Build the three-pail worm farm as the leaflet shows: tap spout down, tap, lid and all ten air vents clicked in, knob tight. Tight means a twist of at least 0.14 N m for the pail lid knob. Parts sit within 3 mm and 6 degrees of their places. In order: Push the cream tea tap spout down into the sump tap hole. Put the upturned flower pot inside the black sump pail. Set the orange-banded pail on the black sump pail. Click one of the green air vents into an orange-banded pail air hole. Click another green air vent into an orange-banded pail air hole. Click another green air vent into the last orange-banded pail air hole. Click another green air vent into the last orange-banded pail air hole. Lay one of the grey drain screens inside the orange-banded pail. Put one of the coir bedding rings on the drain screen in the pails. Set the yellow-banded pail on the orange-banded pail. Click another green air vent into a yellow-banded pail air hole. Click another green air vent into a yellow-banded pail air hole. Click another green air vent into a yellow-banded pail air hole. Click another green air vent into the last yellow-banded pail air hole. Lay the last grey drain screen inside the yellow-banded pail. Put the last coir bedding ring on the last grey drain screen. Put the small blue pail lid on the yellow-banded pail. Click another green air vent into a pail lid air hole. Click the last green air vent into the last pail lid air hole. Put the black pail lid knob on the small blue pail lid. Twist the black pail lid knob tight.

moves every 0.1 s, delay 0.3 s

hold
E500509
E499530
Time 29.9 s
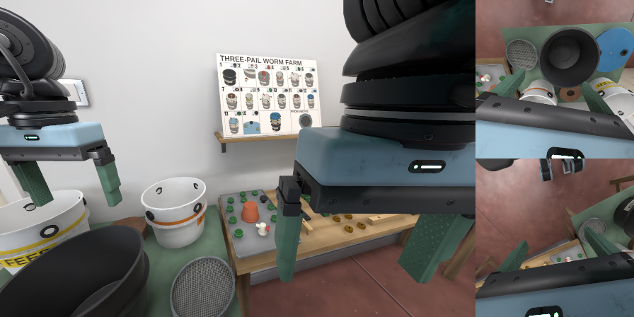C520 R526540276500600500400500501110e599509270 L433543306500600500400500502110e380518260 E500520

E499552
E499559
E499545
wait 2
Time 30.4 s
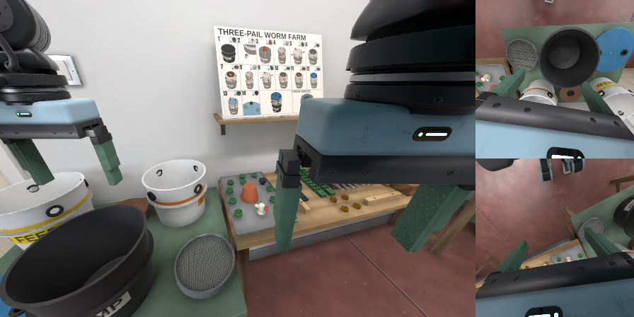C528 R526537277500600500400500501110e599506270 L433540306500600500400500501110e380515260 E500528

hold
hold
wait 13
R500497500e497505507 L500496500e500504505
R500490499e494509514 L500490499e501507510
R500484500e492507515 L500484500e502500509
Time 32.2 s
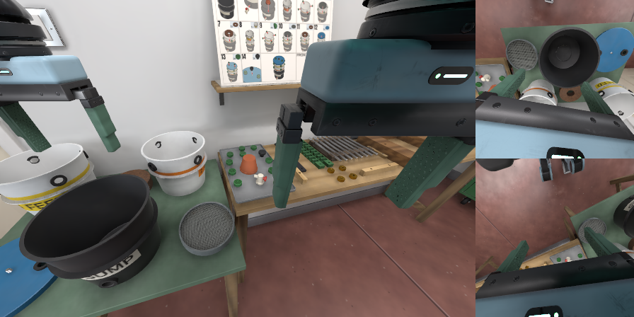C535 R526534277500600500400500500110e599503271 L432537307500600500400500501110e379512260 E500535

R500479500501500500500e490502513 L500479500e502488503
R500473499e488497511 L501473499501500500500e503479500
R500474499e491491506 L500474499e503478498
R500480500e496486501 L500479500e502480498
R500482501e499483498 L500481500e501481498
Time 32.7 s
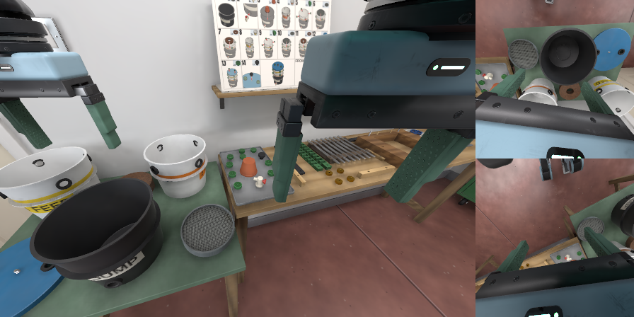C535 R525533278500600500400500500110e595511278 L432536308500600500400500501110e380517264 E500535

R500480500e500480497 L500480500e502480498
R500481500e500480497 L500481500e501480498
R500479500e500479496 L500479500e501479498
R500479500e500479496 L500480500e501479498
R500478500e500478496 L500479500e502478498
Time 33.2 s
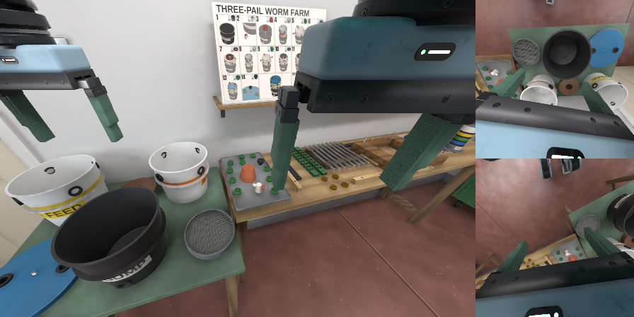C535 R526532281500600501400500500110e593515282 L432535310500600501400500501110e381516266 E500535

R500478500e500478496 L500478500e502478498
R500479500e500479496 L500479500e502479498
R500483501e501481496 L500483501e501481498
R500489501e502484497 L500489501e500483498
R500496501499500500500e502493499 L500496501499500500500e500491499
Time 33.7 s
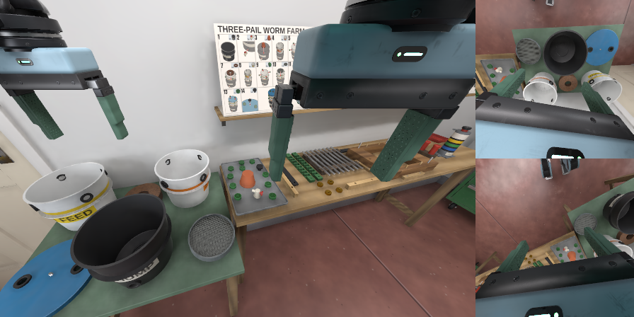C535 R526532285500600501400500500110e593515284 L432536314500600500400500501110e382517269 E500535

R500500501 L500501501
hold
L500497500
hold
hold
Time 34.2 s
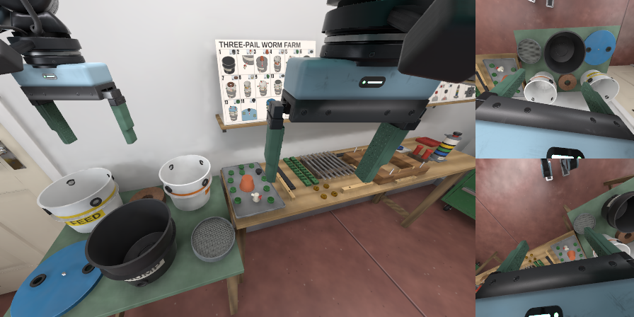C535 R526537289500600499400500500110e594518286 L432540318499600499400499501110e383519272 E500535

hold
L503500500500500498500
R500500500 L506501500500501496500
L509502500500501495500
L513503500500501493500
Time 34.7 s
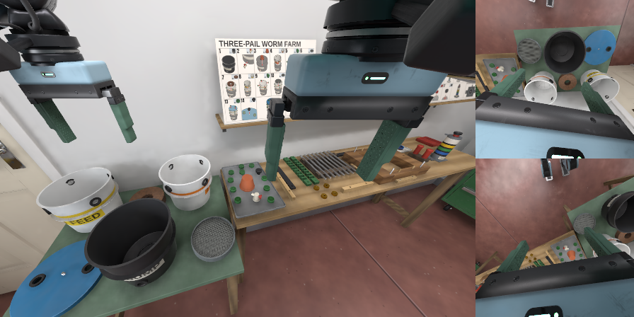C535 R526536289500600500400500500110e594518286 L433539318500600500400500501110e383519272 E500535

L517503500499501490500
L520503501499501488500e499504501
L523502500499500486500e498504500
L526500499498500484500e497508501
L529498498497500482500e498510503
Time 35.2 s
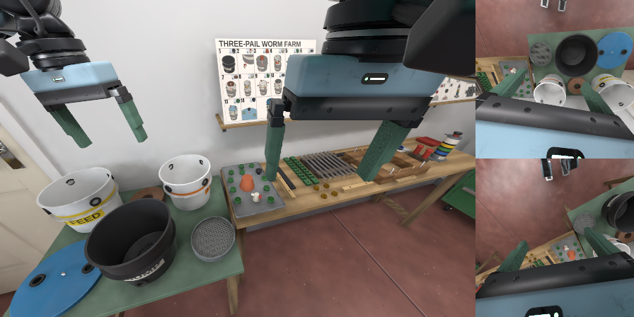C535 R526536289500600500400500500110e594518286 L440541318514599499401514503110e382521272 E500535

L531496498497500481500e498509502
L533493497496499479500e497509501
L534488497495498477500
L534484497494497475500
L533479498493496474500
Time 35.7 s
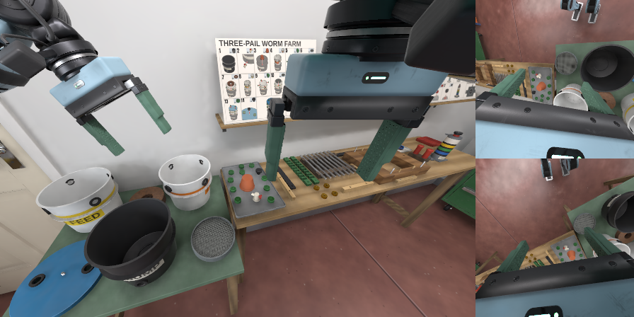C535 R526536289500600500400500500110e594518286 L455540317544590494410544501110e381525273 E500535

L531474499492495473500e496515501
L528470500490494471500e495513499
L522465503488492470500
L516461506486491470500
L511459510484491470500
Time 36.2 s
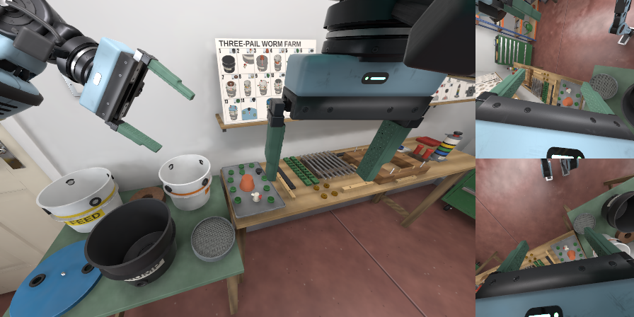C535 R526536289500600500400500500110e594518286 L473529316581558489441579487110e380532275 E500535

L505459515482490470500e496516499
L497459521481489470500e495514497
L489461526479488470500
L481465531477487470500
L474471536475486471500
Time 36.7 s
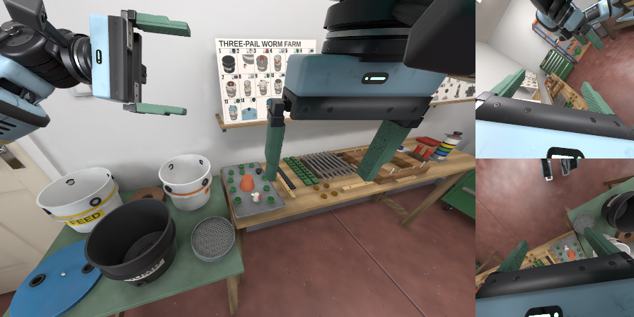C535 R526536289500600500400500500110e594518286 L479508322600505497494589455110e378541274 E500535

L468478540473486472500e494517494
L463488543472486473500e495516495
L460498544471486474500e495517494
L457508545470487475500e496517495
L456518543470487476500
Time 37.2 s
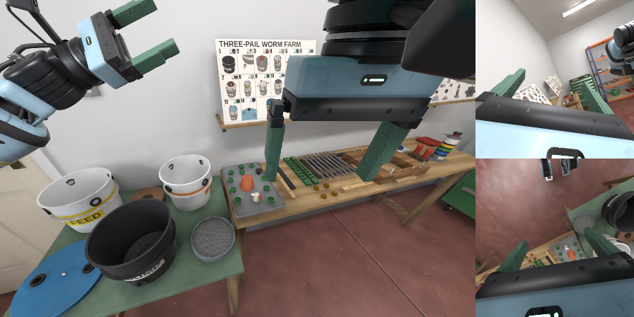C535 R526536289500600500400500500110e594518286 L467492340586459530549549428110e375550273 E500535

L456531541468487478500
L457538536468487480500e496513493
L460546531467488481500e497517493
L464555525467489483500e497516493
L467559517468489485500e496514491
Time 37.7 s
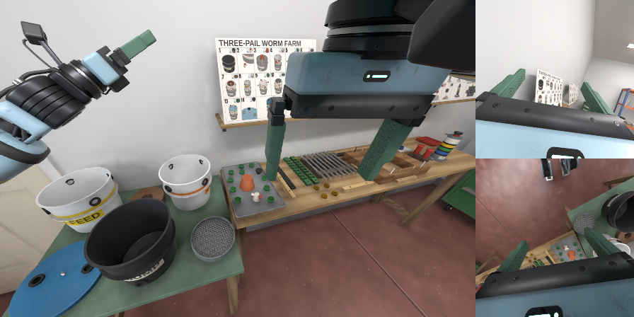C535 R526536289500600500400500500110e594518286 L443501363554458573573479435110e372557269 E500535

L470562510467490486500e497512492
L475562503468491487500e497510492
L480562498469491490500e498509494
L485555495472491494500e500505498
L488548493475492496500e501502501
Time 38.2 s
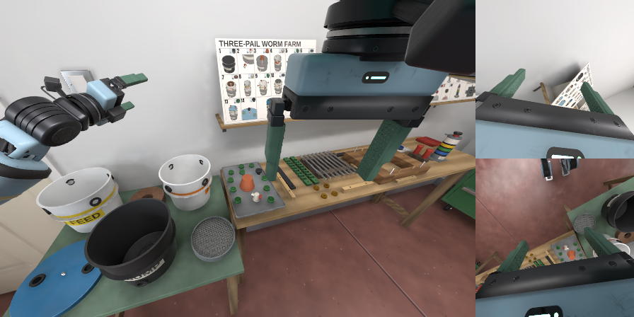C535 R526536289500600500400500500110e594518286 L425531373529500596568430479110e371566265 E500535

L490544491476492498500
L491541488477492499500
L492536486479493499500
L492534484480493499500
L493530483482494500500e502502502
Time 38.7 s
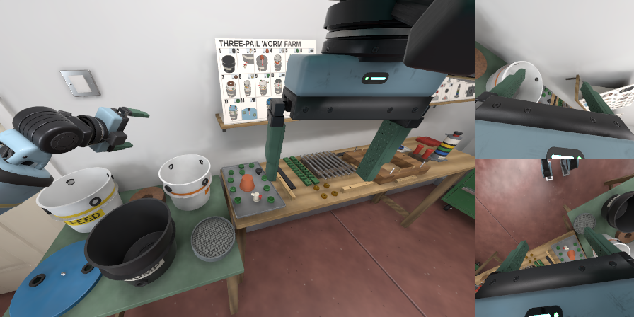C535 R526536289500600500400500500110e594518286 L418559370516544589560424526110e370568263 E500535

L494526482483495501500e503503503
L494523482484495501500
L495519483486495501500
L496517484488496501500
L496514486489497500500
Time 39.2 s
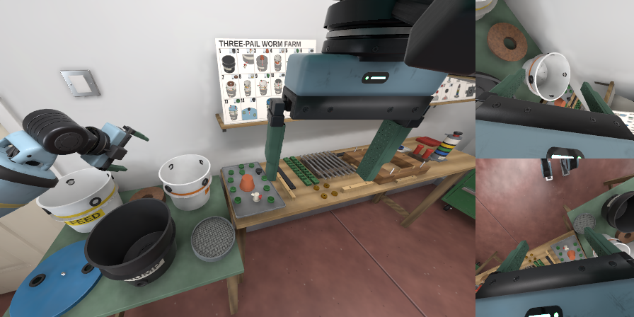C535 R526536289500600500400500500110e594518286 L414576361507571570555439557110e371568264 E500535

L496512488491497501500
L497509490493498501500
L499506492494498501500
L499504494496499501500
L499502496498500500500
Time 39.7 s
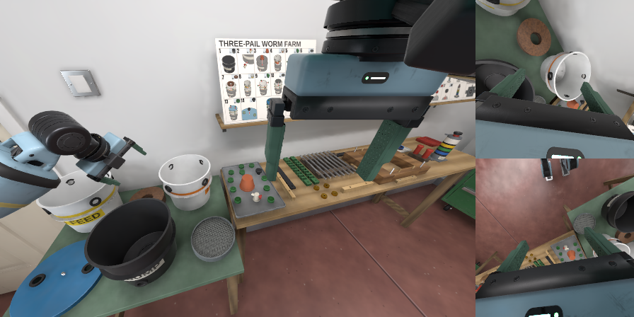C535 R526536289500600500400500500110e594518286 L411584353502584555551452571110e371568265 E500535

L499501498499500500500
hold
hold
hold
hold
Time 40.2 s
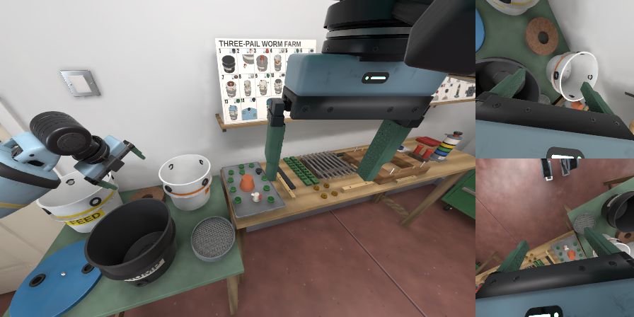C535 R526536289500600500400500500110e594518286 L411585351500587550551457575110e371568265 E500535

R499500499499500501500
R497501498498500502500
R495503497497499504500
R493504496495498505500e504504500
R492504494493498507500e505503499
R490503492492498509500e506506500
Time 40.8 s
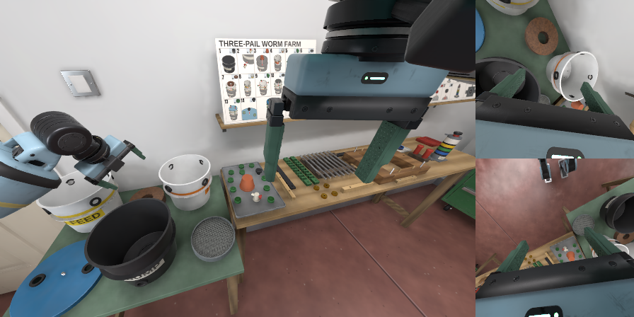C535 R525536288498600498400498500110e594518286 L411585351500587550551457575110e371568265 E500535

R487503491491498511500e506509501
R485502490489498512500e506510501
R484500489487499514500e506511501
R483497488486499516500e508513501
R481494488485500518500e509515501
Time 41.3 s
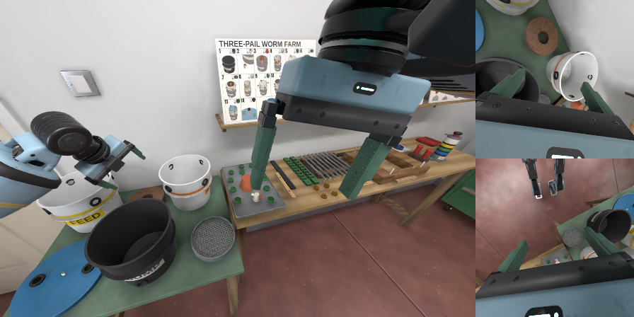C535 R519538284482597483402481498110e596521286 L411585351500587550551457575110e371568265 E500535

R481491489484501519500e510513499
R481487491483502520500e511516499
R480482494482503521500e511517499
R481478498481505522500e510518499
R483474503480508523500e513519497
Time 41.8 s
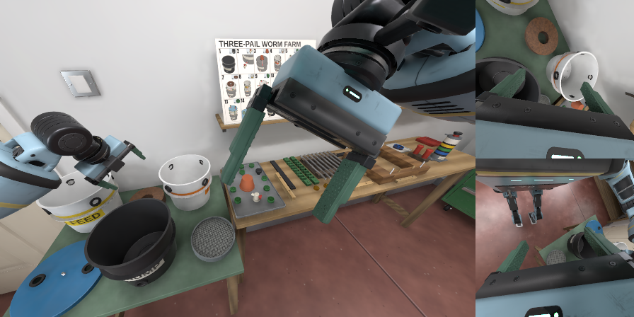C535 R509535278453578459413452507110e600528286 L411586351500587550551457575110e371568265 E500535

R486471509479510524500e513519496
R488469517479512524500e512521496
R491469525478514523500e512520495
R496471534477516522500e514520493
R501473543476519521500e514520492
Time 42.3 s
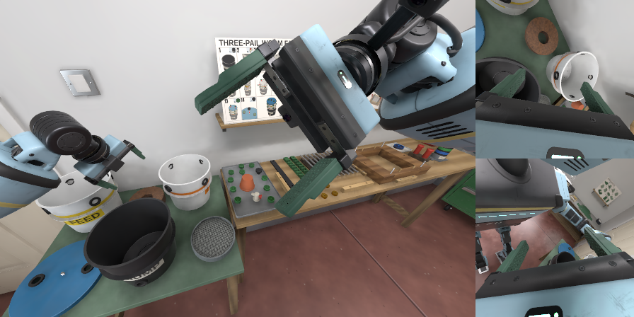C535 R499520281419528448447427544110e608540285 L411585351500586550551457574110e371568265 E500535

R506478552475521519500e513521492
R512485560475523518500e514521490
R517495566474525516500e512520490
R523505570473526513500e512519489
R528518572472526510500e513519488
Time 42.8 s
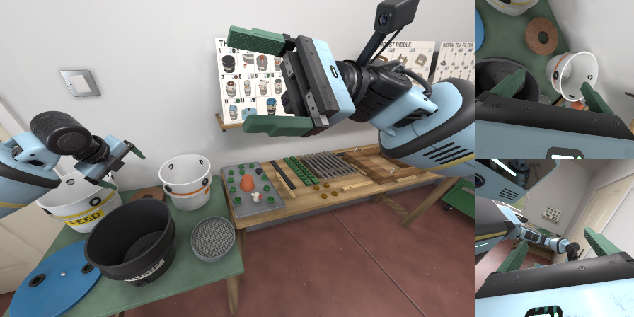C535 R500507303405481475491442581110e613548282 L411585351500587550551457575110e371568265 E500535

R533530571472527507500e513517487
R538541567471527504500e512516486
R541551561470526502500e511516486
R544559554470525501500e511514486
R545565546469523500500e509514487
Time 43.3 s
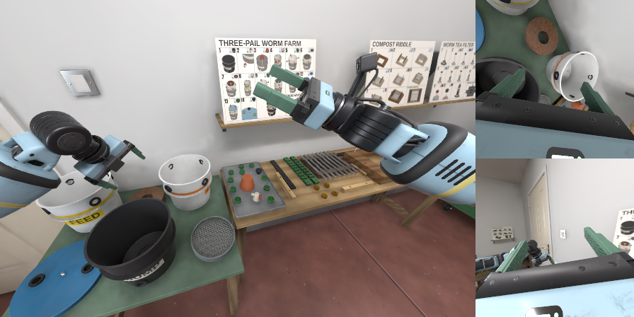C535 R515516341414466537542490590110e620558276 L411585351500587550551457575110e371568265 E500535

R547562537469522501500e508512488
R546561527469521502500e507510489
R546556520470521504500e505510491
R545552513471520506500e503510492
R543550507472520507500e503510493
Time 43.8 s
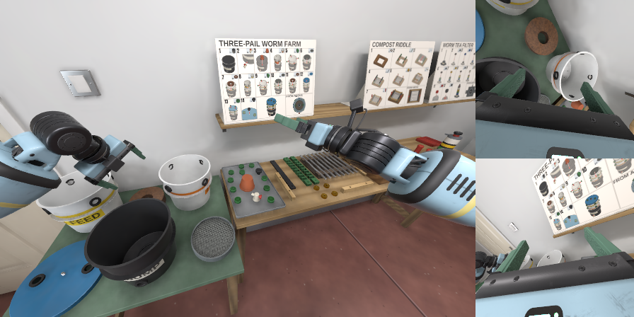C535 R540549366441499581575535556110e625565268 L411585351500587550551457575110e371568265 E500535

R542546501473520507500e503508493
R539544496475519507500e502508494
R536539492477518506500e502507494
R532539488478517505500e501508495
R529534486480515505500e501507495
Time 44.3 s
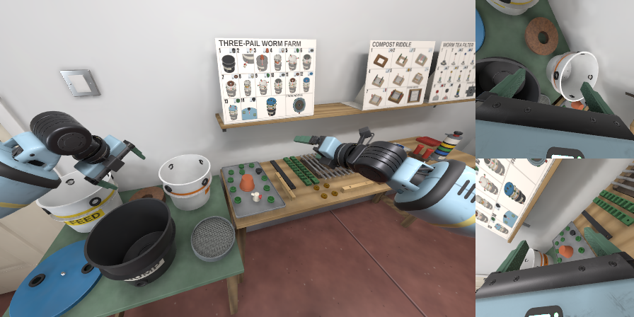C535 R564576370470539587580560500110e628570264 L411585351500587550551457575110e371568265 E500535

R527532483481514504500e502505495
R524528482483514503500e502503495
R521524482485513503500e501503496
R518521483486511502500e501504496
R516519483487509502500e501504497
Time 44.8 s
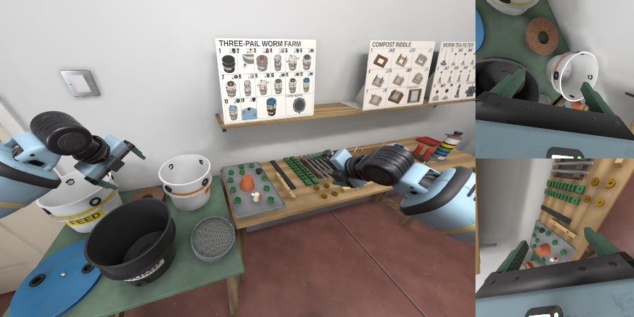C535 R580595362489568572567559455110e629574260 L411585351500587550551457575110e371568265 E500535

R513514485489508501500e501503497
R510512487491507501500e501502498
R507509490493506501500e500502498
R506507492495504500500e500502498 Le502503501
R504503495497502500500
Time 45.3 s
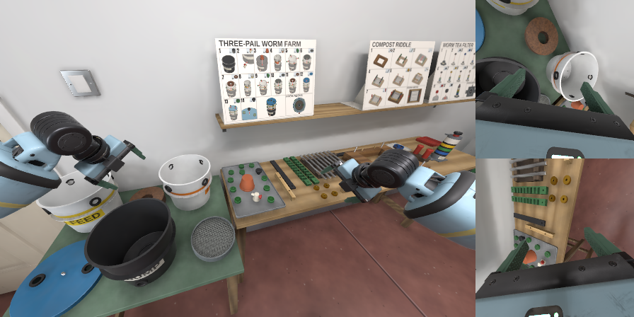C535 R589605353498583556554548431110e630576258 L411585351500587550551457575110e371568265 E500535

R502503497498501500500
hold
hold
E499499
E484493
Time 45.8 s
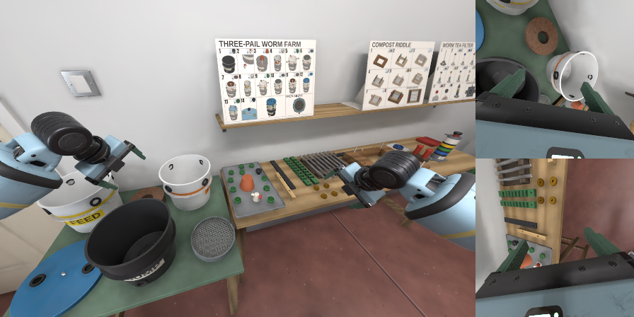C535 R591608350500587550550543425110e630577258 L411585351500587550551457574110e372569265 E500535

E457483
E431472
E420468
E433473
hold
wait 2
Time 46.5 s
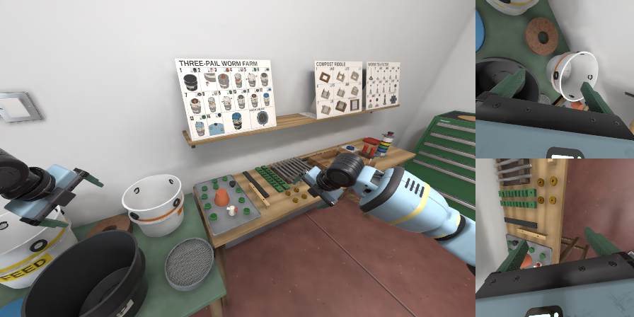C529 R560610367489587549566543438110e619579286 L385588326489587549532457584110e366571234 E487529

hold
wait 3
E507507
E528527
E557553
E577572
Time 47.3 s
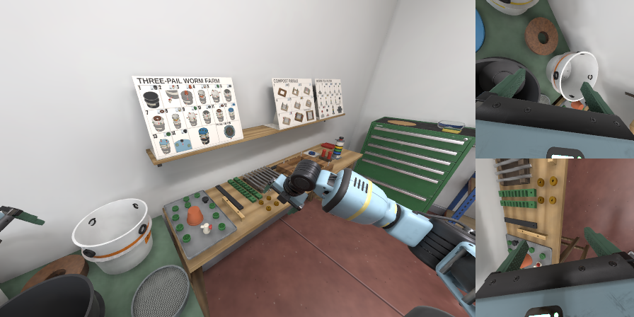C526 R540611374482587547574543448110e610580303 L372589309482587547520457588110e367572215 E479526

E576571
E554550
hold
hold
hold
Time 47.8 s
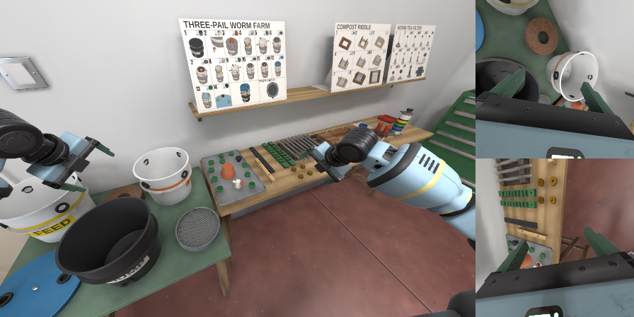C541 R578606359495587550557543430110e626574271 L399583342495587550543457579110e369567252 E494541

hold
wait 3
B500502500
B501507501
B502513501
B504519501
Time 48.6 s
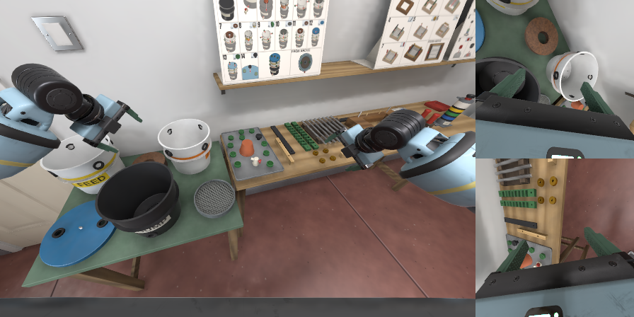C546 R591604351500587550550543425110e630572259 L411581352500587550551457575110e372565266 E500546

B504523501
B505527502
B505531502
B506533503
B506535503
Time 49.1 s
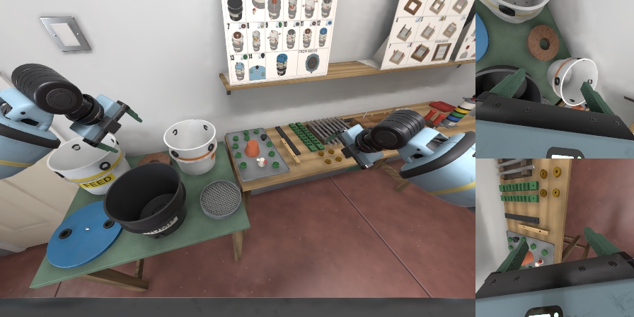C546 R591604351500587550550543425110e630572259 L411581352500587550551457575110e372565266 E500546

B506536503
B506537502
B506536502
B506534502
B506531503
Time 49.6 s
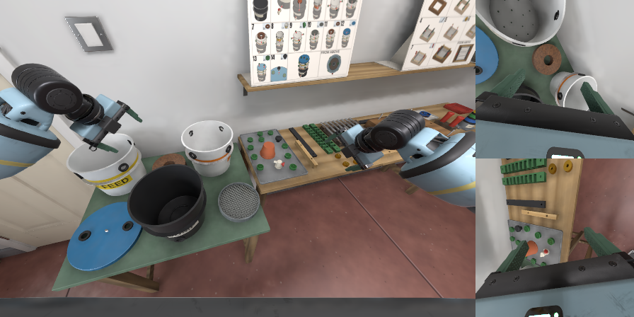C546 R591604351500587550550543425110e628572260 L411581352500587550551457575110e369565266 E500546

B505528502
B504525502
B504521501
B503515501
B502510501
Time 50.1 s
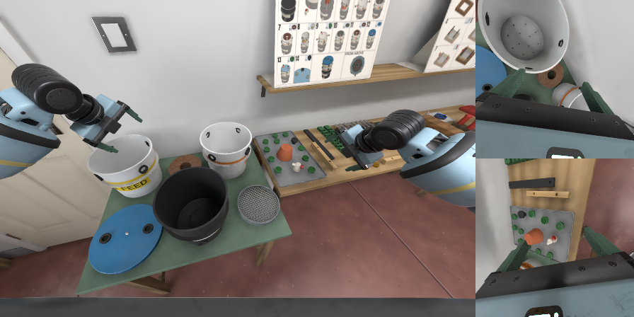C546 R591604351500587550550543425110e630572259 L411581352500587550551457575110e372565266 E500546

hold
hold
hold
hold
hold
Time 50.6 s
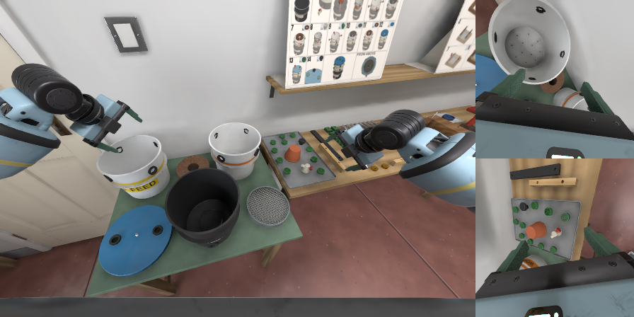C546 R591604351500587550550543425110e630572259 L411581352500587550551457575110e372565266 E500546

hold
R499502501499502501460
R498504502498505503460
R495506504496509505460
R492508506494513507460
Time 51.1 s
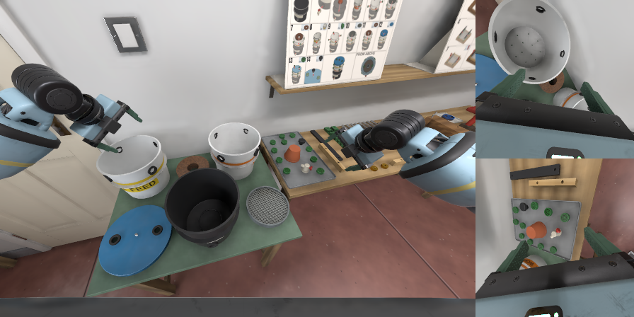C546 R591604351500587550550543425110e630572259 L411581352500587550551457575110e372565266 E500546

R491510508494515508472
R491510508494515508500
R491510507493516509500
R491510507493516509500
R491511507493515508500
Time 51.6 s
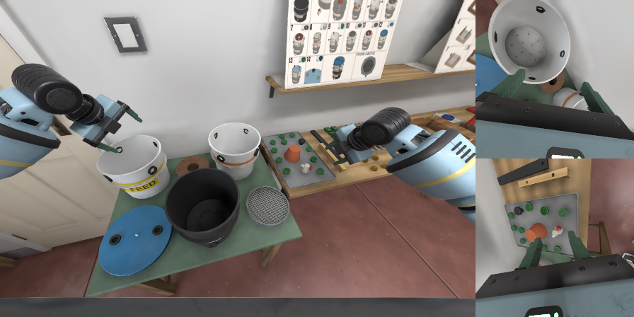C546 R588607354500590543530541414045e625575265 L411581352500587550551457575110e372565266 E500546

R491511507494515508500
R491511507494515508500
R491512506493516508500
R491512506493516509500
R492512506494515509500
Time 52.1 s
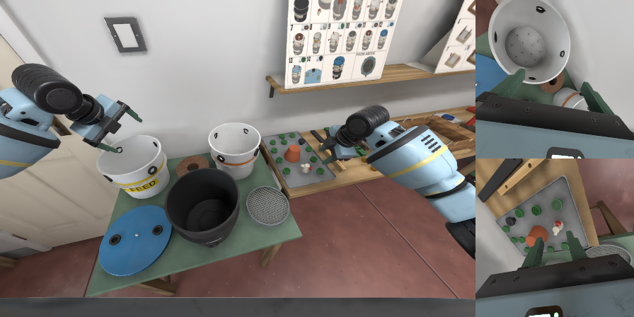C546 R583613358496595532498532405045e617579272 L411581352500587550551457575110e372565266 E500546

R493513505494515508500
R493513504493515508500
R494512504493515509500
R495511504494515508500
R496511502495513507500
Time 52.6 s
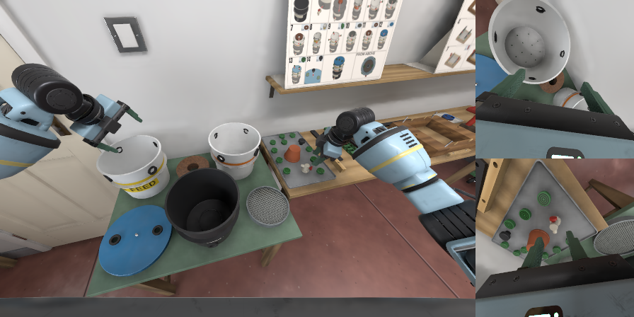C546 R578620361488597522466517408045e609581277 L411581352500587550551457575110e372565266 E500546

R496508501496510505500
R498505501498506503500
R499504501
R500503501
R499502501
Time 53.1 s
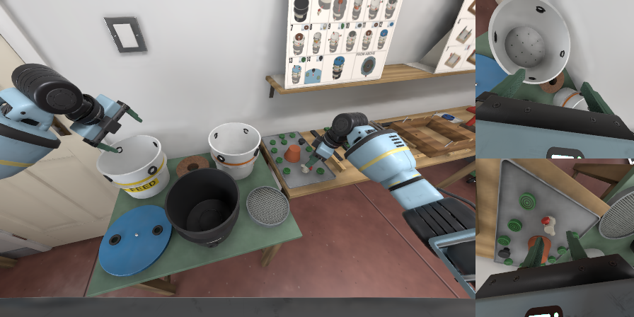C546 R575626363479597515442500419045e604584279 L411581352500587550551457575110e372565266 E500546

hold
hold
hold
R501502501500498500490
R501506503500495500500
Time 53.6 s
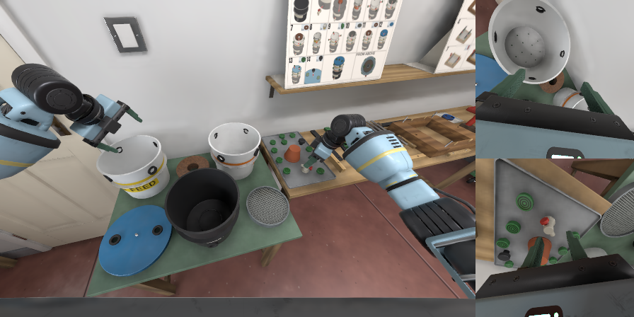C546 R575627363479597516441500419045e603584280 L411581352500587550551457575110e372565266 E500546

R501510505499491500500
R502514506499488500500
R502517506500490500500
R501519504500494500500
R501517502
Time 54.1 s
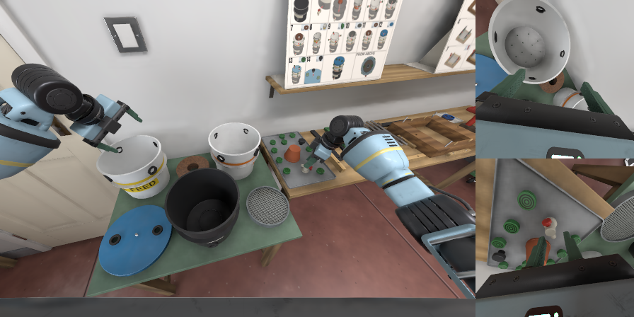C546 R576631365477597512452499412035e600583282 L411581352500587550551457575110e372565266 E500546

R500513500
R500509500
R500505500
R500503500
R500502500
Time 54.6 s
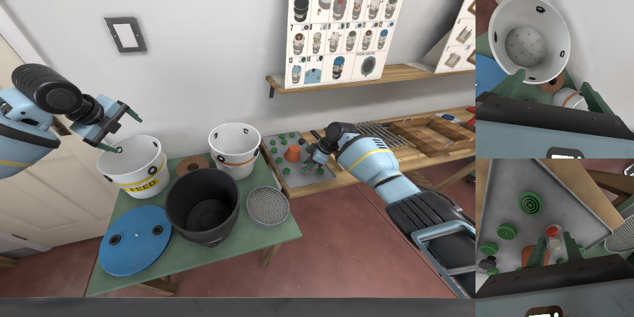C546 R576638366476597511456499410035e597584283 L411581352500587550551457575110e372565266 E500546

hold
hold
R500500500500500500474
hold
hold
hold
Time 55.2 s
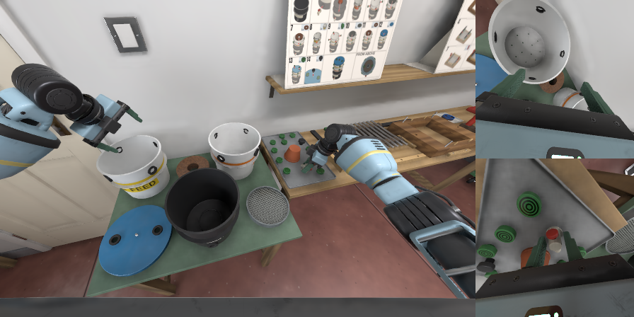C546 R576640366477597511456499410035e597584283 L411581352500587550551457575110e372565266 E500546

hold
hold
R500495500 L507502498498498498460
R500488500 L515504496496495496460
R501477500 L527505494494492494460
R500470498501499500500 L536506492491489492460
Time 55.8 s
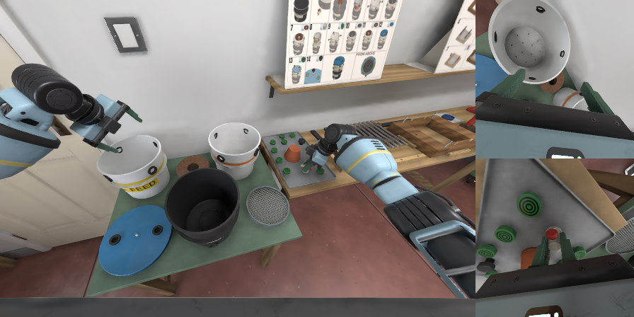C546 R576640366477597511456499410021e597584283 L411581352500587550551457575110e372565266 E500546

R499469492502497498500 L540506490490488491460
R497474483503494495500 L540505490490487491460
R495483473506491492500e527504480 L540506490490487491469e521503519
R493491465508488490500 L540507490489488490500e518498516
R490496461508487490500 L540509490489488490500e516497514
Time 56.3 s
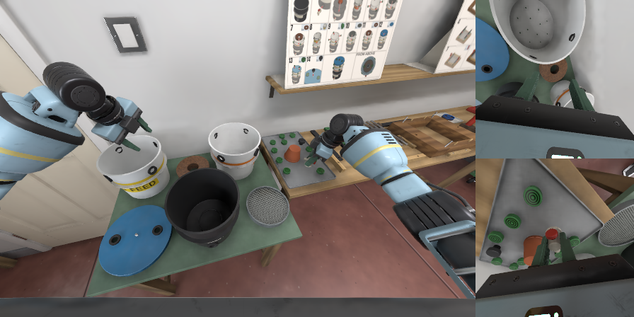C546 R576628364478597512458502409021e601582282 L426584348504592539532462587053e379567274 E500546

R488496460509487490500 L540511491490487490500e515497512
R486499461508486489500 L538515491490487490500e515504510
R484499462508486489500 L536516491490488490500
R483501463508487489500 L533521492490488491500
R481500465509487489500 L529523493490488491500
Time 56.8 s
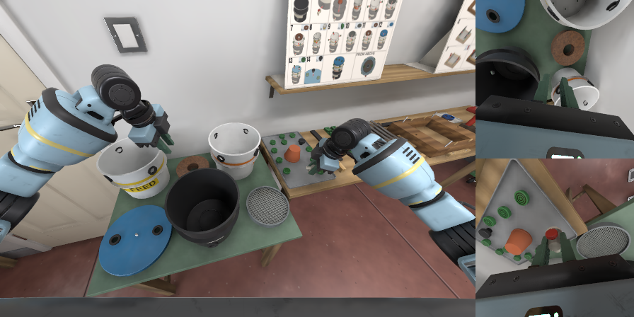C546 R571622347492597523480521404021e615585269 L447589343514596522504477597022e389567283 E500546

R480502465509487489500 L523522495491489492500
R479503465509486489500 L516518496493492493500
R477504467509487489500 L509510498497496496500
R476504468509487489500 L504505499
R475505469509487489500
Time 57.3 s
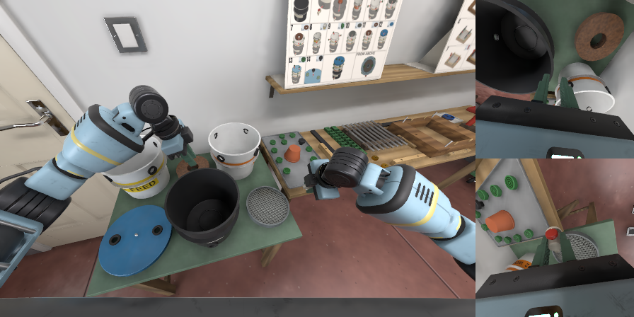C546 R562622327504592539510538408021e621587261 L464599339527596509480496598022e397575285 E500546

R474505470509487489500 L501502499500500500500
R473506470508487489500
R472506471508487489500
R471507472509487489500
R470507473509487490500
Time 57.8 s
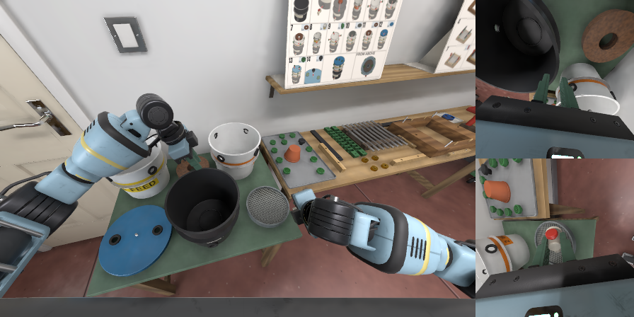C546 R549624309511582556541548422021e616593260 L467603339530595507476500597022e399577285 E500546

R469507474509487490500
R468508475509487489500e467526495
R467509477509487489500e466533480
R466509477509487489500e467532477
R465509478510487489500e468524482
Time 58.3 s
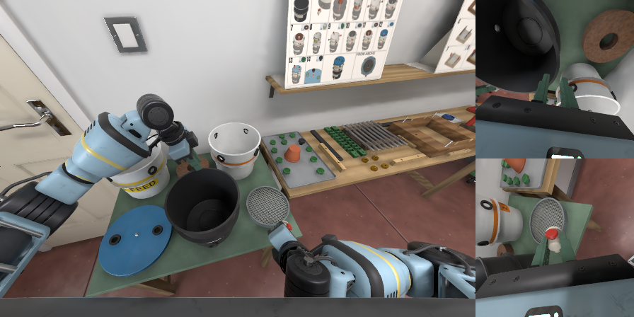C546 R533628294510569571568548444021e603603263 L467603338530595507476500597022e399577285 E500546

R464509480510487489500e470520483
R462509483509487489500e472518480
R461510485509487489500e474517478
R461511487509486489500e476514478
R460511489509486489500e478512478
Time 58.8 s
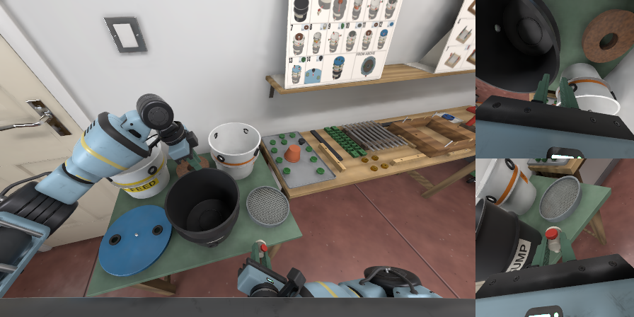C546 R514633282504554584588538471021e585618254 L467603338530595507476500597022e399577285 E500546

R460511492509487490500e479510480
R460511495509487490500e478506489
R460511498509486489500
R460511500508486489500
R466510502507488491500
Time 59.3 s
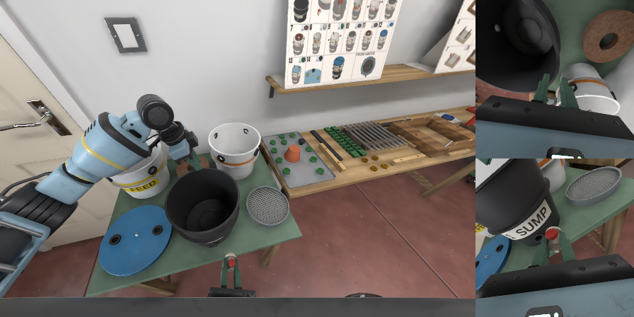C546 R492639276492539592598521499021e571625242 L467603339530595507476500597022e399578285 E500546

R474508503506491493500
R484505502
R492502501500498499500
R497501500
hold
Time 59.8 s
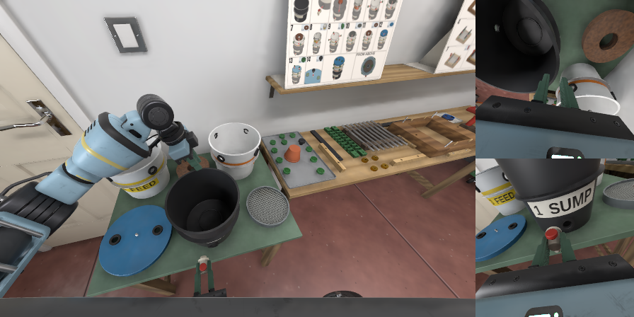C546 R472644276478528594597500523021e559625244 L467603338530595507476500597022e399577285 E500546

hold
R500500500
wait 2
R503501502 L501505501
R507502503 L501512502
R513503506501500499500 L501518501
R517504508 L500521501
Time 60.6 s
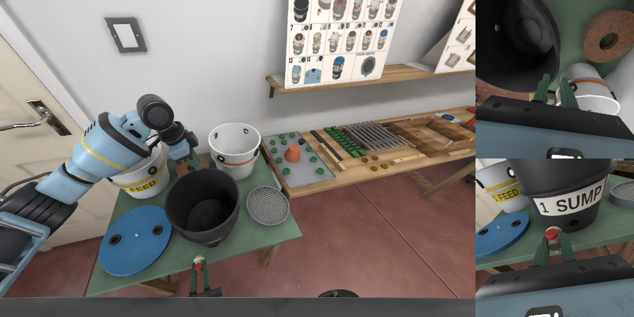C546 R471645276477528593597501524021e558625244 L467603339530595508476500597022e399578285 E500546

R518505509 L500520500
R517505509500500499500 L500516500
R512503509e512496508 L500510500
R506502508 L500505500
R502501506 L500502500
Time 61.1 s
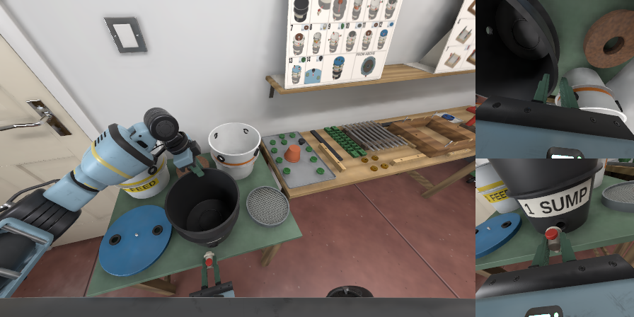C546 R479647280477528593597499524021e565624246 L467613339530595507476500597022e399581283 E500546

R499501504 L500502500
R499500502
hold
L500500500500500500478
hold
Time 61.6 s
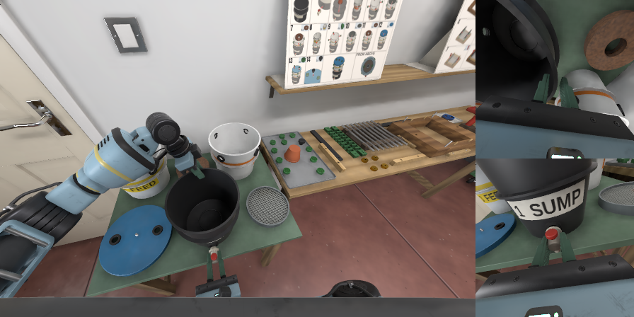C546 R481648283477528593597499524021e568623249 L467615339530595507476500597022e399583282 E500546

hold
hold
hold
hold
hold
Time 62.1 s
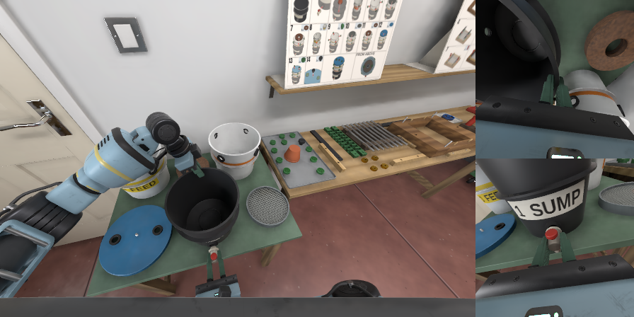C546 R481647283477528593597499524021e568623249 L467615339530595506476501597007e399583282 E500546

L500502501
hold
L500504501
L500506501
R500500501
R499500503 L500507500
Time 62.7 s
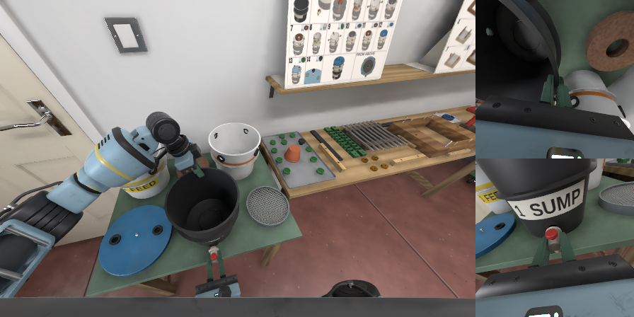C546 R481648283477528593597499524021e568623249 L467615339531595505476502597006e399583282 E500546

R499500506
R498500507 L500508500
R498500508 L500509500
R498500508 L500510500
R498499509 L500511500
R498499509 L500512500
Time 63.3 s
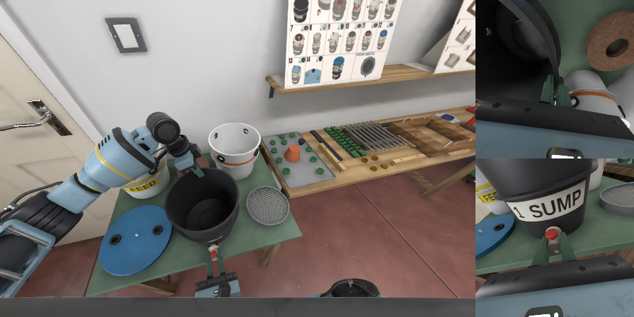C546 R480648285477528593597499524021e568623250 L467615339530595506476502597007e399583283 E500546

R498499510
R498499510 L501513499
hold
L501513498
hold
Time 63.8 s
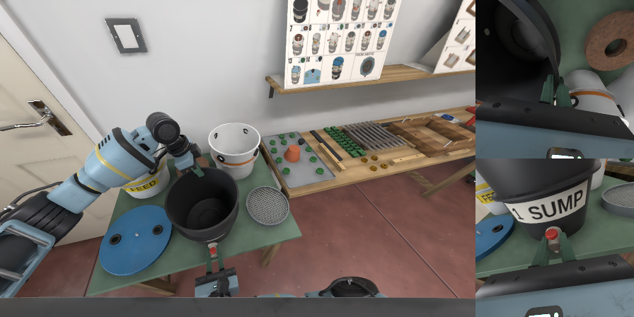C546 R480648287477529593597499524021e567623251 L467615340530595507476501597007e399583283 E500546

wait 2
R499498506 L501512498
R500498504 L501511498
R500499501 L501510498
R501499499 L501508498
R501498497 L501507498
R501498496
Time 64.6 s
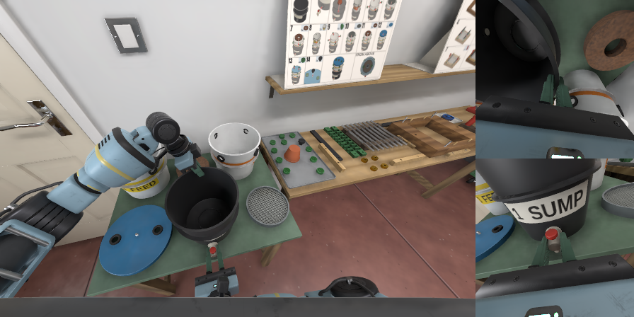C546 R480648287477528593597499524021e568623251 L467615340530595507476501597007e399583283 E500546

L500506499
R500500498
hold
hold
L500504501
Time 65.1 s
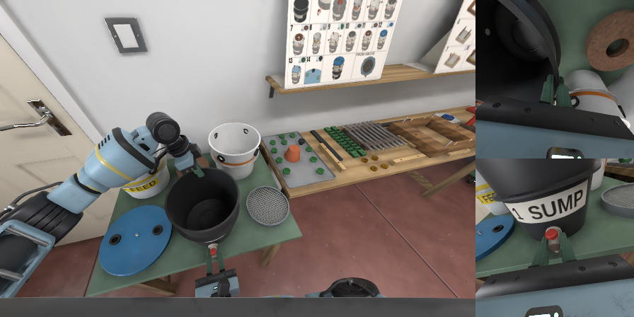C546 R480648286477528593597499524021e568623250 L467615339531595506476502597007e399583282 E500546

R499500499 L499503501
R499500500 L499502501
R499500500499499500514 L499501501502499501515
L499500501
L500500500
R500501500500500500500
R500500500 L500499500
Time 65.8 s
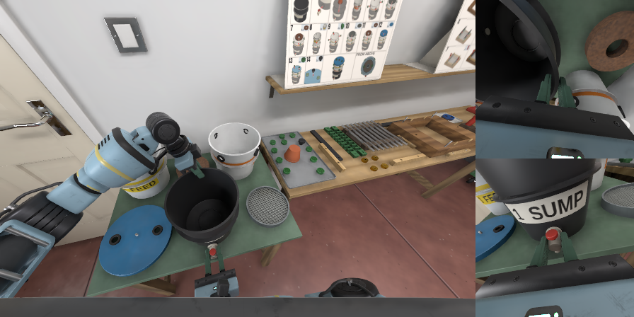C546 R480647286477528593597499524032e568623250 L467615339530595506476502597021e399583282 E500546

R501497496 L500494500
R503493491 L500487500
R505487484 L500477500
R508482479500500500540e504502497 L500471500
R518479482498501500540e513500499 L500475500
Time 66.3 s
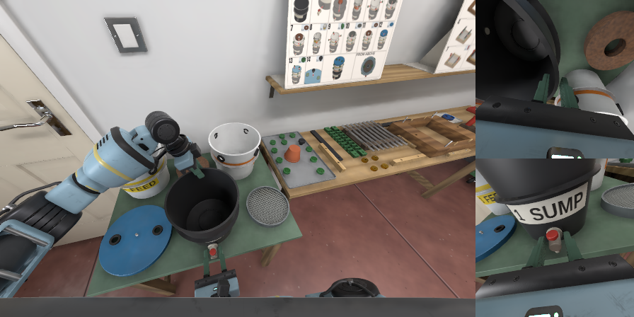C546 R480646285477528593597499525035e568623250 L467613339530595507475500597022e399583282 E500546

R530480491495502499537e524497500 L500483500
R541482502492503499500e535493502 L501491500
R548484509491503500500e542489505
R549485515491503500500e544484507
R547485520491504499500
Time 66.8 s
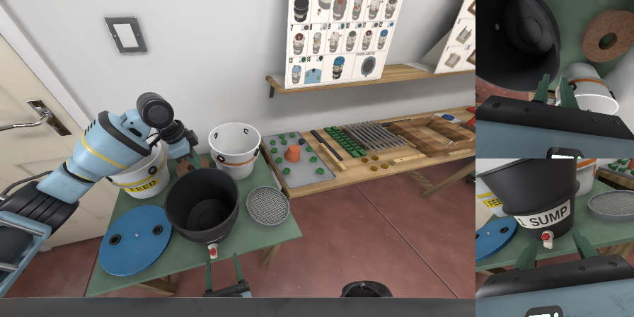C546 R490637278478534592597500523074e574623248 L467602339530595508475500597022e399577285 E500546

R545486524490504499500
R543487527490503499500
R541487531491503499500
R539488534491504499500
R537489537490504499500
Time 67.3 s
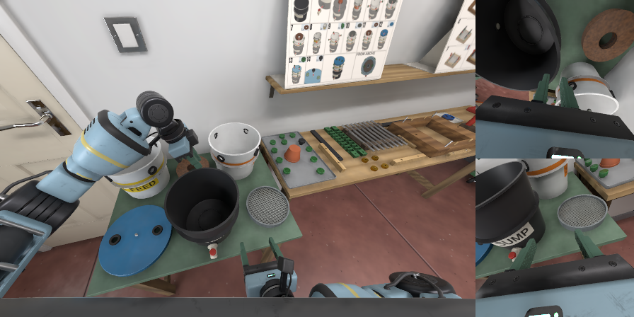C546 R516628287484550585599503517076e598613252 L467601339530595507475500597022e399577285 E500546

R536490538490503499500e531461510
R535491540490503499500
R532492541490503500500
R531493542490503500500
R529494543490503499500
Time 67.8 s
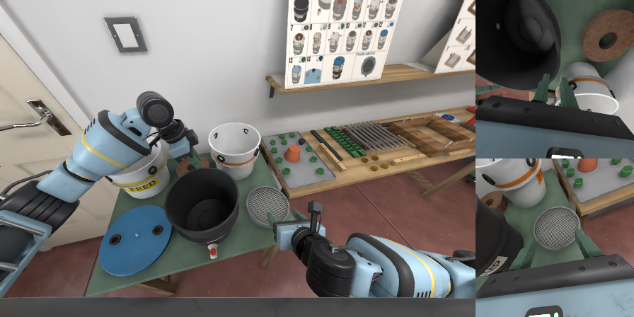C546 R537622307490565575599503510076e617596257 L467601339530595507475500597022e399577285 E500546

R528495544490503499500
R526496546490503499500
R524496547490503499500
R522497547490503499500
R520499548490504499500
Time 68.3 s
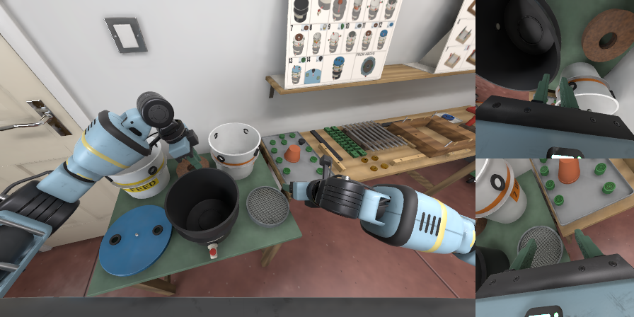C546 R555619333496579561600504502076e625579263 L467602339530595507475500597022e399577285 E500546

R519500550490504499500
R516502550490503499500
R513504550490503499500
R509506545491503499500
R506507540492503499500
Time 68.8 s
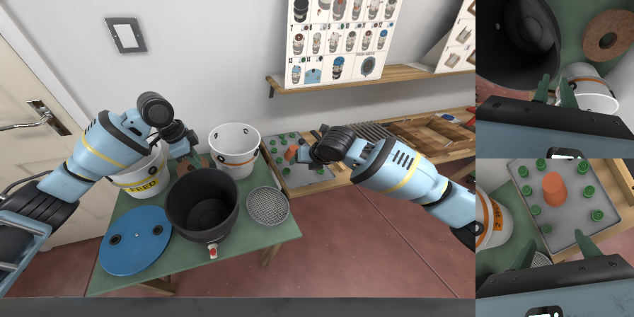C546 R564618357500589546600503496076e618575273 L467602339530595507475500597022e399577285 E500546

R505507536493503499500
R503506531495502499500
R501506526496502499500
R500505517497501499500
R500503508
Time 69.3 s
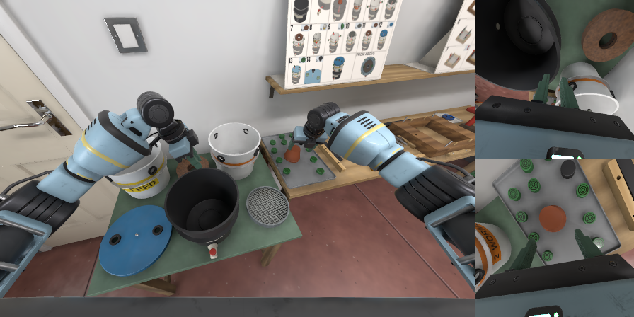C546 R569621379502595531600501490076e598570289 L467602339530595507475500597022e399577285 E500546

R501502504 L500500500
hold
hold
hold
hold
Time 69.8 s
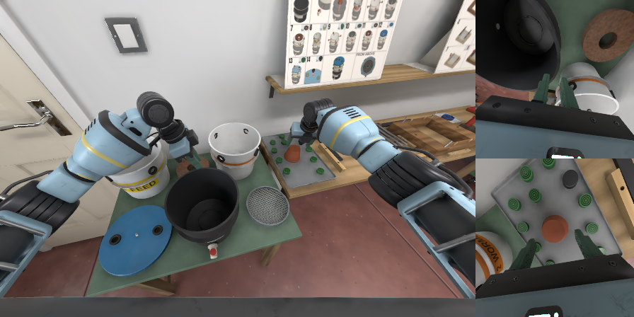C546 R569622386503596528599500489076e584567295 L467602339530595507475500597022e399577285 E500546

R500505503
R499510505
R498516506499500500500
R498520506
R498520504
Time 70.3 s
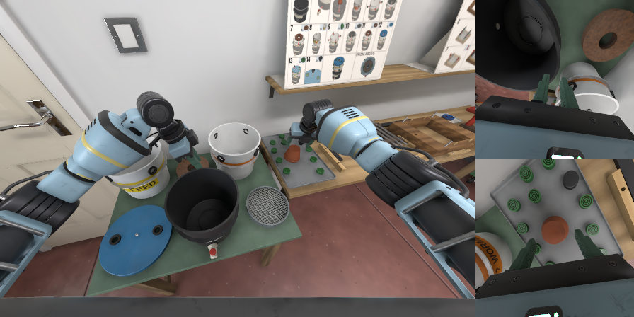C546 R569624387503596528599500489076e583567296 L467602339530595507475500597022e399577285 E500546

R499516501
R500511500
R501506500
R500503501
hold
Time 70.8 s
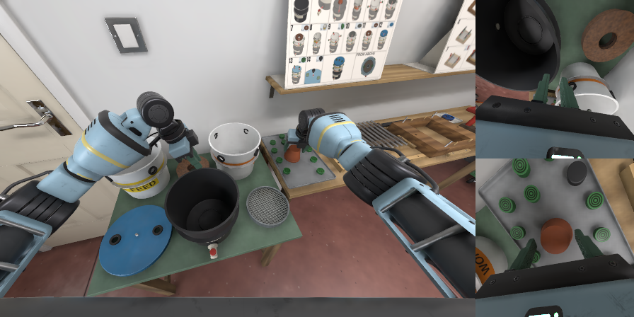C546 R568633388503596527599500489076e572567297 L467602339530595507475500597022e399577285 E500546

hold
R500500500
R500500500500500500464
hold
hold
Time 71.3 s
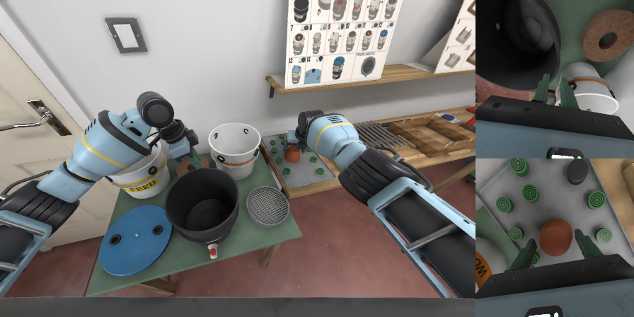C546 R568634389503596527599500489076e569567298 L467602339530595507475500597022e399577285 E500546

hold
hold
hold
hold
R500495500 L500494504
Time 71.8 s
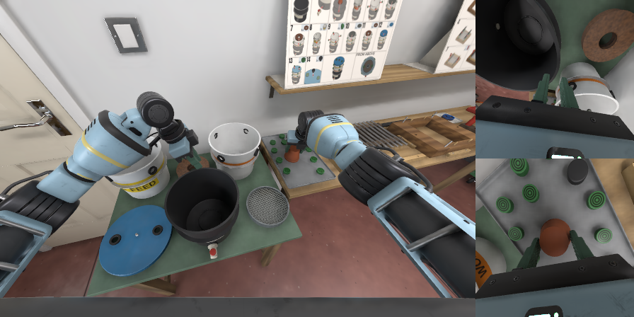C546 R568634389503596527599500489057e569567298 L467602339530595507475500597022e399577285 E500546

R500488500 L500486509
R501478500 L500476517
R501470499 L500470526
R502466495 L501470533
R504470490 L500475534
R507482480 L500483526
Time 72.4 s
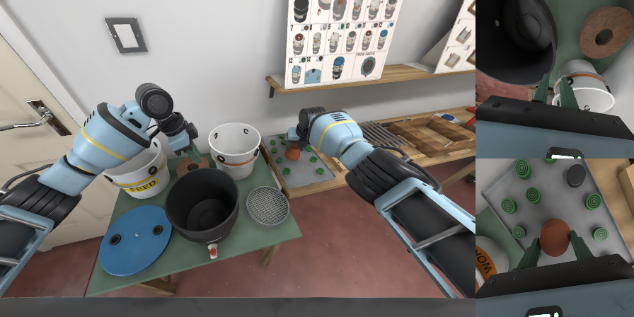C546 R568629389503596527599500490056e574566297 L467596343530595507475500597022e402574288 E500546

R509493471e545508483 L500491516
R511499466e546509479 L500496510
R512499460 L500497506
R514501453 L500500502
R516500448
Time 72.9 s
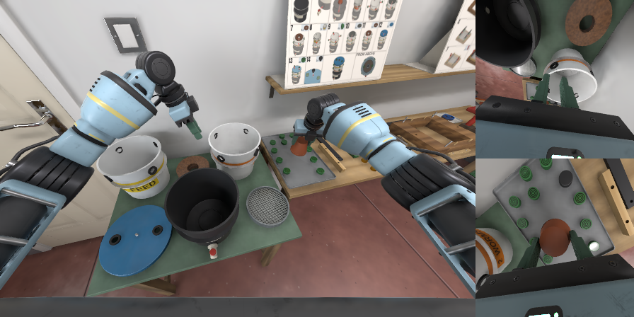C546 R571617381503596528599500489056e593567292 L467585357530595507476501597022e411563295 E500546

R517501446
R518501447
R518501447
R519500448
R521501448
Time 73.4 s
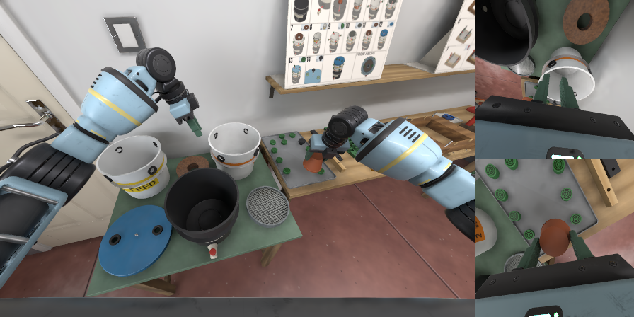C546 R578616356503596528599500489056e618571275 L467584359530595507475500597022e412562296 E500546

R522501451
R522501454
R518500464
R512500477
R506501489
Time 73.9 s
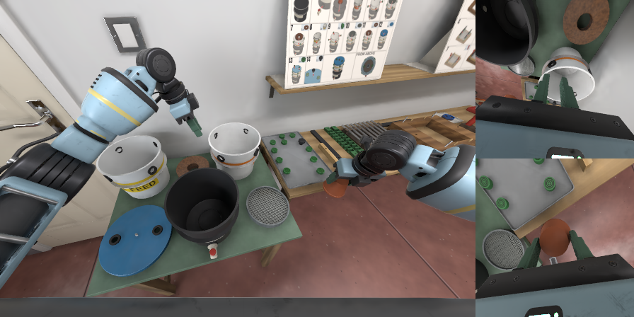C546 R589616328503596528599500489056e636566252 L467584359530595507475500597022e412562296 E500546

hold
R500500500
hold
R500500500 L500500500
R500505500e500503501 L500505500e500505501
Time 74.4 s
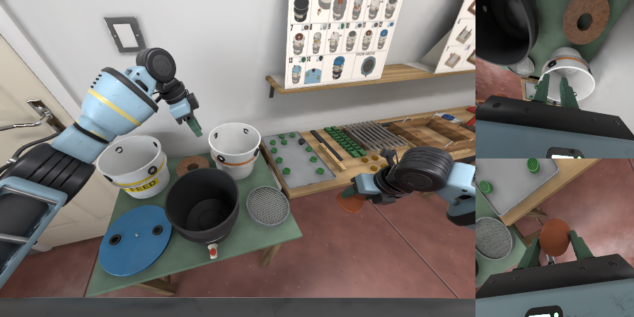C546 R595616316503596527599500489056e641561241 L467584359530595507475500597022e412562296 E500546

R500513499e500513501 L500514500499501500500e502517502
R501520499499500499500e500525501 L500522500e504530503
R501525499e500530501 L501526500e504535503
R500527500e500530500 L500527500e503535502
R500523500e500527500 L500524500e502531502
R500520501e500524500 L500520500e502528503
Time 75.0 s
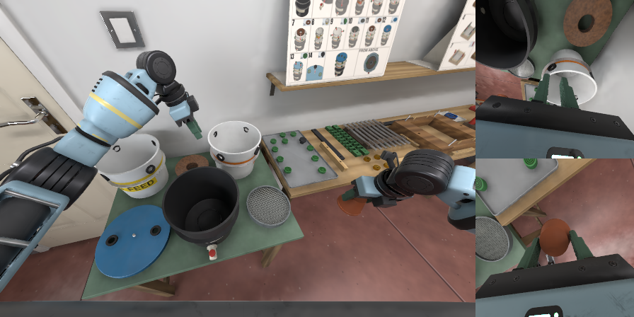C546 R595617314503596526599500489056e641562239 L467585357530595506476501597022e413564294 E500546

R500519501e500523500 L500518500e502526503
R500520501e500523500 L501519500e502525502
R500519501501500500500e500522499 L500518500e502524502
R499516501e500521499 L500516500e502523502
R499511500e501520500 L500510500501500500500e502520503
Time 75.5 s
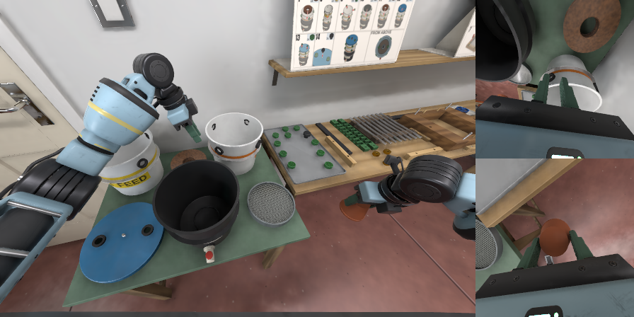C546 R595617310503596526599499489056e641563235 L467585353530595506476501597022e414568292 E500546

R500505500e500512500 Le502512502
Re500504500
hold
R500501500
hold
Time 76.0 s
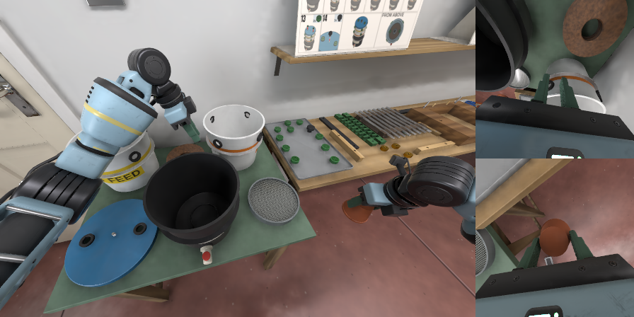C546 R595614308503596527599500489056e641564233 L467582350530595507476500597022e416569290 E500546

R499499500 L501500500500500500506
R498493500 L502495498500502500500
R497484500 L504489496501505501500e498489503
R494470499500499500500 L508479492501509503500e497478505
R490457499500498500500 L511469489501513504500e498467507
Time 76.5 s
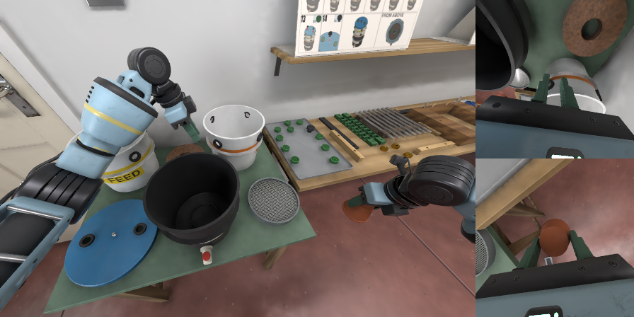C546 R595614308503596527599500489056e641564233 L467582350530595507476500597027e416569290 E500546

R486452499500497500500 L514463487501516504500e500458508
R482451500500497500500 L515461486501517504500e501454506
R477453500500497500500e488498532 L515461486502517505500e504452505
R472455499500497500500e487489536 L516460487502517505500e507450502
R466459499500497500500e487480537 L517461489501517504500e512449499
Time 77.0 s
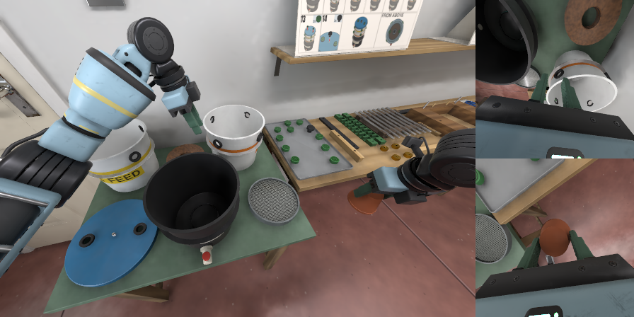C546 R590597308502596528600500492056e640562238 L472569346526597504495497600028e415555293 E500546

R462463499e483474538 L518463492501517504500e518452496
R457467499500497500500e479470539 L517475501502518504500e523462498
R454472499499497501500e478467536 L514493511502517504500e525475499
R452476499499497501500e474465534 L505514519501517504500e520488500
R449478499500497501500e471462531 L495529523502517505500e512503502
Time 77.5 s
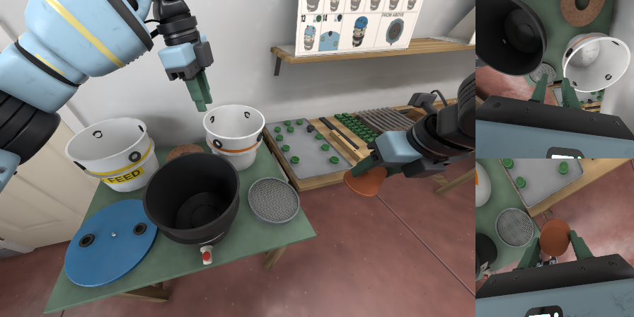C546 R574573307501596528600500497056e633555257 L481548339518598499528496596028e421529294 E500546

R447482498500497500500e468459527 L489537524502517505500e507513503
R446486498500497500500e466459523 L488539522502517504500e505516505
R447490499500497501500e464465521 L488537521502517504500
R446493498500497501500e457477523 L488536520502517505500
R445496498500497501500e452487524 L490530516502514504500
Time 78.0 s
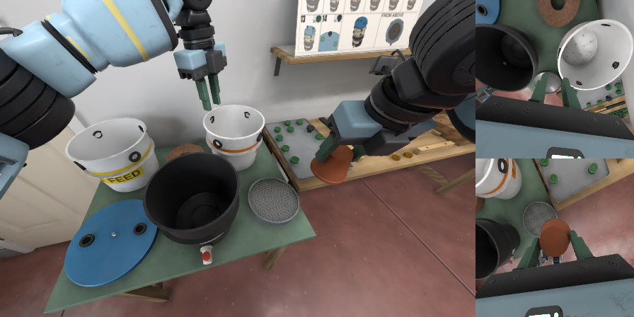C546 R547560306500596527600499503056e618535275 L483556349508600498557497582028e430525294 E500546

R445499498500497501500e452491521 L491523512502511503500
R445502498500497501500 L495513508
R446505498501497501500 L498506503
R446509498501497501500 L500502501500500500500
R446512498500497500500 L499502501
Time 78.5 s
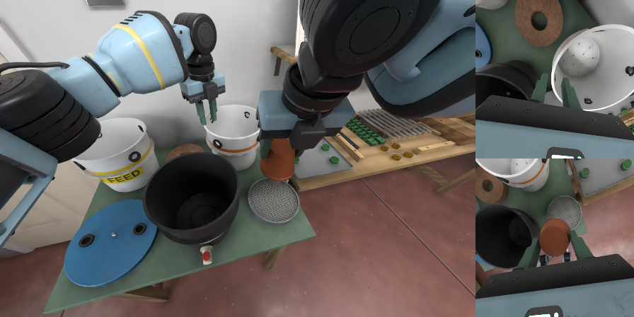C546 R518557305498596527600500508056e594522287 L477573358501600500578500563028e433532296 E500546

R448516499500497500500e452503506
R450519499500497501500e455504503
R459518499
R468516498500498501500
R482511499
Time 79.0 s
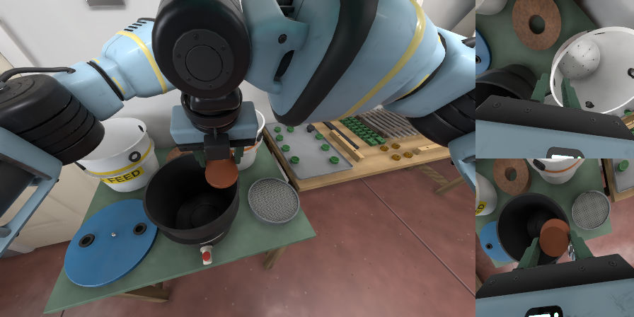C546 R489562305497596527599500513056e566522294 L476575359500600500579500562028e434533296 E500546

R492505500
R498501501
R499501500
hold
hold
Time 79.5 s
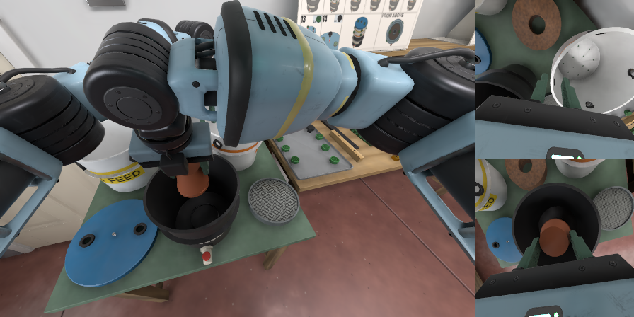C546 R474569304495596527599500515056e553525294 L476576359500600500579500562028e434533296 E500546

hold
R500504501 L500503500
R499509501 L499508499
R499519502 L499515499501501500500
R499528502499499500500 L499519500
R499537502 L499521500
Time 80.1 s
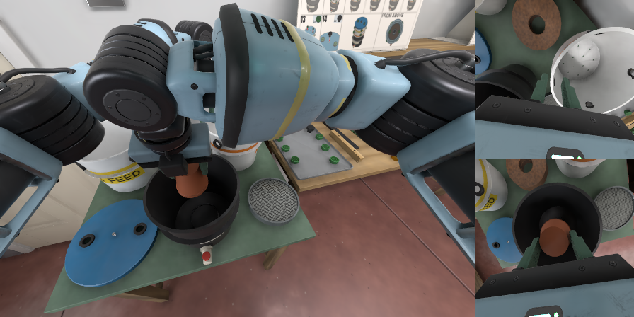C546 R474570304495596527599500515056e553526294 L476576359500600500579500562028e434533296 E500546

R500543501 L500521500
R500545499e499520502 L500517500
R500545499 L500513500
R500545499 L500508500
R500545499 L500505500
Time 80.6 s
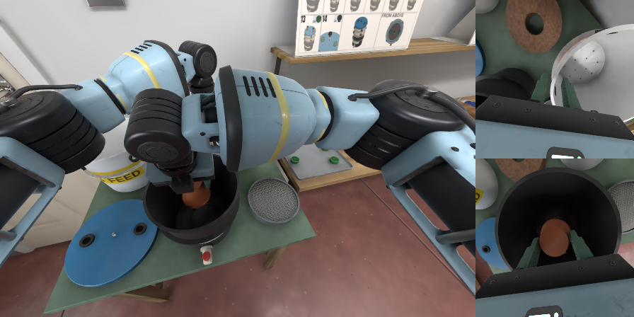C546 R473587305495596526599500516056e553536296 L476586359500600501579499561028e431539296 E500546

R500539500 L500503500
R500531500 L500502500500500500472
R500520500
R500511500
R500506500
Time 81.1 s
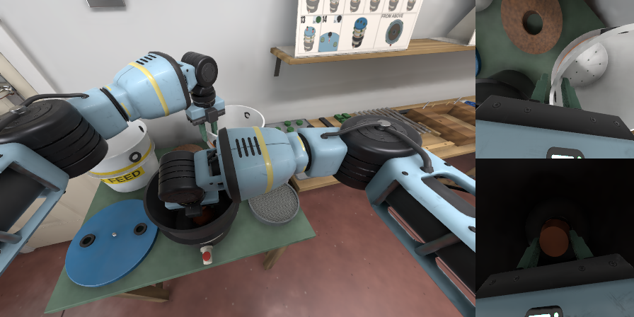C546 R474611305496596526599500516056e552548296 L476590359500600501579499561028e430541297 E500546

R500504500
R500503500
hold
R500501500
hold
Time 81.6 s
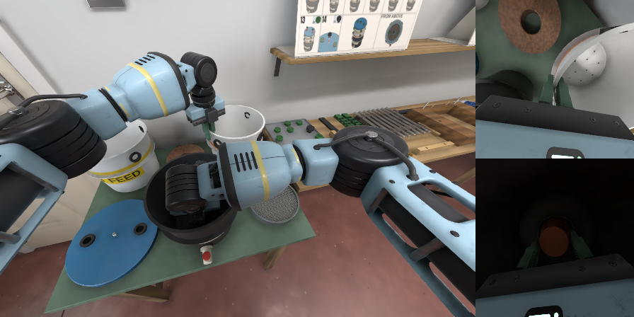C546 R473618305495596527599500516056e552552296 L476590359502600502579497561007e429541297 E500546

hold
L499497499499499501500
R500500501 L500491500501499498500
L500482501503500495500
R500500501500500501512 L503472502506500493500
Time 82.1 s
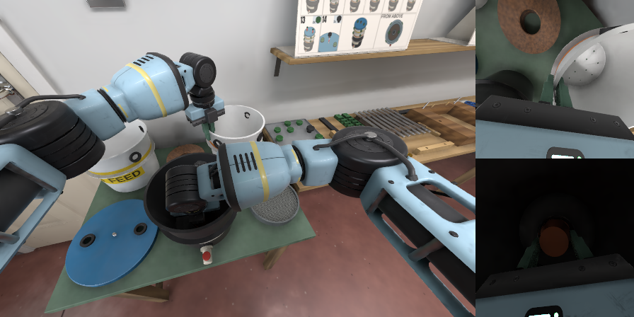C546 R473618305495596527599500516056e552552296 L476590359503600503579496561007e429541297 E500546

L503465502505500494500
R501499500 L502462502503500496500e499481499
R501496500 L502461502e503477498
R500491500 L501461502
R500482500e499487501 L501462502
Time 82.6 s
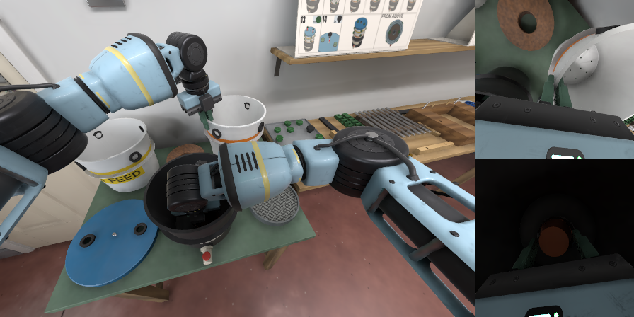C546 R474618305495596527599501516068e552552296 L476577360511599508578486561006e424538296 E500546

R500471500 L501461500
R500460500 L500462491
R500452500 L500462480501500499500
R500447500500500499500 L500464469
R500447500 L500469462
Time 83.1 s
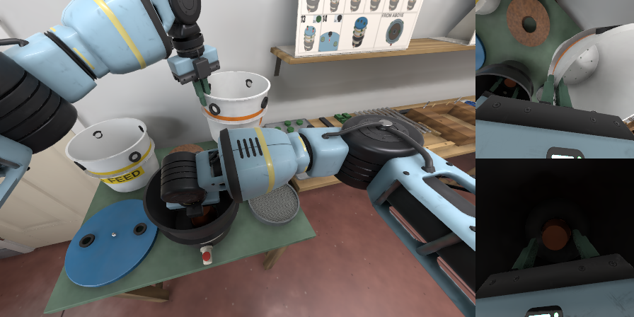C546 R474608305495596527599501516068e553547296 L477557360511599509578485561006e429526294 E500546

R500447500e499470496 L500475458e474487491
R500451500e499471496 L500481459e474483488
R500464500 L499488468e479486489
R500478500 L500493479
R500490501 L500497491
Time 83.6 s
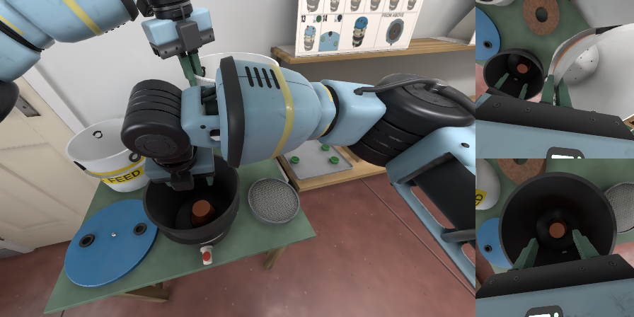C546 R474579305495596526599501516068e553532295 L477540341512599510578485560006e419518291 E500546

L500498498
hold
hold
hold
L501500500
L502499500
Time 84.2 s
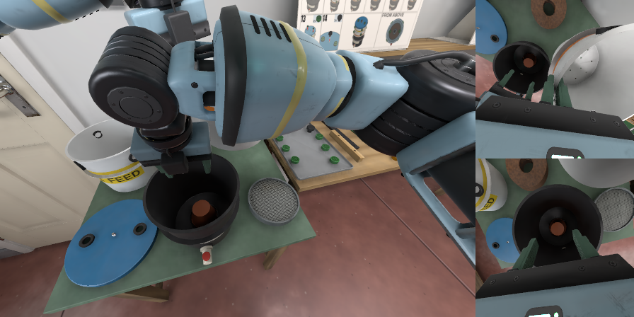C546 R474570306495596526599501516068e553526294 L476537333512599509578485561006e413514288 E500546

hold
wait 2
B500498501
B501494504
B502489508
B503483513
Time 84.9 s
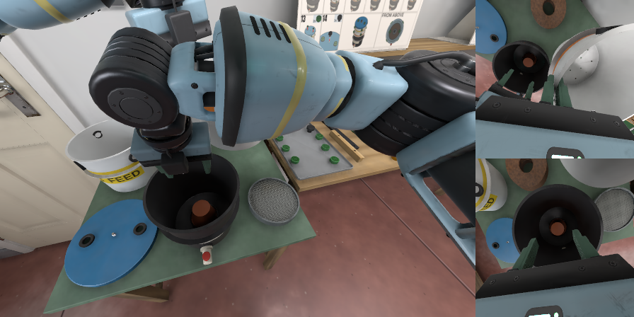C546 R474570306495596526599501516068e553526294 L477537333512599509578485561006e413514288 E500546

B504478517
B505473520
B506470522
B507467525
B507465526
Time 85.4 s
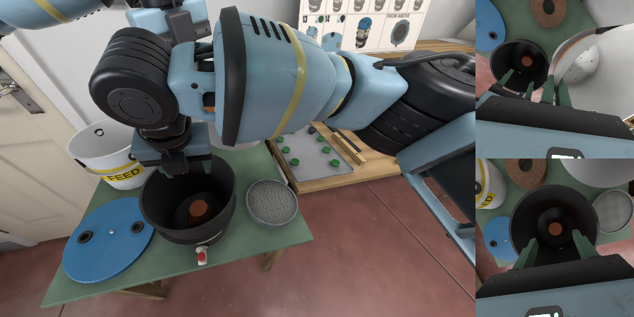C546 R474570306495596526599500516068e554526295 L477537333512599509578485561006e414514287 E500546

B507464527
B507465527
B507466526
B507468524
B506471522
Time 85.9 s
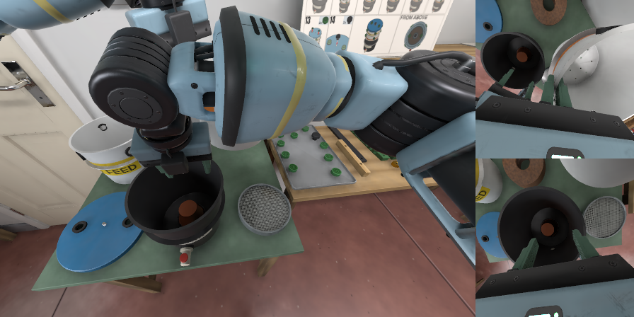C546 R474570306495596526599500516068e553526294 L477537333512599509578485561006e413514288 E500546

B505475519
B504480516
B503485511
B502490507
hold
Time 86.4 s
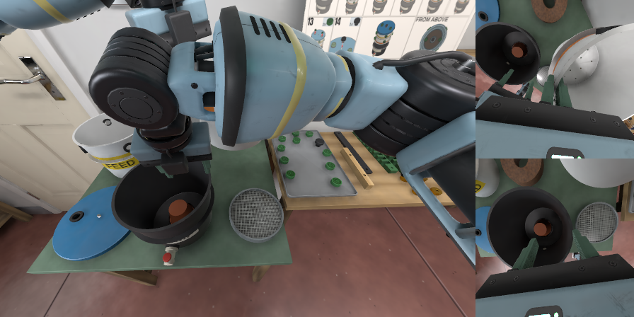C546 R474570306495596526599501516068e553526294 L477537333512599509578485561006e413514287 E500546

hold
hold
hold
hold
L500499499501497499500
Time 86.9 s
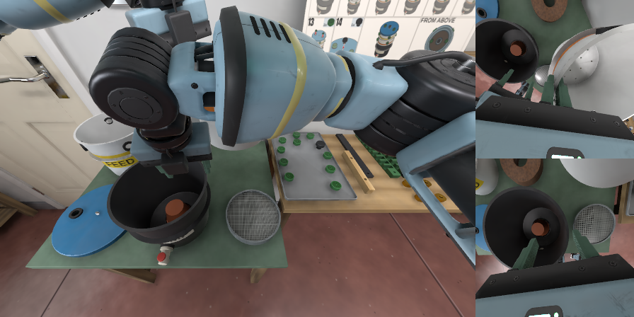C546 R474570306495596526599501516068e553526294 L477537333512599509578485561006e413514288 E500546

L499499497501494499500
L498498495500489500500
R501500500500500500485 L498497494500484500500
R508501500501501500500 L498497493501481500500
R516503500503503499500 L497497492501481499500
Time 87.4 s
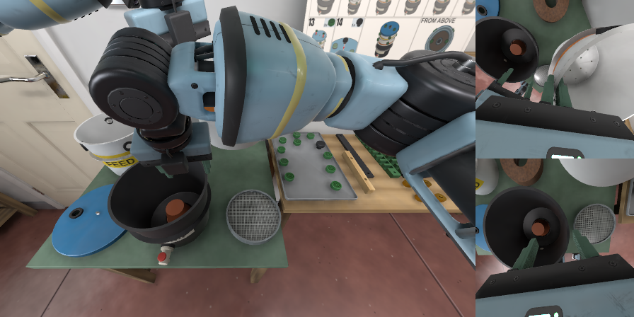C546 R474570306495596526599501516068e553526294 L477537333512599510575484564006e412514287 E500546

R530506502505507498500 L497497492500481499500
R543507504506509498500 L498497492500481500500e498492496
R551508508507510498500 L498497492501481500500e497491495
R553509511508511497500 L498497492501481500500e496493495
R551509515508511497500 L496497492501481500500e497494496
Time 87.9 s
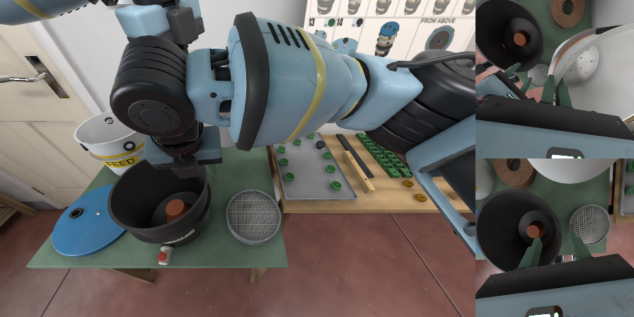C546 R481572306498595531599499511053e559526294 L475536329507599513549485586006e411512286 E500546

R550509520508511497500 L496497492501481500500e498493496
R549509524508511497500 L496497492501481500500
R549509526508511497500 L496497492500480500500
R547510528508511497500e530504491 L496498492500480500500
R545510531508512497500e526502491 L496497492501481500500
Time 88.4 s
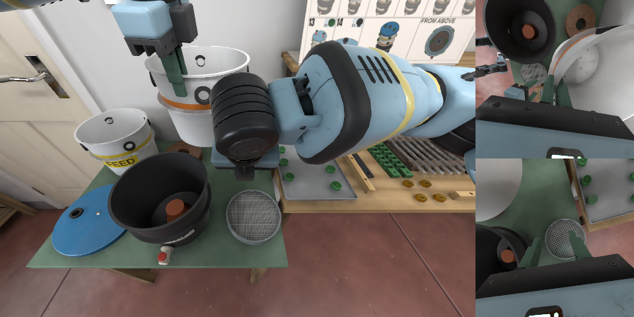C546 R508576313509590544599494491053e580527293 L474535325501599515515485598006e409508284 E500546

R542510534509512497500 L495497493502481500500
R541511535509511497500 L495497493501481501500
R538513537508511497500 L495497492501481501500
R536514539508511497500 L495497492501481501500
R533515540509511497500 L494497493501480500500e499492495
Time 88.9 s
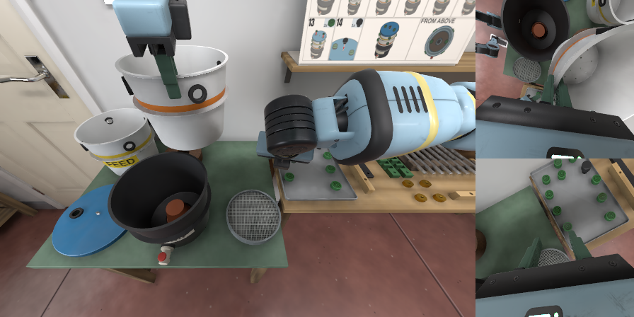C546 R533582329524581553595492469053e596529288 L471534320496599514478485597006e408505282 E500546

R530516541509511497500 L494498493501480500500e499491494
R527519543508511498500 L494497493501481501500
R523521544508511498500 L493497494501481501500
R519523545509511497500 L492498495501481501500
R515523544509511497500e473518511 L492498495501481501500
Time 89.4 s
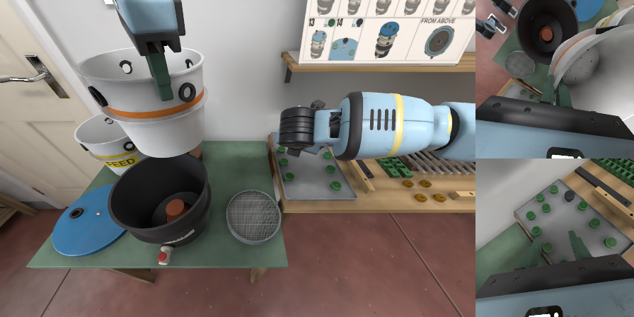C546 R554591352542570558585494447053e599537288 L468533316489599511442485580006e407501279 E500546

R510520537508509498500e471516511 L492498495501481501500
R506516529506507498500 L492498495501481501500
R502511517504504499500 L492498495501481501500
R499504508 L492498496501481501500
R498501503 L492498497501481501500e498494495
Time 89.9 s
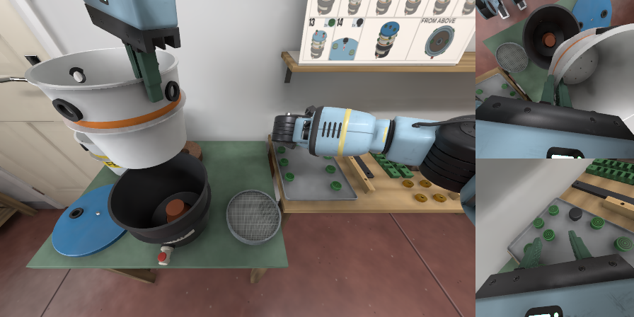C546 R564601373555560558573499432053e589545292 L464532313486599507419484556006e406500277 E500546

L492499498500480501500e498494495
L491499499500480501500e498496496
L492499500501482502500e498498497
R500500500 L495499500501490501500e498499498
L499499500500497501500e500499499
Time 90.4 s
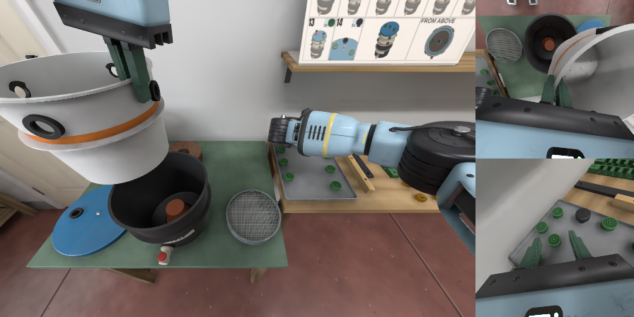C546 R564604378558557558571500429053e584548294 L460532311484599501404484523006e404498275 E500546

Le501499500
hold
L499500500500499501500
L496500500500491501500
L493500501500484501500
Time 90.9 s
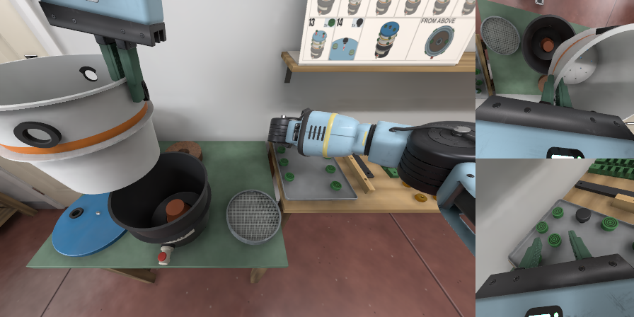C546 R564604378558557558571500429053e584548294 L458532311483599498402483506006e403498274 E500546

L492500502500481501500
L493500502500481501500
L493500503500481502500e499497496
L492500504501481502500e499497496
L493500504501481501500e498498497
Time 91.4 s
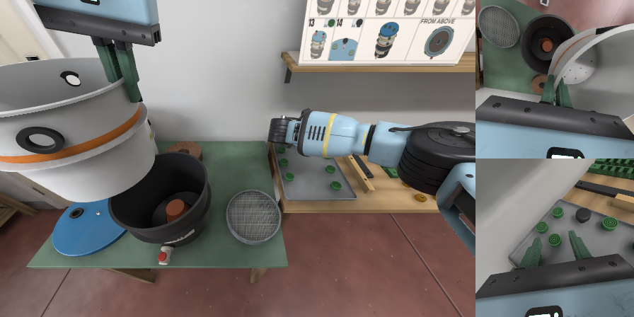C546 R564604378558557558571500429053e584549294 L455532312484599495402483486006e402498274 E500546

L494501504500480501500e498499498
L494501505500480501500e500499499
L494501505500481501500e500500499
L494501505500481501500e500500500
L495501505499481502500e500500499
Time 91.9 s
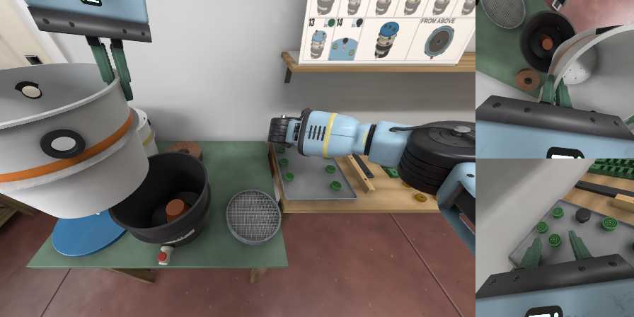C546 R564604378558557558571500429053e584548294 L452533314486598489415483451006e401497273 E500546

L495502506499481502500e501499500
L496502506500481501500e501499500
L496501507500481501500e500500499
L496501507500480501500
L497502506500480501500
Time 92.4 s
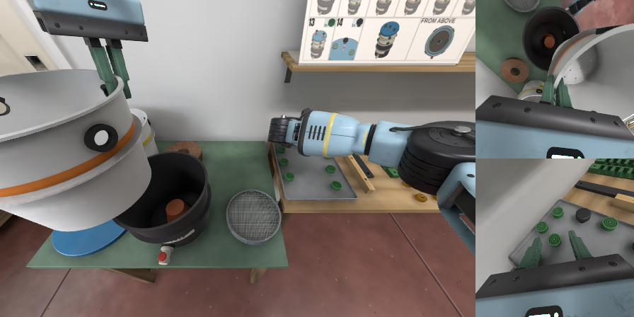C546 R564604378558557558571500429053e584548294 L449534317490598485438482424006e401497272 E500546

L497502506499481501500
L497501506499482501500
L497502506499481501500
L497502506500480501500e500498498
L497502507500481500500e501497498
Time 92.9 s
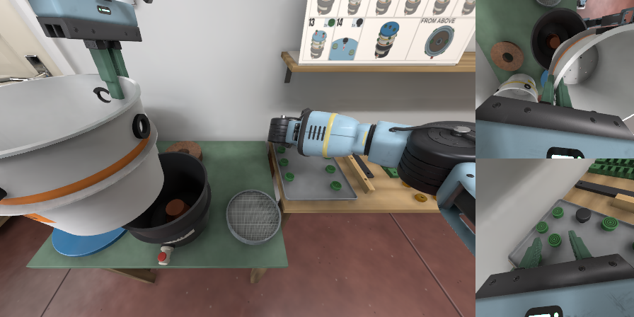C546 R564604378558557558571500429053e584548294 L447535320496598482471482406006e401497272 E500546

L498501507500481500500
L498502507499481501500
L498502506499481501500
L498502506499481500500
L498501505500484500500
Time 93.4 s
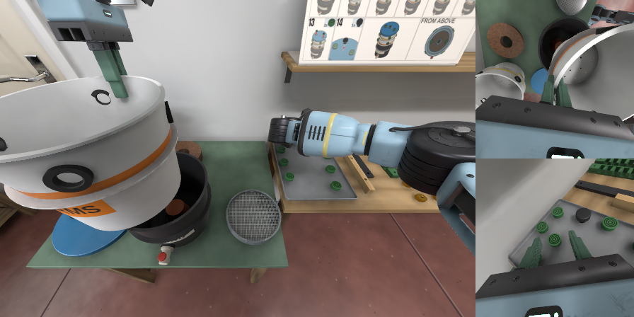C546 R564604378558557558571500429053e584548294 L445537324502598482507482402006e401497272 E500546

L498501505499488500500
L499500504499493500500
L499501503
L499500502
L499500501
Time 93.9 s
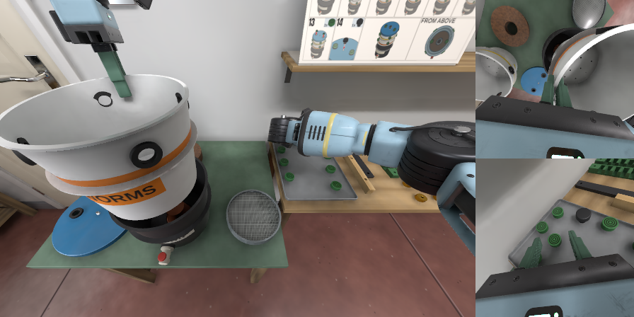C546 R564604378558557558571500429053e584548294 L444538327507598484538482409006e401497272 E500546

hold
hold
hold
L500499500499499499500
R500500501500500500490 L500500500
R501502502 L500504499501500499500
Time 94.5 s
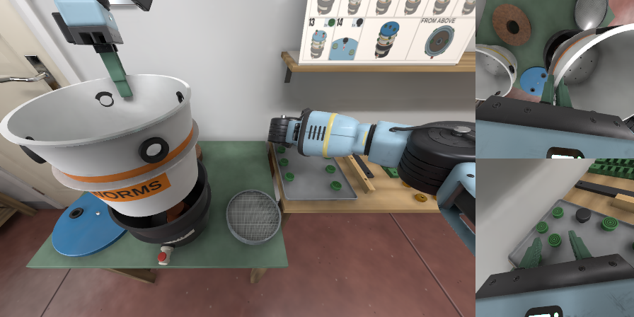C546 R564604378558557558571500429053e584548294 L444538329507598484540482410006e401498273 E500546

R502504504 L499510499502501500500
R504508508 L498520499502501500500e487511499
R506511510 L498530499502501500500e484516501
R504513507 L499536499e486516501
R501510504 L500536499499500499500e491514503
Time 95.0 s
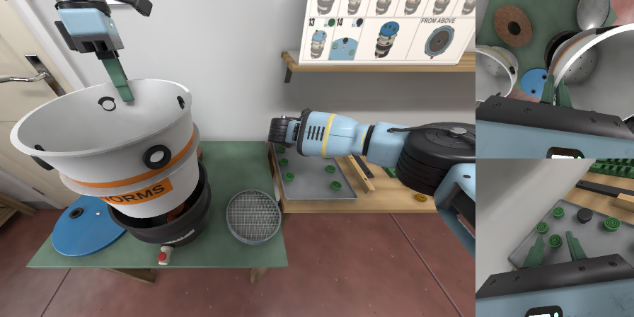C546 R565605379558557558571500429043e583549294 L444542329507599486539485409006e399498272 E500546

R500508501 L500532500
R501504500 L500525500
R501503500 L500515500
R501502500500500500477 L500507499
hold
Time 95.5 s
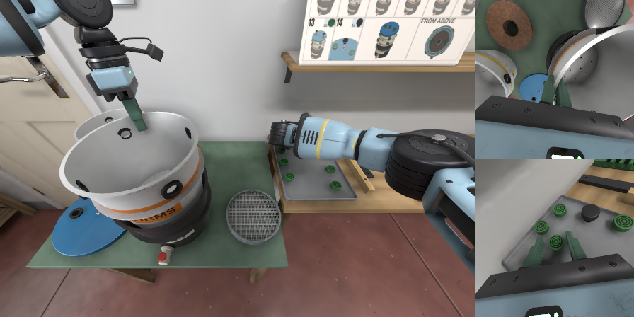C546 R566611382558557558571500429043e581553294 L443560328507599488539486409006e393506273 E500546

L500501500
hold
hold
hold
hold
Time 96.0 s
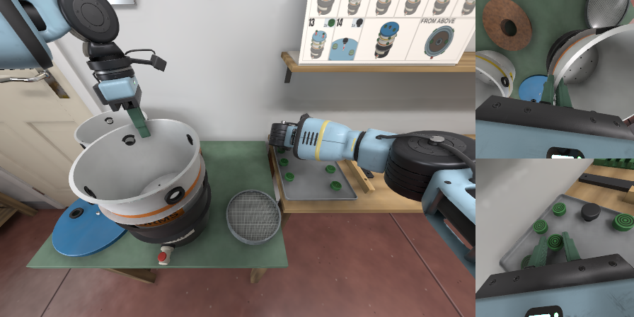C546 R566611382558557558571500429030e581553294 L443563328508599488539486409006e392508274 E500546

hold
hold
L500499499
hold
L499499499
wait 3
L501502499500500500500
L501507499
L501512500
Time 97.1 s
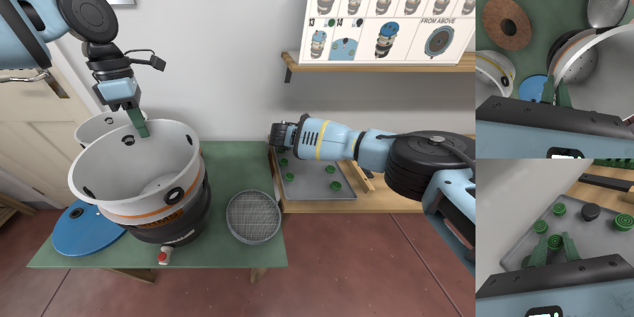C546 R567611382558557558571500429030e581553294 L443563328507599488539486409006e392508274 E500546

L501515500499500500500
L501513500
L500509499
L500505499
L500503500
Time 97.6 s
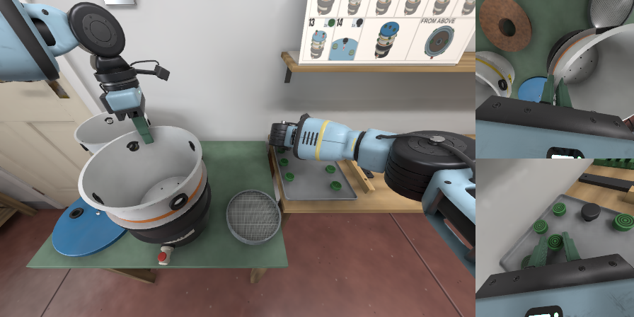C546 R567611382558557558571500429030e581553294 L443569328507599489539487409006e391510274 E500546

L500502500
hold
L501501500
hold
hold
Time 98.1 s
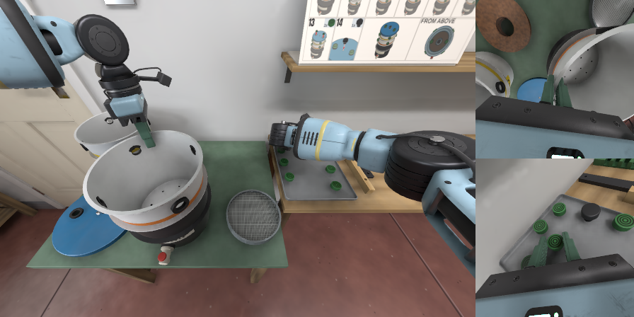C546 R566611382558557558571500429030e581553294 L443572328507599488539487409006e391512275 E500546

hold
R499494500 L500500500
R498489498
R495483493
R491480488 L500500500501500500522
R494473481
R502468476 L500499499
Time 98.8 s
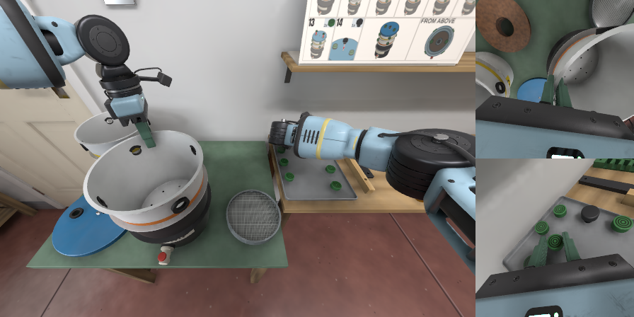C546 R566609382558557558571500429030e581552294 L444572328507599488539487409006e391512275 E500546

R510464474 L500493499
R515461472e530473488 L500484500e504491498
R518462470e531473485 L500473500e506485496
R520465468 L500465500e506486496
R522469466 L500469500
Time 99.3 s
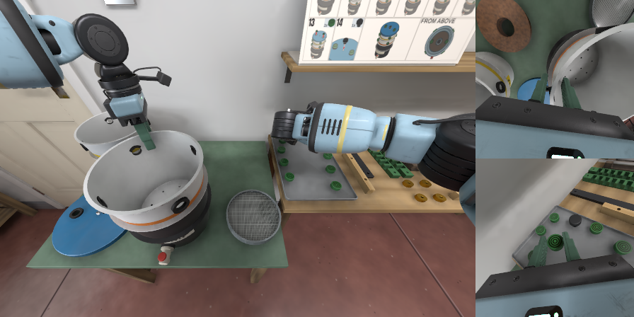C546 R565594371557557559571500430030e591543292 L443570328507599489539487409028e391511275 E500546

R523474464 L500481499
R524478462 L500491500
R525480459 L500497500
R526482457e532491470
R526484457
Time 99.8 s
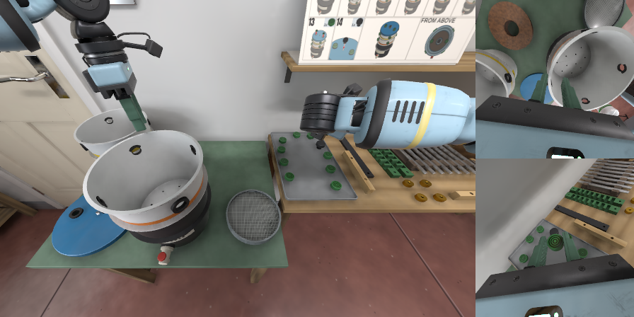C546 R576576353557557558571501430030e609531281 L443556328507599489539488409028e393505273 E500546

R525485459
R523487463
R518490472
R511494482
R505497492500500499500
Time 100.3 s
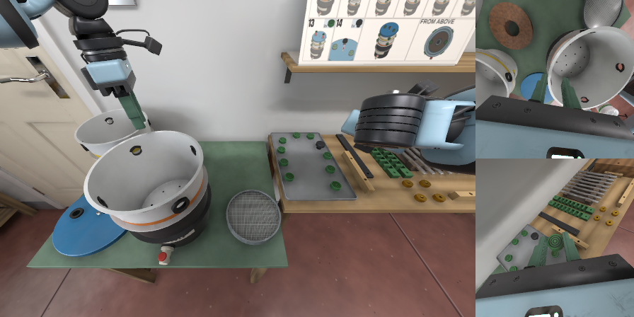C546 R590566329557558558571501430030e629529262 L443556328507599489539487409028e393505273 E500546

hold
hold
hold
hold
B499496497
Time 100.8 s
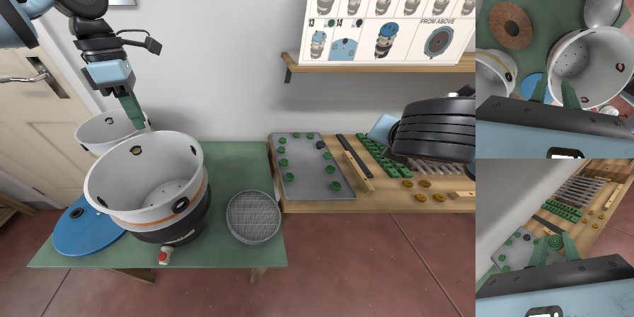C546 R594563322558557558571500430030e632529257 L443556328507599489539487409028e393505273 E500546

B497490494
B495485491
R503501499 B494481489
B493477486
B492473483
B491470481
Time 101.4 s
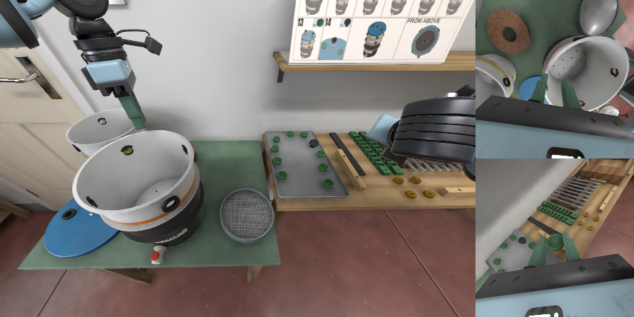C546 R594564322558557558571500430030e631529258 L443556328507599489539487409028e392505273 E500546

B490467480
B489465480
B488464479
B488463477
B488463477
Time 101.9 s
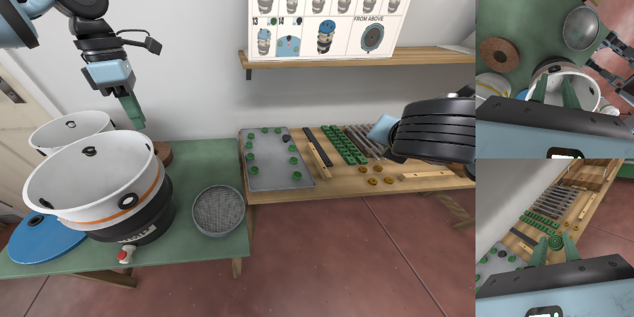C546 R594564322558557558571500430030e630529259 L443556328507599489539487409028e391505272 E500546

B489464478
B489465479
B490467480
L500500500 B491470482
B492474484
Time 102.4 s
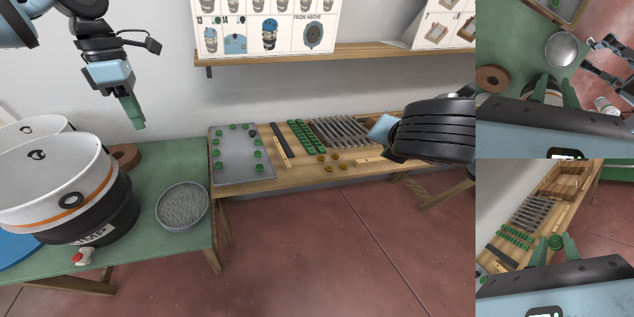C546 R594564322558557558571500430030e630529259 L443556328507599489539487409028e390505272 E500546

B493477486
B494481488
B495486491
B497491494
B499495497
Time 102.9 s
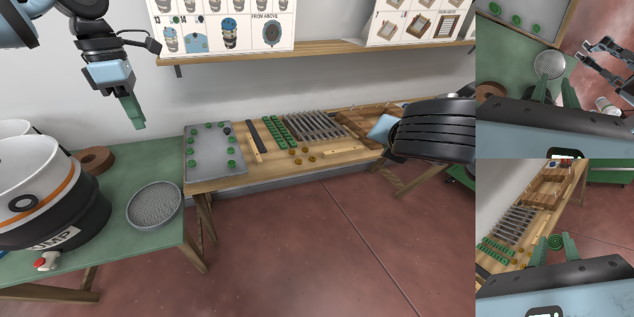C546 R594564322558557558571500430030e631529258 L443556328507599489539488409028e392505273 E500546

hold
hold
hold
hold
hold
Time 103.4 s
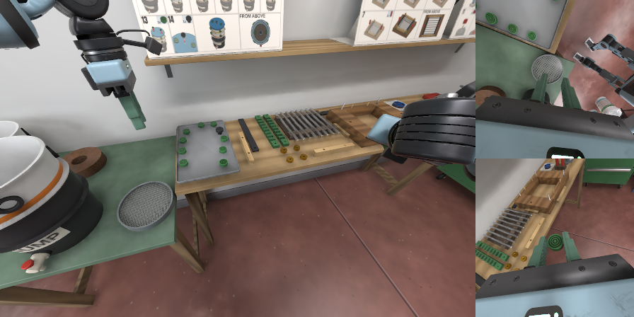C546 R594564322558557558571500430030e632529257 L443556328507599489539488409028e393505273 E500546

L505504503500502498525
L510510506501503494500
L518517511502506490500
L524522516503508487500
L528525518503509485500
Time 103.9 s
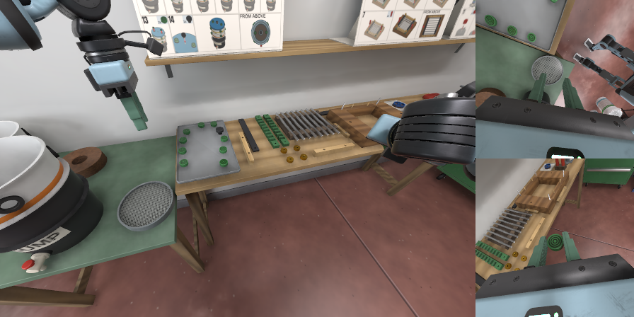C546 R594564322558557558571500430030e632529257 L446558329510599490536486408048e393507274 E500546

L529525518503510484500
L529524518503510484500
L529525518503509483500e507525513
L528526517503509483500
L527526516504509484500
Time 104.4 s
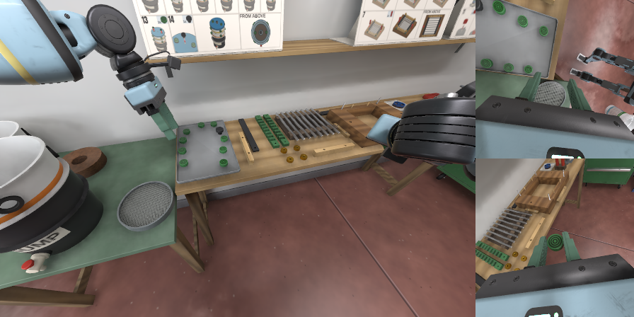C546 R594564322558557558571500430030e632529257 L458569337532594491518484403053e395516280 E500546

L526527515504509484500
L525528514503510484500
L523530514503510484500
L522530513503509484500
L520530511503509484500
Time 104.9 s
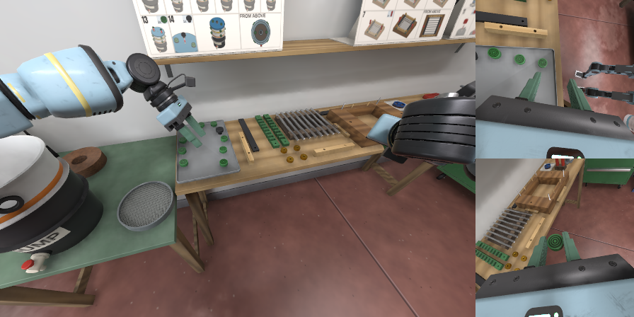C546 R594563322558557558571500430030e632529257 L473583346557581488497488401053e400532287 E500546

L518530509503509484500
L514526506503508486500
L510520505502506490500
L505512503501503495500
L503506501501501498500
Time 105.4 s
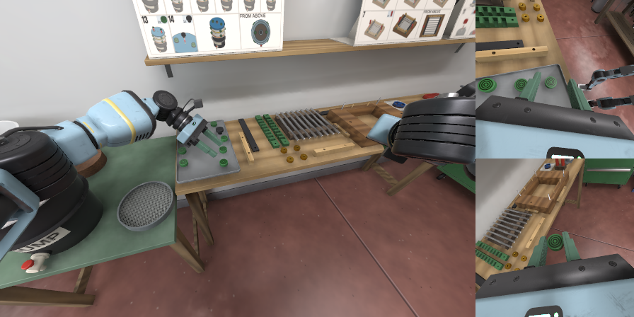C546 R594564322558557558571500430030e632529257 L484599352575562480477497403053e412552293 E500546

L501502500
hold
L500501501
hold
hold
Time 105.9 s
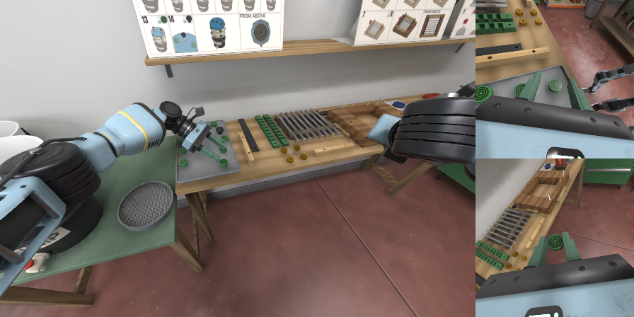C546 R594563322558557558571500430030e632529257 L486604353579557478472500404053e419559294 E500546

hold
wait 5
L500502499500500500490
L502505497
L504510494
L505513493
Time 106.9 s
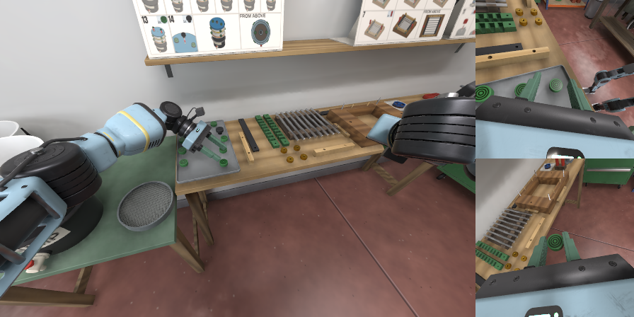C546 R594564322558557558571500430030e632529257 L486604353579557478472500404052e419559294 E500546

L504513495
L502511497
L501508499
L500505500
hold
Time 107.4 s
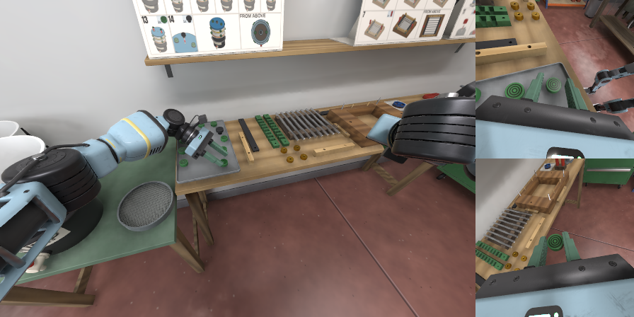C546 R594564322558557558571500430030e632529257 L488610351579557478472500404043e418563293 E500546

L500502500
L500501500499500500477
hold
hold
hold
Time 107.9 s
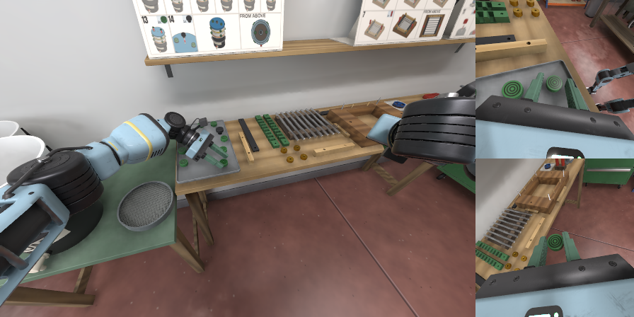C546 R594564322558557558571500430030e632529257 L488612351579557477472500404040e418564293 E500546

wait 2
L500494500
L500486500
L500475500
L500465498
L500455495
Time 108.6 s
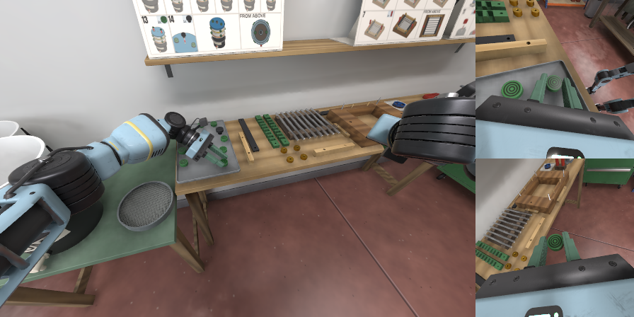C546 R594564322558557558571500430030e632529257 L488611350579557477473499404030e418563293 E500546

L500450492e481473497
L500447491500500500500
L500446490
L500447488
L500446486e487473494
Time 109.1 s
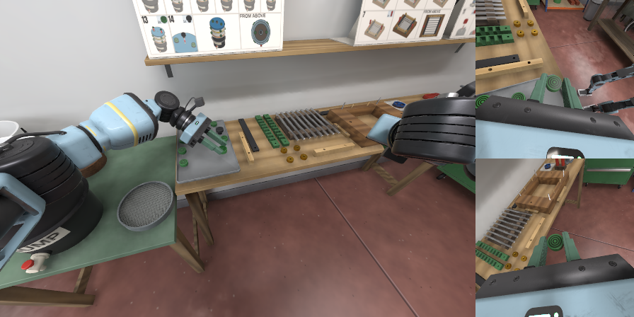C546 R594564322558557558571500430030e632529257 L488591349579557478473500404030e411553292 E500546

L499448483e488473495
L500450480e486475491
L500453476e485477491
L500453473
L500459471
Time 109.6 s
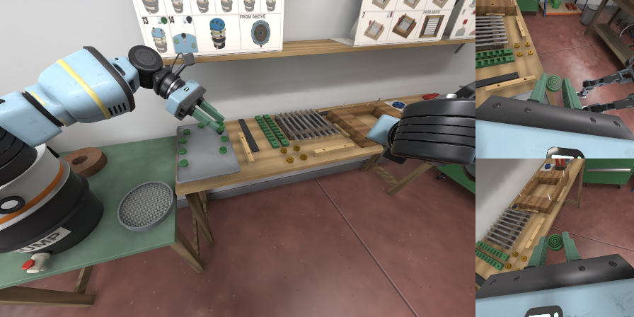C546 R594564322558557558571500430030e632529257 L488562342579557478473500404030e403539290 E500546

L500459471
L500472477
L500482485
L500492493
hold
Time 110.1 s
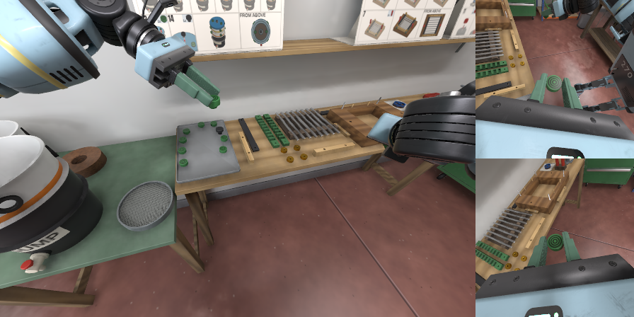C546 R594563322558557558571500430030e632529257 L488538327579557478473500404030e395527284 E500546

hold
hold
B501500504
B504501514
L500500501 B508502528
B513502542
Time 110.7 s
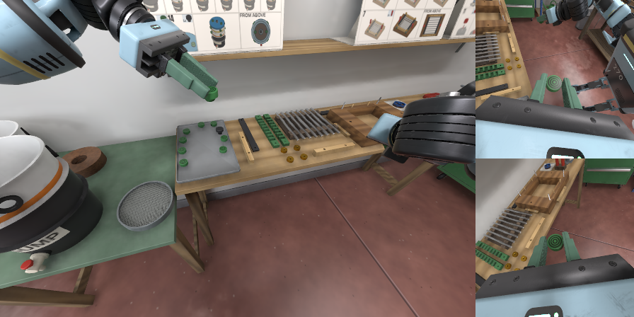C546 R594563322558557558571500430030e632529257 L488533323579557477473500404030e394525283 E500546

B516502555
B519503564
B520504569
B521504572
B521504572
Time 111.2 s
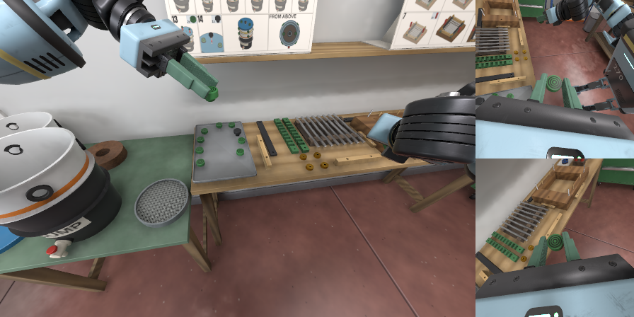C546 R594563322558557558571500430030e632529257 L488533323579557478473500404030e394525283 E500546

B519504568
B517503561
B514502550
B511502538
B507501523
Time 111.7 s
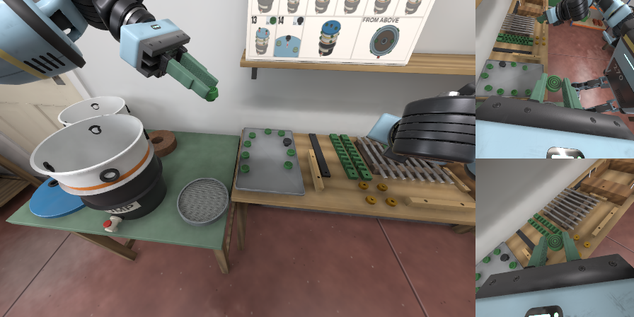C546 R594563322558557558571500430030e632529257 L488533323579557477473500404030e394525282 E500546

B503500509
hold
hold
hold
hold
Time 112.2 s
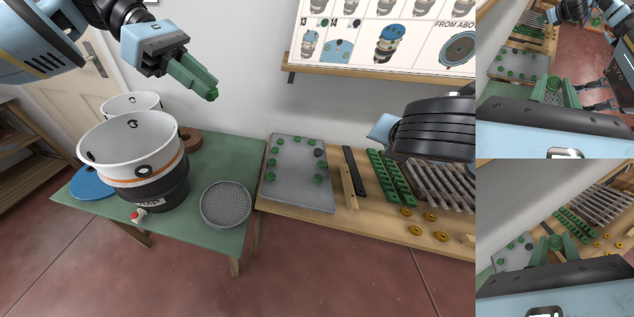C546 R594563322558557558571500430030e632529257 L488533323579557477473500404030e394525282 E500546

R493501502499500502500 L496499499502502500500
R483503504498499506500 L491498498504504500500
R469505508496498510500 L482497496508507500500
R457506512494498514500 L475497495511510500500
R450506514492498516500 L470497494513511500500
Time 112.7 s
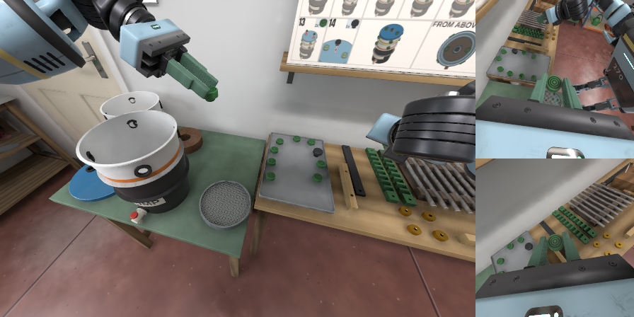C546 R592564323556559558571501430030e630528259 L487532323578558477471502404030e393525282 E500546

R447506515492498517500e476495526 L469498494514512500500
R446506515493497518500e475497524 L469498493514512500500
R446506514493497518500e475499522 L469499493514513500500
R446505514493497518500 L469500493514513500500
R446505515493497518500 L469501494514512500500e486501488
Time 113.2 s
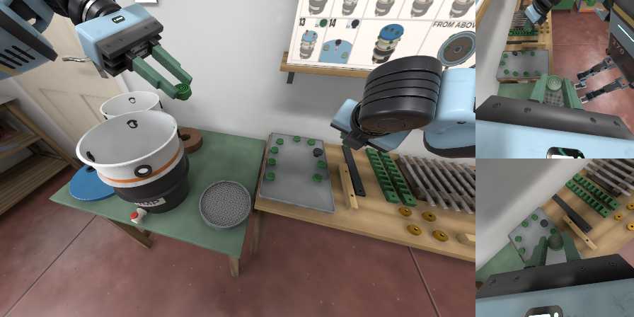C546 R570567329538577552572511431030e621527271 L474531320575562476455520413030e388527279 E500546

R446505515493497518500 L469502494514512500500
R446505514493498518500 L469502493514512500500
R445505513493498518500 L469503493514513500500
R446505513493497518500e474512515 L469504494514513500500
R445505512493497518500e473513514 L469505494514512500500
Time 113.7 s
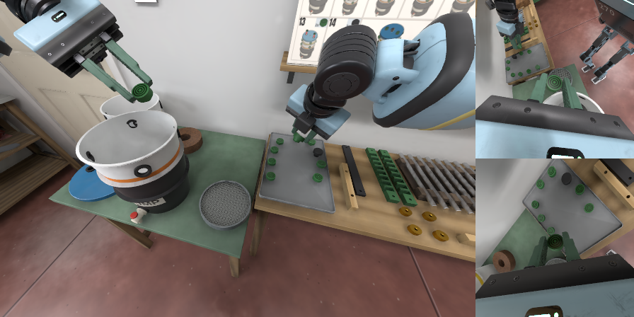C546 R541569337507591542569525432030e607528282 L457531316569568478438541434030e380528272 E500546

R445504512493497518500e472515513 L469505494514512500500
R445505511493498518500e470516512 L470506494514512500500
R446505510493498518500e469518511 L470507495514512500500
R446506509493498518500e469520509 L470509495514512500500
R446506508493497518500e468521507 L471510495514513500500
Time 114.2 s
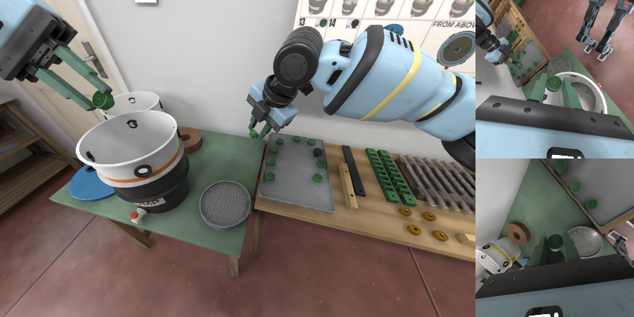C546 R511572344475593528561538431030e591536291 L440533313565574481426556463030e372531265 E500546

R446506507493497518500e466522505 L471510495514513500500
R449506506494498518500e468521503 L472512495514512500500
R457506504495499515500 L473514495514512500500
R467504503496499512500 L474515496514512500500
R480503502498499507500 L475517497514512500500
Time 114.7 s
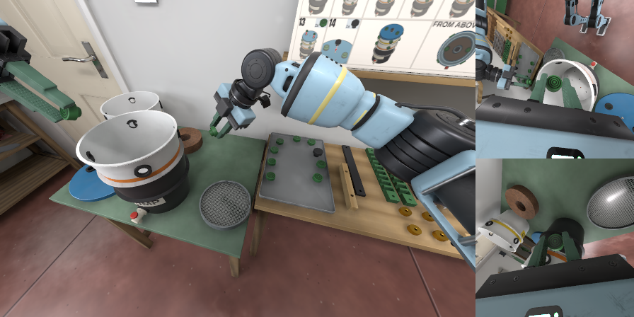C546 R481575348444582514550546427030e572546296 L424538310561578487421561497030e366535256 E500546

R492502501 L477519497514512500500
R497500501 L479521497514512500500
L481523497515512500500
R499500500 L484525499515512500500
L488526500514512500500
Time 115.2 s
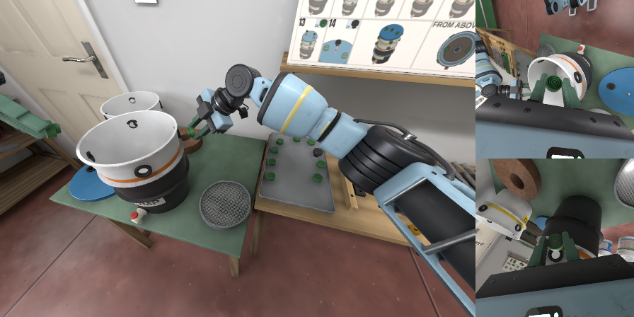C546 R466577350430571508543550425030e562552296 L410547308559580495424558531030e360540246 E500546

L492526501514512500500
L494527501514512500500
L496528502514512500500
L499528502514512500500
L501524502512511500500
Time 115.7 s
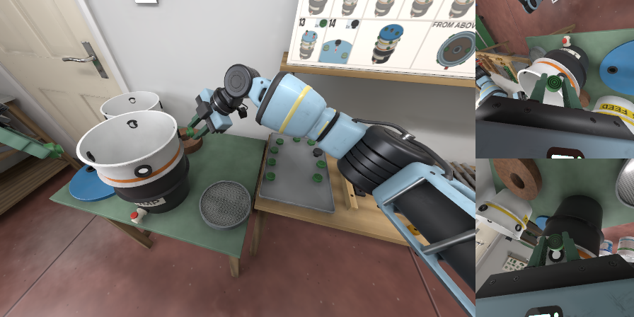C546 R465577350430571508543550425030e561552296 L402562308559581504437543564030e356544234 E500546

L501518502510508500500
L501512501
L500506501502501500500
L500503501
hold
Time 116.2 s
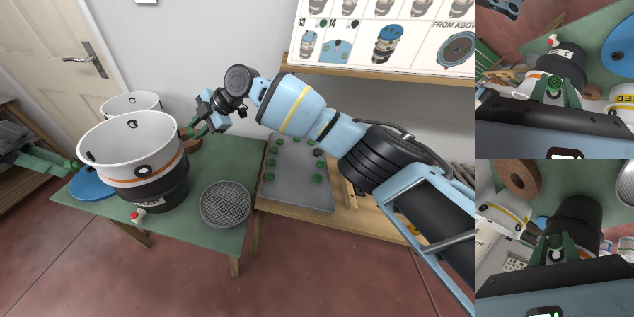C546 R465577350430571508543550425030e561552296 L402574309560579510450528582030e355545229 E500546

hold
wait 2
L500500500500500499500
L501500499
hold
hold
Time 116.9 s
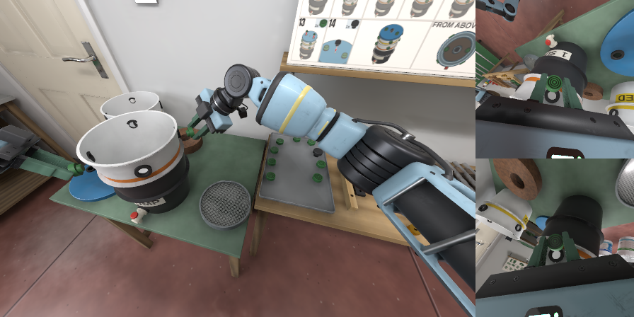C546 R465577350431571508543550425030e561552296 L402576309560579511451527583030e355545229 E500546

hold
R499499499 L501499502
R497496498 L501497504
R494492496499499500500 L502493507499501501500
R492490495 L503491508
R493492496500499501500 L504494507
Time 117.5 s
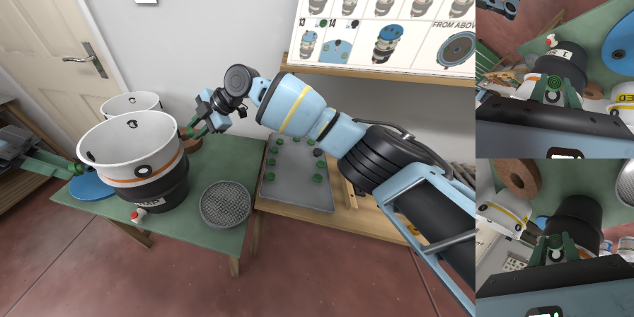C546 R465577350430571508543550425030e561552296 L403576309561578511451527583030e355545229 E500546

R494496497 L504497505
R494499496 L505499504
R493500496 L505500503e500496503
R492500495 L506500503e501497503
R491500495 L506499503
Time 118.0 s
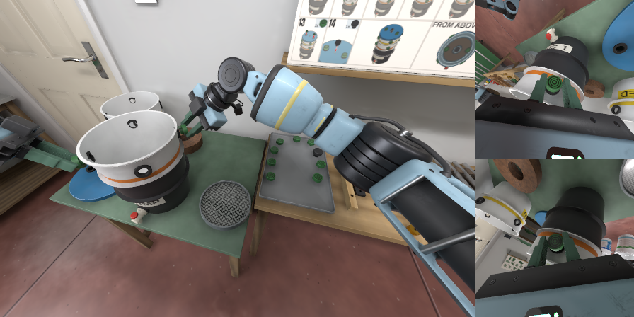C546 R461573348430571506544550425030e559550296 L404573313560579509451527583030e356546234 E500546

R491500494 L507500504
R488500492 L509500505
R486500491 L511500505
R486500490 L512500505
R487500490
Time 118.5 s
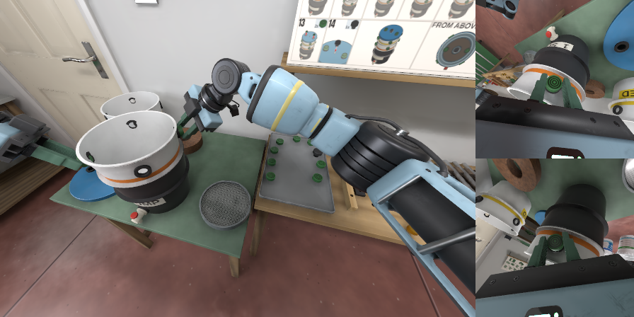C546 R459573346431572508543550425030e557550296 L406573314559580509451527583030e356546236 E500546

hold
L509500504502500498500
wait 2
R489500492
R490500493 L507500503
R493500495499499501500 L505500502501500499500
R497500497 L502500501
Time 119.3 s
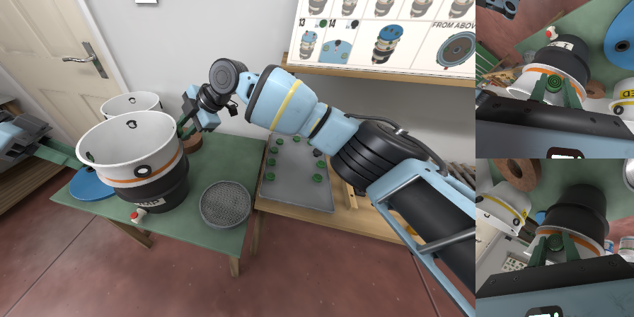C546 R458573346431572509543550425030e557550296 L407573314559580509451527583030e357546237 E500546

R500500500 L500500500500500500500
R503500502500500500500 L498500499
R504500503 L497500499
R505500503
hold
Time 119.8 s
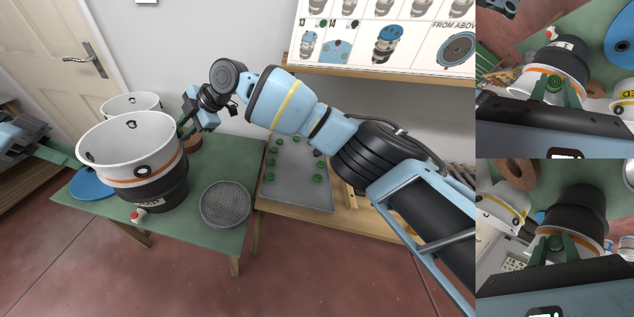C546 R458573346431572508544550425030e557550296 L407573314559580508451527583030e357546237 E500546

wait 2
R504500503 L498500499
R503500502 L499500500
R502500501500500500500
L500500500
R501500501500500500513 L500501501500500500513
hold
R500500500 L500500500
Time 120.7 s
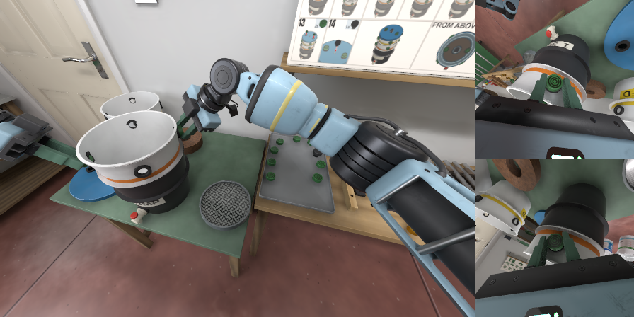C546 R458573346431572508544550425030e557550296 L407573314559580508451527583030e357546237 E500546

hold
R501500500
R505498501 L496498498
R510495503e509495501 L491496497
R518490505 L484492494
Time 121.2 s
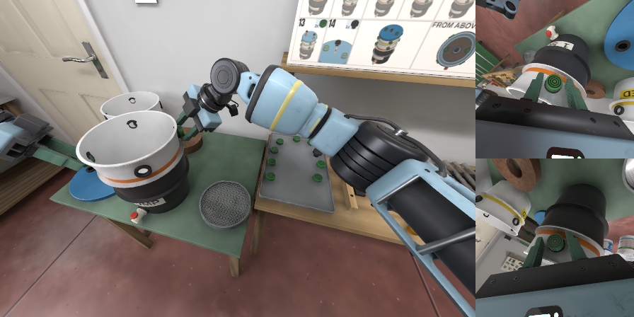C546 R459573346431572508544550425043e557550296 L407573314559580508451527583043e357546237 E500546

R524483506 L481489492
R519468505 L483490492
R509458503 L488494495
R502460500 L494497498
R500470500
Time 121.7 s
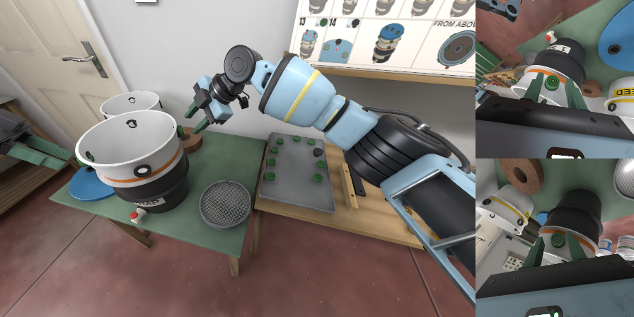C546 R468564349431572508543550425043e563545296 L399568311559580509451527583043e355544233 E500546

R500484500
R500495500
R500500500
hold
B499500500
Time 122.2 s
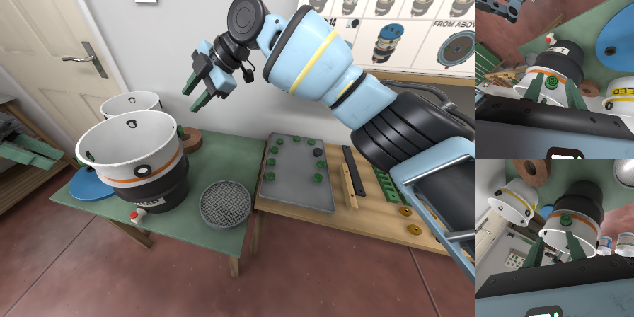C546 R468551349431572508544550425043e561538296 L398568311559580508451527583043e355544233 E500546

B490503500
B476507500
B463511501
B456512502
B460511501
B473508501
B489504500
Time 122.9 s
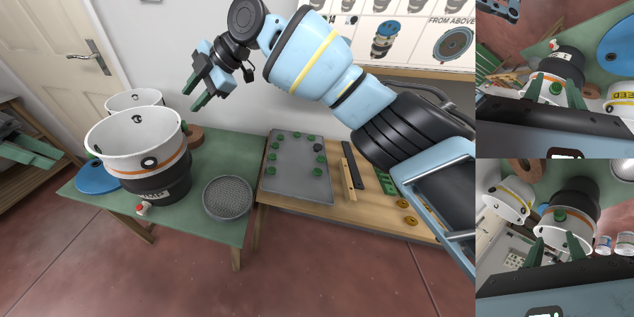C546 R468551349431572507544550425043e561538296 L398568310559580508451528583043e355544232 E500546

hold
hold
hold
hold
hold
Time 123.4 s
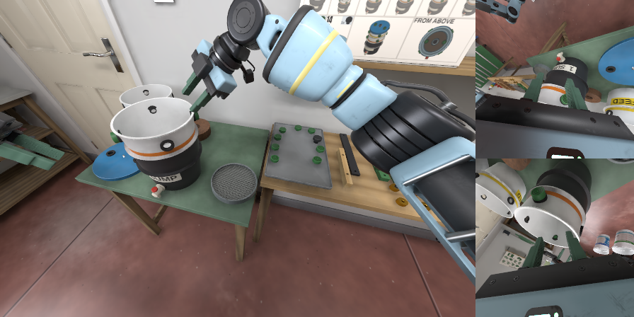C546 R468551349431572508544550425043e561538296 L398568311559580508451527583043e356544233 E500546

hold
hold
hold
R506502495501500498510 L504501498502502501510
R514504489502500496500 L510502496504505503500
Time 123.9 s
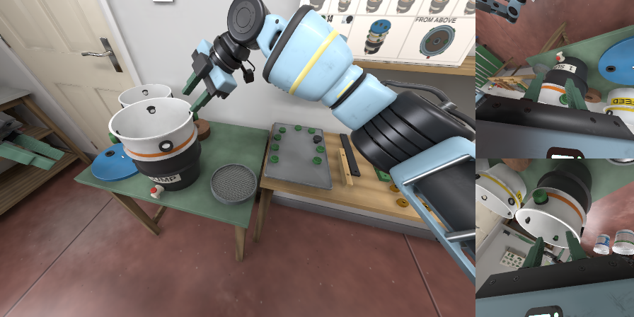C546 R468551349431572508544550425043e561538296 L398568311559580508451527583043e355544233 E500546

R527507481504500493500 L520504494506508505500
R538510474506500490500 L527505493509511507500
R545512471507500488500e547496493 L531506492510513508500
R549513472507500487500e547494490 L533507492511514508500
R551513475507500487500e544495488 L534507494511514508500
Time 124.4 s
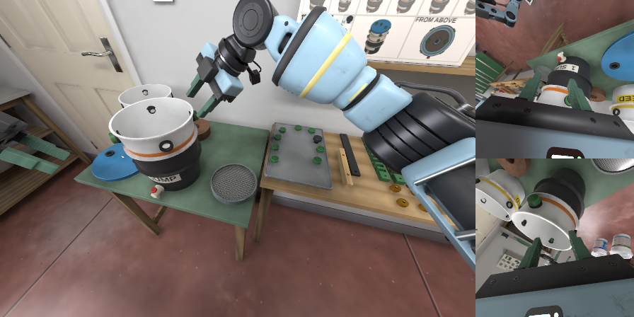C546 R474553344435575510547550427053e569539296 L402569309556582509456521587053e355544232 E500546

R552514479507500486500e541497486 L534506495511514508500
R554513483507499486500e538494484 L534505497511515508500
R556515487507499486500e540497481 L534507499511515508500
R556516494507500487500e538501480 L534507501511514508500
R555516499507500487500e533501480 L534505502511513508500
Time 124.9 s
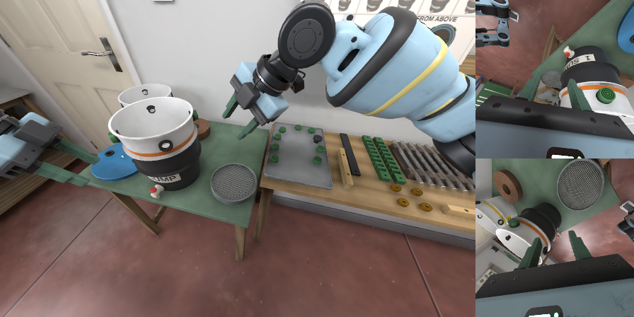C546 R500559330454586522557548433053e593537290 L420572305546588513478497598053e356545235 E500546

R556516504507500486500e531500479 L534505503511514509500
R556517509507500486500 L535506504511514509500
R554518515507500487500 L535506505511514508500
R552519520507500487500 L534506506511514508500
R548519525507500487500 L534506507511514508500e522500532
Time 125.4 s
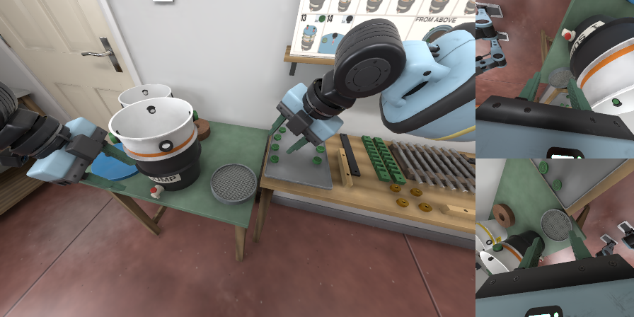C546 R530568327476591534569541440053e613537280 L438575306536591521507475597053e361547248 E500546

R546519529508500487500 L534505508511514508500e523498531
R543519533508500487500 L534505509511514508500
R540519537508500487500 L534506510511514508500
R535520541508501487500 L534507511511514509500
R531520544508501487500e492506508 L533506512511514509500
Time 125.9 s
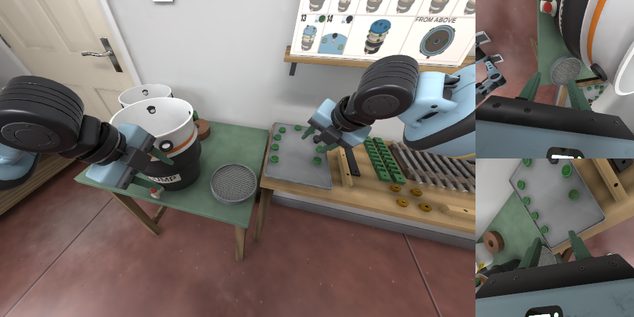C546 R558578339498589546578531445053e623541271 L457579309529591531536460584053e372548266 E500546

R527520546508500487500e488506512 L533506512511514508500
R524520548508500487500e484508515 L533506512511514508500
R519520549508500487500e478511519 L533507513511514508500
R515519551508500487500e473511520 L532506515512514508500
R511520552508500487500e467513522 L532508515511514508500
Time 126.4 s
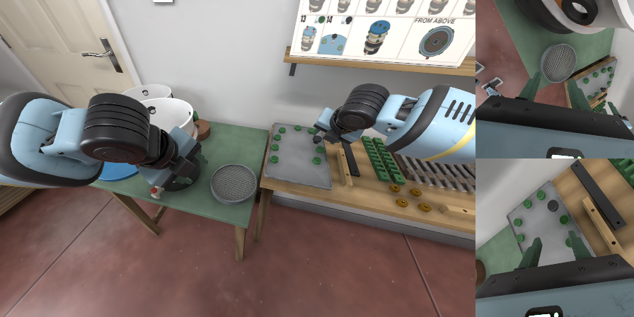C546 R578590363521579558584517448053e618545275 L477582316524587543566453559053e391549283 E500546

R508519551509500488500e461515525 L532508515511514508500
R505518544508500489500 L531508516511514508500
R503513536506499491500 L531508517511515508500
R500507521 L531509517511514508500
R499502509502500499500 L530509518512514508500
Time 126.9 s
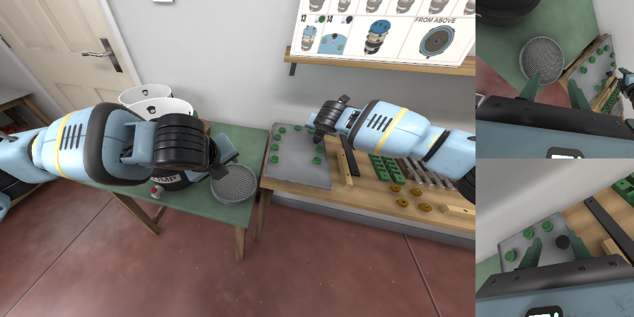C546 R586600387536565567586504449053e604551285 L493586323524581553583455532053e404549290 E500546

R499501504 L529509519512514508500
L528510520511514508500
L527512521510514508500
L526512521511514508500
L525512521511514508500e521499503
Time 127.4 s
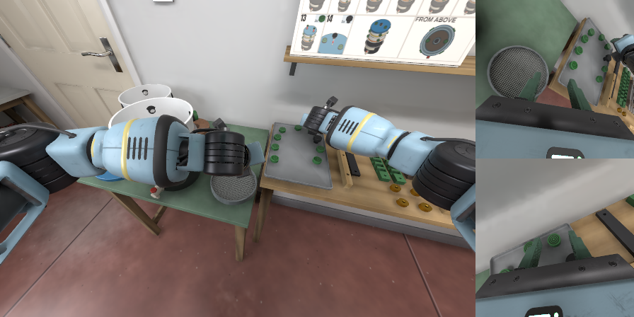C546 R587603398541557571586500450053e594555290 L510591333527573563594466499053e418549295 E500546

L524513522511514508500
L522513523511515508500
L521514523510514507500
L517512520509512506500
L513510515507510505500
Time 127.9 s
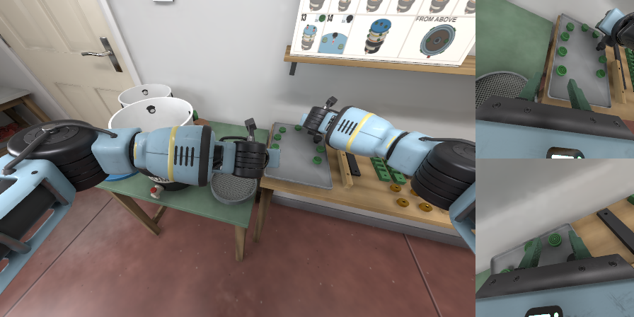C546 R587603398541557571586500450053e594555290 L524597344534564569594484469053e431549296 E500546

L508506509504505503500
L504503505
L501502502
L500501501
hold
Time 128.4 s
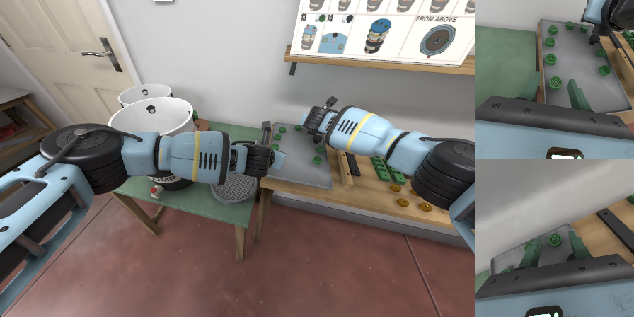C546 R587603398541557571586500450053e594555290 L533603353541558571587500450053e438551296 E500546

L501500500
hold
hold
R501502503500500500490 L501502501500500500490
R502504505 L503505502
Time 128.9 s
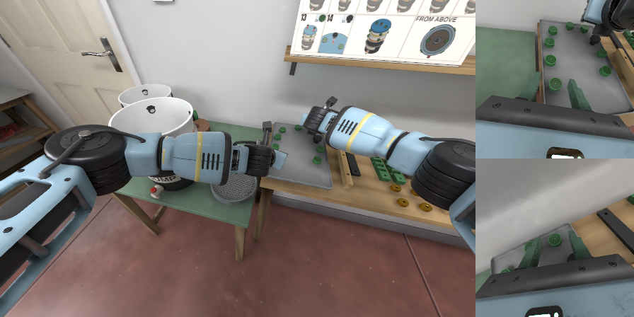C546 R587603398541557571586500450053e594555290 L533603354541558571587500450053e439552296 E500546

R503509509 L506509504
R504512511 L508512505
R502512509 L506513503
R501510504 L503511501
R500507501 L500507501501500500500
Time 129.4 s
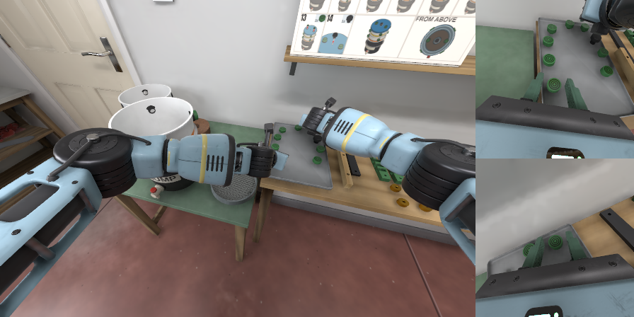C546 R588606401541557571586500450043e591557291 L535606355541558571587500450043e441553296 E500546

R500504500 L500504500
R500503500 L500503499
L500502500
hold
hold
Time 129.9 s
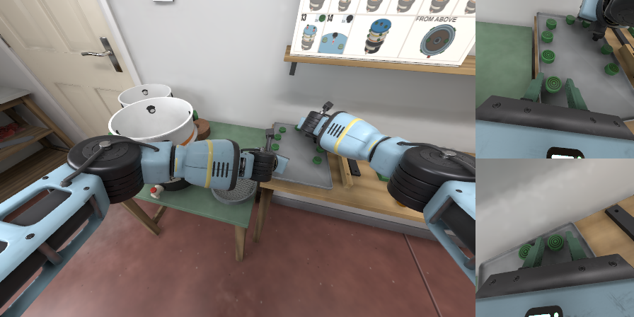C546 R588610403541557571587500450043e586560292 L536610356541557571587500450043e443557296 E500546

R500500500500500500477 L500500500500500500477
hold
hold
hold
hold
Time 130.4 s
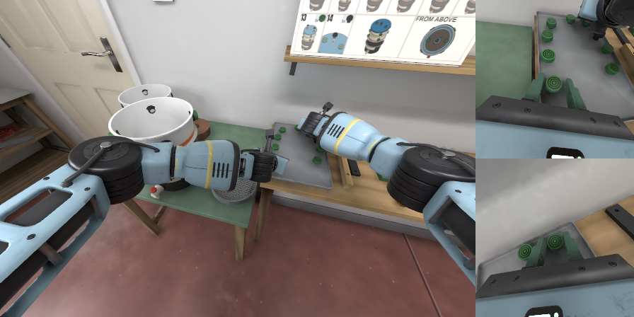C546 R588610403541557571587500450031e586560292 L536611356541557571587500450033e444557296 E500546

hold
R500495500 L500494500
R499489498 L500485500
R495482492 L500474500
R492479484 L500464500
R493474476 L500454500
R495470469e534479487 L500448500
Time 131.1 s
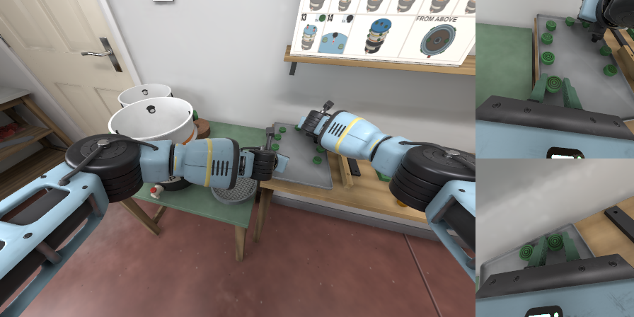C546 R588608402541557571587500450030e588559291 L536608356541557571587500450030e443555296 E500546

R498469463e535478485 L501445499
R500471460 L500445499e497464498
R501477458 L500447500e499465497
R500481459 L500449501
R500489468 L500463500
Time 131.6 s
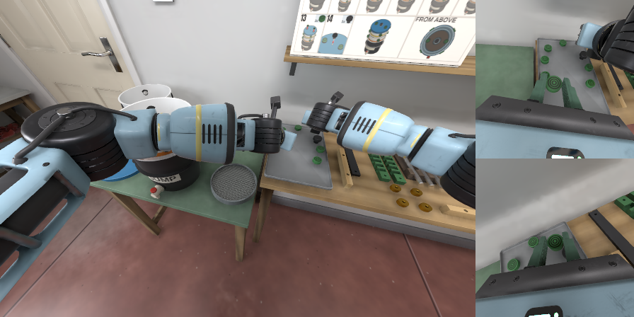C546 R585593386541557571587500450030e607548284 L537580356541557571587500450030e441537296 E500546

R501494480 L500476500
R501498490 L500488501
hold
hold
hold
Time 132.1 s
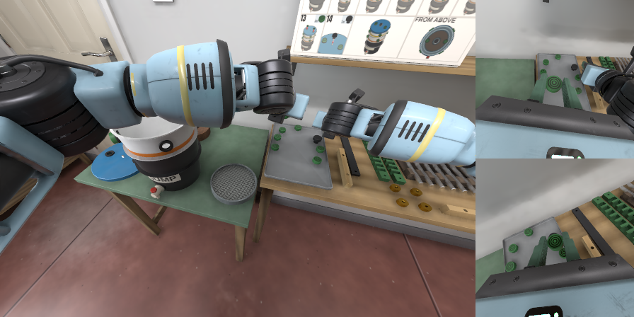C546 R585586370541557571587500450030e616545277 L536561356541557571587501450030e440527295 E500546

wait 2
B501503498
B502508495
B503513491
B504518487
B505523483
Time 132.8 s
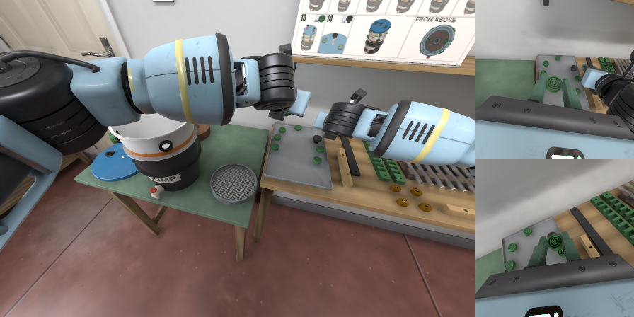C546 R585585369541558571586500450030e616545277 L536560356541557571587501450030e440526295 E500546

B506527480
B507531478
B508534476
B509535475
B509536474
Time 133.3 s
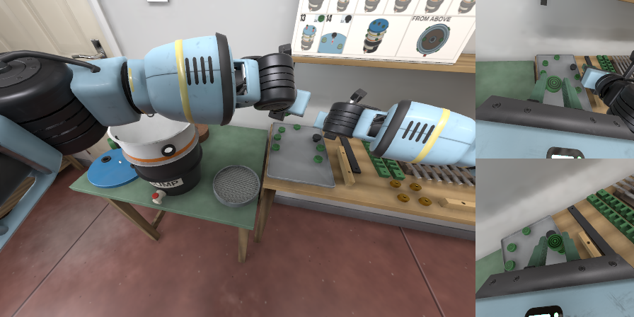C546 R585585369541558571587500450030e617545277 L536560356541557571587501450030e440526295 E500546

B508536474
B508535474
B508534476
B508532477
B507529479
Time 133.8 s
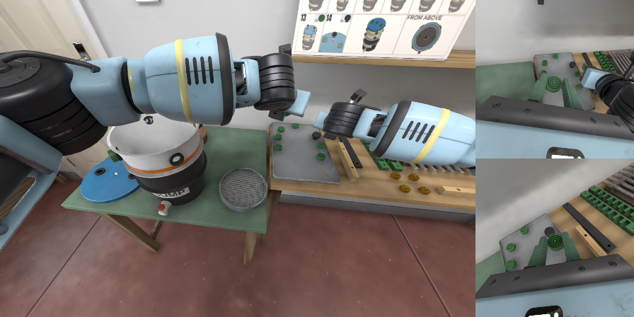C546 R585586369541558571586500450030e617545276 L536560356541557571587501450030e440526295 E500546

B506525482
B504520486
B503516489
B502511492
hold
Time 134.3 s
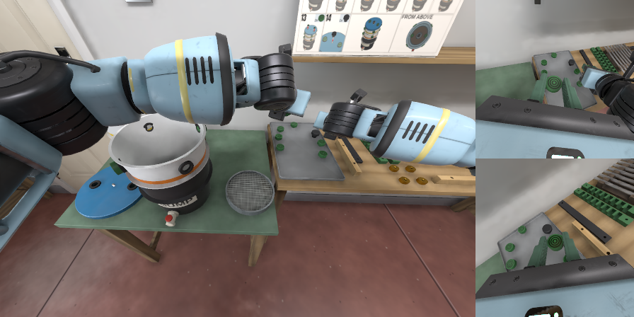C546 R585585369541557571586500450030e617545277 L537560356541557571587500450030e441526295 E500546

hold
hold
R500500500
hold
hold
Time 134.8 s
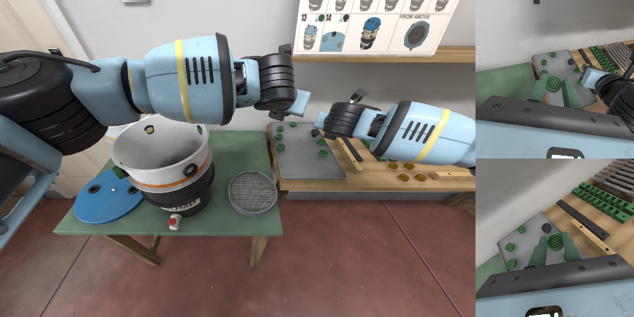C546 R585585369541557571586500450030e617545277 L537560356541557571587500450030e441526295 E500546

hold
R497500497499502502500 L494497500498499499500
R492499493499504504500 L486493500495498498500
R484498487498507508500 L474486501490496496500
R479498482497510511500 L464483501486495495500
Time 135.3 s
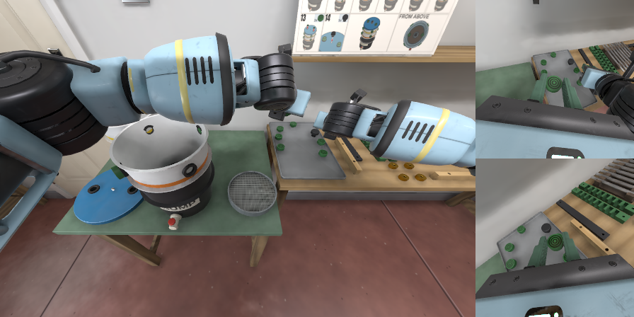C546 R585585369541558571586500450030e617545277 L537560356541557571587500450030e440526295 E500546

R476498478496512513500 L457482501484494494500
R475498477496513513500 L454484501484494493500
R475498477496513514500 L453487501483494493500e467496494
R475497477496513514500 L451491502483493493500
R474497476496512514500 L451492502483493493500
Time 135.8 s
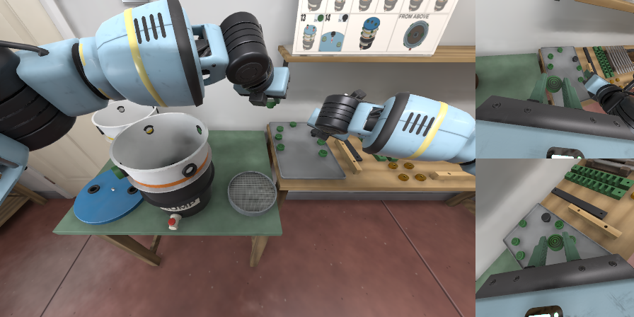C546 R575584360540568561575513436030e613545280 L519552356541568561590482460030e424524293 E500546

R474497476496512514500 L450495502483493493500
R474497476496513514500 L450496502483494494500
R474497477495513514500e491500506 L451498501483494494500e477503492
R474497477495512514500e492496505 L451500501483493493500
R474496477496512514500e493491504 L451501501484493493500
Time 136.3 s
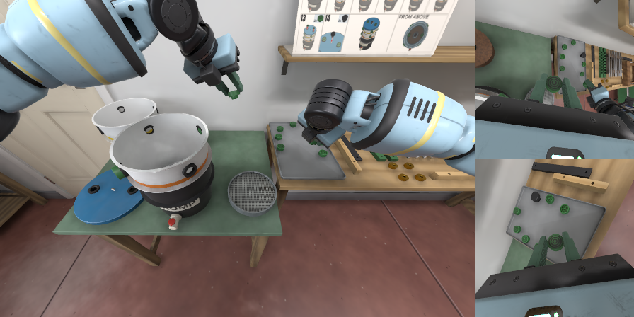C546 R562583349534581548556524421030e609546282 L495547357544578545590462478030e410525290 E500546

R473496477496513514500e493490504 L450503501483494494500
R473496477496513514500e495490503 L451506501483494494500
R472497477496512514500e495493503 L451508501484493493500
R473496477496512514500 L452510500484493493500
R472496478496513514500 L453514500483493494500
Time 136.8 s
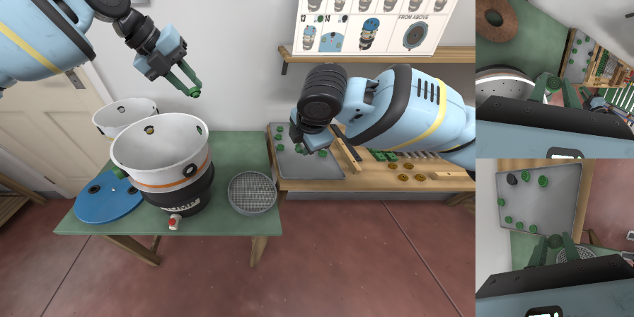C546 R548581337522591535528529408030e605543285 L468548358549583525586448503030e399528286 E500546

R472497479496513514500 L456518499483493494500
R472497479496512514500 L460524498483494493500
R471496479496512514500 L465528496484494493500
R471496479496512514500 L474533494484493494500e497514500
R471497479496513514500 L482537493484493494500
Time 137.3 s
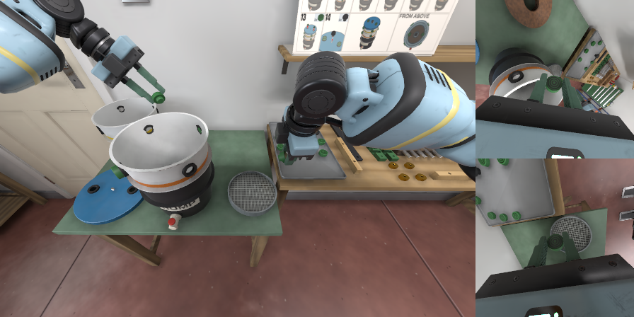C546 R532579324504596526498526403030e602543287 L442554358558581506576443531030e393533284 E500546

R470497480496513515500 L490534494486495495500
R469497481496512515500 L496528495489496496500
R470497482496512514500e493506503 L500517497494498498500
R470497483496512514500 L500508498498499499500
R469497484496512514500
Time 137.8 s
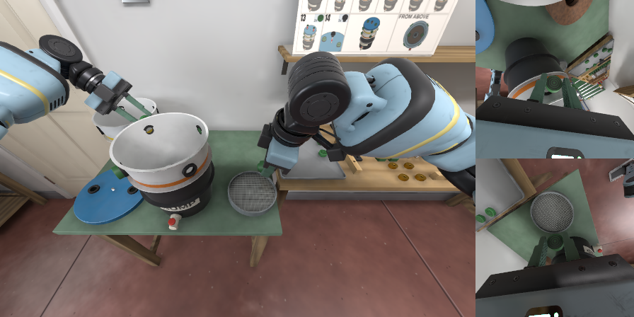C546 R516577313484597521469515406030e598547289 L429572355568573490564447555030e393542284 E500546

R469498485496513514500e487517504 L500502500
R468499486496513514500e484519504 L500501500
R468499487496512515500
R469499489496512514500
R470499491497512514500
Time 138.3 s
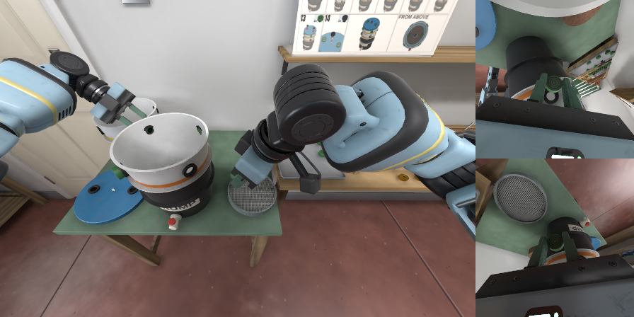C546 R500576304464591520446498416030e592552291 L429577354570571488562449560030e393545284 E500546

R473500492497511512500
R479501494497508509500
R487500497499504505500
R494500498500501502500
R498500499
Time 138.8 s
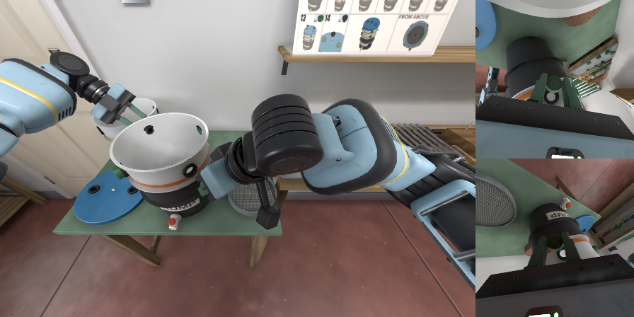C546 R483576298447581525432477431030e583561292 L429577354569571488562449560030e392545284 E500546

R499501500
hold
hold
hold
R499498502 L501498498
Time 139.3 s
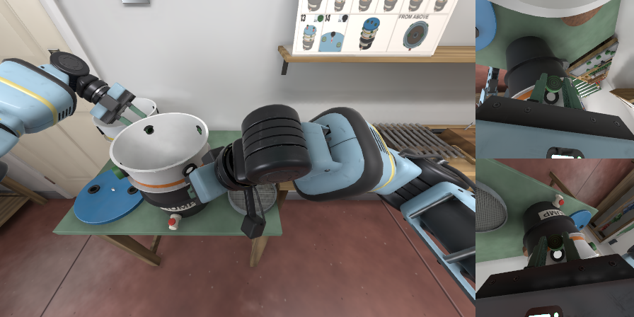C546 R479576297445579526430473433030e580562293 L429577354570571488562449560030e392545284 E500546

R498497505 L501496497
R497495509 L501493494500500501500
R496493511500499500500 L503491492
R496494510 L504492492
R496497507 L504496494
R496499505 L504499495
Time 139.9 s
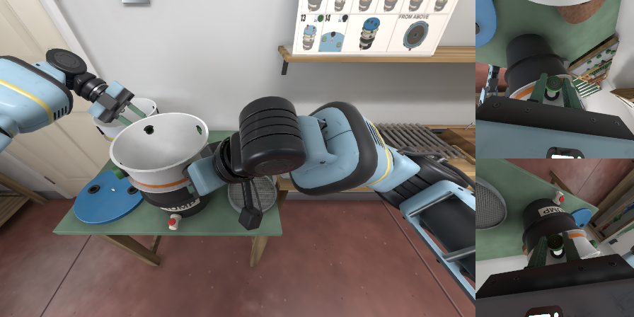C546 R478574300445579526431473433030e580562293 L430574352569572488563450560030e390545283 E500546

R496500504 L504500496
R496500504 L504500495
R495500505 L505500495
R495500505 L505500494
R495499505 L507500494
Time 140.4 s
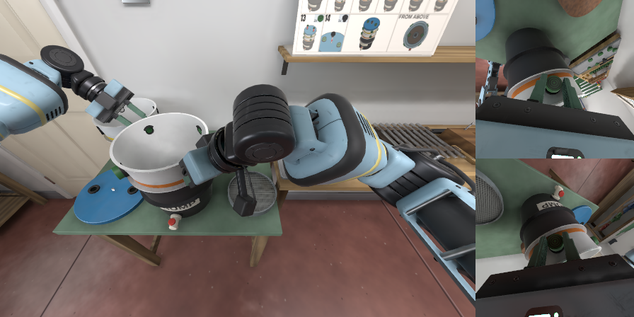C546 R476573304445579525431473433030e578561294 L432573349569572488563450560030e387545280 E500546

R494499507 L509500493
R494500507 L510501493
R494500507
hold
hold
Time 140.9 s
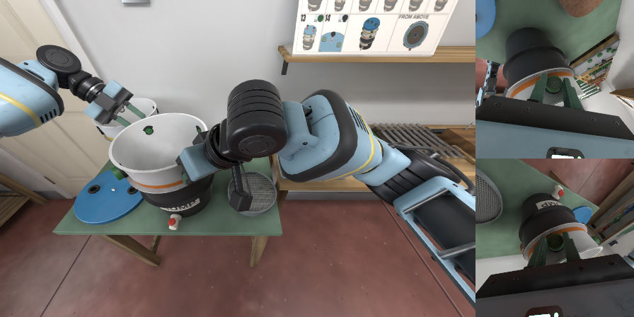C546 R475573304446581524431473432031e576560294 L432573348568573491562449560030e384546278 E500546

R496500506 L508501495
R497500505501501501500 L507501495499502499500
R498500503 L505501497e500496500
R499500502 L503501499499501499500e501497501
R500500501 L500500500
R501500499500500500500 L498500501500500500500
L497500502
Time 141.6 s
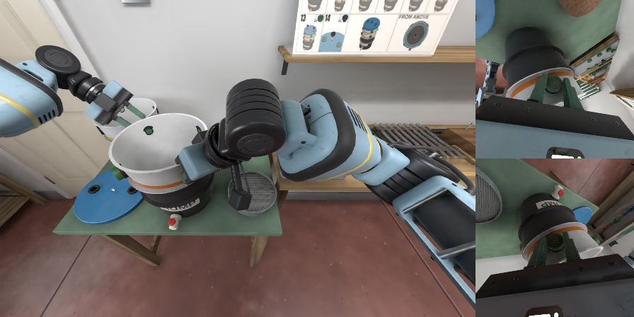C546 R475573304446581524431473432030e575560294 L432573348569572491562449560030e383545278 E500546

R501500498
hold
R502500498
hold
hold
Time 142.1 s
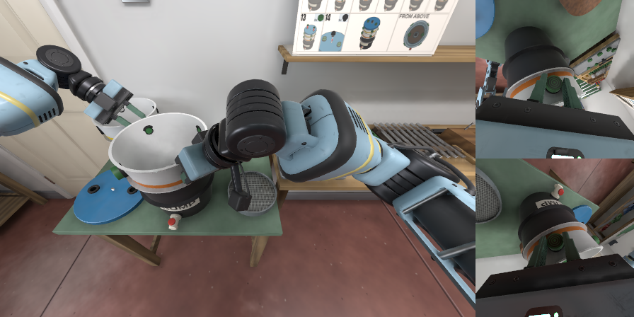C546 R474573304445580524431474432030e575560294 L432572348569572490562449560030e384545278 E500546

hold
R501500499 L498500502
R501500500 L499500502
R500500501500501500500 L500500502500500500500
hold
R500500501500500500513 L500501501500501500513
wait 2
L501500500
R501500499 L500499500
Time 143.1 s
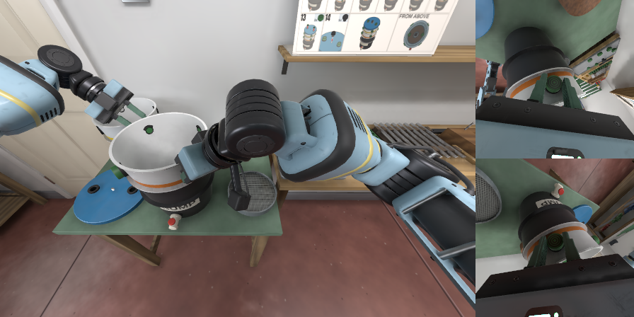C546 R474573305445580525431474433031e575560294 L432573348569572490562449560034e385545279 E500546

R504498497 L497498502
R508495494 L492496505
R516491489e514493499 L486492509
R524490487499501499535e520491497 L481490511
R534498496498501495500 L483491509
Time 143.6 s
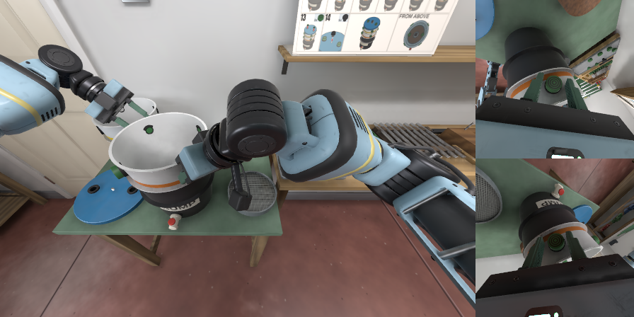C546 R475573304445580525431473433043e576560294 L432572349569572490562449559043e385544279 E500546

R539510509496501490500 L489495506
R535523524494501487500 L495498504
R527530534493501486500
R520535537493502486500
R515537538493502486500
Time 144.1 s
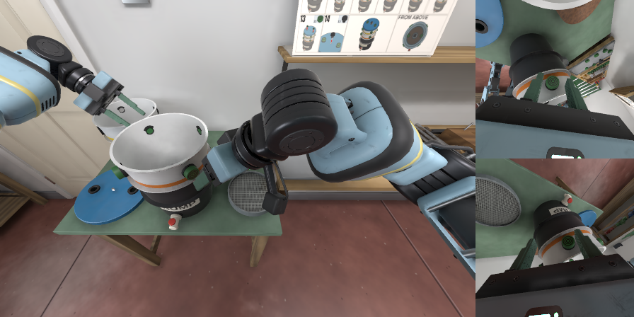C546 R490572302451584523428477434078e587557292 L424569353569572489562449559043e391541283 E500546

R512539537493502486500
R510541535494501487500
R510544531494501486500
R509545528494502486500
R508540521495502488500
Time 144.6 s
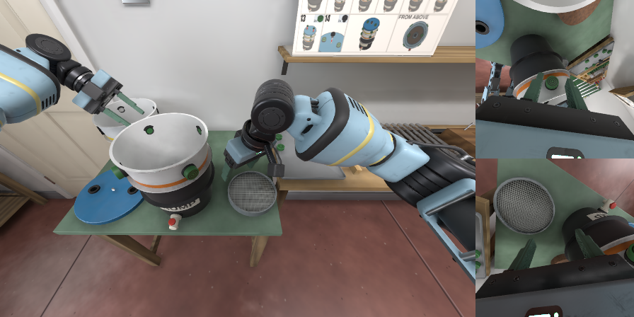C546 R501590322475596511422487439078e585559292 L424568354569572489562449559043e392541284 E500546

R506532515496501490500
R503520509498501494500e487500502
R501509504
hold
R500501500
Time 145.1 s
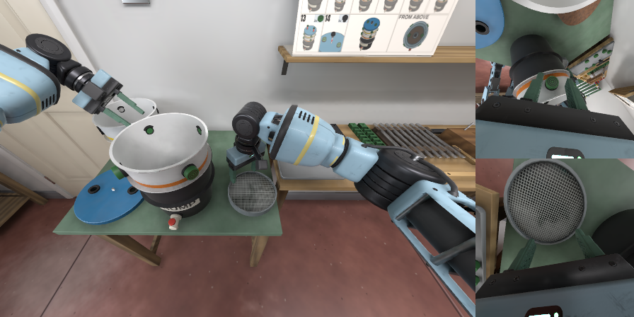C546 R506613335499600500419499442078e571563294 L424568354569572489562449559043e392541284 E500546

hold
L500501500
hold
hold
R500503500
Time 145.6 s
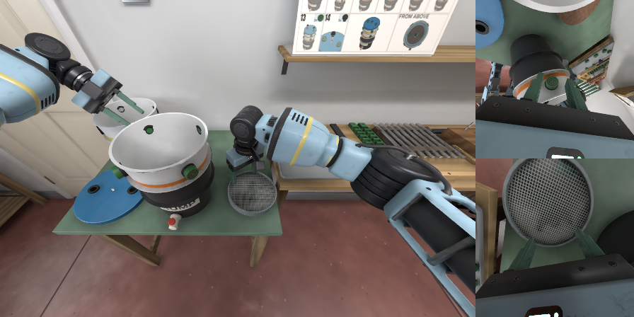C546 R506614336500600500418500442078e571562294 L424568354569572489562449559043e392541284 E500546

R500506501
R500511501500499499500
R500515500
R500515500
R500511500
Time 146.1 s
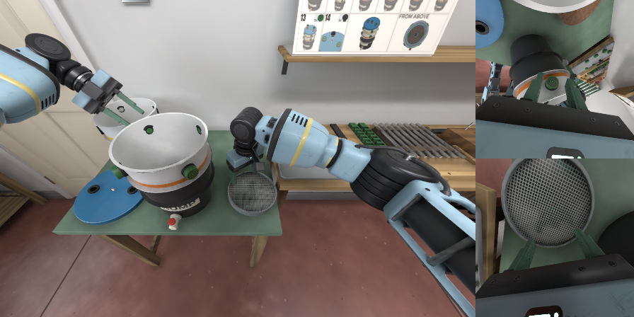C546 R506615336500600500418500442078e571563294 L424568354569572489562449559043e392541284 E500546

R500507500
R500505500
R500503500
R500502500500500500532
hold
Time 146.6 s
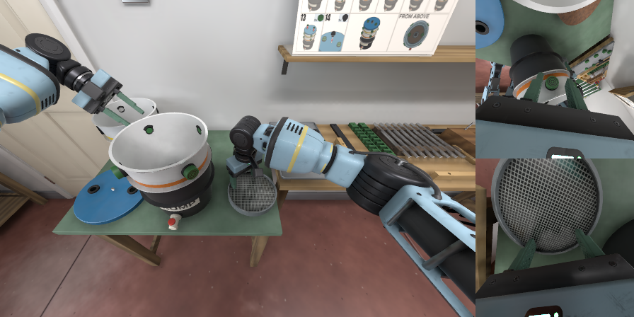C546 R506622336501600500419501441078e570566293 L424568354569572489562449559043e392541284 E500546

hold
hold
hold
hold
hold
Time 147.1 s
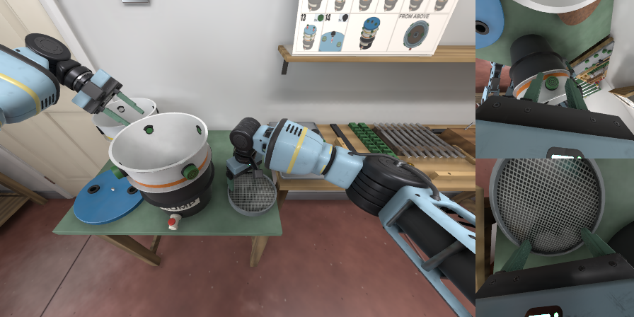C546 R506623336501600500419501441100e570566293 L424568354569572489562449559043e392541284 E500546

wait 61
R500496500
R500490500
R501483500
R501478500
R500480501
R499487500
R499494500
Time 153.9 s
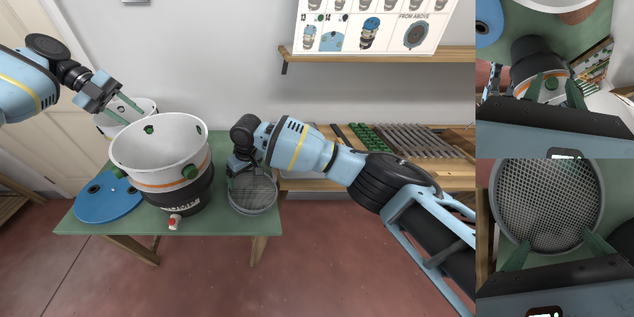C546 R506618336501600500419501441102e571564294 L424568354569572489562449559043e392541284 E500546

R500498500
hold
hold
hold
hold
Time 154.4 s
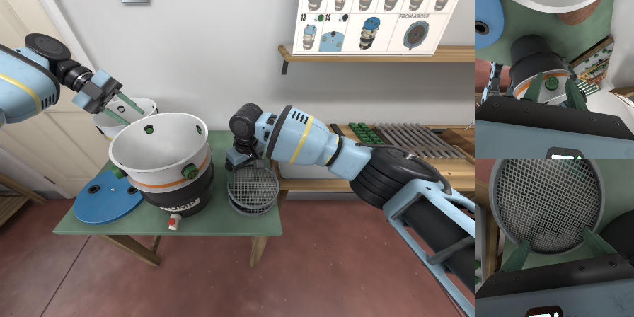C546 R506613336500600500419501441102e571562294 L424568354569572489562449559043e392541284 E500546

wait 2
Re500492502
Re503481503
Re502475504
R499500499e501475503
Re499474503
Re498473502
Re497474501
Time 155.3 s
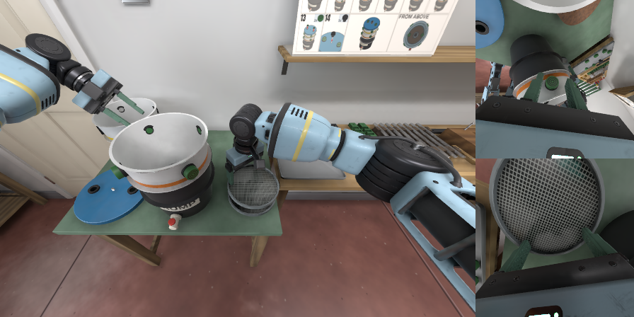C546 R506613336501600501419501441102e572556295 L424568354569572489562449559043e392541284 E500546

R500500499e494474501
Re494477500
Re492475499
Re492480499
hold
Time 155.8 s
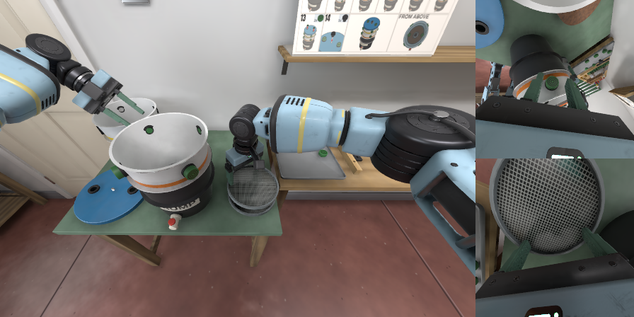C546 R506613336500600501419501442102e570542296 L424568354569572489562449559043e392541284 E500546

R501500500
hold
hold
hold
hold
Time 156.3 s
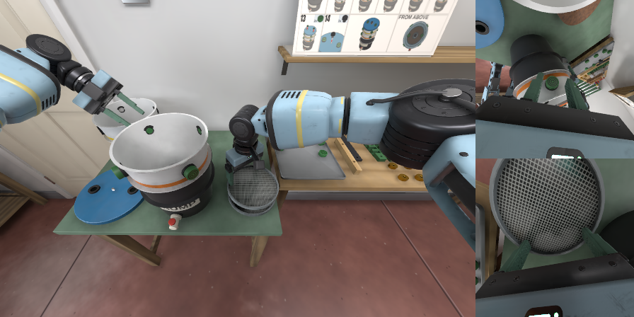C546 R506613336500600501419501442102e568534296 L424569354569572489562449559043e392541284 E500546

hold
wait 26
R500492500
R500482500
R500466500e501480497
R500454500e502473495
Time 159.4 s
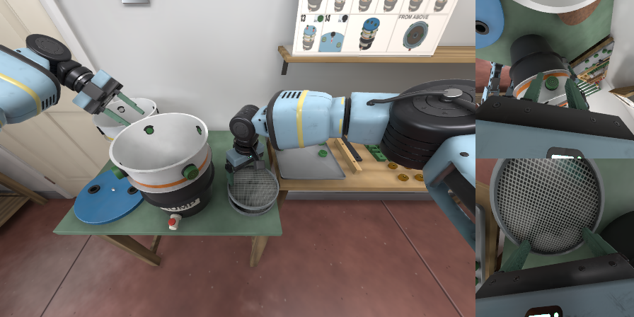C546 R506613336500600501419501442102e568535296 L424569354569572489562449559043e392541284 E500546

R500446500e502472494
R500444500e500474494
R500443501499500499500e498474492
R500443501e496476492
R500444500e495476491
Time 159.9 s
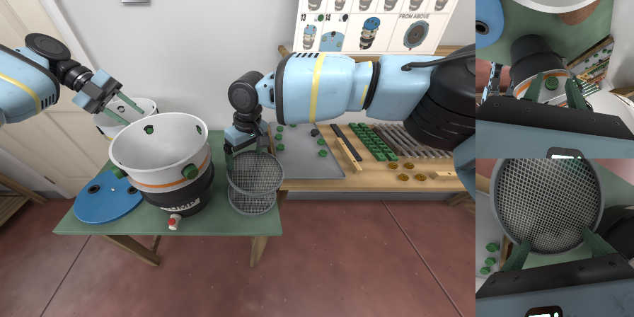C546 R506590336500600501419501442102e569524294 L424568354569572489562449559043e392541284 E500546

R500445500e493477491
R500446500e491478491
R500450500e490481491
R500463500e491486493
R500476501
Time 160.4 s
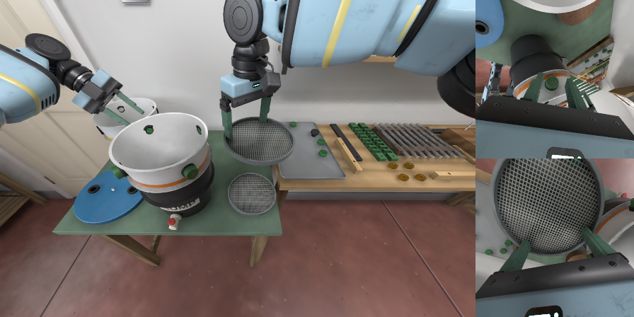C546 R506560336501600500419501442102e567510289 L424568354569572489562449559043e392541284 E500546

R500489501
hold
hold
hold
hold
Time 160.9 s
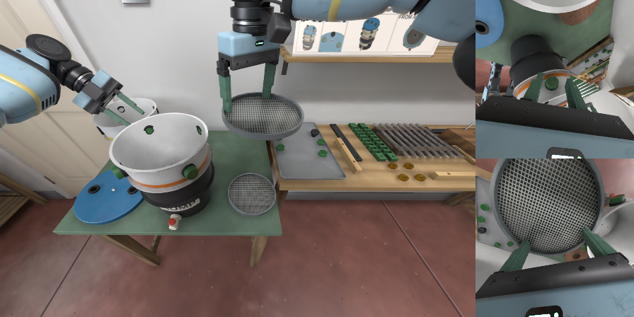C546 R506545336501600500419501442102e563504286 L424569354569572489562449559043e392541284 E500546

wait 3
B501501503
B503506510
B507512521
B511518532
B514524542
B516529550
B518533557
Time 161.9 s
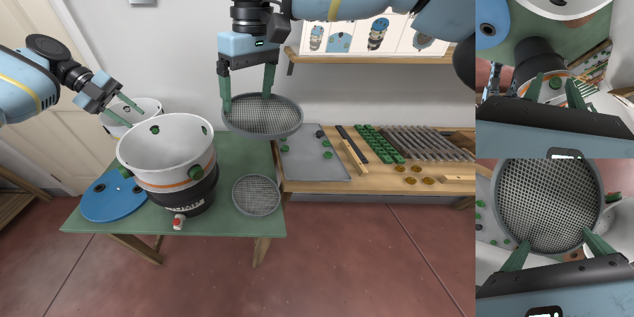C546 R506545336500600500419500442102e563504287 L424568354568572490563449559043e391541284 E500546

B519535561
B520536563
B519536562
B519535561
B518533556
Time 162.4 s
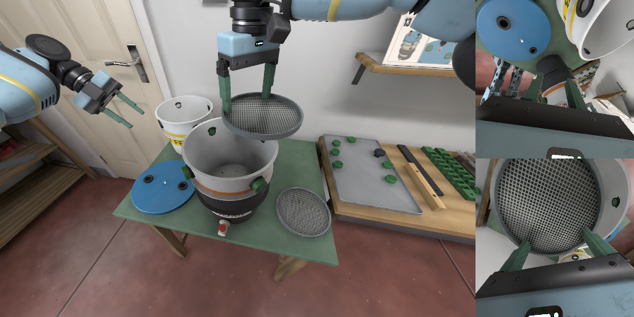C546 R506546336501600500419501442102e563504286 L424569354569572490562449559043e391541283 E500546

B516529550
B513524542
B510518533
B507512522
B504506511
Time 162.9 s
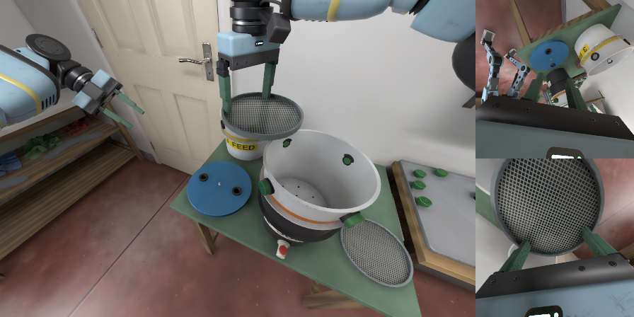C546 R506546336501600500419501442102e563504286 L424569354569572489562449559043e392541283 E500546

hold
hold
hold
hold
hold
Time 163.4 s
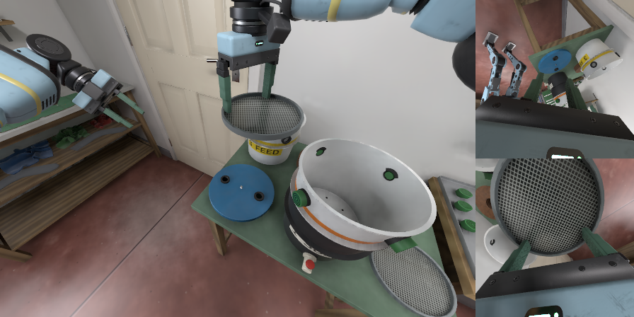C546 R506546336501600500419501442102e563504286 L424569354569572489562449559043e392541284 E500546

hold
hold
hold
hold
hold
hold
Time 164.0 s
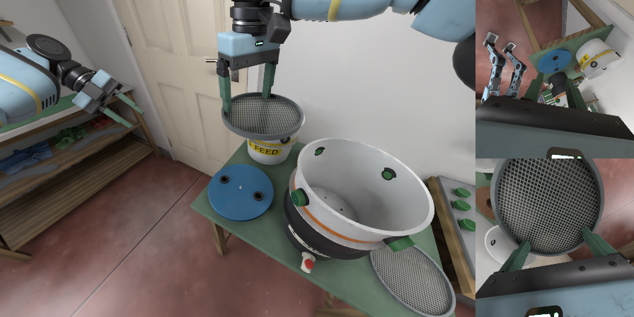C546 R506546336501600500419501442102e563504286 L424569354569572489562449559043e392541284 E500546

hold
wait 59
R510501494
R521501486
R533500479
R541500474e551494487
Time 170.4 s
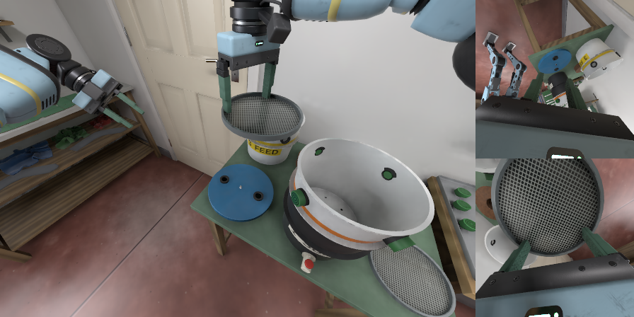C546 R506546336501600500419501442102e563504286 L424569354569572489562449559043e392541284 E500546

R544500472e552494483
R544501472e550497480
R543504472e549508483
R542508472e548516484
R541515474499500500500
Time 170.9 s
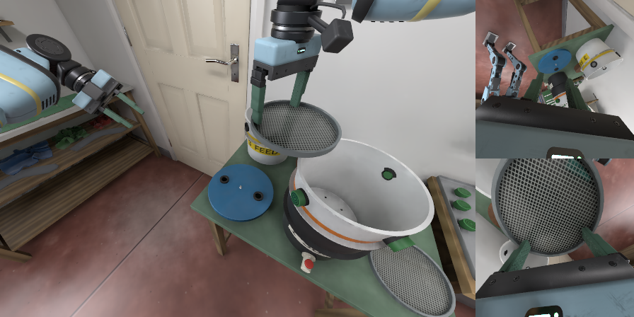C546 R526546323500600501419501442102e592501279 L424569354569572489562449559043e392541284 E500546

R538520476
R530522481
R520521487
R511514493500499500500
R505506497
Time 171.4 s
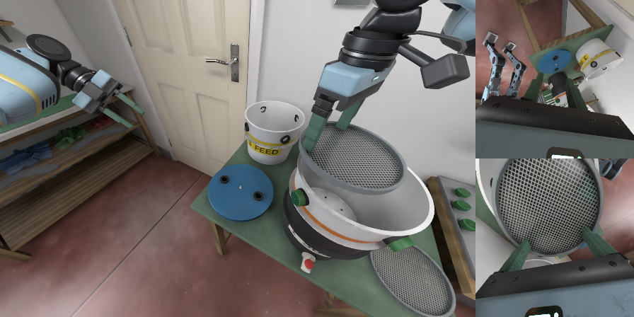C546 R546552311500600500419500441102e611508271 L424569354569572489562449559043e392541284 E500546

R502501499
R501501499
hold
hold
hold
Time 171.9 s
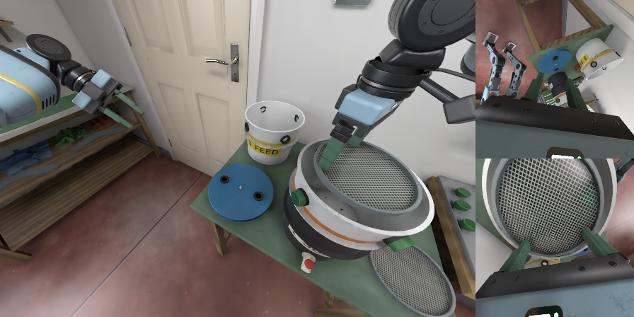C546 R552559307500600501419500441102e618513267 L424569354569572489562449559043e392541284 E500546

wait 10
R499504500
R499510500
R498519500
R498527500499501499500e500507504
R499536500e500510505
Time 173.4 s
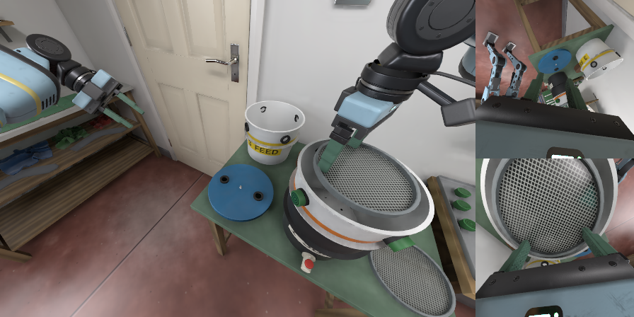C546 R552560306500600500419500441103e618513267 L424569354569572489562449559043e392541284 E500546

R500542500500500500500e502515505
R500544500e504519505
R500544500e502519506
R500544499e501519506
R500543500e500518506
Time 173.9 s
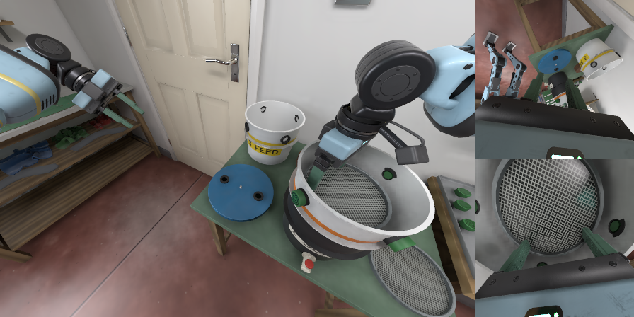C546 R551581307501600500419500441103e619521270 L424568354569572489562449559043e392541284 E500546

R500538500e498515506
R499530500
R499520499
R500511500
R501506500
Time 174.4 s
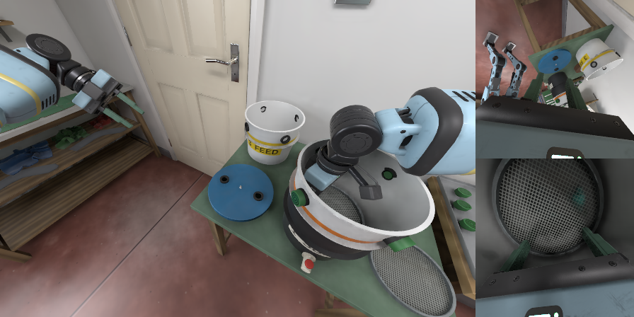C546 R551600307501600500419501441103e618528273 L424568354569572489562449559043e392541284 E500546

R500504500
R500503500
R500502500
hold
hold
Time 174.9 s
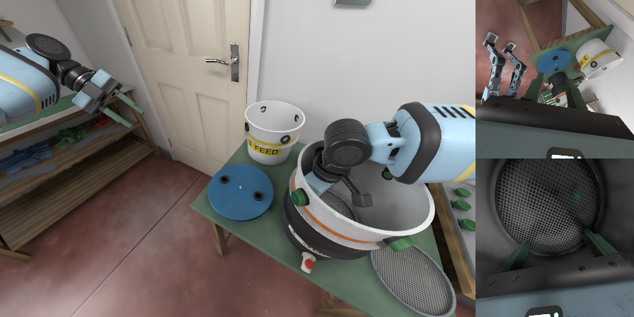C546 R551606307501600500419501441103e618531274 L424568354569572489562449559043e392541284 E500546

hold
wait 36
R500500500500500500490
R500500500500500500490
R500500500500500500488
hold
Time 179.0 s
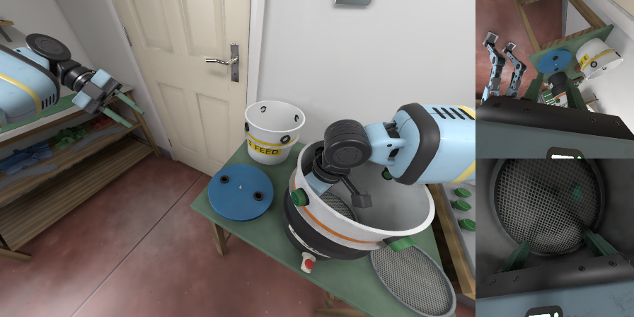C546 R551606307501600500419500441100e618531274 L424568354569572489562449559043e392541284 E500546

hold
hold
R500499500
R500496500
R500491500
R500483500
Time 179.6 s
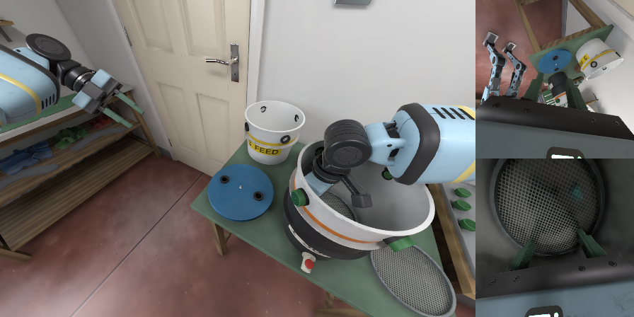C546 R551606307501600500419500441082e618531274 L424568354569572489562449559043e392541284 E500546

R500473500
R500461501
R500453501e500477493
R500449500e499474492
R500447500
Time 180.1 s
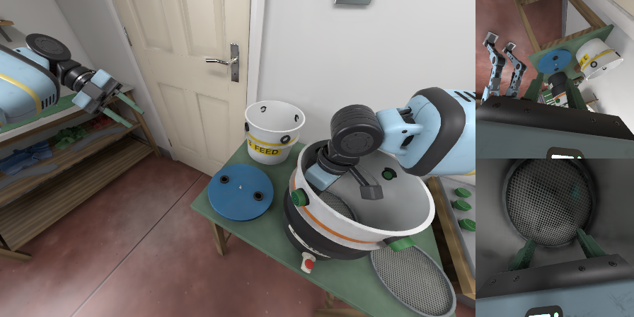C546 R551596306500600500419500441082e619529273 L424568354569572489562449559043e392541284 E500546

R500447500
R500447500
R501448502500501499500e493478495
R503451506500502499460e492478495
R510464519499507500460e493487499
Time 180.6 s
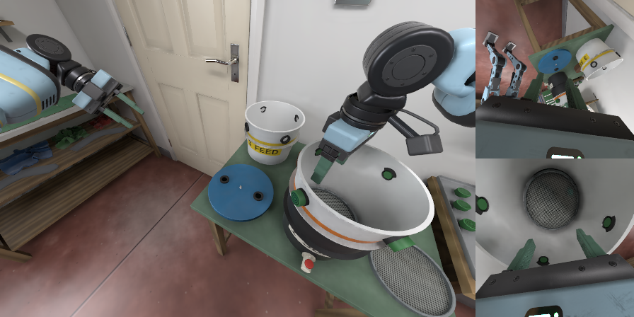C546 R551568307500600500419500441082e618517269 L424569354569572489562449559043e392541284 E500546

R518479533499513500460e493494503
R524494542499516500460
R526502546499517500464
R525511546499518500500
R524518545500518499500e489509514
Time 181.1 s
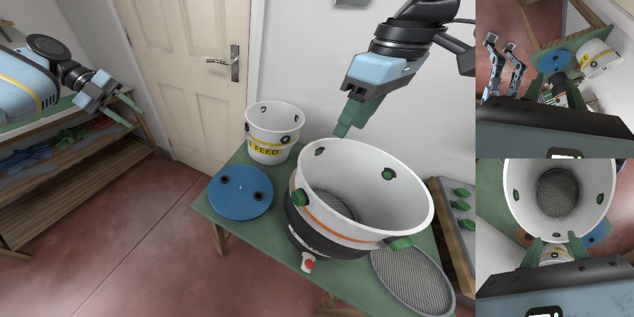C546 R557549317500600499412500453043e615509268 L424569354569572489562449559043e392541284 E500546

R523525542500518499500e488510515
R522530539500518499500e489513514
R520537536500518500500e489517516
R517542531500517500500
R515546526500518499500
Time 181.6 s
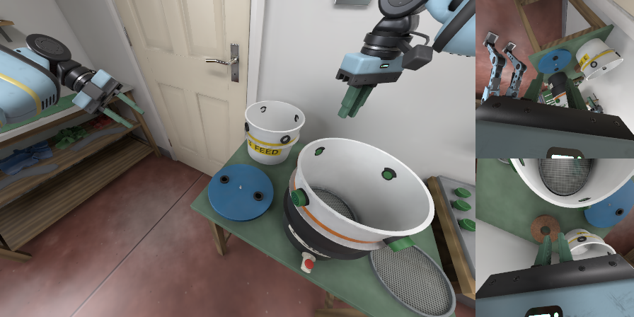C546 R570557340499600497401499484014e609513275 L424569354569572489562449559043e392541284 E500546

R512549522500518499500
R509552518500518500500
R507553514500518500500e493523510
R505553510500518500500
R504552508500518500500
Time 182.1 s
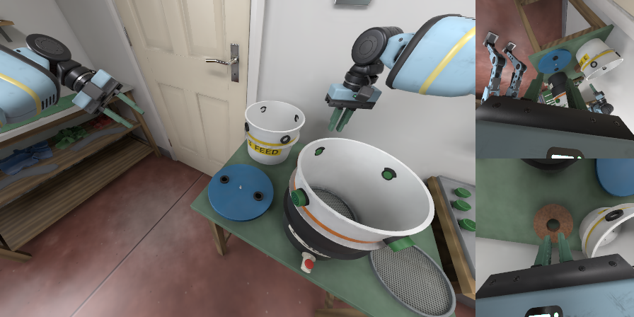C546 R578580354499600496401499517014e604524283 L424569354569572489562449559043e392541284 E500546

R503546506500516500500
R502535504500512500500
R501521501500506500500
R500509500500502500500
R500503500
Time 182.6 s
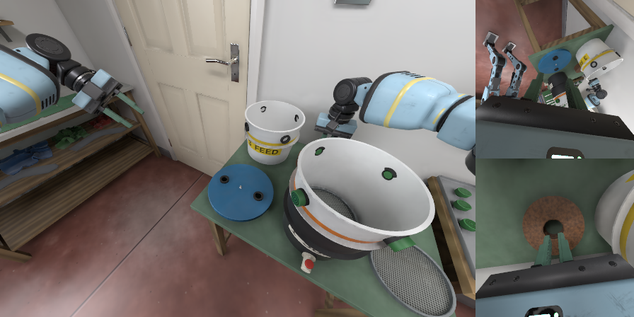C546 R580606359497600495412500547014e600538287 L424568354569572489562449559043e392541283 E500546

hold
hold
hold
R500504500
R501508499
R501514498
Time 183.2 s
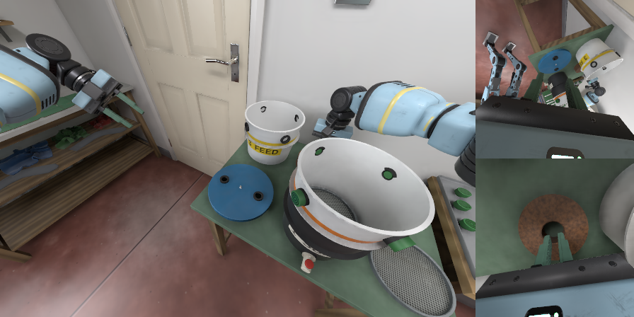C546 R581610359497600495413500550014e600541288 L424568354569572489562449559043e392541284 E500546

R501517498e500504499
R501517499500499499500
R501512500
R500508500500500500500
R500504500
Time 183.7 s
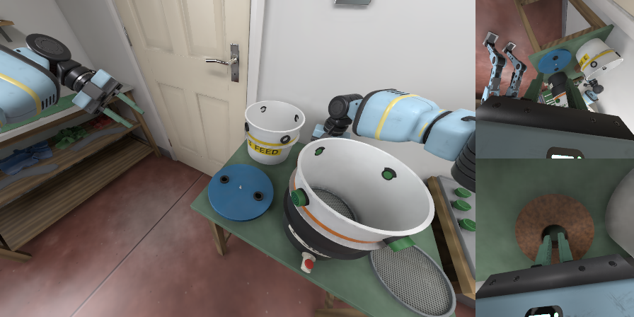C546 R581617359497600495413500550014e600543288 L424568354569572489562449559043e392541284 E500546

R500503500
R500502500500500500519
hold
hold
hold
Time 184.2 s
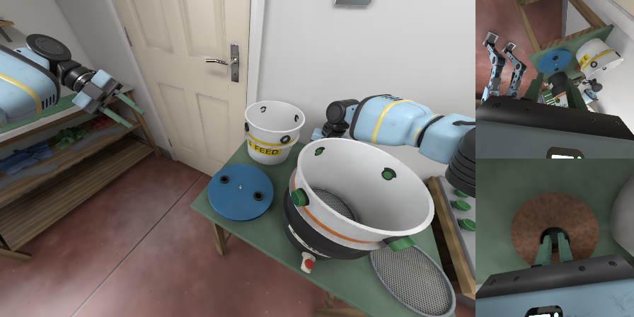C546 R581620359498600495413500549014e599545288 L424569354569572489562449559043e392541284 E500546

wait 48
R500495500
R500489500
R500481500
R500476500
R500478500
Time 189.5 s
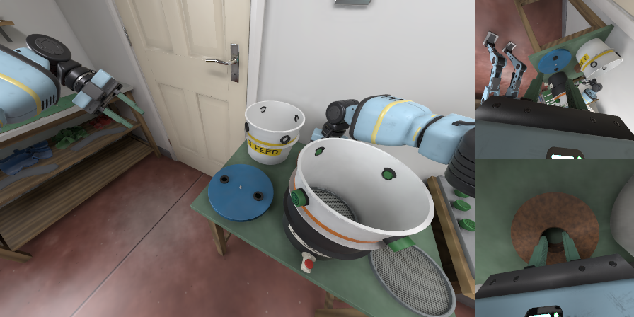C546 R581619358498600495413500549029e599545288 L424569354569572489562449559043e392541284 E500546

R500485500
R500493500
hold
hold
hold
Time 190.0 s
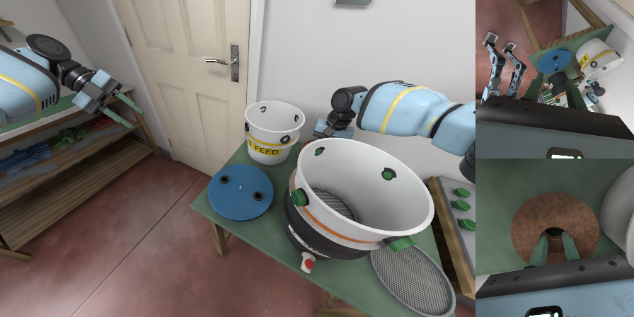C546 R581609359498600496413500549029e601540287 L424569354569572489562449559043e392541284 E500546

B500500497
B501500494
B501499492
B501499490
B502499488
B502499486
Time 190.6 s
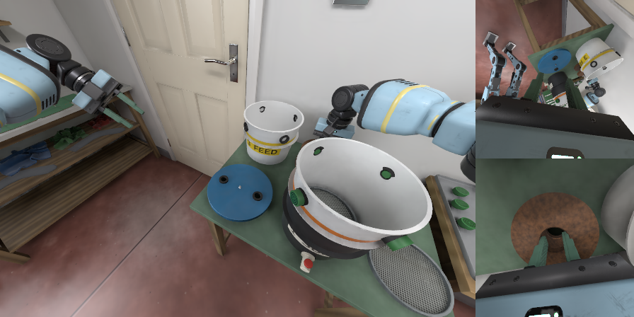C546 R581609359498600495413500549029e601540287 L424569354569572489562449559043e392541284 E500546

B502499484
B502500483
B502500483
B502499484
B502499484
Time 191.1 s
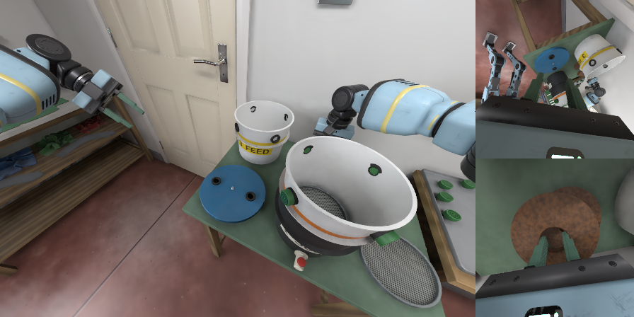C546 R581609359498600495413500549029e601540287 L424569354569572489562449559043e392541284 E500546

B502499485
B502499487
B502499489
B501500491
B501500493
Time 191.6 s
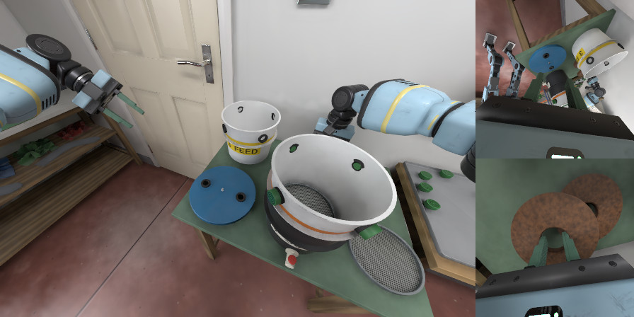C546 R581609359498600495413500549029e600540287 L424569354569572489562449559043e392541284 E500546

hold
B500500498
B500500497
B501499494
B501499491
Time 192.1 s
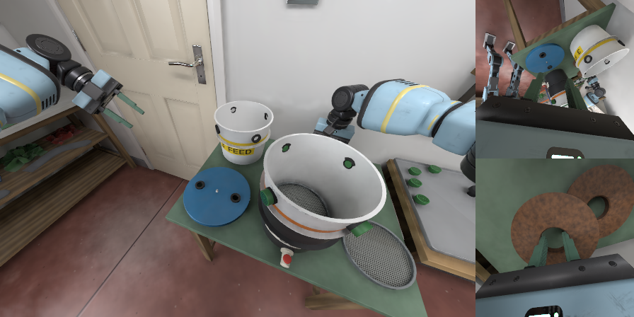C546 R581609359498600495413500549029e601540287 L424569354569572489562449559043e392541284 E500546

B501499488
B502500486
B502500485
B502499484
B502499484
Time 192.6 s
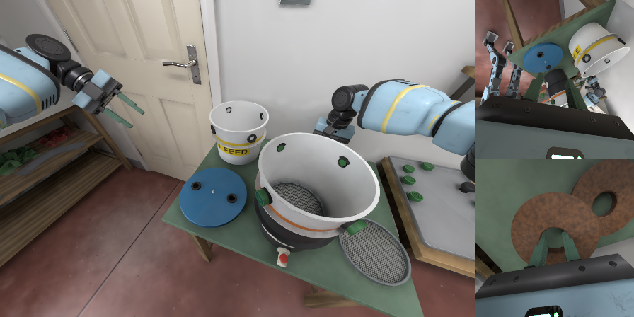C546 R581609359498600495413500549029e600540287 L424569354569572489562449559043e392541283 E500546

B502499485
B502499487
B502499489
B501500492
B500500496
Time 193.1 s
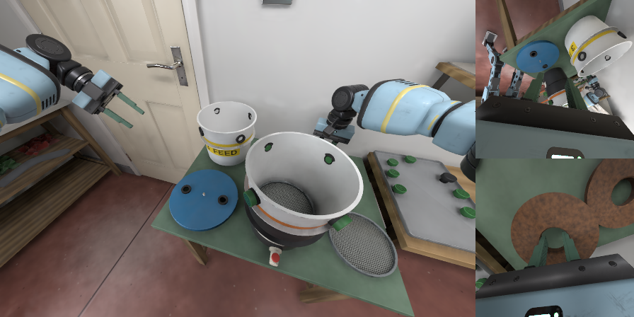C546 R581609359498600495413500549029e601540287 L424569354569572489562449559043e392541284 E500546

hold
hold
hold
R499492500500498500500 L507500501500499503485
R499482498500496500500 L516500502500497507500
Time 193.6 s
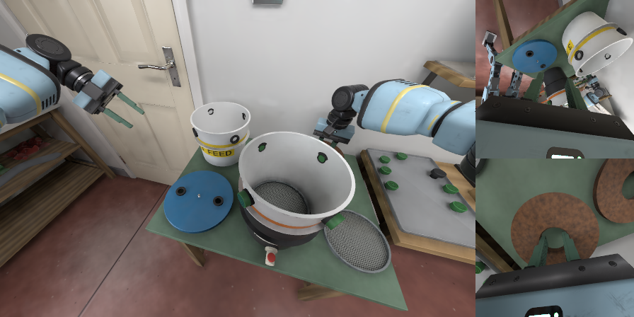C546 R581609359498600495413500549029e601540287 L424569354569572489562449559043e392541284 E500546

R498467497500492500500 L526498504500496512500
R497455496500489500500 L532496505500495516500
R494448494500487500500e502472494 L536495506501494517500
R493446491500486500500 L535495506501494517500
R490447489500486500500 L535496505500494517500
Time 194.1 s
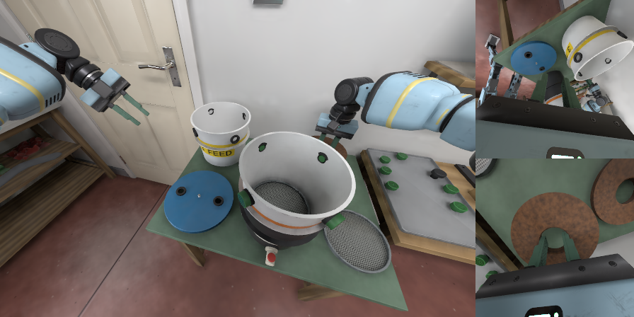C546 R581601358498600495410500544029e602537287 L430568355562578492565456562028e392539284 E500546

R487449486500487500500 L535499505500494517500
R484451482500487500500e502487496 L536500506501494517500e534484512
R481453478499486500500e500475491 L535503505501494517500e538485511
R477458474499486500500e499470489 L532508504500494517500e541490511
R472460472500487500500 L529512504500494516500e542493509
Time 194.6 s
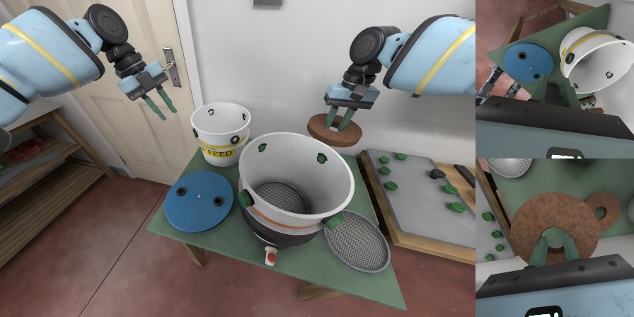C546 R576574353499600495402500520029e603523283 L450567358534594497569477569028e404532289 E500546

R470470468500487500500 L522516503500495514500e536499507
R468474465500486500500 L516512503501497511500
R466483462499486500500 L508509502501498506500
R464489461499486500500 L504504501
R462498460499486500500 L501503500
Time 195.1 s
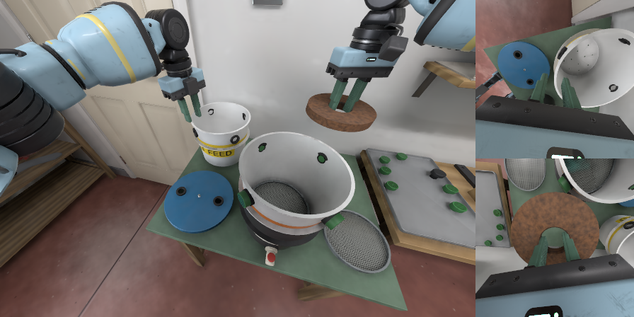C546 R562552338500600496400500494030e604511278 L466572360505600500565497576028e425527294 E500546

R463505460500487500500e497494498 L501501500
R465514461500487501500e496496500
R467520464499486501500e494500504
R473523471499488501500 L500500500
R480522479499491501500 L500501500
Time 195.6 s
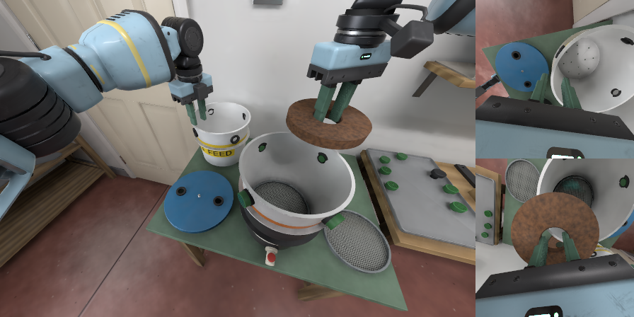C546 R543547317503600496405501468030e603506275 L468574360500600500563500577028e429528295 E500546

R488515488499495500500
R495507495499498500500
R498502498
R499501499
hold
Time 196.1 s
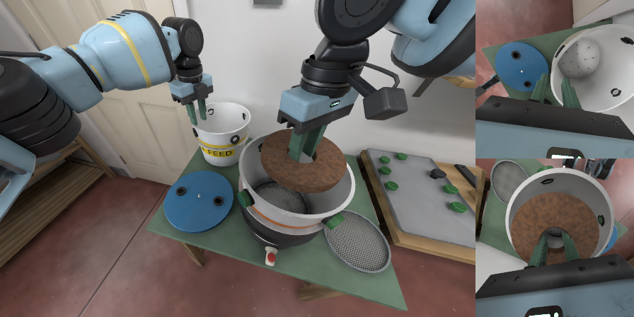C546 R530558304503600496413501451030e600508278 L469574360500600500564500577028e429528295 E500546

hold
hold
R499503500 L499504500
R498509501 L498509500
R497519501 L497516501
R497527501 L497520501
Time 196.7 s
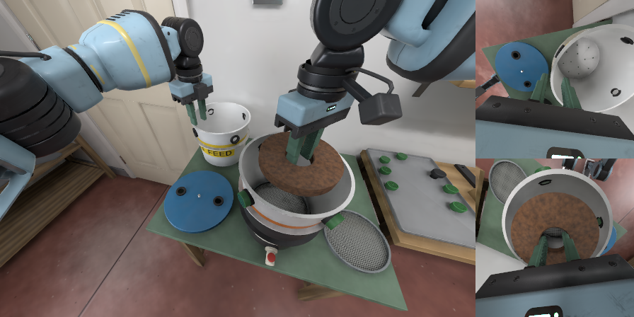C546 R530559303503600495413500451030e600508278 L469574360500600501564500577028e429528295 E500546

R498535501e501513506 L498523500
R499541501e501515506 L499522500
R499544500e501518507 L499519500
R500545499500500501500e501519507 L500514500
R500544499e500520507 L500508500
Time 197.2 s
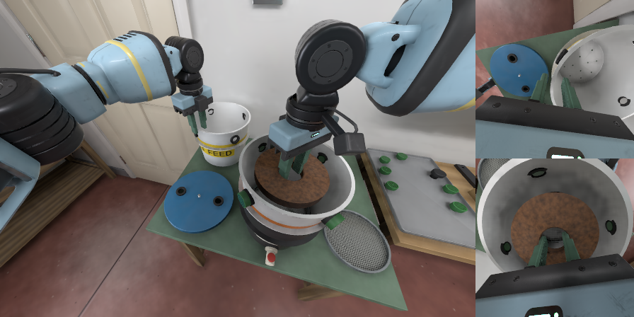C546 R529575304503600495413500451030e600514282 L467585361500600500564500577028e426533295 E500546

R500543500 L500505500
R500538500 L500503500
R500529500 L500502500500500500472
R500519499
R500511499
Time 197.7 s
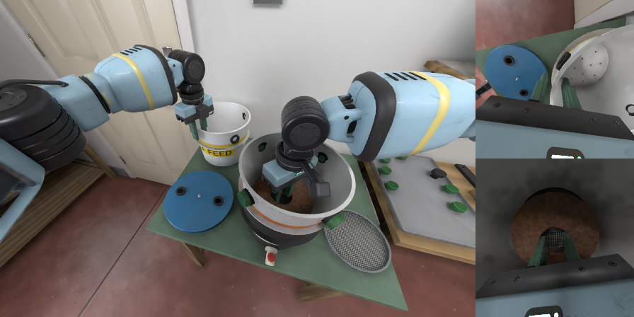C546 R529596304502600495413500451030e600524285 L467589361500600500564500577028e426535296 E500546

R499506500
R499504501
R500502501 L499501499498500501500
R500502500
L499502498
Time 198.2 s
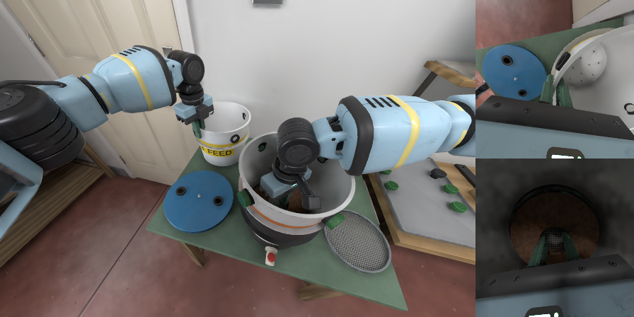C546 R528605303502600495413500451030e599529287 L467589361501600502563498577007e425536296 E500546

hold
hold
hold
R501501500 L500497499499500500500
L500491500501500498500
R501500500 L500481501504500496500
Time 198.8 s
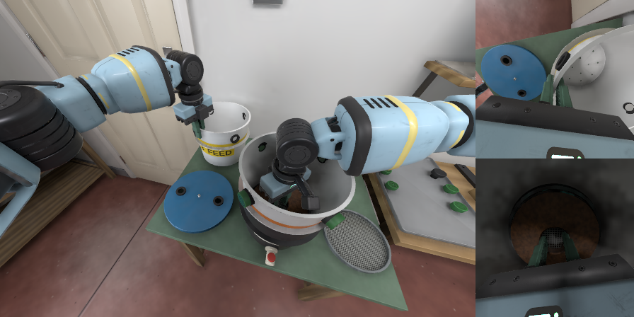C546 R528605304503600495413500451030e599529287 L467589361502600503563497577007e424536296 E500546

R501500500500500501490 L502471502507500494500e483485495
R501500500500500501490 L502463502507500495500e487480494
R501499500500500500490 L501460502
R500496500500500500496 L501460502502500499500
R500491500 L500460501
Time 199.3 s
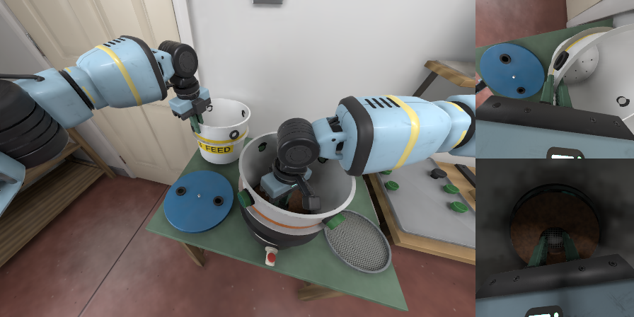C546 R529605304503600496413500451027e599529287 L468582361507599508563489577006e419532294 E500546

R500484500 L499461501501500499500
R500475500e501486496 L499460501
R501465500e501480494 L500461501
R500455500e502476492 L500460501
R500450500e501475491 L500461501
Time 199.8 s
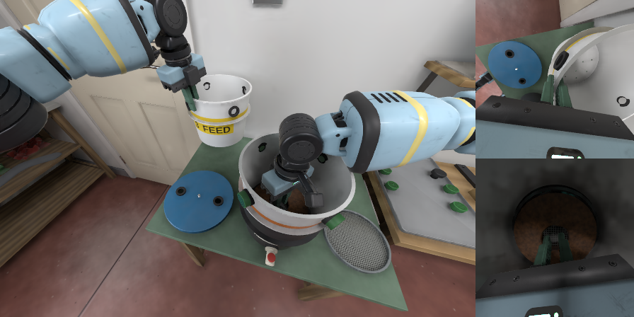C546 R529601304502600496413500451016e600528286 L467561362509599511563485577006e421523293 E500546

R500449500 L498463500
R501449500 L486472495
R501449500 L472482490
R499451500e495478491 L458491485e450494489
R499455500e494478492 L451497481e443498485
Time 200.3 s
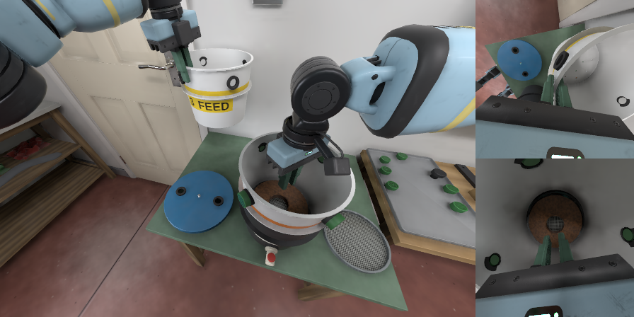C546 R529577304502600496413500451016e601516282 L467541362509599511563486576006e431513291 E500546

R500467499 L449500479e444503483
R500480500 L449499479e449505481
R500491500 L449499479e454505480
R500497500 L449499479e457506477
L449499479500500499500e461506476
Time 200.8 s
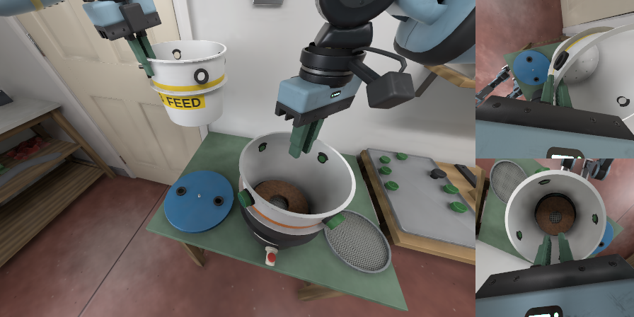C546 R529553304502600496413499451016e600505277 L446536354509599512563485576006e408511284 E500546

L450499479e465507476
L452499480e469507476
L455499481e473507477
L467499486e481505482
L479499492
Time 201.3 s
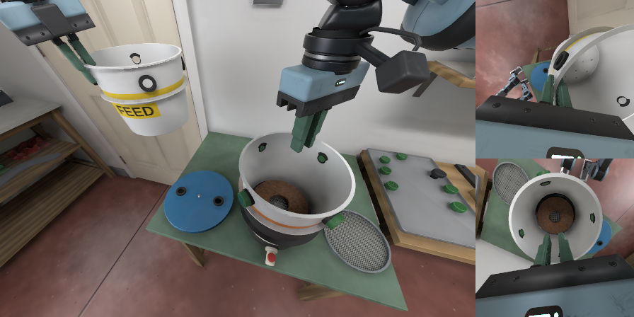C546 R529550304502600495413499451016e599504277 L418536342510599511563485576006e385515272 E500546

L491499496
hold
hold
hold
B499499500
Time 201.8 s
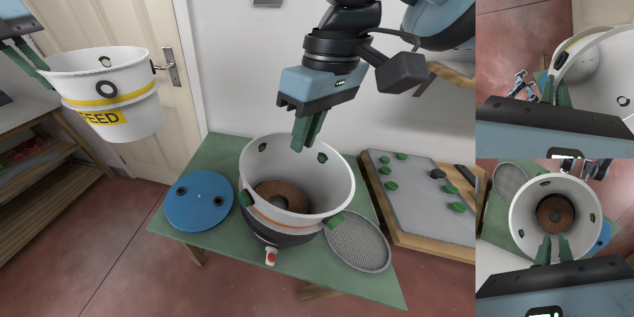C546 R529550304502600495413499451016e599504277 L402536336509599511563485576006e376517264 E500546

L500499501501500499500 B497495500
B493490500
L502498499 B489485500
B485480500
B482475500
B480471500
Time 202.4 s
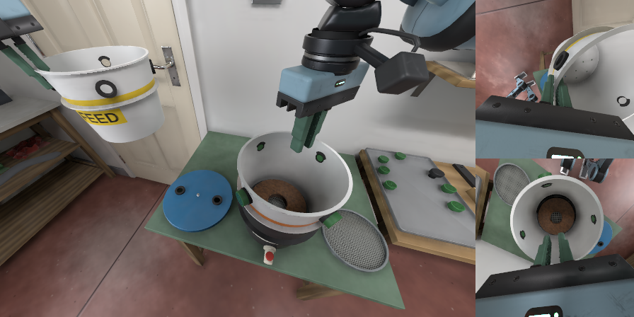C546 R529550304502600495413500451016e599504276 L402537336510599511563485576006e377517264 E500546

B478468500
B476466500
B475465500
B474464500
B474463500
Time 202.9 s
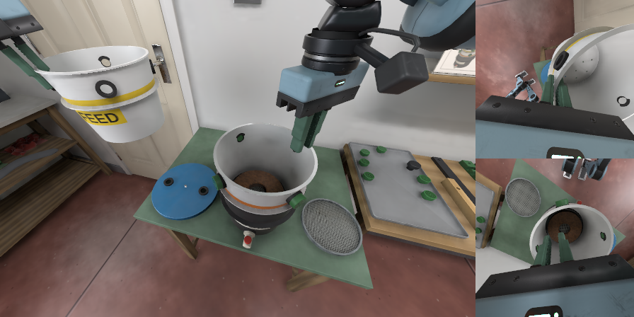C546 R529550304502600495413500451016e599504277 L402536336510599511563485576006e376517264 E500546

B474464499
B475466499
B477468500
B480471500
B482475500
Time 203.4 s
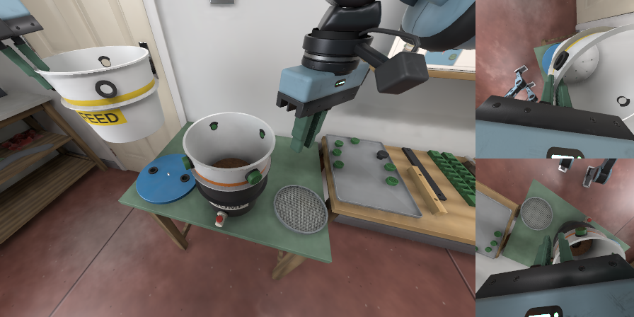C546 R529550304502600495413499451016e599504277 L402536336510599511563485576006e376517264 E500546

B485479500
B488483500
B492488500
B495493500
hold
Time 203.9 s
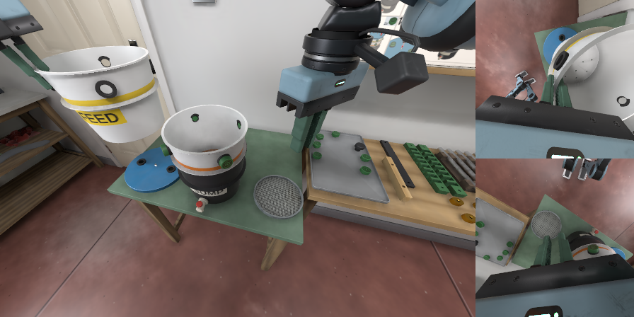C546 R529550304502600495413499451016e599504277 L402536336510599511563485576006e376517264 E500546

hold
hold
hold
hold
hold
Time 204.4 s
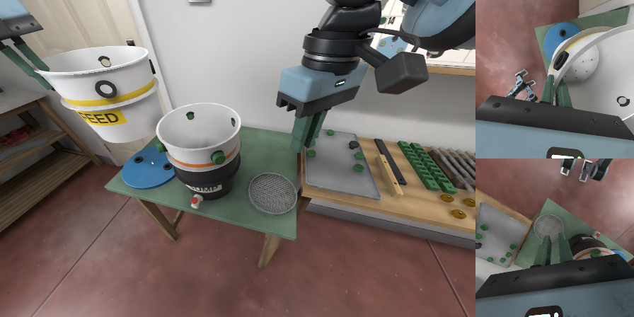C546 R529550304502600495413499451016e599504277 L402536336510599511563485576006e376517264 E500546

hold
L503494505
L507487512
L515477521
L523470527502500499500
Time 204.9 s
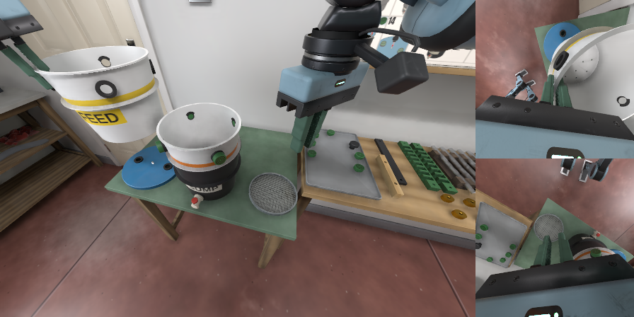C546 R529550304502600495413499451016e599504277 L402536336510599511563485576006e377517265 E500546

L532467526
L538469521
L545472513502500500500
L549476504e535482508
L550482494502500499500e521486503
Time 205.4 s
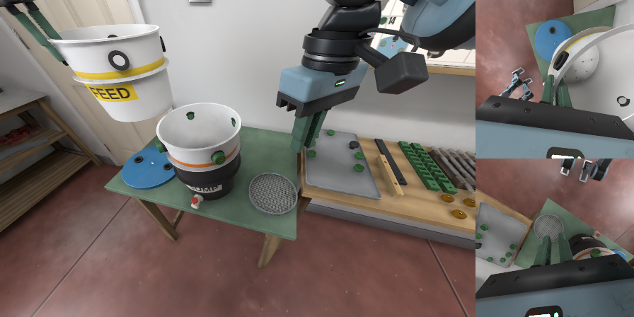C546 R529550304502600495413500451016e599504277 L411524346511599512563484576006e392509275 E500546

L550488485e508492500
L549495476e498496498
L545499470501500499500e491498495
L538506463e484501493
L532510459501500498500e480503492
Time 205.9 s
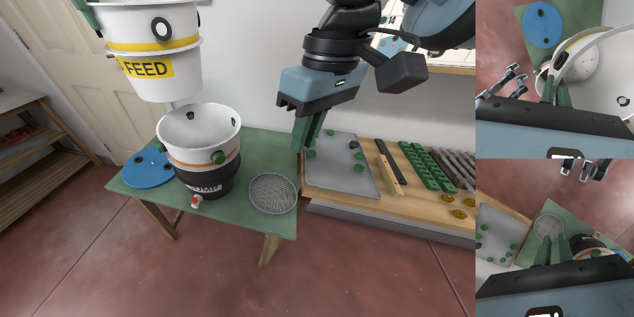C546 R529550304502600495413499451016e599504277 L437513347510599513562483576006e408501279 E500546

L522512461e480505493
L514511468e484504494
L508508481
L503503492
L501501498
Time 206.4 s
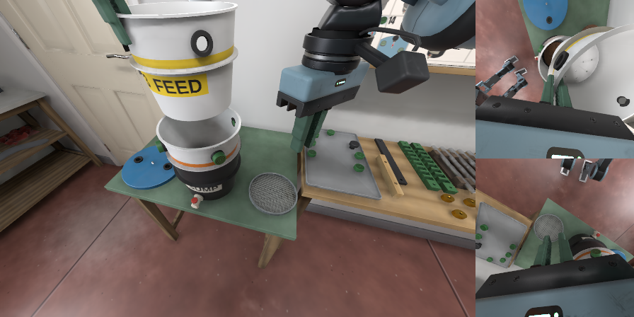C546 R529550304502600495413499451016e599504277 L458517326511598515562481576006e400502275 E500546

L500500499
hold
hold
hold
L499504499
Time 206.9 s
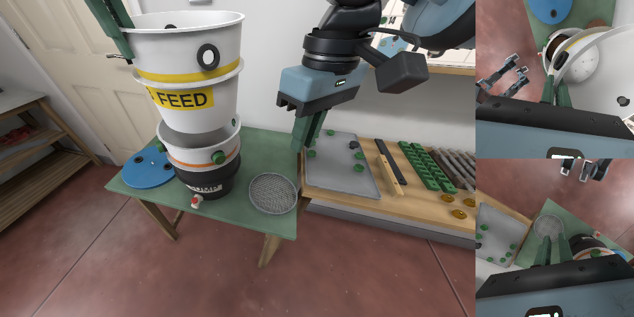C546 R529550304502600495413499451016e599504277 L459519322512598514562482576006e399502275 E500546

L498510499500501501500
L497520499499501501500
L498530500499501501500
L498536500e489515502
L499537500e489514501
L500533500e490514501
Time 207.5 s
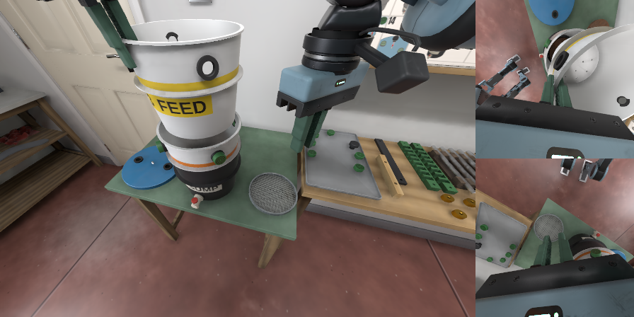C546 R529550304502600495413499451016e599504277 L458524321510599513563483576006e397505275 E500546

L500526500e493513502
L500516500e496508501
L500506500e498503500
L500501500
L500501500
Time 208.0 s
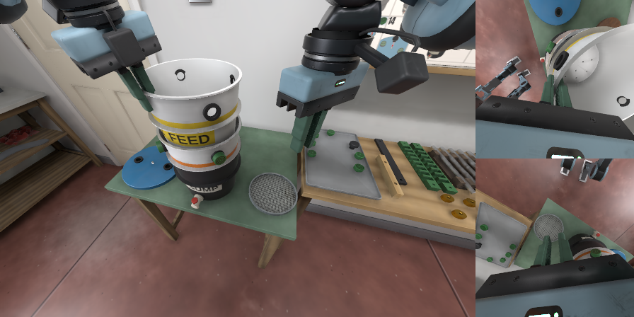C546 R529550304502600495413499451016e599504277 L458542322510599512564484576006e391513276 E500546

hold
hold
hold
L501502500
L501506500500500499500
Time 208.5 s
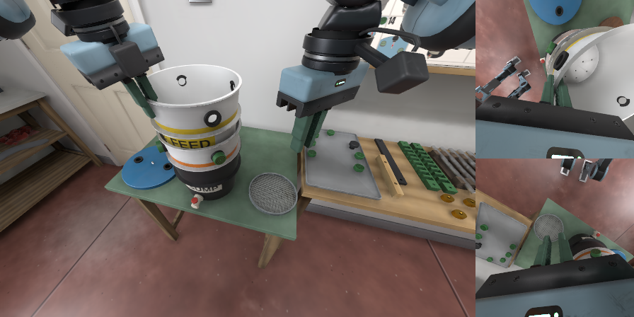C546 R529550304502600495413499451016e599504277 L458545322510599512564484576006e391514276 E500546

L501512499
L501515500500500499500
L501512500
L500508500500500500500
L500504500
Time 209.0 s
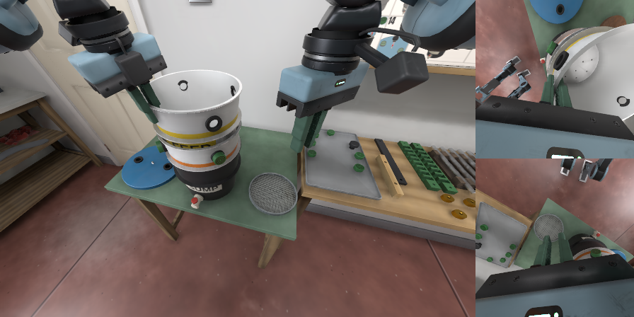C546 R529550304502600495413499451016e599504277 L458548321510599512563485576006e390516276 E500546

L500503500
L500502500
L500501500
hold
hold
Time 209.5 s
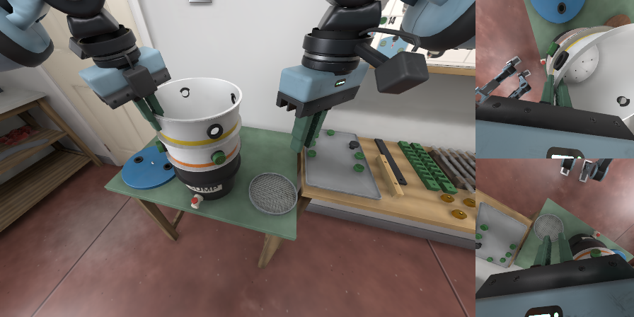C546 R529550304502600495413499451016e599504277 L458552321510599511563485576006e390518277 E500546

hold
hold
L500499500
L500499500500500500522
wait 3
L500499500
L500493500
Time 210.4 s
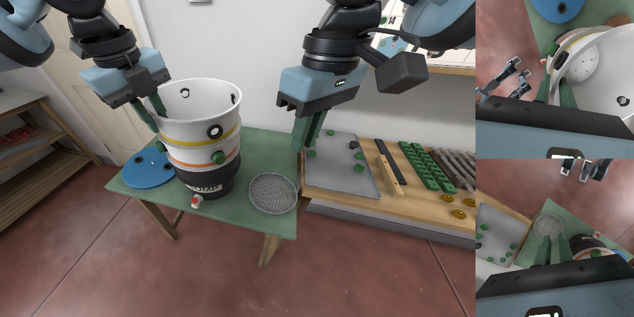C546 R529550304502600495413499451016e599504277 L458552321510599511563486576026e390518277 E500546

L500485500e503490498
L500474500e506485498
L501466499e508484498
L501469500e508487499
L500480500e506490499
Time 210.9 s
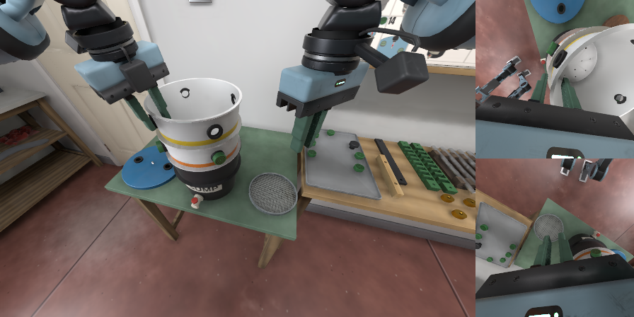C546 R529550304502600495413499451016e599504277 L458548321510599511563485576028e391515277 E500546

L500490500
hold
hold
hold
B500499500
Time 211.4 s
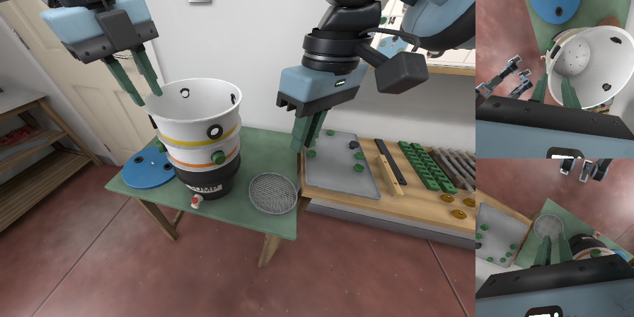C546 R529550304502600495413499451016e599504277 L458536321510599511563485576028e393510276 E500546

B499494500
L500500500 B497487500
B495480500
B494475500
B493471500
B492468500
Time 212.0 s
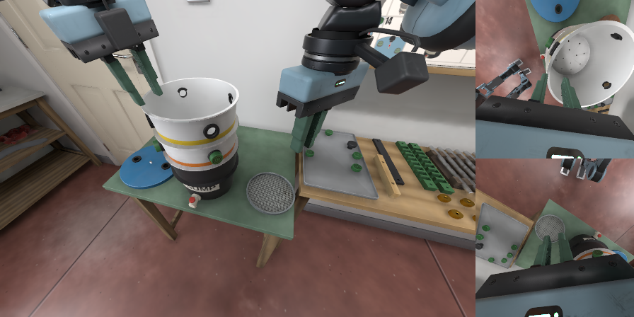C546 R529550304502600495413500451016e598504277 L459537321510599511563485576028e393510276 E500546

B492466500
B492466500
B492467500
B492469500
B493473500
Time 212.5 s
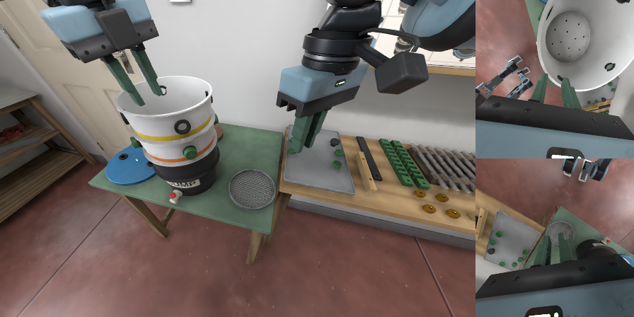C546 R529550304502600495413499451016e597504277 L458536321510599511563485576028e391510277 E500546

B495478500
B496484500
B498491500
hold
hold
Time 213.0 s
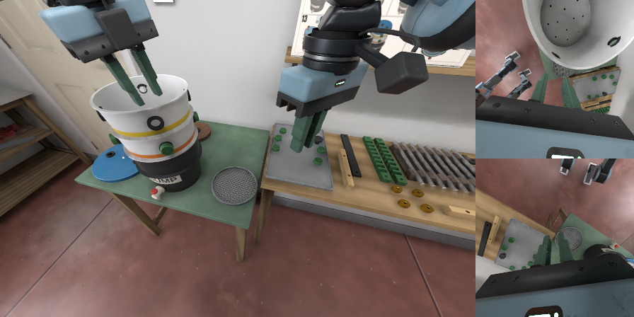C546 R529550304502600496413499451016e598504277 L458536321510599511563485576028e392510276 E500546

hold
hold
hold
R505502502500498499537 L505499503501502500525
R510504504500495497500 L512497508503505501500
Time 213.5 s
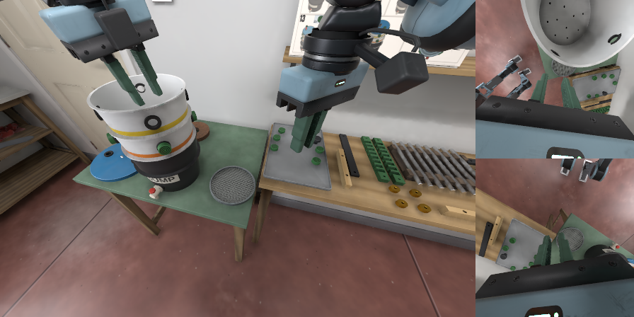C546 R529550304502600495413499451016e599504277 L458536321510599511563485576028e394510276 E500546

R519507508501490495500 L523496516506508501500
R526509512501486493500 L532495522509511502500
R530510515501484492500 L537497526511514502500
R530511517501484491500 L539499527511515502500e531496512
R529511519502483491500e507505498 L540502528511515502500e531497511
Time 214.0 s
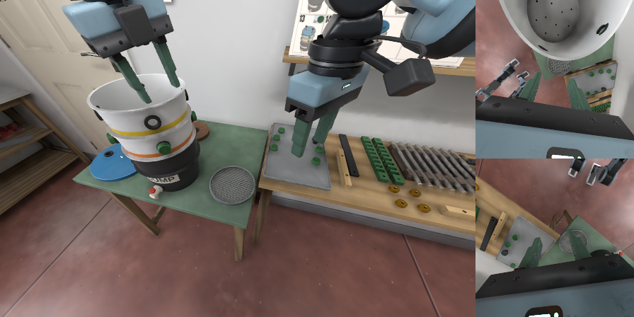C546 R535553306508600497419505441053e600506277 L465535326510598516570481569053e398509279 E500546

R528511520502483491500e506504498 L540504527511515502500e531500511
R527511522502483491500e505505500 L540508527512515502500e529504511
R526512524501483491500 L539511527512515501500e526507510
R524511525501483491500 L539513526511515501500
R522512526502483491500 L538517525511515502500
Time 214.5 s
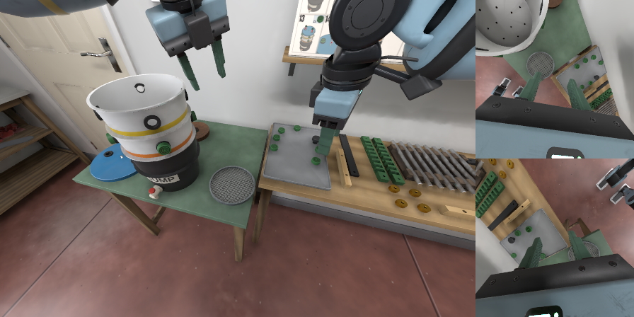C546 R551558316524597504443517420053e605509276 L487535341513594532587474542053e415508285 E500546

R521512527502483491500 L537520525512515502500
R520512528502483491500 L535523524512515502500
R518512529502483491500 L533525522511515501500
R517512529502483491500e499504502 L532529521511515501500e516519507
R515512530502483491500e499503502 L529532520512515502500e514519506
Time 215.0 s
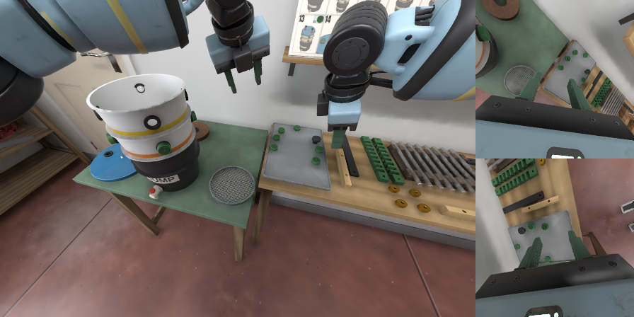C546 R563565330537592516475526407053e607514277 L507544354521586547595471511053e430513291 E500546

R514513531502483491500 L526535518512516502500e510523506
R513514531501483491500 L524537515511516501500e508525506
R511514531502483491500 L522540514511515501500e508526506
R509513532502483491500 L519541512512515502500
R508513532502483491500 L516541510512515502500
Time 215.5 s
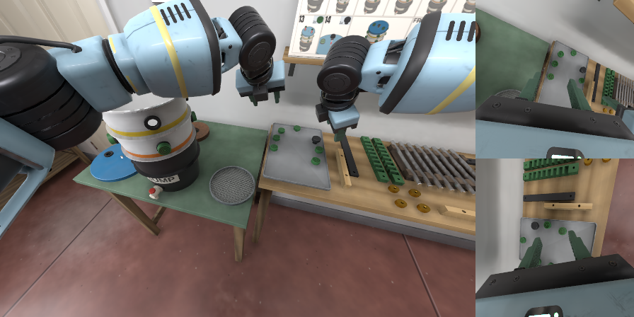C546 R572572346544584531510530405053e606517279 L523561365533576556594476478053e439524294 E500546

R507516532501482492500 L513545508511515502500
R506516532502482492500 L510544506511515502500
R504516532502483492500 L509544505511515502500
R502516532502483491500e493509506 L507542504511515501500
R500517532502483491500e492509506 L506536502509513501500
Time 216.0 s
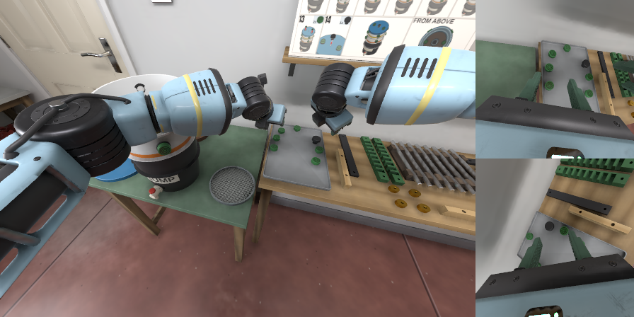C546 R578580364545576547544527414053e605523282 L532583370546566560585488448053e442539297 E500546

R499517531502483492500e491510507 L503528501507510501500
R497517530502483492500e490513508 L502516501
R496518530502483492500 L500508501501501500500e502502500
R494518529502483492500 L501502501
R493518529502483492500 L501501500500500500500
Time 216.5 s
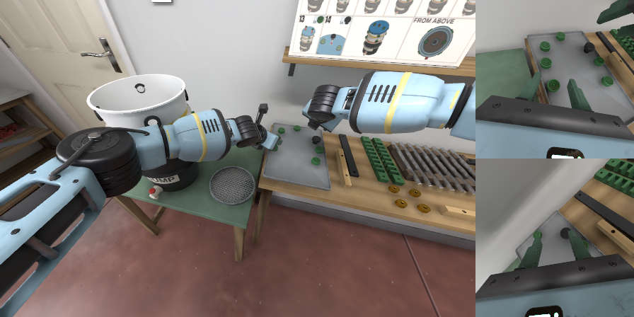C546 R579589382539566564575518436053e599529287 L536602371558557558571500429053e443554296 E500546

R491520527501482492500 L500503499
R490519526501483492500
R491516522502486493500
R492513517502489495500
R495508510501493497500
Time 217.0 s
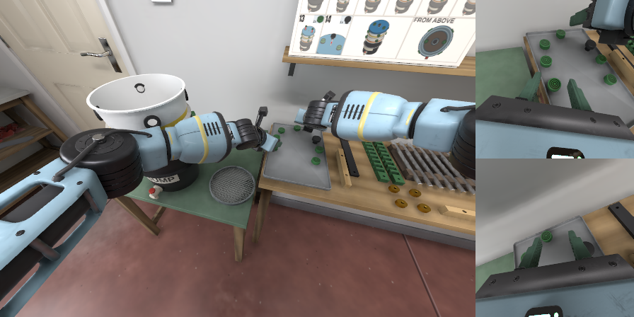C546 R576598396528560575592506461053e594537290 L536603372558557558571500429053e443553296 E500546

R497504505
R499501502
R499501501
R499501501
hold
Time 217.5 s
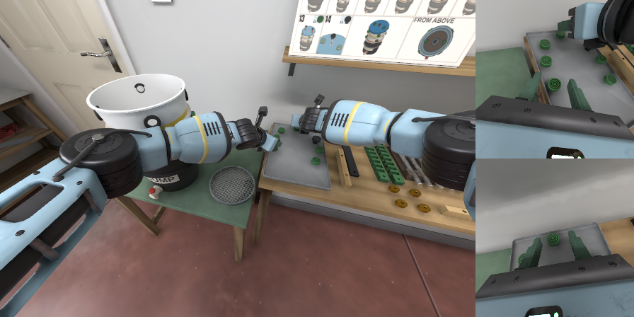C546 R573603403522557579597499474053e588543293 L536603372558557558571500429053e443553296 E500546

hold
hold
R500501503500500500490 L502502501500500500490
R500504506 L503505501
R499509510500500501500 L506511502
R499512513 L508514503
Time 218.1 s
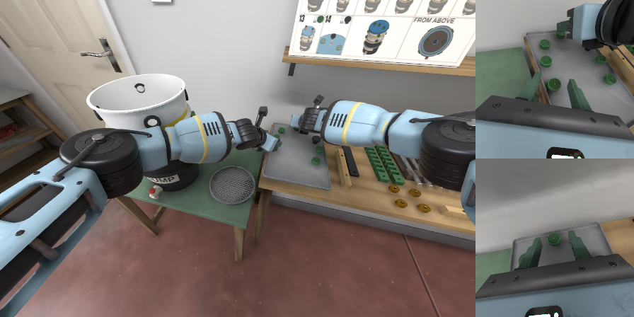C546 R573603403521557579597500474053e588544293 L536603372558557558571500429053e443553296 E500546

R499512511 L506513502
R500510506 L503511501
R500507502 L500507501
R499505500 L500504500
R500502500 L500503500
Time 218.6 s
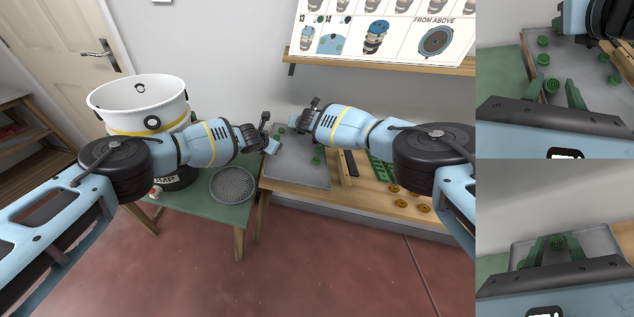C546 R572608408521558579597501474043e580550294 L539609372558557558571500429043e448557295 E500546

R500502500
hold
hold
R501500500500501500477 L500500500501500500477
hold
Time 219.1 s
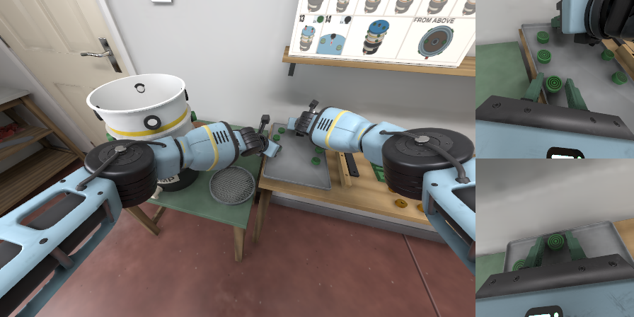C546 R572610409521557579597500474043e578553295 L539611373558557558571500429043e449559295 E500546

R500500500500500500500 L500501500500500500500
hold
hold
hold
L500494500
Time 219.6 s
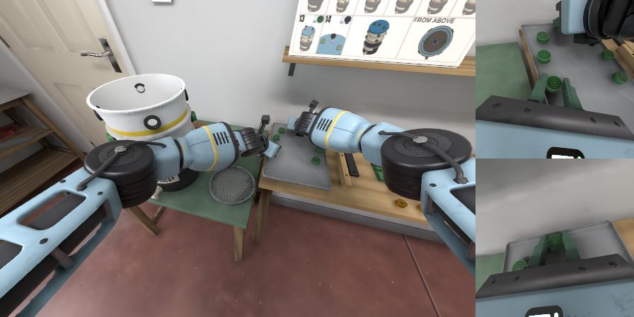C546 R573611409521557579596500473030e578553295 L539611373558557558571500429030e449559295 E500546

R500499500 L500486500
R500494499 L500474500
R499489498 L499464498499498499500
R497484491 L498455493496494495500
R494482481499500501500 L497449489493491492500
R489481470498499506500e533468491 L496447487492489490500
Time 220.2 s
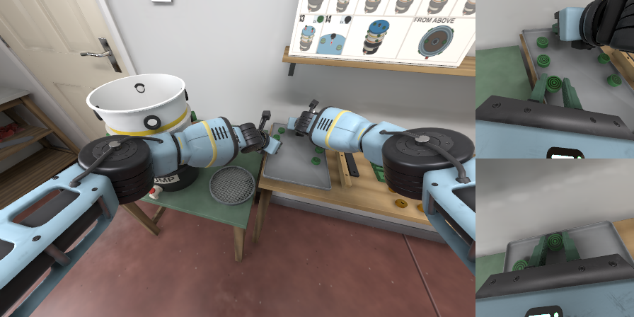C546 R573610408521557579596500474030e579552294 L539605373558557558571500429030e448555295 E500546

R484484463496498511500e536470487 L497446486492488490500
R480484458493498514500e535472484 L496446486492487490500
R476484457492498516500 L494447486492487490500
R473482459492497517500 L490448485492488489500
R471482461492497517500 L487449484492488489500e484475497
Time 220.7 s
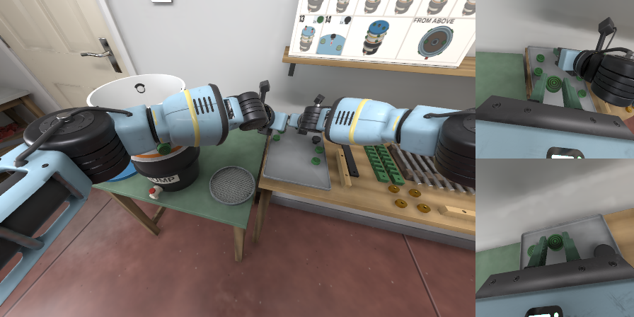C546 R568601397516561578596508475030e593539291 L537578367556556561580482443030e439543297 E500546

R467479465492497517500 L484451483492488490500e485473495
R464478468492497518500 L482452482492488490500
R462477471492498518500e506490494 L478453481491487490500
R460476476493498518500e501489497 L475454481492487490500
R456476481493497517500e496493501 L472457481492488490500
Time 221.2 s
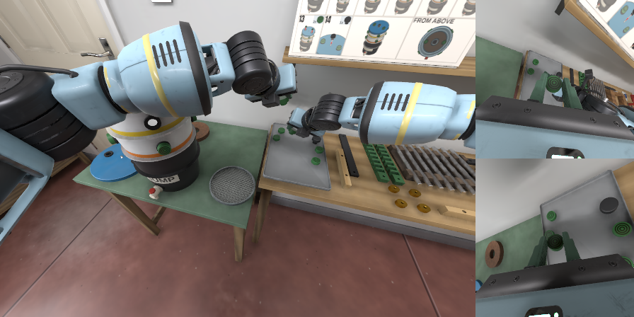C546 R553591376492572569591533476030e607530282 L531550359552554566585459467030e431529295 E500546

R455476485492497517500 L468460481492488489500
R453476489492497517500 L464463480492488489500
R453477494493497517500 L461466480491488490500
R452478498493497517500 L458470480491488490500
R451480501493498518500e479507513 L456474480492487490500
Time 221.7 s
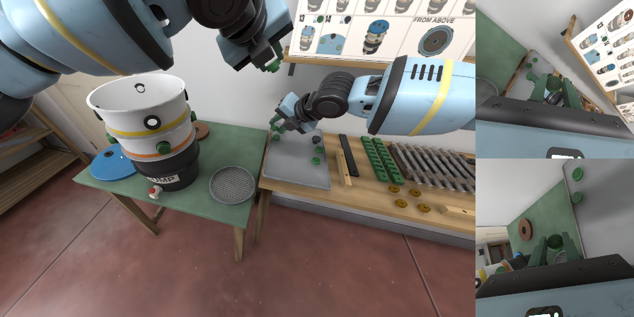C546 R531578363465574558577558474030e607526281 L517526348547555569579439494030e420518291 E500546

R451481505493498518500e475508514 L453479481492487490500
R451481508493497517500e472513515 L451483482491488490500
R452483510493497517500e469518515 L449489483491488490500
R452485512494498517500e466520514 L447492484492488489500
R453487513494498517500e464522512 L446498485492488490500
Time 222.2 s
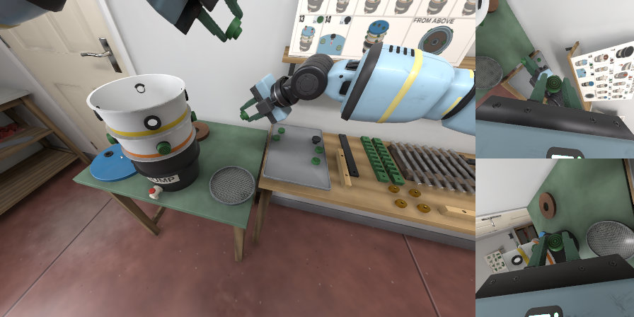C546 R504567363440565546557576468030e597529288 L494510337542557571564426522030e404513284 E500546

R455487514494498517500e461522510 L446502487491487490500
R462490513494499515500 L446507489491487490500
R471492511495499511500 L447512490492488490500e464516470
R483496507498499506500 L448518493492488490500e466518468
R493498503 L449522495491488489500
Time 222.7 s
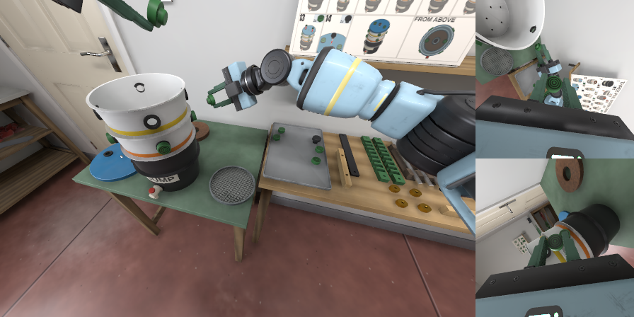C546 R479559369420548536533585460030e577539295 L466507328537560571540421546030e384516272 E500546

R498500501 L452527497491488489500
L454530499492487490500
R499500500 L456534502492487490500
L459538505491488490500
L463542508491488490500
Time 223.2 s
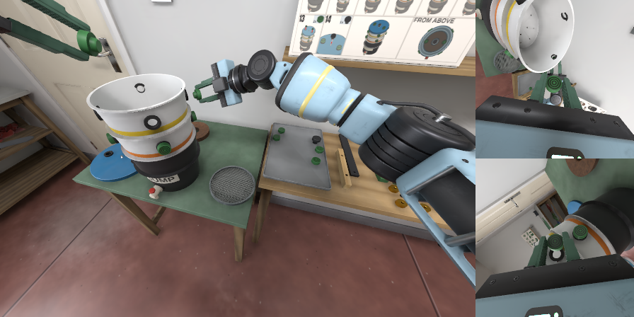C546 R470557372415541533524587456030e567544296 L438517325533564569512424564030e366528255 E500546

L467543510492487490500
L470545511492487489500
L473546512492487490500
L478542512493489491500
L484532510495491493500
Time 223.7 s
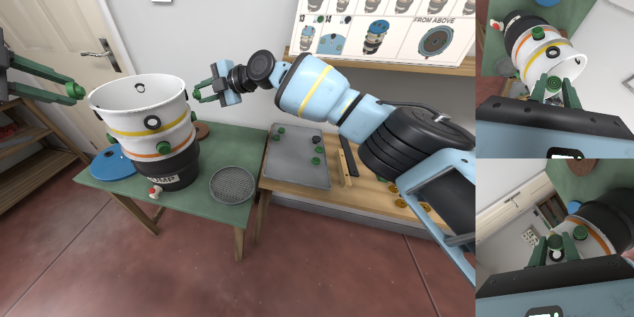C546 R470557372415541533525587456030e567544296 L416538328530569566482436575030e358538240 E500546

L491519505497495496500
L496507502
L499502501
L500501501
L500501500
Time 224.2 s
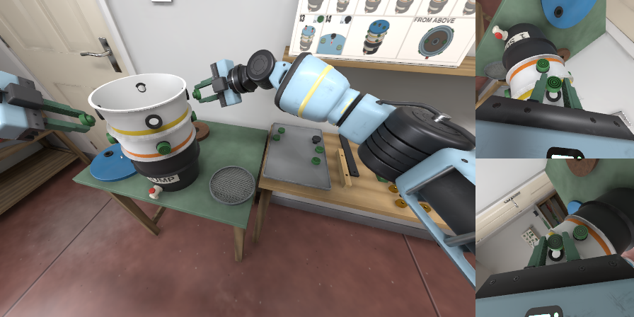C546 R470557372415541533525587456030e567544296 L406557333529572564460449576030e356543234 E500546

hold
hold
hold
R499498499 L501498500499499502500
R497496497 L502495500498498504500e502495509
R495494494500499500500 L504491500496496507500e504492516
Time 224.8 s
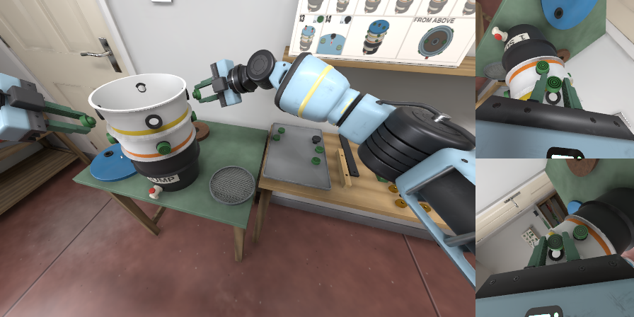C546 R470557372415541533525587456030e567544296 L406558333529572564459449576030e356543234 E500546

R494492492501498500500 L505489500495495510500
R494494492 L505491501496496508500
R494497495 L504495502498497504500
R494499496 L504499502
R492500495 L505500503
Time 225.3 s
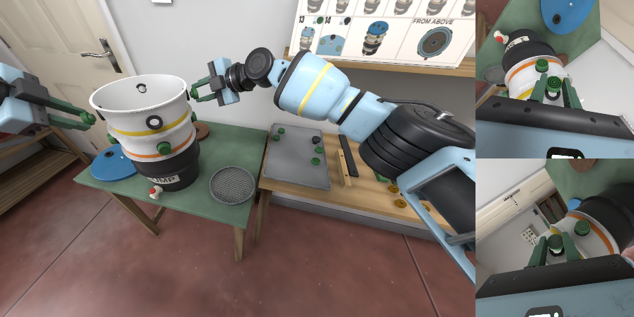C546 R468555370414541532525587457030e567543297 L407555333518577561461449576030e358541240 E500546

R492500495 L507500503
R491500495 L507500504
R490500494 L508499504
R488500492 L509499504
R486500490499498500500 L511499505
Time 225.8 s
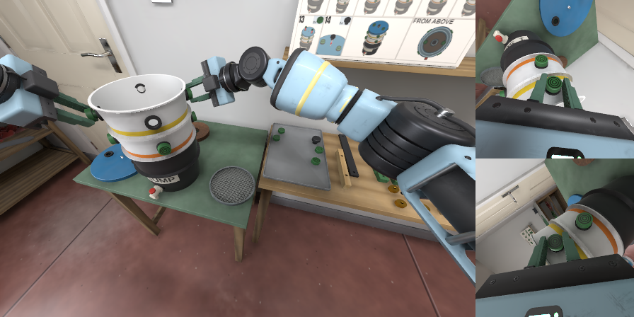C546 R464554368414540532525587457030e566542296 L410554335514579560460449576030e359540245 E500546

R485500489 L511499505
R484500489 L511499504
hold
L510500503
hold
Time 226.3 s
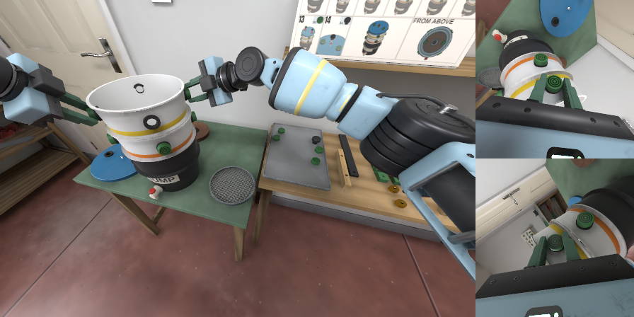C546 R463554368416541534525587457030e566540296 L411554336511580559459449576031e361540247 E500546

hold
R488500491 L509500503
R490500492 L508500502
R493500495500498501500 L505500501501502499500
R496500497500499501500 L503500500
R500500500 L500500499500501500500
R503500503500500500500 L498500499499500500500
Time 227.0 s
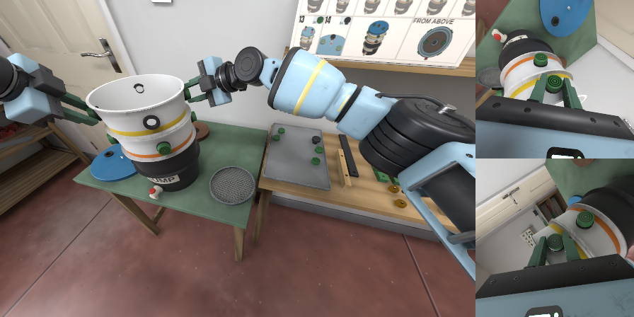C546 R463554367415541534525587457030e565541296 L411554336511579560459449576030e361540247 E500546

R504500504500501500500 L497499499
R505500504 L496500498
L496500498
hold
hold
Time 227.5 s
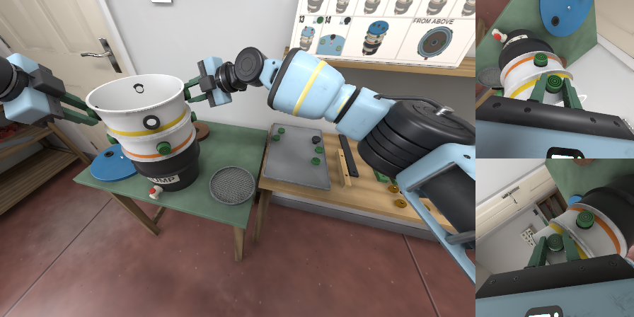C546 R463554367415541533525587457030e565541296 L411554336512579560459449576030e360540247 E500546

L497500498
R505500503 L498500499
R505500502500501500500 L500500499
R505500501 L502500499500500500500
L502500500
R502500501500500500513 L501500500500500500513
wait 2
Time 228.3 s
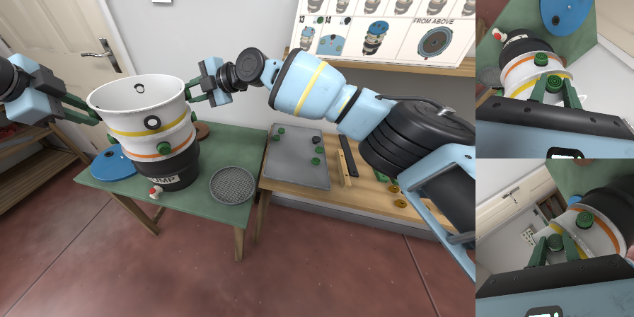C546 R464554367415541533525587457030e566541296 L411554336512579560459449576030e361540247 E500546

hold
R501500499 L500499500
R505499500e505496500 L497498497
R511497501 L494496493
R521495502 L488492488
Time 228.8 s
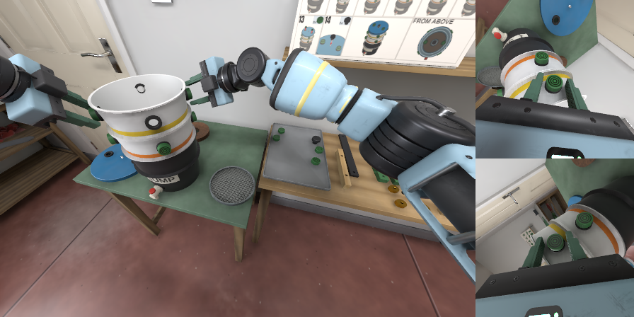C546 R464554368415541533525587457043e566542296 L412554336512579560459449576043e361540247 E500546

R529495501500501498510 L485489485
R537500498502502493500 L487491486
R539504493503503489500e533480493 L491495491
R541510491504504485500e534473490 L495498496
R541512490504504483500e530474488
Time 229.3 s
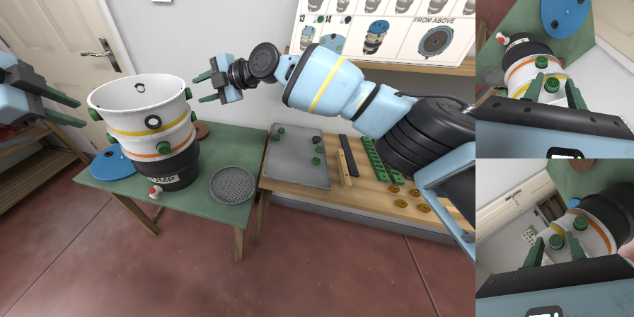C546 R473552368416542534526587457043e574540296 L407550331512579560459449575043e359539242 E500546

R542515491504504482500e527478487
R542512494505504482500e523476486
R543516496504505482500
R542516499504505482500
R541519502504505482500
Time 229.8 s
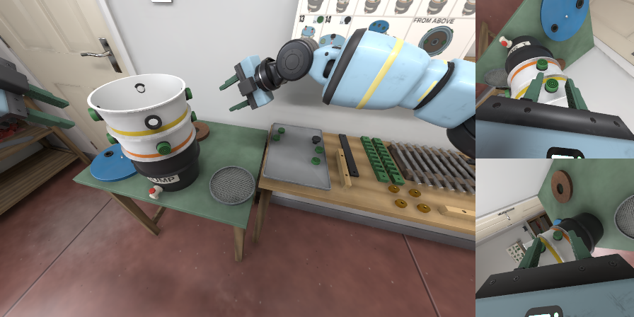C546 R495557364432560544545580461053e591528290 L405549329512579560459449576043e358539240 E500546

R540520506505505482500
R540521509505505482500e504491495
R538523512504505482500e500492497
R535523516504504482500
R532525519504504482500
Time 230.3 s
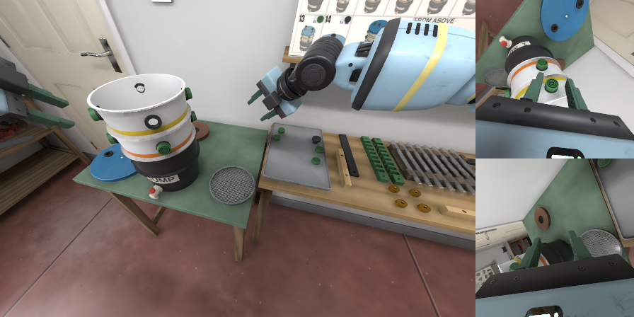C546 R518566364460573555566565462053e599521284 L405549329512579560459449576043e358539240 E500546

R529526521505505482500
R527527523505505482500
R524527525505505482500
R522527527505505482500e473511513
R519527529505505483500e469515514
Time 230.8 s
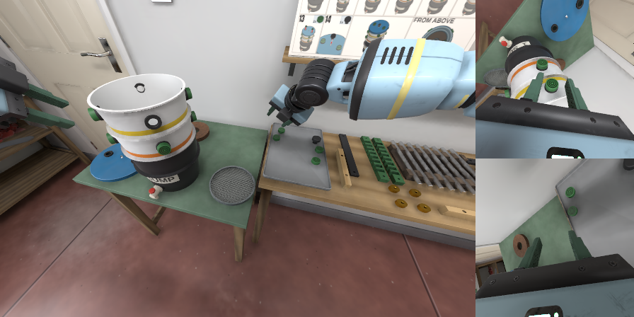C546 R536579372490577563581543460053e596520286 L405549329512579560459449576043e358539240 E500546

R515526530505505483500e467525515 Le500497498
R513526529505505482500e465534514
R511524528505505483500e466539511
R509521524505504485500e467537508
R506516519504503488500e470531504
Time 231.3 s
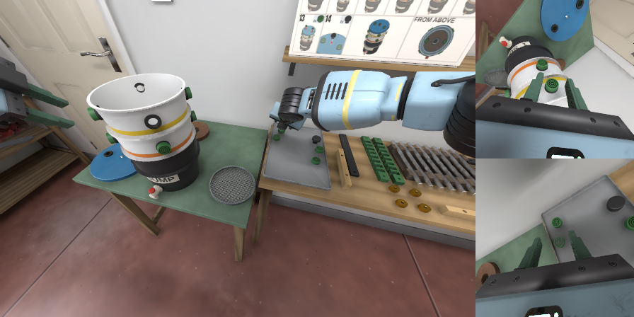C546 R548593387521570569587518455053e582528293 L405549329512579560459449576043e358539240 E500546

R503511511502502493500
R501505505
R500502502
R500502501
hold
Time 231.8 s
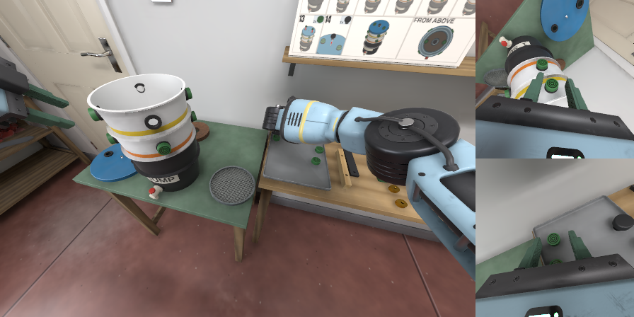C546 R552603399541557571586500450053e566546296 L405549329512579560459449576043e358539239 E500546

hold
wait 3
L499500500
hold
hold
hold
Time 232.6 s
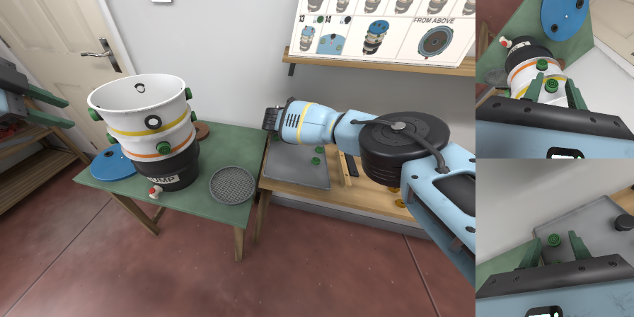C546 R552603399541557571587500450053e565546296 L405549329512579560459449576043e358539239 E500546

R501502503500500500490
R501504506
R501508509
R501511511
R501512508
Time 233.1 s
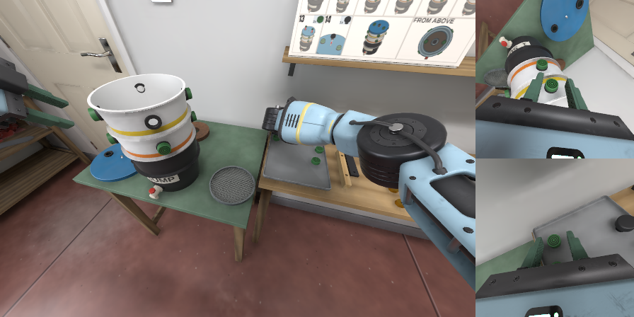C546 R553604400541557571586500450043e565547297 L404549329512579560459449576043e357539239 E500546

R500510504
R500507501
R501505500
R500503500
hold
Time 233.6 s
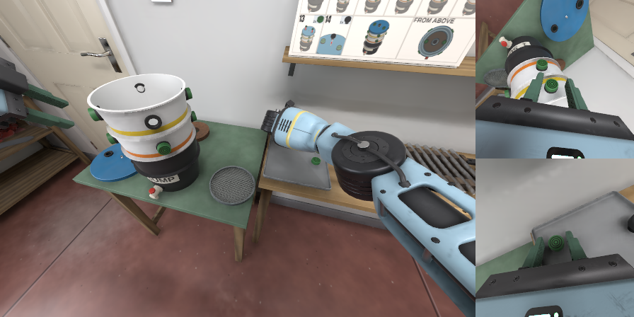C546 R553609404541558571587500450043e557555296 L404549329512579560459449576043e358539239 E500546

R499501500
R500501500500500500477
hold
hold
hold
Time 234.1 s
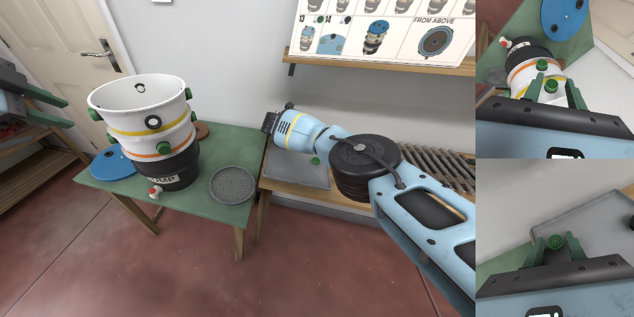C546 R553611404541557571587500450038e556557295 L404549329512579560459449576043e358539239 E500546

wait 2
R500494500 L500492500
R499487498 L500483500
R495482492 L500469500
R492478484 L501458500
R493471476e529460501 L501450500
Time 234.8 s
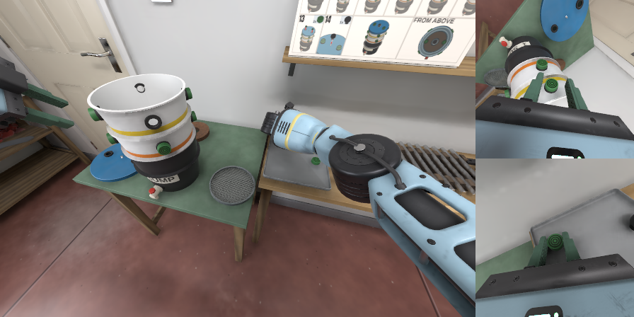C546 R553610404541557571587500450030e557556295 L404548329512579560459449576043e358538240 E500546

R496464471e532456497 L501448499
R499459469e529457495 L500448499
R500458468e527460491 L500453500e508487510
R500461465e526463489 L500465500e511481511
R500464462e525467487 L500478500
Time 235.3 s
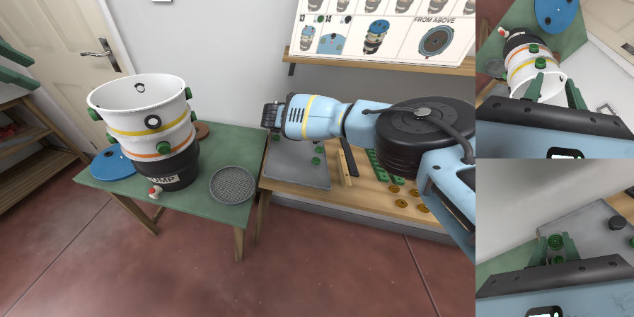C546 R550596394541557571587500450030e570538296 L404525328512579560459449576043e362531248 E500546

R500468459e523468485 L501489501
R500472456 L500497501
R500476453
R501479451e526489486
R501481451 L500500500500501500500
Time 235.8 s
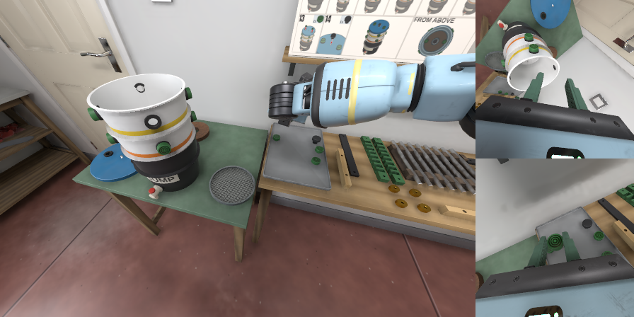C546 R550576374541557571587501450030e584519290 L404509329512579560459449576043e367522254 E500546

R501483455
R500487467
R500492478
R500497490
R500499498500500500500
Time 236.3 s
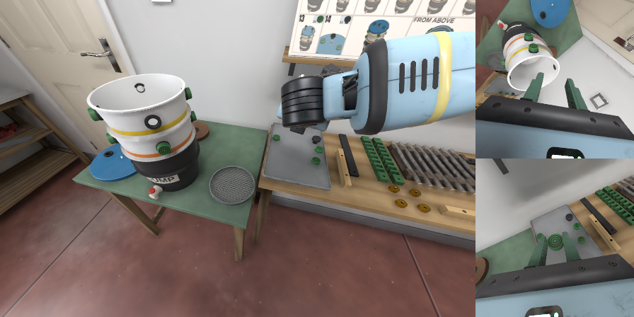C546 R550565349541557571587501450030e596511282 L404509329512579560460449576043e367523254 E500546

hold
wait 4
R499501500
hold
hold
hold
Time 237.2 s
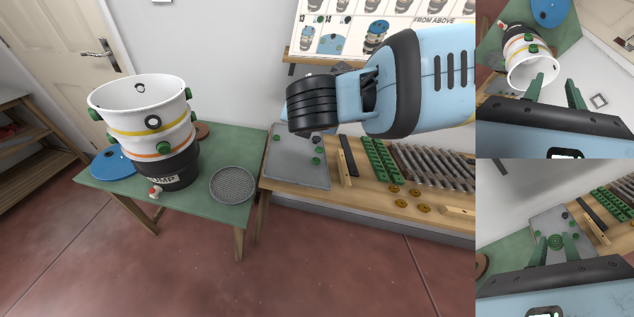C546 R550562343541558571587500450030e597509280 L404509329512579560460449576043e367523254 E500546

B500500497
B500500486
B500501471
B501501456
B501500444
B501500436
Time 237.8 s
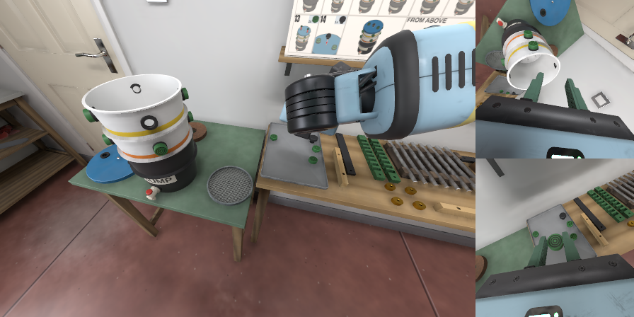C546 R550563343541558571586500450030e596509282 L404509329513579560460449576043e367523253 E500546

R501500500 B501500430
B501500427
B501500429
B500500434
B500500442
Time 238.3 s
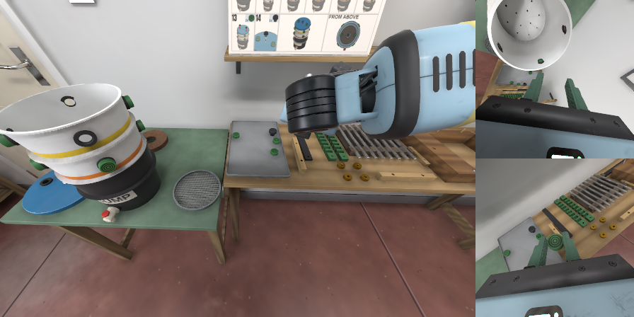C546 R550563343541558571587500450030e595509283 L404509329513579560460449576043e366523250 E500546

L500500499 B500501452
B501501466
B501500481
hold
hold
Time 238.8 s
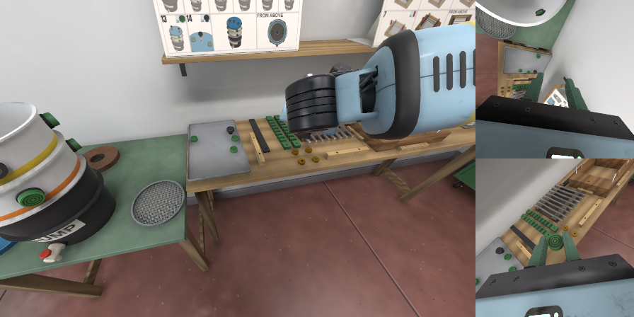C546 R549563343541558571587501450030e596509282 L404509329512579560460449576043e366523253 E500546

hold
hold
hold
hold
hold
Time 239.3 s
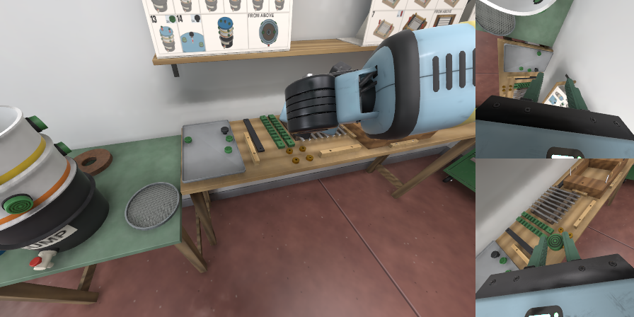C546 R550563343541558571587500450030e597509281 L404509329512579560460449576043e367523254 E500546

hold
L507499503500502502510
L516497507500504505500
L530496513501507509500
L541496517502509512500
L548499520502511514500
L550502521501511516500e531483526
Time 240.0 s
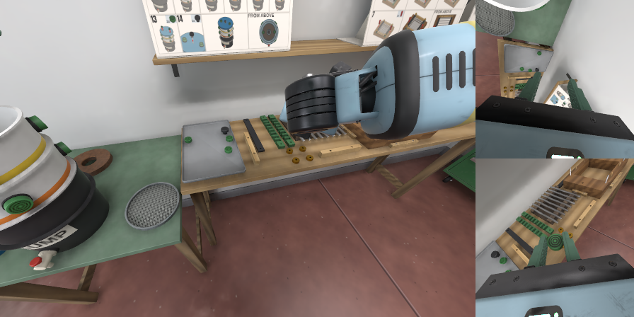C546 R550563343541558571587500450030e597509281 L408509330512580560464448577053e369521257 E500546

L550507521502511516500
L549510521502512515500
L548516521501512515500
L547519521502512515500
L545523520502512515500
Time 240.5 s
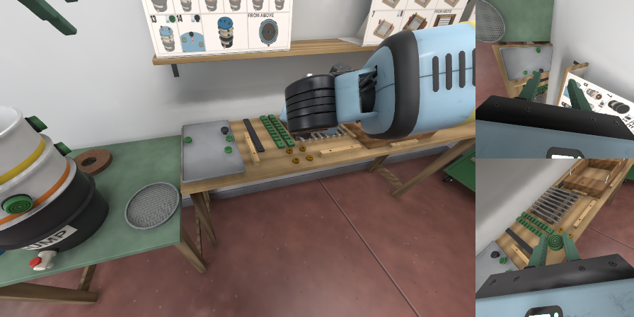C546 R550563343541558571586500450030e597509281 L432509340502580560494440580053e384514271 E500546

L543527518502512515500
L541532517502512515500e527504515
L538535517502511515500
L535538516502511515500
L532541514501512515500
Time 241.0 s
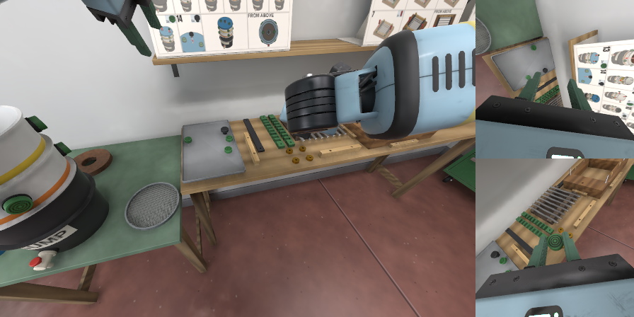C546 R550563343541558571586500450030e597509281 L457520351493577563529441575053e402513283 E500546

L528544513501512515500
L525547512502512515500
L523549510502512514500e518515509
L520550509502512514500
L516551507502512515500
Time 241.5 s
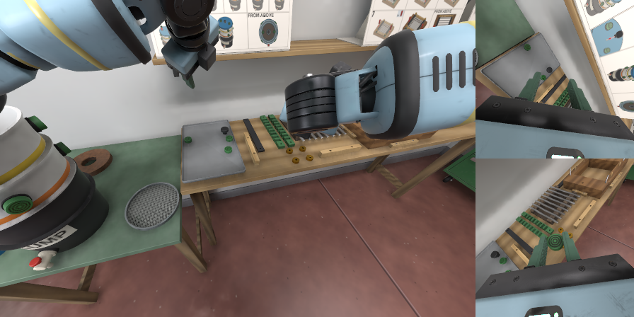C546 R550563343541558571586500450030e597509281 L476541360486573567560452564053e416519290 E500546

L513553506501512515500
L511552506501512515500
L509553505502512516500
L507553503502512515500e513520504
L505552503502512515500
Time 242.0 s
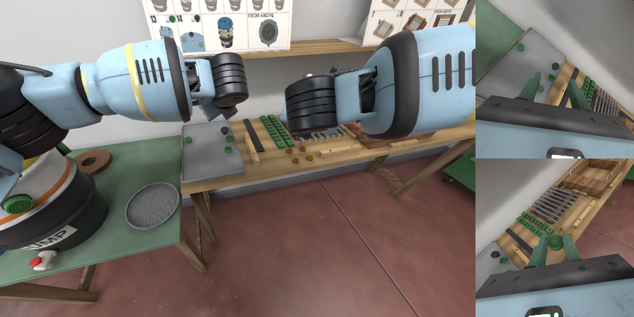C546 R550563343541558571587500450030e597509281 L486569364482566573584471547053e425529295 E500546

L504544503501510513500
L503536502501508510500
L502521501501505505500
L500509500
L500502500500500500500
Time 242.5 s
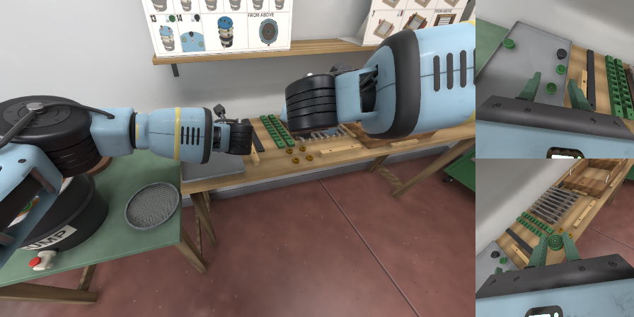C546 R550562343541558571587500450030e597509280 L490597366481559579596496527053e432541297 E500546

L500502500
hold
hold
hold
L500503501500500500490
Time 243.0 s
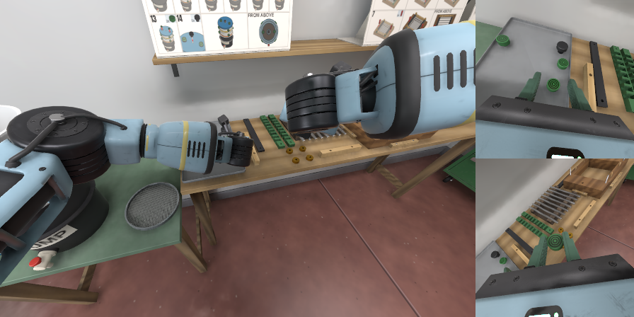C546 R550562343541558571587500450030e597509281 L490603367482557580597500523053e433544297 E500546

L500506503
L500511506
L500515508
L501515506
L500512503
L500507502
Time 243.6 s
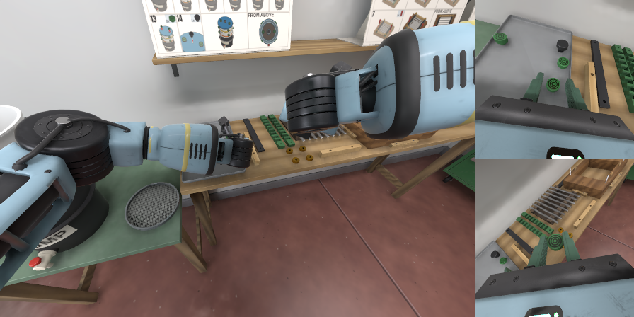C546 R550562343541558571587500450030e597509281 L490606368481557580597500523043e434546297 E500546

L500505500
L500503500
L500502500
hold
hold
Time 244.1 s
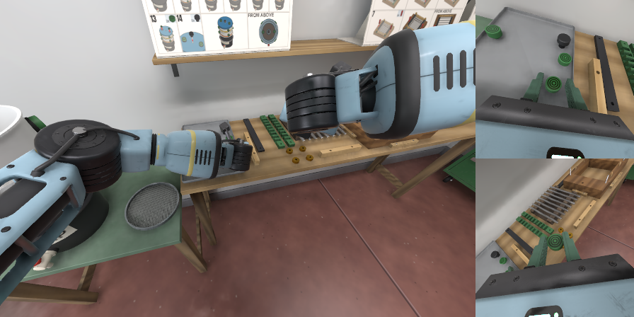C546 R550562343541558571587500450030e597509280 L490611370481557580597500523043e436550297 E500546

L500500500500500500477
hold
hold
hold
hold
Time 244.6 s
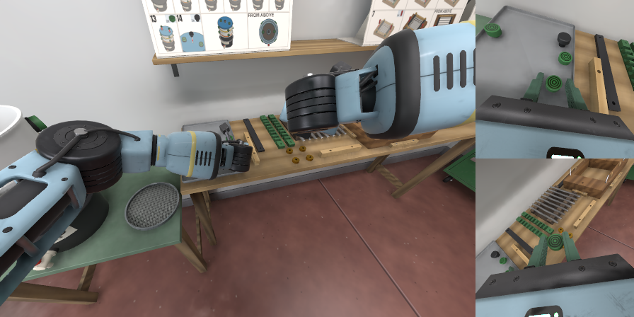C546 R550562343541558571587500450030e597509280 L490612370482557580597500523041e436550297 E500546

hold
L500494500
L500487500
L499477499e497483501
L497469497
L489462489
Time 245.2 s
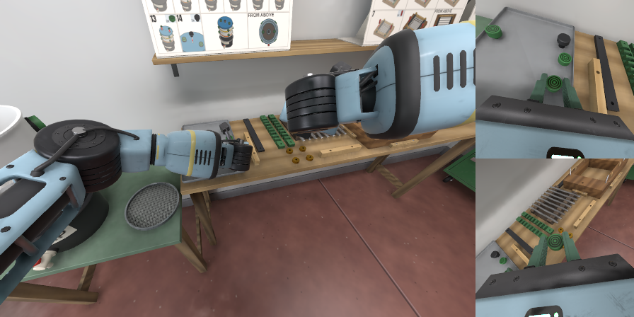C546 R550563343541558571587500450030e597509280 L490609370482557580597500523030e435549297 E500546

L481461481
L476461477
L474460477
L474460478e469472489
L473458480e468471486
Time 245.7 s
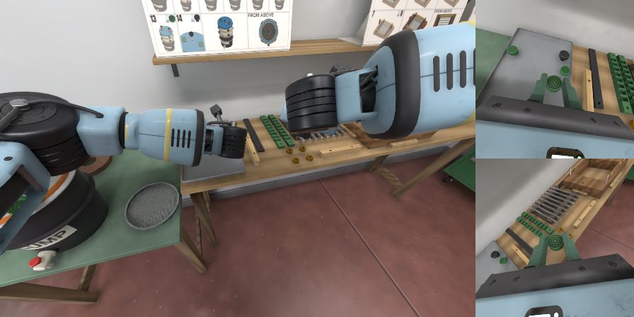C546 R550563343541558571587500450030e597509280 L483590363482557580598500522030e424535295 E500546

L473458482e469473484
L473457484
L473456486
L473456488
L473454490499499500500
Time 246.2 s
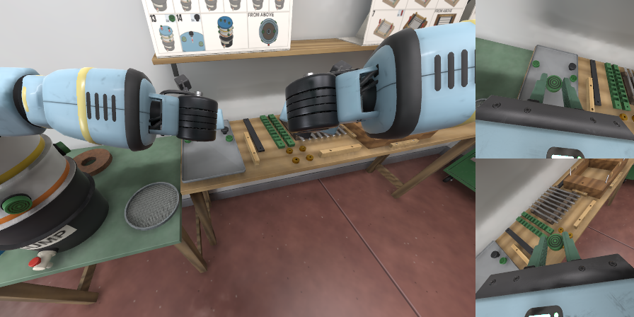C546 R550562343541558571587500450030e597509280 L471569353482557580598500522030e410524290 E500546

L473454490
L473456489
L473456489e478491480
L474456490e480495482
L476460491500500500500e483498485
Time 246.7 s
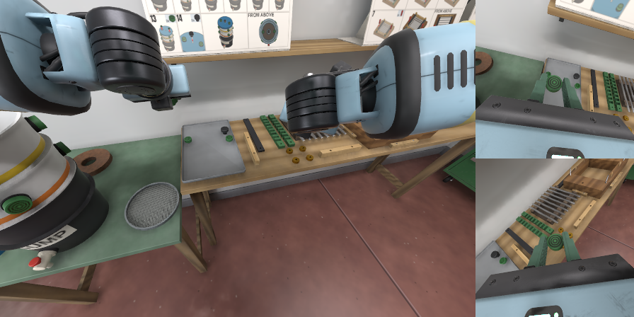C546 R550562343541558571587500450030e597509280 L456545346481557580597500523030e395513279 E500546

L483471494e490503493
L490482496
L495493499
hold
hold
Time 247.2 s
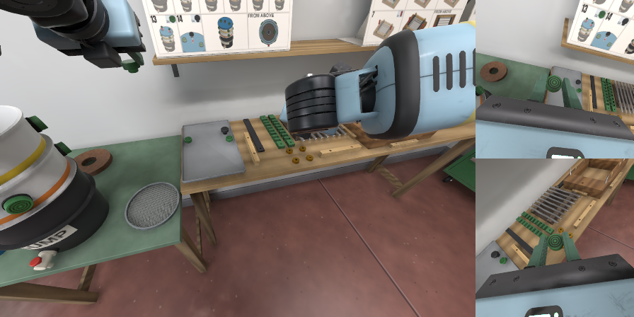C546 R550563343541558571587500450030e597509281 L444525342482558580597500523030e385511270 E500546

L500500500
hold
B500503502
B500507505
B499513508
B498518510
B498523513
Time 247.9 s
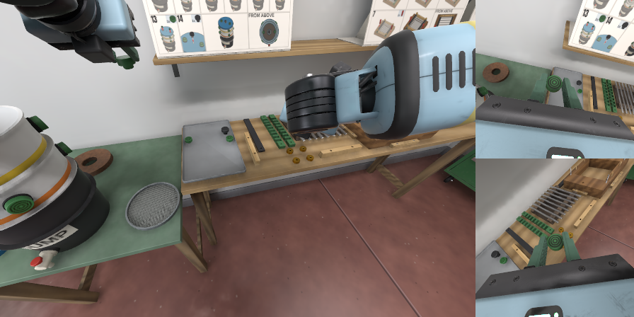C546 R549563343541558571587501450030e597509281 L443524341481557580597500523030e384511270 E500546

B498527516
B498531518
B498533520
B498535521
B497536522
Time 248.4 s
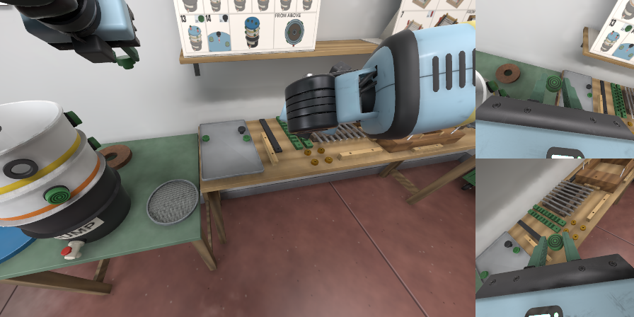C546 R549563343541558571587500450030e599509280 L443524342481557580597500523030e386511270 E500546

B497536522
B497536522
B497535521
B497534520
B498531518
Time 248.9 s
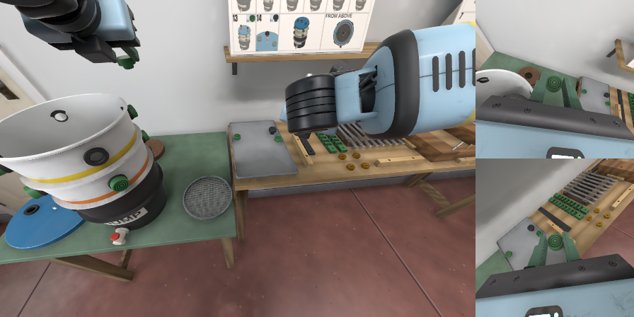C546 R550563343541558571586500450030e600509280 L443524342481557580597500523030e387511271 E500546

B498527516
B499523514
B499518511
B499513508
B499508505
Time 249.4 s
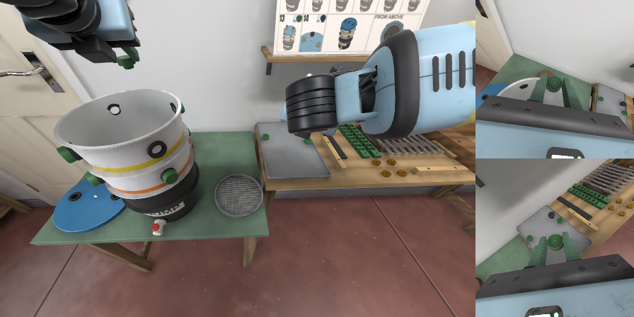C546 R550563343541558571586500450030e599509280 L443524342482557580597500523030e386511270 E500546

hold
hold
hold
R498500498499502502500 L498499502498500498500
R494499495499504504500 L494497503496501495500
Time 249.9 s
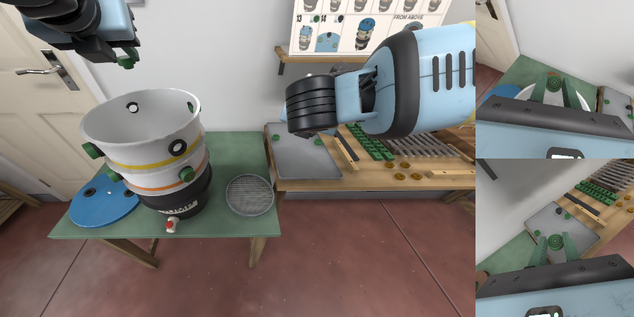C546 R550563343541558571586500450030e597509281 L443524342481557580597500523030e385511270 E500546

R490499491498507507500 L490496506493502491500
R487499487497510511500 L486496509491502487500
R485499485496511513500 L484499511489502485500
R484499484496512513500 L483501512489503485500
R483499484496512514500 L483504512489503485500
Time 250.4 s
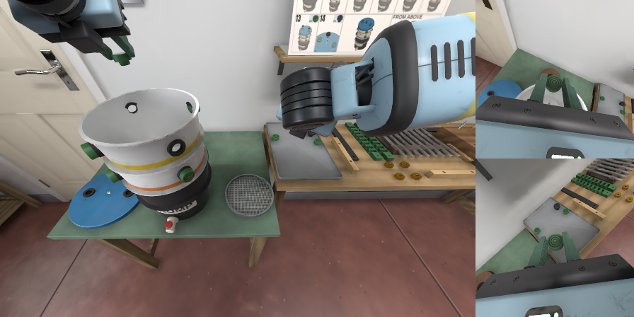C546 R547562340541563566582506443030e596509281 L440523344489565575597492521030e383512269 E500546

R484498484496513514500 L483506511489502485500
R484498483496513514500 L484508510488502485500
R484498483496512514500 L486511510488503485500
R483498483496512514500e496499501 L487514509489503486500
R483498484496512513500e496498501 L489516508489502486500
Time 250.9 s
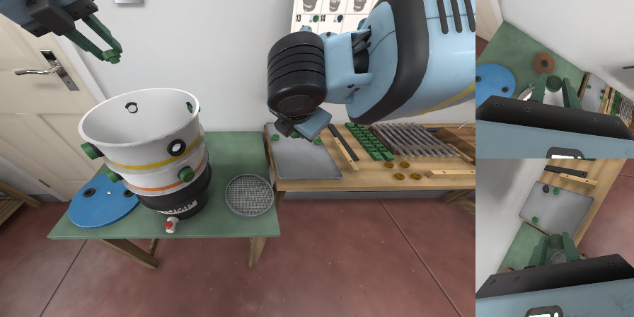C546 R538562332537577552563521425030e592510283 L431524350512579560593470521030e379517268 E500546

R483498483496512513500e498500501 L491518507489502485500
R483498483495512514500e498503502 L493520505488502485500
R483498484495512514500e499502501 L496522503488503485500
R482497484496512514500 L498522502489503485500
R481497484496512514500 L500523501489502486500
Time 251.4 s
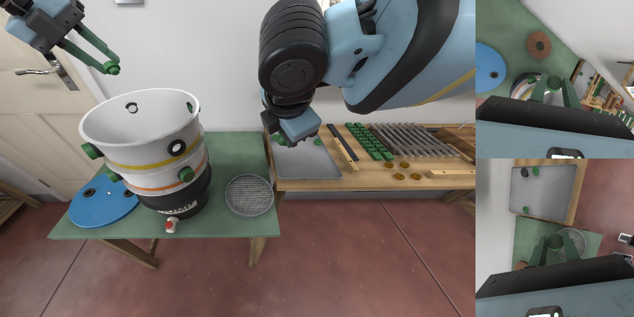C546 R528561322526588540538528412030e590510284 L425533354537583541583450526030e379524270 E500546

R481497484496512514500 L502522499488502486500e503512506
R482498485496513514500 L504522498488503485500e503513505
R481498485496512514500 L505522498488503485500
R481498485496512514500 L506522497488502485500
R480497486496512514500 L506520497489502485500
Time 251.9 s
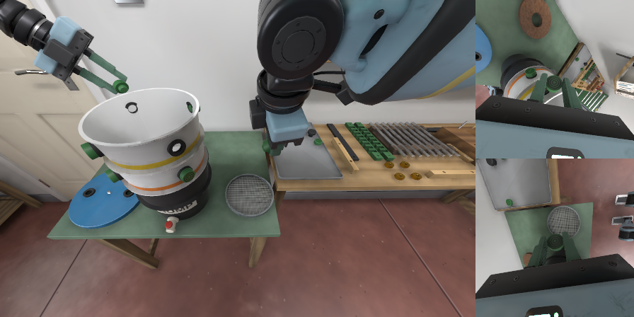C546 R518559314509595529509528404030e589511285 L425545355561576520568436535030e380532273 E500546

R480498487496512514500 L505516497491502487500
R479498487496512514500 L504513497492502491500
R479498487496512514500 L503509498495501495500
R479498487496512514500e501503501 L502505499
R479498489496512514500e501501500 L501502500
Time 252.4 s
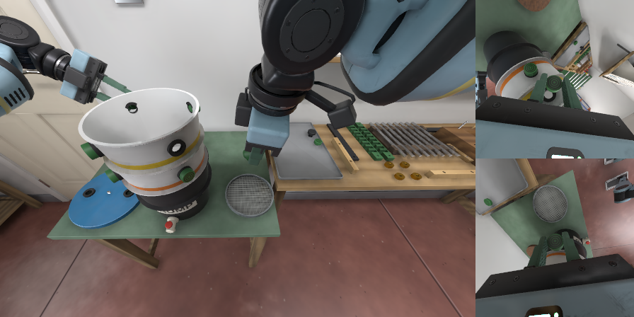C546 R508558306490597522480520404030e589513286 L427555353580560504552428546030e382541276 E500546

R478498490496512514500 L500502500
R478499491496512514500
R478500492496512514500
R478500492496512514500
R478500494496512514500
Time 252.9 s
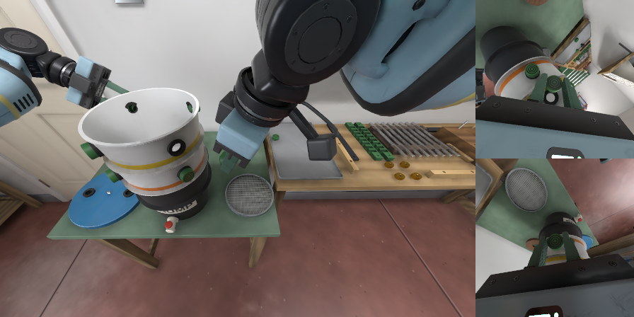C546 R496557300470593520455505411030e589514286 L428557353581558502550428548030e383543277 E500546

R478500495496512514500
R479500496496512514500e498505503
R483500497497510512500e498503502
R487501498497507509500e498504502
R491501499498504505500
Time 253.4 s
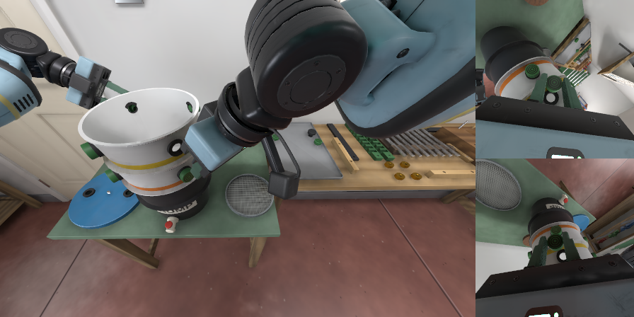C546 R484557297451584523437484424030e587518288 L428557353581558502551428548030e383543277 E500546

R495501500
R497500500
R498500500
R499500500
hold
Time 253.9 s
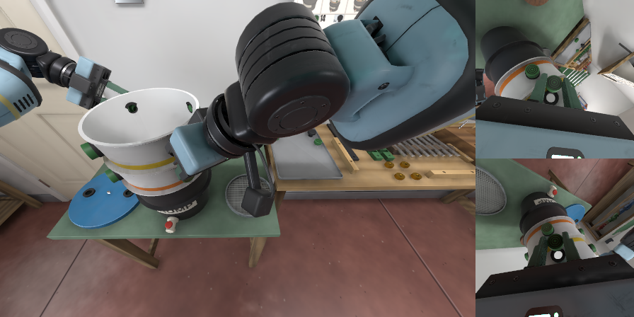C546 R478557296444579525433475431030e586519289 L428558353581558502551428548030e383543277 E500546

hold
R499499502 L500498498
R498496505 L500496495
R496493509 L499493492499501499500
R495492512500499501500 L498491489
R495494511 L500493490
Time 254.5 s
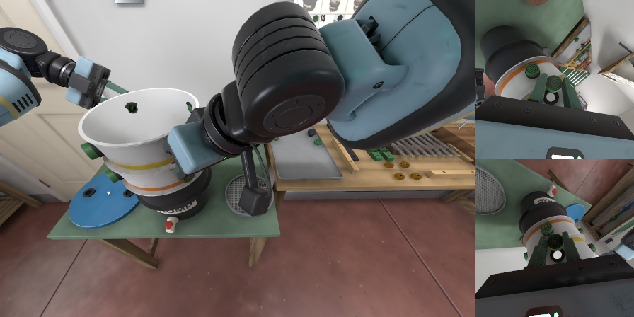C546 R477557297445579525433475430030e585519290 L428557352581558502551428548030e383543277 E500546

R495497508 L502496493
R496499505 L504499495
R496500504 L504500496
R496500504 L505500495
R496500504 L505500495
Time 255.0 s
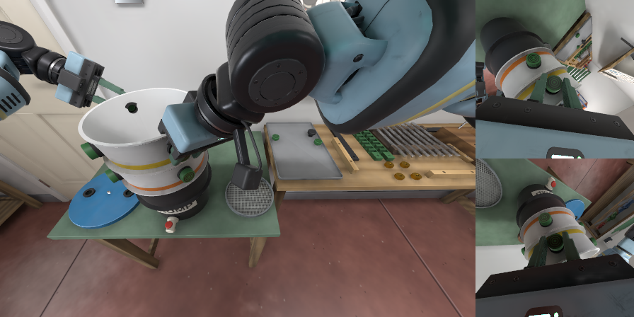C546 R475554302444579524434474430030e583520290 L428554348582558500550428548030e379543274 E500546

R495500504 L505500494e495498495
R495499505 L506500494
R494499506 L508500493
R494499507 L510500493
hold
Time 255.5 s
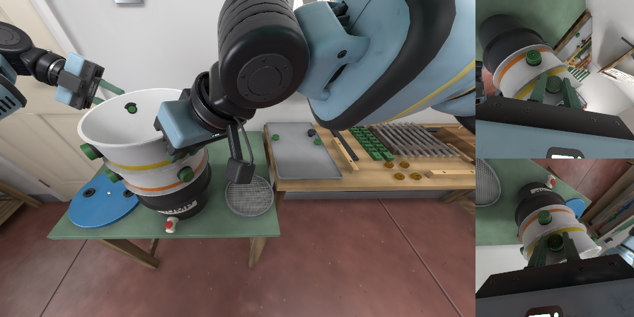C546 R473554303444580524434474430030e581520291 L430554346581558502550428548030e377543272 E500546

R495499506502501502500
hold
hold
L508500495
R496500505 L507500496
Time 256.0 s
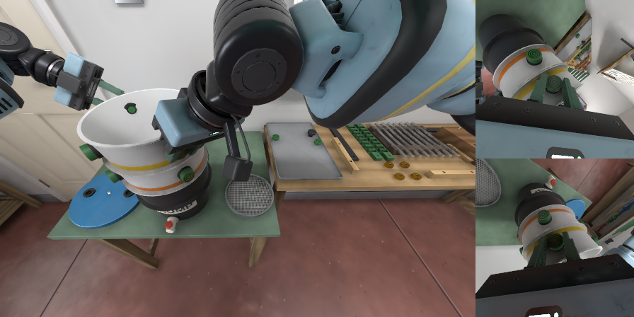C546 R473554303445580523433475430030e580520291 L430554345581558503550428549030e376543270 E500546

R497500503 L505500497499502499500
R499500502501500501500 L503500498500501500500
R500500501 L500500500
R501500499500500500500 L498501501
L498501501501500500500
L497500501
hold
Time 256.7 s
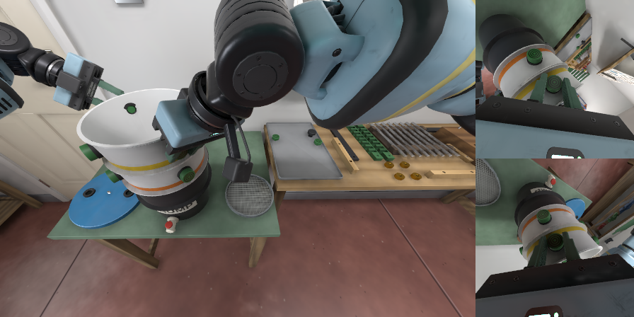C546 R473554303444580524434475430030e580520291 L430554345581558503550428549030e376543271 E500546

hold
L498500502
R501500499500500500500 L499500502
R501500500500501500500 L500500502500501500500
R501500501 L501500502
R500500501501501501500 L501500502501501500500
R500500501501501501513 L501500501501501500513
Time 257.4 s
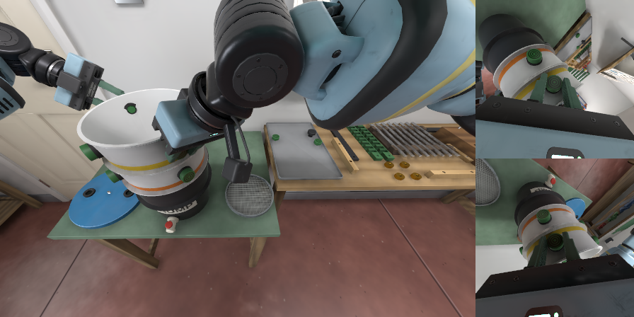C546 R473554303444580524433475430030e580520291 L430554345581558502550428549030e376543271 E500546

R500500501500500500500
hold
hold
R501500499 L499500500
R504498497 L496499502
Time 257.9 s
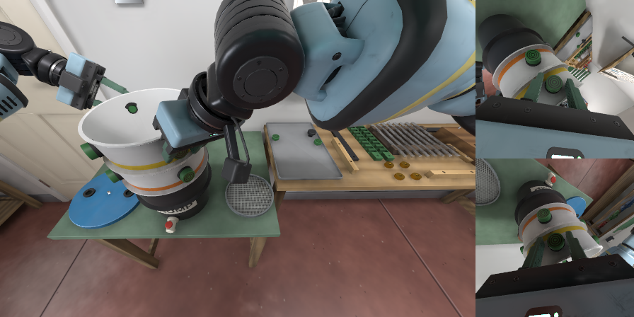C546 R473554304444579525433475431043e580520291 L430554346581558501550428548043e377543272 E500546

R509495494 L491497504
R517491489e516492493 L485494507
R524491486500500499535e521492491 L480492509
R531505494499498495500e523502493 L483492508
R534523506497497491500e522511496 L489495505
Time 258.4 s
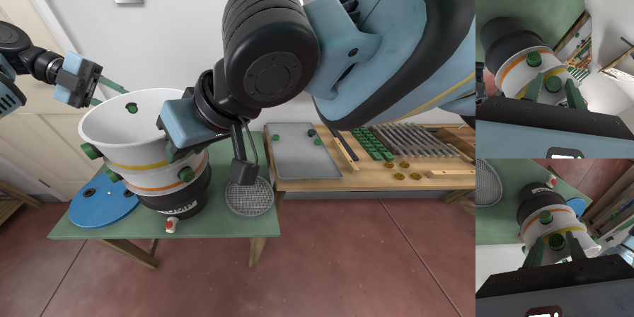C546 R476553302444579525433475431043e582519290 L428553347582558501550428547043e378543272 E500546

R530537518496496488500e513515500 L494498503
R522543525496495487500e503517504
R515546529496495487500
R511547530496496487500
R509547530496496488500 L500500500
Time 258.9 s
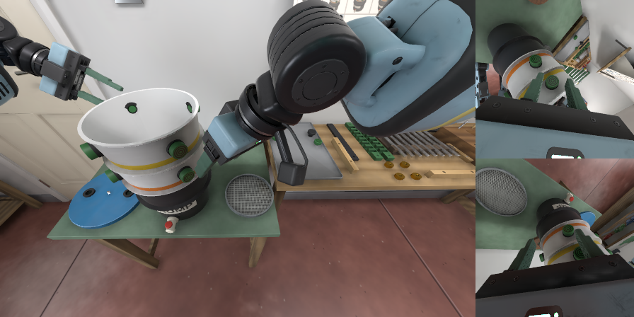C546 R491562304455587519433481428078e593521288 L421550350581558502550428547043e381540275 E500546

R508548529496496488500e481517509
R506549527497496487500
R506550526497496487500
R506551523496495488500
R506550521497495488500
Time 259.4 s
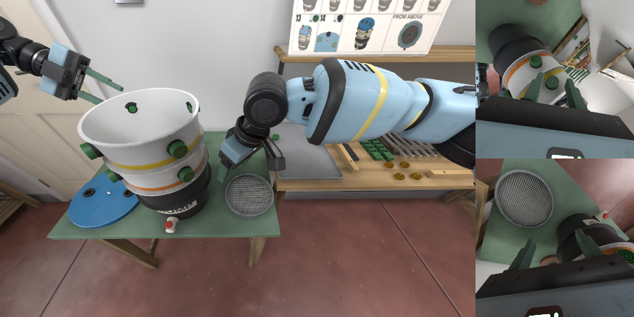C546 R497588320475596509436490424078e586532292 L421550350581558502551428547043e381540275 E500546

R506543517498496489500e472518505
R504534512498498491500e478512502
R503521507499499495500
R501508503
R500502501
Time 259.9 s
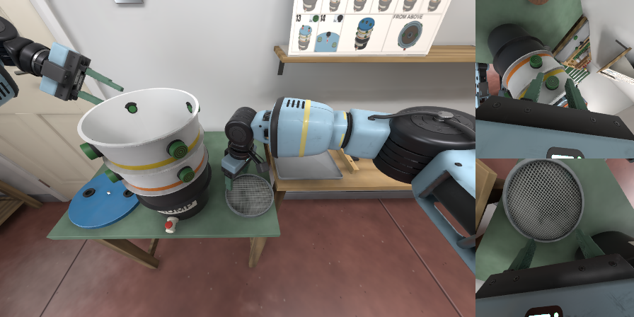C546 R501613331496600501442499419078e572543296 L421550350581558502551428547043e381540275 E500546

R500501500
R500501500
hold
hold
hold
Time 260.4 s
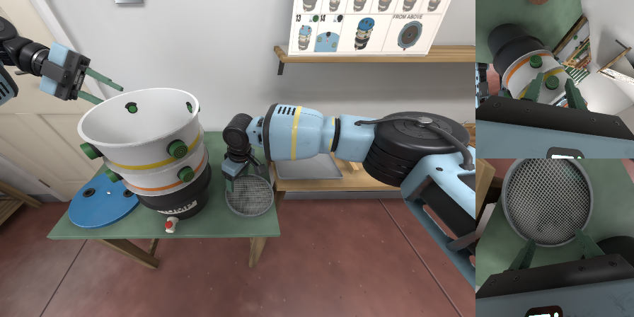C546 R501617332499600500442500419078e568546296 L421550350581558502550428547043e381540275 E500546

R500503501500500499500
R500506501
R500511501
R501515501500500499500
R500514500
R499511500
R500507500
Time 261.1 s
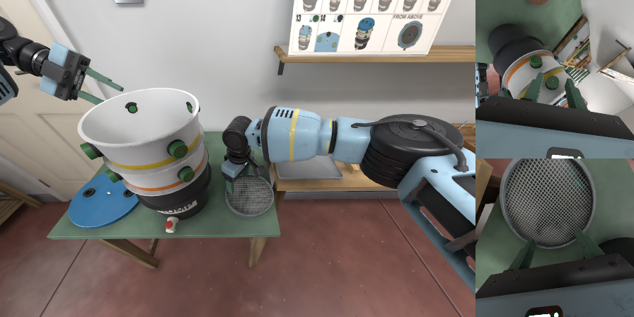C546 R501620333500600500442500419078e567548296 L421550350581558502550428547043e381540276 E500546

R500505500
hold
R500502500500500500532
hold
hold
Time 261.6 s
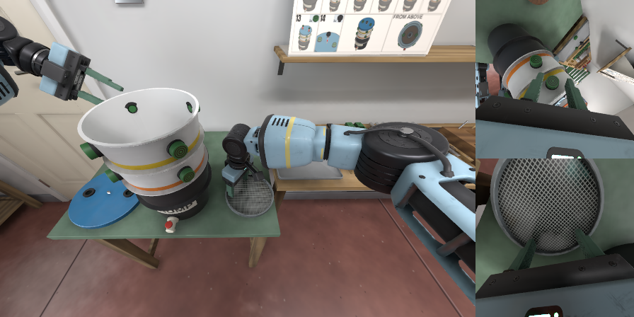C546 R501626333501600500442501419078e566551296 L421550350581558502550428547043e381540276 E500546

hold
hold
hold
hold
hold
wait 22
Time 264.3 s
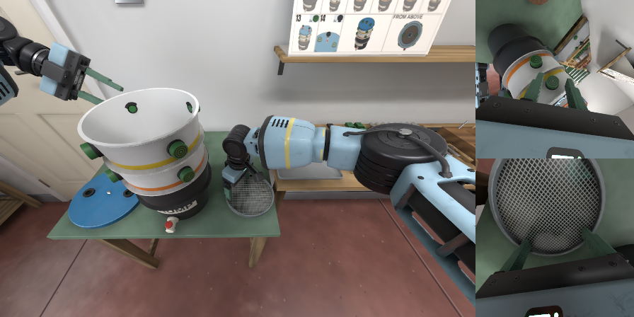C546 R501626333501600500442501419101e566551296 L421550350581558502550428547043e381540276 E500546

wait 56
R500495500
R500489500
R501480500
R505473500e506482501
R518471501e519480499
R532473501e530480497
R542476500
R547479500
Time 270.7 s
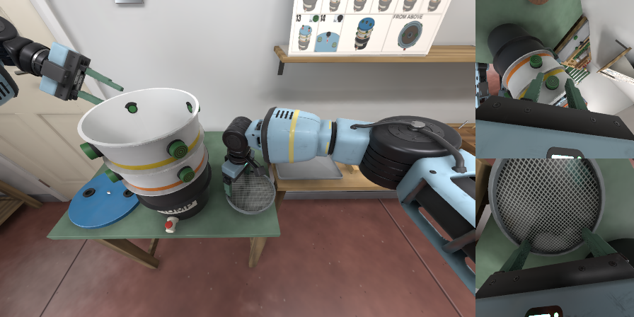C546 R503617333501600501442501419101e570544296 L421550350582558502550428547043e381540275 E500546

R548483500
R548485500
R549488500e539493484
R550490500e536492483
R550492500500499499500e535494481
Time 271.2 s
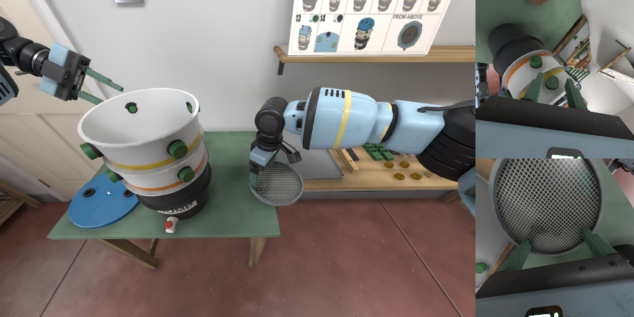C546 R524606333500600501442501419101e588539292 L421550350581558502550428547043e381540275 E500546

R551493500e533496480
R549493500
R544494500
R533497500
R520497501
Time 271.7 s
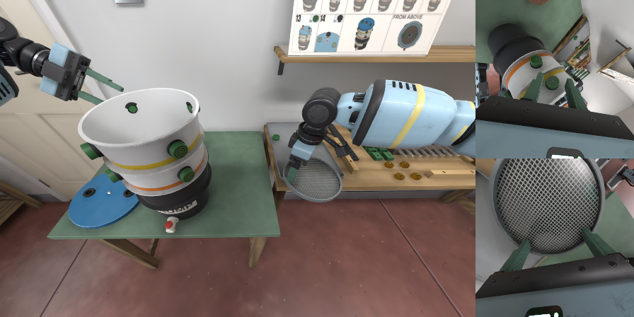C546 R551601333501600501443501418101e609536282 L421551350581558501550428547043e381540276 E500546

R509498501
R503499500
hold
hold
hold
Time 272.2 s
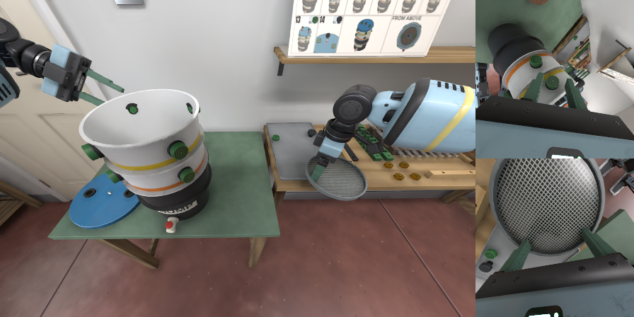C546 R566599333501600500443501418102e617536276 L421551350581558502550428547043e381540276 E500546

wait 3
B501501502
B506506512
B515514528
B524523545
B530529557
B532531561
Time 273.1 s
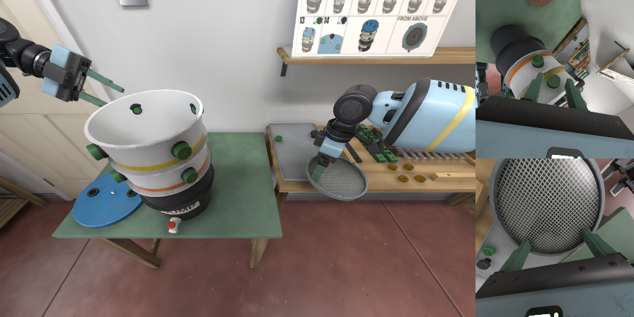C546 R566599333501600501443501418102e618537275 L421550350581558502551428547043e382540277 E500546

B530529557
B524523547
B516515532
B507506513
hold
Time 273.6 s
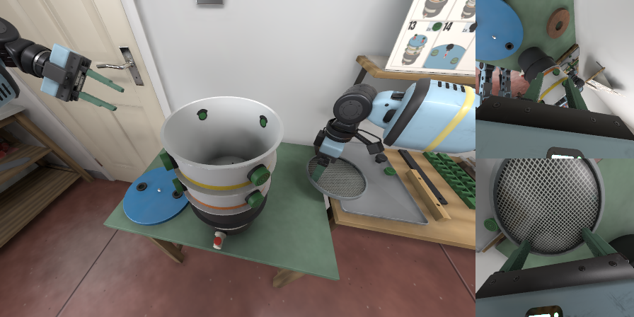C546 R566599332501600500443501418102e620536272 L421551350582558501550428548043e384540276 E500546

hold
hold
hold
hold
hold
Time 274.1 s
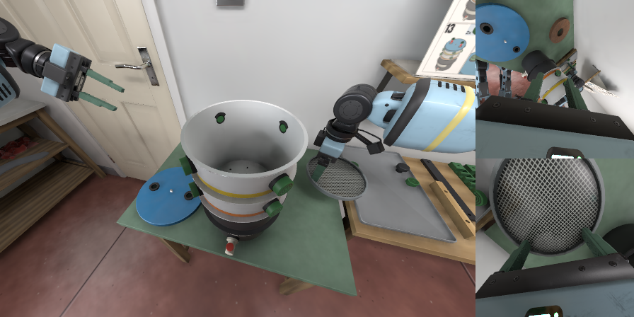C546 R566599333501600500443501418102e617536276 L421551350581558502551428547043e381540276 E500546

hold
hold
hold
hold
hold
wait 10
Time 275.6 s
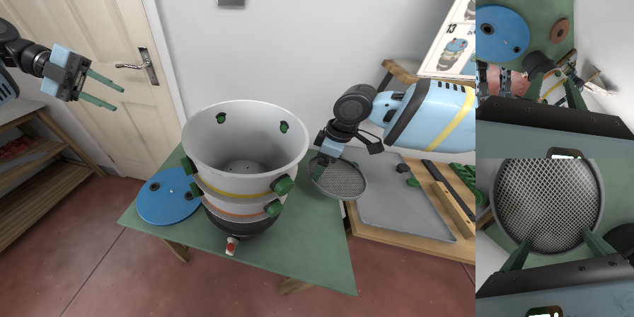C546 R566599333501600500443501418102e617536276 L421551350581558502550428547043e381540276 E500546

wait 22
R500499500
R499492500500501500500
R498482500500502500500
R497468499500504500500
R496456499500506500500
R494447499500507500500e494476500
R492446499500507500500e491473501
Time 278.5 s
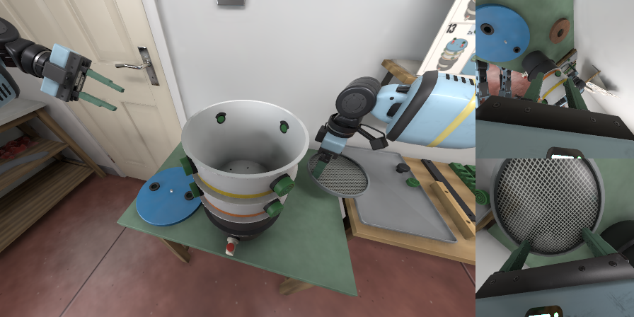C546 R566594333501600500441501419102e617535276 L421551350581558502550428547043e381540276 E500546

R489445498500507500500e488473502
R486447497500507500500
R482448497500507500500
R478450496500507500500
R474453495499507500500e475473505
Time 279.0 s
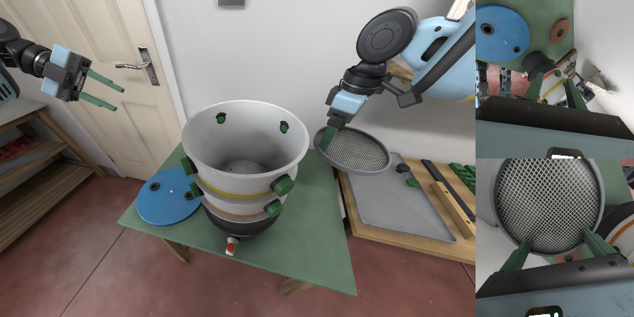C546 R561566332501600501431501428102e614523276 L421551350581558501550428547043e381540276 E500546

R469456494499507500500
R463460494500507500500
R459466493500507500500
R454474491500507500500
R451482491500507500500e462483505
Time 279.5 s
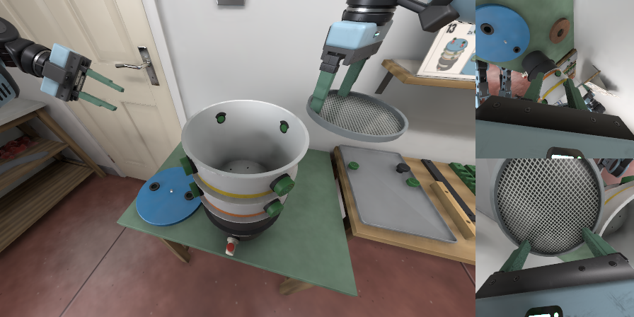C546 R547540329500600500422500438102e602510278 L421551350581558502550428547043e381540276 E500546

R449492490500507500500e462486504
R448501490500507500500e463492505
R449512491500507500500e465499507
R452519491500507501500e469503507
R462523492500506501500e477505506
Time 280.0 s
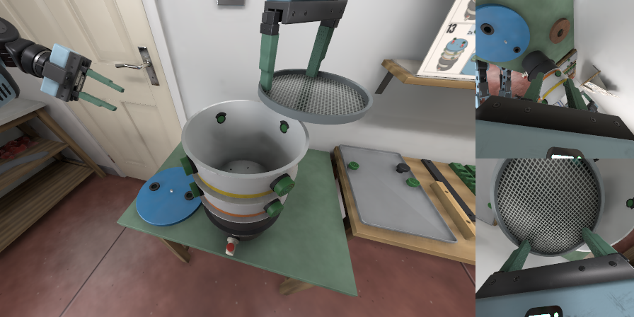C546 R521530324501600500414500449102e582500281 L421551350581558501550428547043e381540276 E500546

R472522494500505500500
R485514497
R494507499
hold
R499501500
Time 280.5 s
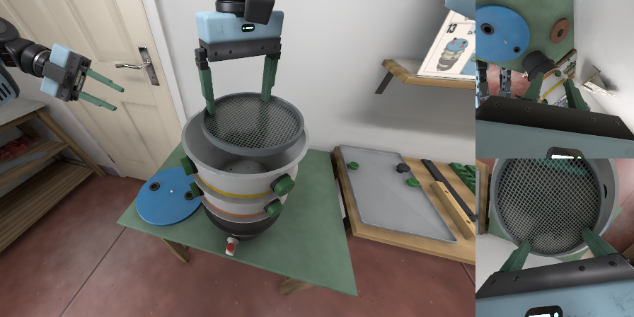C546 R500540320501600500409501459102e567501285 L421551350581558502550428547043e381540276 E500546

hold
hold
hold
hold
hold
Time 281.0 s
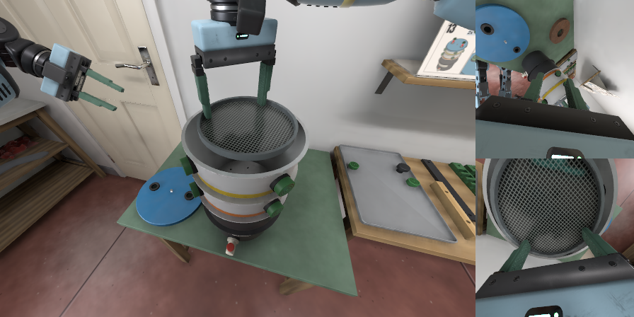C546 R499541320500600500409500459102e566502285 L421551350581558502550428547043e381540276 E500546

hold
R501500499
hold
R501499500
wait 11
R499504500
R498510499
R498519499500500501500
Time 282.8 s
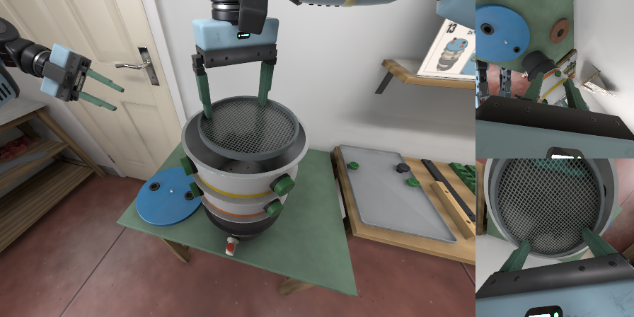C546 R500541320500600500409500459102e566502285 L421551350581558502550428547043e381540276 E500546

R498528500
R499536500e506514507
R500542500e506515507
R500544500e505518508
R500545499e504519508
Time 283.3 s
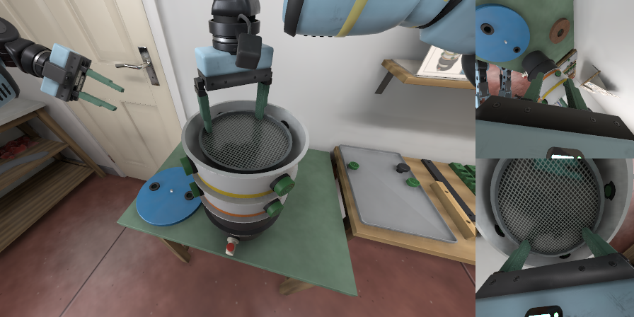C546 R499553320499600500409500459102e568507288 L421551350581558502550428547043e381540276 E500546

R500545500e504519507
R500544500
R500538499
R500530499
R500520500
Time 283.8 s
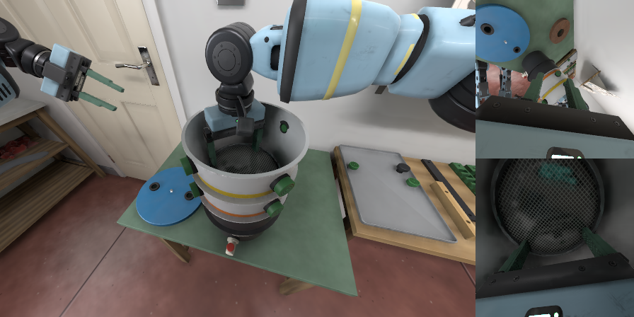C546 R499575320500600500409500459102e570515291 L421551350581558502550428547043e381540276 E500546

R500512500
R500506500
R500504500
R500503500
hold
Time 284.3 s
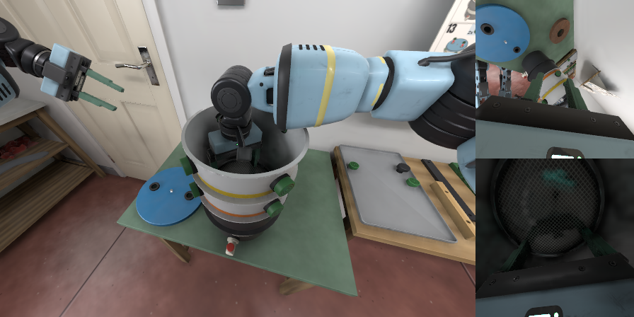C546 R499587320500600500409500459102e571523293 L421551350581558502550428547043e381540276 E500546

hold
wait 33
R499500501
R499500501500500500490
R500500500500500500490
R500500500500500500490
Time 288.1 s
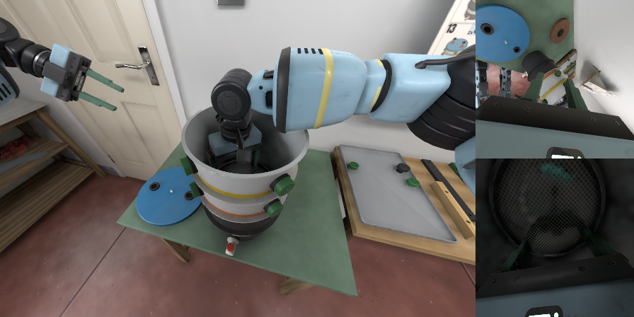C546 R499588320500600500409500459102e571523294 L421551350581558502550428547043e381540276 E500546

R500500500500500501489
hold
R500500500500500500500
R500499500
R500496500
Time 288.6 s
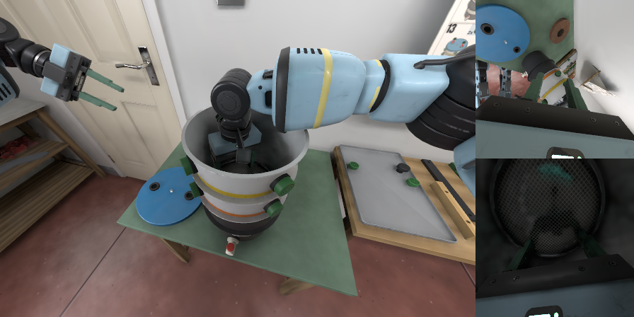C546 R499588320500600500409500459081e571523294 L421551350581558502550428547043e381540276 E500546

R500492500e499492498
R500484500
R500475500
R500463501
R500454500
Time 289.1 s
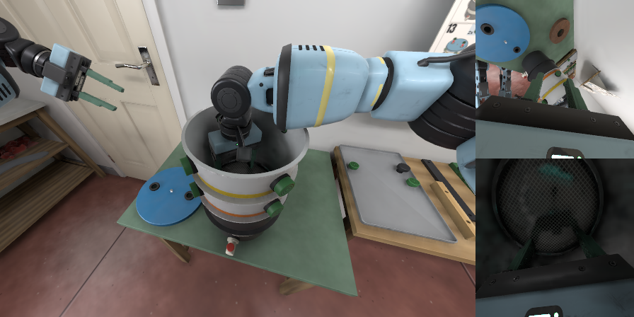C546 R499586320500600500409500459081e571522293 L421551350581558502550428547043e381540276 E500546

R500449500e496475491
R500448500
R500448500
R500449501
R500450500e488477489
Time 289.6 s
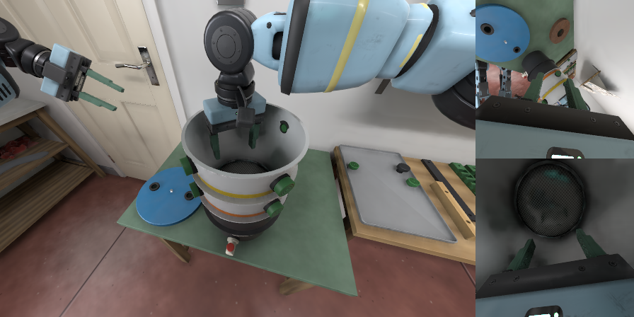C546 R499566320499600500409499459081e570513290 L421551350581558501550428547043e381540276 E500546

R500455500
R500466500
R500479500
R500491501
R500497501
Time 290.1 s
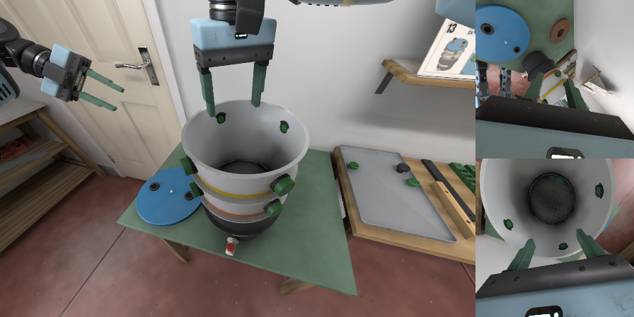C546 R499538320499600500409499459081e565501285 L421551350581558501550428547043e381540276 E500546

R500500500
hold
B500500499
B500503492
B500507479
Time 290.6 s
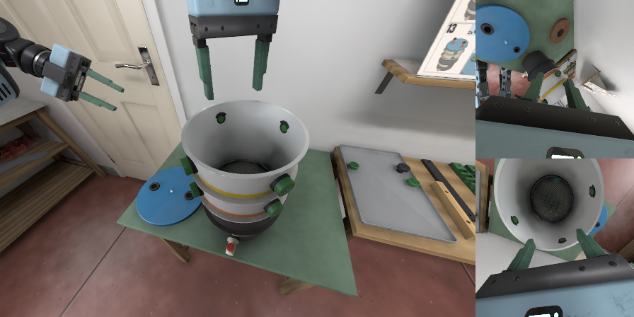C546 R499533320499600500409499459081e564499283 L421551350581558502550428547043e381540276 E500546

B500512464
B501517450
B502521439
B502524432
B502525429
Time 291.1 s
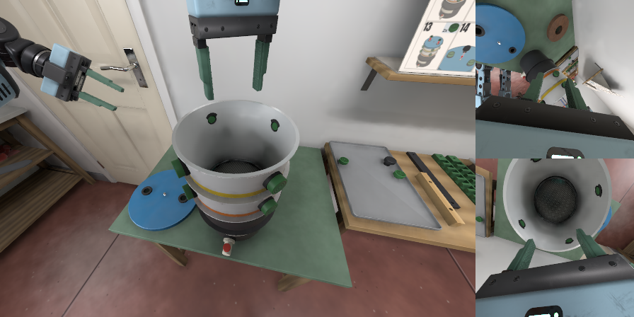C546 R499533320499600500409499459081e563499285 L421551350581558502550428547043e380540273 E500546

B502525428
B502524430
B501521438
B501518447
B501514459
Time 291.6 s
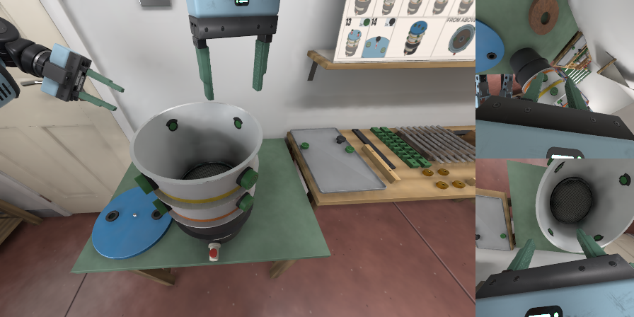C546 R499533320499600500409499459081e563499285 L421551350581558501551428547043e380540273 E500546

B501509473
B500504488
hold
hold
hold
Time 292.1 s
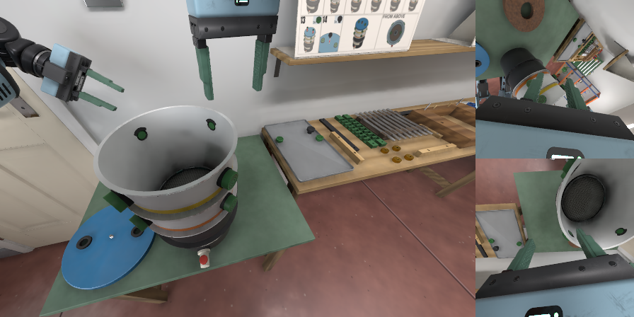C546 R499533320499600500409499459081e564499284 L421551350581558501551428547043e381540275 E500546

hold
L502505502499498502471
L505511503498496505500
L510520505497494508500
L513527507496491511500
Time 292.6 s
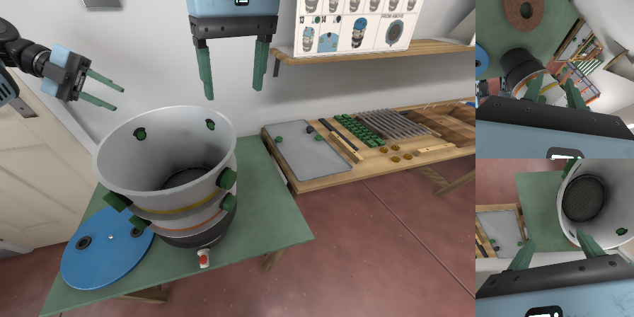C546 R499533320499600500409499459081e564499283 L421551350581558502551428548042e381540275 E500546

L515532509495489513500
L516532509495489514500
L517533509495489514500e505497505
L516533509495489515500e508497507
L515532508495489515500e511498510
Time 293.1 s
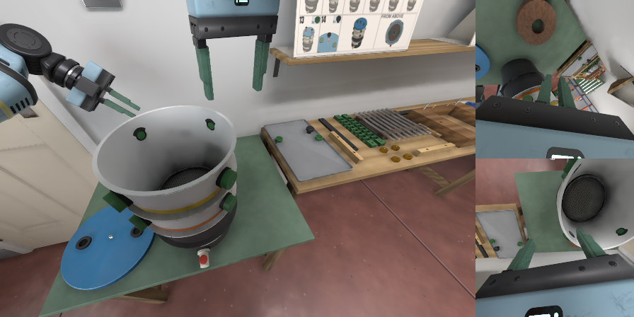C546 R499533320499600500409499459081e564499284 L427564354568573508555442560014e380542275 E500546

L515532508494488514500
L514532508495488514500
L514534507495489514500
L512534506495489514500
L511533506495489514500
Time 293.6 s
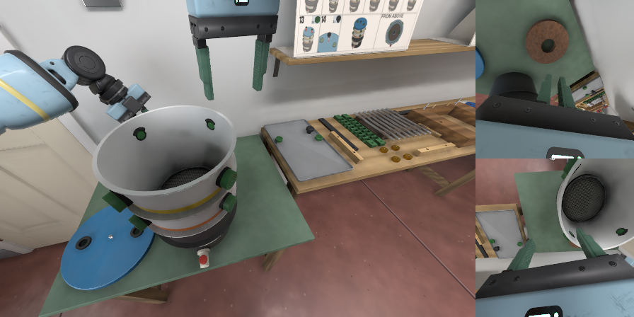C546 R499533320499600500409499459081e564499283 L436582358544589512552464577014e385541279 E500546

L510533506495489515500
L509533505495489515500e530502516
L508533504495489514500e532504516
L506532503495489513500e533508515
L505527502496490512500e530509511
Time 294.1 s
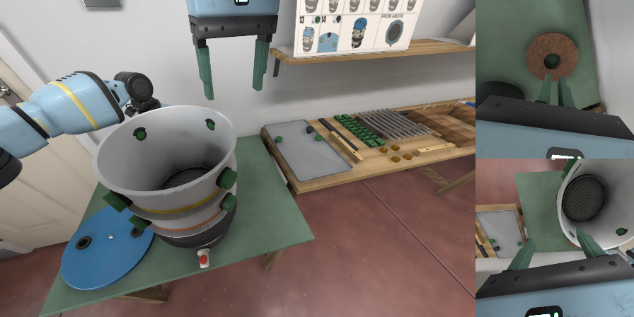C546 R499533320499600500409499459081e564499283 L442600362517598509542485589014e397544287 E500546

L503520501497493509500e524506508
L502512500498496505500e515506505
L501506501e507504502
L501503501
L501502500
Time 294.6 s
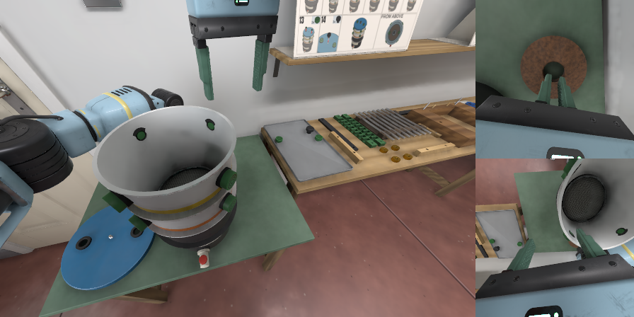C546 R499533320499600500409499459081e563499283 L445615363496600502528500596014e413547294 E500546

hold
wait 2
L499504500
L499508499
L499514498
L499518498
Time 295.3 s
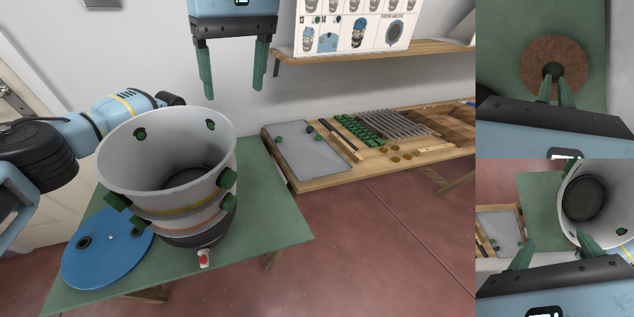C546 R499533320499600500409499459081e564499283 L446616363495600501527500596014e415548294 E500546

L499518499
L500514500
L501508500
L501505500
L500503500
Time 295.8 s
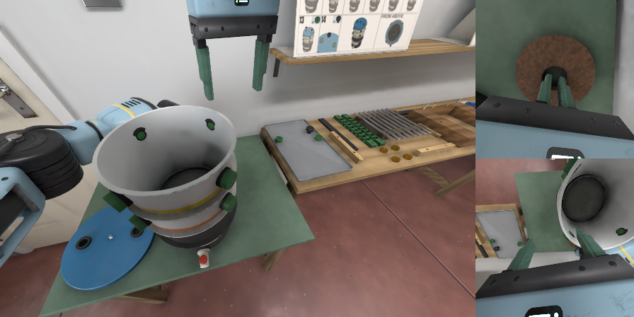C546 R499533320499600500409499459081e564499284 L445623362495600501527500596014e415552294 E500546

L500502500500500501520
hold
hold
hold
hold
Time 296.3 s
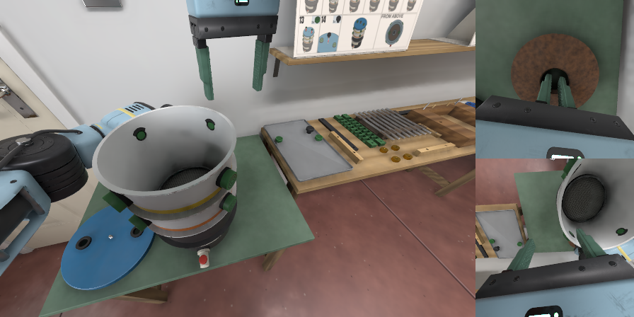C546 R499533320499600500409499459081e564499283 L445626362495600501528500596018e416554294 E500546

hold
R509500500 L499494500
R519500500 L500487500
R536500500 L501475500
R549500500e544502495 L501465499500498500500e493479500
R555500500e548502491 L501454499500493500500e493473499
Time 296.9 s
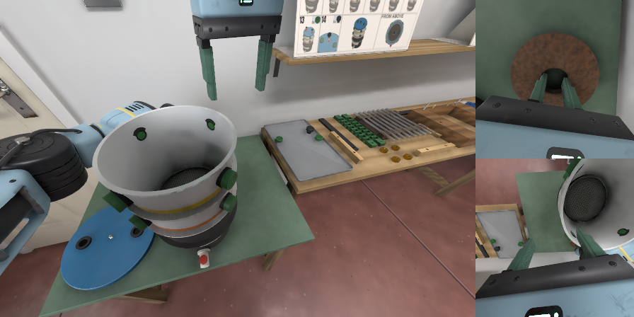C546 R501533320499600500409500459081e565499283 L445625362494600501527500596030e416554294 E500546

R552499499e544504490 L501448498500488500500e495472498
R540499500e532504492 L501444497500485500500e496472498
R525500500 L501444496500484500500e499472498
R512500500 L502443496500484500500e502473498
L502443495500484500500e504472497
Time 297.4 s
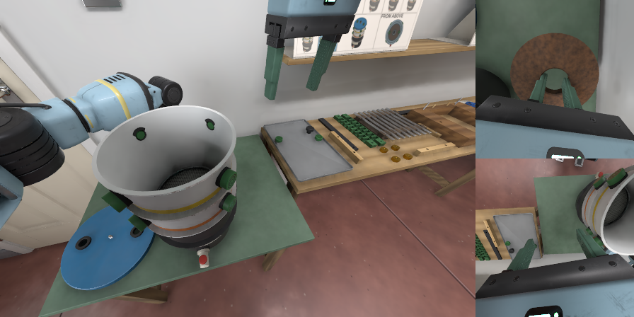C546 R527532320499600500409499459081e587501280 L445602362494600501515500599030e413542293 E500546

L503443494500484500500e506473497
L504443492500484500500e508472497
L504444490500484500500e508471495
L505445489500484500500
L506445487500483500500
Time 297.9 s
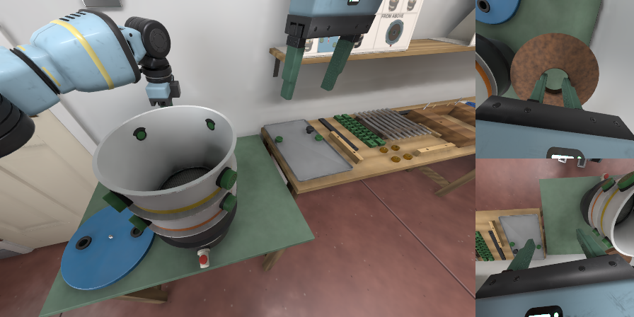C546 R531533320499600500409499459081e592502279 L447571359494600500485499599030e414527292 E500546

L508446484499484500500
L508447481499484500500
L510449478500484500500e510472489
L511451474500484500500e507469486
L514454470500484500500e505467481
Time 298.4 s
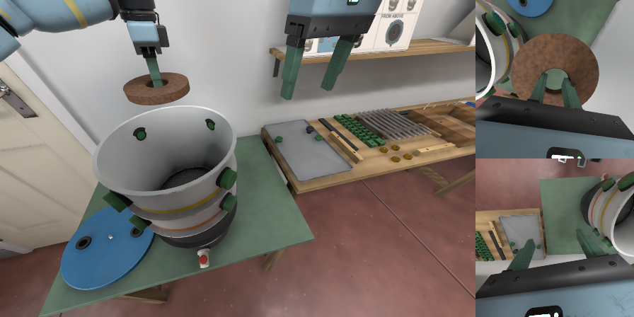C546 R531533320499600500409499459081e592502279 L450541352495600498455500590030e419513289 E500546

L516462465500484500500e499468479
L518471460500483500500e493472478
L520484456500483500500e485479480
L521498454500484500500e480487483
L520514456500484500500e477493486
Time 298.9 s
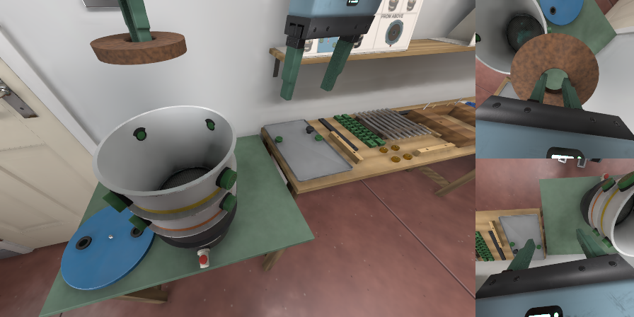C546 R531533320499600500409499459081e592502279 L458516333496600496428500569030e420493278 E500546

L518527460499484499500e476503493
L516538465499483499500e477513501
L514544470499483500500e479521508
L511542477500486500500e484520509
L508534484500489499500e489517508
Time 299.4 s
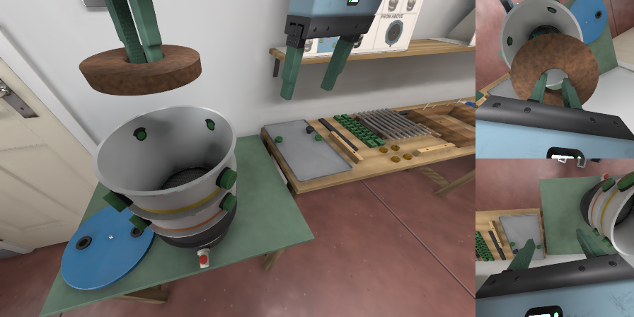C546 R531533320499600500409499459081e592502279 L468523312497600496412499547030e411490272 E500546

L504521491500494499500e493514507
L502509497e497510506
L501503499
hold
hold
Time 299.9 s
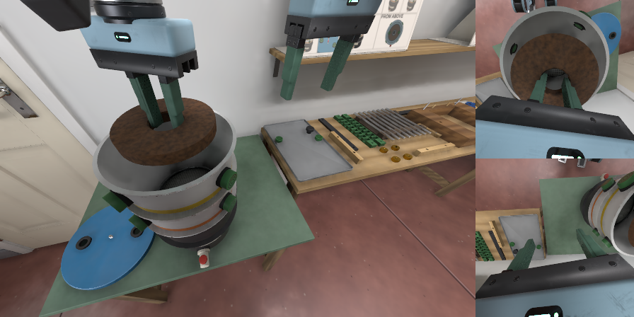C546 R531533320499600500409499459081e592502279 L472540303498600495404499528030e404499276 E500546

L500500500
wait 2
L500504500
L499509499499499499500
L498519499
L498528500
L499536500
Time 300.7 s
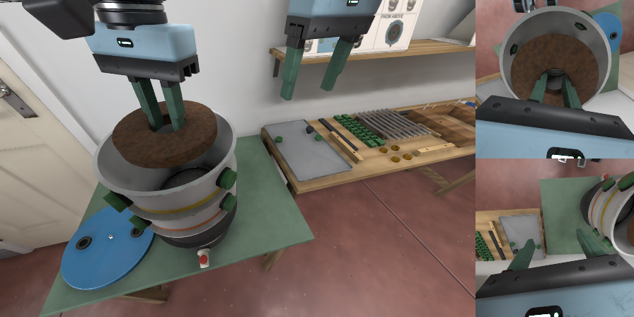C546 R531533320499600500409499459081e592502279 L472541303498600495404500528030e403501277 E500546

L500541500e494516506
L500544500e495516506
L500545500e496518507
L500545500e497518507
L500543500
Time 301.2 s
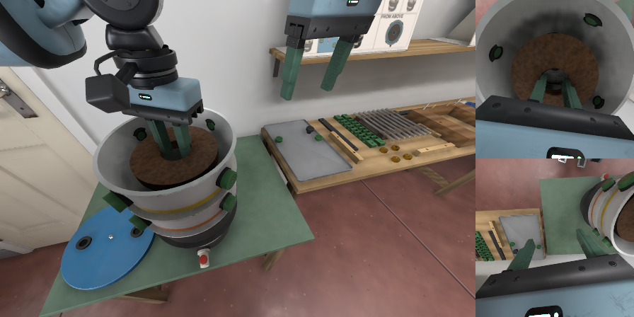C546 R531533320499600500409499459081e592502279 L472557302499600494404501528030e400508279 E500546

L500537500
L500530500
L500520500
L500511500
L500506500
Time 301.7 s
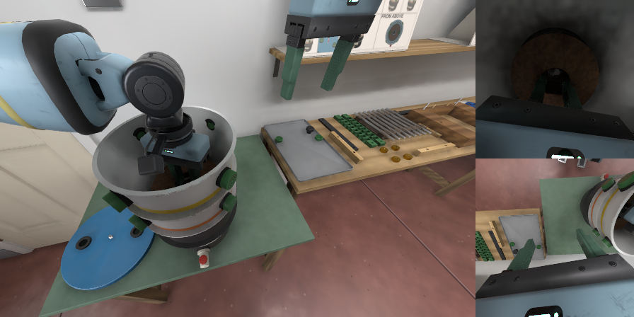C546 R531533320499600500409499459081e592502279 L472580302499600494404501528030e399518283 E500546

L500504500
L500502500
L500503500
hold
hold
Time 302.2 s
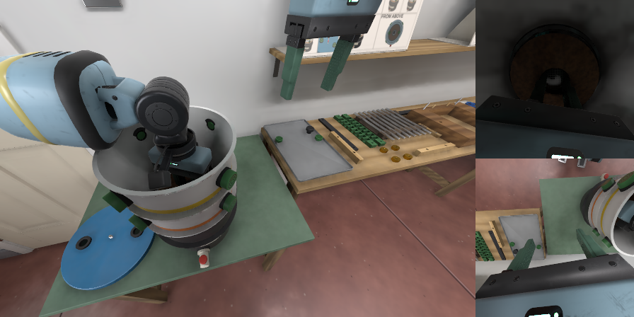C546 R531533320499600500409499459081e592502279 L472587302500600494404501528030e399521284 E500546

L500502499
L499501499
L499500499
L499500499
L500500499
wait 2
L500500500500500500490
L500500500500500500490
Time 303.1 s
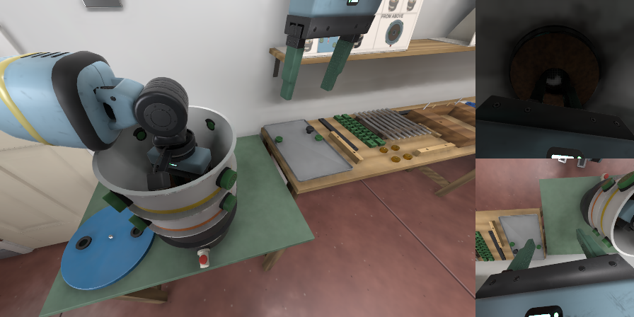C546 R531533320499600500409499459081e592502279 L472587302500600494404501527030e399521284 E500546

L500500500500500500490
L500500500500500500496
L500499500
L500495500
L500490500
L500481500e501488496
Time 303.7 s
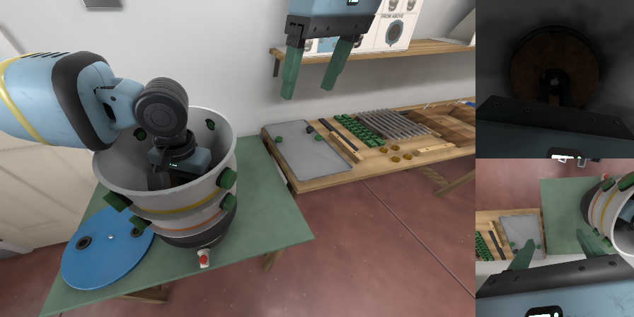C546 R531533320499600500409499459081e592502279 L472587302500600494404502528016e399521284 E500546

L500471500
L500459500
L500450500
L500444500e503475490
L500444499e506474490
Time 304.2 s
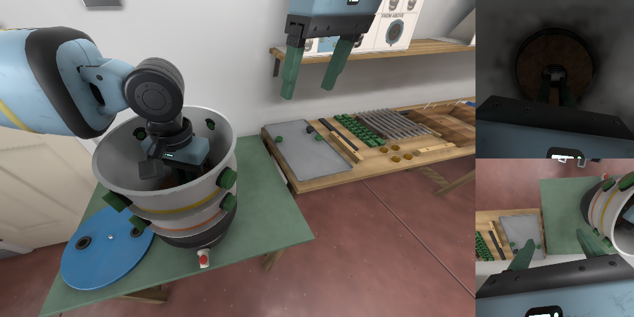C546 R531532320499600500409499459081e592502279 L472578302500600494404502527016e399517282 E500546

L500444499e508475490
L499445500e509478491
L494448499500501500500e505481490
L485457496500502500514e497486488
L469474493500504500500e480496485
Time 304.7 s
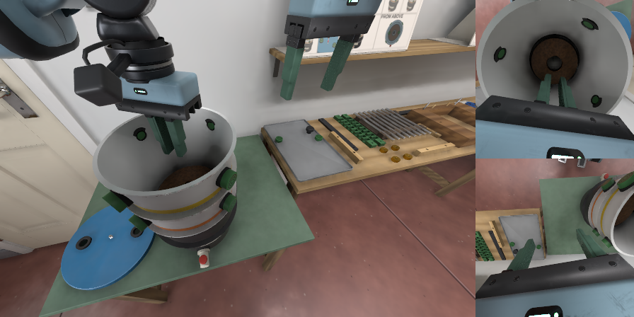C546 R531533320499600500409499459081e592502279 L471546302500600494404502527016e401502276 E500546

L453489490500506500500e465507481
L446503488500507500500e457516478
L446512488501508500500e457521477
L450520489501508500500e460525477
L453526490500507500500e463527476
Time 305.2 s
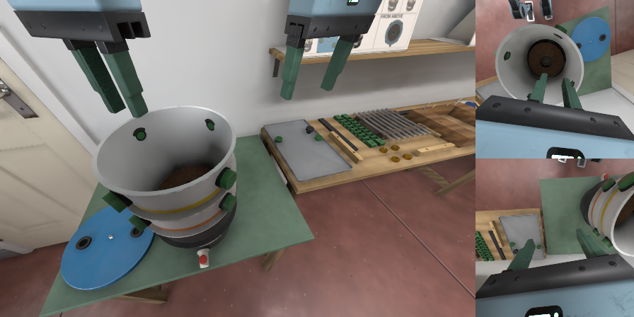C546 R531533320499600500409499459081e592502279 L459531299500600495406502533030e393500270 E500546

L457533491500507500500
L461538492500507500500
L466543493500507500500
L470545494501507500500
L474549495501507500500
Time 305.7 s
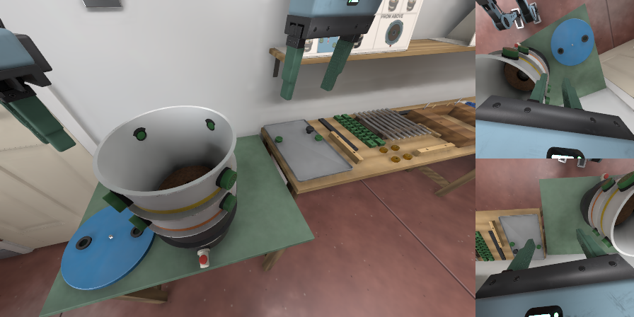C546 R531533320499600500409499459081e592502279 L432543293500600496411502546030e372514256 E500546

L478551495501507500500
L482553496501507500500e488521477
L485554497501507500500
L488554498501508500500
L490555498501508500500
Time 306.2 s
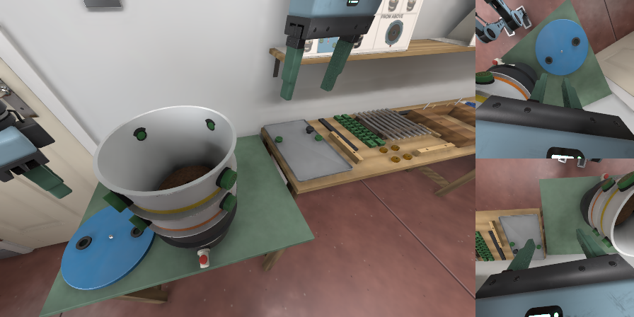C546 R531533320499600500409499459081e592502279 L417568290500600498418501557030e360531243 E500546

L493555499501507500500
L495554499501507500500
L496547499501506500500
L497536499501505500500
L498522500
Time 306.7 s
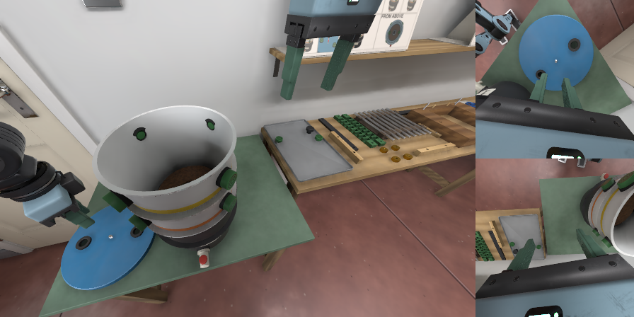C546 R531532320499600500409499459081e592502279 L411598289500600499427500568030e356541235 E500546

L499509500
L500503500
hold
hold
L500500500
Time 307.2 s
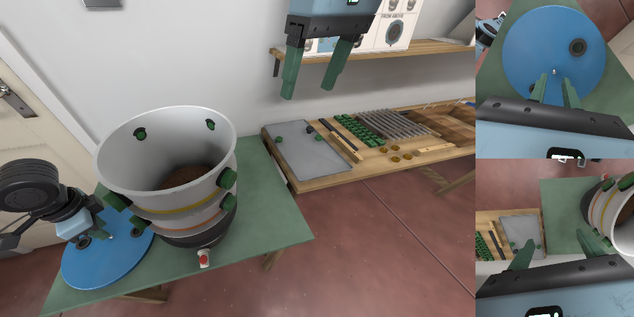C546 R531533320499600500409499459081e592502279 L409614288500600500432500574030e356545235 E500546

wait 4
L501500500
hold
hold
hold
L500506499
L500512498
L500515498e501501503
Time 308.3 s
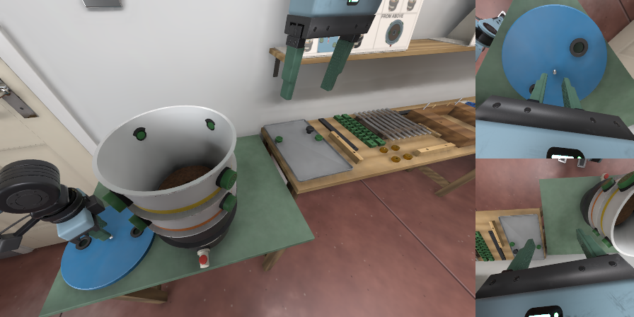C546 R531533320499600500409499459081e592502279 L409615288500600500432500574030e356545235 E500546

L500516500e501499504
L500512500
L500507499
L500503500
hold
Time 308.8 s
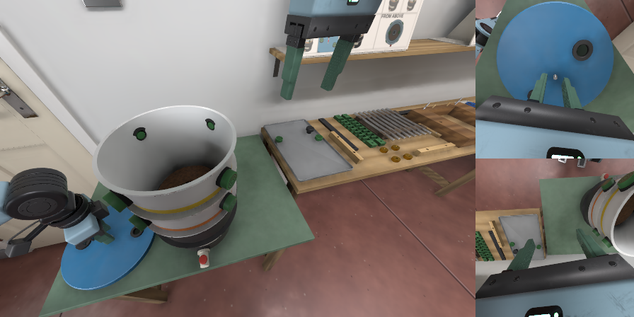C546 R531533320499600500409499459081e592502279 L409621288500600500432500574030e356545236 E500546

hold
L500500500500500500470
hold
hold
hold
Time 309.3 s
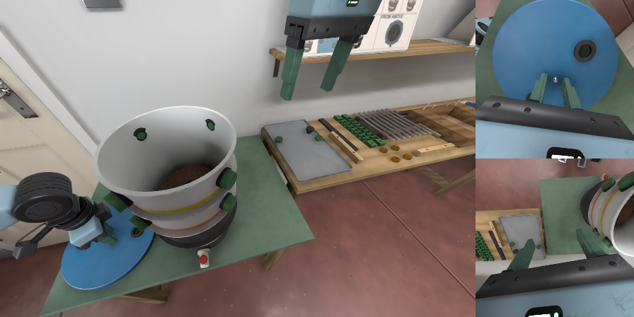C546 R531533320499600500409499459081e592502279 L409623288500600500432500574030e357546237 E500546

hold
hold
R503503503500498499472 L498491499
R507508507500495497500 L495482499
R513514513499490494500 L492473498
R518519518498486491500 L489467497
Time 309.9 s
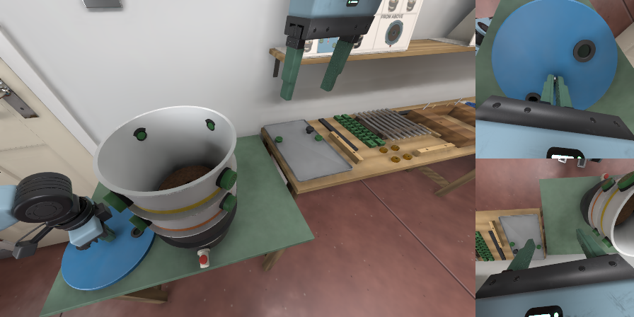C546 R531533320499600500409499459081e592502279 L409623288500600500432500574007e357546237 E500546

R521521521498484489500 L487464497
R522521521498484489500 L487464499
R523522522498484490500 L489463508
R523522523499483490500 L491462518
R523521524499483489500 L493460527
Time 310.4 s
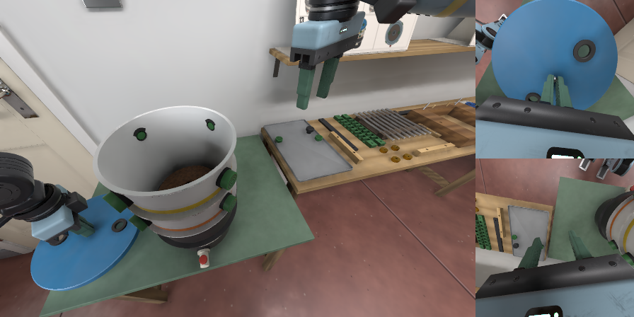C546 R540542329514599499421510439053e591506282 L404607286500600500432500574007e355544229 E500546

R522521524499483489500e495507505 L493459533
R522521524498483489500e496505503 L495459535e510482527
R522521523498484489500e496509505 L497459535
R522521523499484490500e498509505 L500458535500499500500
R522522524499483490500 L502459535
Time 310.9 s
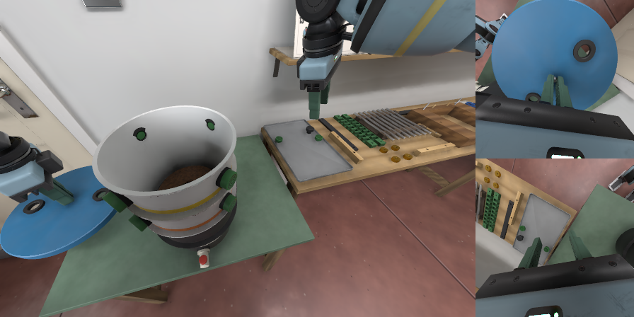C546 R554554343535594503451521416053e588512286 L399583301500600500432500574007e357537237 E500546

R522521524499483490500 L506459535
R521522523498483489500 L510460535
R520522523498483489500 L515461534
R520523523499483490500 L519462532
R520523523499484490500 L524464529501500500500e531476529
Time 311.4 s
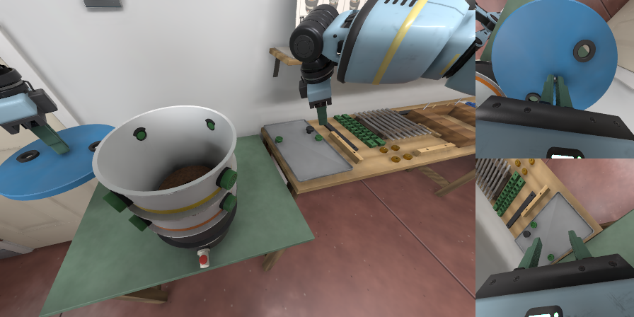C546 R566566355550586513483524404053e587518288 L401560320500600499432501573007e367526255 E500546

R520524523499484490500 L530466526e533476526
R518524522499483490500 L536469521e534479524
R518524522499483490500 L541473515e534482522
R518525521498483489500 L545478508e531484517
R517526521498483489500 L548482501e528486513
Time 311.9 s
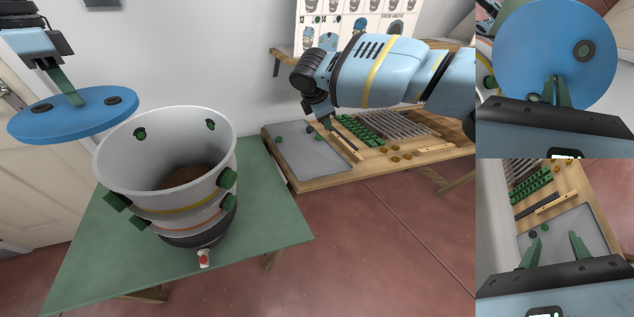C546 R576577367559577526514522403053e588523290 L413543334500600499432501573007e380517268 E500546

R515526520499483490500 L549487492e522489509
R515527519499483490500 L549491485e518491506
R514526518499483490500 L547494478e513493504
R513526517499484490500e506521500 L545498473e510493502
R511523514499486492500e506520500 L542500468e507493500
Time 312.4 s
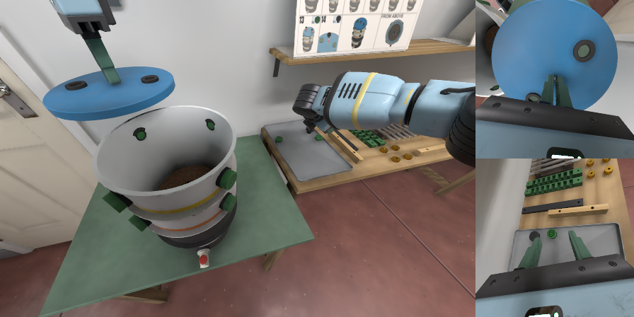C546 R585591378562566543548512413053e588531291 L438533335500600500432500573007e396508277 E500546

R508519511499489494500 L538502464e505493499
R504511507500494496500 L535503460
R501505503 L532503458
R500502501 L526503463
R501501500 L520503470
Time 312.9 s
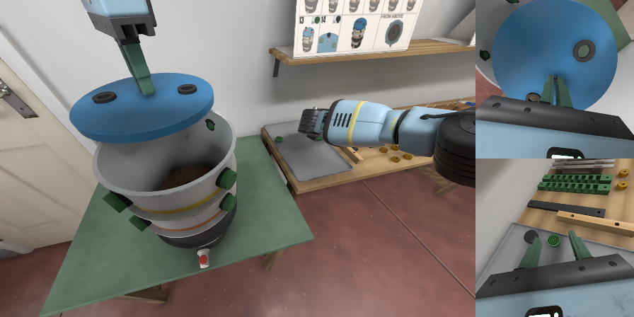C546 R591603386559558556569500427053e590540292 L461533318500600500432500573007e401505278 E500546

L512502483
R500501500 L505501493500499500500
L501500498
L501500498500500500500
hold
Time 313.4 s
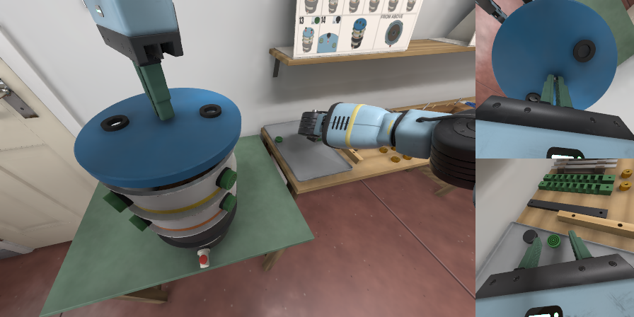C546 R591604386559557557569500428053e590542292 L472535303500600500431500573007e403502277 E500546

L500499500
hold
hold
R501501502500499500490 L499502500e499498498
R502504505 L499505500
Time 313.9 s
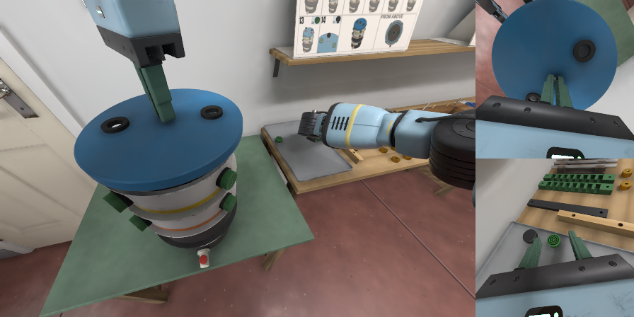C546 R591605386559557557569500428053e590542292 L473535302500600500431500573007e404502277 E500546

R504508508 L497508500500501500500
R504511510 L496511500
R503512507500500501500 L497511500
R501510504 L499509500
R501507501 L500507499
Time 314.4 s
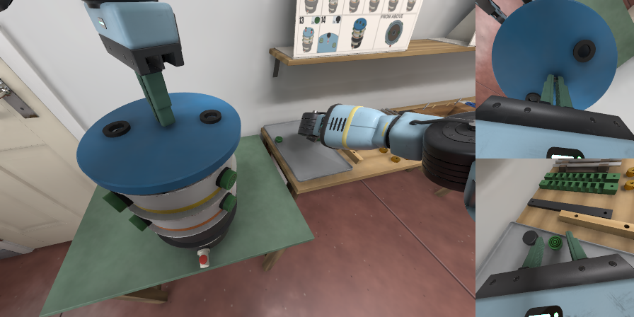C546 R592607389559557557570500428043e589544293 L472537302500600500432500573007e402502277 E500546

R500504500 L500505500
R500503500 L500504500
R500502500500500500477 L500503500
L500502500
L500502500
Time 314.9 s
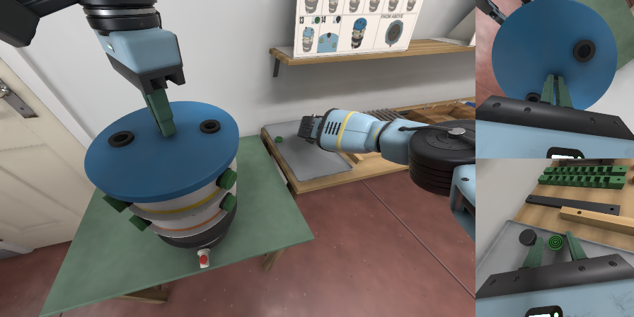C546 R593611390558557557570501428043e586548293 L471542302500600500432500573007e401505278 E500546

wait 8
R500501501
hold
R499500500
hold
hold
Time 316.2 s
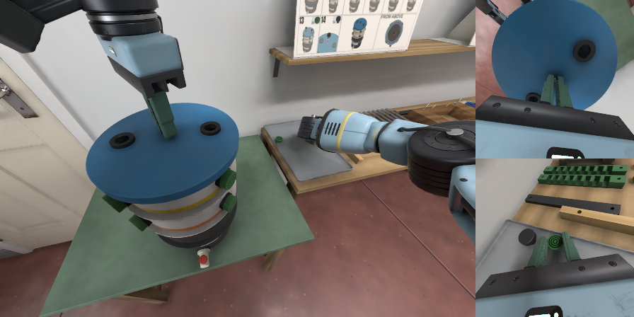C546 R593611391559557557570501428030e586549293 L471542302500600500432500573007e401505278 E500546

L500502500
L500503500
L500506500
L500508500
L500511500
L500514500499500501500
L500514500
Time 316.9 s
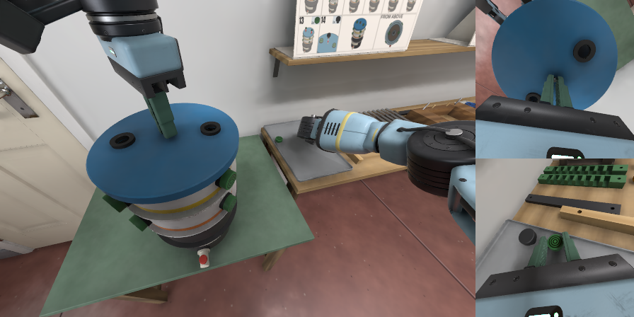C546 R593611391558557557570501428030e586548293 L471542302500600500432500573007e401505278 E500546

hold
L500511500
hold
hold
L500512500
L500513500
L500515500
L500516500
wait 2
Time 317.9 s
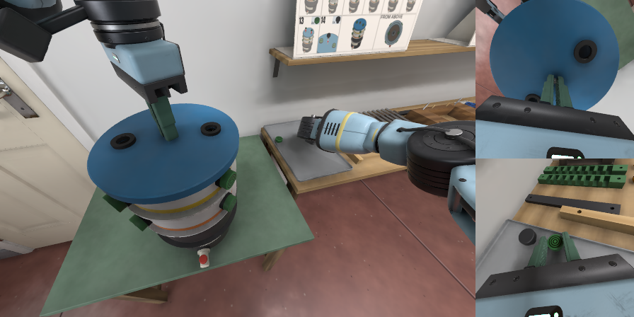C546 R593611391558557557570501428030e586549294 L471544303500600501432500573007e400506279 E500546

L500515500
R500501501 L500513500
L500511500
L500507500e499500499
L500504500
L500500500500500500500
L500497500
L500495500
L500494499
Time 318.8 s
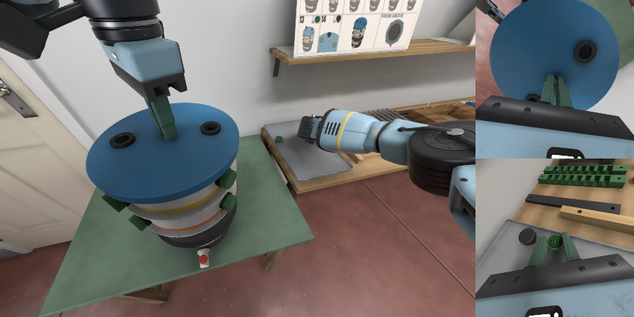C546 R593611390559557557570501428030e586548293 L471543302500600500432500573007e400505278 E500546

L500494499
hold
hold
hold
R500494500 L500499500
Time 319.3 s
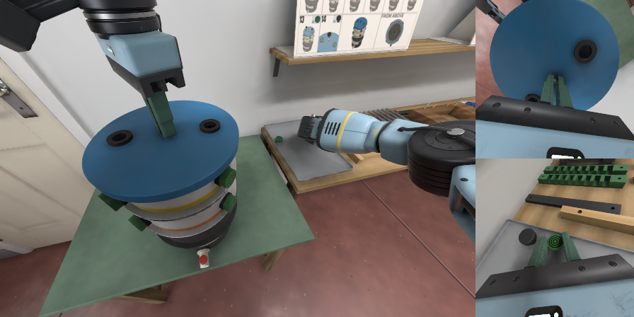C546 R593611390558558557570501428030e586548293 L471542302500600500432500573007e401505277 E500546

R500486500 L501500500
R500474499 L501502500
R500465497 L501503500
R500457492e513469495 L500502500
R501451486 L500502500500500500523
R500450481
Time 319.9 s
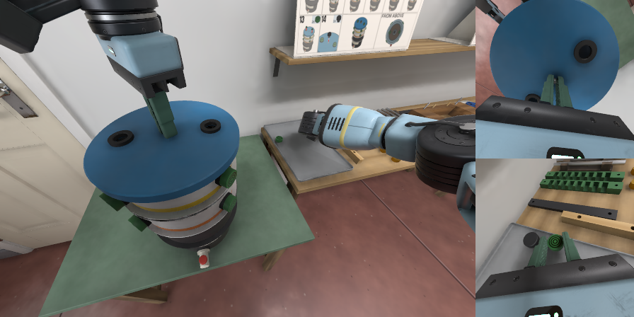C546 R593605390559557557570501428030e588544293 L471542302500600501432500573007e401505277 E500546

R500452477 L500500499
R501455472 L500495500
R501457469e523470479 L500489500
R500462466e524479479 L500479500
R500467465500500499500e523486480 L500473499
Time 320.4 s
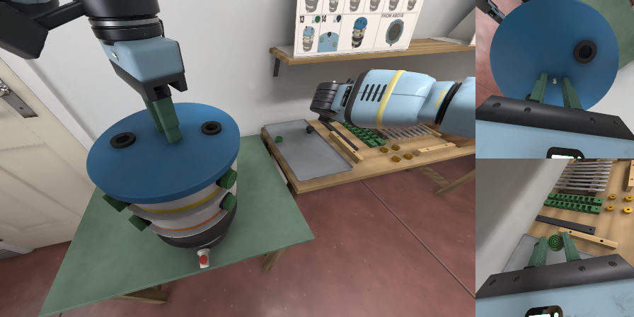C546 R593580382558558557570501428030e598527287 L472543302500600501432500573030e401505278 E500546

R501477471e519493484 L500477500
R501486481e510494490 L500485500
R500494492e504496495 L500492501
R500499498e501500499
L500500500
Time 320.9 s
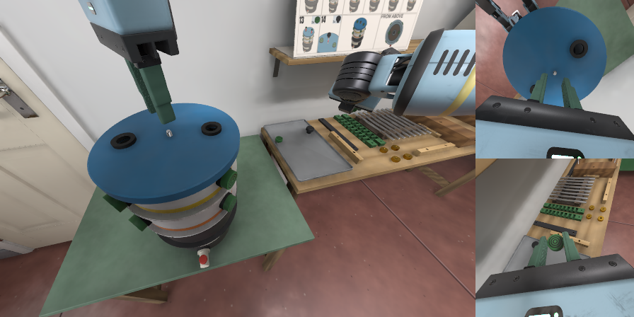C546 R593561365558557558570501429030e610517276 L471533302500600501432500573030e403501277 E500546

hold
hold
B500498500
B499495500
B499491500
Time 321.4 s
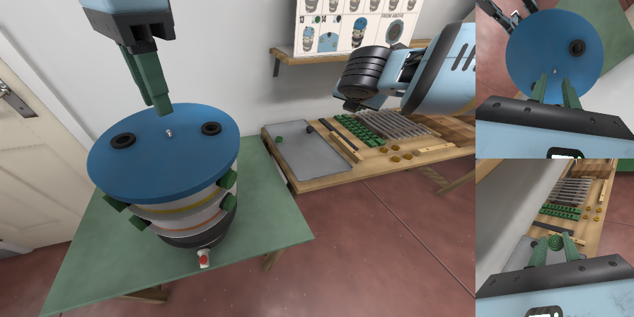C546 R593560363559557557570500428030e612516275 L472531302500600501432500573030e403500276 E500546

B499487500
B499483500
B498480500
B498476500
B498473500
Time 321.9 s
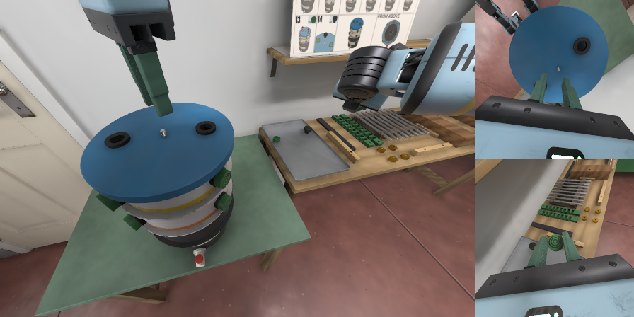C546 R593560363559557557570500428030e612517275 L472531302500600501432500573030e403500276 E500546

B497471500
B497469500
B497467500
B497465500
B497463500
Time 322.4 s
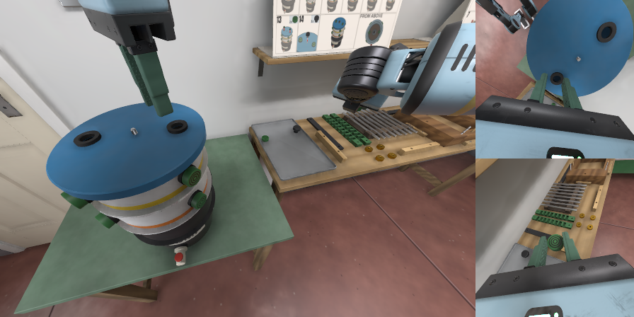C546 R593560363559557557570500428030e612516275 L471531302500600501432500573030e403500276 E500546

B497462500
B497462500
B496461500
B496461500
B496461500
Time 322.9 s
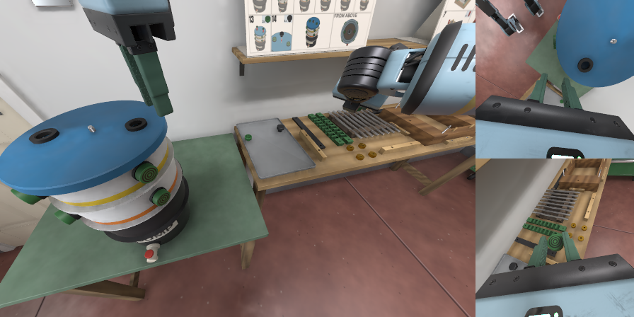C546 R593560363559557557570500428030e612516275 L471531302500600501432500573030e403500276 E500546

B497462499
B497464499
B497466500
B497467500
B497470500
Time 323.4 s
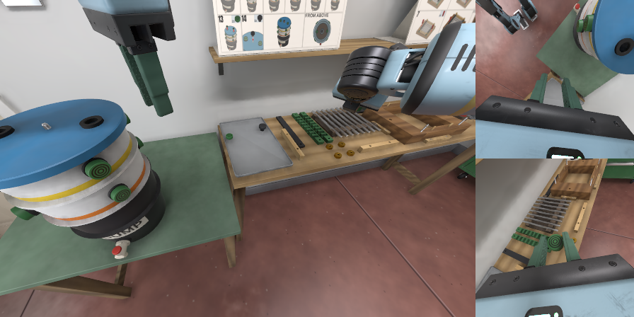C546 R593560363559557557570500428030e611517275 L471531302500600501432500573030e403500276 E500546

B498472500
B498475500
B498478500
B498481500
B499484500
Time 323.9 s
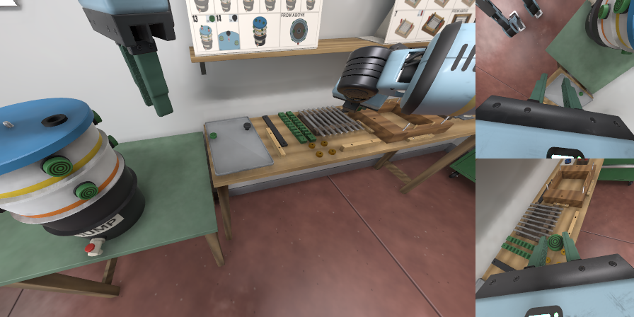C546 R593560363558557557570500428030e611517275 L471531302500600501432500573030e403500276 E500546

B499488500
B499492500
hold
hold
hold
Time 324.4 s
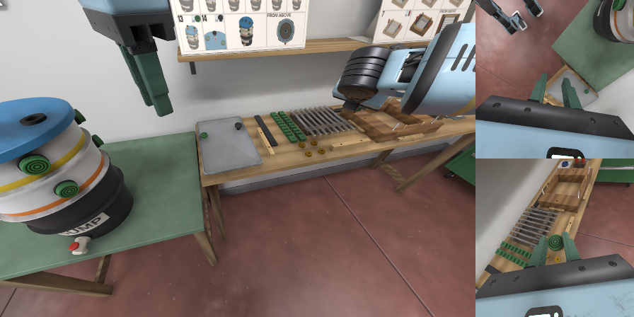C546 R593560363558557557570500428030e611516275 L471531302500600501432500573030e403500276 E500546

hold
hold
hold
hold
hold
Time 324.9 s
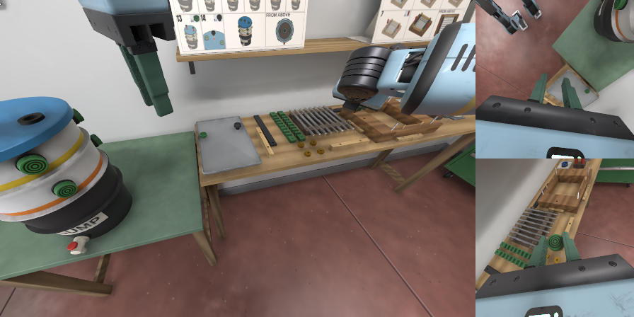C546 R593560363559557557570500428030e612516275 L471531302500600501432500573030e403500276 E500546

L499503504500502501523
L498507509500505503500
L497514517501509506500
L496519525502513509500
L496521529502515510500
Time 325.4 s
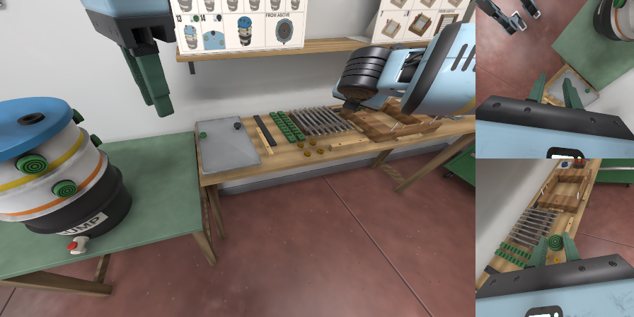C546 R593560363559557557570500428030e612517275 L471532303499600501433499575041e403500276 E500546

L495522530501515510500
L495522531501515510500e515507510
L495522532502516511500
L495522531502516511500
L495522531502516510500
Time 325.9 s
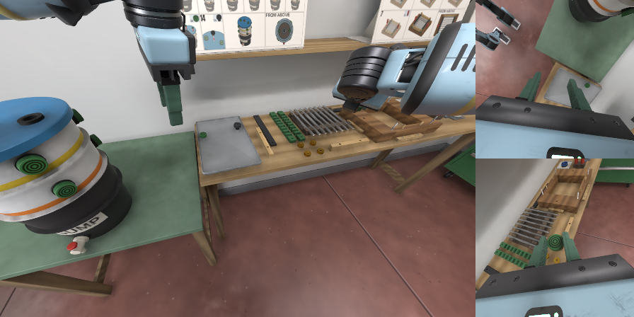C546 R593560363559557557570500428030e612516275 L469542317483598505455488588053e410505282 E500546

L495521532502516510500
L496521532503516510500
L496522533503516510500e513508507
L496521532502516510500e513507506
L496521532502516510500e513508506
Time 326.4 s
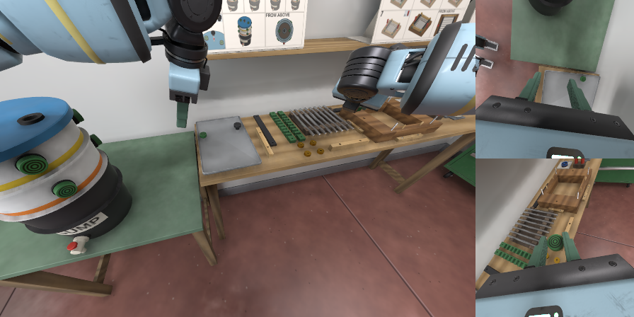C546 R593560363559557557570500428030e612517275 L466554335467593515487479597053e417510287 E500546

L497523532502516511500
L497522532503516510500
L497523531502516510500
L497523531502516510500
L497524531502516510500
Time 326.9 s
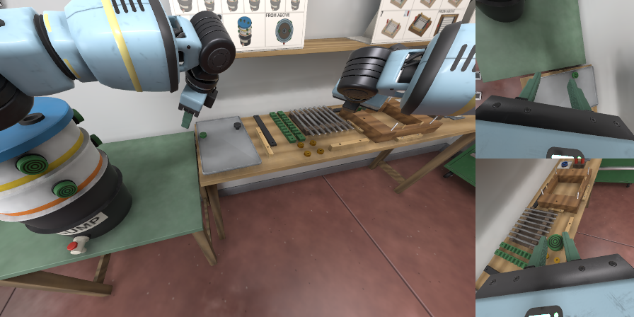C546 R593560363559557557570500428030e612517275 L464566352456585530520477595053e425516291 E500546

L497524530503516510500
L498525529503516510500
L498525529502516510500
L499525528502517510500e508513503
L499526527502517510500
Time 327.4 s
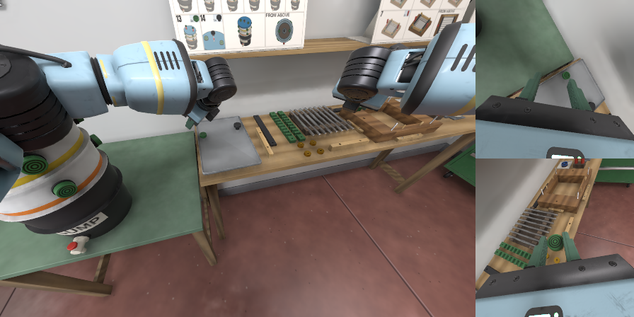C546 R593560363559557557570500428030e612517275 L462579368452575546551481584053e430524294 E500546

L499527526502516510500
L499528524502516510500
L500527523502516509500
L501523519502514508500
L500518514502510506500
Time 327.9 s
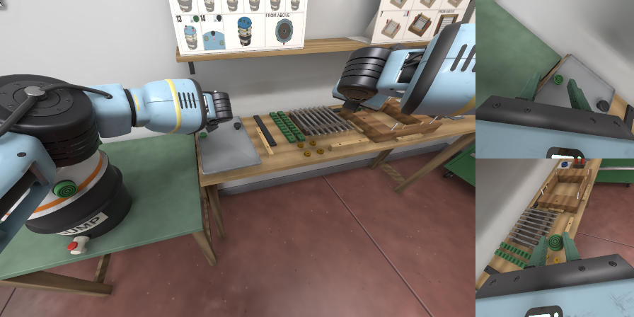C546 R593560363559557557570500428030e612517275 L461594383455564562576492564053e435533296 E500546

L500511509501506503500
L500506504
L500502501
L500502501
hold
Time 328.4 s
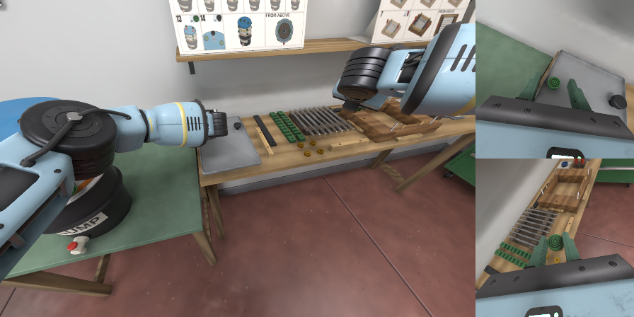C546 R593560363559557557570500428030e612517275 L461603391460557572588500548053e437542297 E500546

hold
hold
L500502502500500500490
L499506504
L498512507
L497515510
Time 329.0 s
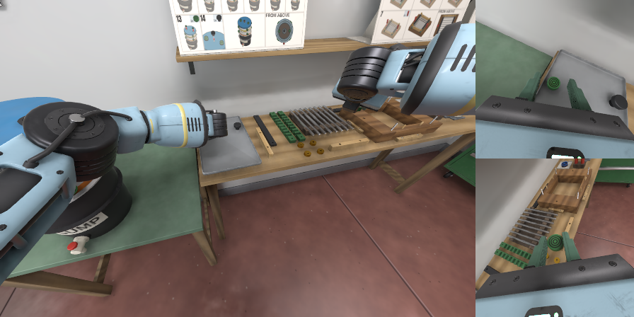C546 R593560363559557557570500428030e612517275 L461604391461557572588500548053e438543297 E500546

L498515508
L499512504
L500508501
L500505500
L500503500e499506500
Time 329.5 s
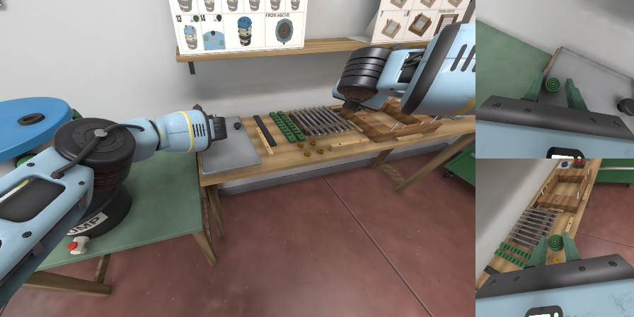C546 R593560363559557557570500428030e612517275 L460611395460558572588500548043e442550296 E500546

hold
L499501500
hold
L500501500500500500477
hold
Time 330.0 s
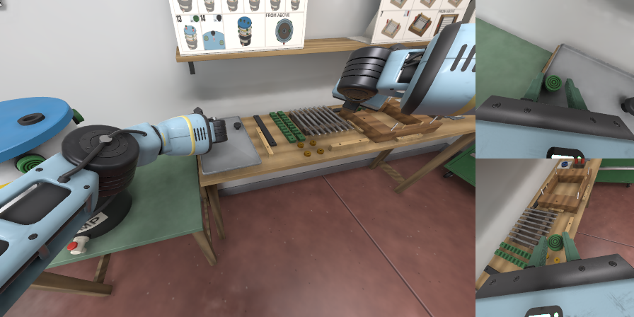C546 R593560363559557557570500428030e612517275 L460613395461557572588500548043e442553296 E500546

L500500500
hold
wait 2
L500493500
L500485500
L500473499
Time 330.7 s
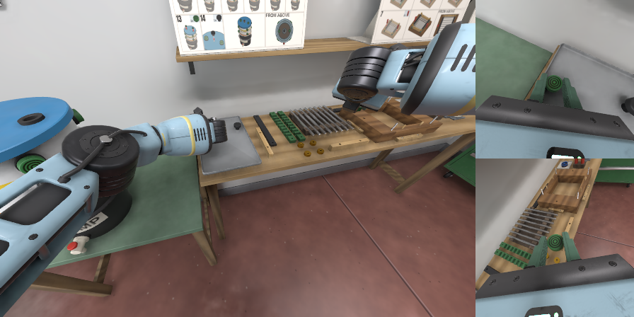C546 R593560363559557557570500428030e612517275 L460613395461557572588500548030e442553296 E500546

L501464496
L503455490
L505451484e483462498
Re500500500 L506448480e485460496
L506448479e486463494
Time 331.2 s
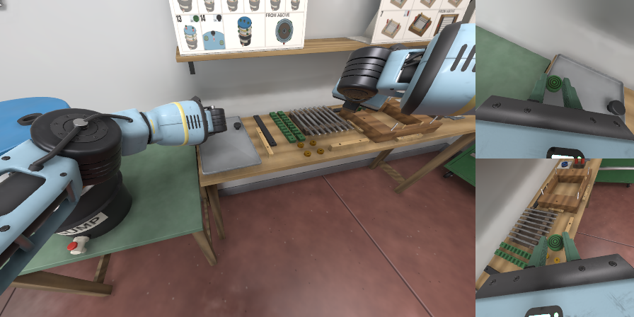C546 R593560363559557557570500428030e612517275 L460600394461557572588500548030e438545297 E500546

L507449479e489464492
L506448479
L507447478
L507449478
L509451476
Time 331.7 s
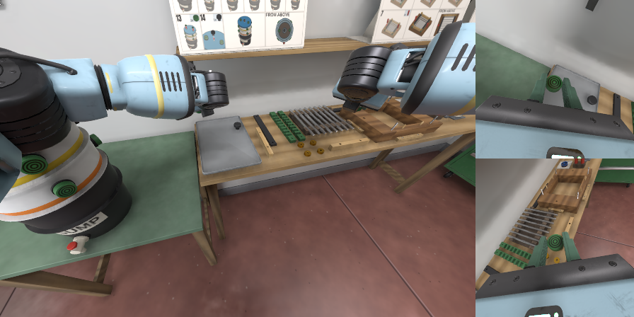C546 R593560363559557557570500428030e612517275 L464572383461557572588500548030e429525294 E500546

L510454474e500470487
L513458470
L516462467
L519468463
L521472460
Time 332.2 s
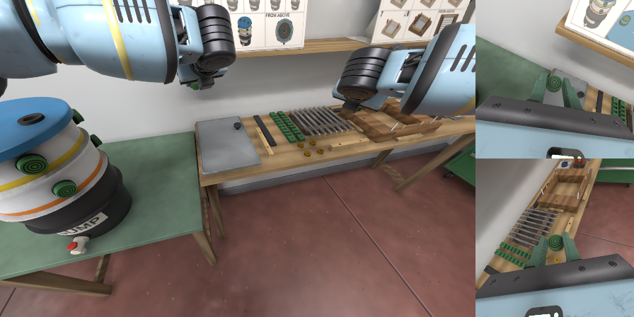C546 R593560363559557557570500428030e612516275 L468545370461557572588500548030e426509288 E500546

L523475459
L522478460e512481488
L517484470
L511490480
L505496491
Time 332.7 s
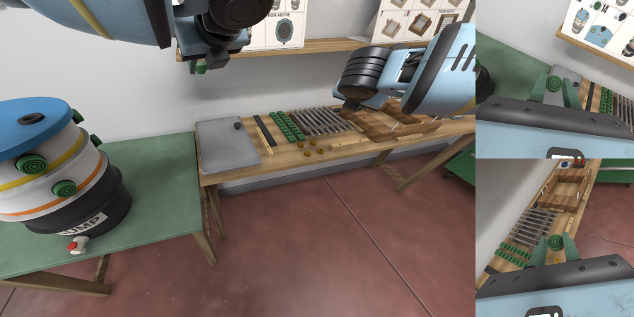C546 R593560363559557557570500428030e612516275 L479529349461557572588500548030e429497282 E500546

hold
hold
hold
hold
hold
B500501503
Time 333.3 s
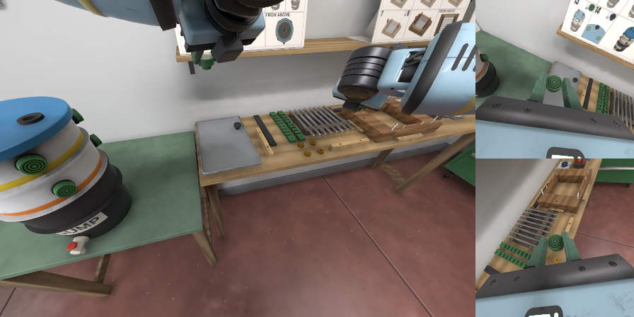C546 R593560363559557557570500428030e612516275 L483524341461557572588500548030e432492279 E500546

B500502511
B501504522
B502507535
B502509546
B502511555
B502513563
B502514569
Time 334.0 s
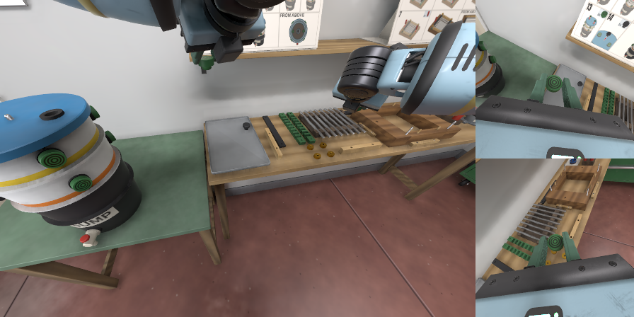C546 R593560363558557557570500428030e611517275 L483524341460557572588500548030e431493279 E500546

B502515574
B502515577
B503515578
B503515577
B502515574
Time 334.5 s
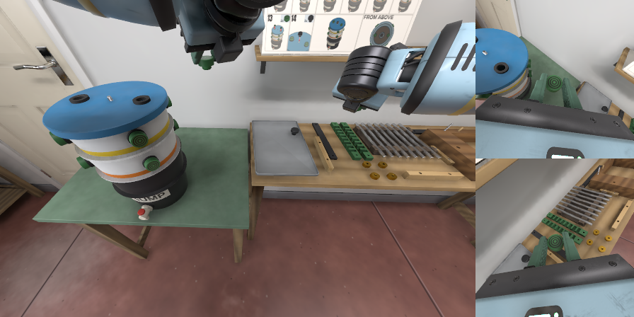C546 R593560363559557557570500428030e612516275 L483525341461557572588500548030e432492279 E500546

B502514569
B502512562
B502510554
B502509545
B501507534
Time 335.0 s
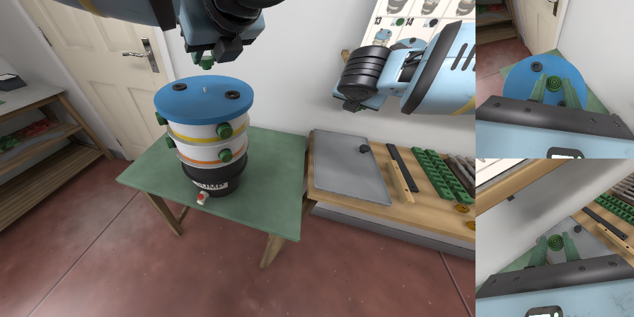C546 R593560363559557557570500428030e609516277 L483525341461557572588500548030e429492277 E500546

B501504522
B500502510
hold
hold
hold
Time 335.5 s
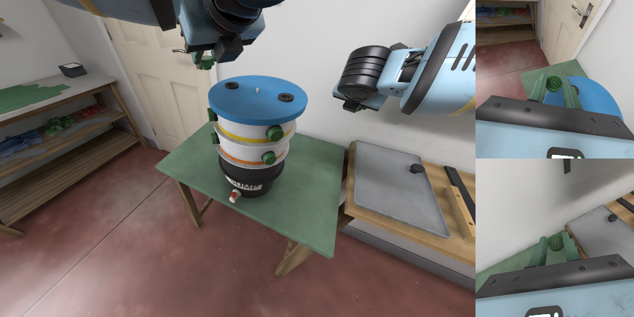C546 R593560363559557557570500428030e612516275 L483525341461557572588500548030e432492279 E500546

hold
R497498499500497500500 L501501501500503500500
R493495496500494500500 L502501503500506500500
R486491493500489500500 L503502505500511500500
R480487491500484500500e514500488 L504503506500516500500e479510505
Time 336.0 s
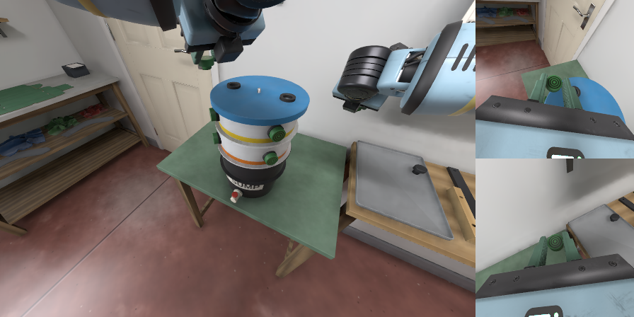C546 R593560363559557557570500428030e612516275 L483525341461557572588500548030e432492279 E500546

R478485490500482500500e517505486 L505504507500519500500e475519510
R478485489500481500500 L505504508500519501500e475525512
R478484489500480500500 L505504508500519501500e476521508
R477483488500480500500e515507487 L506504507500519500500
R477483487500481500500e515510488 L506504506500519500500
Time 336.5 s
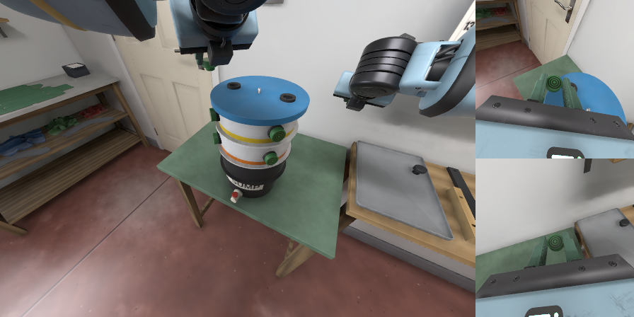C546 R583554359542557571586500449030e619517268 L486526344481557580597500523030e421500282 E500546

R478485487500481500500 L506505506500520500500
R477484488501480500500e511506489 L506504506500520500500
R476484487500480500500e510508491 L505504506499519500500
R476485487500481500500e508503491 L506505505499519500500
R476486487500481500500 L506506504500519500500
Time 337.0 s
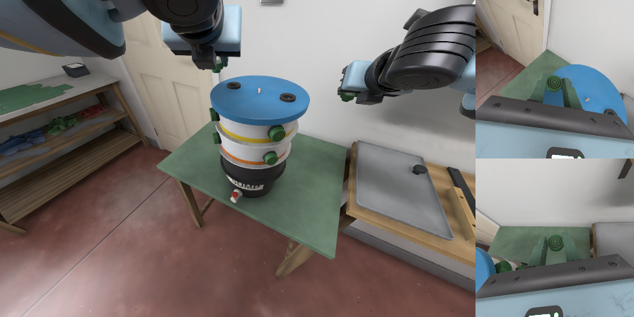C546 R572546353517557580598500480030e625519262 L488528348507557582600501491030e411506283 E500546

R475486486500480500500 L505505503500520500500
R475486486500480500500 L505505503500520500500
R474488486500480500500 L505504502500519500500
R474489486500481500500 L505504501500519500500
R473491487500481500500 L504504501500517500500
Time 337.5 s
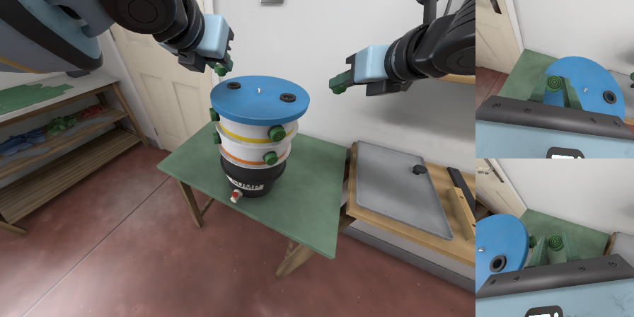C546 R559538345487557581599500517030e629520258 L492530350535557574590502456030e402514283 E500546

R472494488500480500500 L503502501500513500500
R472497489500480500500 L502502501500507501500
R473500490500481500500 L502503501
R477502492500484500500e497502506 L501503501500500500500
R483503494500487500500e496500505 L500502501
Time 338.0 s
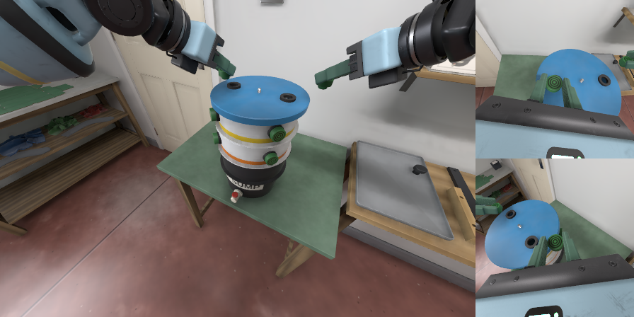C546 R544532338459557571586499551030e629520258 L494532351556557560572502430030e397521283 E500546

R490502497500492500500 Le500497499
R495502498
R497501499
hold
R499501500
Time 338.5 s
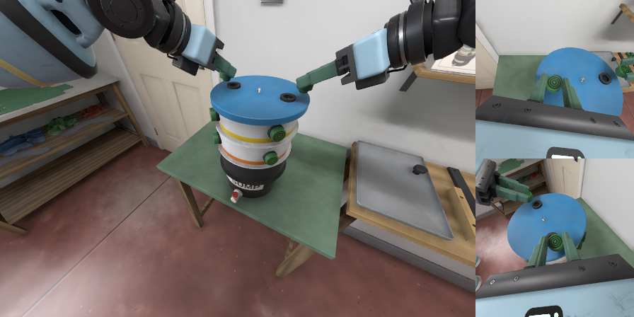C546 R534533335441557558569499572030e628521261 L494533351557558558570502429030e398521283 E500546

hold
hold
hold
R497501502 L502501501
R494501504 L505502502
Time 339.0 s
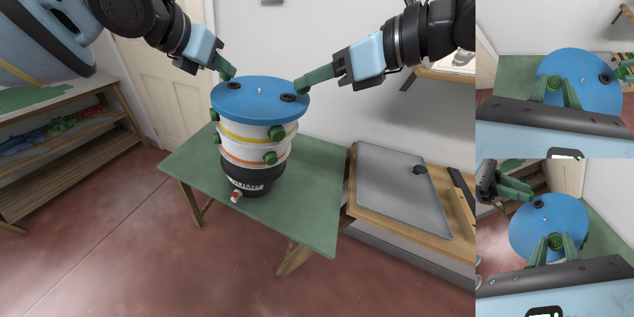C546 R533533334441557557569499572030e627521261 L494533351557558558570502429030e398521283 E500546

R490503506499501500500 L508504504501501500500
R488505507 L510505506
R490506506499500500500 L508505504
R495505503 L504505502
R499505501 L502506500
R500506500 L501507500
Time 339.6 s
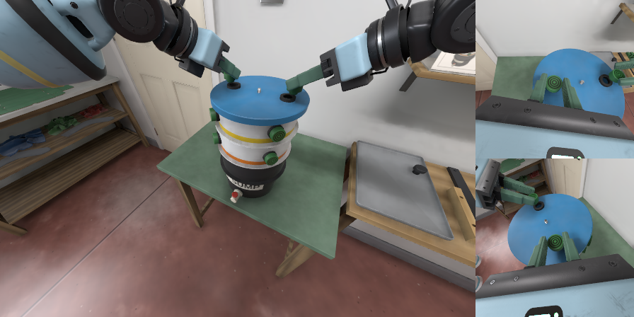C546 R529535337442558557570500572030e624520264 L497535353558557558570503428030e400521285 E500546

R500507500 L500508500
R500508500 L500509500
R500509500 L500509500
R500511500 L500512500
R500514500 L500515500
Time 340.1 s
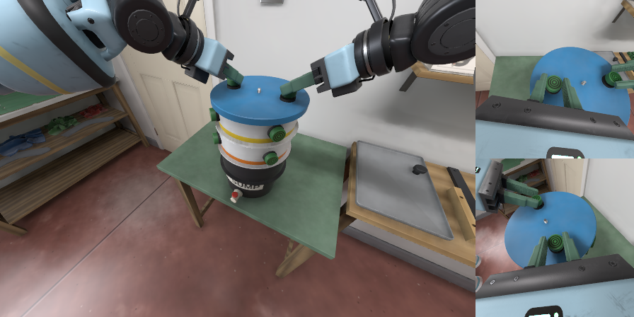C546 R528538338442558557570500572030e624522266 L498538353558557559570503428030e401523286 E500546

R500515501 L500516500498500501500
hold
R500514501
hold
hold
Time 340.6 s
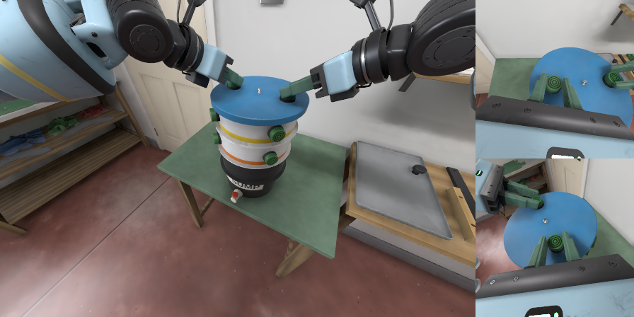C546 R528539338440555559570499572030e625523266 L499539354559554560570503429030e399525286 E500546

R500512501497500498500 L500514501
R500510501 L500512501
R500507501498500499500 L499509500498500502500
R500503501 L499505500499500501500
R500500501499500499500 L499500500500500501500
R500497500500500500500 L499497500500500500500
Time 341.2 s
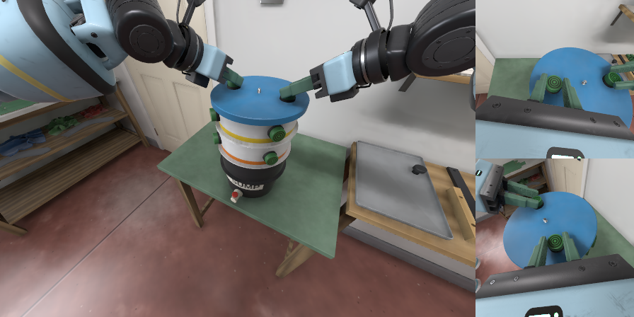C546 R528539338441555559570500571030e625523266 L499539354559554560570503429030e400525286 E500546

R500495500e500495498 L499496500
R500495500501500500500 L500495500501500500500
hold
L500499499
hold
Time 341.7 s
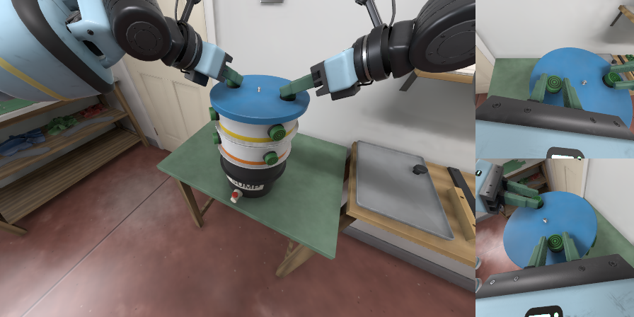C546 R527538337441556558570500572030e624522265 L498538353559554560570503429030e399524285 E500546

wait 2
R500500500 L500500499
R500502499 L500502499
R500503499 L500503499500501500500
hold
R500501499500501501513 L500501499500501500513e500496499
R501500499 Le500496499
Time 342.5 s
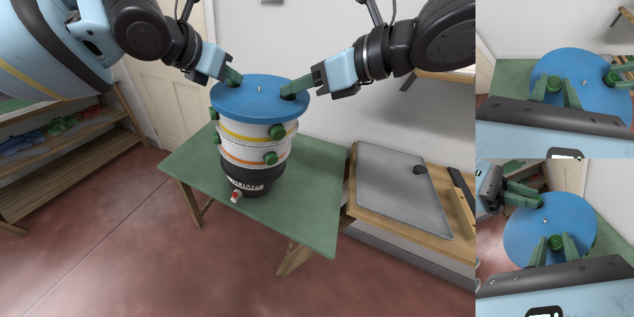C546 R527538337441555558570499572030e624522265 L498538353559553561570503429030e399524285 E500546

R501501499500500500500 L500500499
R500501500
R500500500 L500500501
R502495499 L499496499
R504490496 L497491496
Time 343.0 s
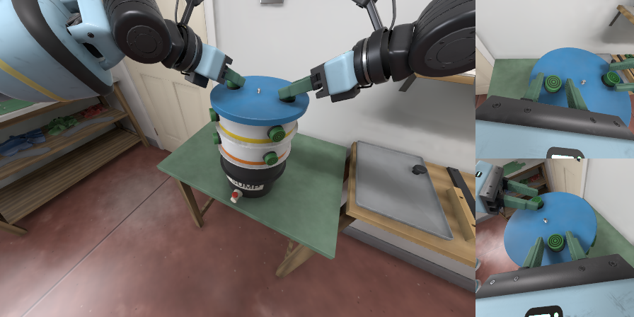C546 R528539337441555559570500571043e625522265 L498539353560553560569503428043e399524285 E500546

R509482493500501500500 L494484493
R515478491500502500515 L492479492
R528484493499508500500 L493481493
R540497497498514500500 L496487495
R547505500498517500500 L499494498
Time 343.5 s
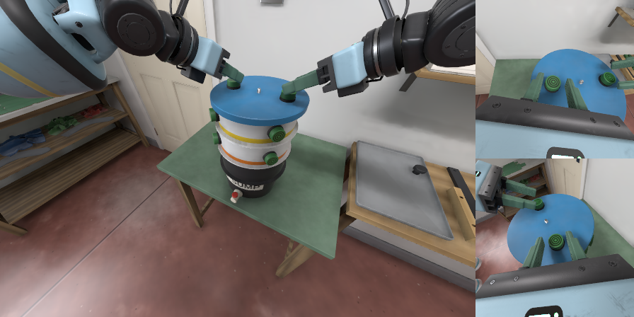C546 R530534336441555559571500571043e626521263 L497535351560553560569503428043e398522284 E500546

R550511501498519500500
R551514502498520500500
R550517503498520501500
R549519504497520501500
R549520504497519500500
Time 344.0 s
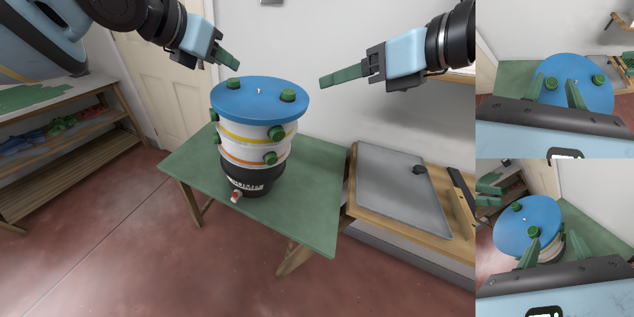C546 R551533334457556570586502551058e634524252 L495529349560553560569503428043e396520282 E500546

R548521504498519500500
R548522504498520500500
R547522504498520500500
R547524504497519500500
R546525504498519501500
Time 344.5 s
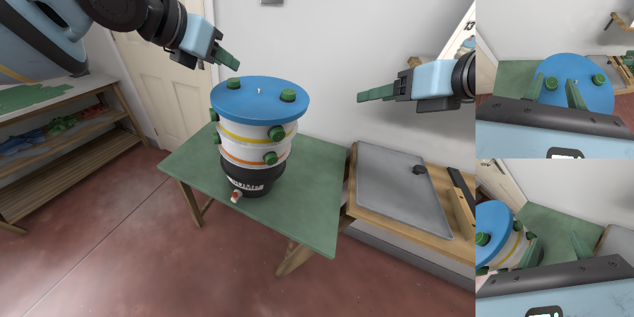C546 R578543335484559579598505517058e640532241 L495529349560553560569503428043e396520282 E500546

R546526504498520501500
R544527503497520500500
R544527503497519500500
R543527503498519500500e500503498
R544529503498520500500e499501500
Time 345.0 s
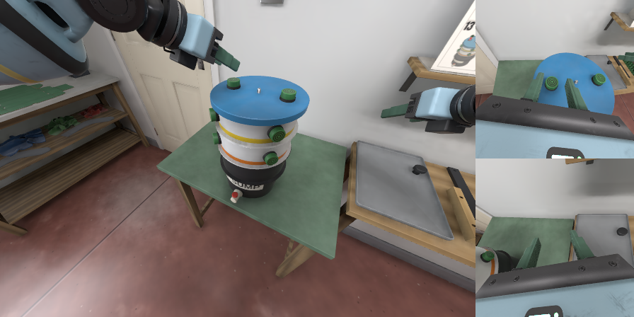C546 R603556337512563577598506480058e643537235 L495529349560553560569503428043e396520283 E500546

R542529503498520500500
R541530503498519501500
R541531502498519501500
R540532501498520500500
R538532501497519500500
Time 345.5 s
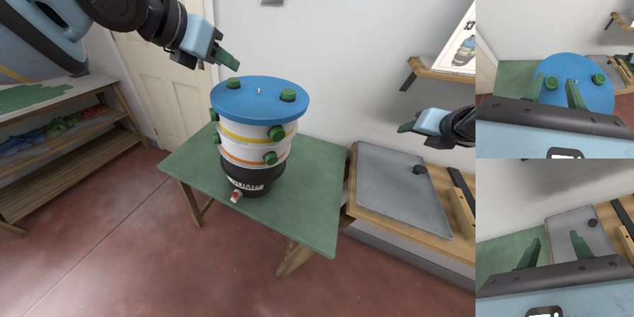C546 R629573339540566563582504443058e643540236 L495529349560553560569503428043e396520282 E500546

R537533501497519501500
R536534500498520501500
R533533500498519500500
R527529500498516500500e491504521
R521522500498513500500e492503516
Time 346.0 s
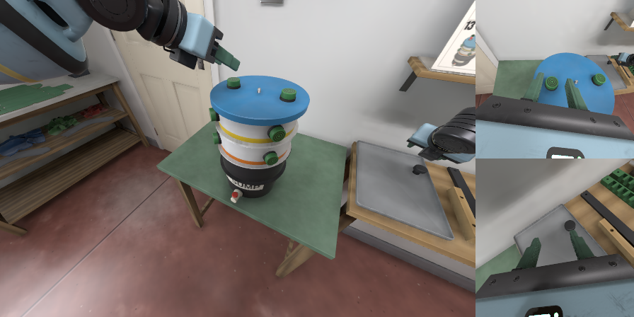C546 R648589339557569544559502419058e641542242 L495529349560553560569503428043e396520282 E500546

R512512500499507500500e495502510
R505506500500502500500
R502502500
hold
R501501500
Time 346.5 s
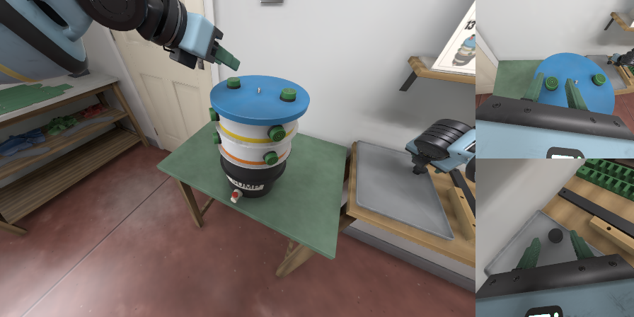C546 R662602339566571525536500407058e637545251 L495529349560553560569503428043e396520282 E500546

hold
R500500500
hold
R500500500500500500490
R502502501
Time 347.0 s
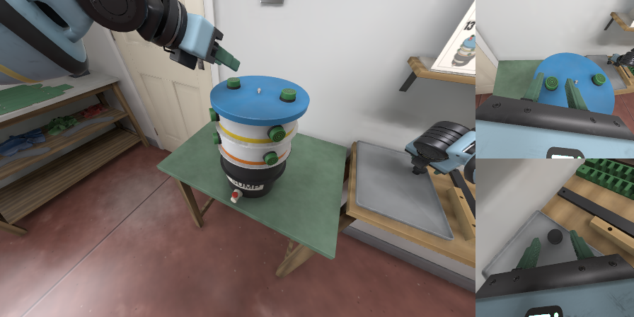C546 R662603339566570525536500407058e637545251 L495529349560553560569503428043e396520282 E500546

R505505503
R508510505
R510514506
R507515504
R503513501
R501509500
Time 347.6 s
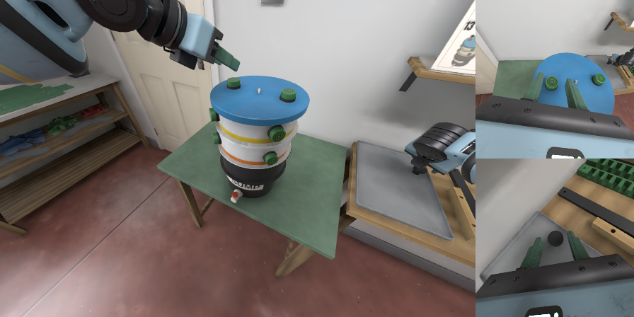C546 R664605340566570525536500407048e636546252 L495529349560553560569503428043e396520283 E500546

R500504500
R500503500
hold
hold
R500500500500500501476
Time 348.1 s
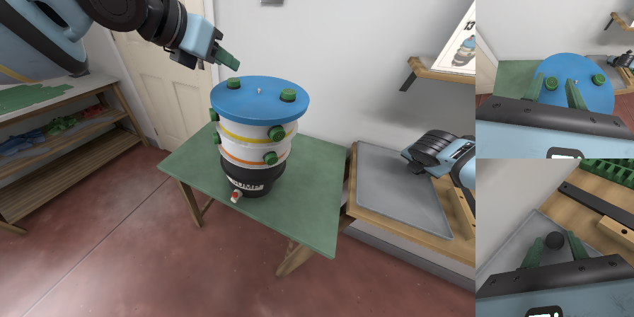C546 R666611341566570525536500407048e635548254 L495529349560553560569503428043e396520283 E500546

hold
R500500500
hold
hold
hold
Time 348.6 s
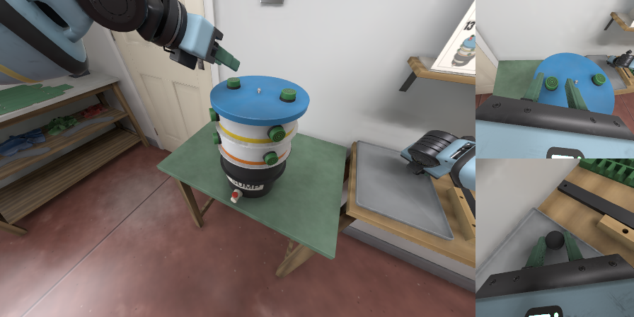C546 R667612341566571525536500407034e635548254 L495529349560553560569503428043e396520282 E500546

R500494500 L499502480501503498469
R500487500 L498506461501507496500
R498475499 L497512455501510495500e472513485
R495468497500498499500 L499516461501510495500e475514486
R485465492500494500500 L500513476501506497500
R474465485500490500500 L500507490
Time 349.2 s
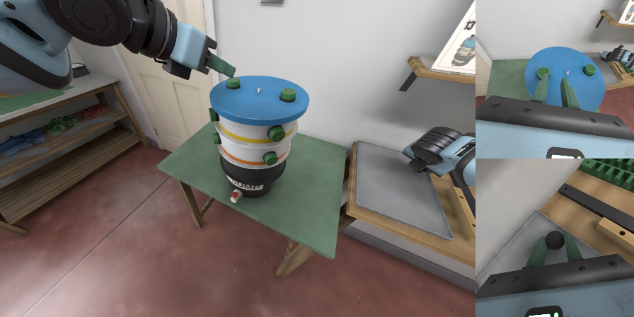C546 R666608341566571525536500407034e636547254 L494531339566550556565502424017e391522280 E500546

R466466482500487500500 L500502496
R462468481500486500500 L500501499
R459468483500486500500 L500501500
R458469485499486500500
R456470487499486500500
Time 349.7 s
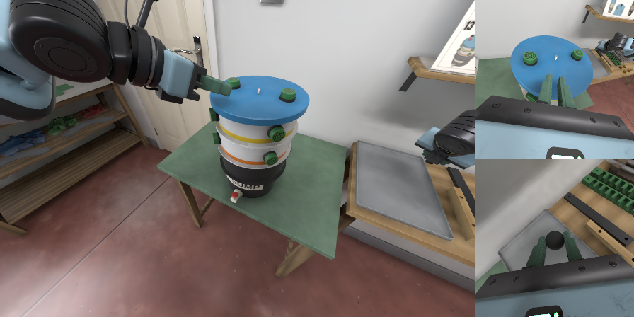C546 R654589335561571536551501414034e641543243 L494535330571547552559500419012e384526276 E500546

R455470489500486500500e501492493 Le500501500
R454471491500486500500
R453472492500486500500
R452473494499485500500
R451473495499485500500
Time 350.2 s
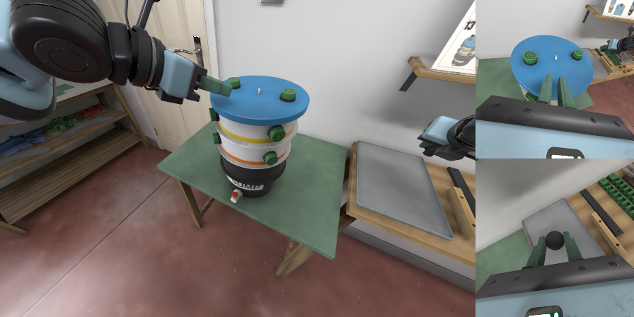C546 R631572327550570551571500430034e643540234 L494535330571547552559500419012e385526276 E500546

R450473496500486500500
R450475498500486500500e492484518
R450476499500486500500e490482520
R449476500500486501500e488482522
R449476502499486501500e486481524
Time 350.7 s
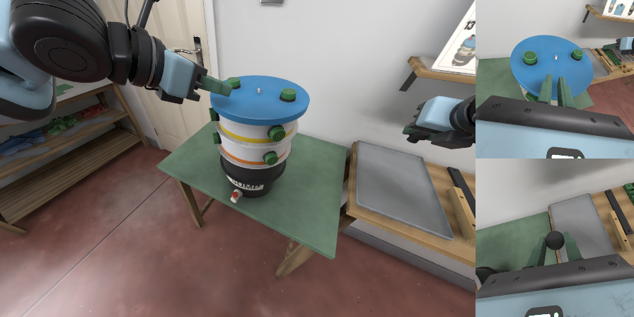C546 R604558325535570562587500451034e642535239 L494535330571547552559500419012e385526276 E500546

R449477503499485500500e484480524
R448477505500485500500e481480525
R449478506500486500500e478481526
R448480507500486500500e477481525
R448481508501486500500
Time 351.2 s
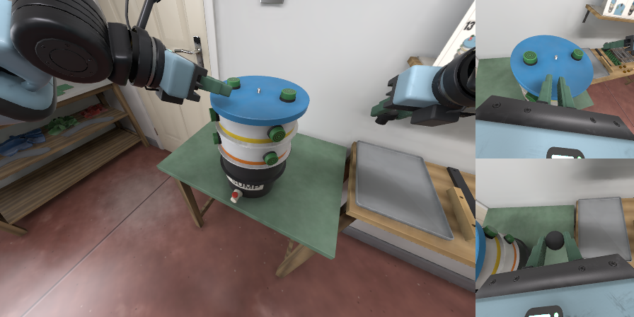C546 R576545325517571568597500476034e634525251 L494535330571547552559500419012e385526276 E500546

R448482511501486501500
R448483513500486501500
R448485516500485500500e470488523
R449487518500485500500e469489521
R450490520500485500500
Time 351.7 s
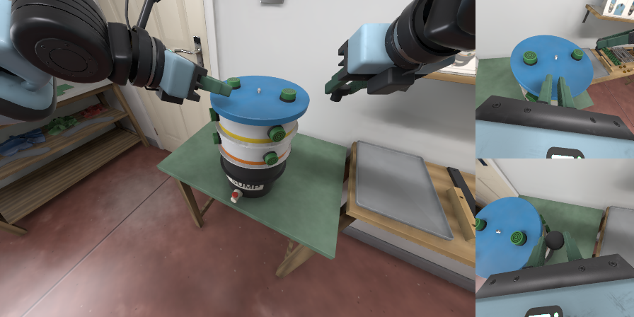C546 R548534330498571571600500502034e621515265 L494535330571547552559500419012e385526276 E500546

R451492522501486501500
R459494522501488501500
R469496518501490500500
R483498511500494500500
R493499505
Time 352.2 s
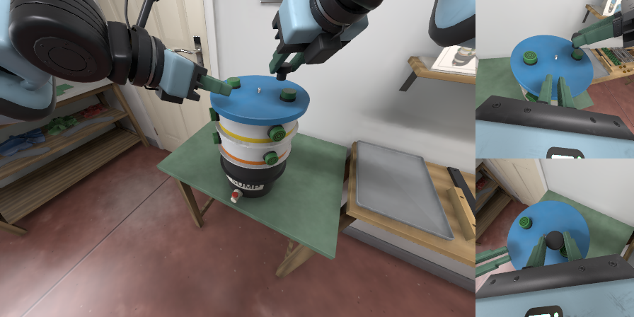C546 R521528341480571567596500529034e603510278 L494535330571547552559500419012e385526276 E500546

R499500502
R499500501
hold
hold
hold
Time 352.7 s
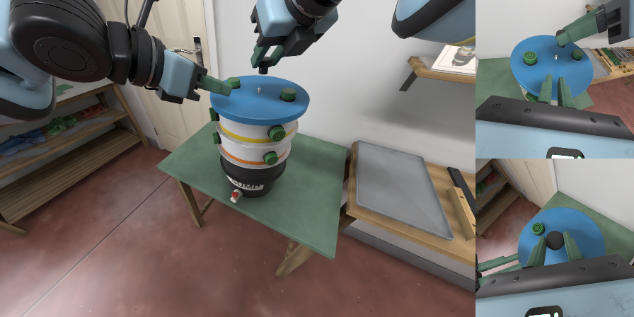C546 R514527345475571566593500536034e596511282 L494535330571547552559500419012e385526276 E500546

hold
hold
hold
R501500500
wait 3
R499504500 L499502500
R499507500 L498505499
R499513500e503503500 L496509498
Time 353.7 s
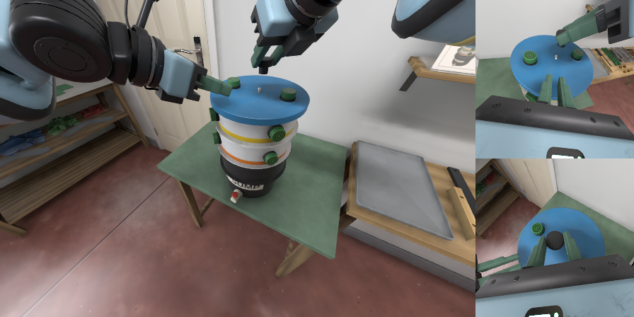C546 R514527345475571566593500536034e596511282 L494535330571547552559500419012e385526276 E500546

R498516500e503505501 L496511498
R498514500501500501500e502504501 L497510499
R499510501e502504501 L499509500
R500505500500500500500 L500508500
R500502500 L500507500
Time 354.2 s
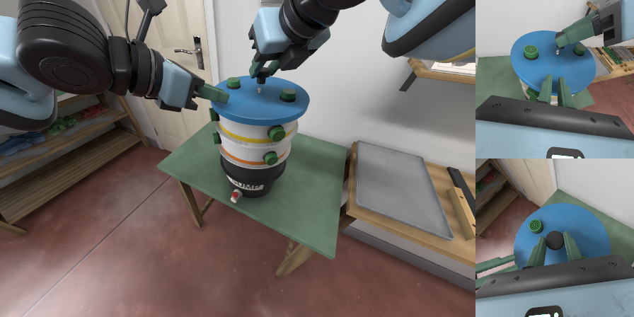C546 R513534345475571566593500536034e597513282 L493540329571547552559500419012e383529275 E500546

R500502500 L500508500
R500504501
R500505501 L500509501
R500505501
R501506501
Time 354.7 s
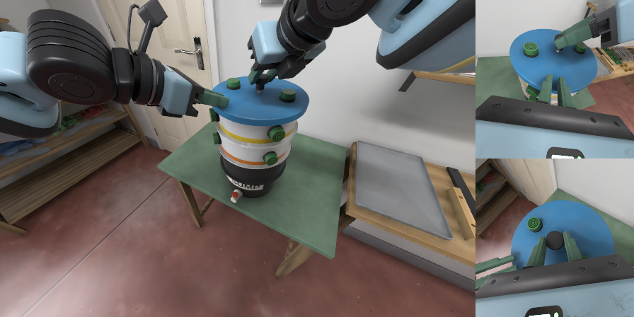C546 R513536346475570566593500536034e598514283 L493541329572546552559501419012e382530275 E500546

hold
R500506501
R500506501
hold
hold
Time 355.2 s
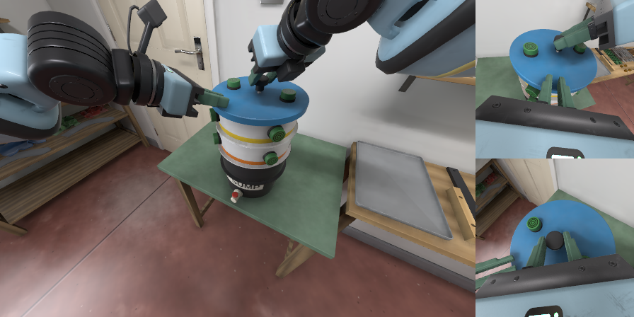C546 R513536346474569567593500536034e598515283 L493541329572545553559501419012e382530275 E500546

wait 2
R501502500
R501501500
R501500500
R501499500499500499510
hold
R500499500500500500500
hold
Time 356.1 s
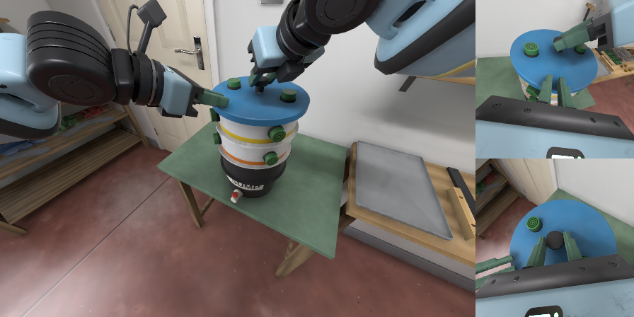C546 R513537346474570566593500536034e598515283 L493541329572545553559500419012e382530275 E500546

hold
R500501501497500499500
R500502501494500498500
R500502502490500496500
R500504501486500494500
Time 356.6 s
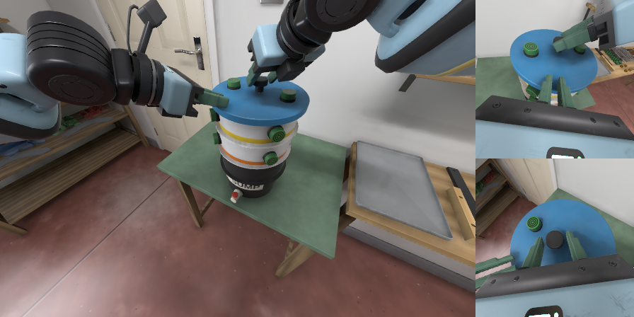C546 R513536345475570566593500536044e598515283 L493541329572545553559501419012e382530275 E500546

R500504500484500493500
R500504500483500493500
R500504500482500493500
R500504500482500493500
R500503500482500493500
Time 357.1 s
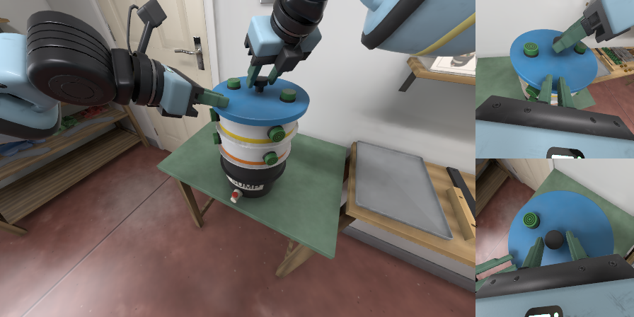C546 R513538345482586548593500536044e588512286 L493541329572545553559501419012e382530275 E500546

R501503500482500493500
R501503501483500493500
R500502501485500493500
R500501500489500495500
R500501500493500497500
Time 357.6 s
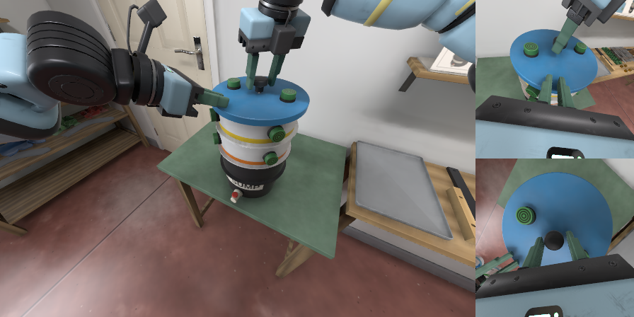C546 R514539345492598519593500536044e575511289 L493541329572545553559501419012e382530275 E500546

R501501501496500498500
hold
hold
hold
hold
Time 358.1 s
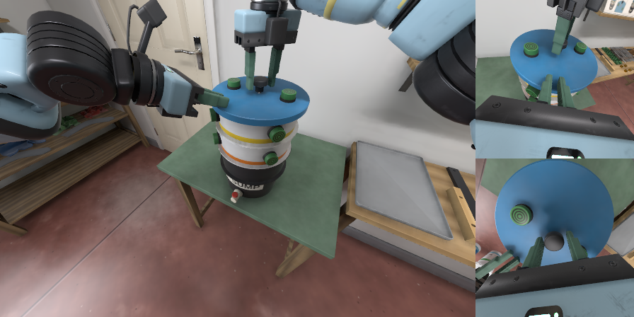C546 R514539344500600500593500536044e561512290 L493541329572545553559501419012e382530275 E500546

hold
R500501502
hold
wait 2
R499500501
R499500500500500500480
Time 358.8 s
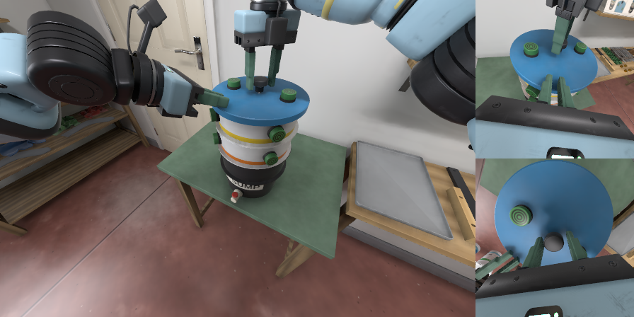C546 R514540345500600500593500536044e561512290 L493541329572545553559501419012e382530275 E500546

hold
hold
hold
R500501501500504500500
R500501501500522500500e501495497
R500501501500541500500
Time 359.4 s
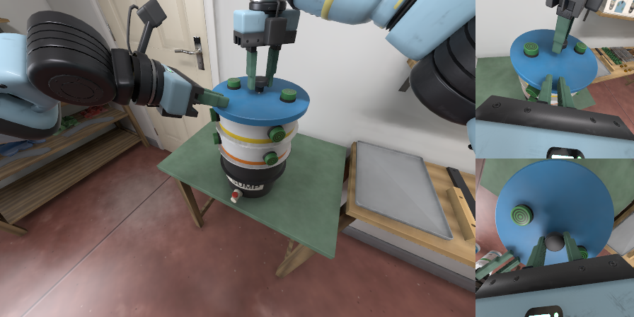C546 R513540344500600500593500536034e561512290 L493541329572545553559501419012e382530275 E500546

R500501501500550500500
R500501501500552500500
R500501501500552500500e500496498
R500501501500552500500
R500501501500552500500
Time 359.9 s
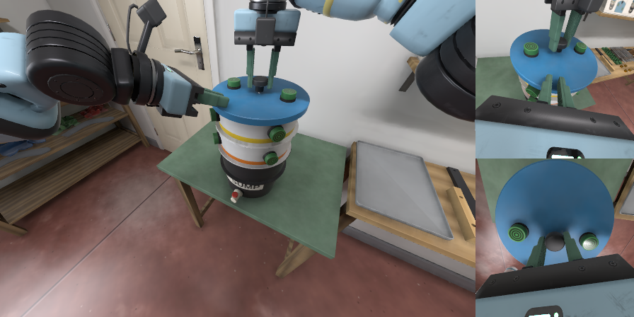C546 R513539344500600500597500477034e561510290 L493541329572545553559501419012e382530275 E500546

R500501501500552500500
R500501501500551500500e499495498
R500501501500552500500
R500501501500552500500
R500501501500552500500
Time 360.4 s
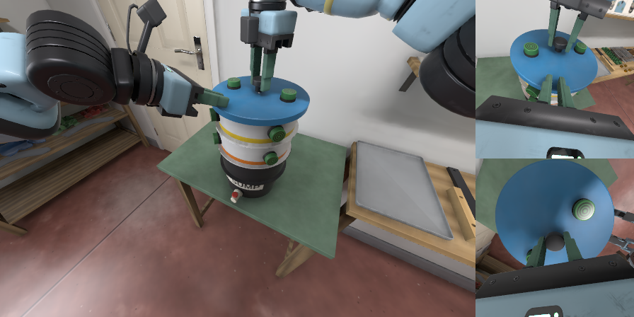C546 R513539344500600500536500407034e561509289 L493541329572545553559501419012e382530275 E500546

R500501501500552500500e499495498
R500501501500552499500
R500501501500552499500
R500501501500551500500e499495498
R500501501500551500500
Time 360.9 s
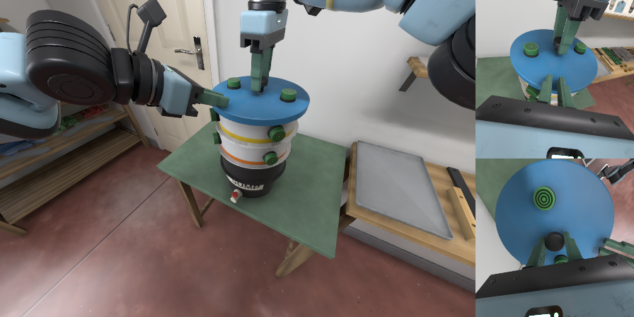C546 R513539344500600500443500418034e560507288 L493541329572545553559501419012e382530275 E500546

R500501501500552499500
R500501501500552500500e499495498
R500501501500552500500
R500501501500552499500
R500501501500552499500
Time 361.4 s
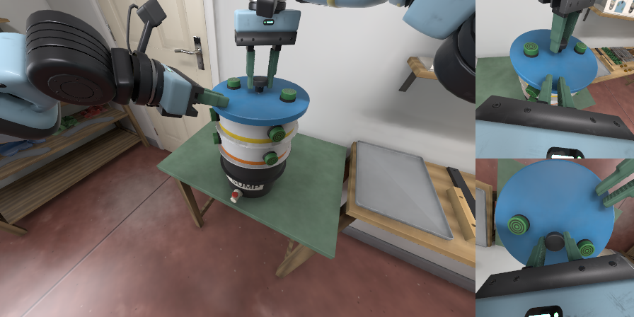C546 R513539344500600499400500500034e560505287 L493541329572545553559501419012e382530275 E500546

R500501501500552499500e498494496
R500501501500552499500
R500501501500551499500
R500501501499548500500e497495496
R500501501499530500500
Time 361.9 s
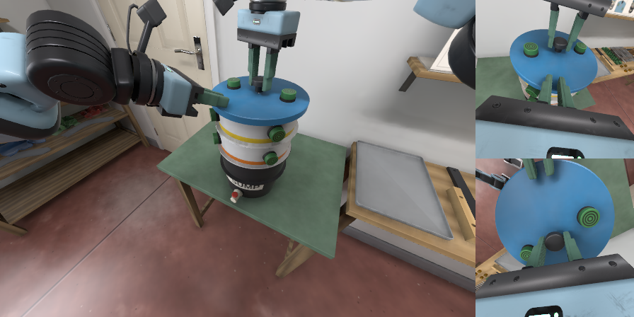C546 R513539345500600500444500583034e559503286 L493541329572545553559501419012e382530275 E500546

R500501501499511500500
R500501501499502500500
hold
hold
hold
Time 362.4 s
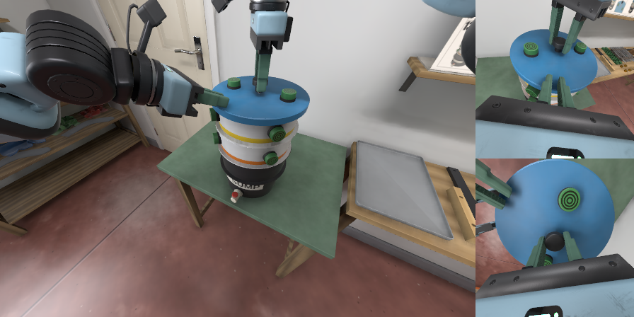C546 R513539345500600500497500600034e559500284 L493541329572545553559501419012e382530275 E500546

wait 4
R500502501499500500510
hold
hold
hold
R500500500500487500500
R500500500500466500500
R500500501500451500500
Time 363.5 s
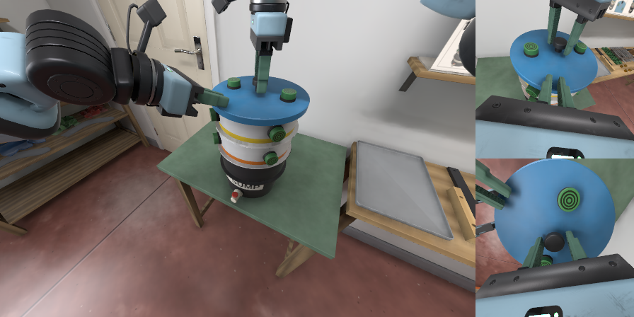C546 R513540345500600500497500600044e559501284 L493541329572545553559501419012e382530275 E500546

R500500501500446500500e501504503
R500501501500445500500
R500500501500445500500
R500501501499445500500e500504501
R500501501499445500500
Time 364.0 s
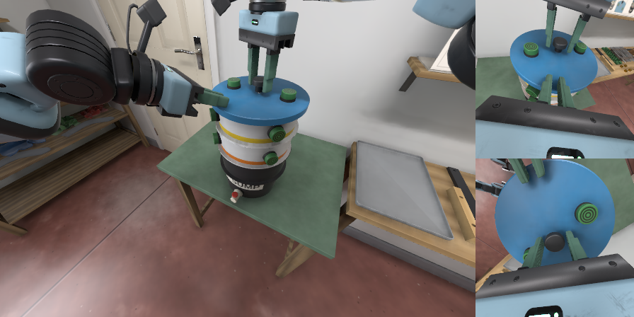C546 R513540344500600500438500578044e559503286 L493541329572545553559501419012e382530275 E500546

R500500501500444500500
R500500501500445500500
R500501501500446500500e500502501
R500501501500445500500
R500500501500445500500
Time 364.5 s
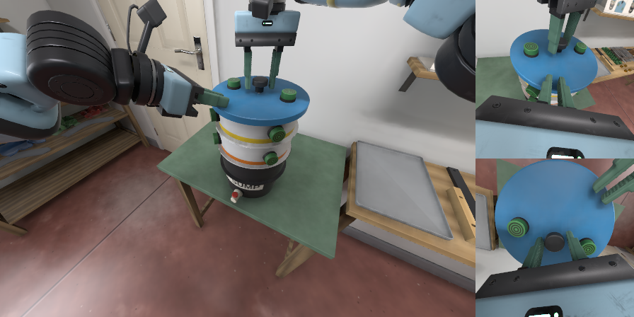C546 R513540344501600500401501487044e560505287 L493541329572545553559501419012e382530275 E500546

R500500501499445500500e500503501
R500501502500445500500
R499501501500445500500
R500501501500446500500e501503502
R500500501500445500500
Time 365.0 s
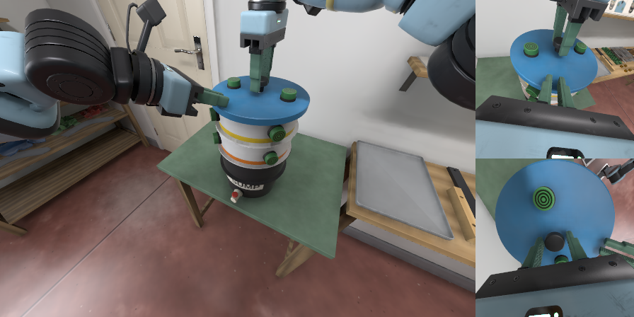C546 R513539344501600500459500409044e560507288 L493541329572545553559501419012e382530275 E500546

R500500501500445500500
R500501501500445500500e501503501
R500501501500445500500
R500500501500445500500
R500500501500458500500
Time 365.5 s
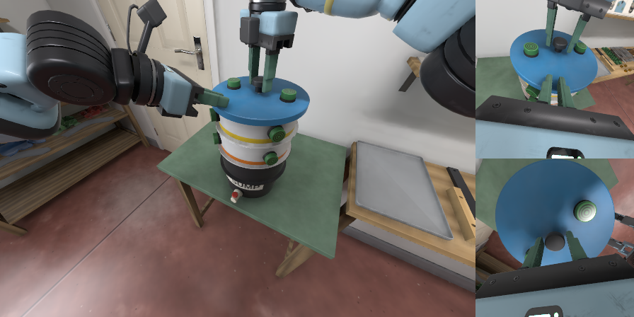C546 R513540344500600500557500418044e561509289 L493541329572545553559501419012e382530275 E500546

R500501501500480500500
R500501501
Re500496499
R500500501500500500480
hold
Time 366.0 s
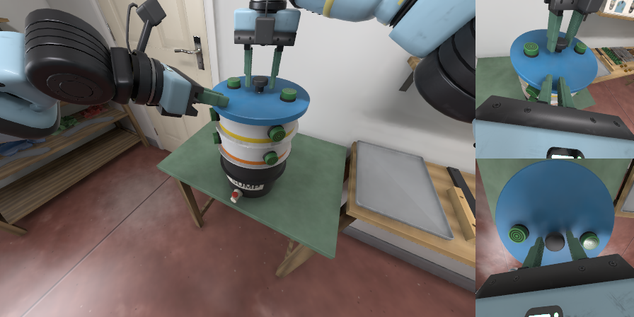C546 R513539344500600501599500484044e561511290 L493541329572545553559501419012e382530275 E500546

hold
hold
R500501501500512500500
R500501501500532500500
R500501501500547500500
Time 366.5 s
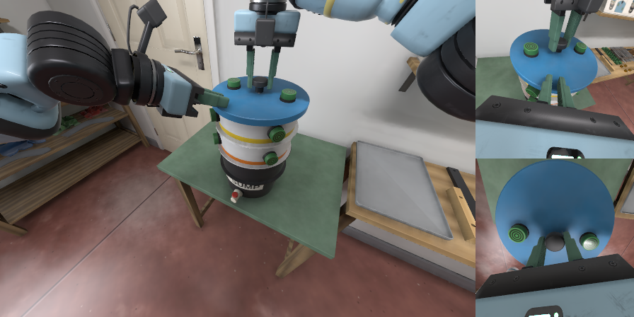C546 R513540345500600501599500484034e561510290 L493541329572545553559501419012e382530275 E500546

R500501501500551500500e498496499
R500501501500552500500
R500501501500552500500
R500501501500552500500e499495498
R500501501500552500500
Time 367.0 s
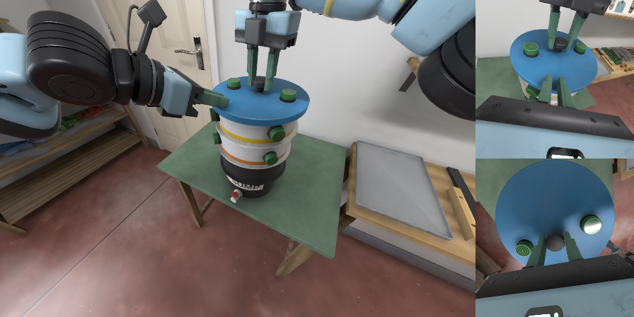C546 R513540345500600501572500431034e561509289 L493541329572545553559501419012e382530275 E500546

R500501501500552500500
R500501501500551500500
R500501501500551500500e498495498
R500501501500552500500
R500501501500553500500
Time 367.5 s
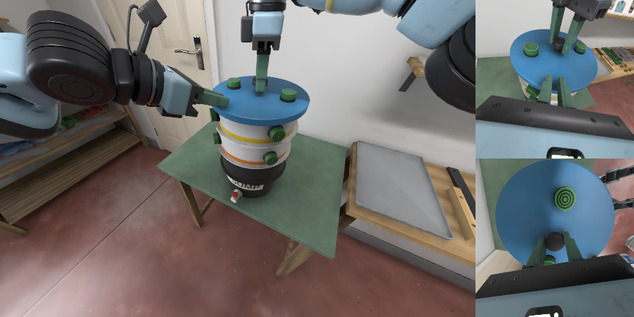C546 R513540345501600500484501401034e561508289 L493541329572545553559501419012e382530275 E500546

R500501501500552500500e498496499
R500501501500552500500
R500501501500552500500
R500501501500552500500e498494498
R500501501500552500500
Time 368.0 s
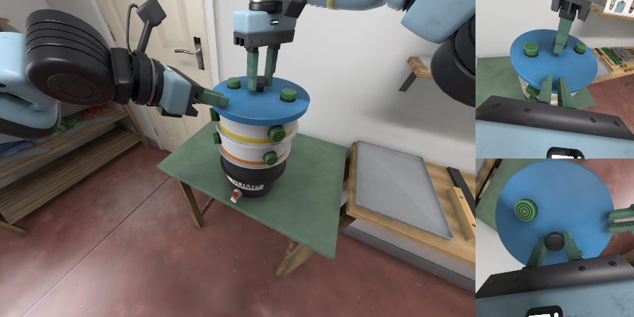C546 R513539344501600500410500457034e560506287 L493541329572545553559501419012e382530275 E500546

R500501501500552500500
R500501501500552500500e498495498
R500501501500552500500
R500501501500552500500
R500501501500552500500e499495498
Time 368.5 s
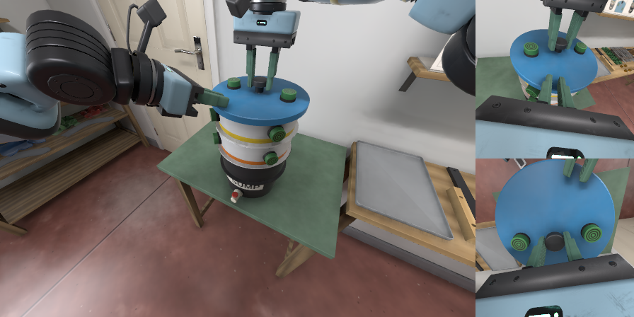C546 R513539344500600500414500551034e560504286 L493541329572545553559501419012e382530275 E500546

R500501501500552500500
R500501501500552500500e497493496
R500501501499551500500
R500501501500540500500
R500501501500520500500
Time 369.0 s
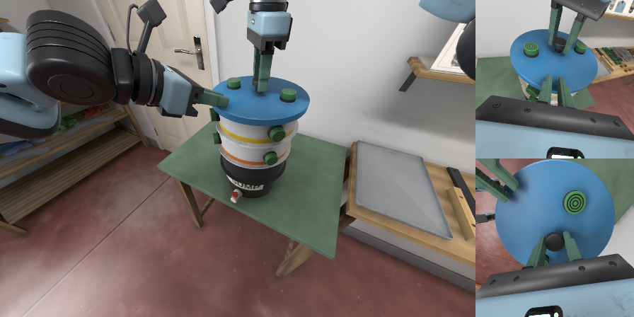C546 R513539345499600500493500600034e559501285 L493541329572545553559501419012e382530275 E500546

hold
hold
R500501501499500500510
hold
hold
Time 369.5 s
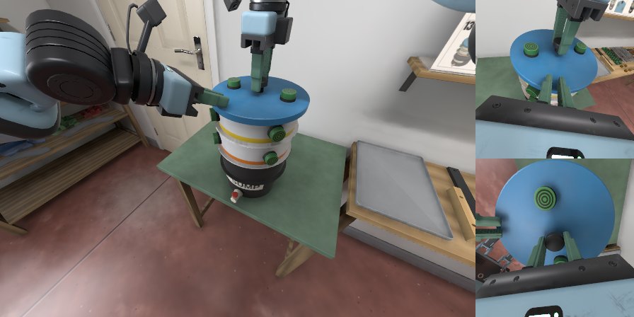C546 R513539345499600501547500588034e559499284 L493541329572545553559501419012e382530275 E500546

hold
R500501500500496500500
R500501500500478500500
R500500501500459500500e501503502
R500500502500450500500
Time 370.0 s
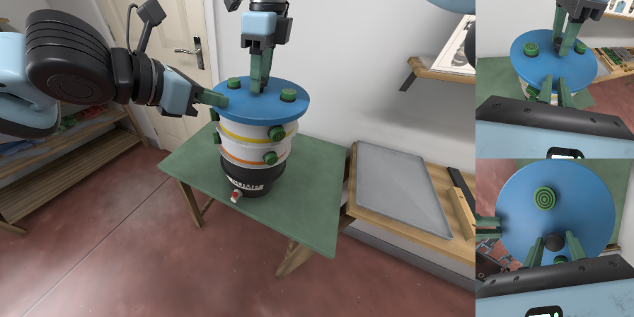C546 R513539345499600500548500588044e558500284 L493541329572545553559501419012e382530275 E500546

R500500501500448500500
R500501501500448500500e502504502
R500501501500448500500
R500500501500448500500
R500500501499448500500e500504501
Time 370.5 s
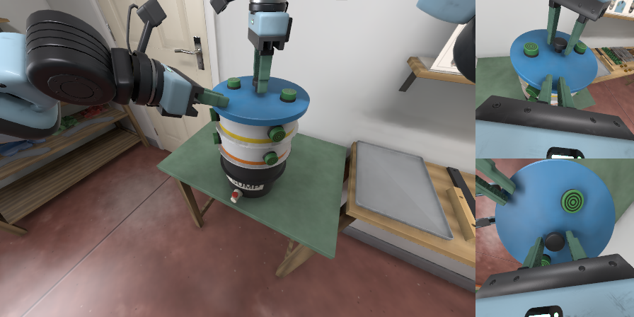C546 R513539344500600500480500598044e559502285 L493541329572545553559501419012e382530275 E500546

R500501501499449500500
R500501501500449500500
R501501501500448500500
R501500501500448500500e500502502
R500501501500448500500
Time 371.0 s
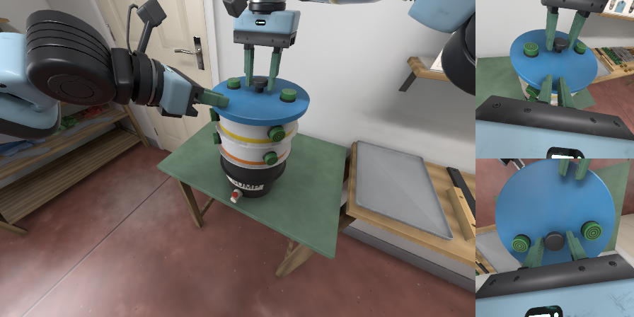C546 R513540344500600500404500529044e560505287 L493541329572545553559501419012e382530275 E500546

R499500501500448500500
R500501501499449500500e500503501
R500500501499448500500
R499500501500448500500
R499501501500448500500e501503501
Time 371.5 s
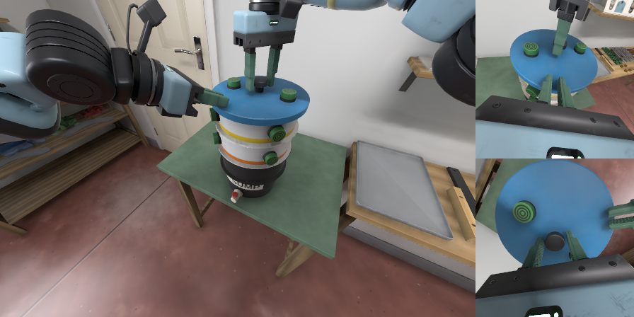C546 R513539345501600500416501446044e561506288 L493541329572545553559501419012e382530275 E500546

R500501501500448500500
R500500501500448500500
R500501501500449500500e501502501
R500501501500448500500
R500500501500448500500
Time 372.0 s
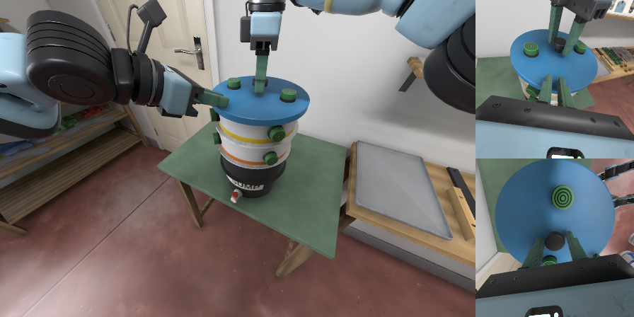C546 R513540345501600500498500400044e561508289 L493541329572545553559501419012e382530275 E500546

R500500501500448500500
R500501501500448500500e502501500
R500501501500452500500
R500500501500470500500
R500500501500489500500
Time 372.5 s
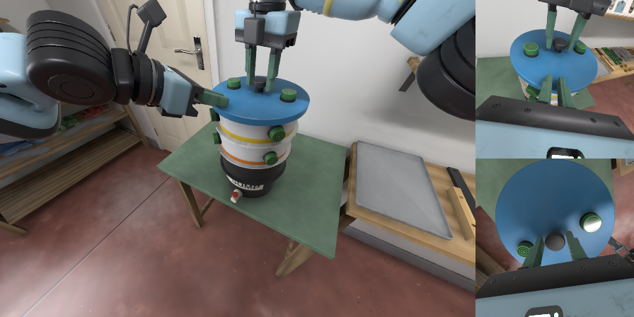C546 R513540345500600501581500442044e561510290 L493541329572545553559501419012e382530275 E500546

hold
R500501501500500500480
hold
hold
hold
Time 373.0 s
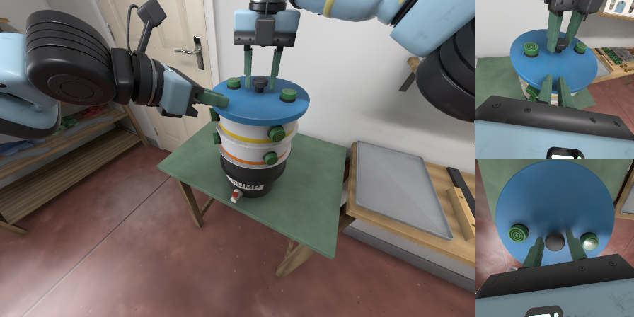C546 R513540345500600501599500485044e561510290 L493541329572545553559501419012e382530275 E500546

R500501501500504500500
R500501501500522500500
R500501501500541500500
R500501501500550500500e499495498
R500501501500552500500
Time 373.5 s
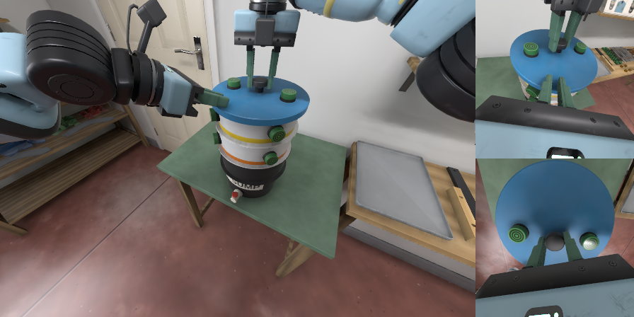C546 R513540345500600501598500482034e561510290 L493541329572545553559501419012e382530275 E500546

R500501501500552500500
R500501501500552500500e499496498
R500501501500552500500
R500501501500552500500
R500501501500552500500
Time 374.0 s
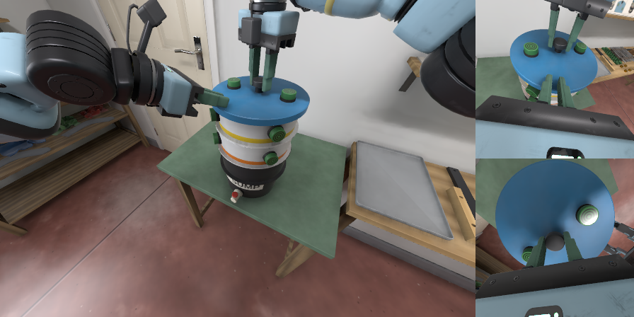C546 R513540345501600501550500413034e561509289 L493541329572545553559501419012e382530275 E500546

R500501501500551500500e498495498
R500501501500552500500
R500501501500552500500
R500501501500552500500e498496499
R500501501500552500500
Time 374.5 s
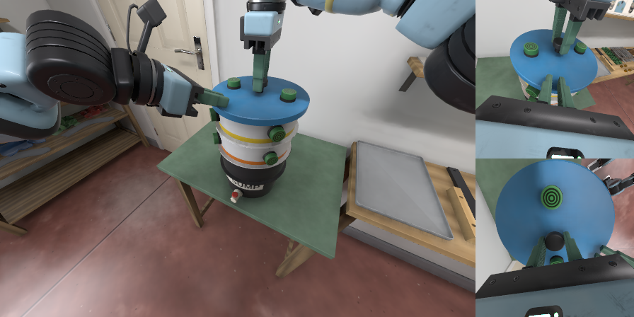C546 R513539344501600500448501414034e560507288 L493541329572545553559501419012e382530275 E500546

R500501501500552500500
R500501501500552500500e500495497
R500501501500552500500
R500501501500552500500
R500501501500552500500e499494497
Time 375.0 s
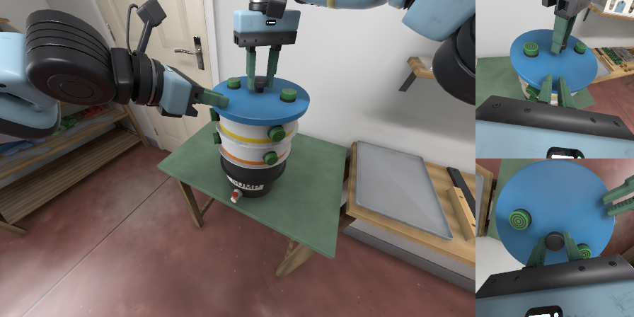C546 R513539344500600500401500485034e560506287 L493541329572545553559501419012e382530275 E500546

R500501501500552500500
R500501501500552499500
R500501501500552500500
R500501501500552500500e498493496
R500501501500552500500
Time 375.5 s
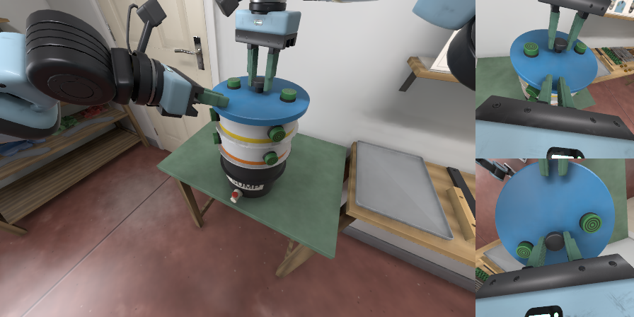C546 R513539344500600500432500573034e560503286 L493541329572545553559501419012e382530275 E500546

R500501501500552499500
R500501501499548500500
R500501501500530500500
hold
hold
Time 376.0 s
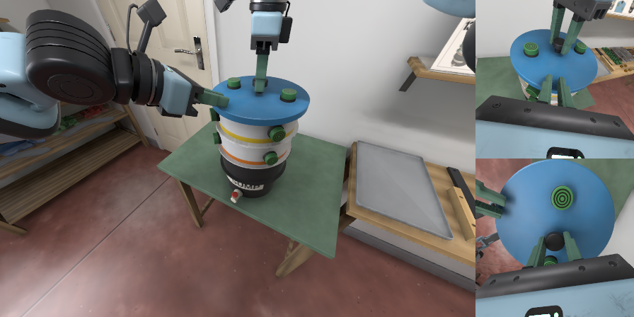C546 R513539345500600500522500597034e559500284 L493541329572545553559501419012e382530275 E500546

hold
R500501501500500500510
hold
hold
hold
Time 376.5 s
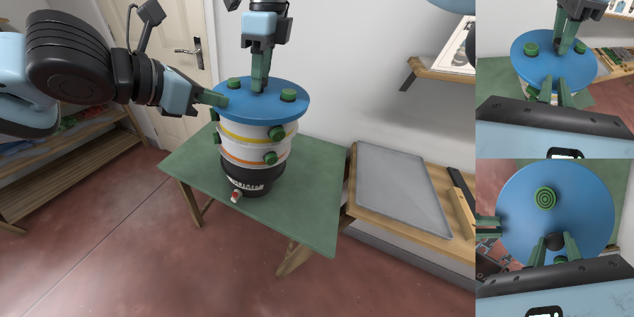C546 R513539345499600501547500588034e559500284 L493541329572545553559501419012e382530275 E500546

R500500501499489500500
R500500500499468500500e499501501
R500501501500453500500
R500500501500449500500
R500501501500448500500e501505503
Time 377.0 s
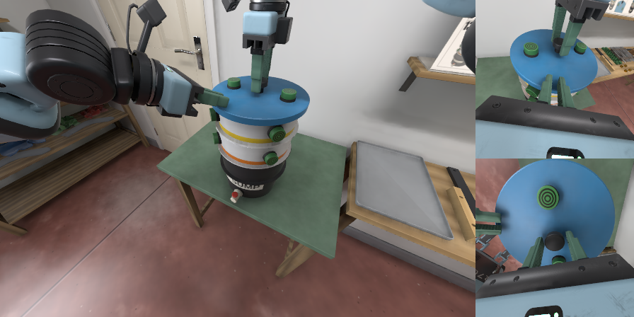C546 R513539345499600500535500594044e559500284 L493541329572545553559501419012e382530275 E500546

R500501501500448500500
R500500501500448500500
R500500501499448500500e500504501
R501500501499448500500
R500501501500448500500
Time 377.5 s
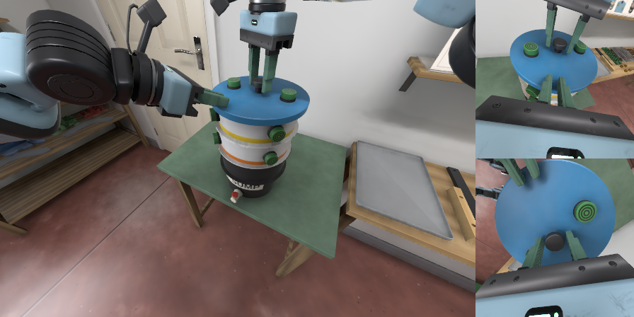C546 R513540344500600500444500583044e559502286 L493541329572545553559501419012e382530275 E500546

R500501501500448500500
R500500501500449500500e500502501
R500500501500448500500
R500501501500448500500
R500501501499448500500e500503502
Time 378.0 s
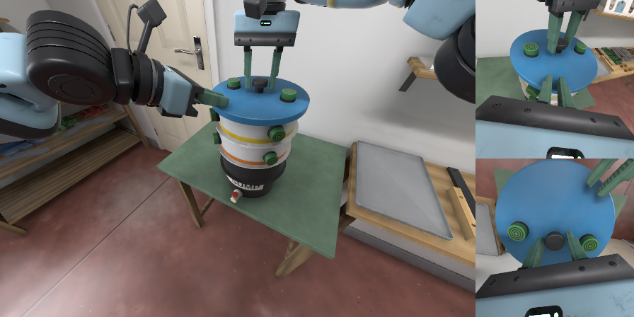C546 R513540344501600500400501500044e560505287 L493541329572545553559501419012e382530275 E500546

R500501501499448500500
R499500501500448500500
R500501501500449500500e501503501
R500501501500449500500
R500500501500448500500
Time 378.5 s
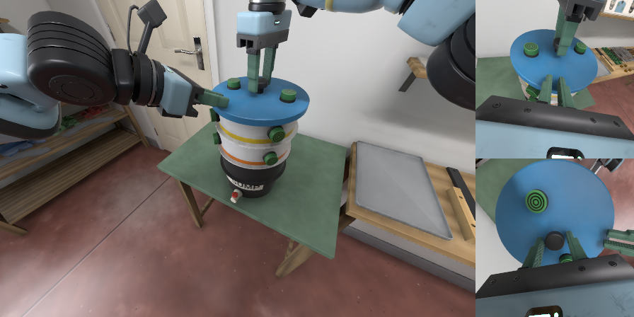C546 R513540345501600500444500417044e560507288 L493541329572545553559501419012e382530275 E500546

R500500501500448500500e501502501
R500500501500449500500
R500501501500448500500
R500501501500448500500e501501501
R500501501500449500500
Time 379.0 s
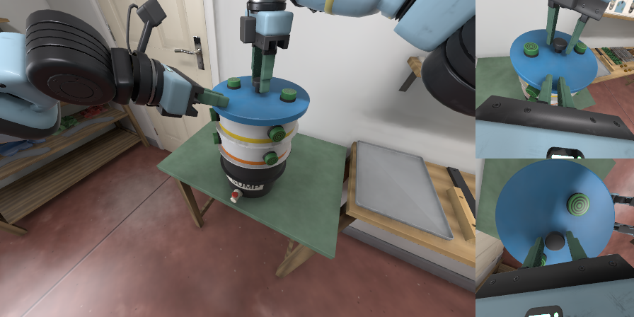C546 R513539344501600501536500407044e561509289 L493541329572545553559501419012e382530275 E500546

R500500501500449500500
R500501501500459500500
R500500501500480500500
hold
hold
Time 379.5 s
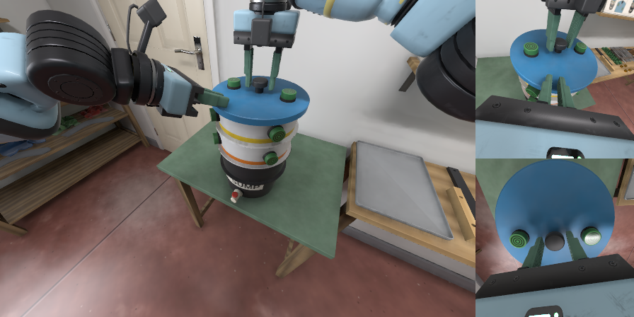C546 R513540345500600501597500475044e561510290 L493541329572545553559501419012e382530275 E500546

R499501501500501500480
hold
hold
hold
R500501501500511500500
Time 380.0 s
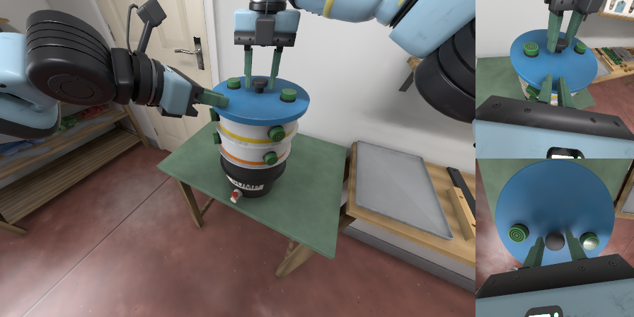C546 R513540344500600501599500484035e561511290 L493541329572545553559501419012e382530275 E500546

R500501501500532500500e500495498
R500501501500547500500
R500501501500551500500
R500501501500551500500
R500501501500551500500e498496499
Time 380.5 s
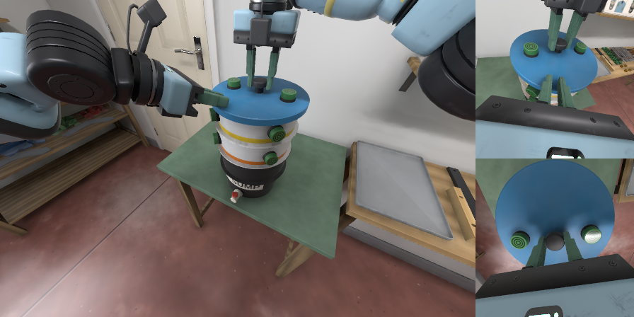C546 R513540344500600501589500454034e561510290 L493541329572545553559501419012e382530275 E500546

R500501501500552500500
R500501501500553500500
R500501501500552500500e499496498
R500501501500552500500
R500501501500552500500
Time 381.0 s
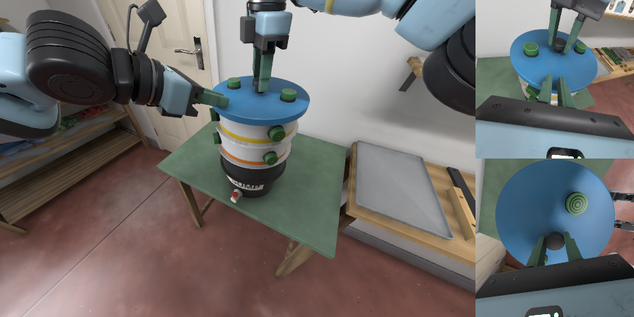C546 R513540344501600501513501401034e561509289 L493541329572545553559501419012e382530275 E500546

R500501501500552500500e498495498
R500501501500552500500
R500501501500552500500
R500501501500552500500
R500501501500552500500e499495497
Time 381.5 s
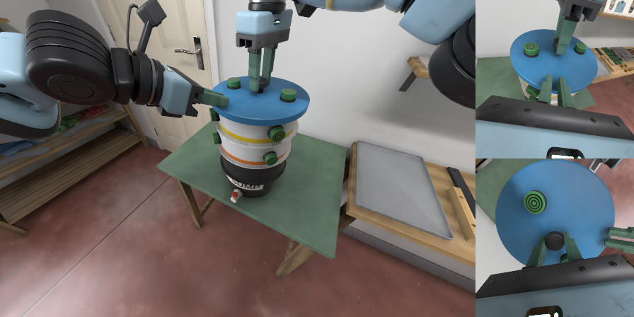C546 R513539344501600500426501433034e560507288 L493541329572545553559501419012e382530275 E500546

R500501501500552500500
R500501501500552500500
R500501501500552500500e499495498
R500501501500551500500
R500501501500552500500
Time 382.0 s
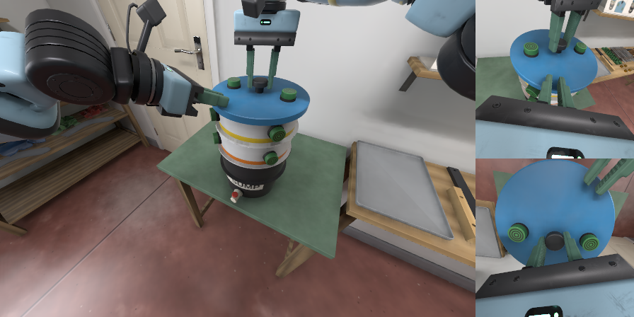C546 R513539344500600500403500524034e560505287 L493541329572545553559501419012e382530275 E500546

R500501501500552500500e498494497
R500501501500552500500
R500501501500552500500
R500501501500553500500e498494498
R500501501500552499500
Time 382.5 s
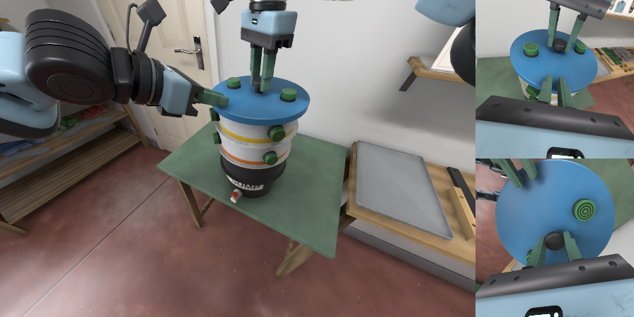C546 R513539344500600500464500593034e559502285 L493540329572545553559501419012e382530275 E500546

R500501501500540499500
R500501501500519500500
R500501501500505500500
hold
hold
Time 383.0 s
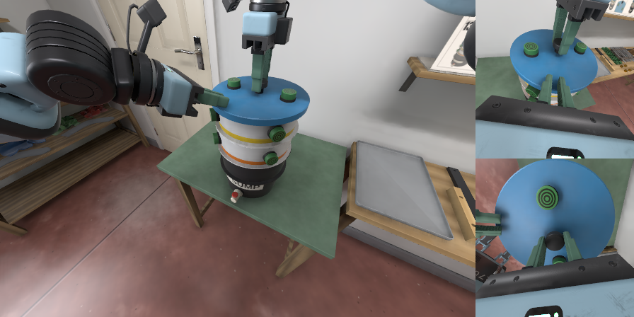C546 R513539345500600500546500589034e559500284 L493541329572545553559501419012e382530275 E500546

R500501501500500500510
hold
hold
hold
R500500501500488500500
R500500501500468500500e500502501
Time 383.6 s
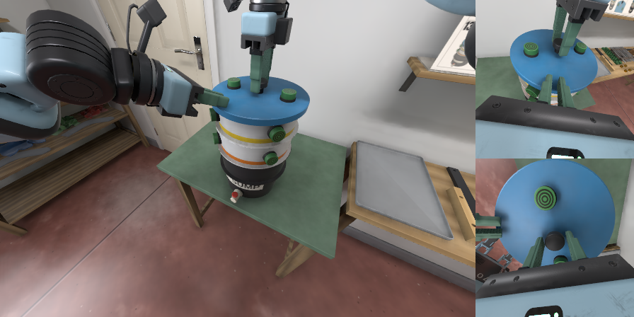C546 R513540345500600500547500588044e559500284 L493541329572545553559501419012e382530275 E500546

R500501501499454500500
R500501501499449500500
R500500501500448500500e502504503
R500500501500448500500
R500500500500448500500e501503502
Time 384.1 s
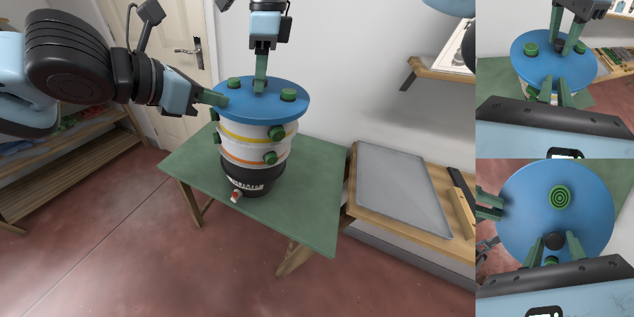C546 R513539344500600500499500600044e559502285 L493540329572545553559501419012e382530275 E500546

R500501501499448500500
R500500501500448500500
R500501501500448501500e502503503
R501501501499448500500
R500500501500449500500
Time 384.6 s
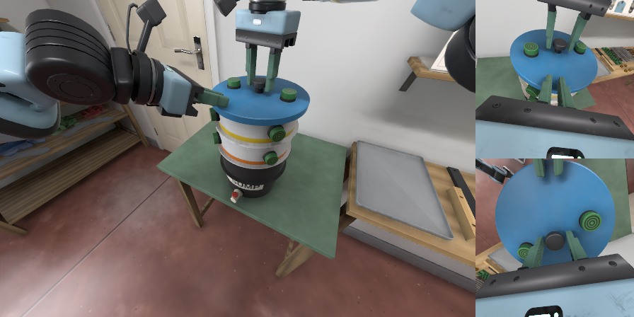C546 R513539344500600500422500563044e559504286 L493541329572545553559501419012e382530275 E500546

R499501501500449500500e500502501
R500501501500448500500
R500500501500448500500
R500501501500448500500
R500501501500449500500e501501501
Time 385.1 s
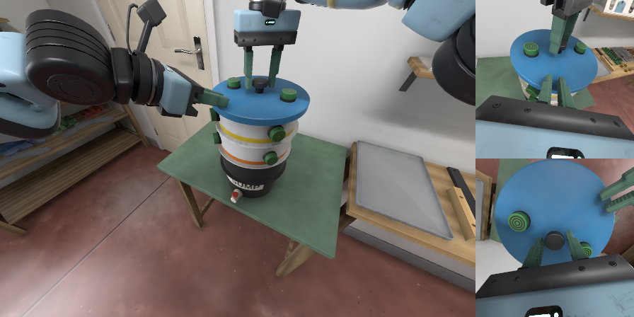C546 R513539344500600500404500472044e560506287 L493541329572545553559501419012e382530275 E500546

R500501501500449500500
R500500501500448500500
R500501501500448500500
R500500501500449499500e499501501
R500500501500448499500
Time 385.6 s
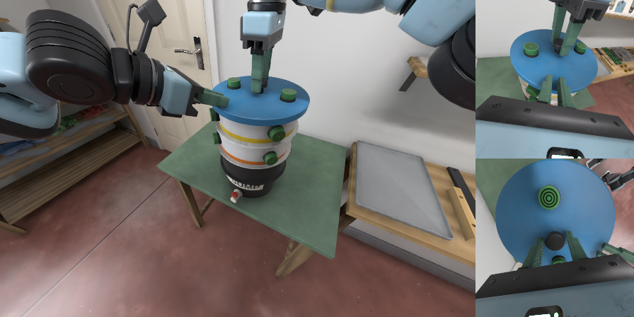C546 R513539344500600501469501405044e561507288 L493541329572545553559501419012e382530275 E500546

R499500501500447500500
R500501501499448500500e501503500
R500501501500449500500
R500500501500448500500
R500501501500459500500
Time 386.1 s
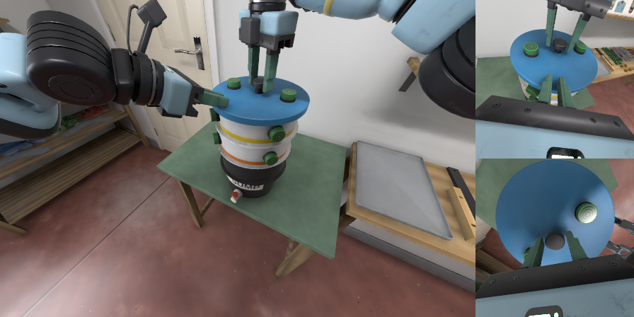C546 R513540345501600501561500421044e561510289 L493541329572545553559501419012e382530275 E500546

R500501501500481500500
R500501501500495500500
hold
R500500501500500500495
hold
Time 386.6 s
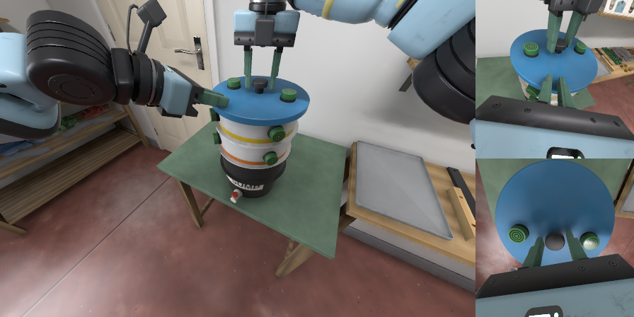C546 R513540344500600501599500484044e561511290 L493541329572545553559501419012e382530275 E500546

R500500501500501500495
R500501501500501500495
hold
R500501501500500500495
hold
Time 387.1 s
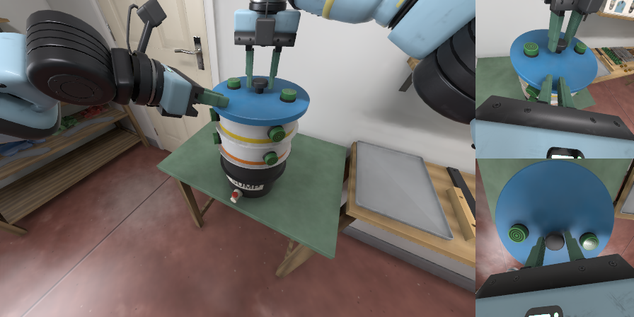C546 R513540345500600501599500484038e561511290 L493541329572545553559501419012e382530275 E500546

R500501501499500500495
R500501501499511500500e499496498
R500501501500532500500
R500501501500547500500
R500501501500551500500
R500501501500552500500e499496498
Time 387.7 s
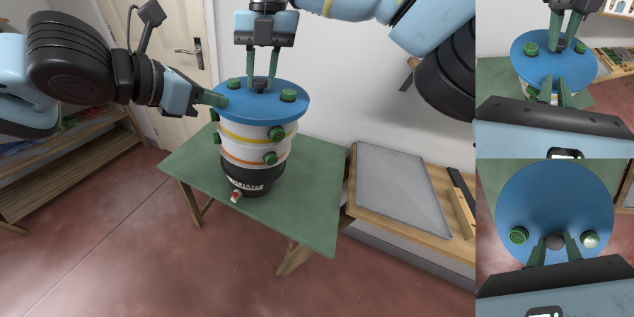C546 R513540345500600500596500471034e561511290 L493541329572545553559501419012e382530275 E500546

R500501501500553500500
R500501501500552500500
R500501501500552500500e499496499
R499501501500552500500
R499501501500552500500
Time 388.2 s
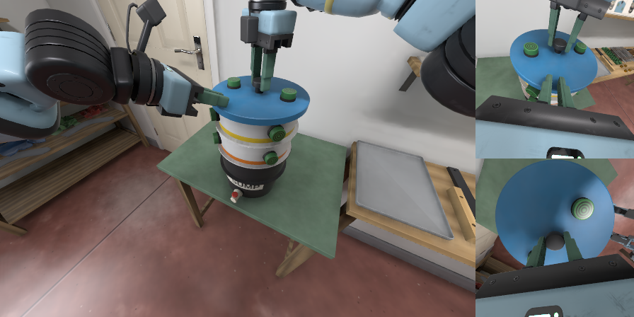C546 R513539344501600500532500405034e561509289 L493540329572545553559501419012e382530275 E500546

R500501501500552500500e498495499
R500501501500552500500
R500501501500552500500
R500501501500552500500e499495498
R500501501500552500500
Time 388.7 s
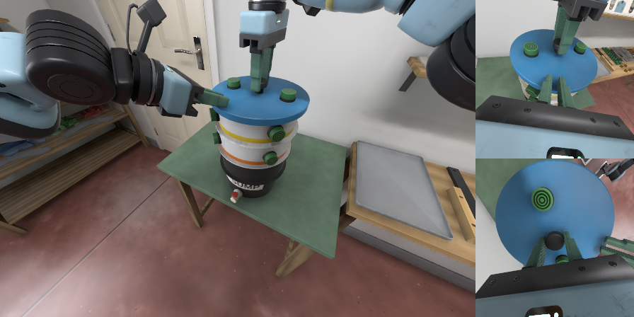C546 R513539344501600500439500421034e560507288 L493541329572545553559501419012e382530275 E500546

R500501501500552500500
R500501501500552500500
R500501501500552500500e498495498
R500501501500552500500
R500501501500553500500
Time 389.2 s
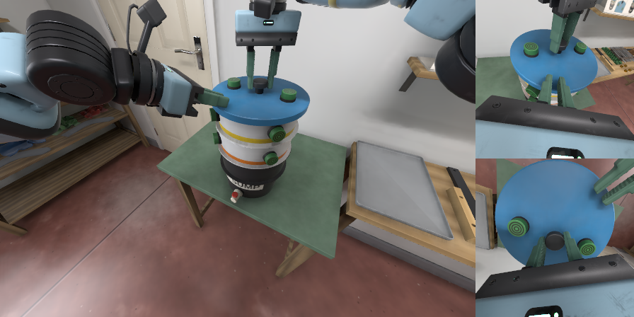C546 R513539344500600500400500506034e560505287 L493541329572545553559501419012e382530275 E500546

R500501501499552500500e497494497
R500501501499552500500
R500501501500552499500
R500501501500552499500
R500501501500547500500e498494497
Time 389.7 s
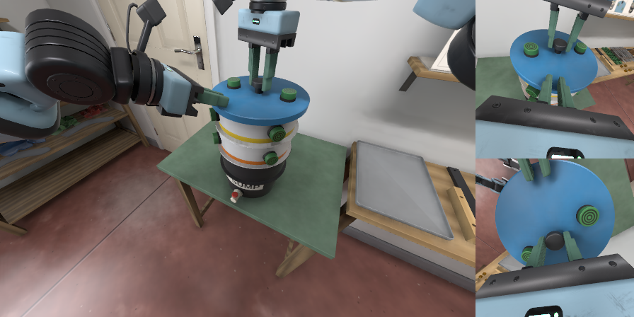C546 R513539344499600500449500586034e560503286 L493541329572545553559501419012e382530275 E500546

R500501501500537500500
R500501501499527500500
R500501501499520500500
R500501501500514500500
R500501501500510500500
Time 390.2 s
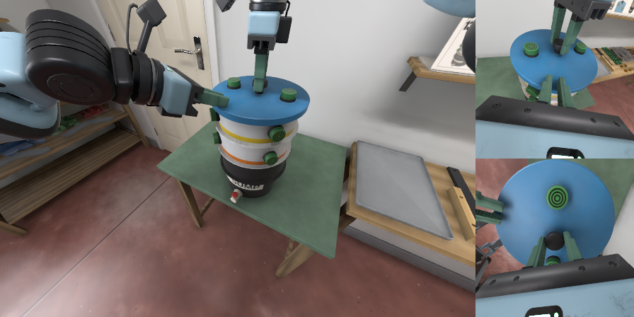C546 R513539345499600500528500596035e559500284 L493541329572545553559501419012e382530275 E500546

R500501501500507500500
hold
hold
R500501501500501500510
hold
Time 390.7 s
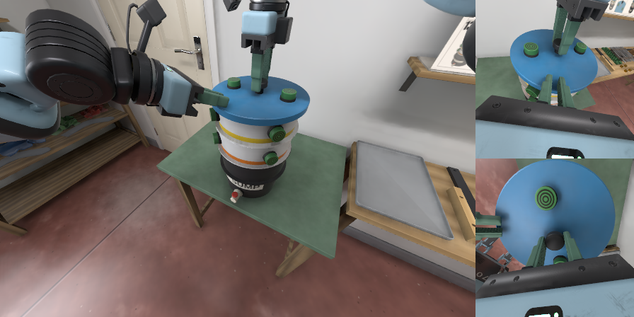C546 R513539345499600500546500589035e559500284 L493541329572545553559501419012e382530275 E500546

hold
hold
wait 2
R500495501 L500506502
R500488501 L499503501
R500478500 L499496500
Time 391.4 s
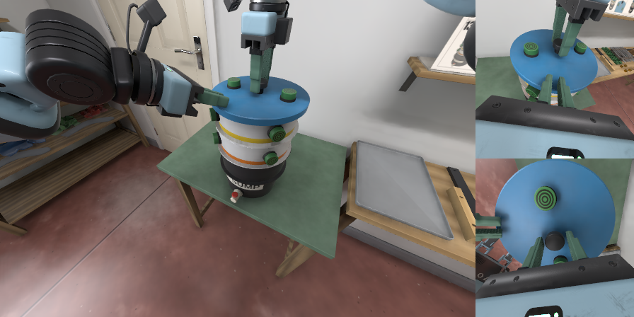C546 R513539345499600500547500588045e559500284 L493541329572545553559501419012e382530275 E500546

R502470499 L497487499
R510469496 L491476493
R521473492500500499515e511485491 L483472487e488487485
R536480486e536479487 L475473484e482490478
R546486481e553479484 L468476483500501500540e477496473
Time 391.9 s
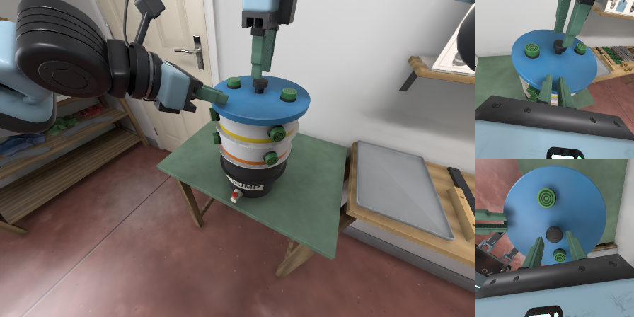C546 R514531344499600500547500588045e555499283 L492538329571547552559500419012e382528275 E500546

R549490479e555485482 L460483481500501500540
R545491481e547489482 L453488480500500500540
R533493486 L450490480499500500532
R520495491 L453490481
R510498496 L465493486
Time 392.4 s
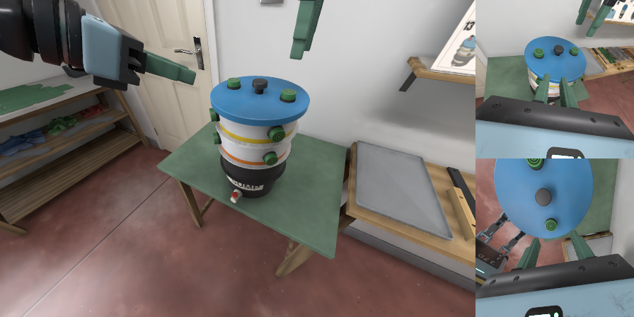C546 R533521336500600501547500588060e574490275 L477525320572547552558501419028e371526262 E500546

L478496491
L490499496500500500500
hold
hold
hold
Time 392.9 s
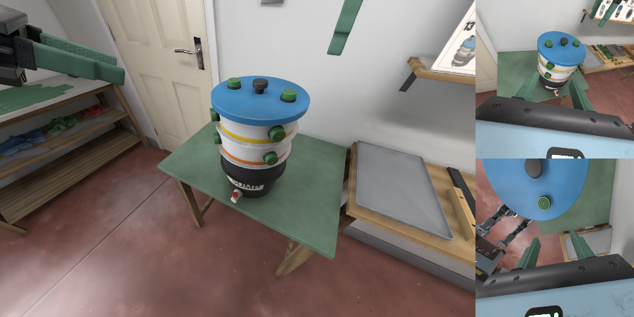C546 R543518332500600500547500588060e584488271 L456521312571547552559500419060e361531245 E500546

hold
hold
R500499499
hold
hold
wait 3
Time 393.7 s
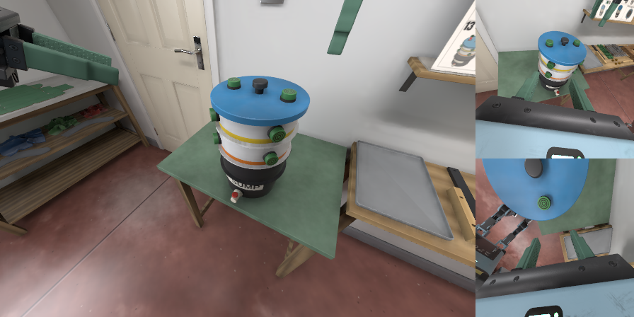C546 R543518332500600500547500588060e584488271 L455521311571547552559500419060e360531245 E500546

hold
hold
hold
hold
hold
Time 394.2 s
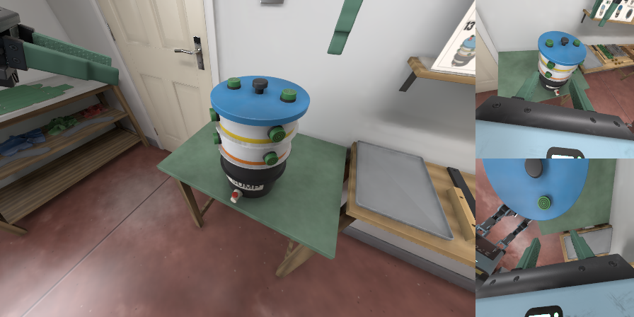C546 R543518332500600500547500588060e584488271 L455521311571547552559500419060e360531245 E500546

hold
hold
hold
hold
hold
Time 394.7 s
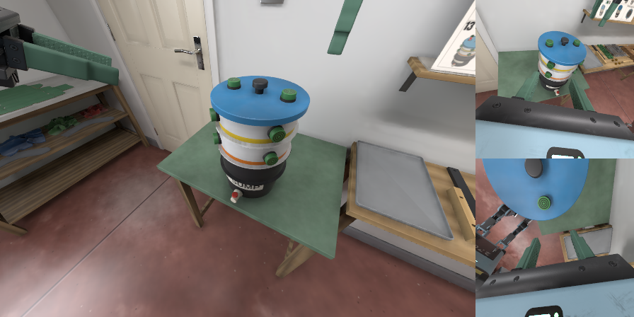C546 R543518332500600500547500588060e584488271 L455521311571547552559500419060e360531245 E500546

done
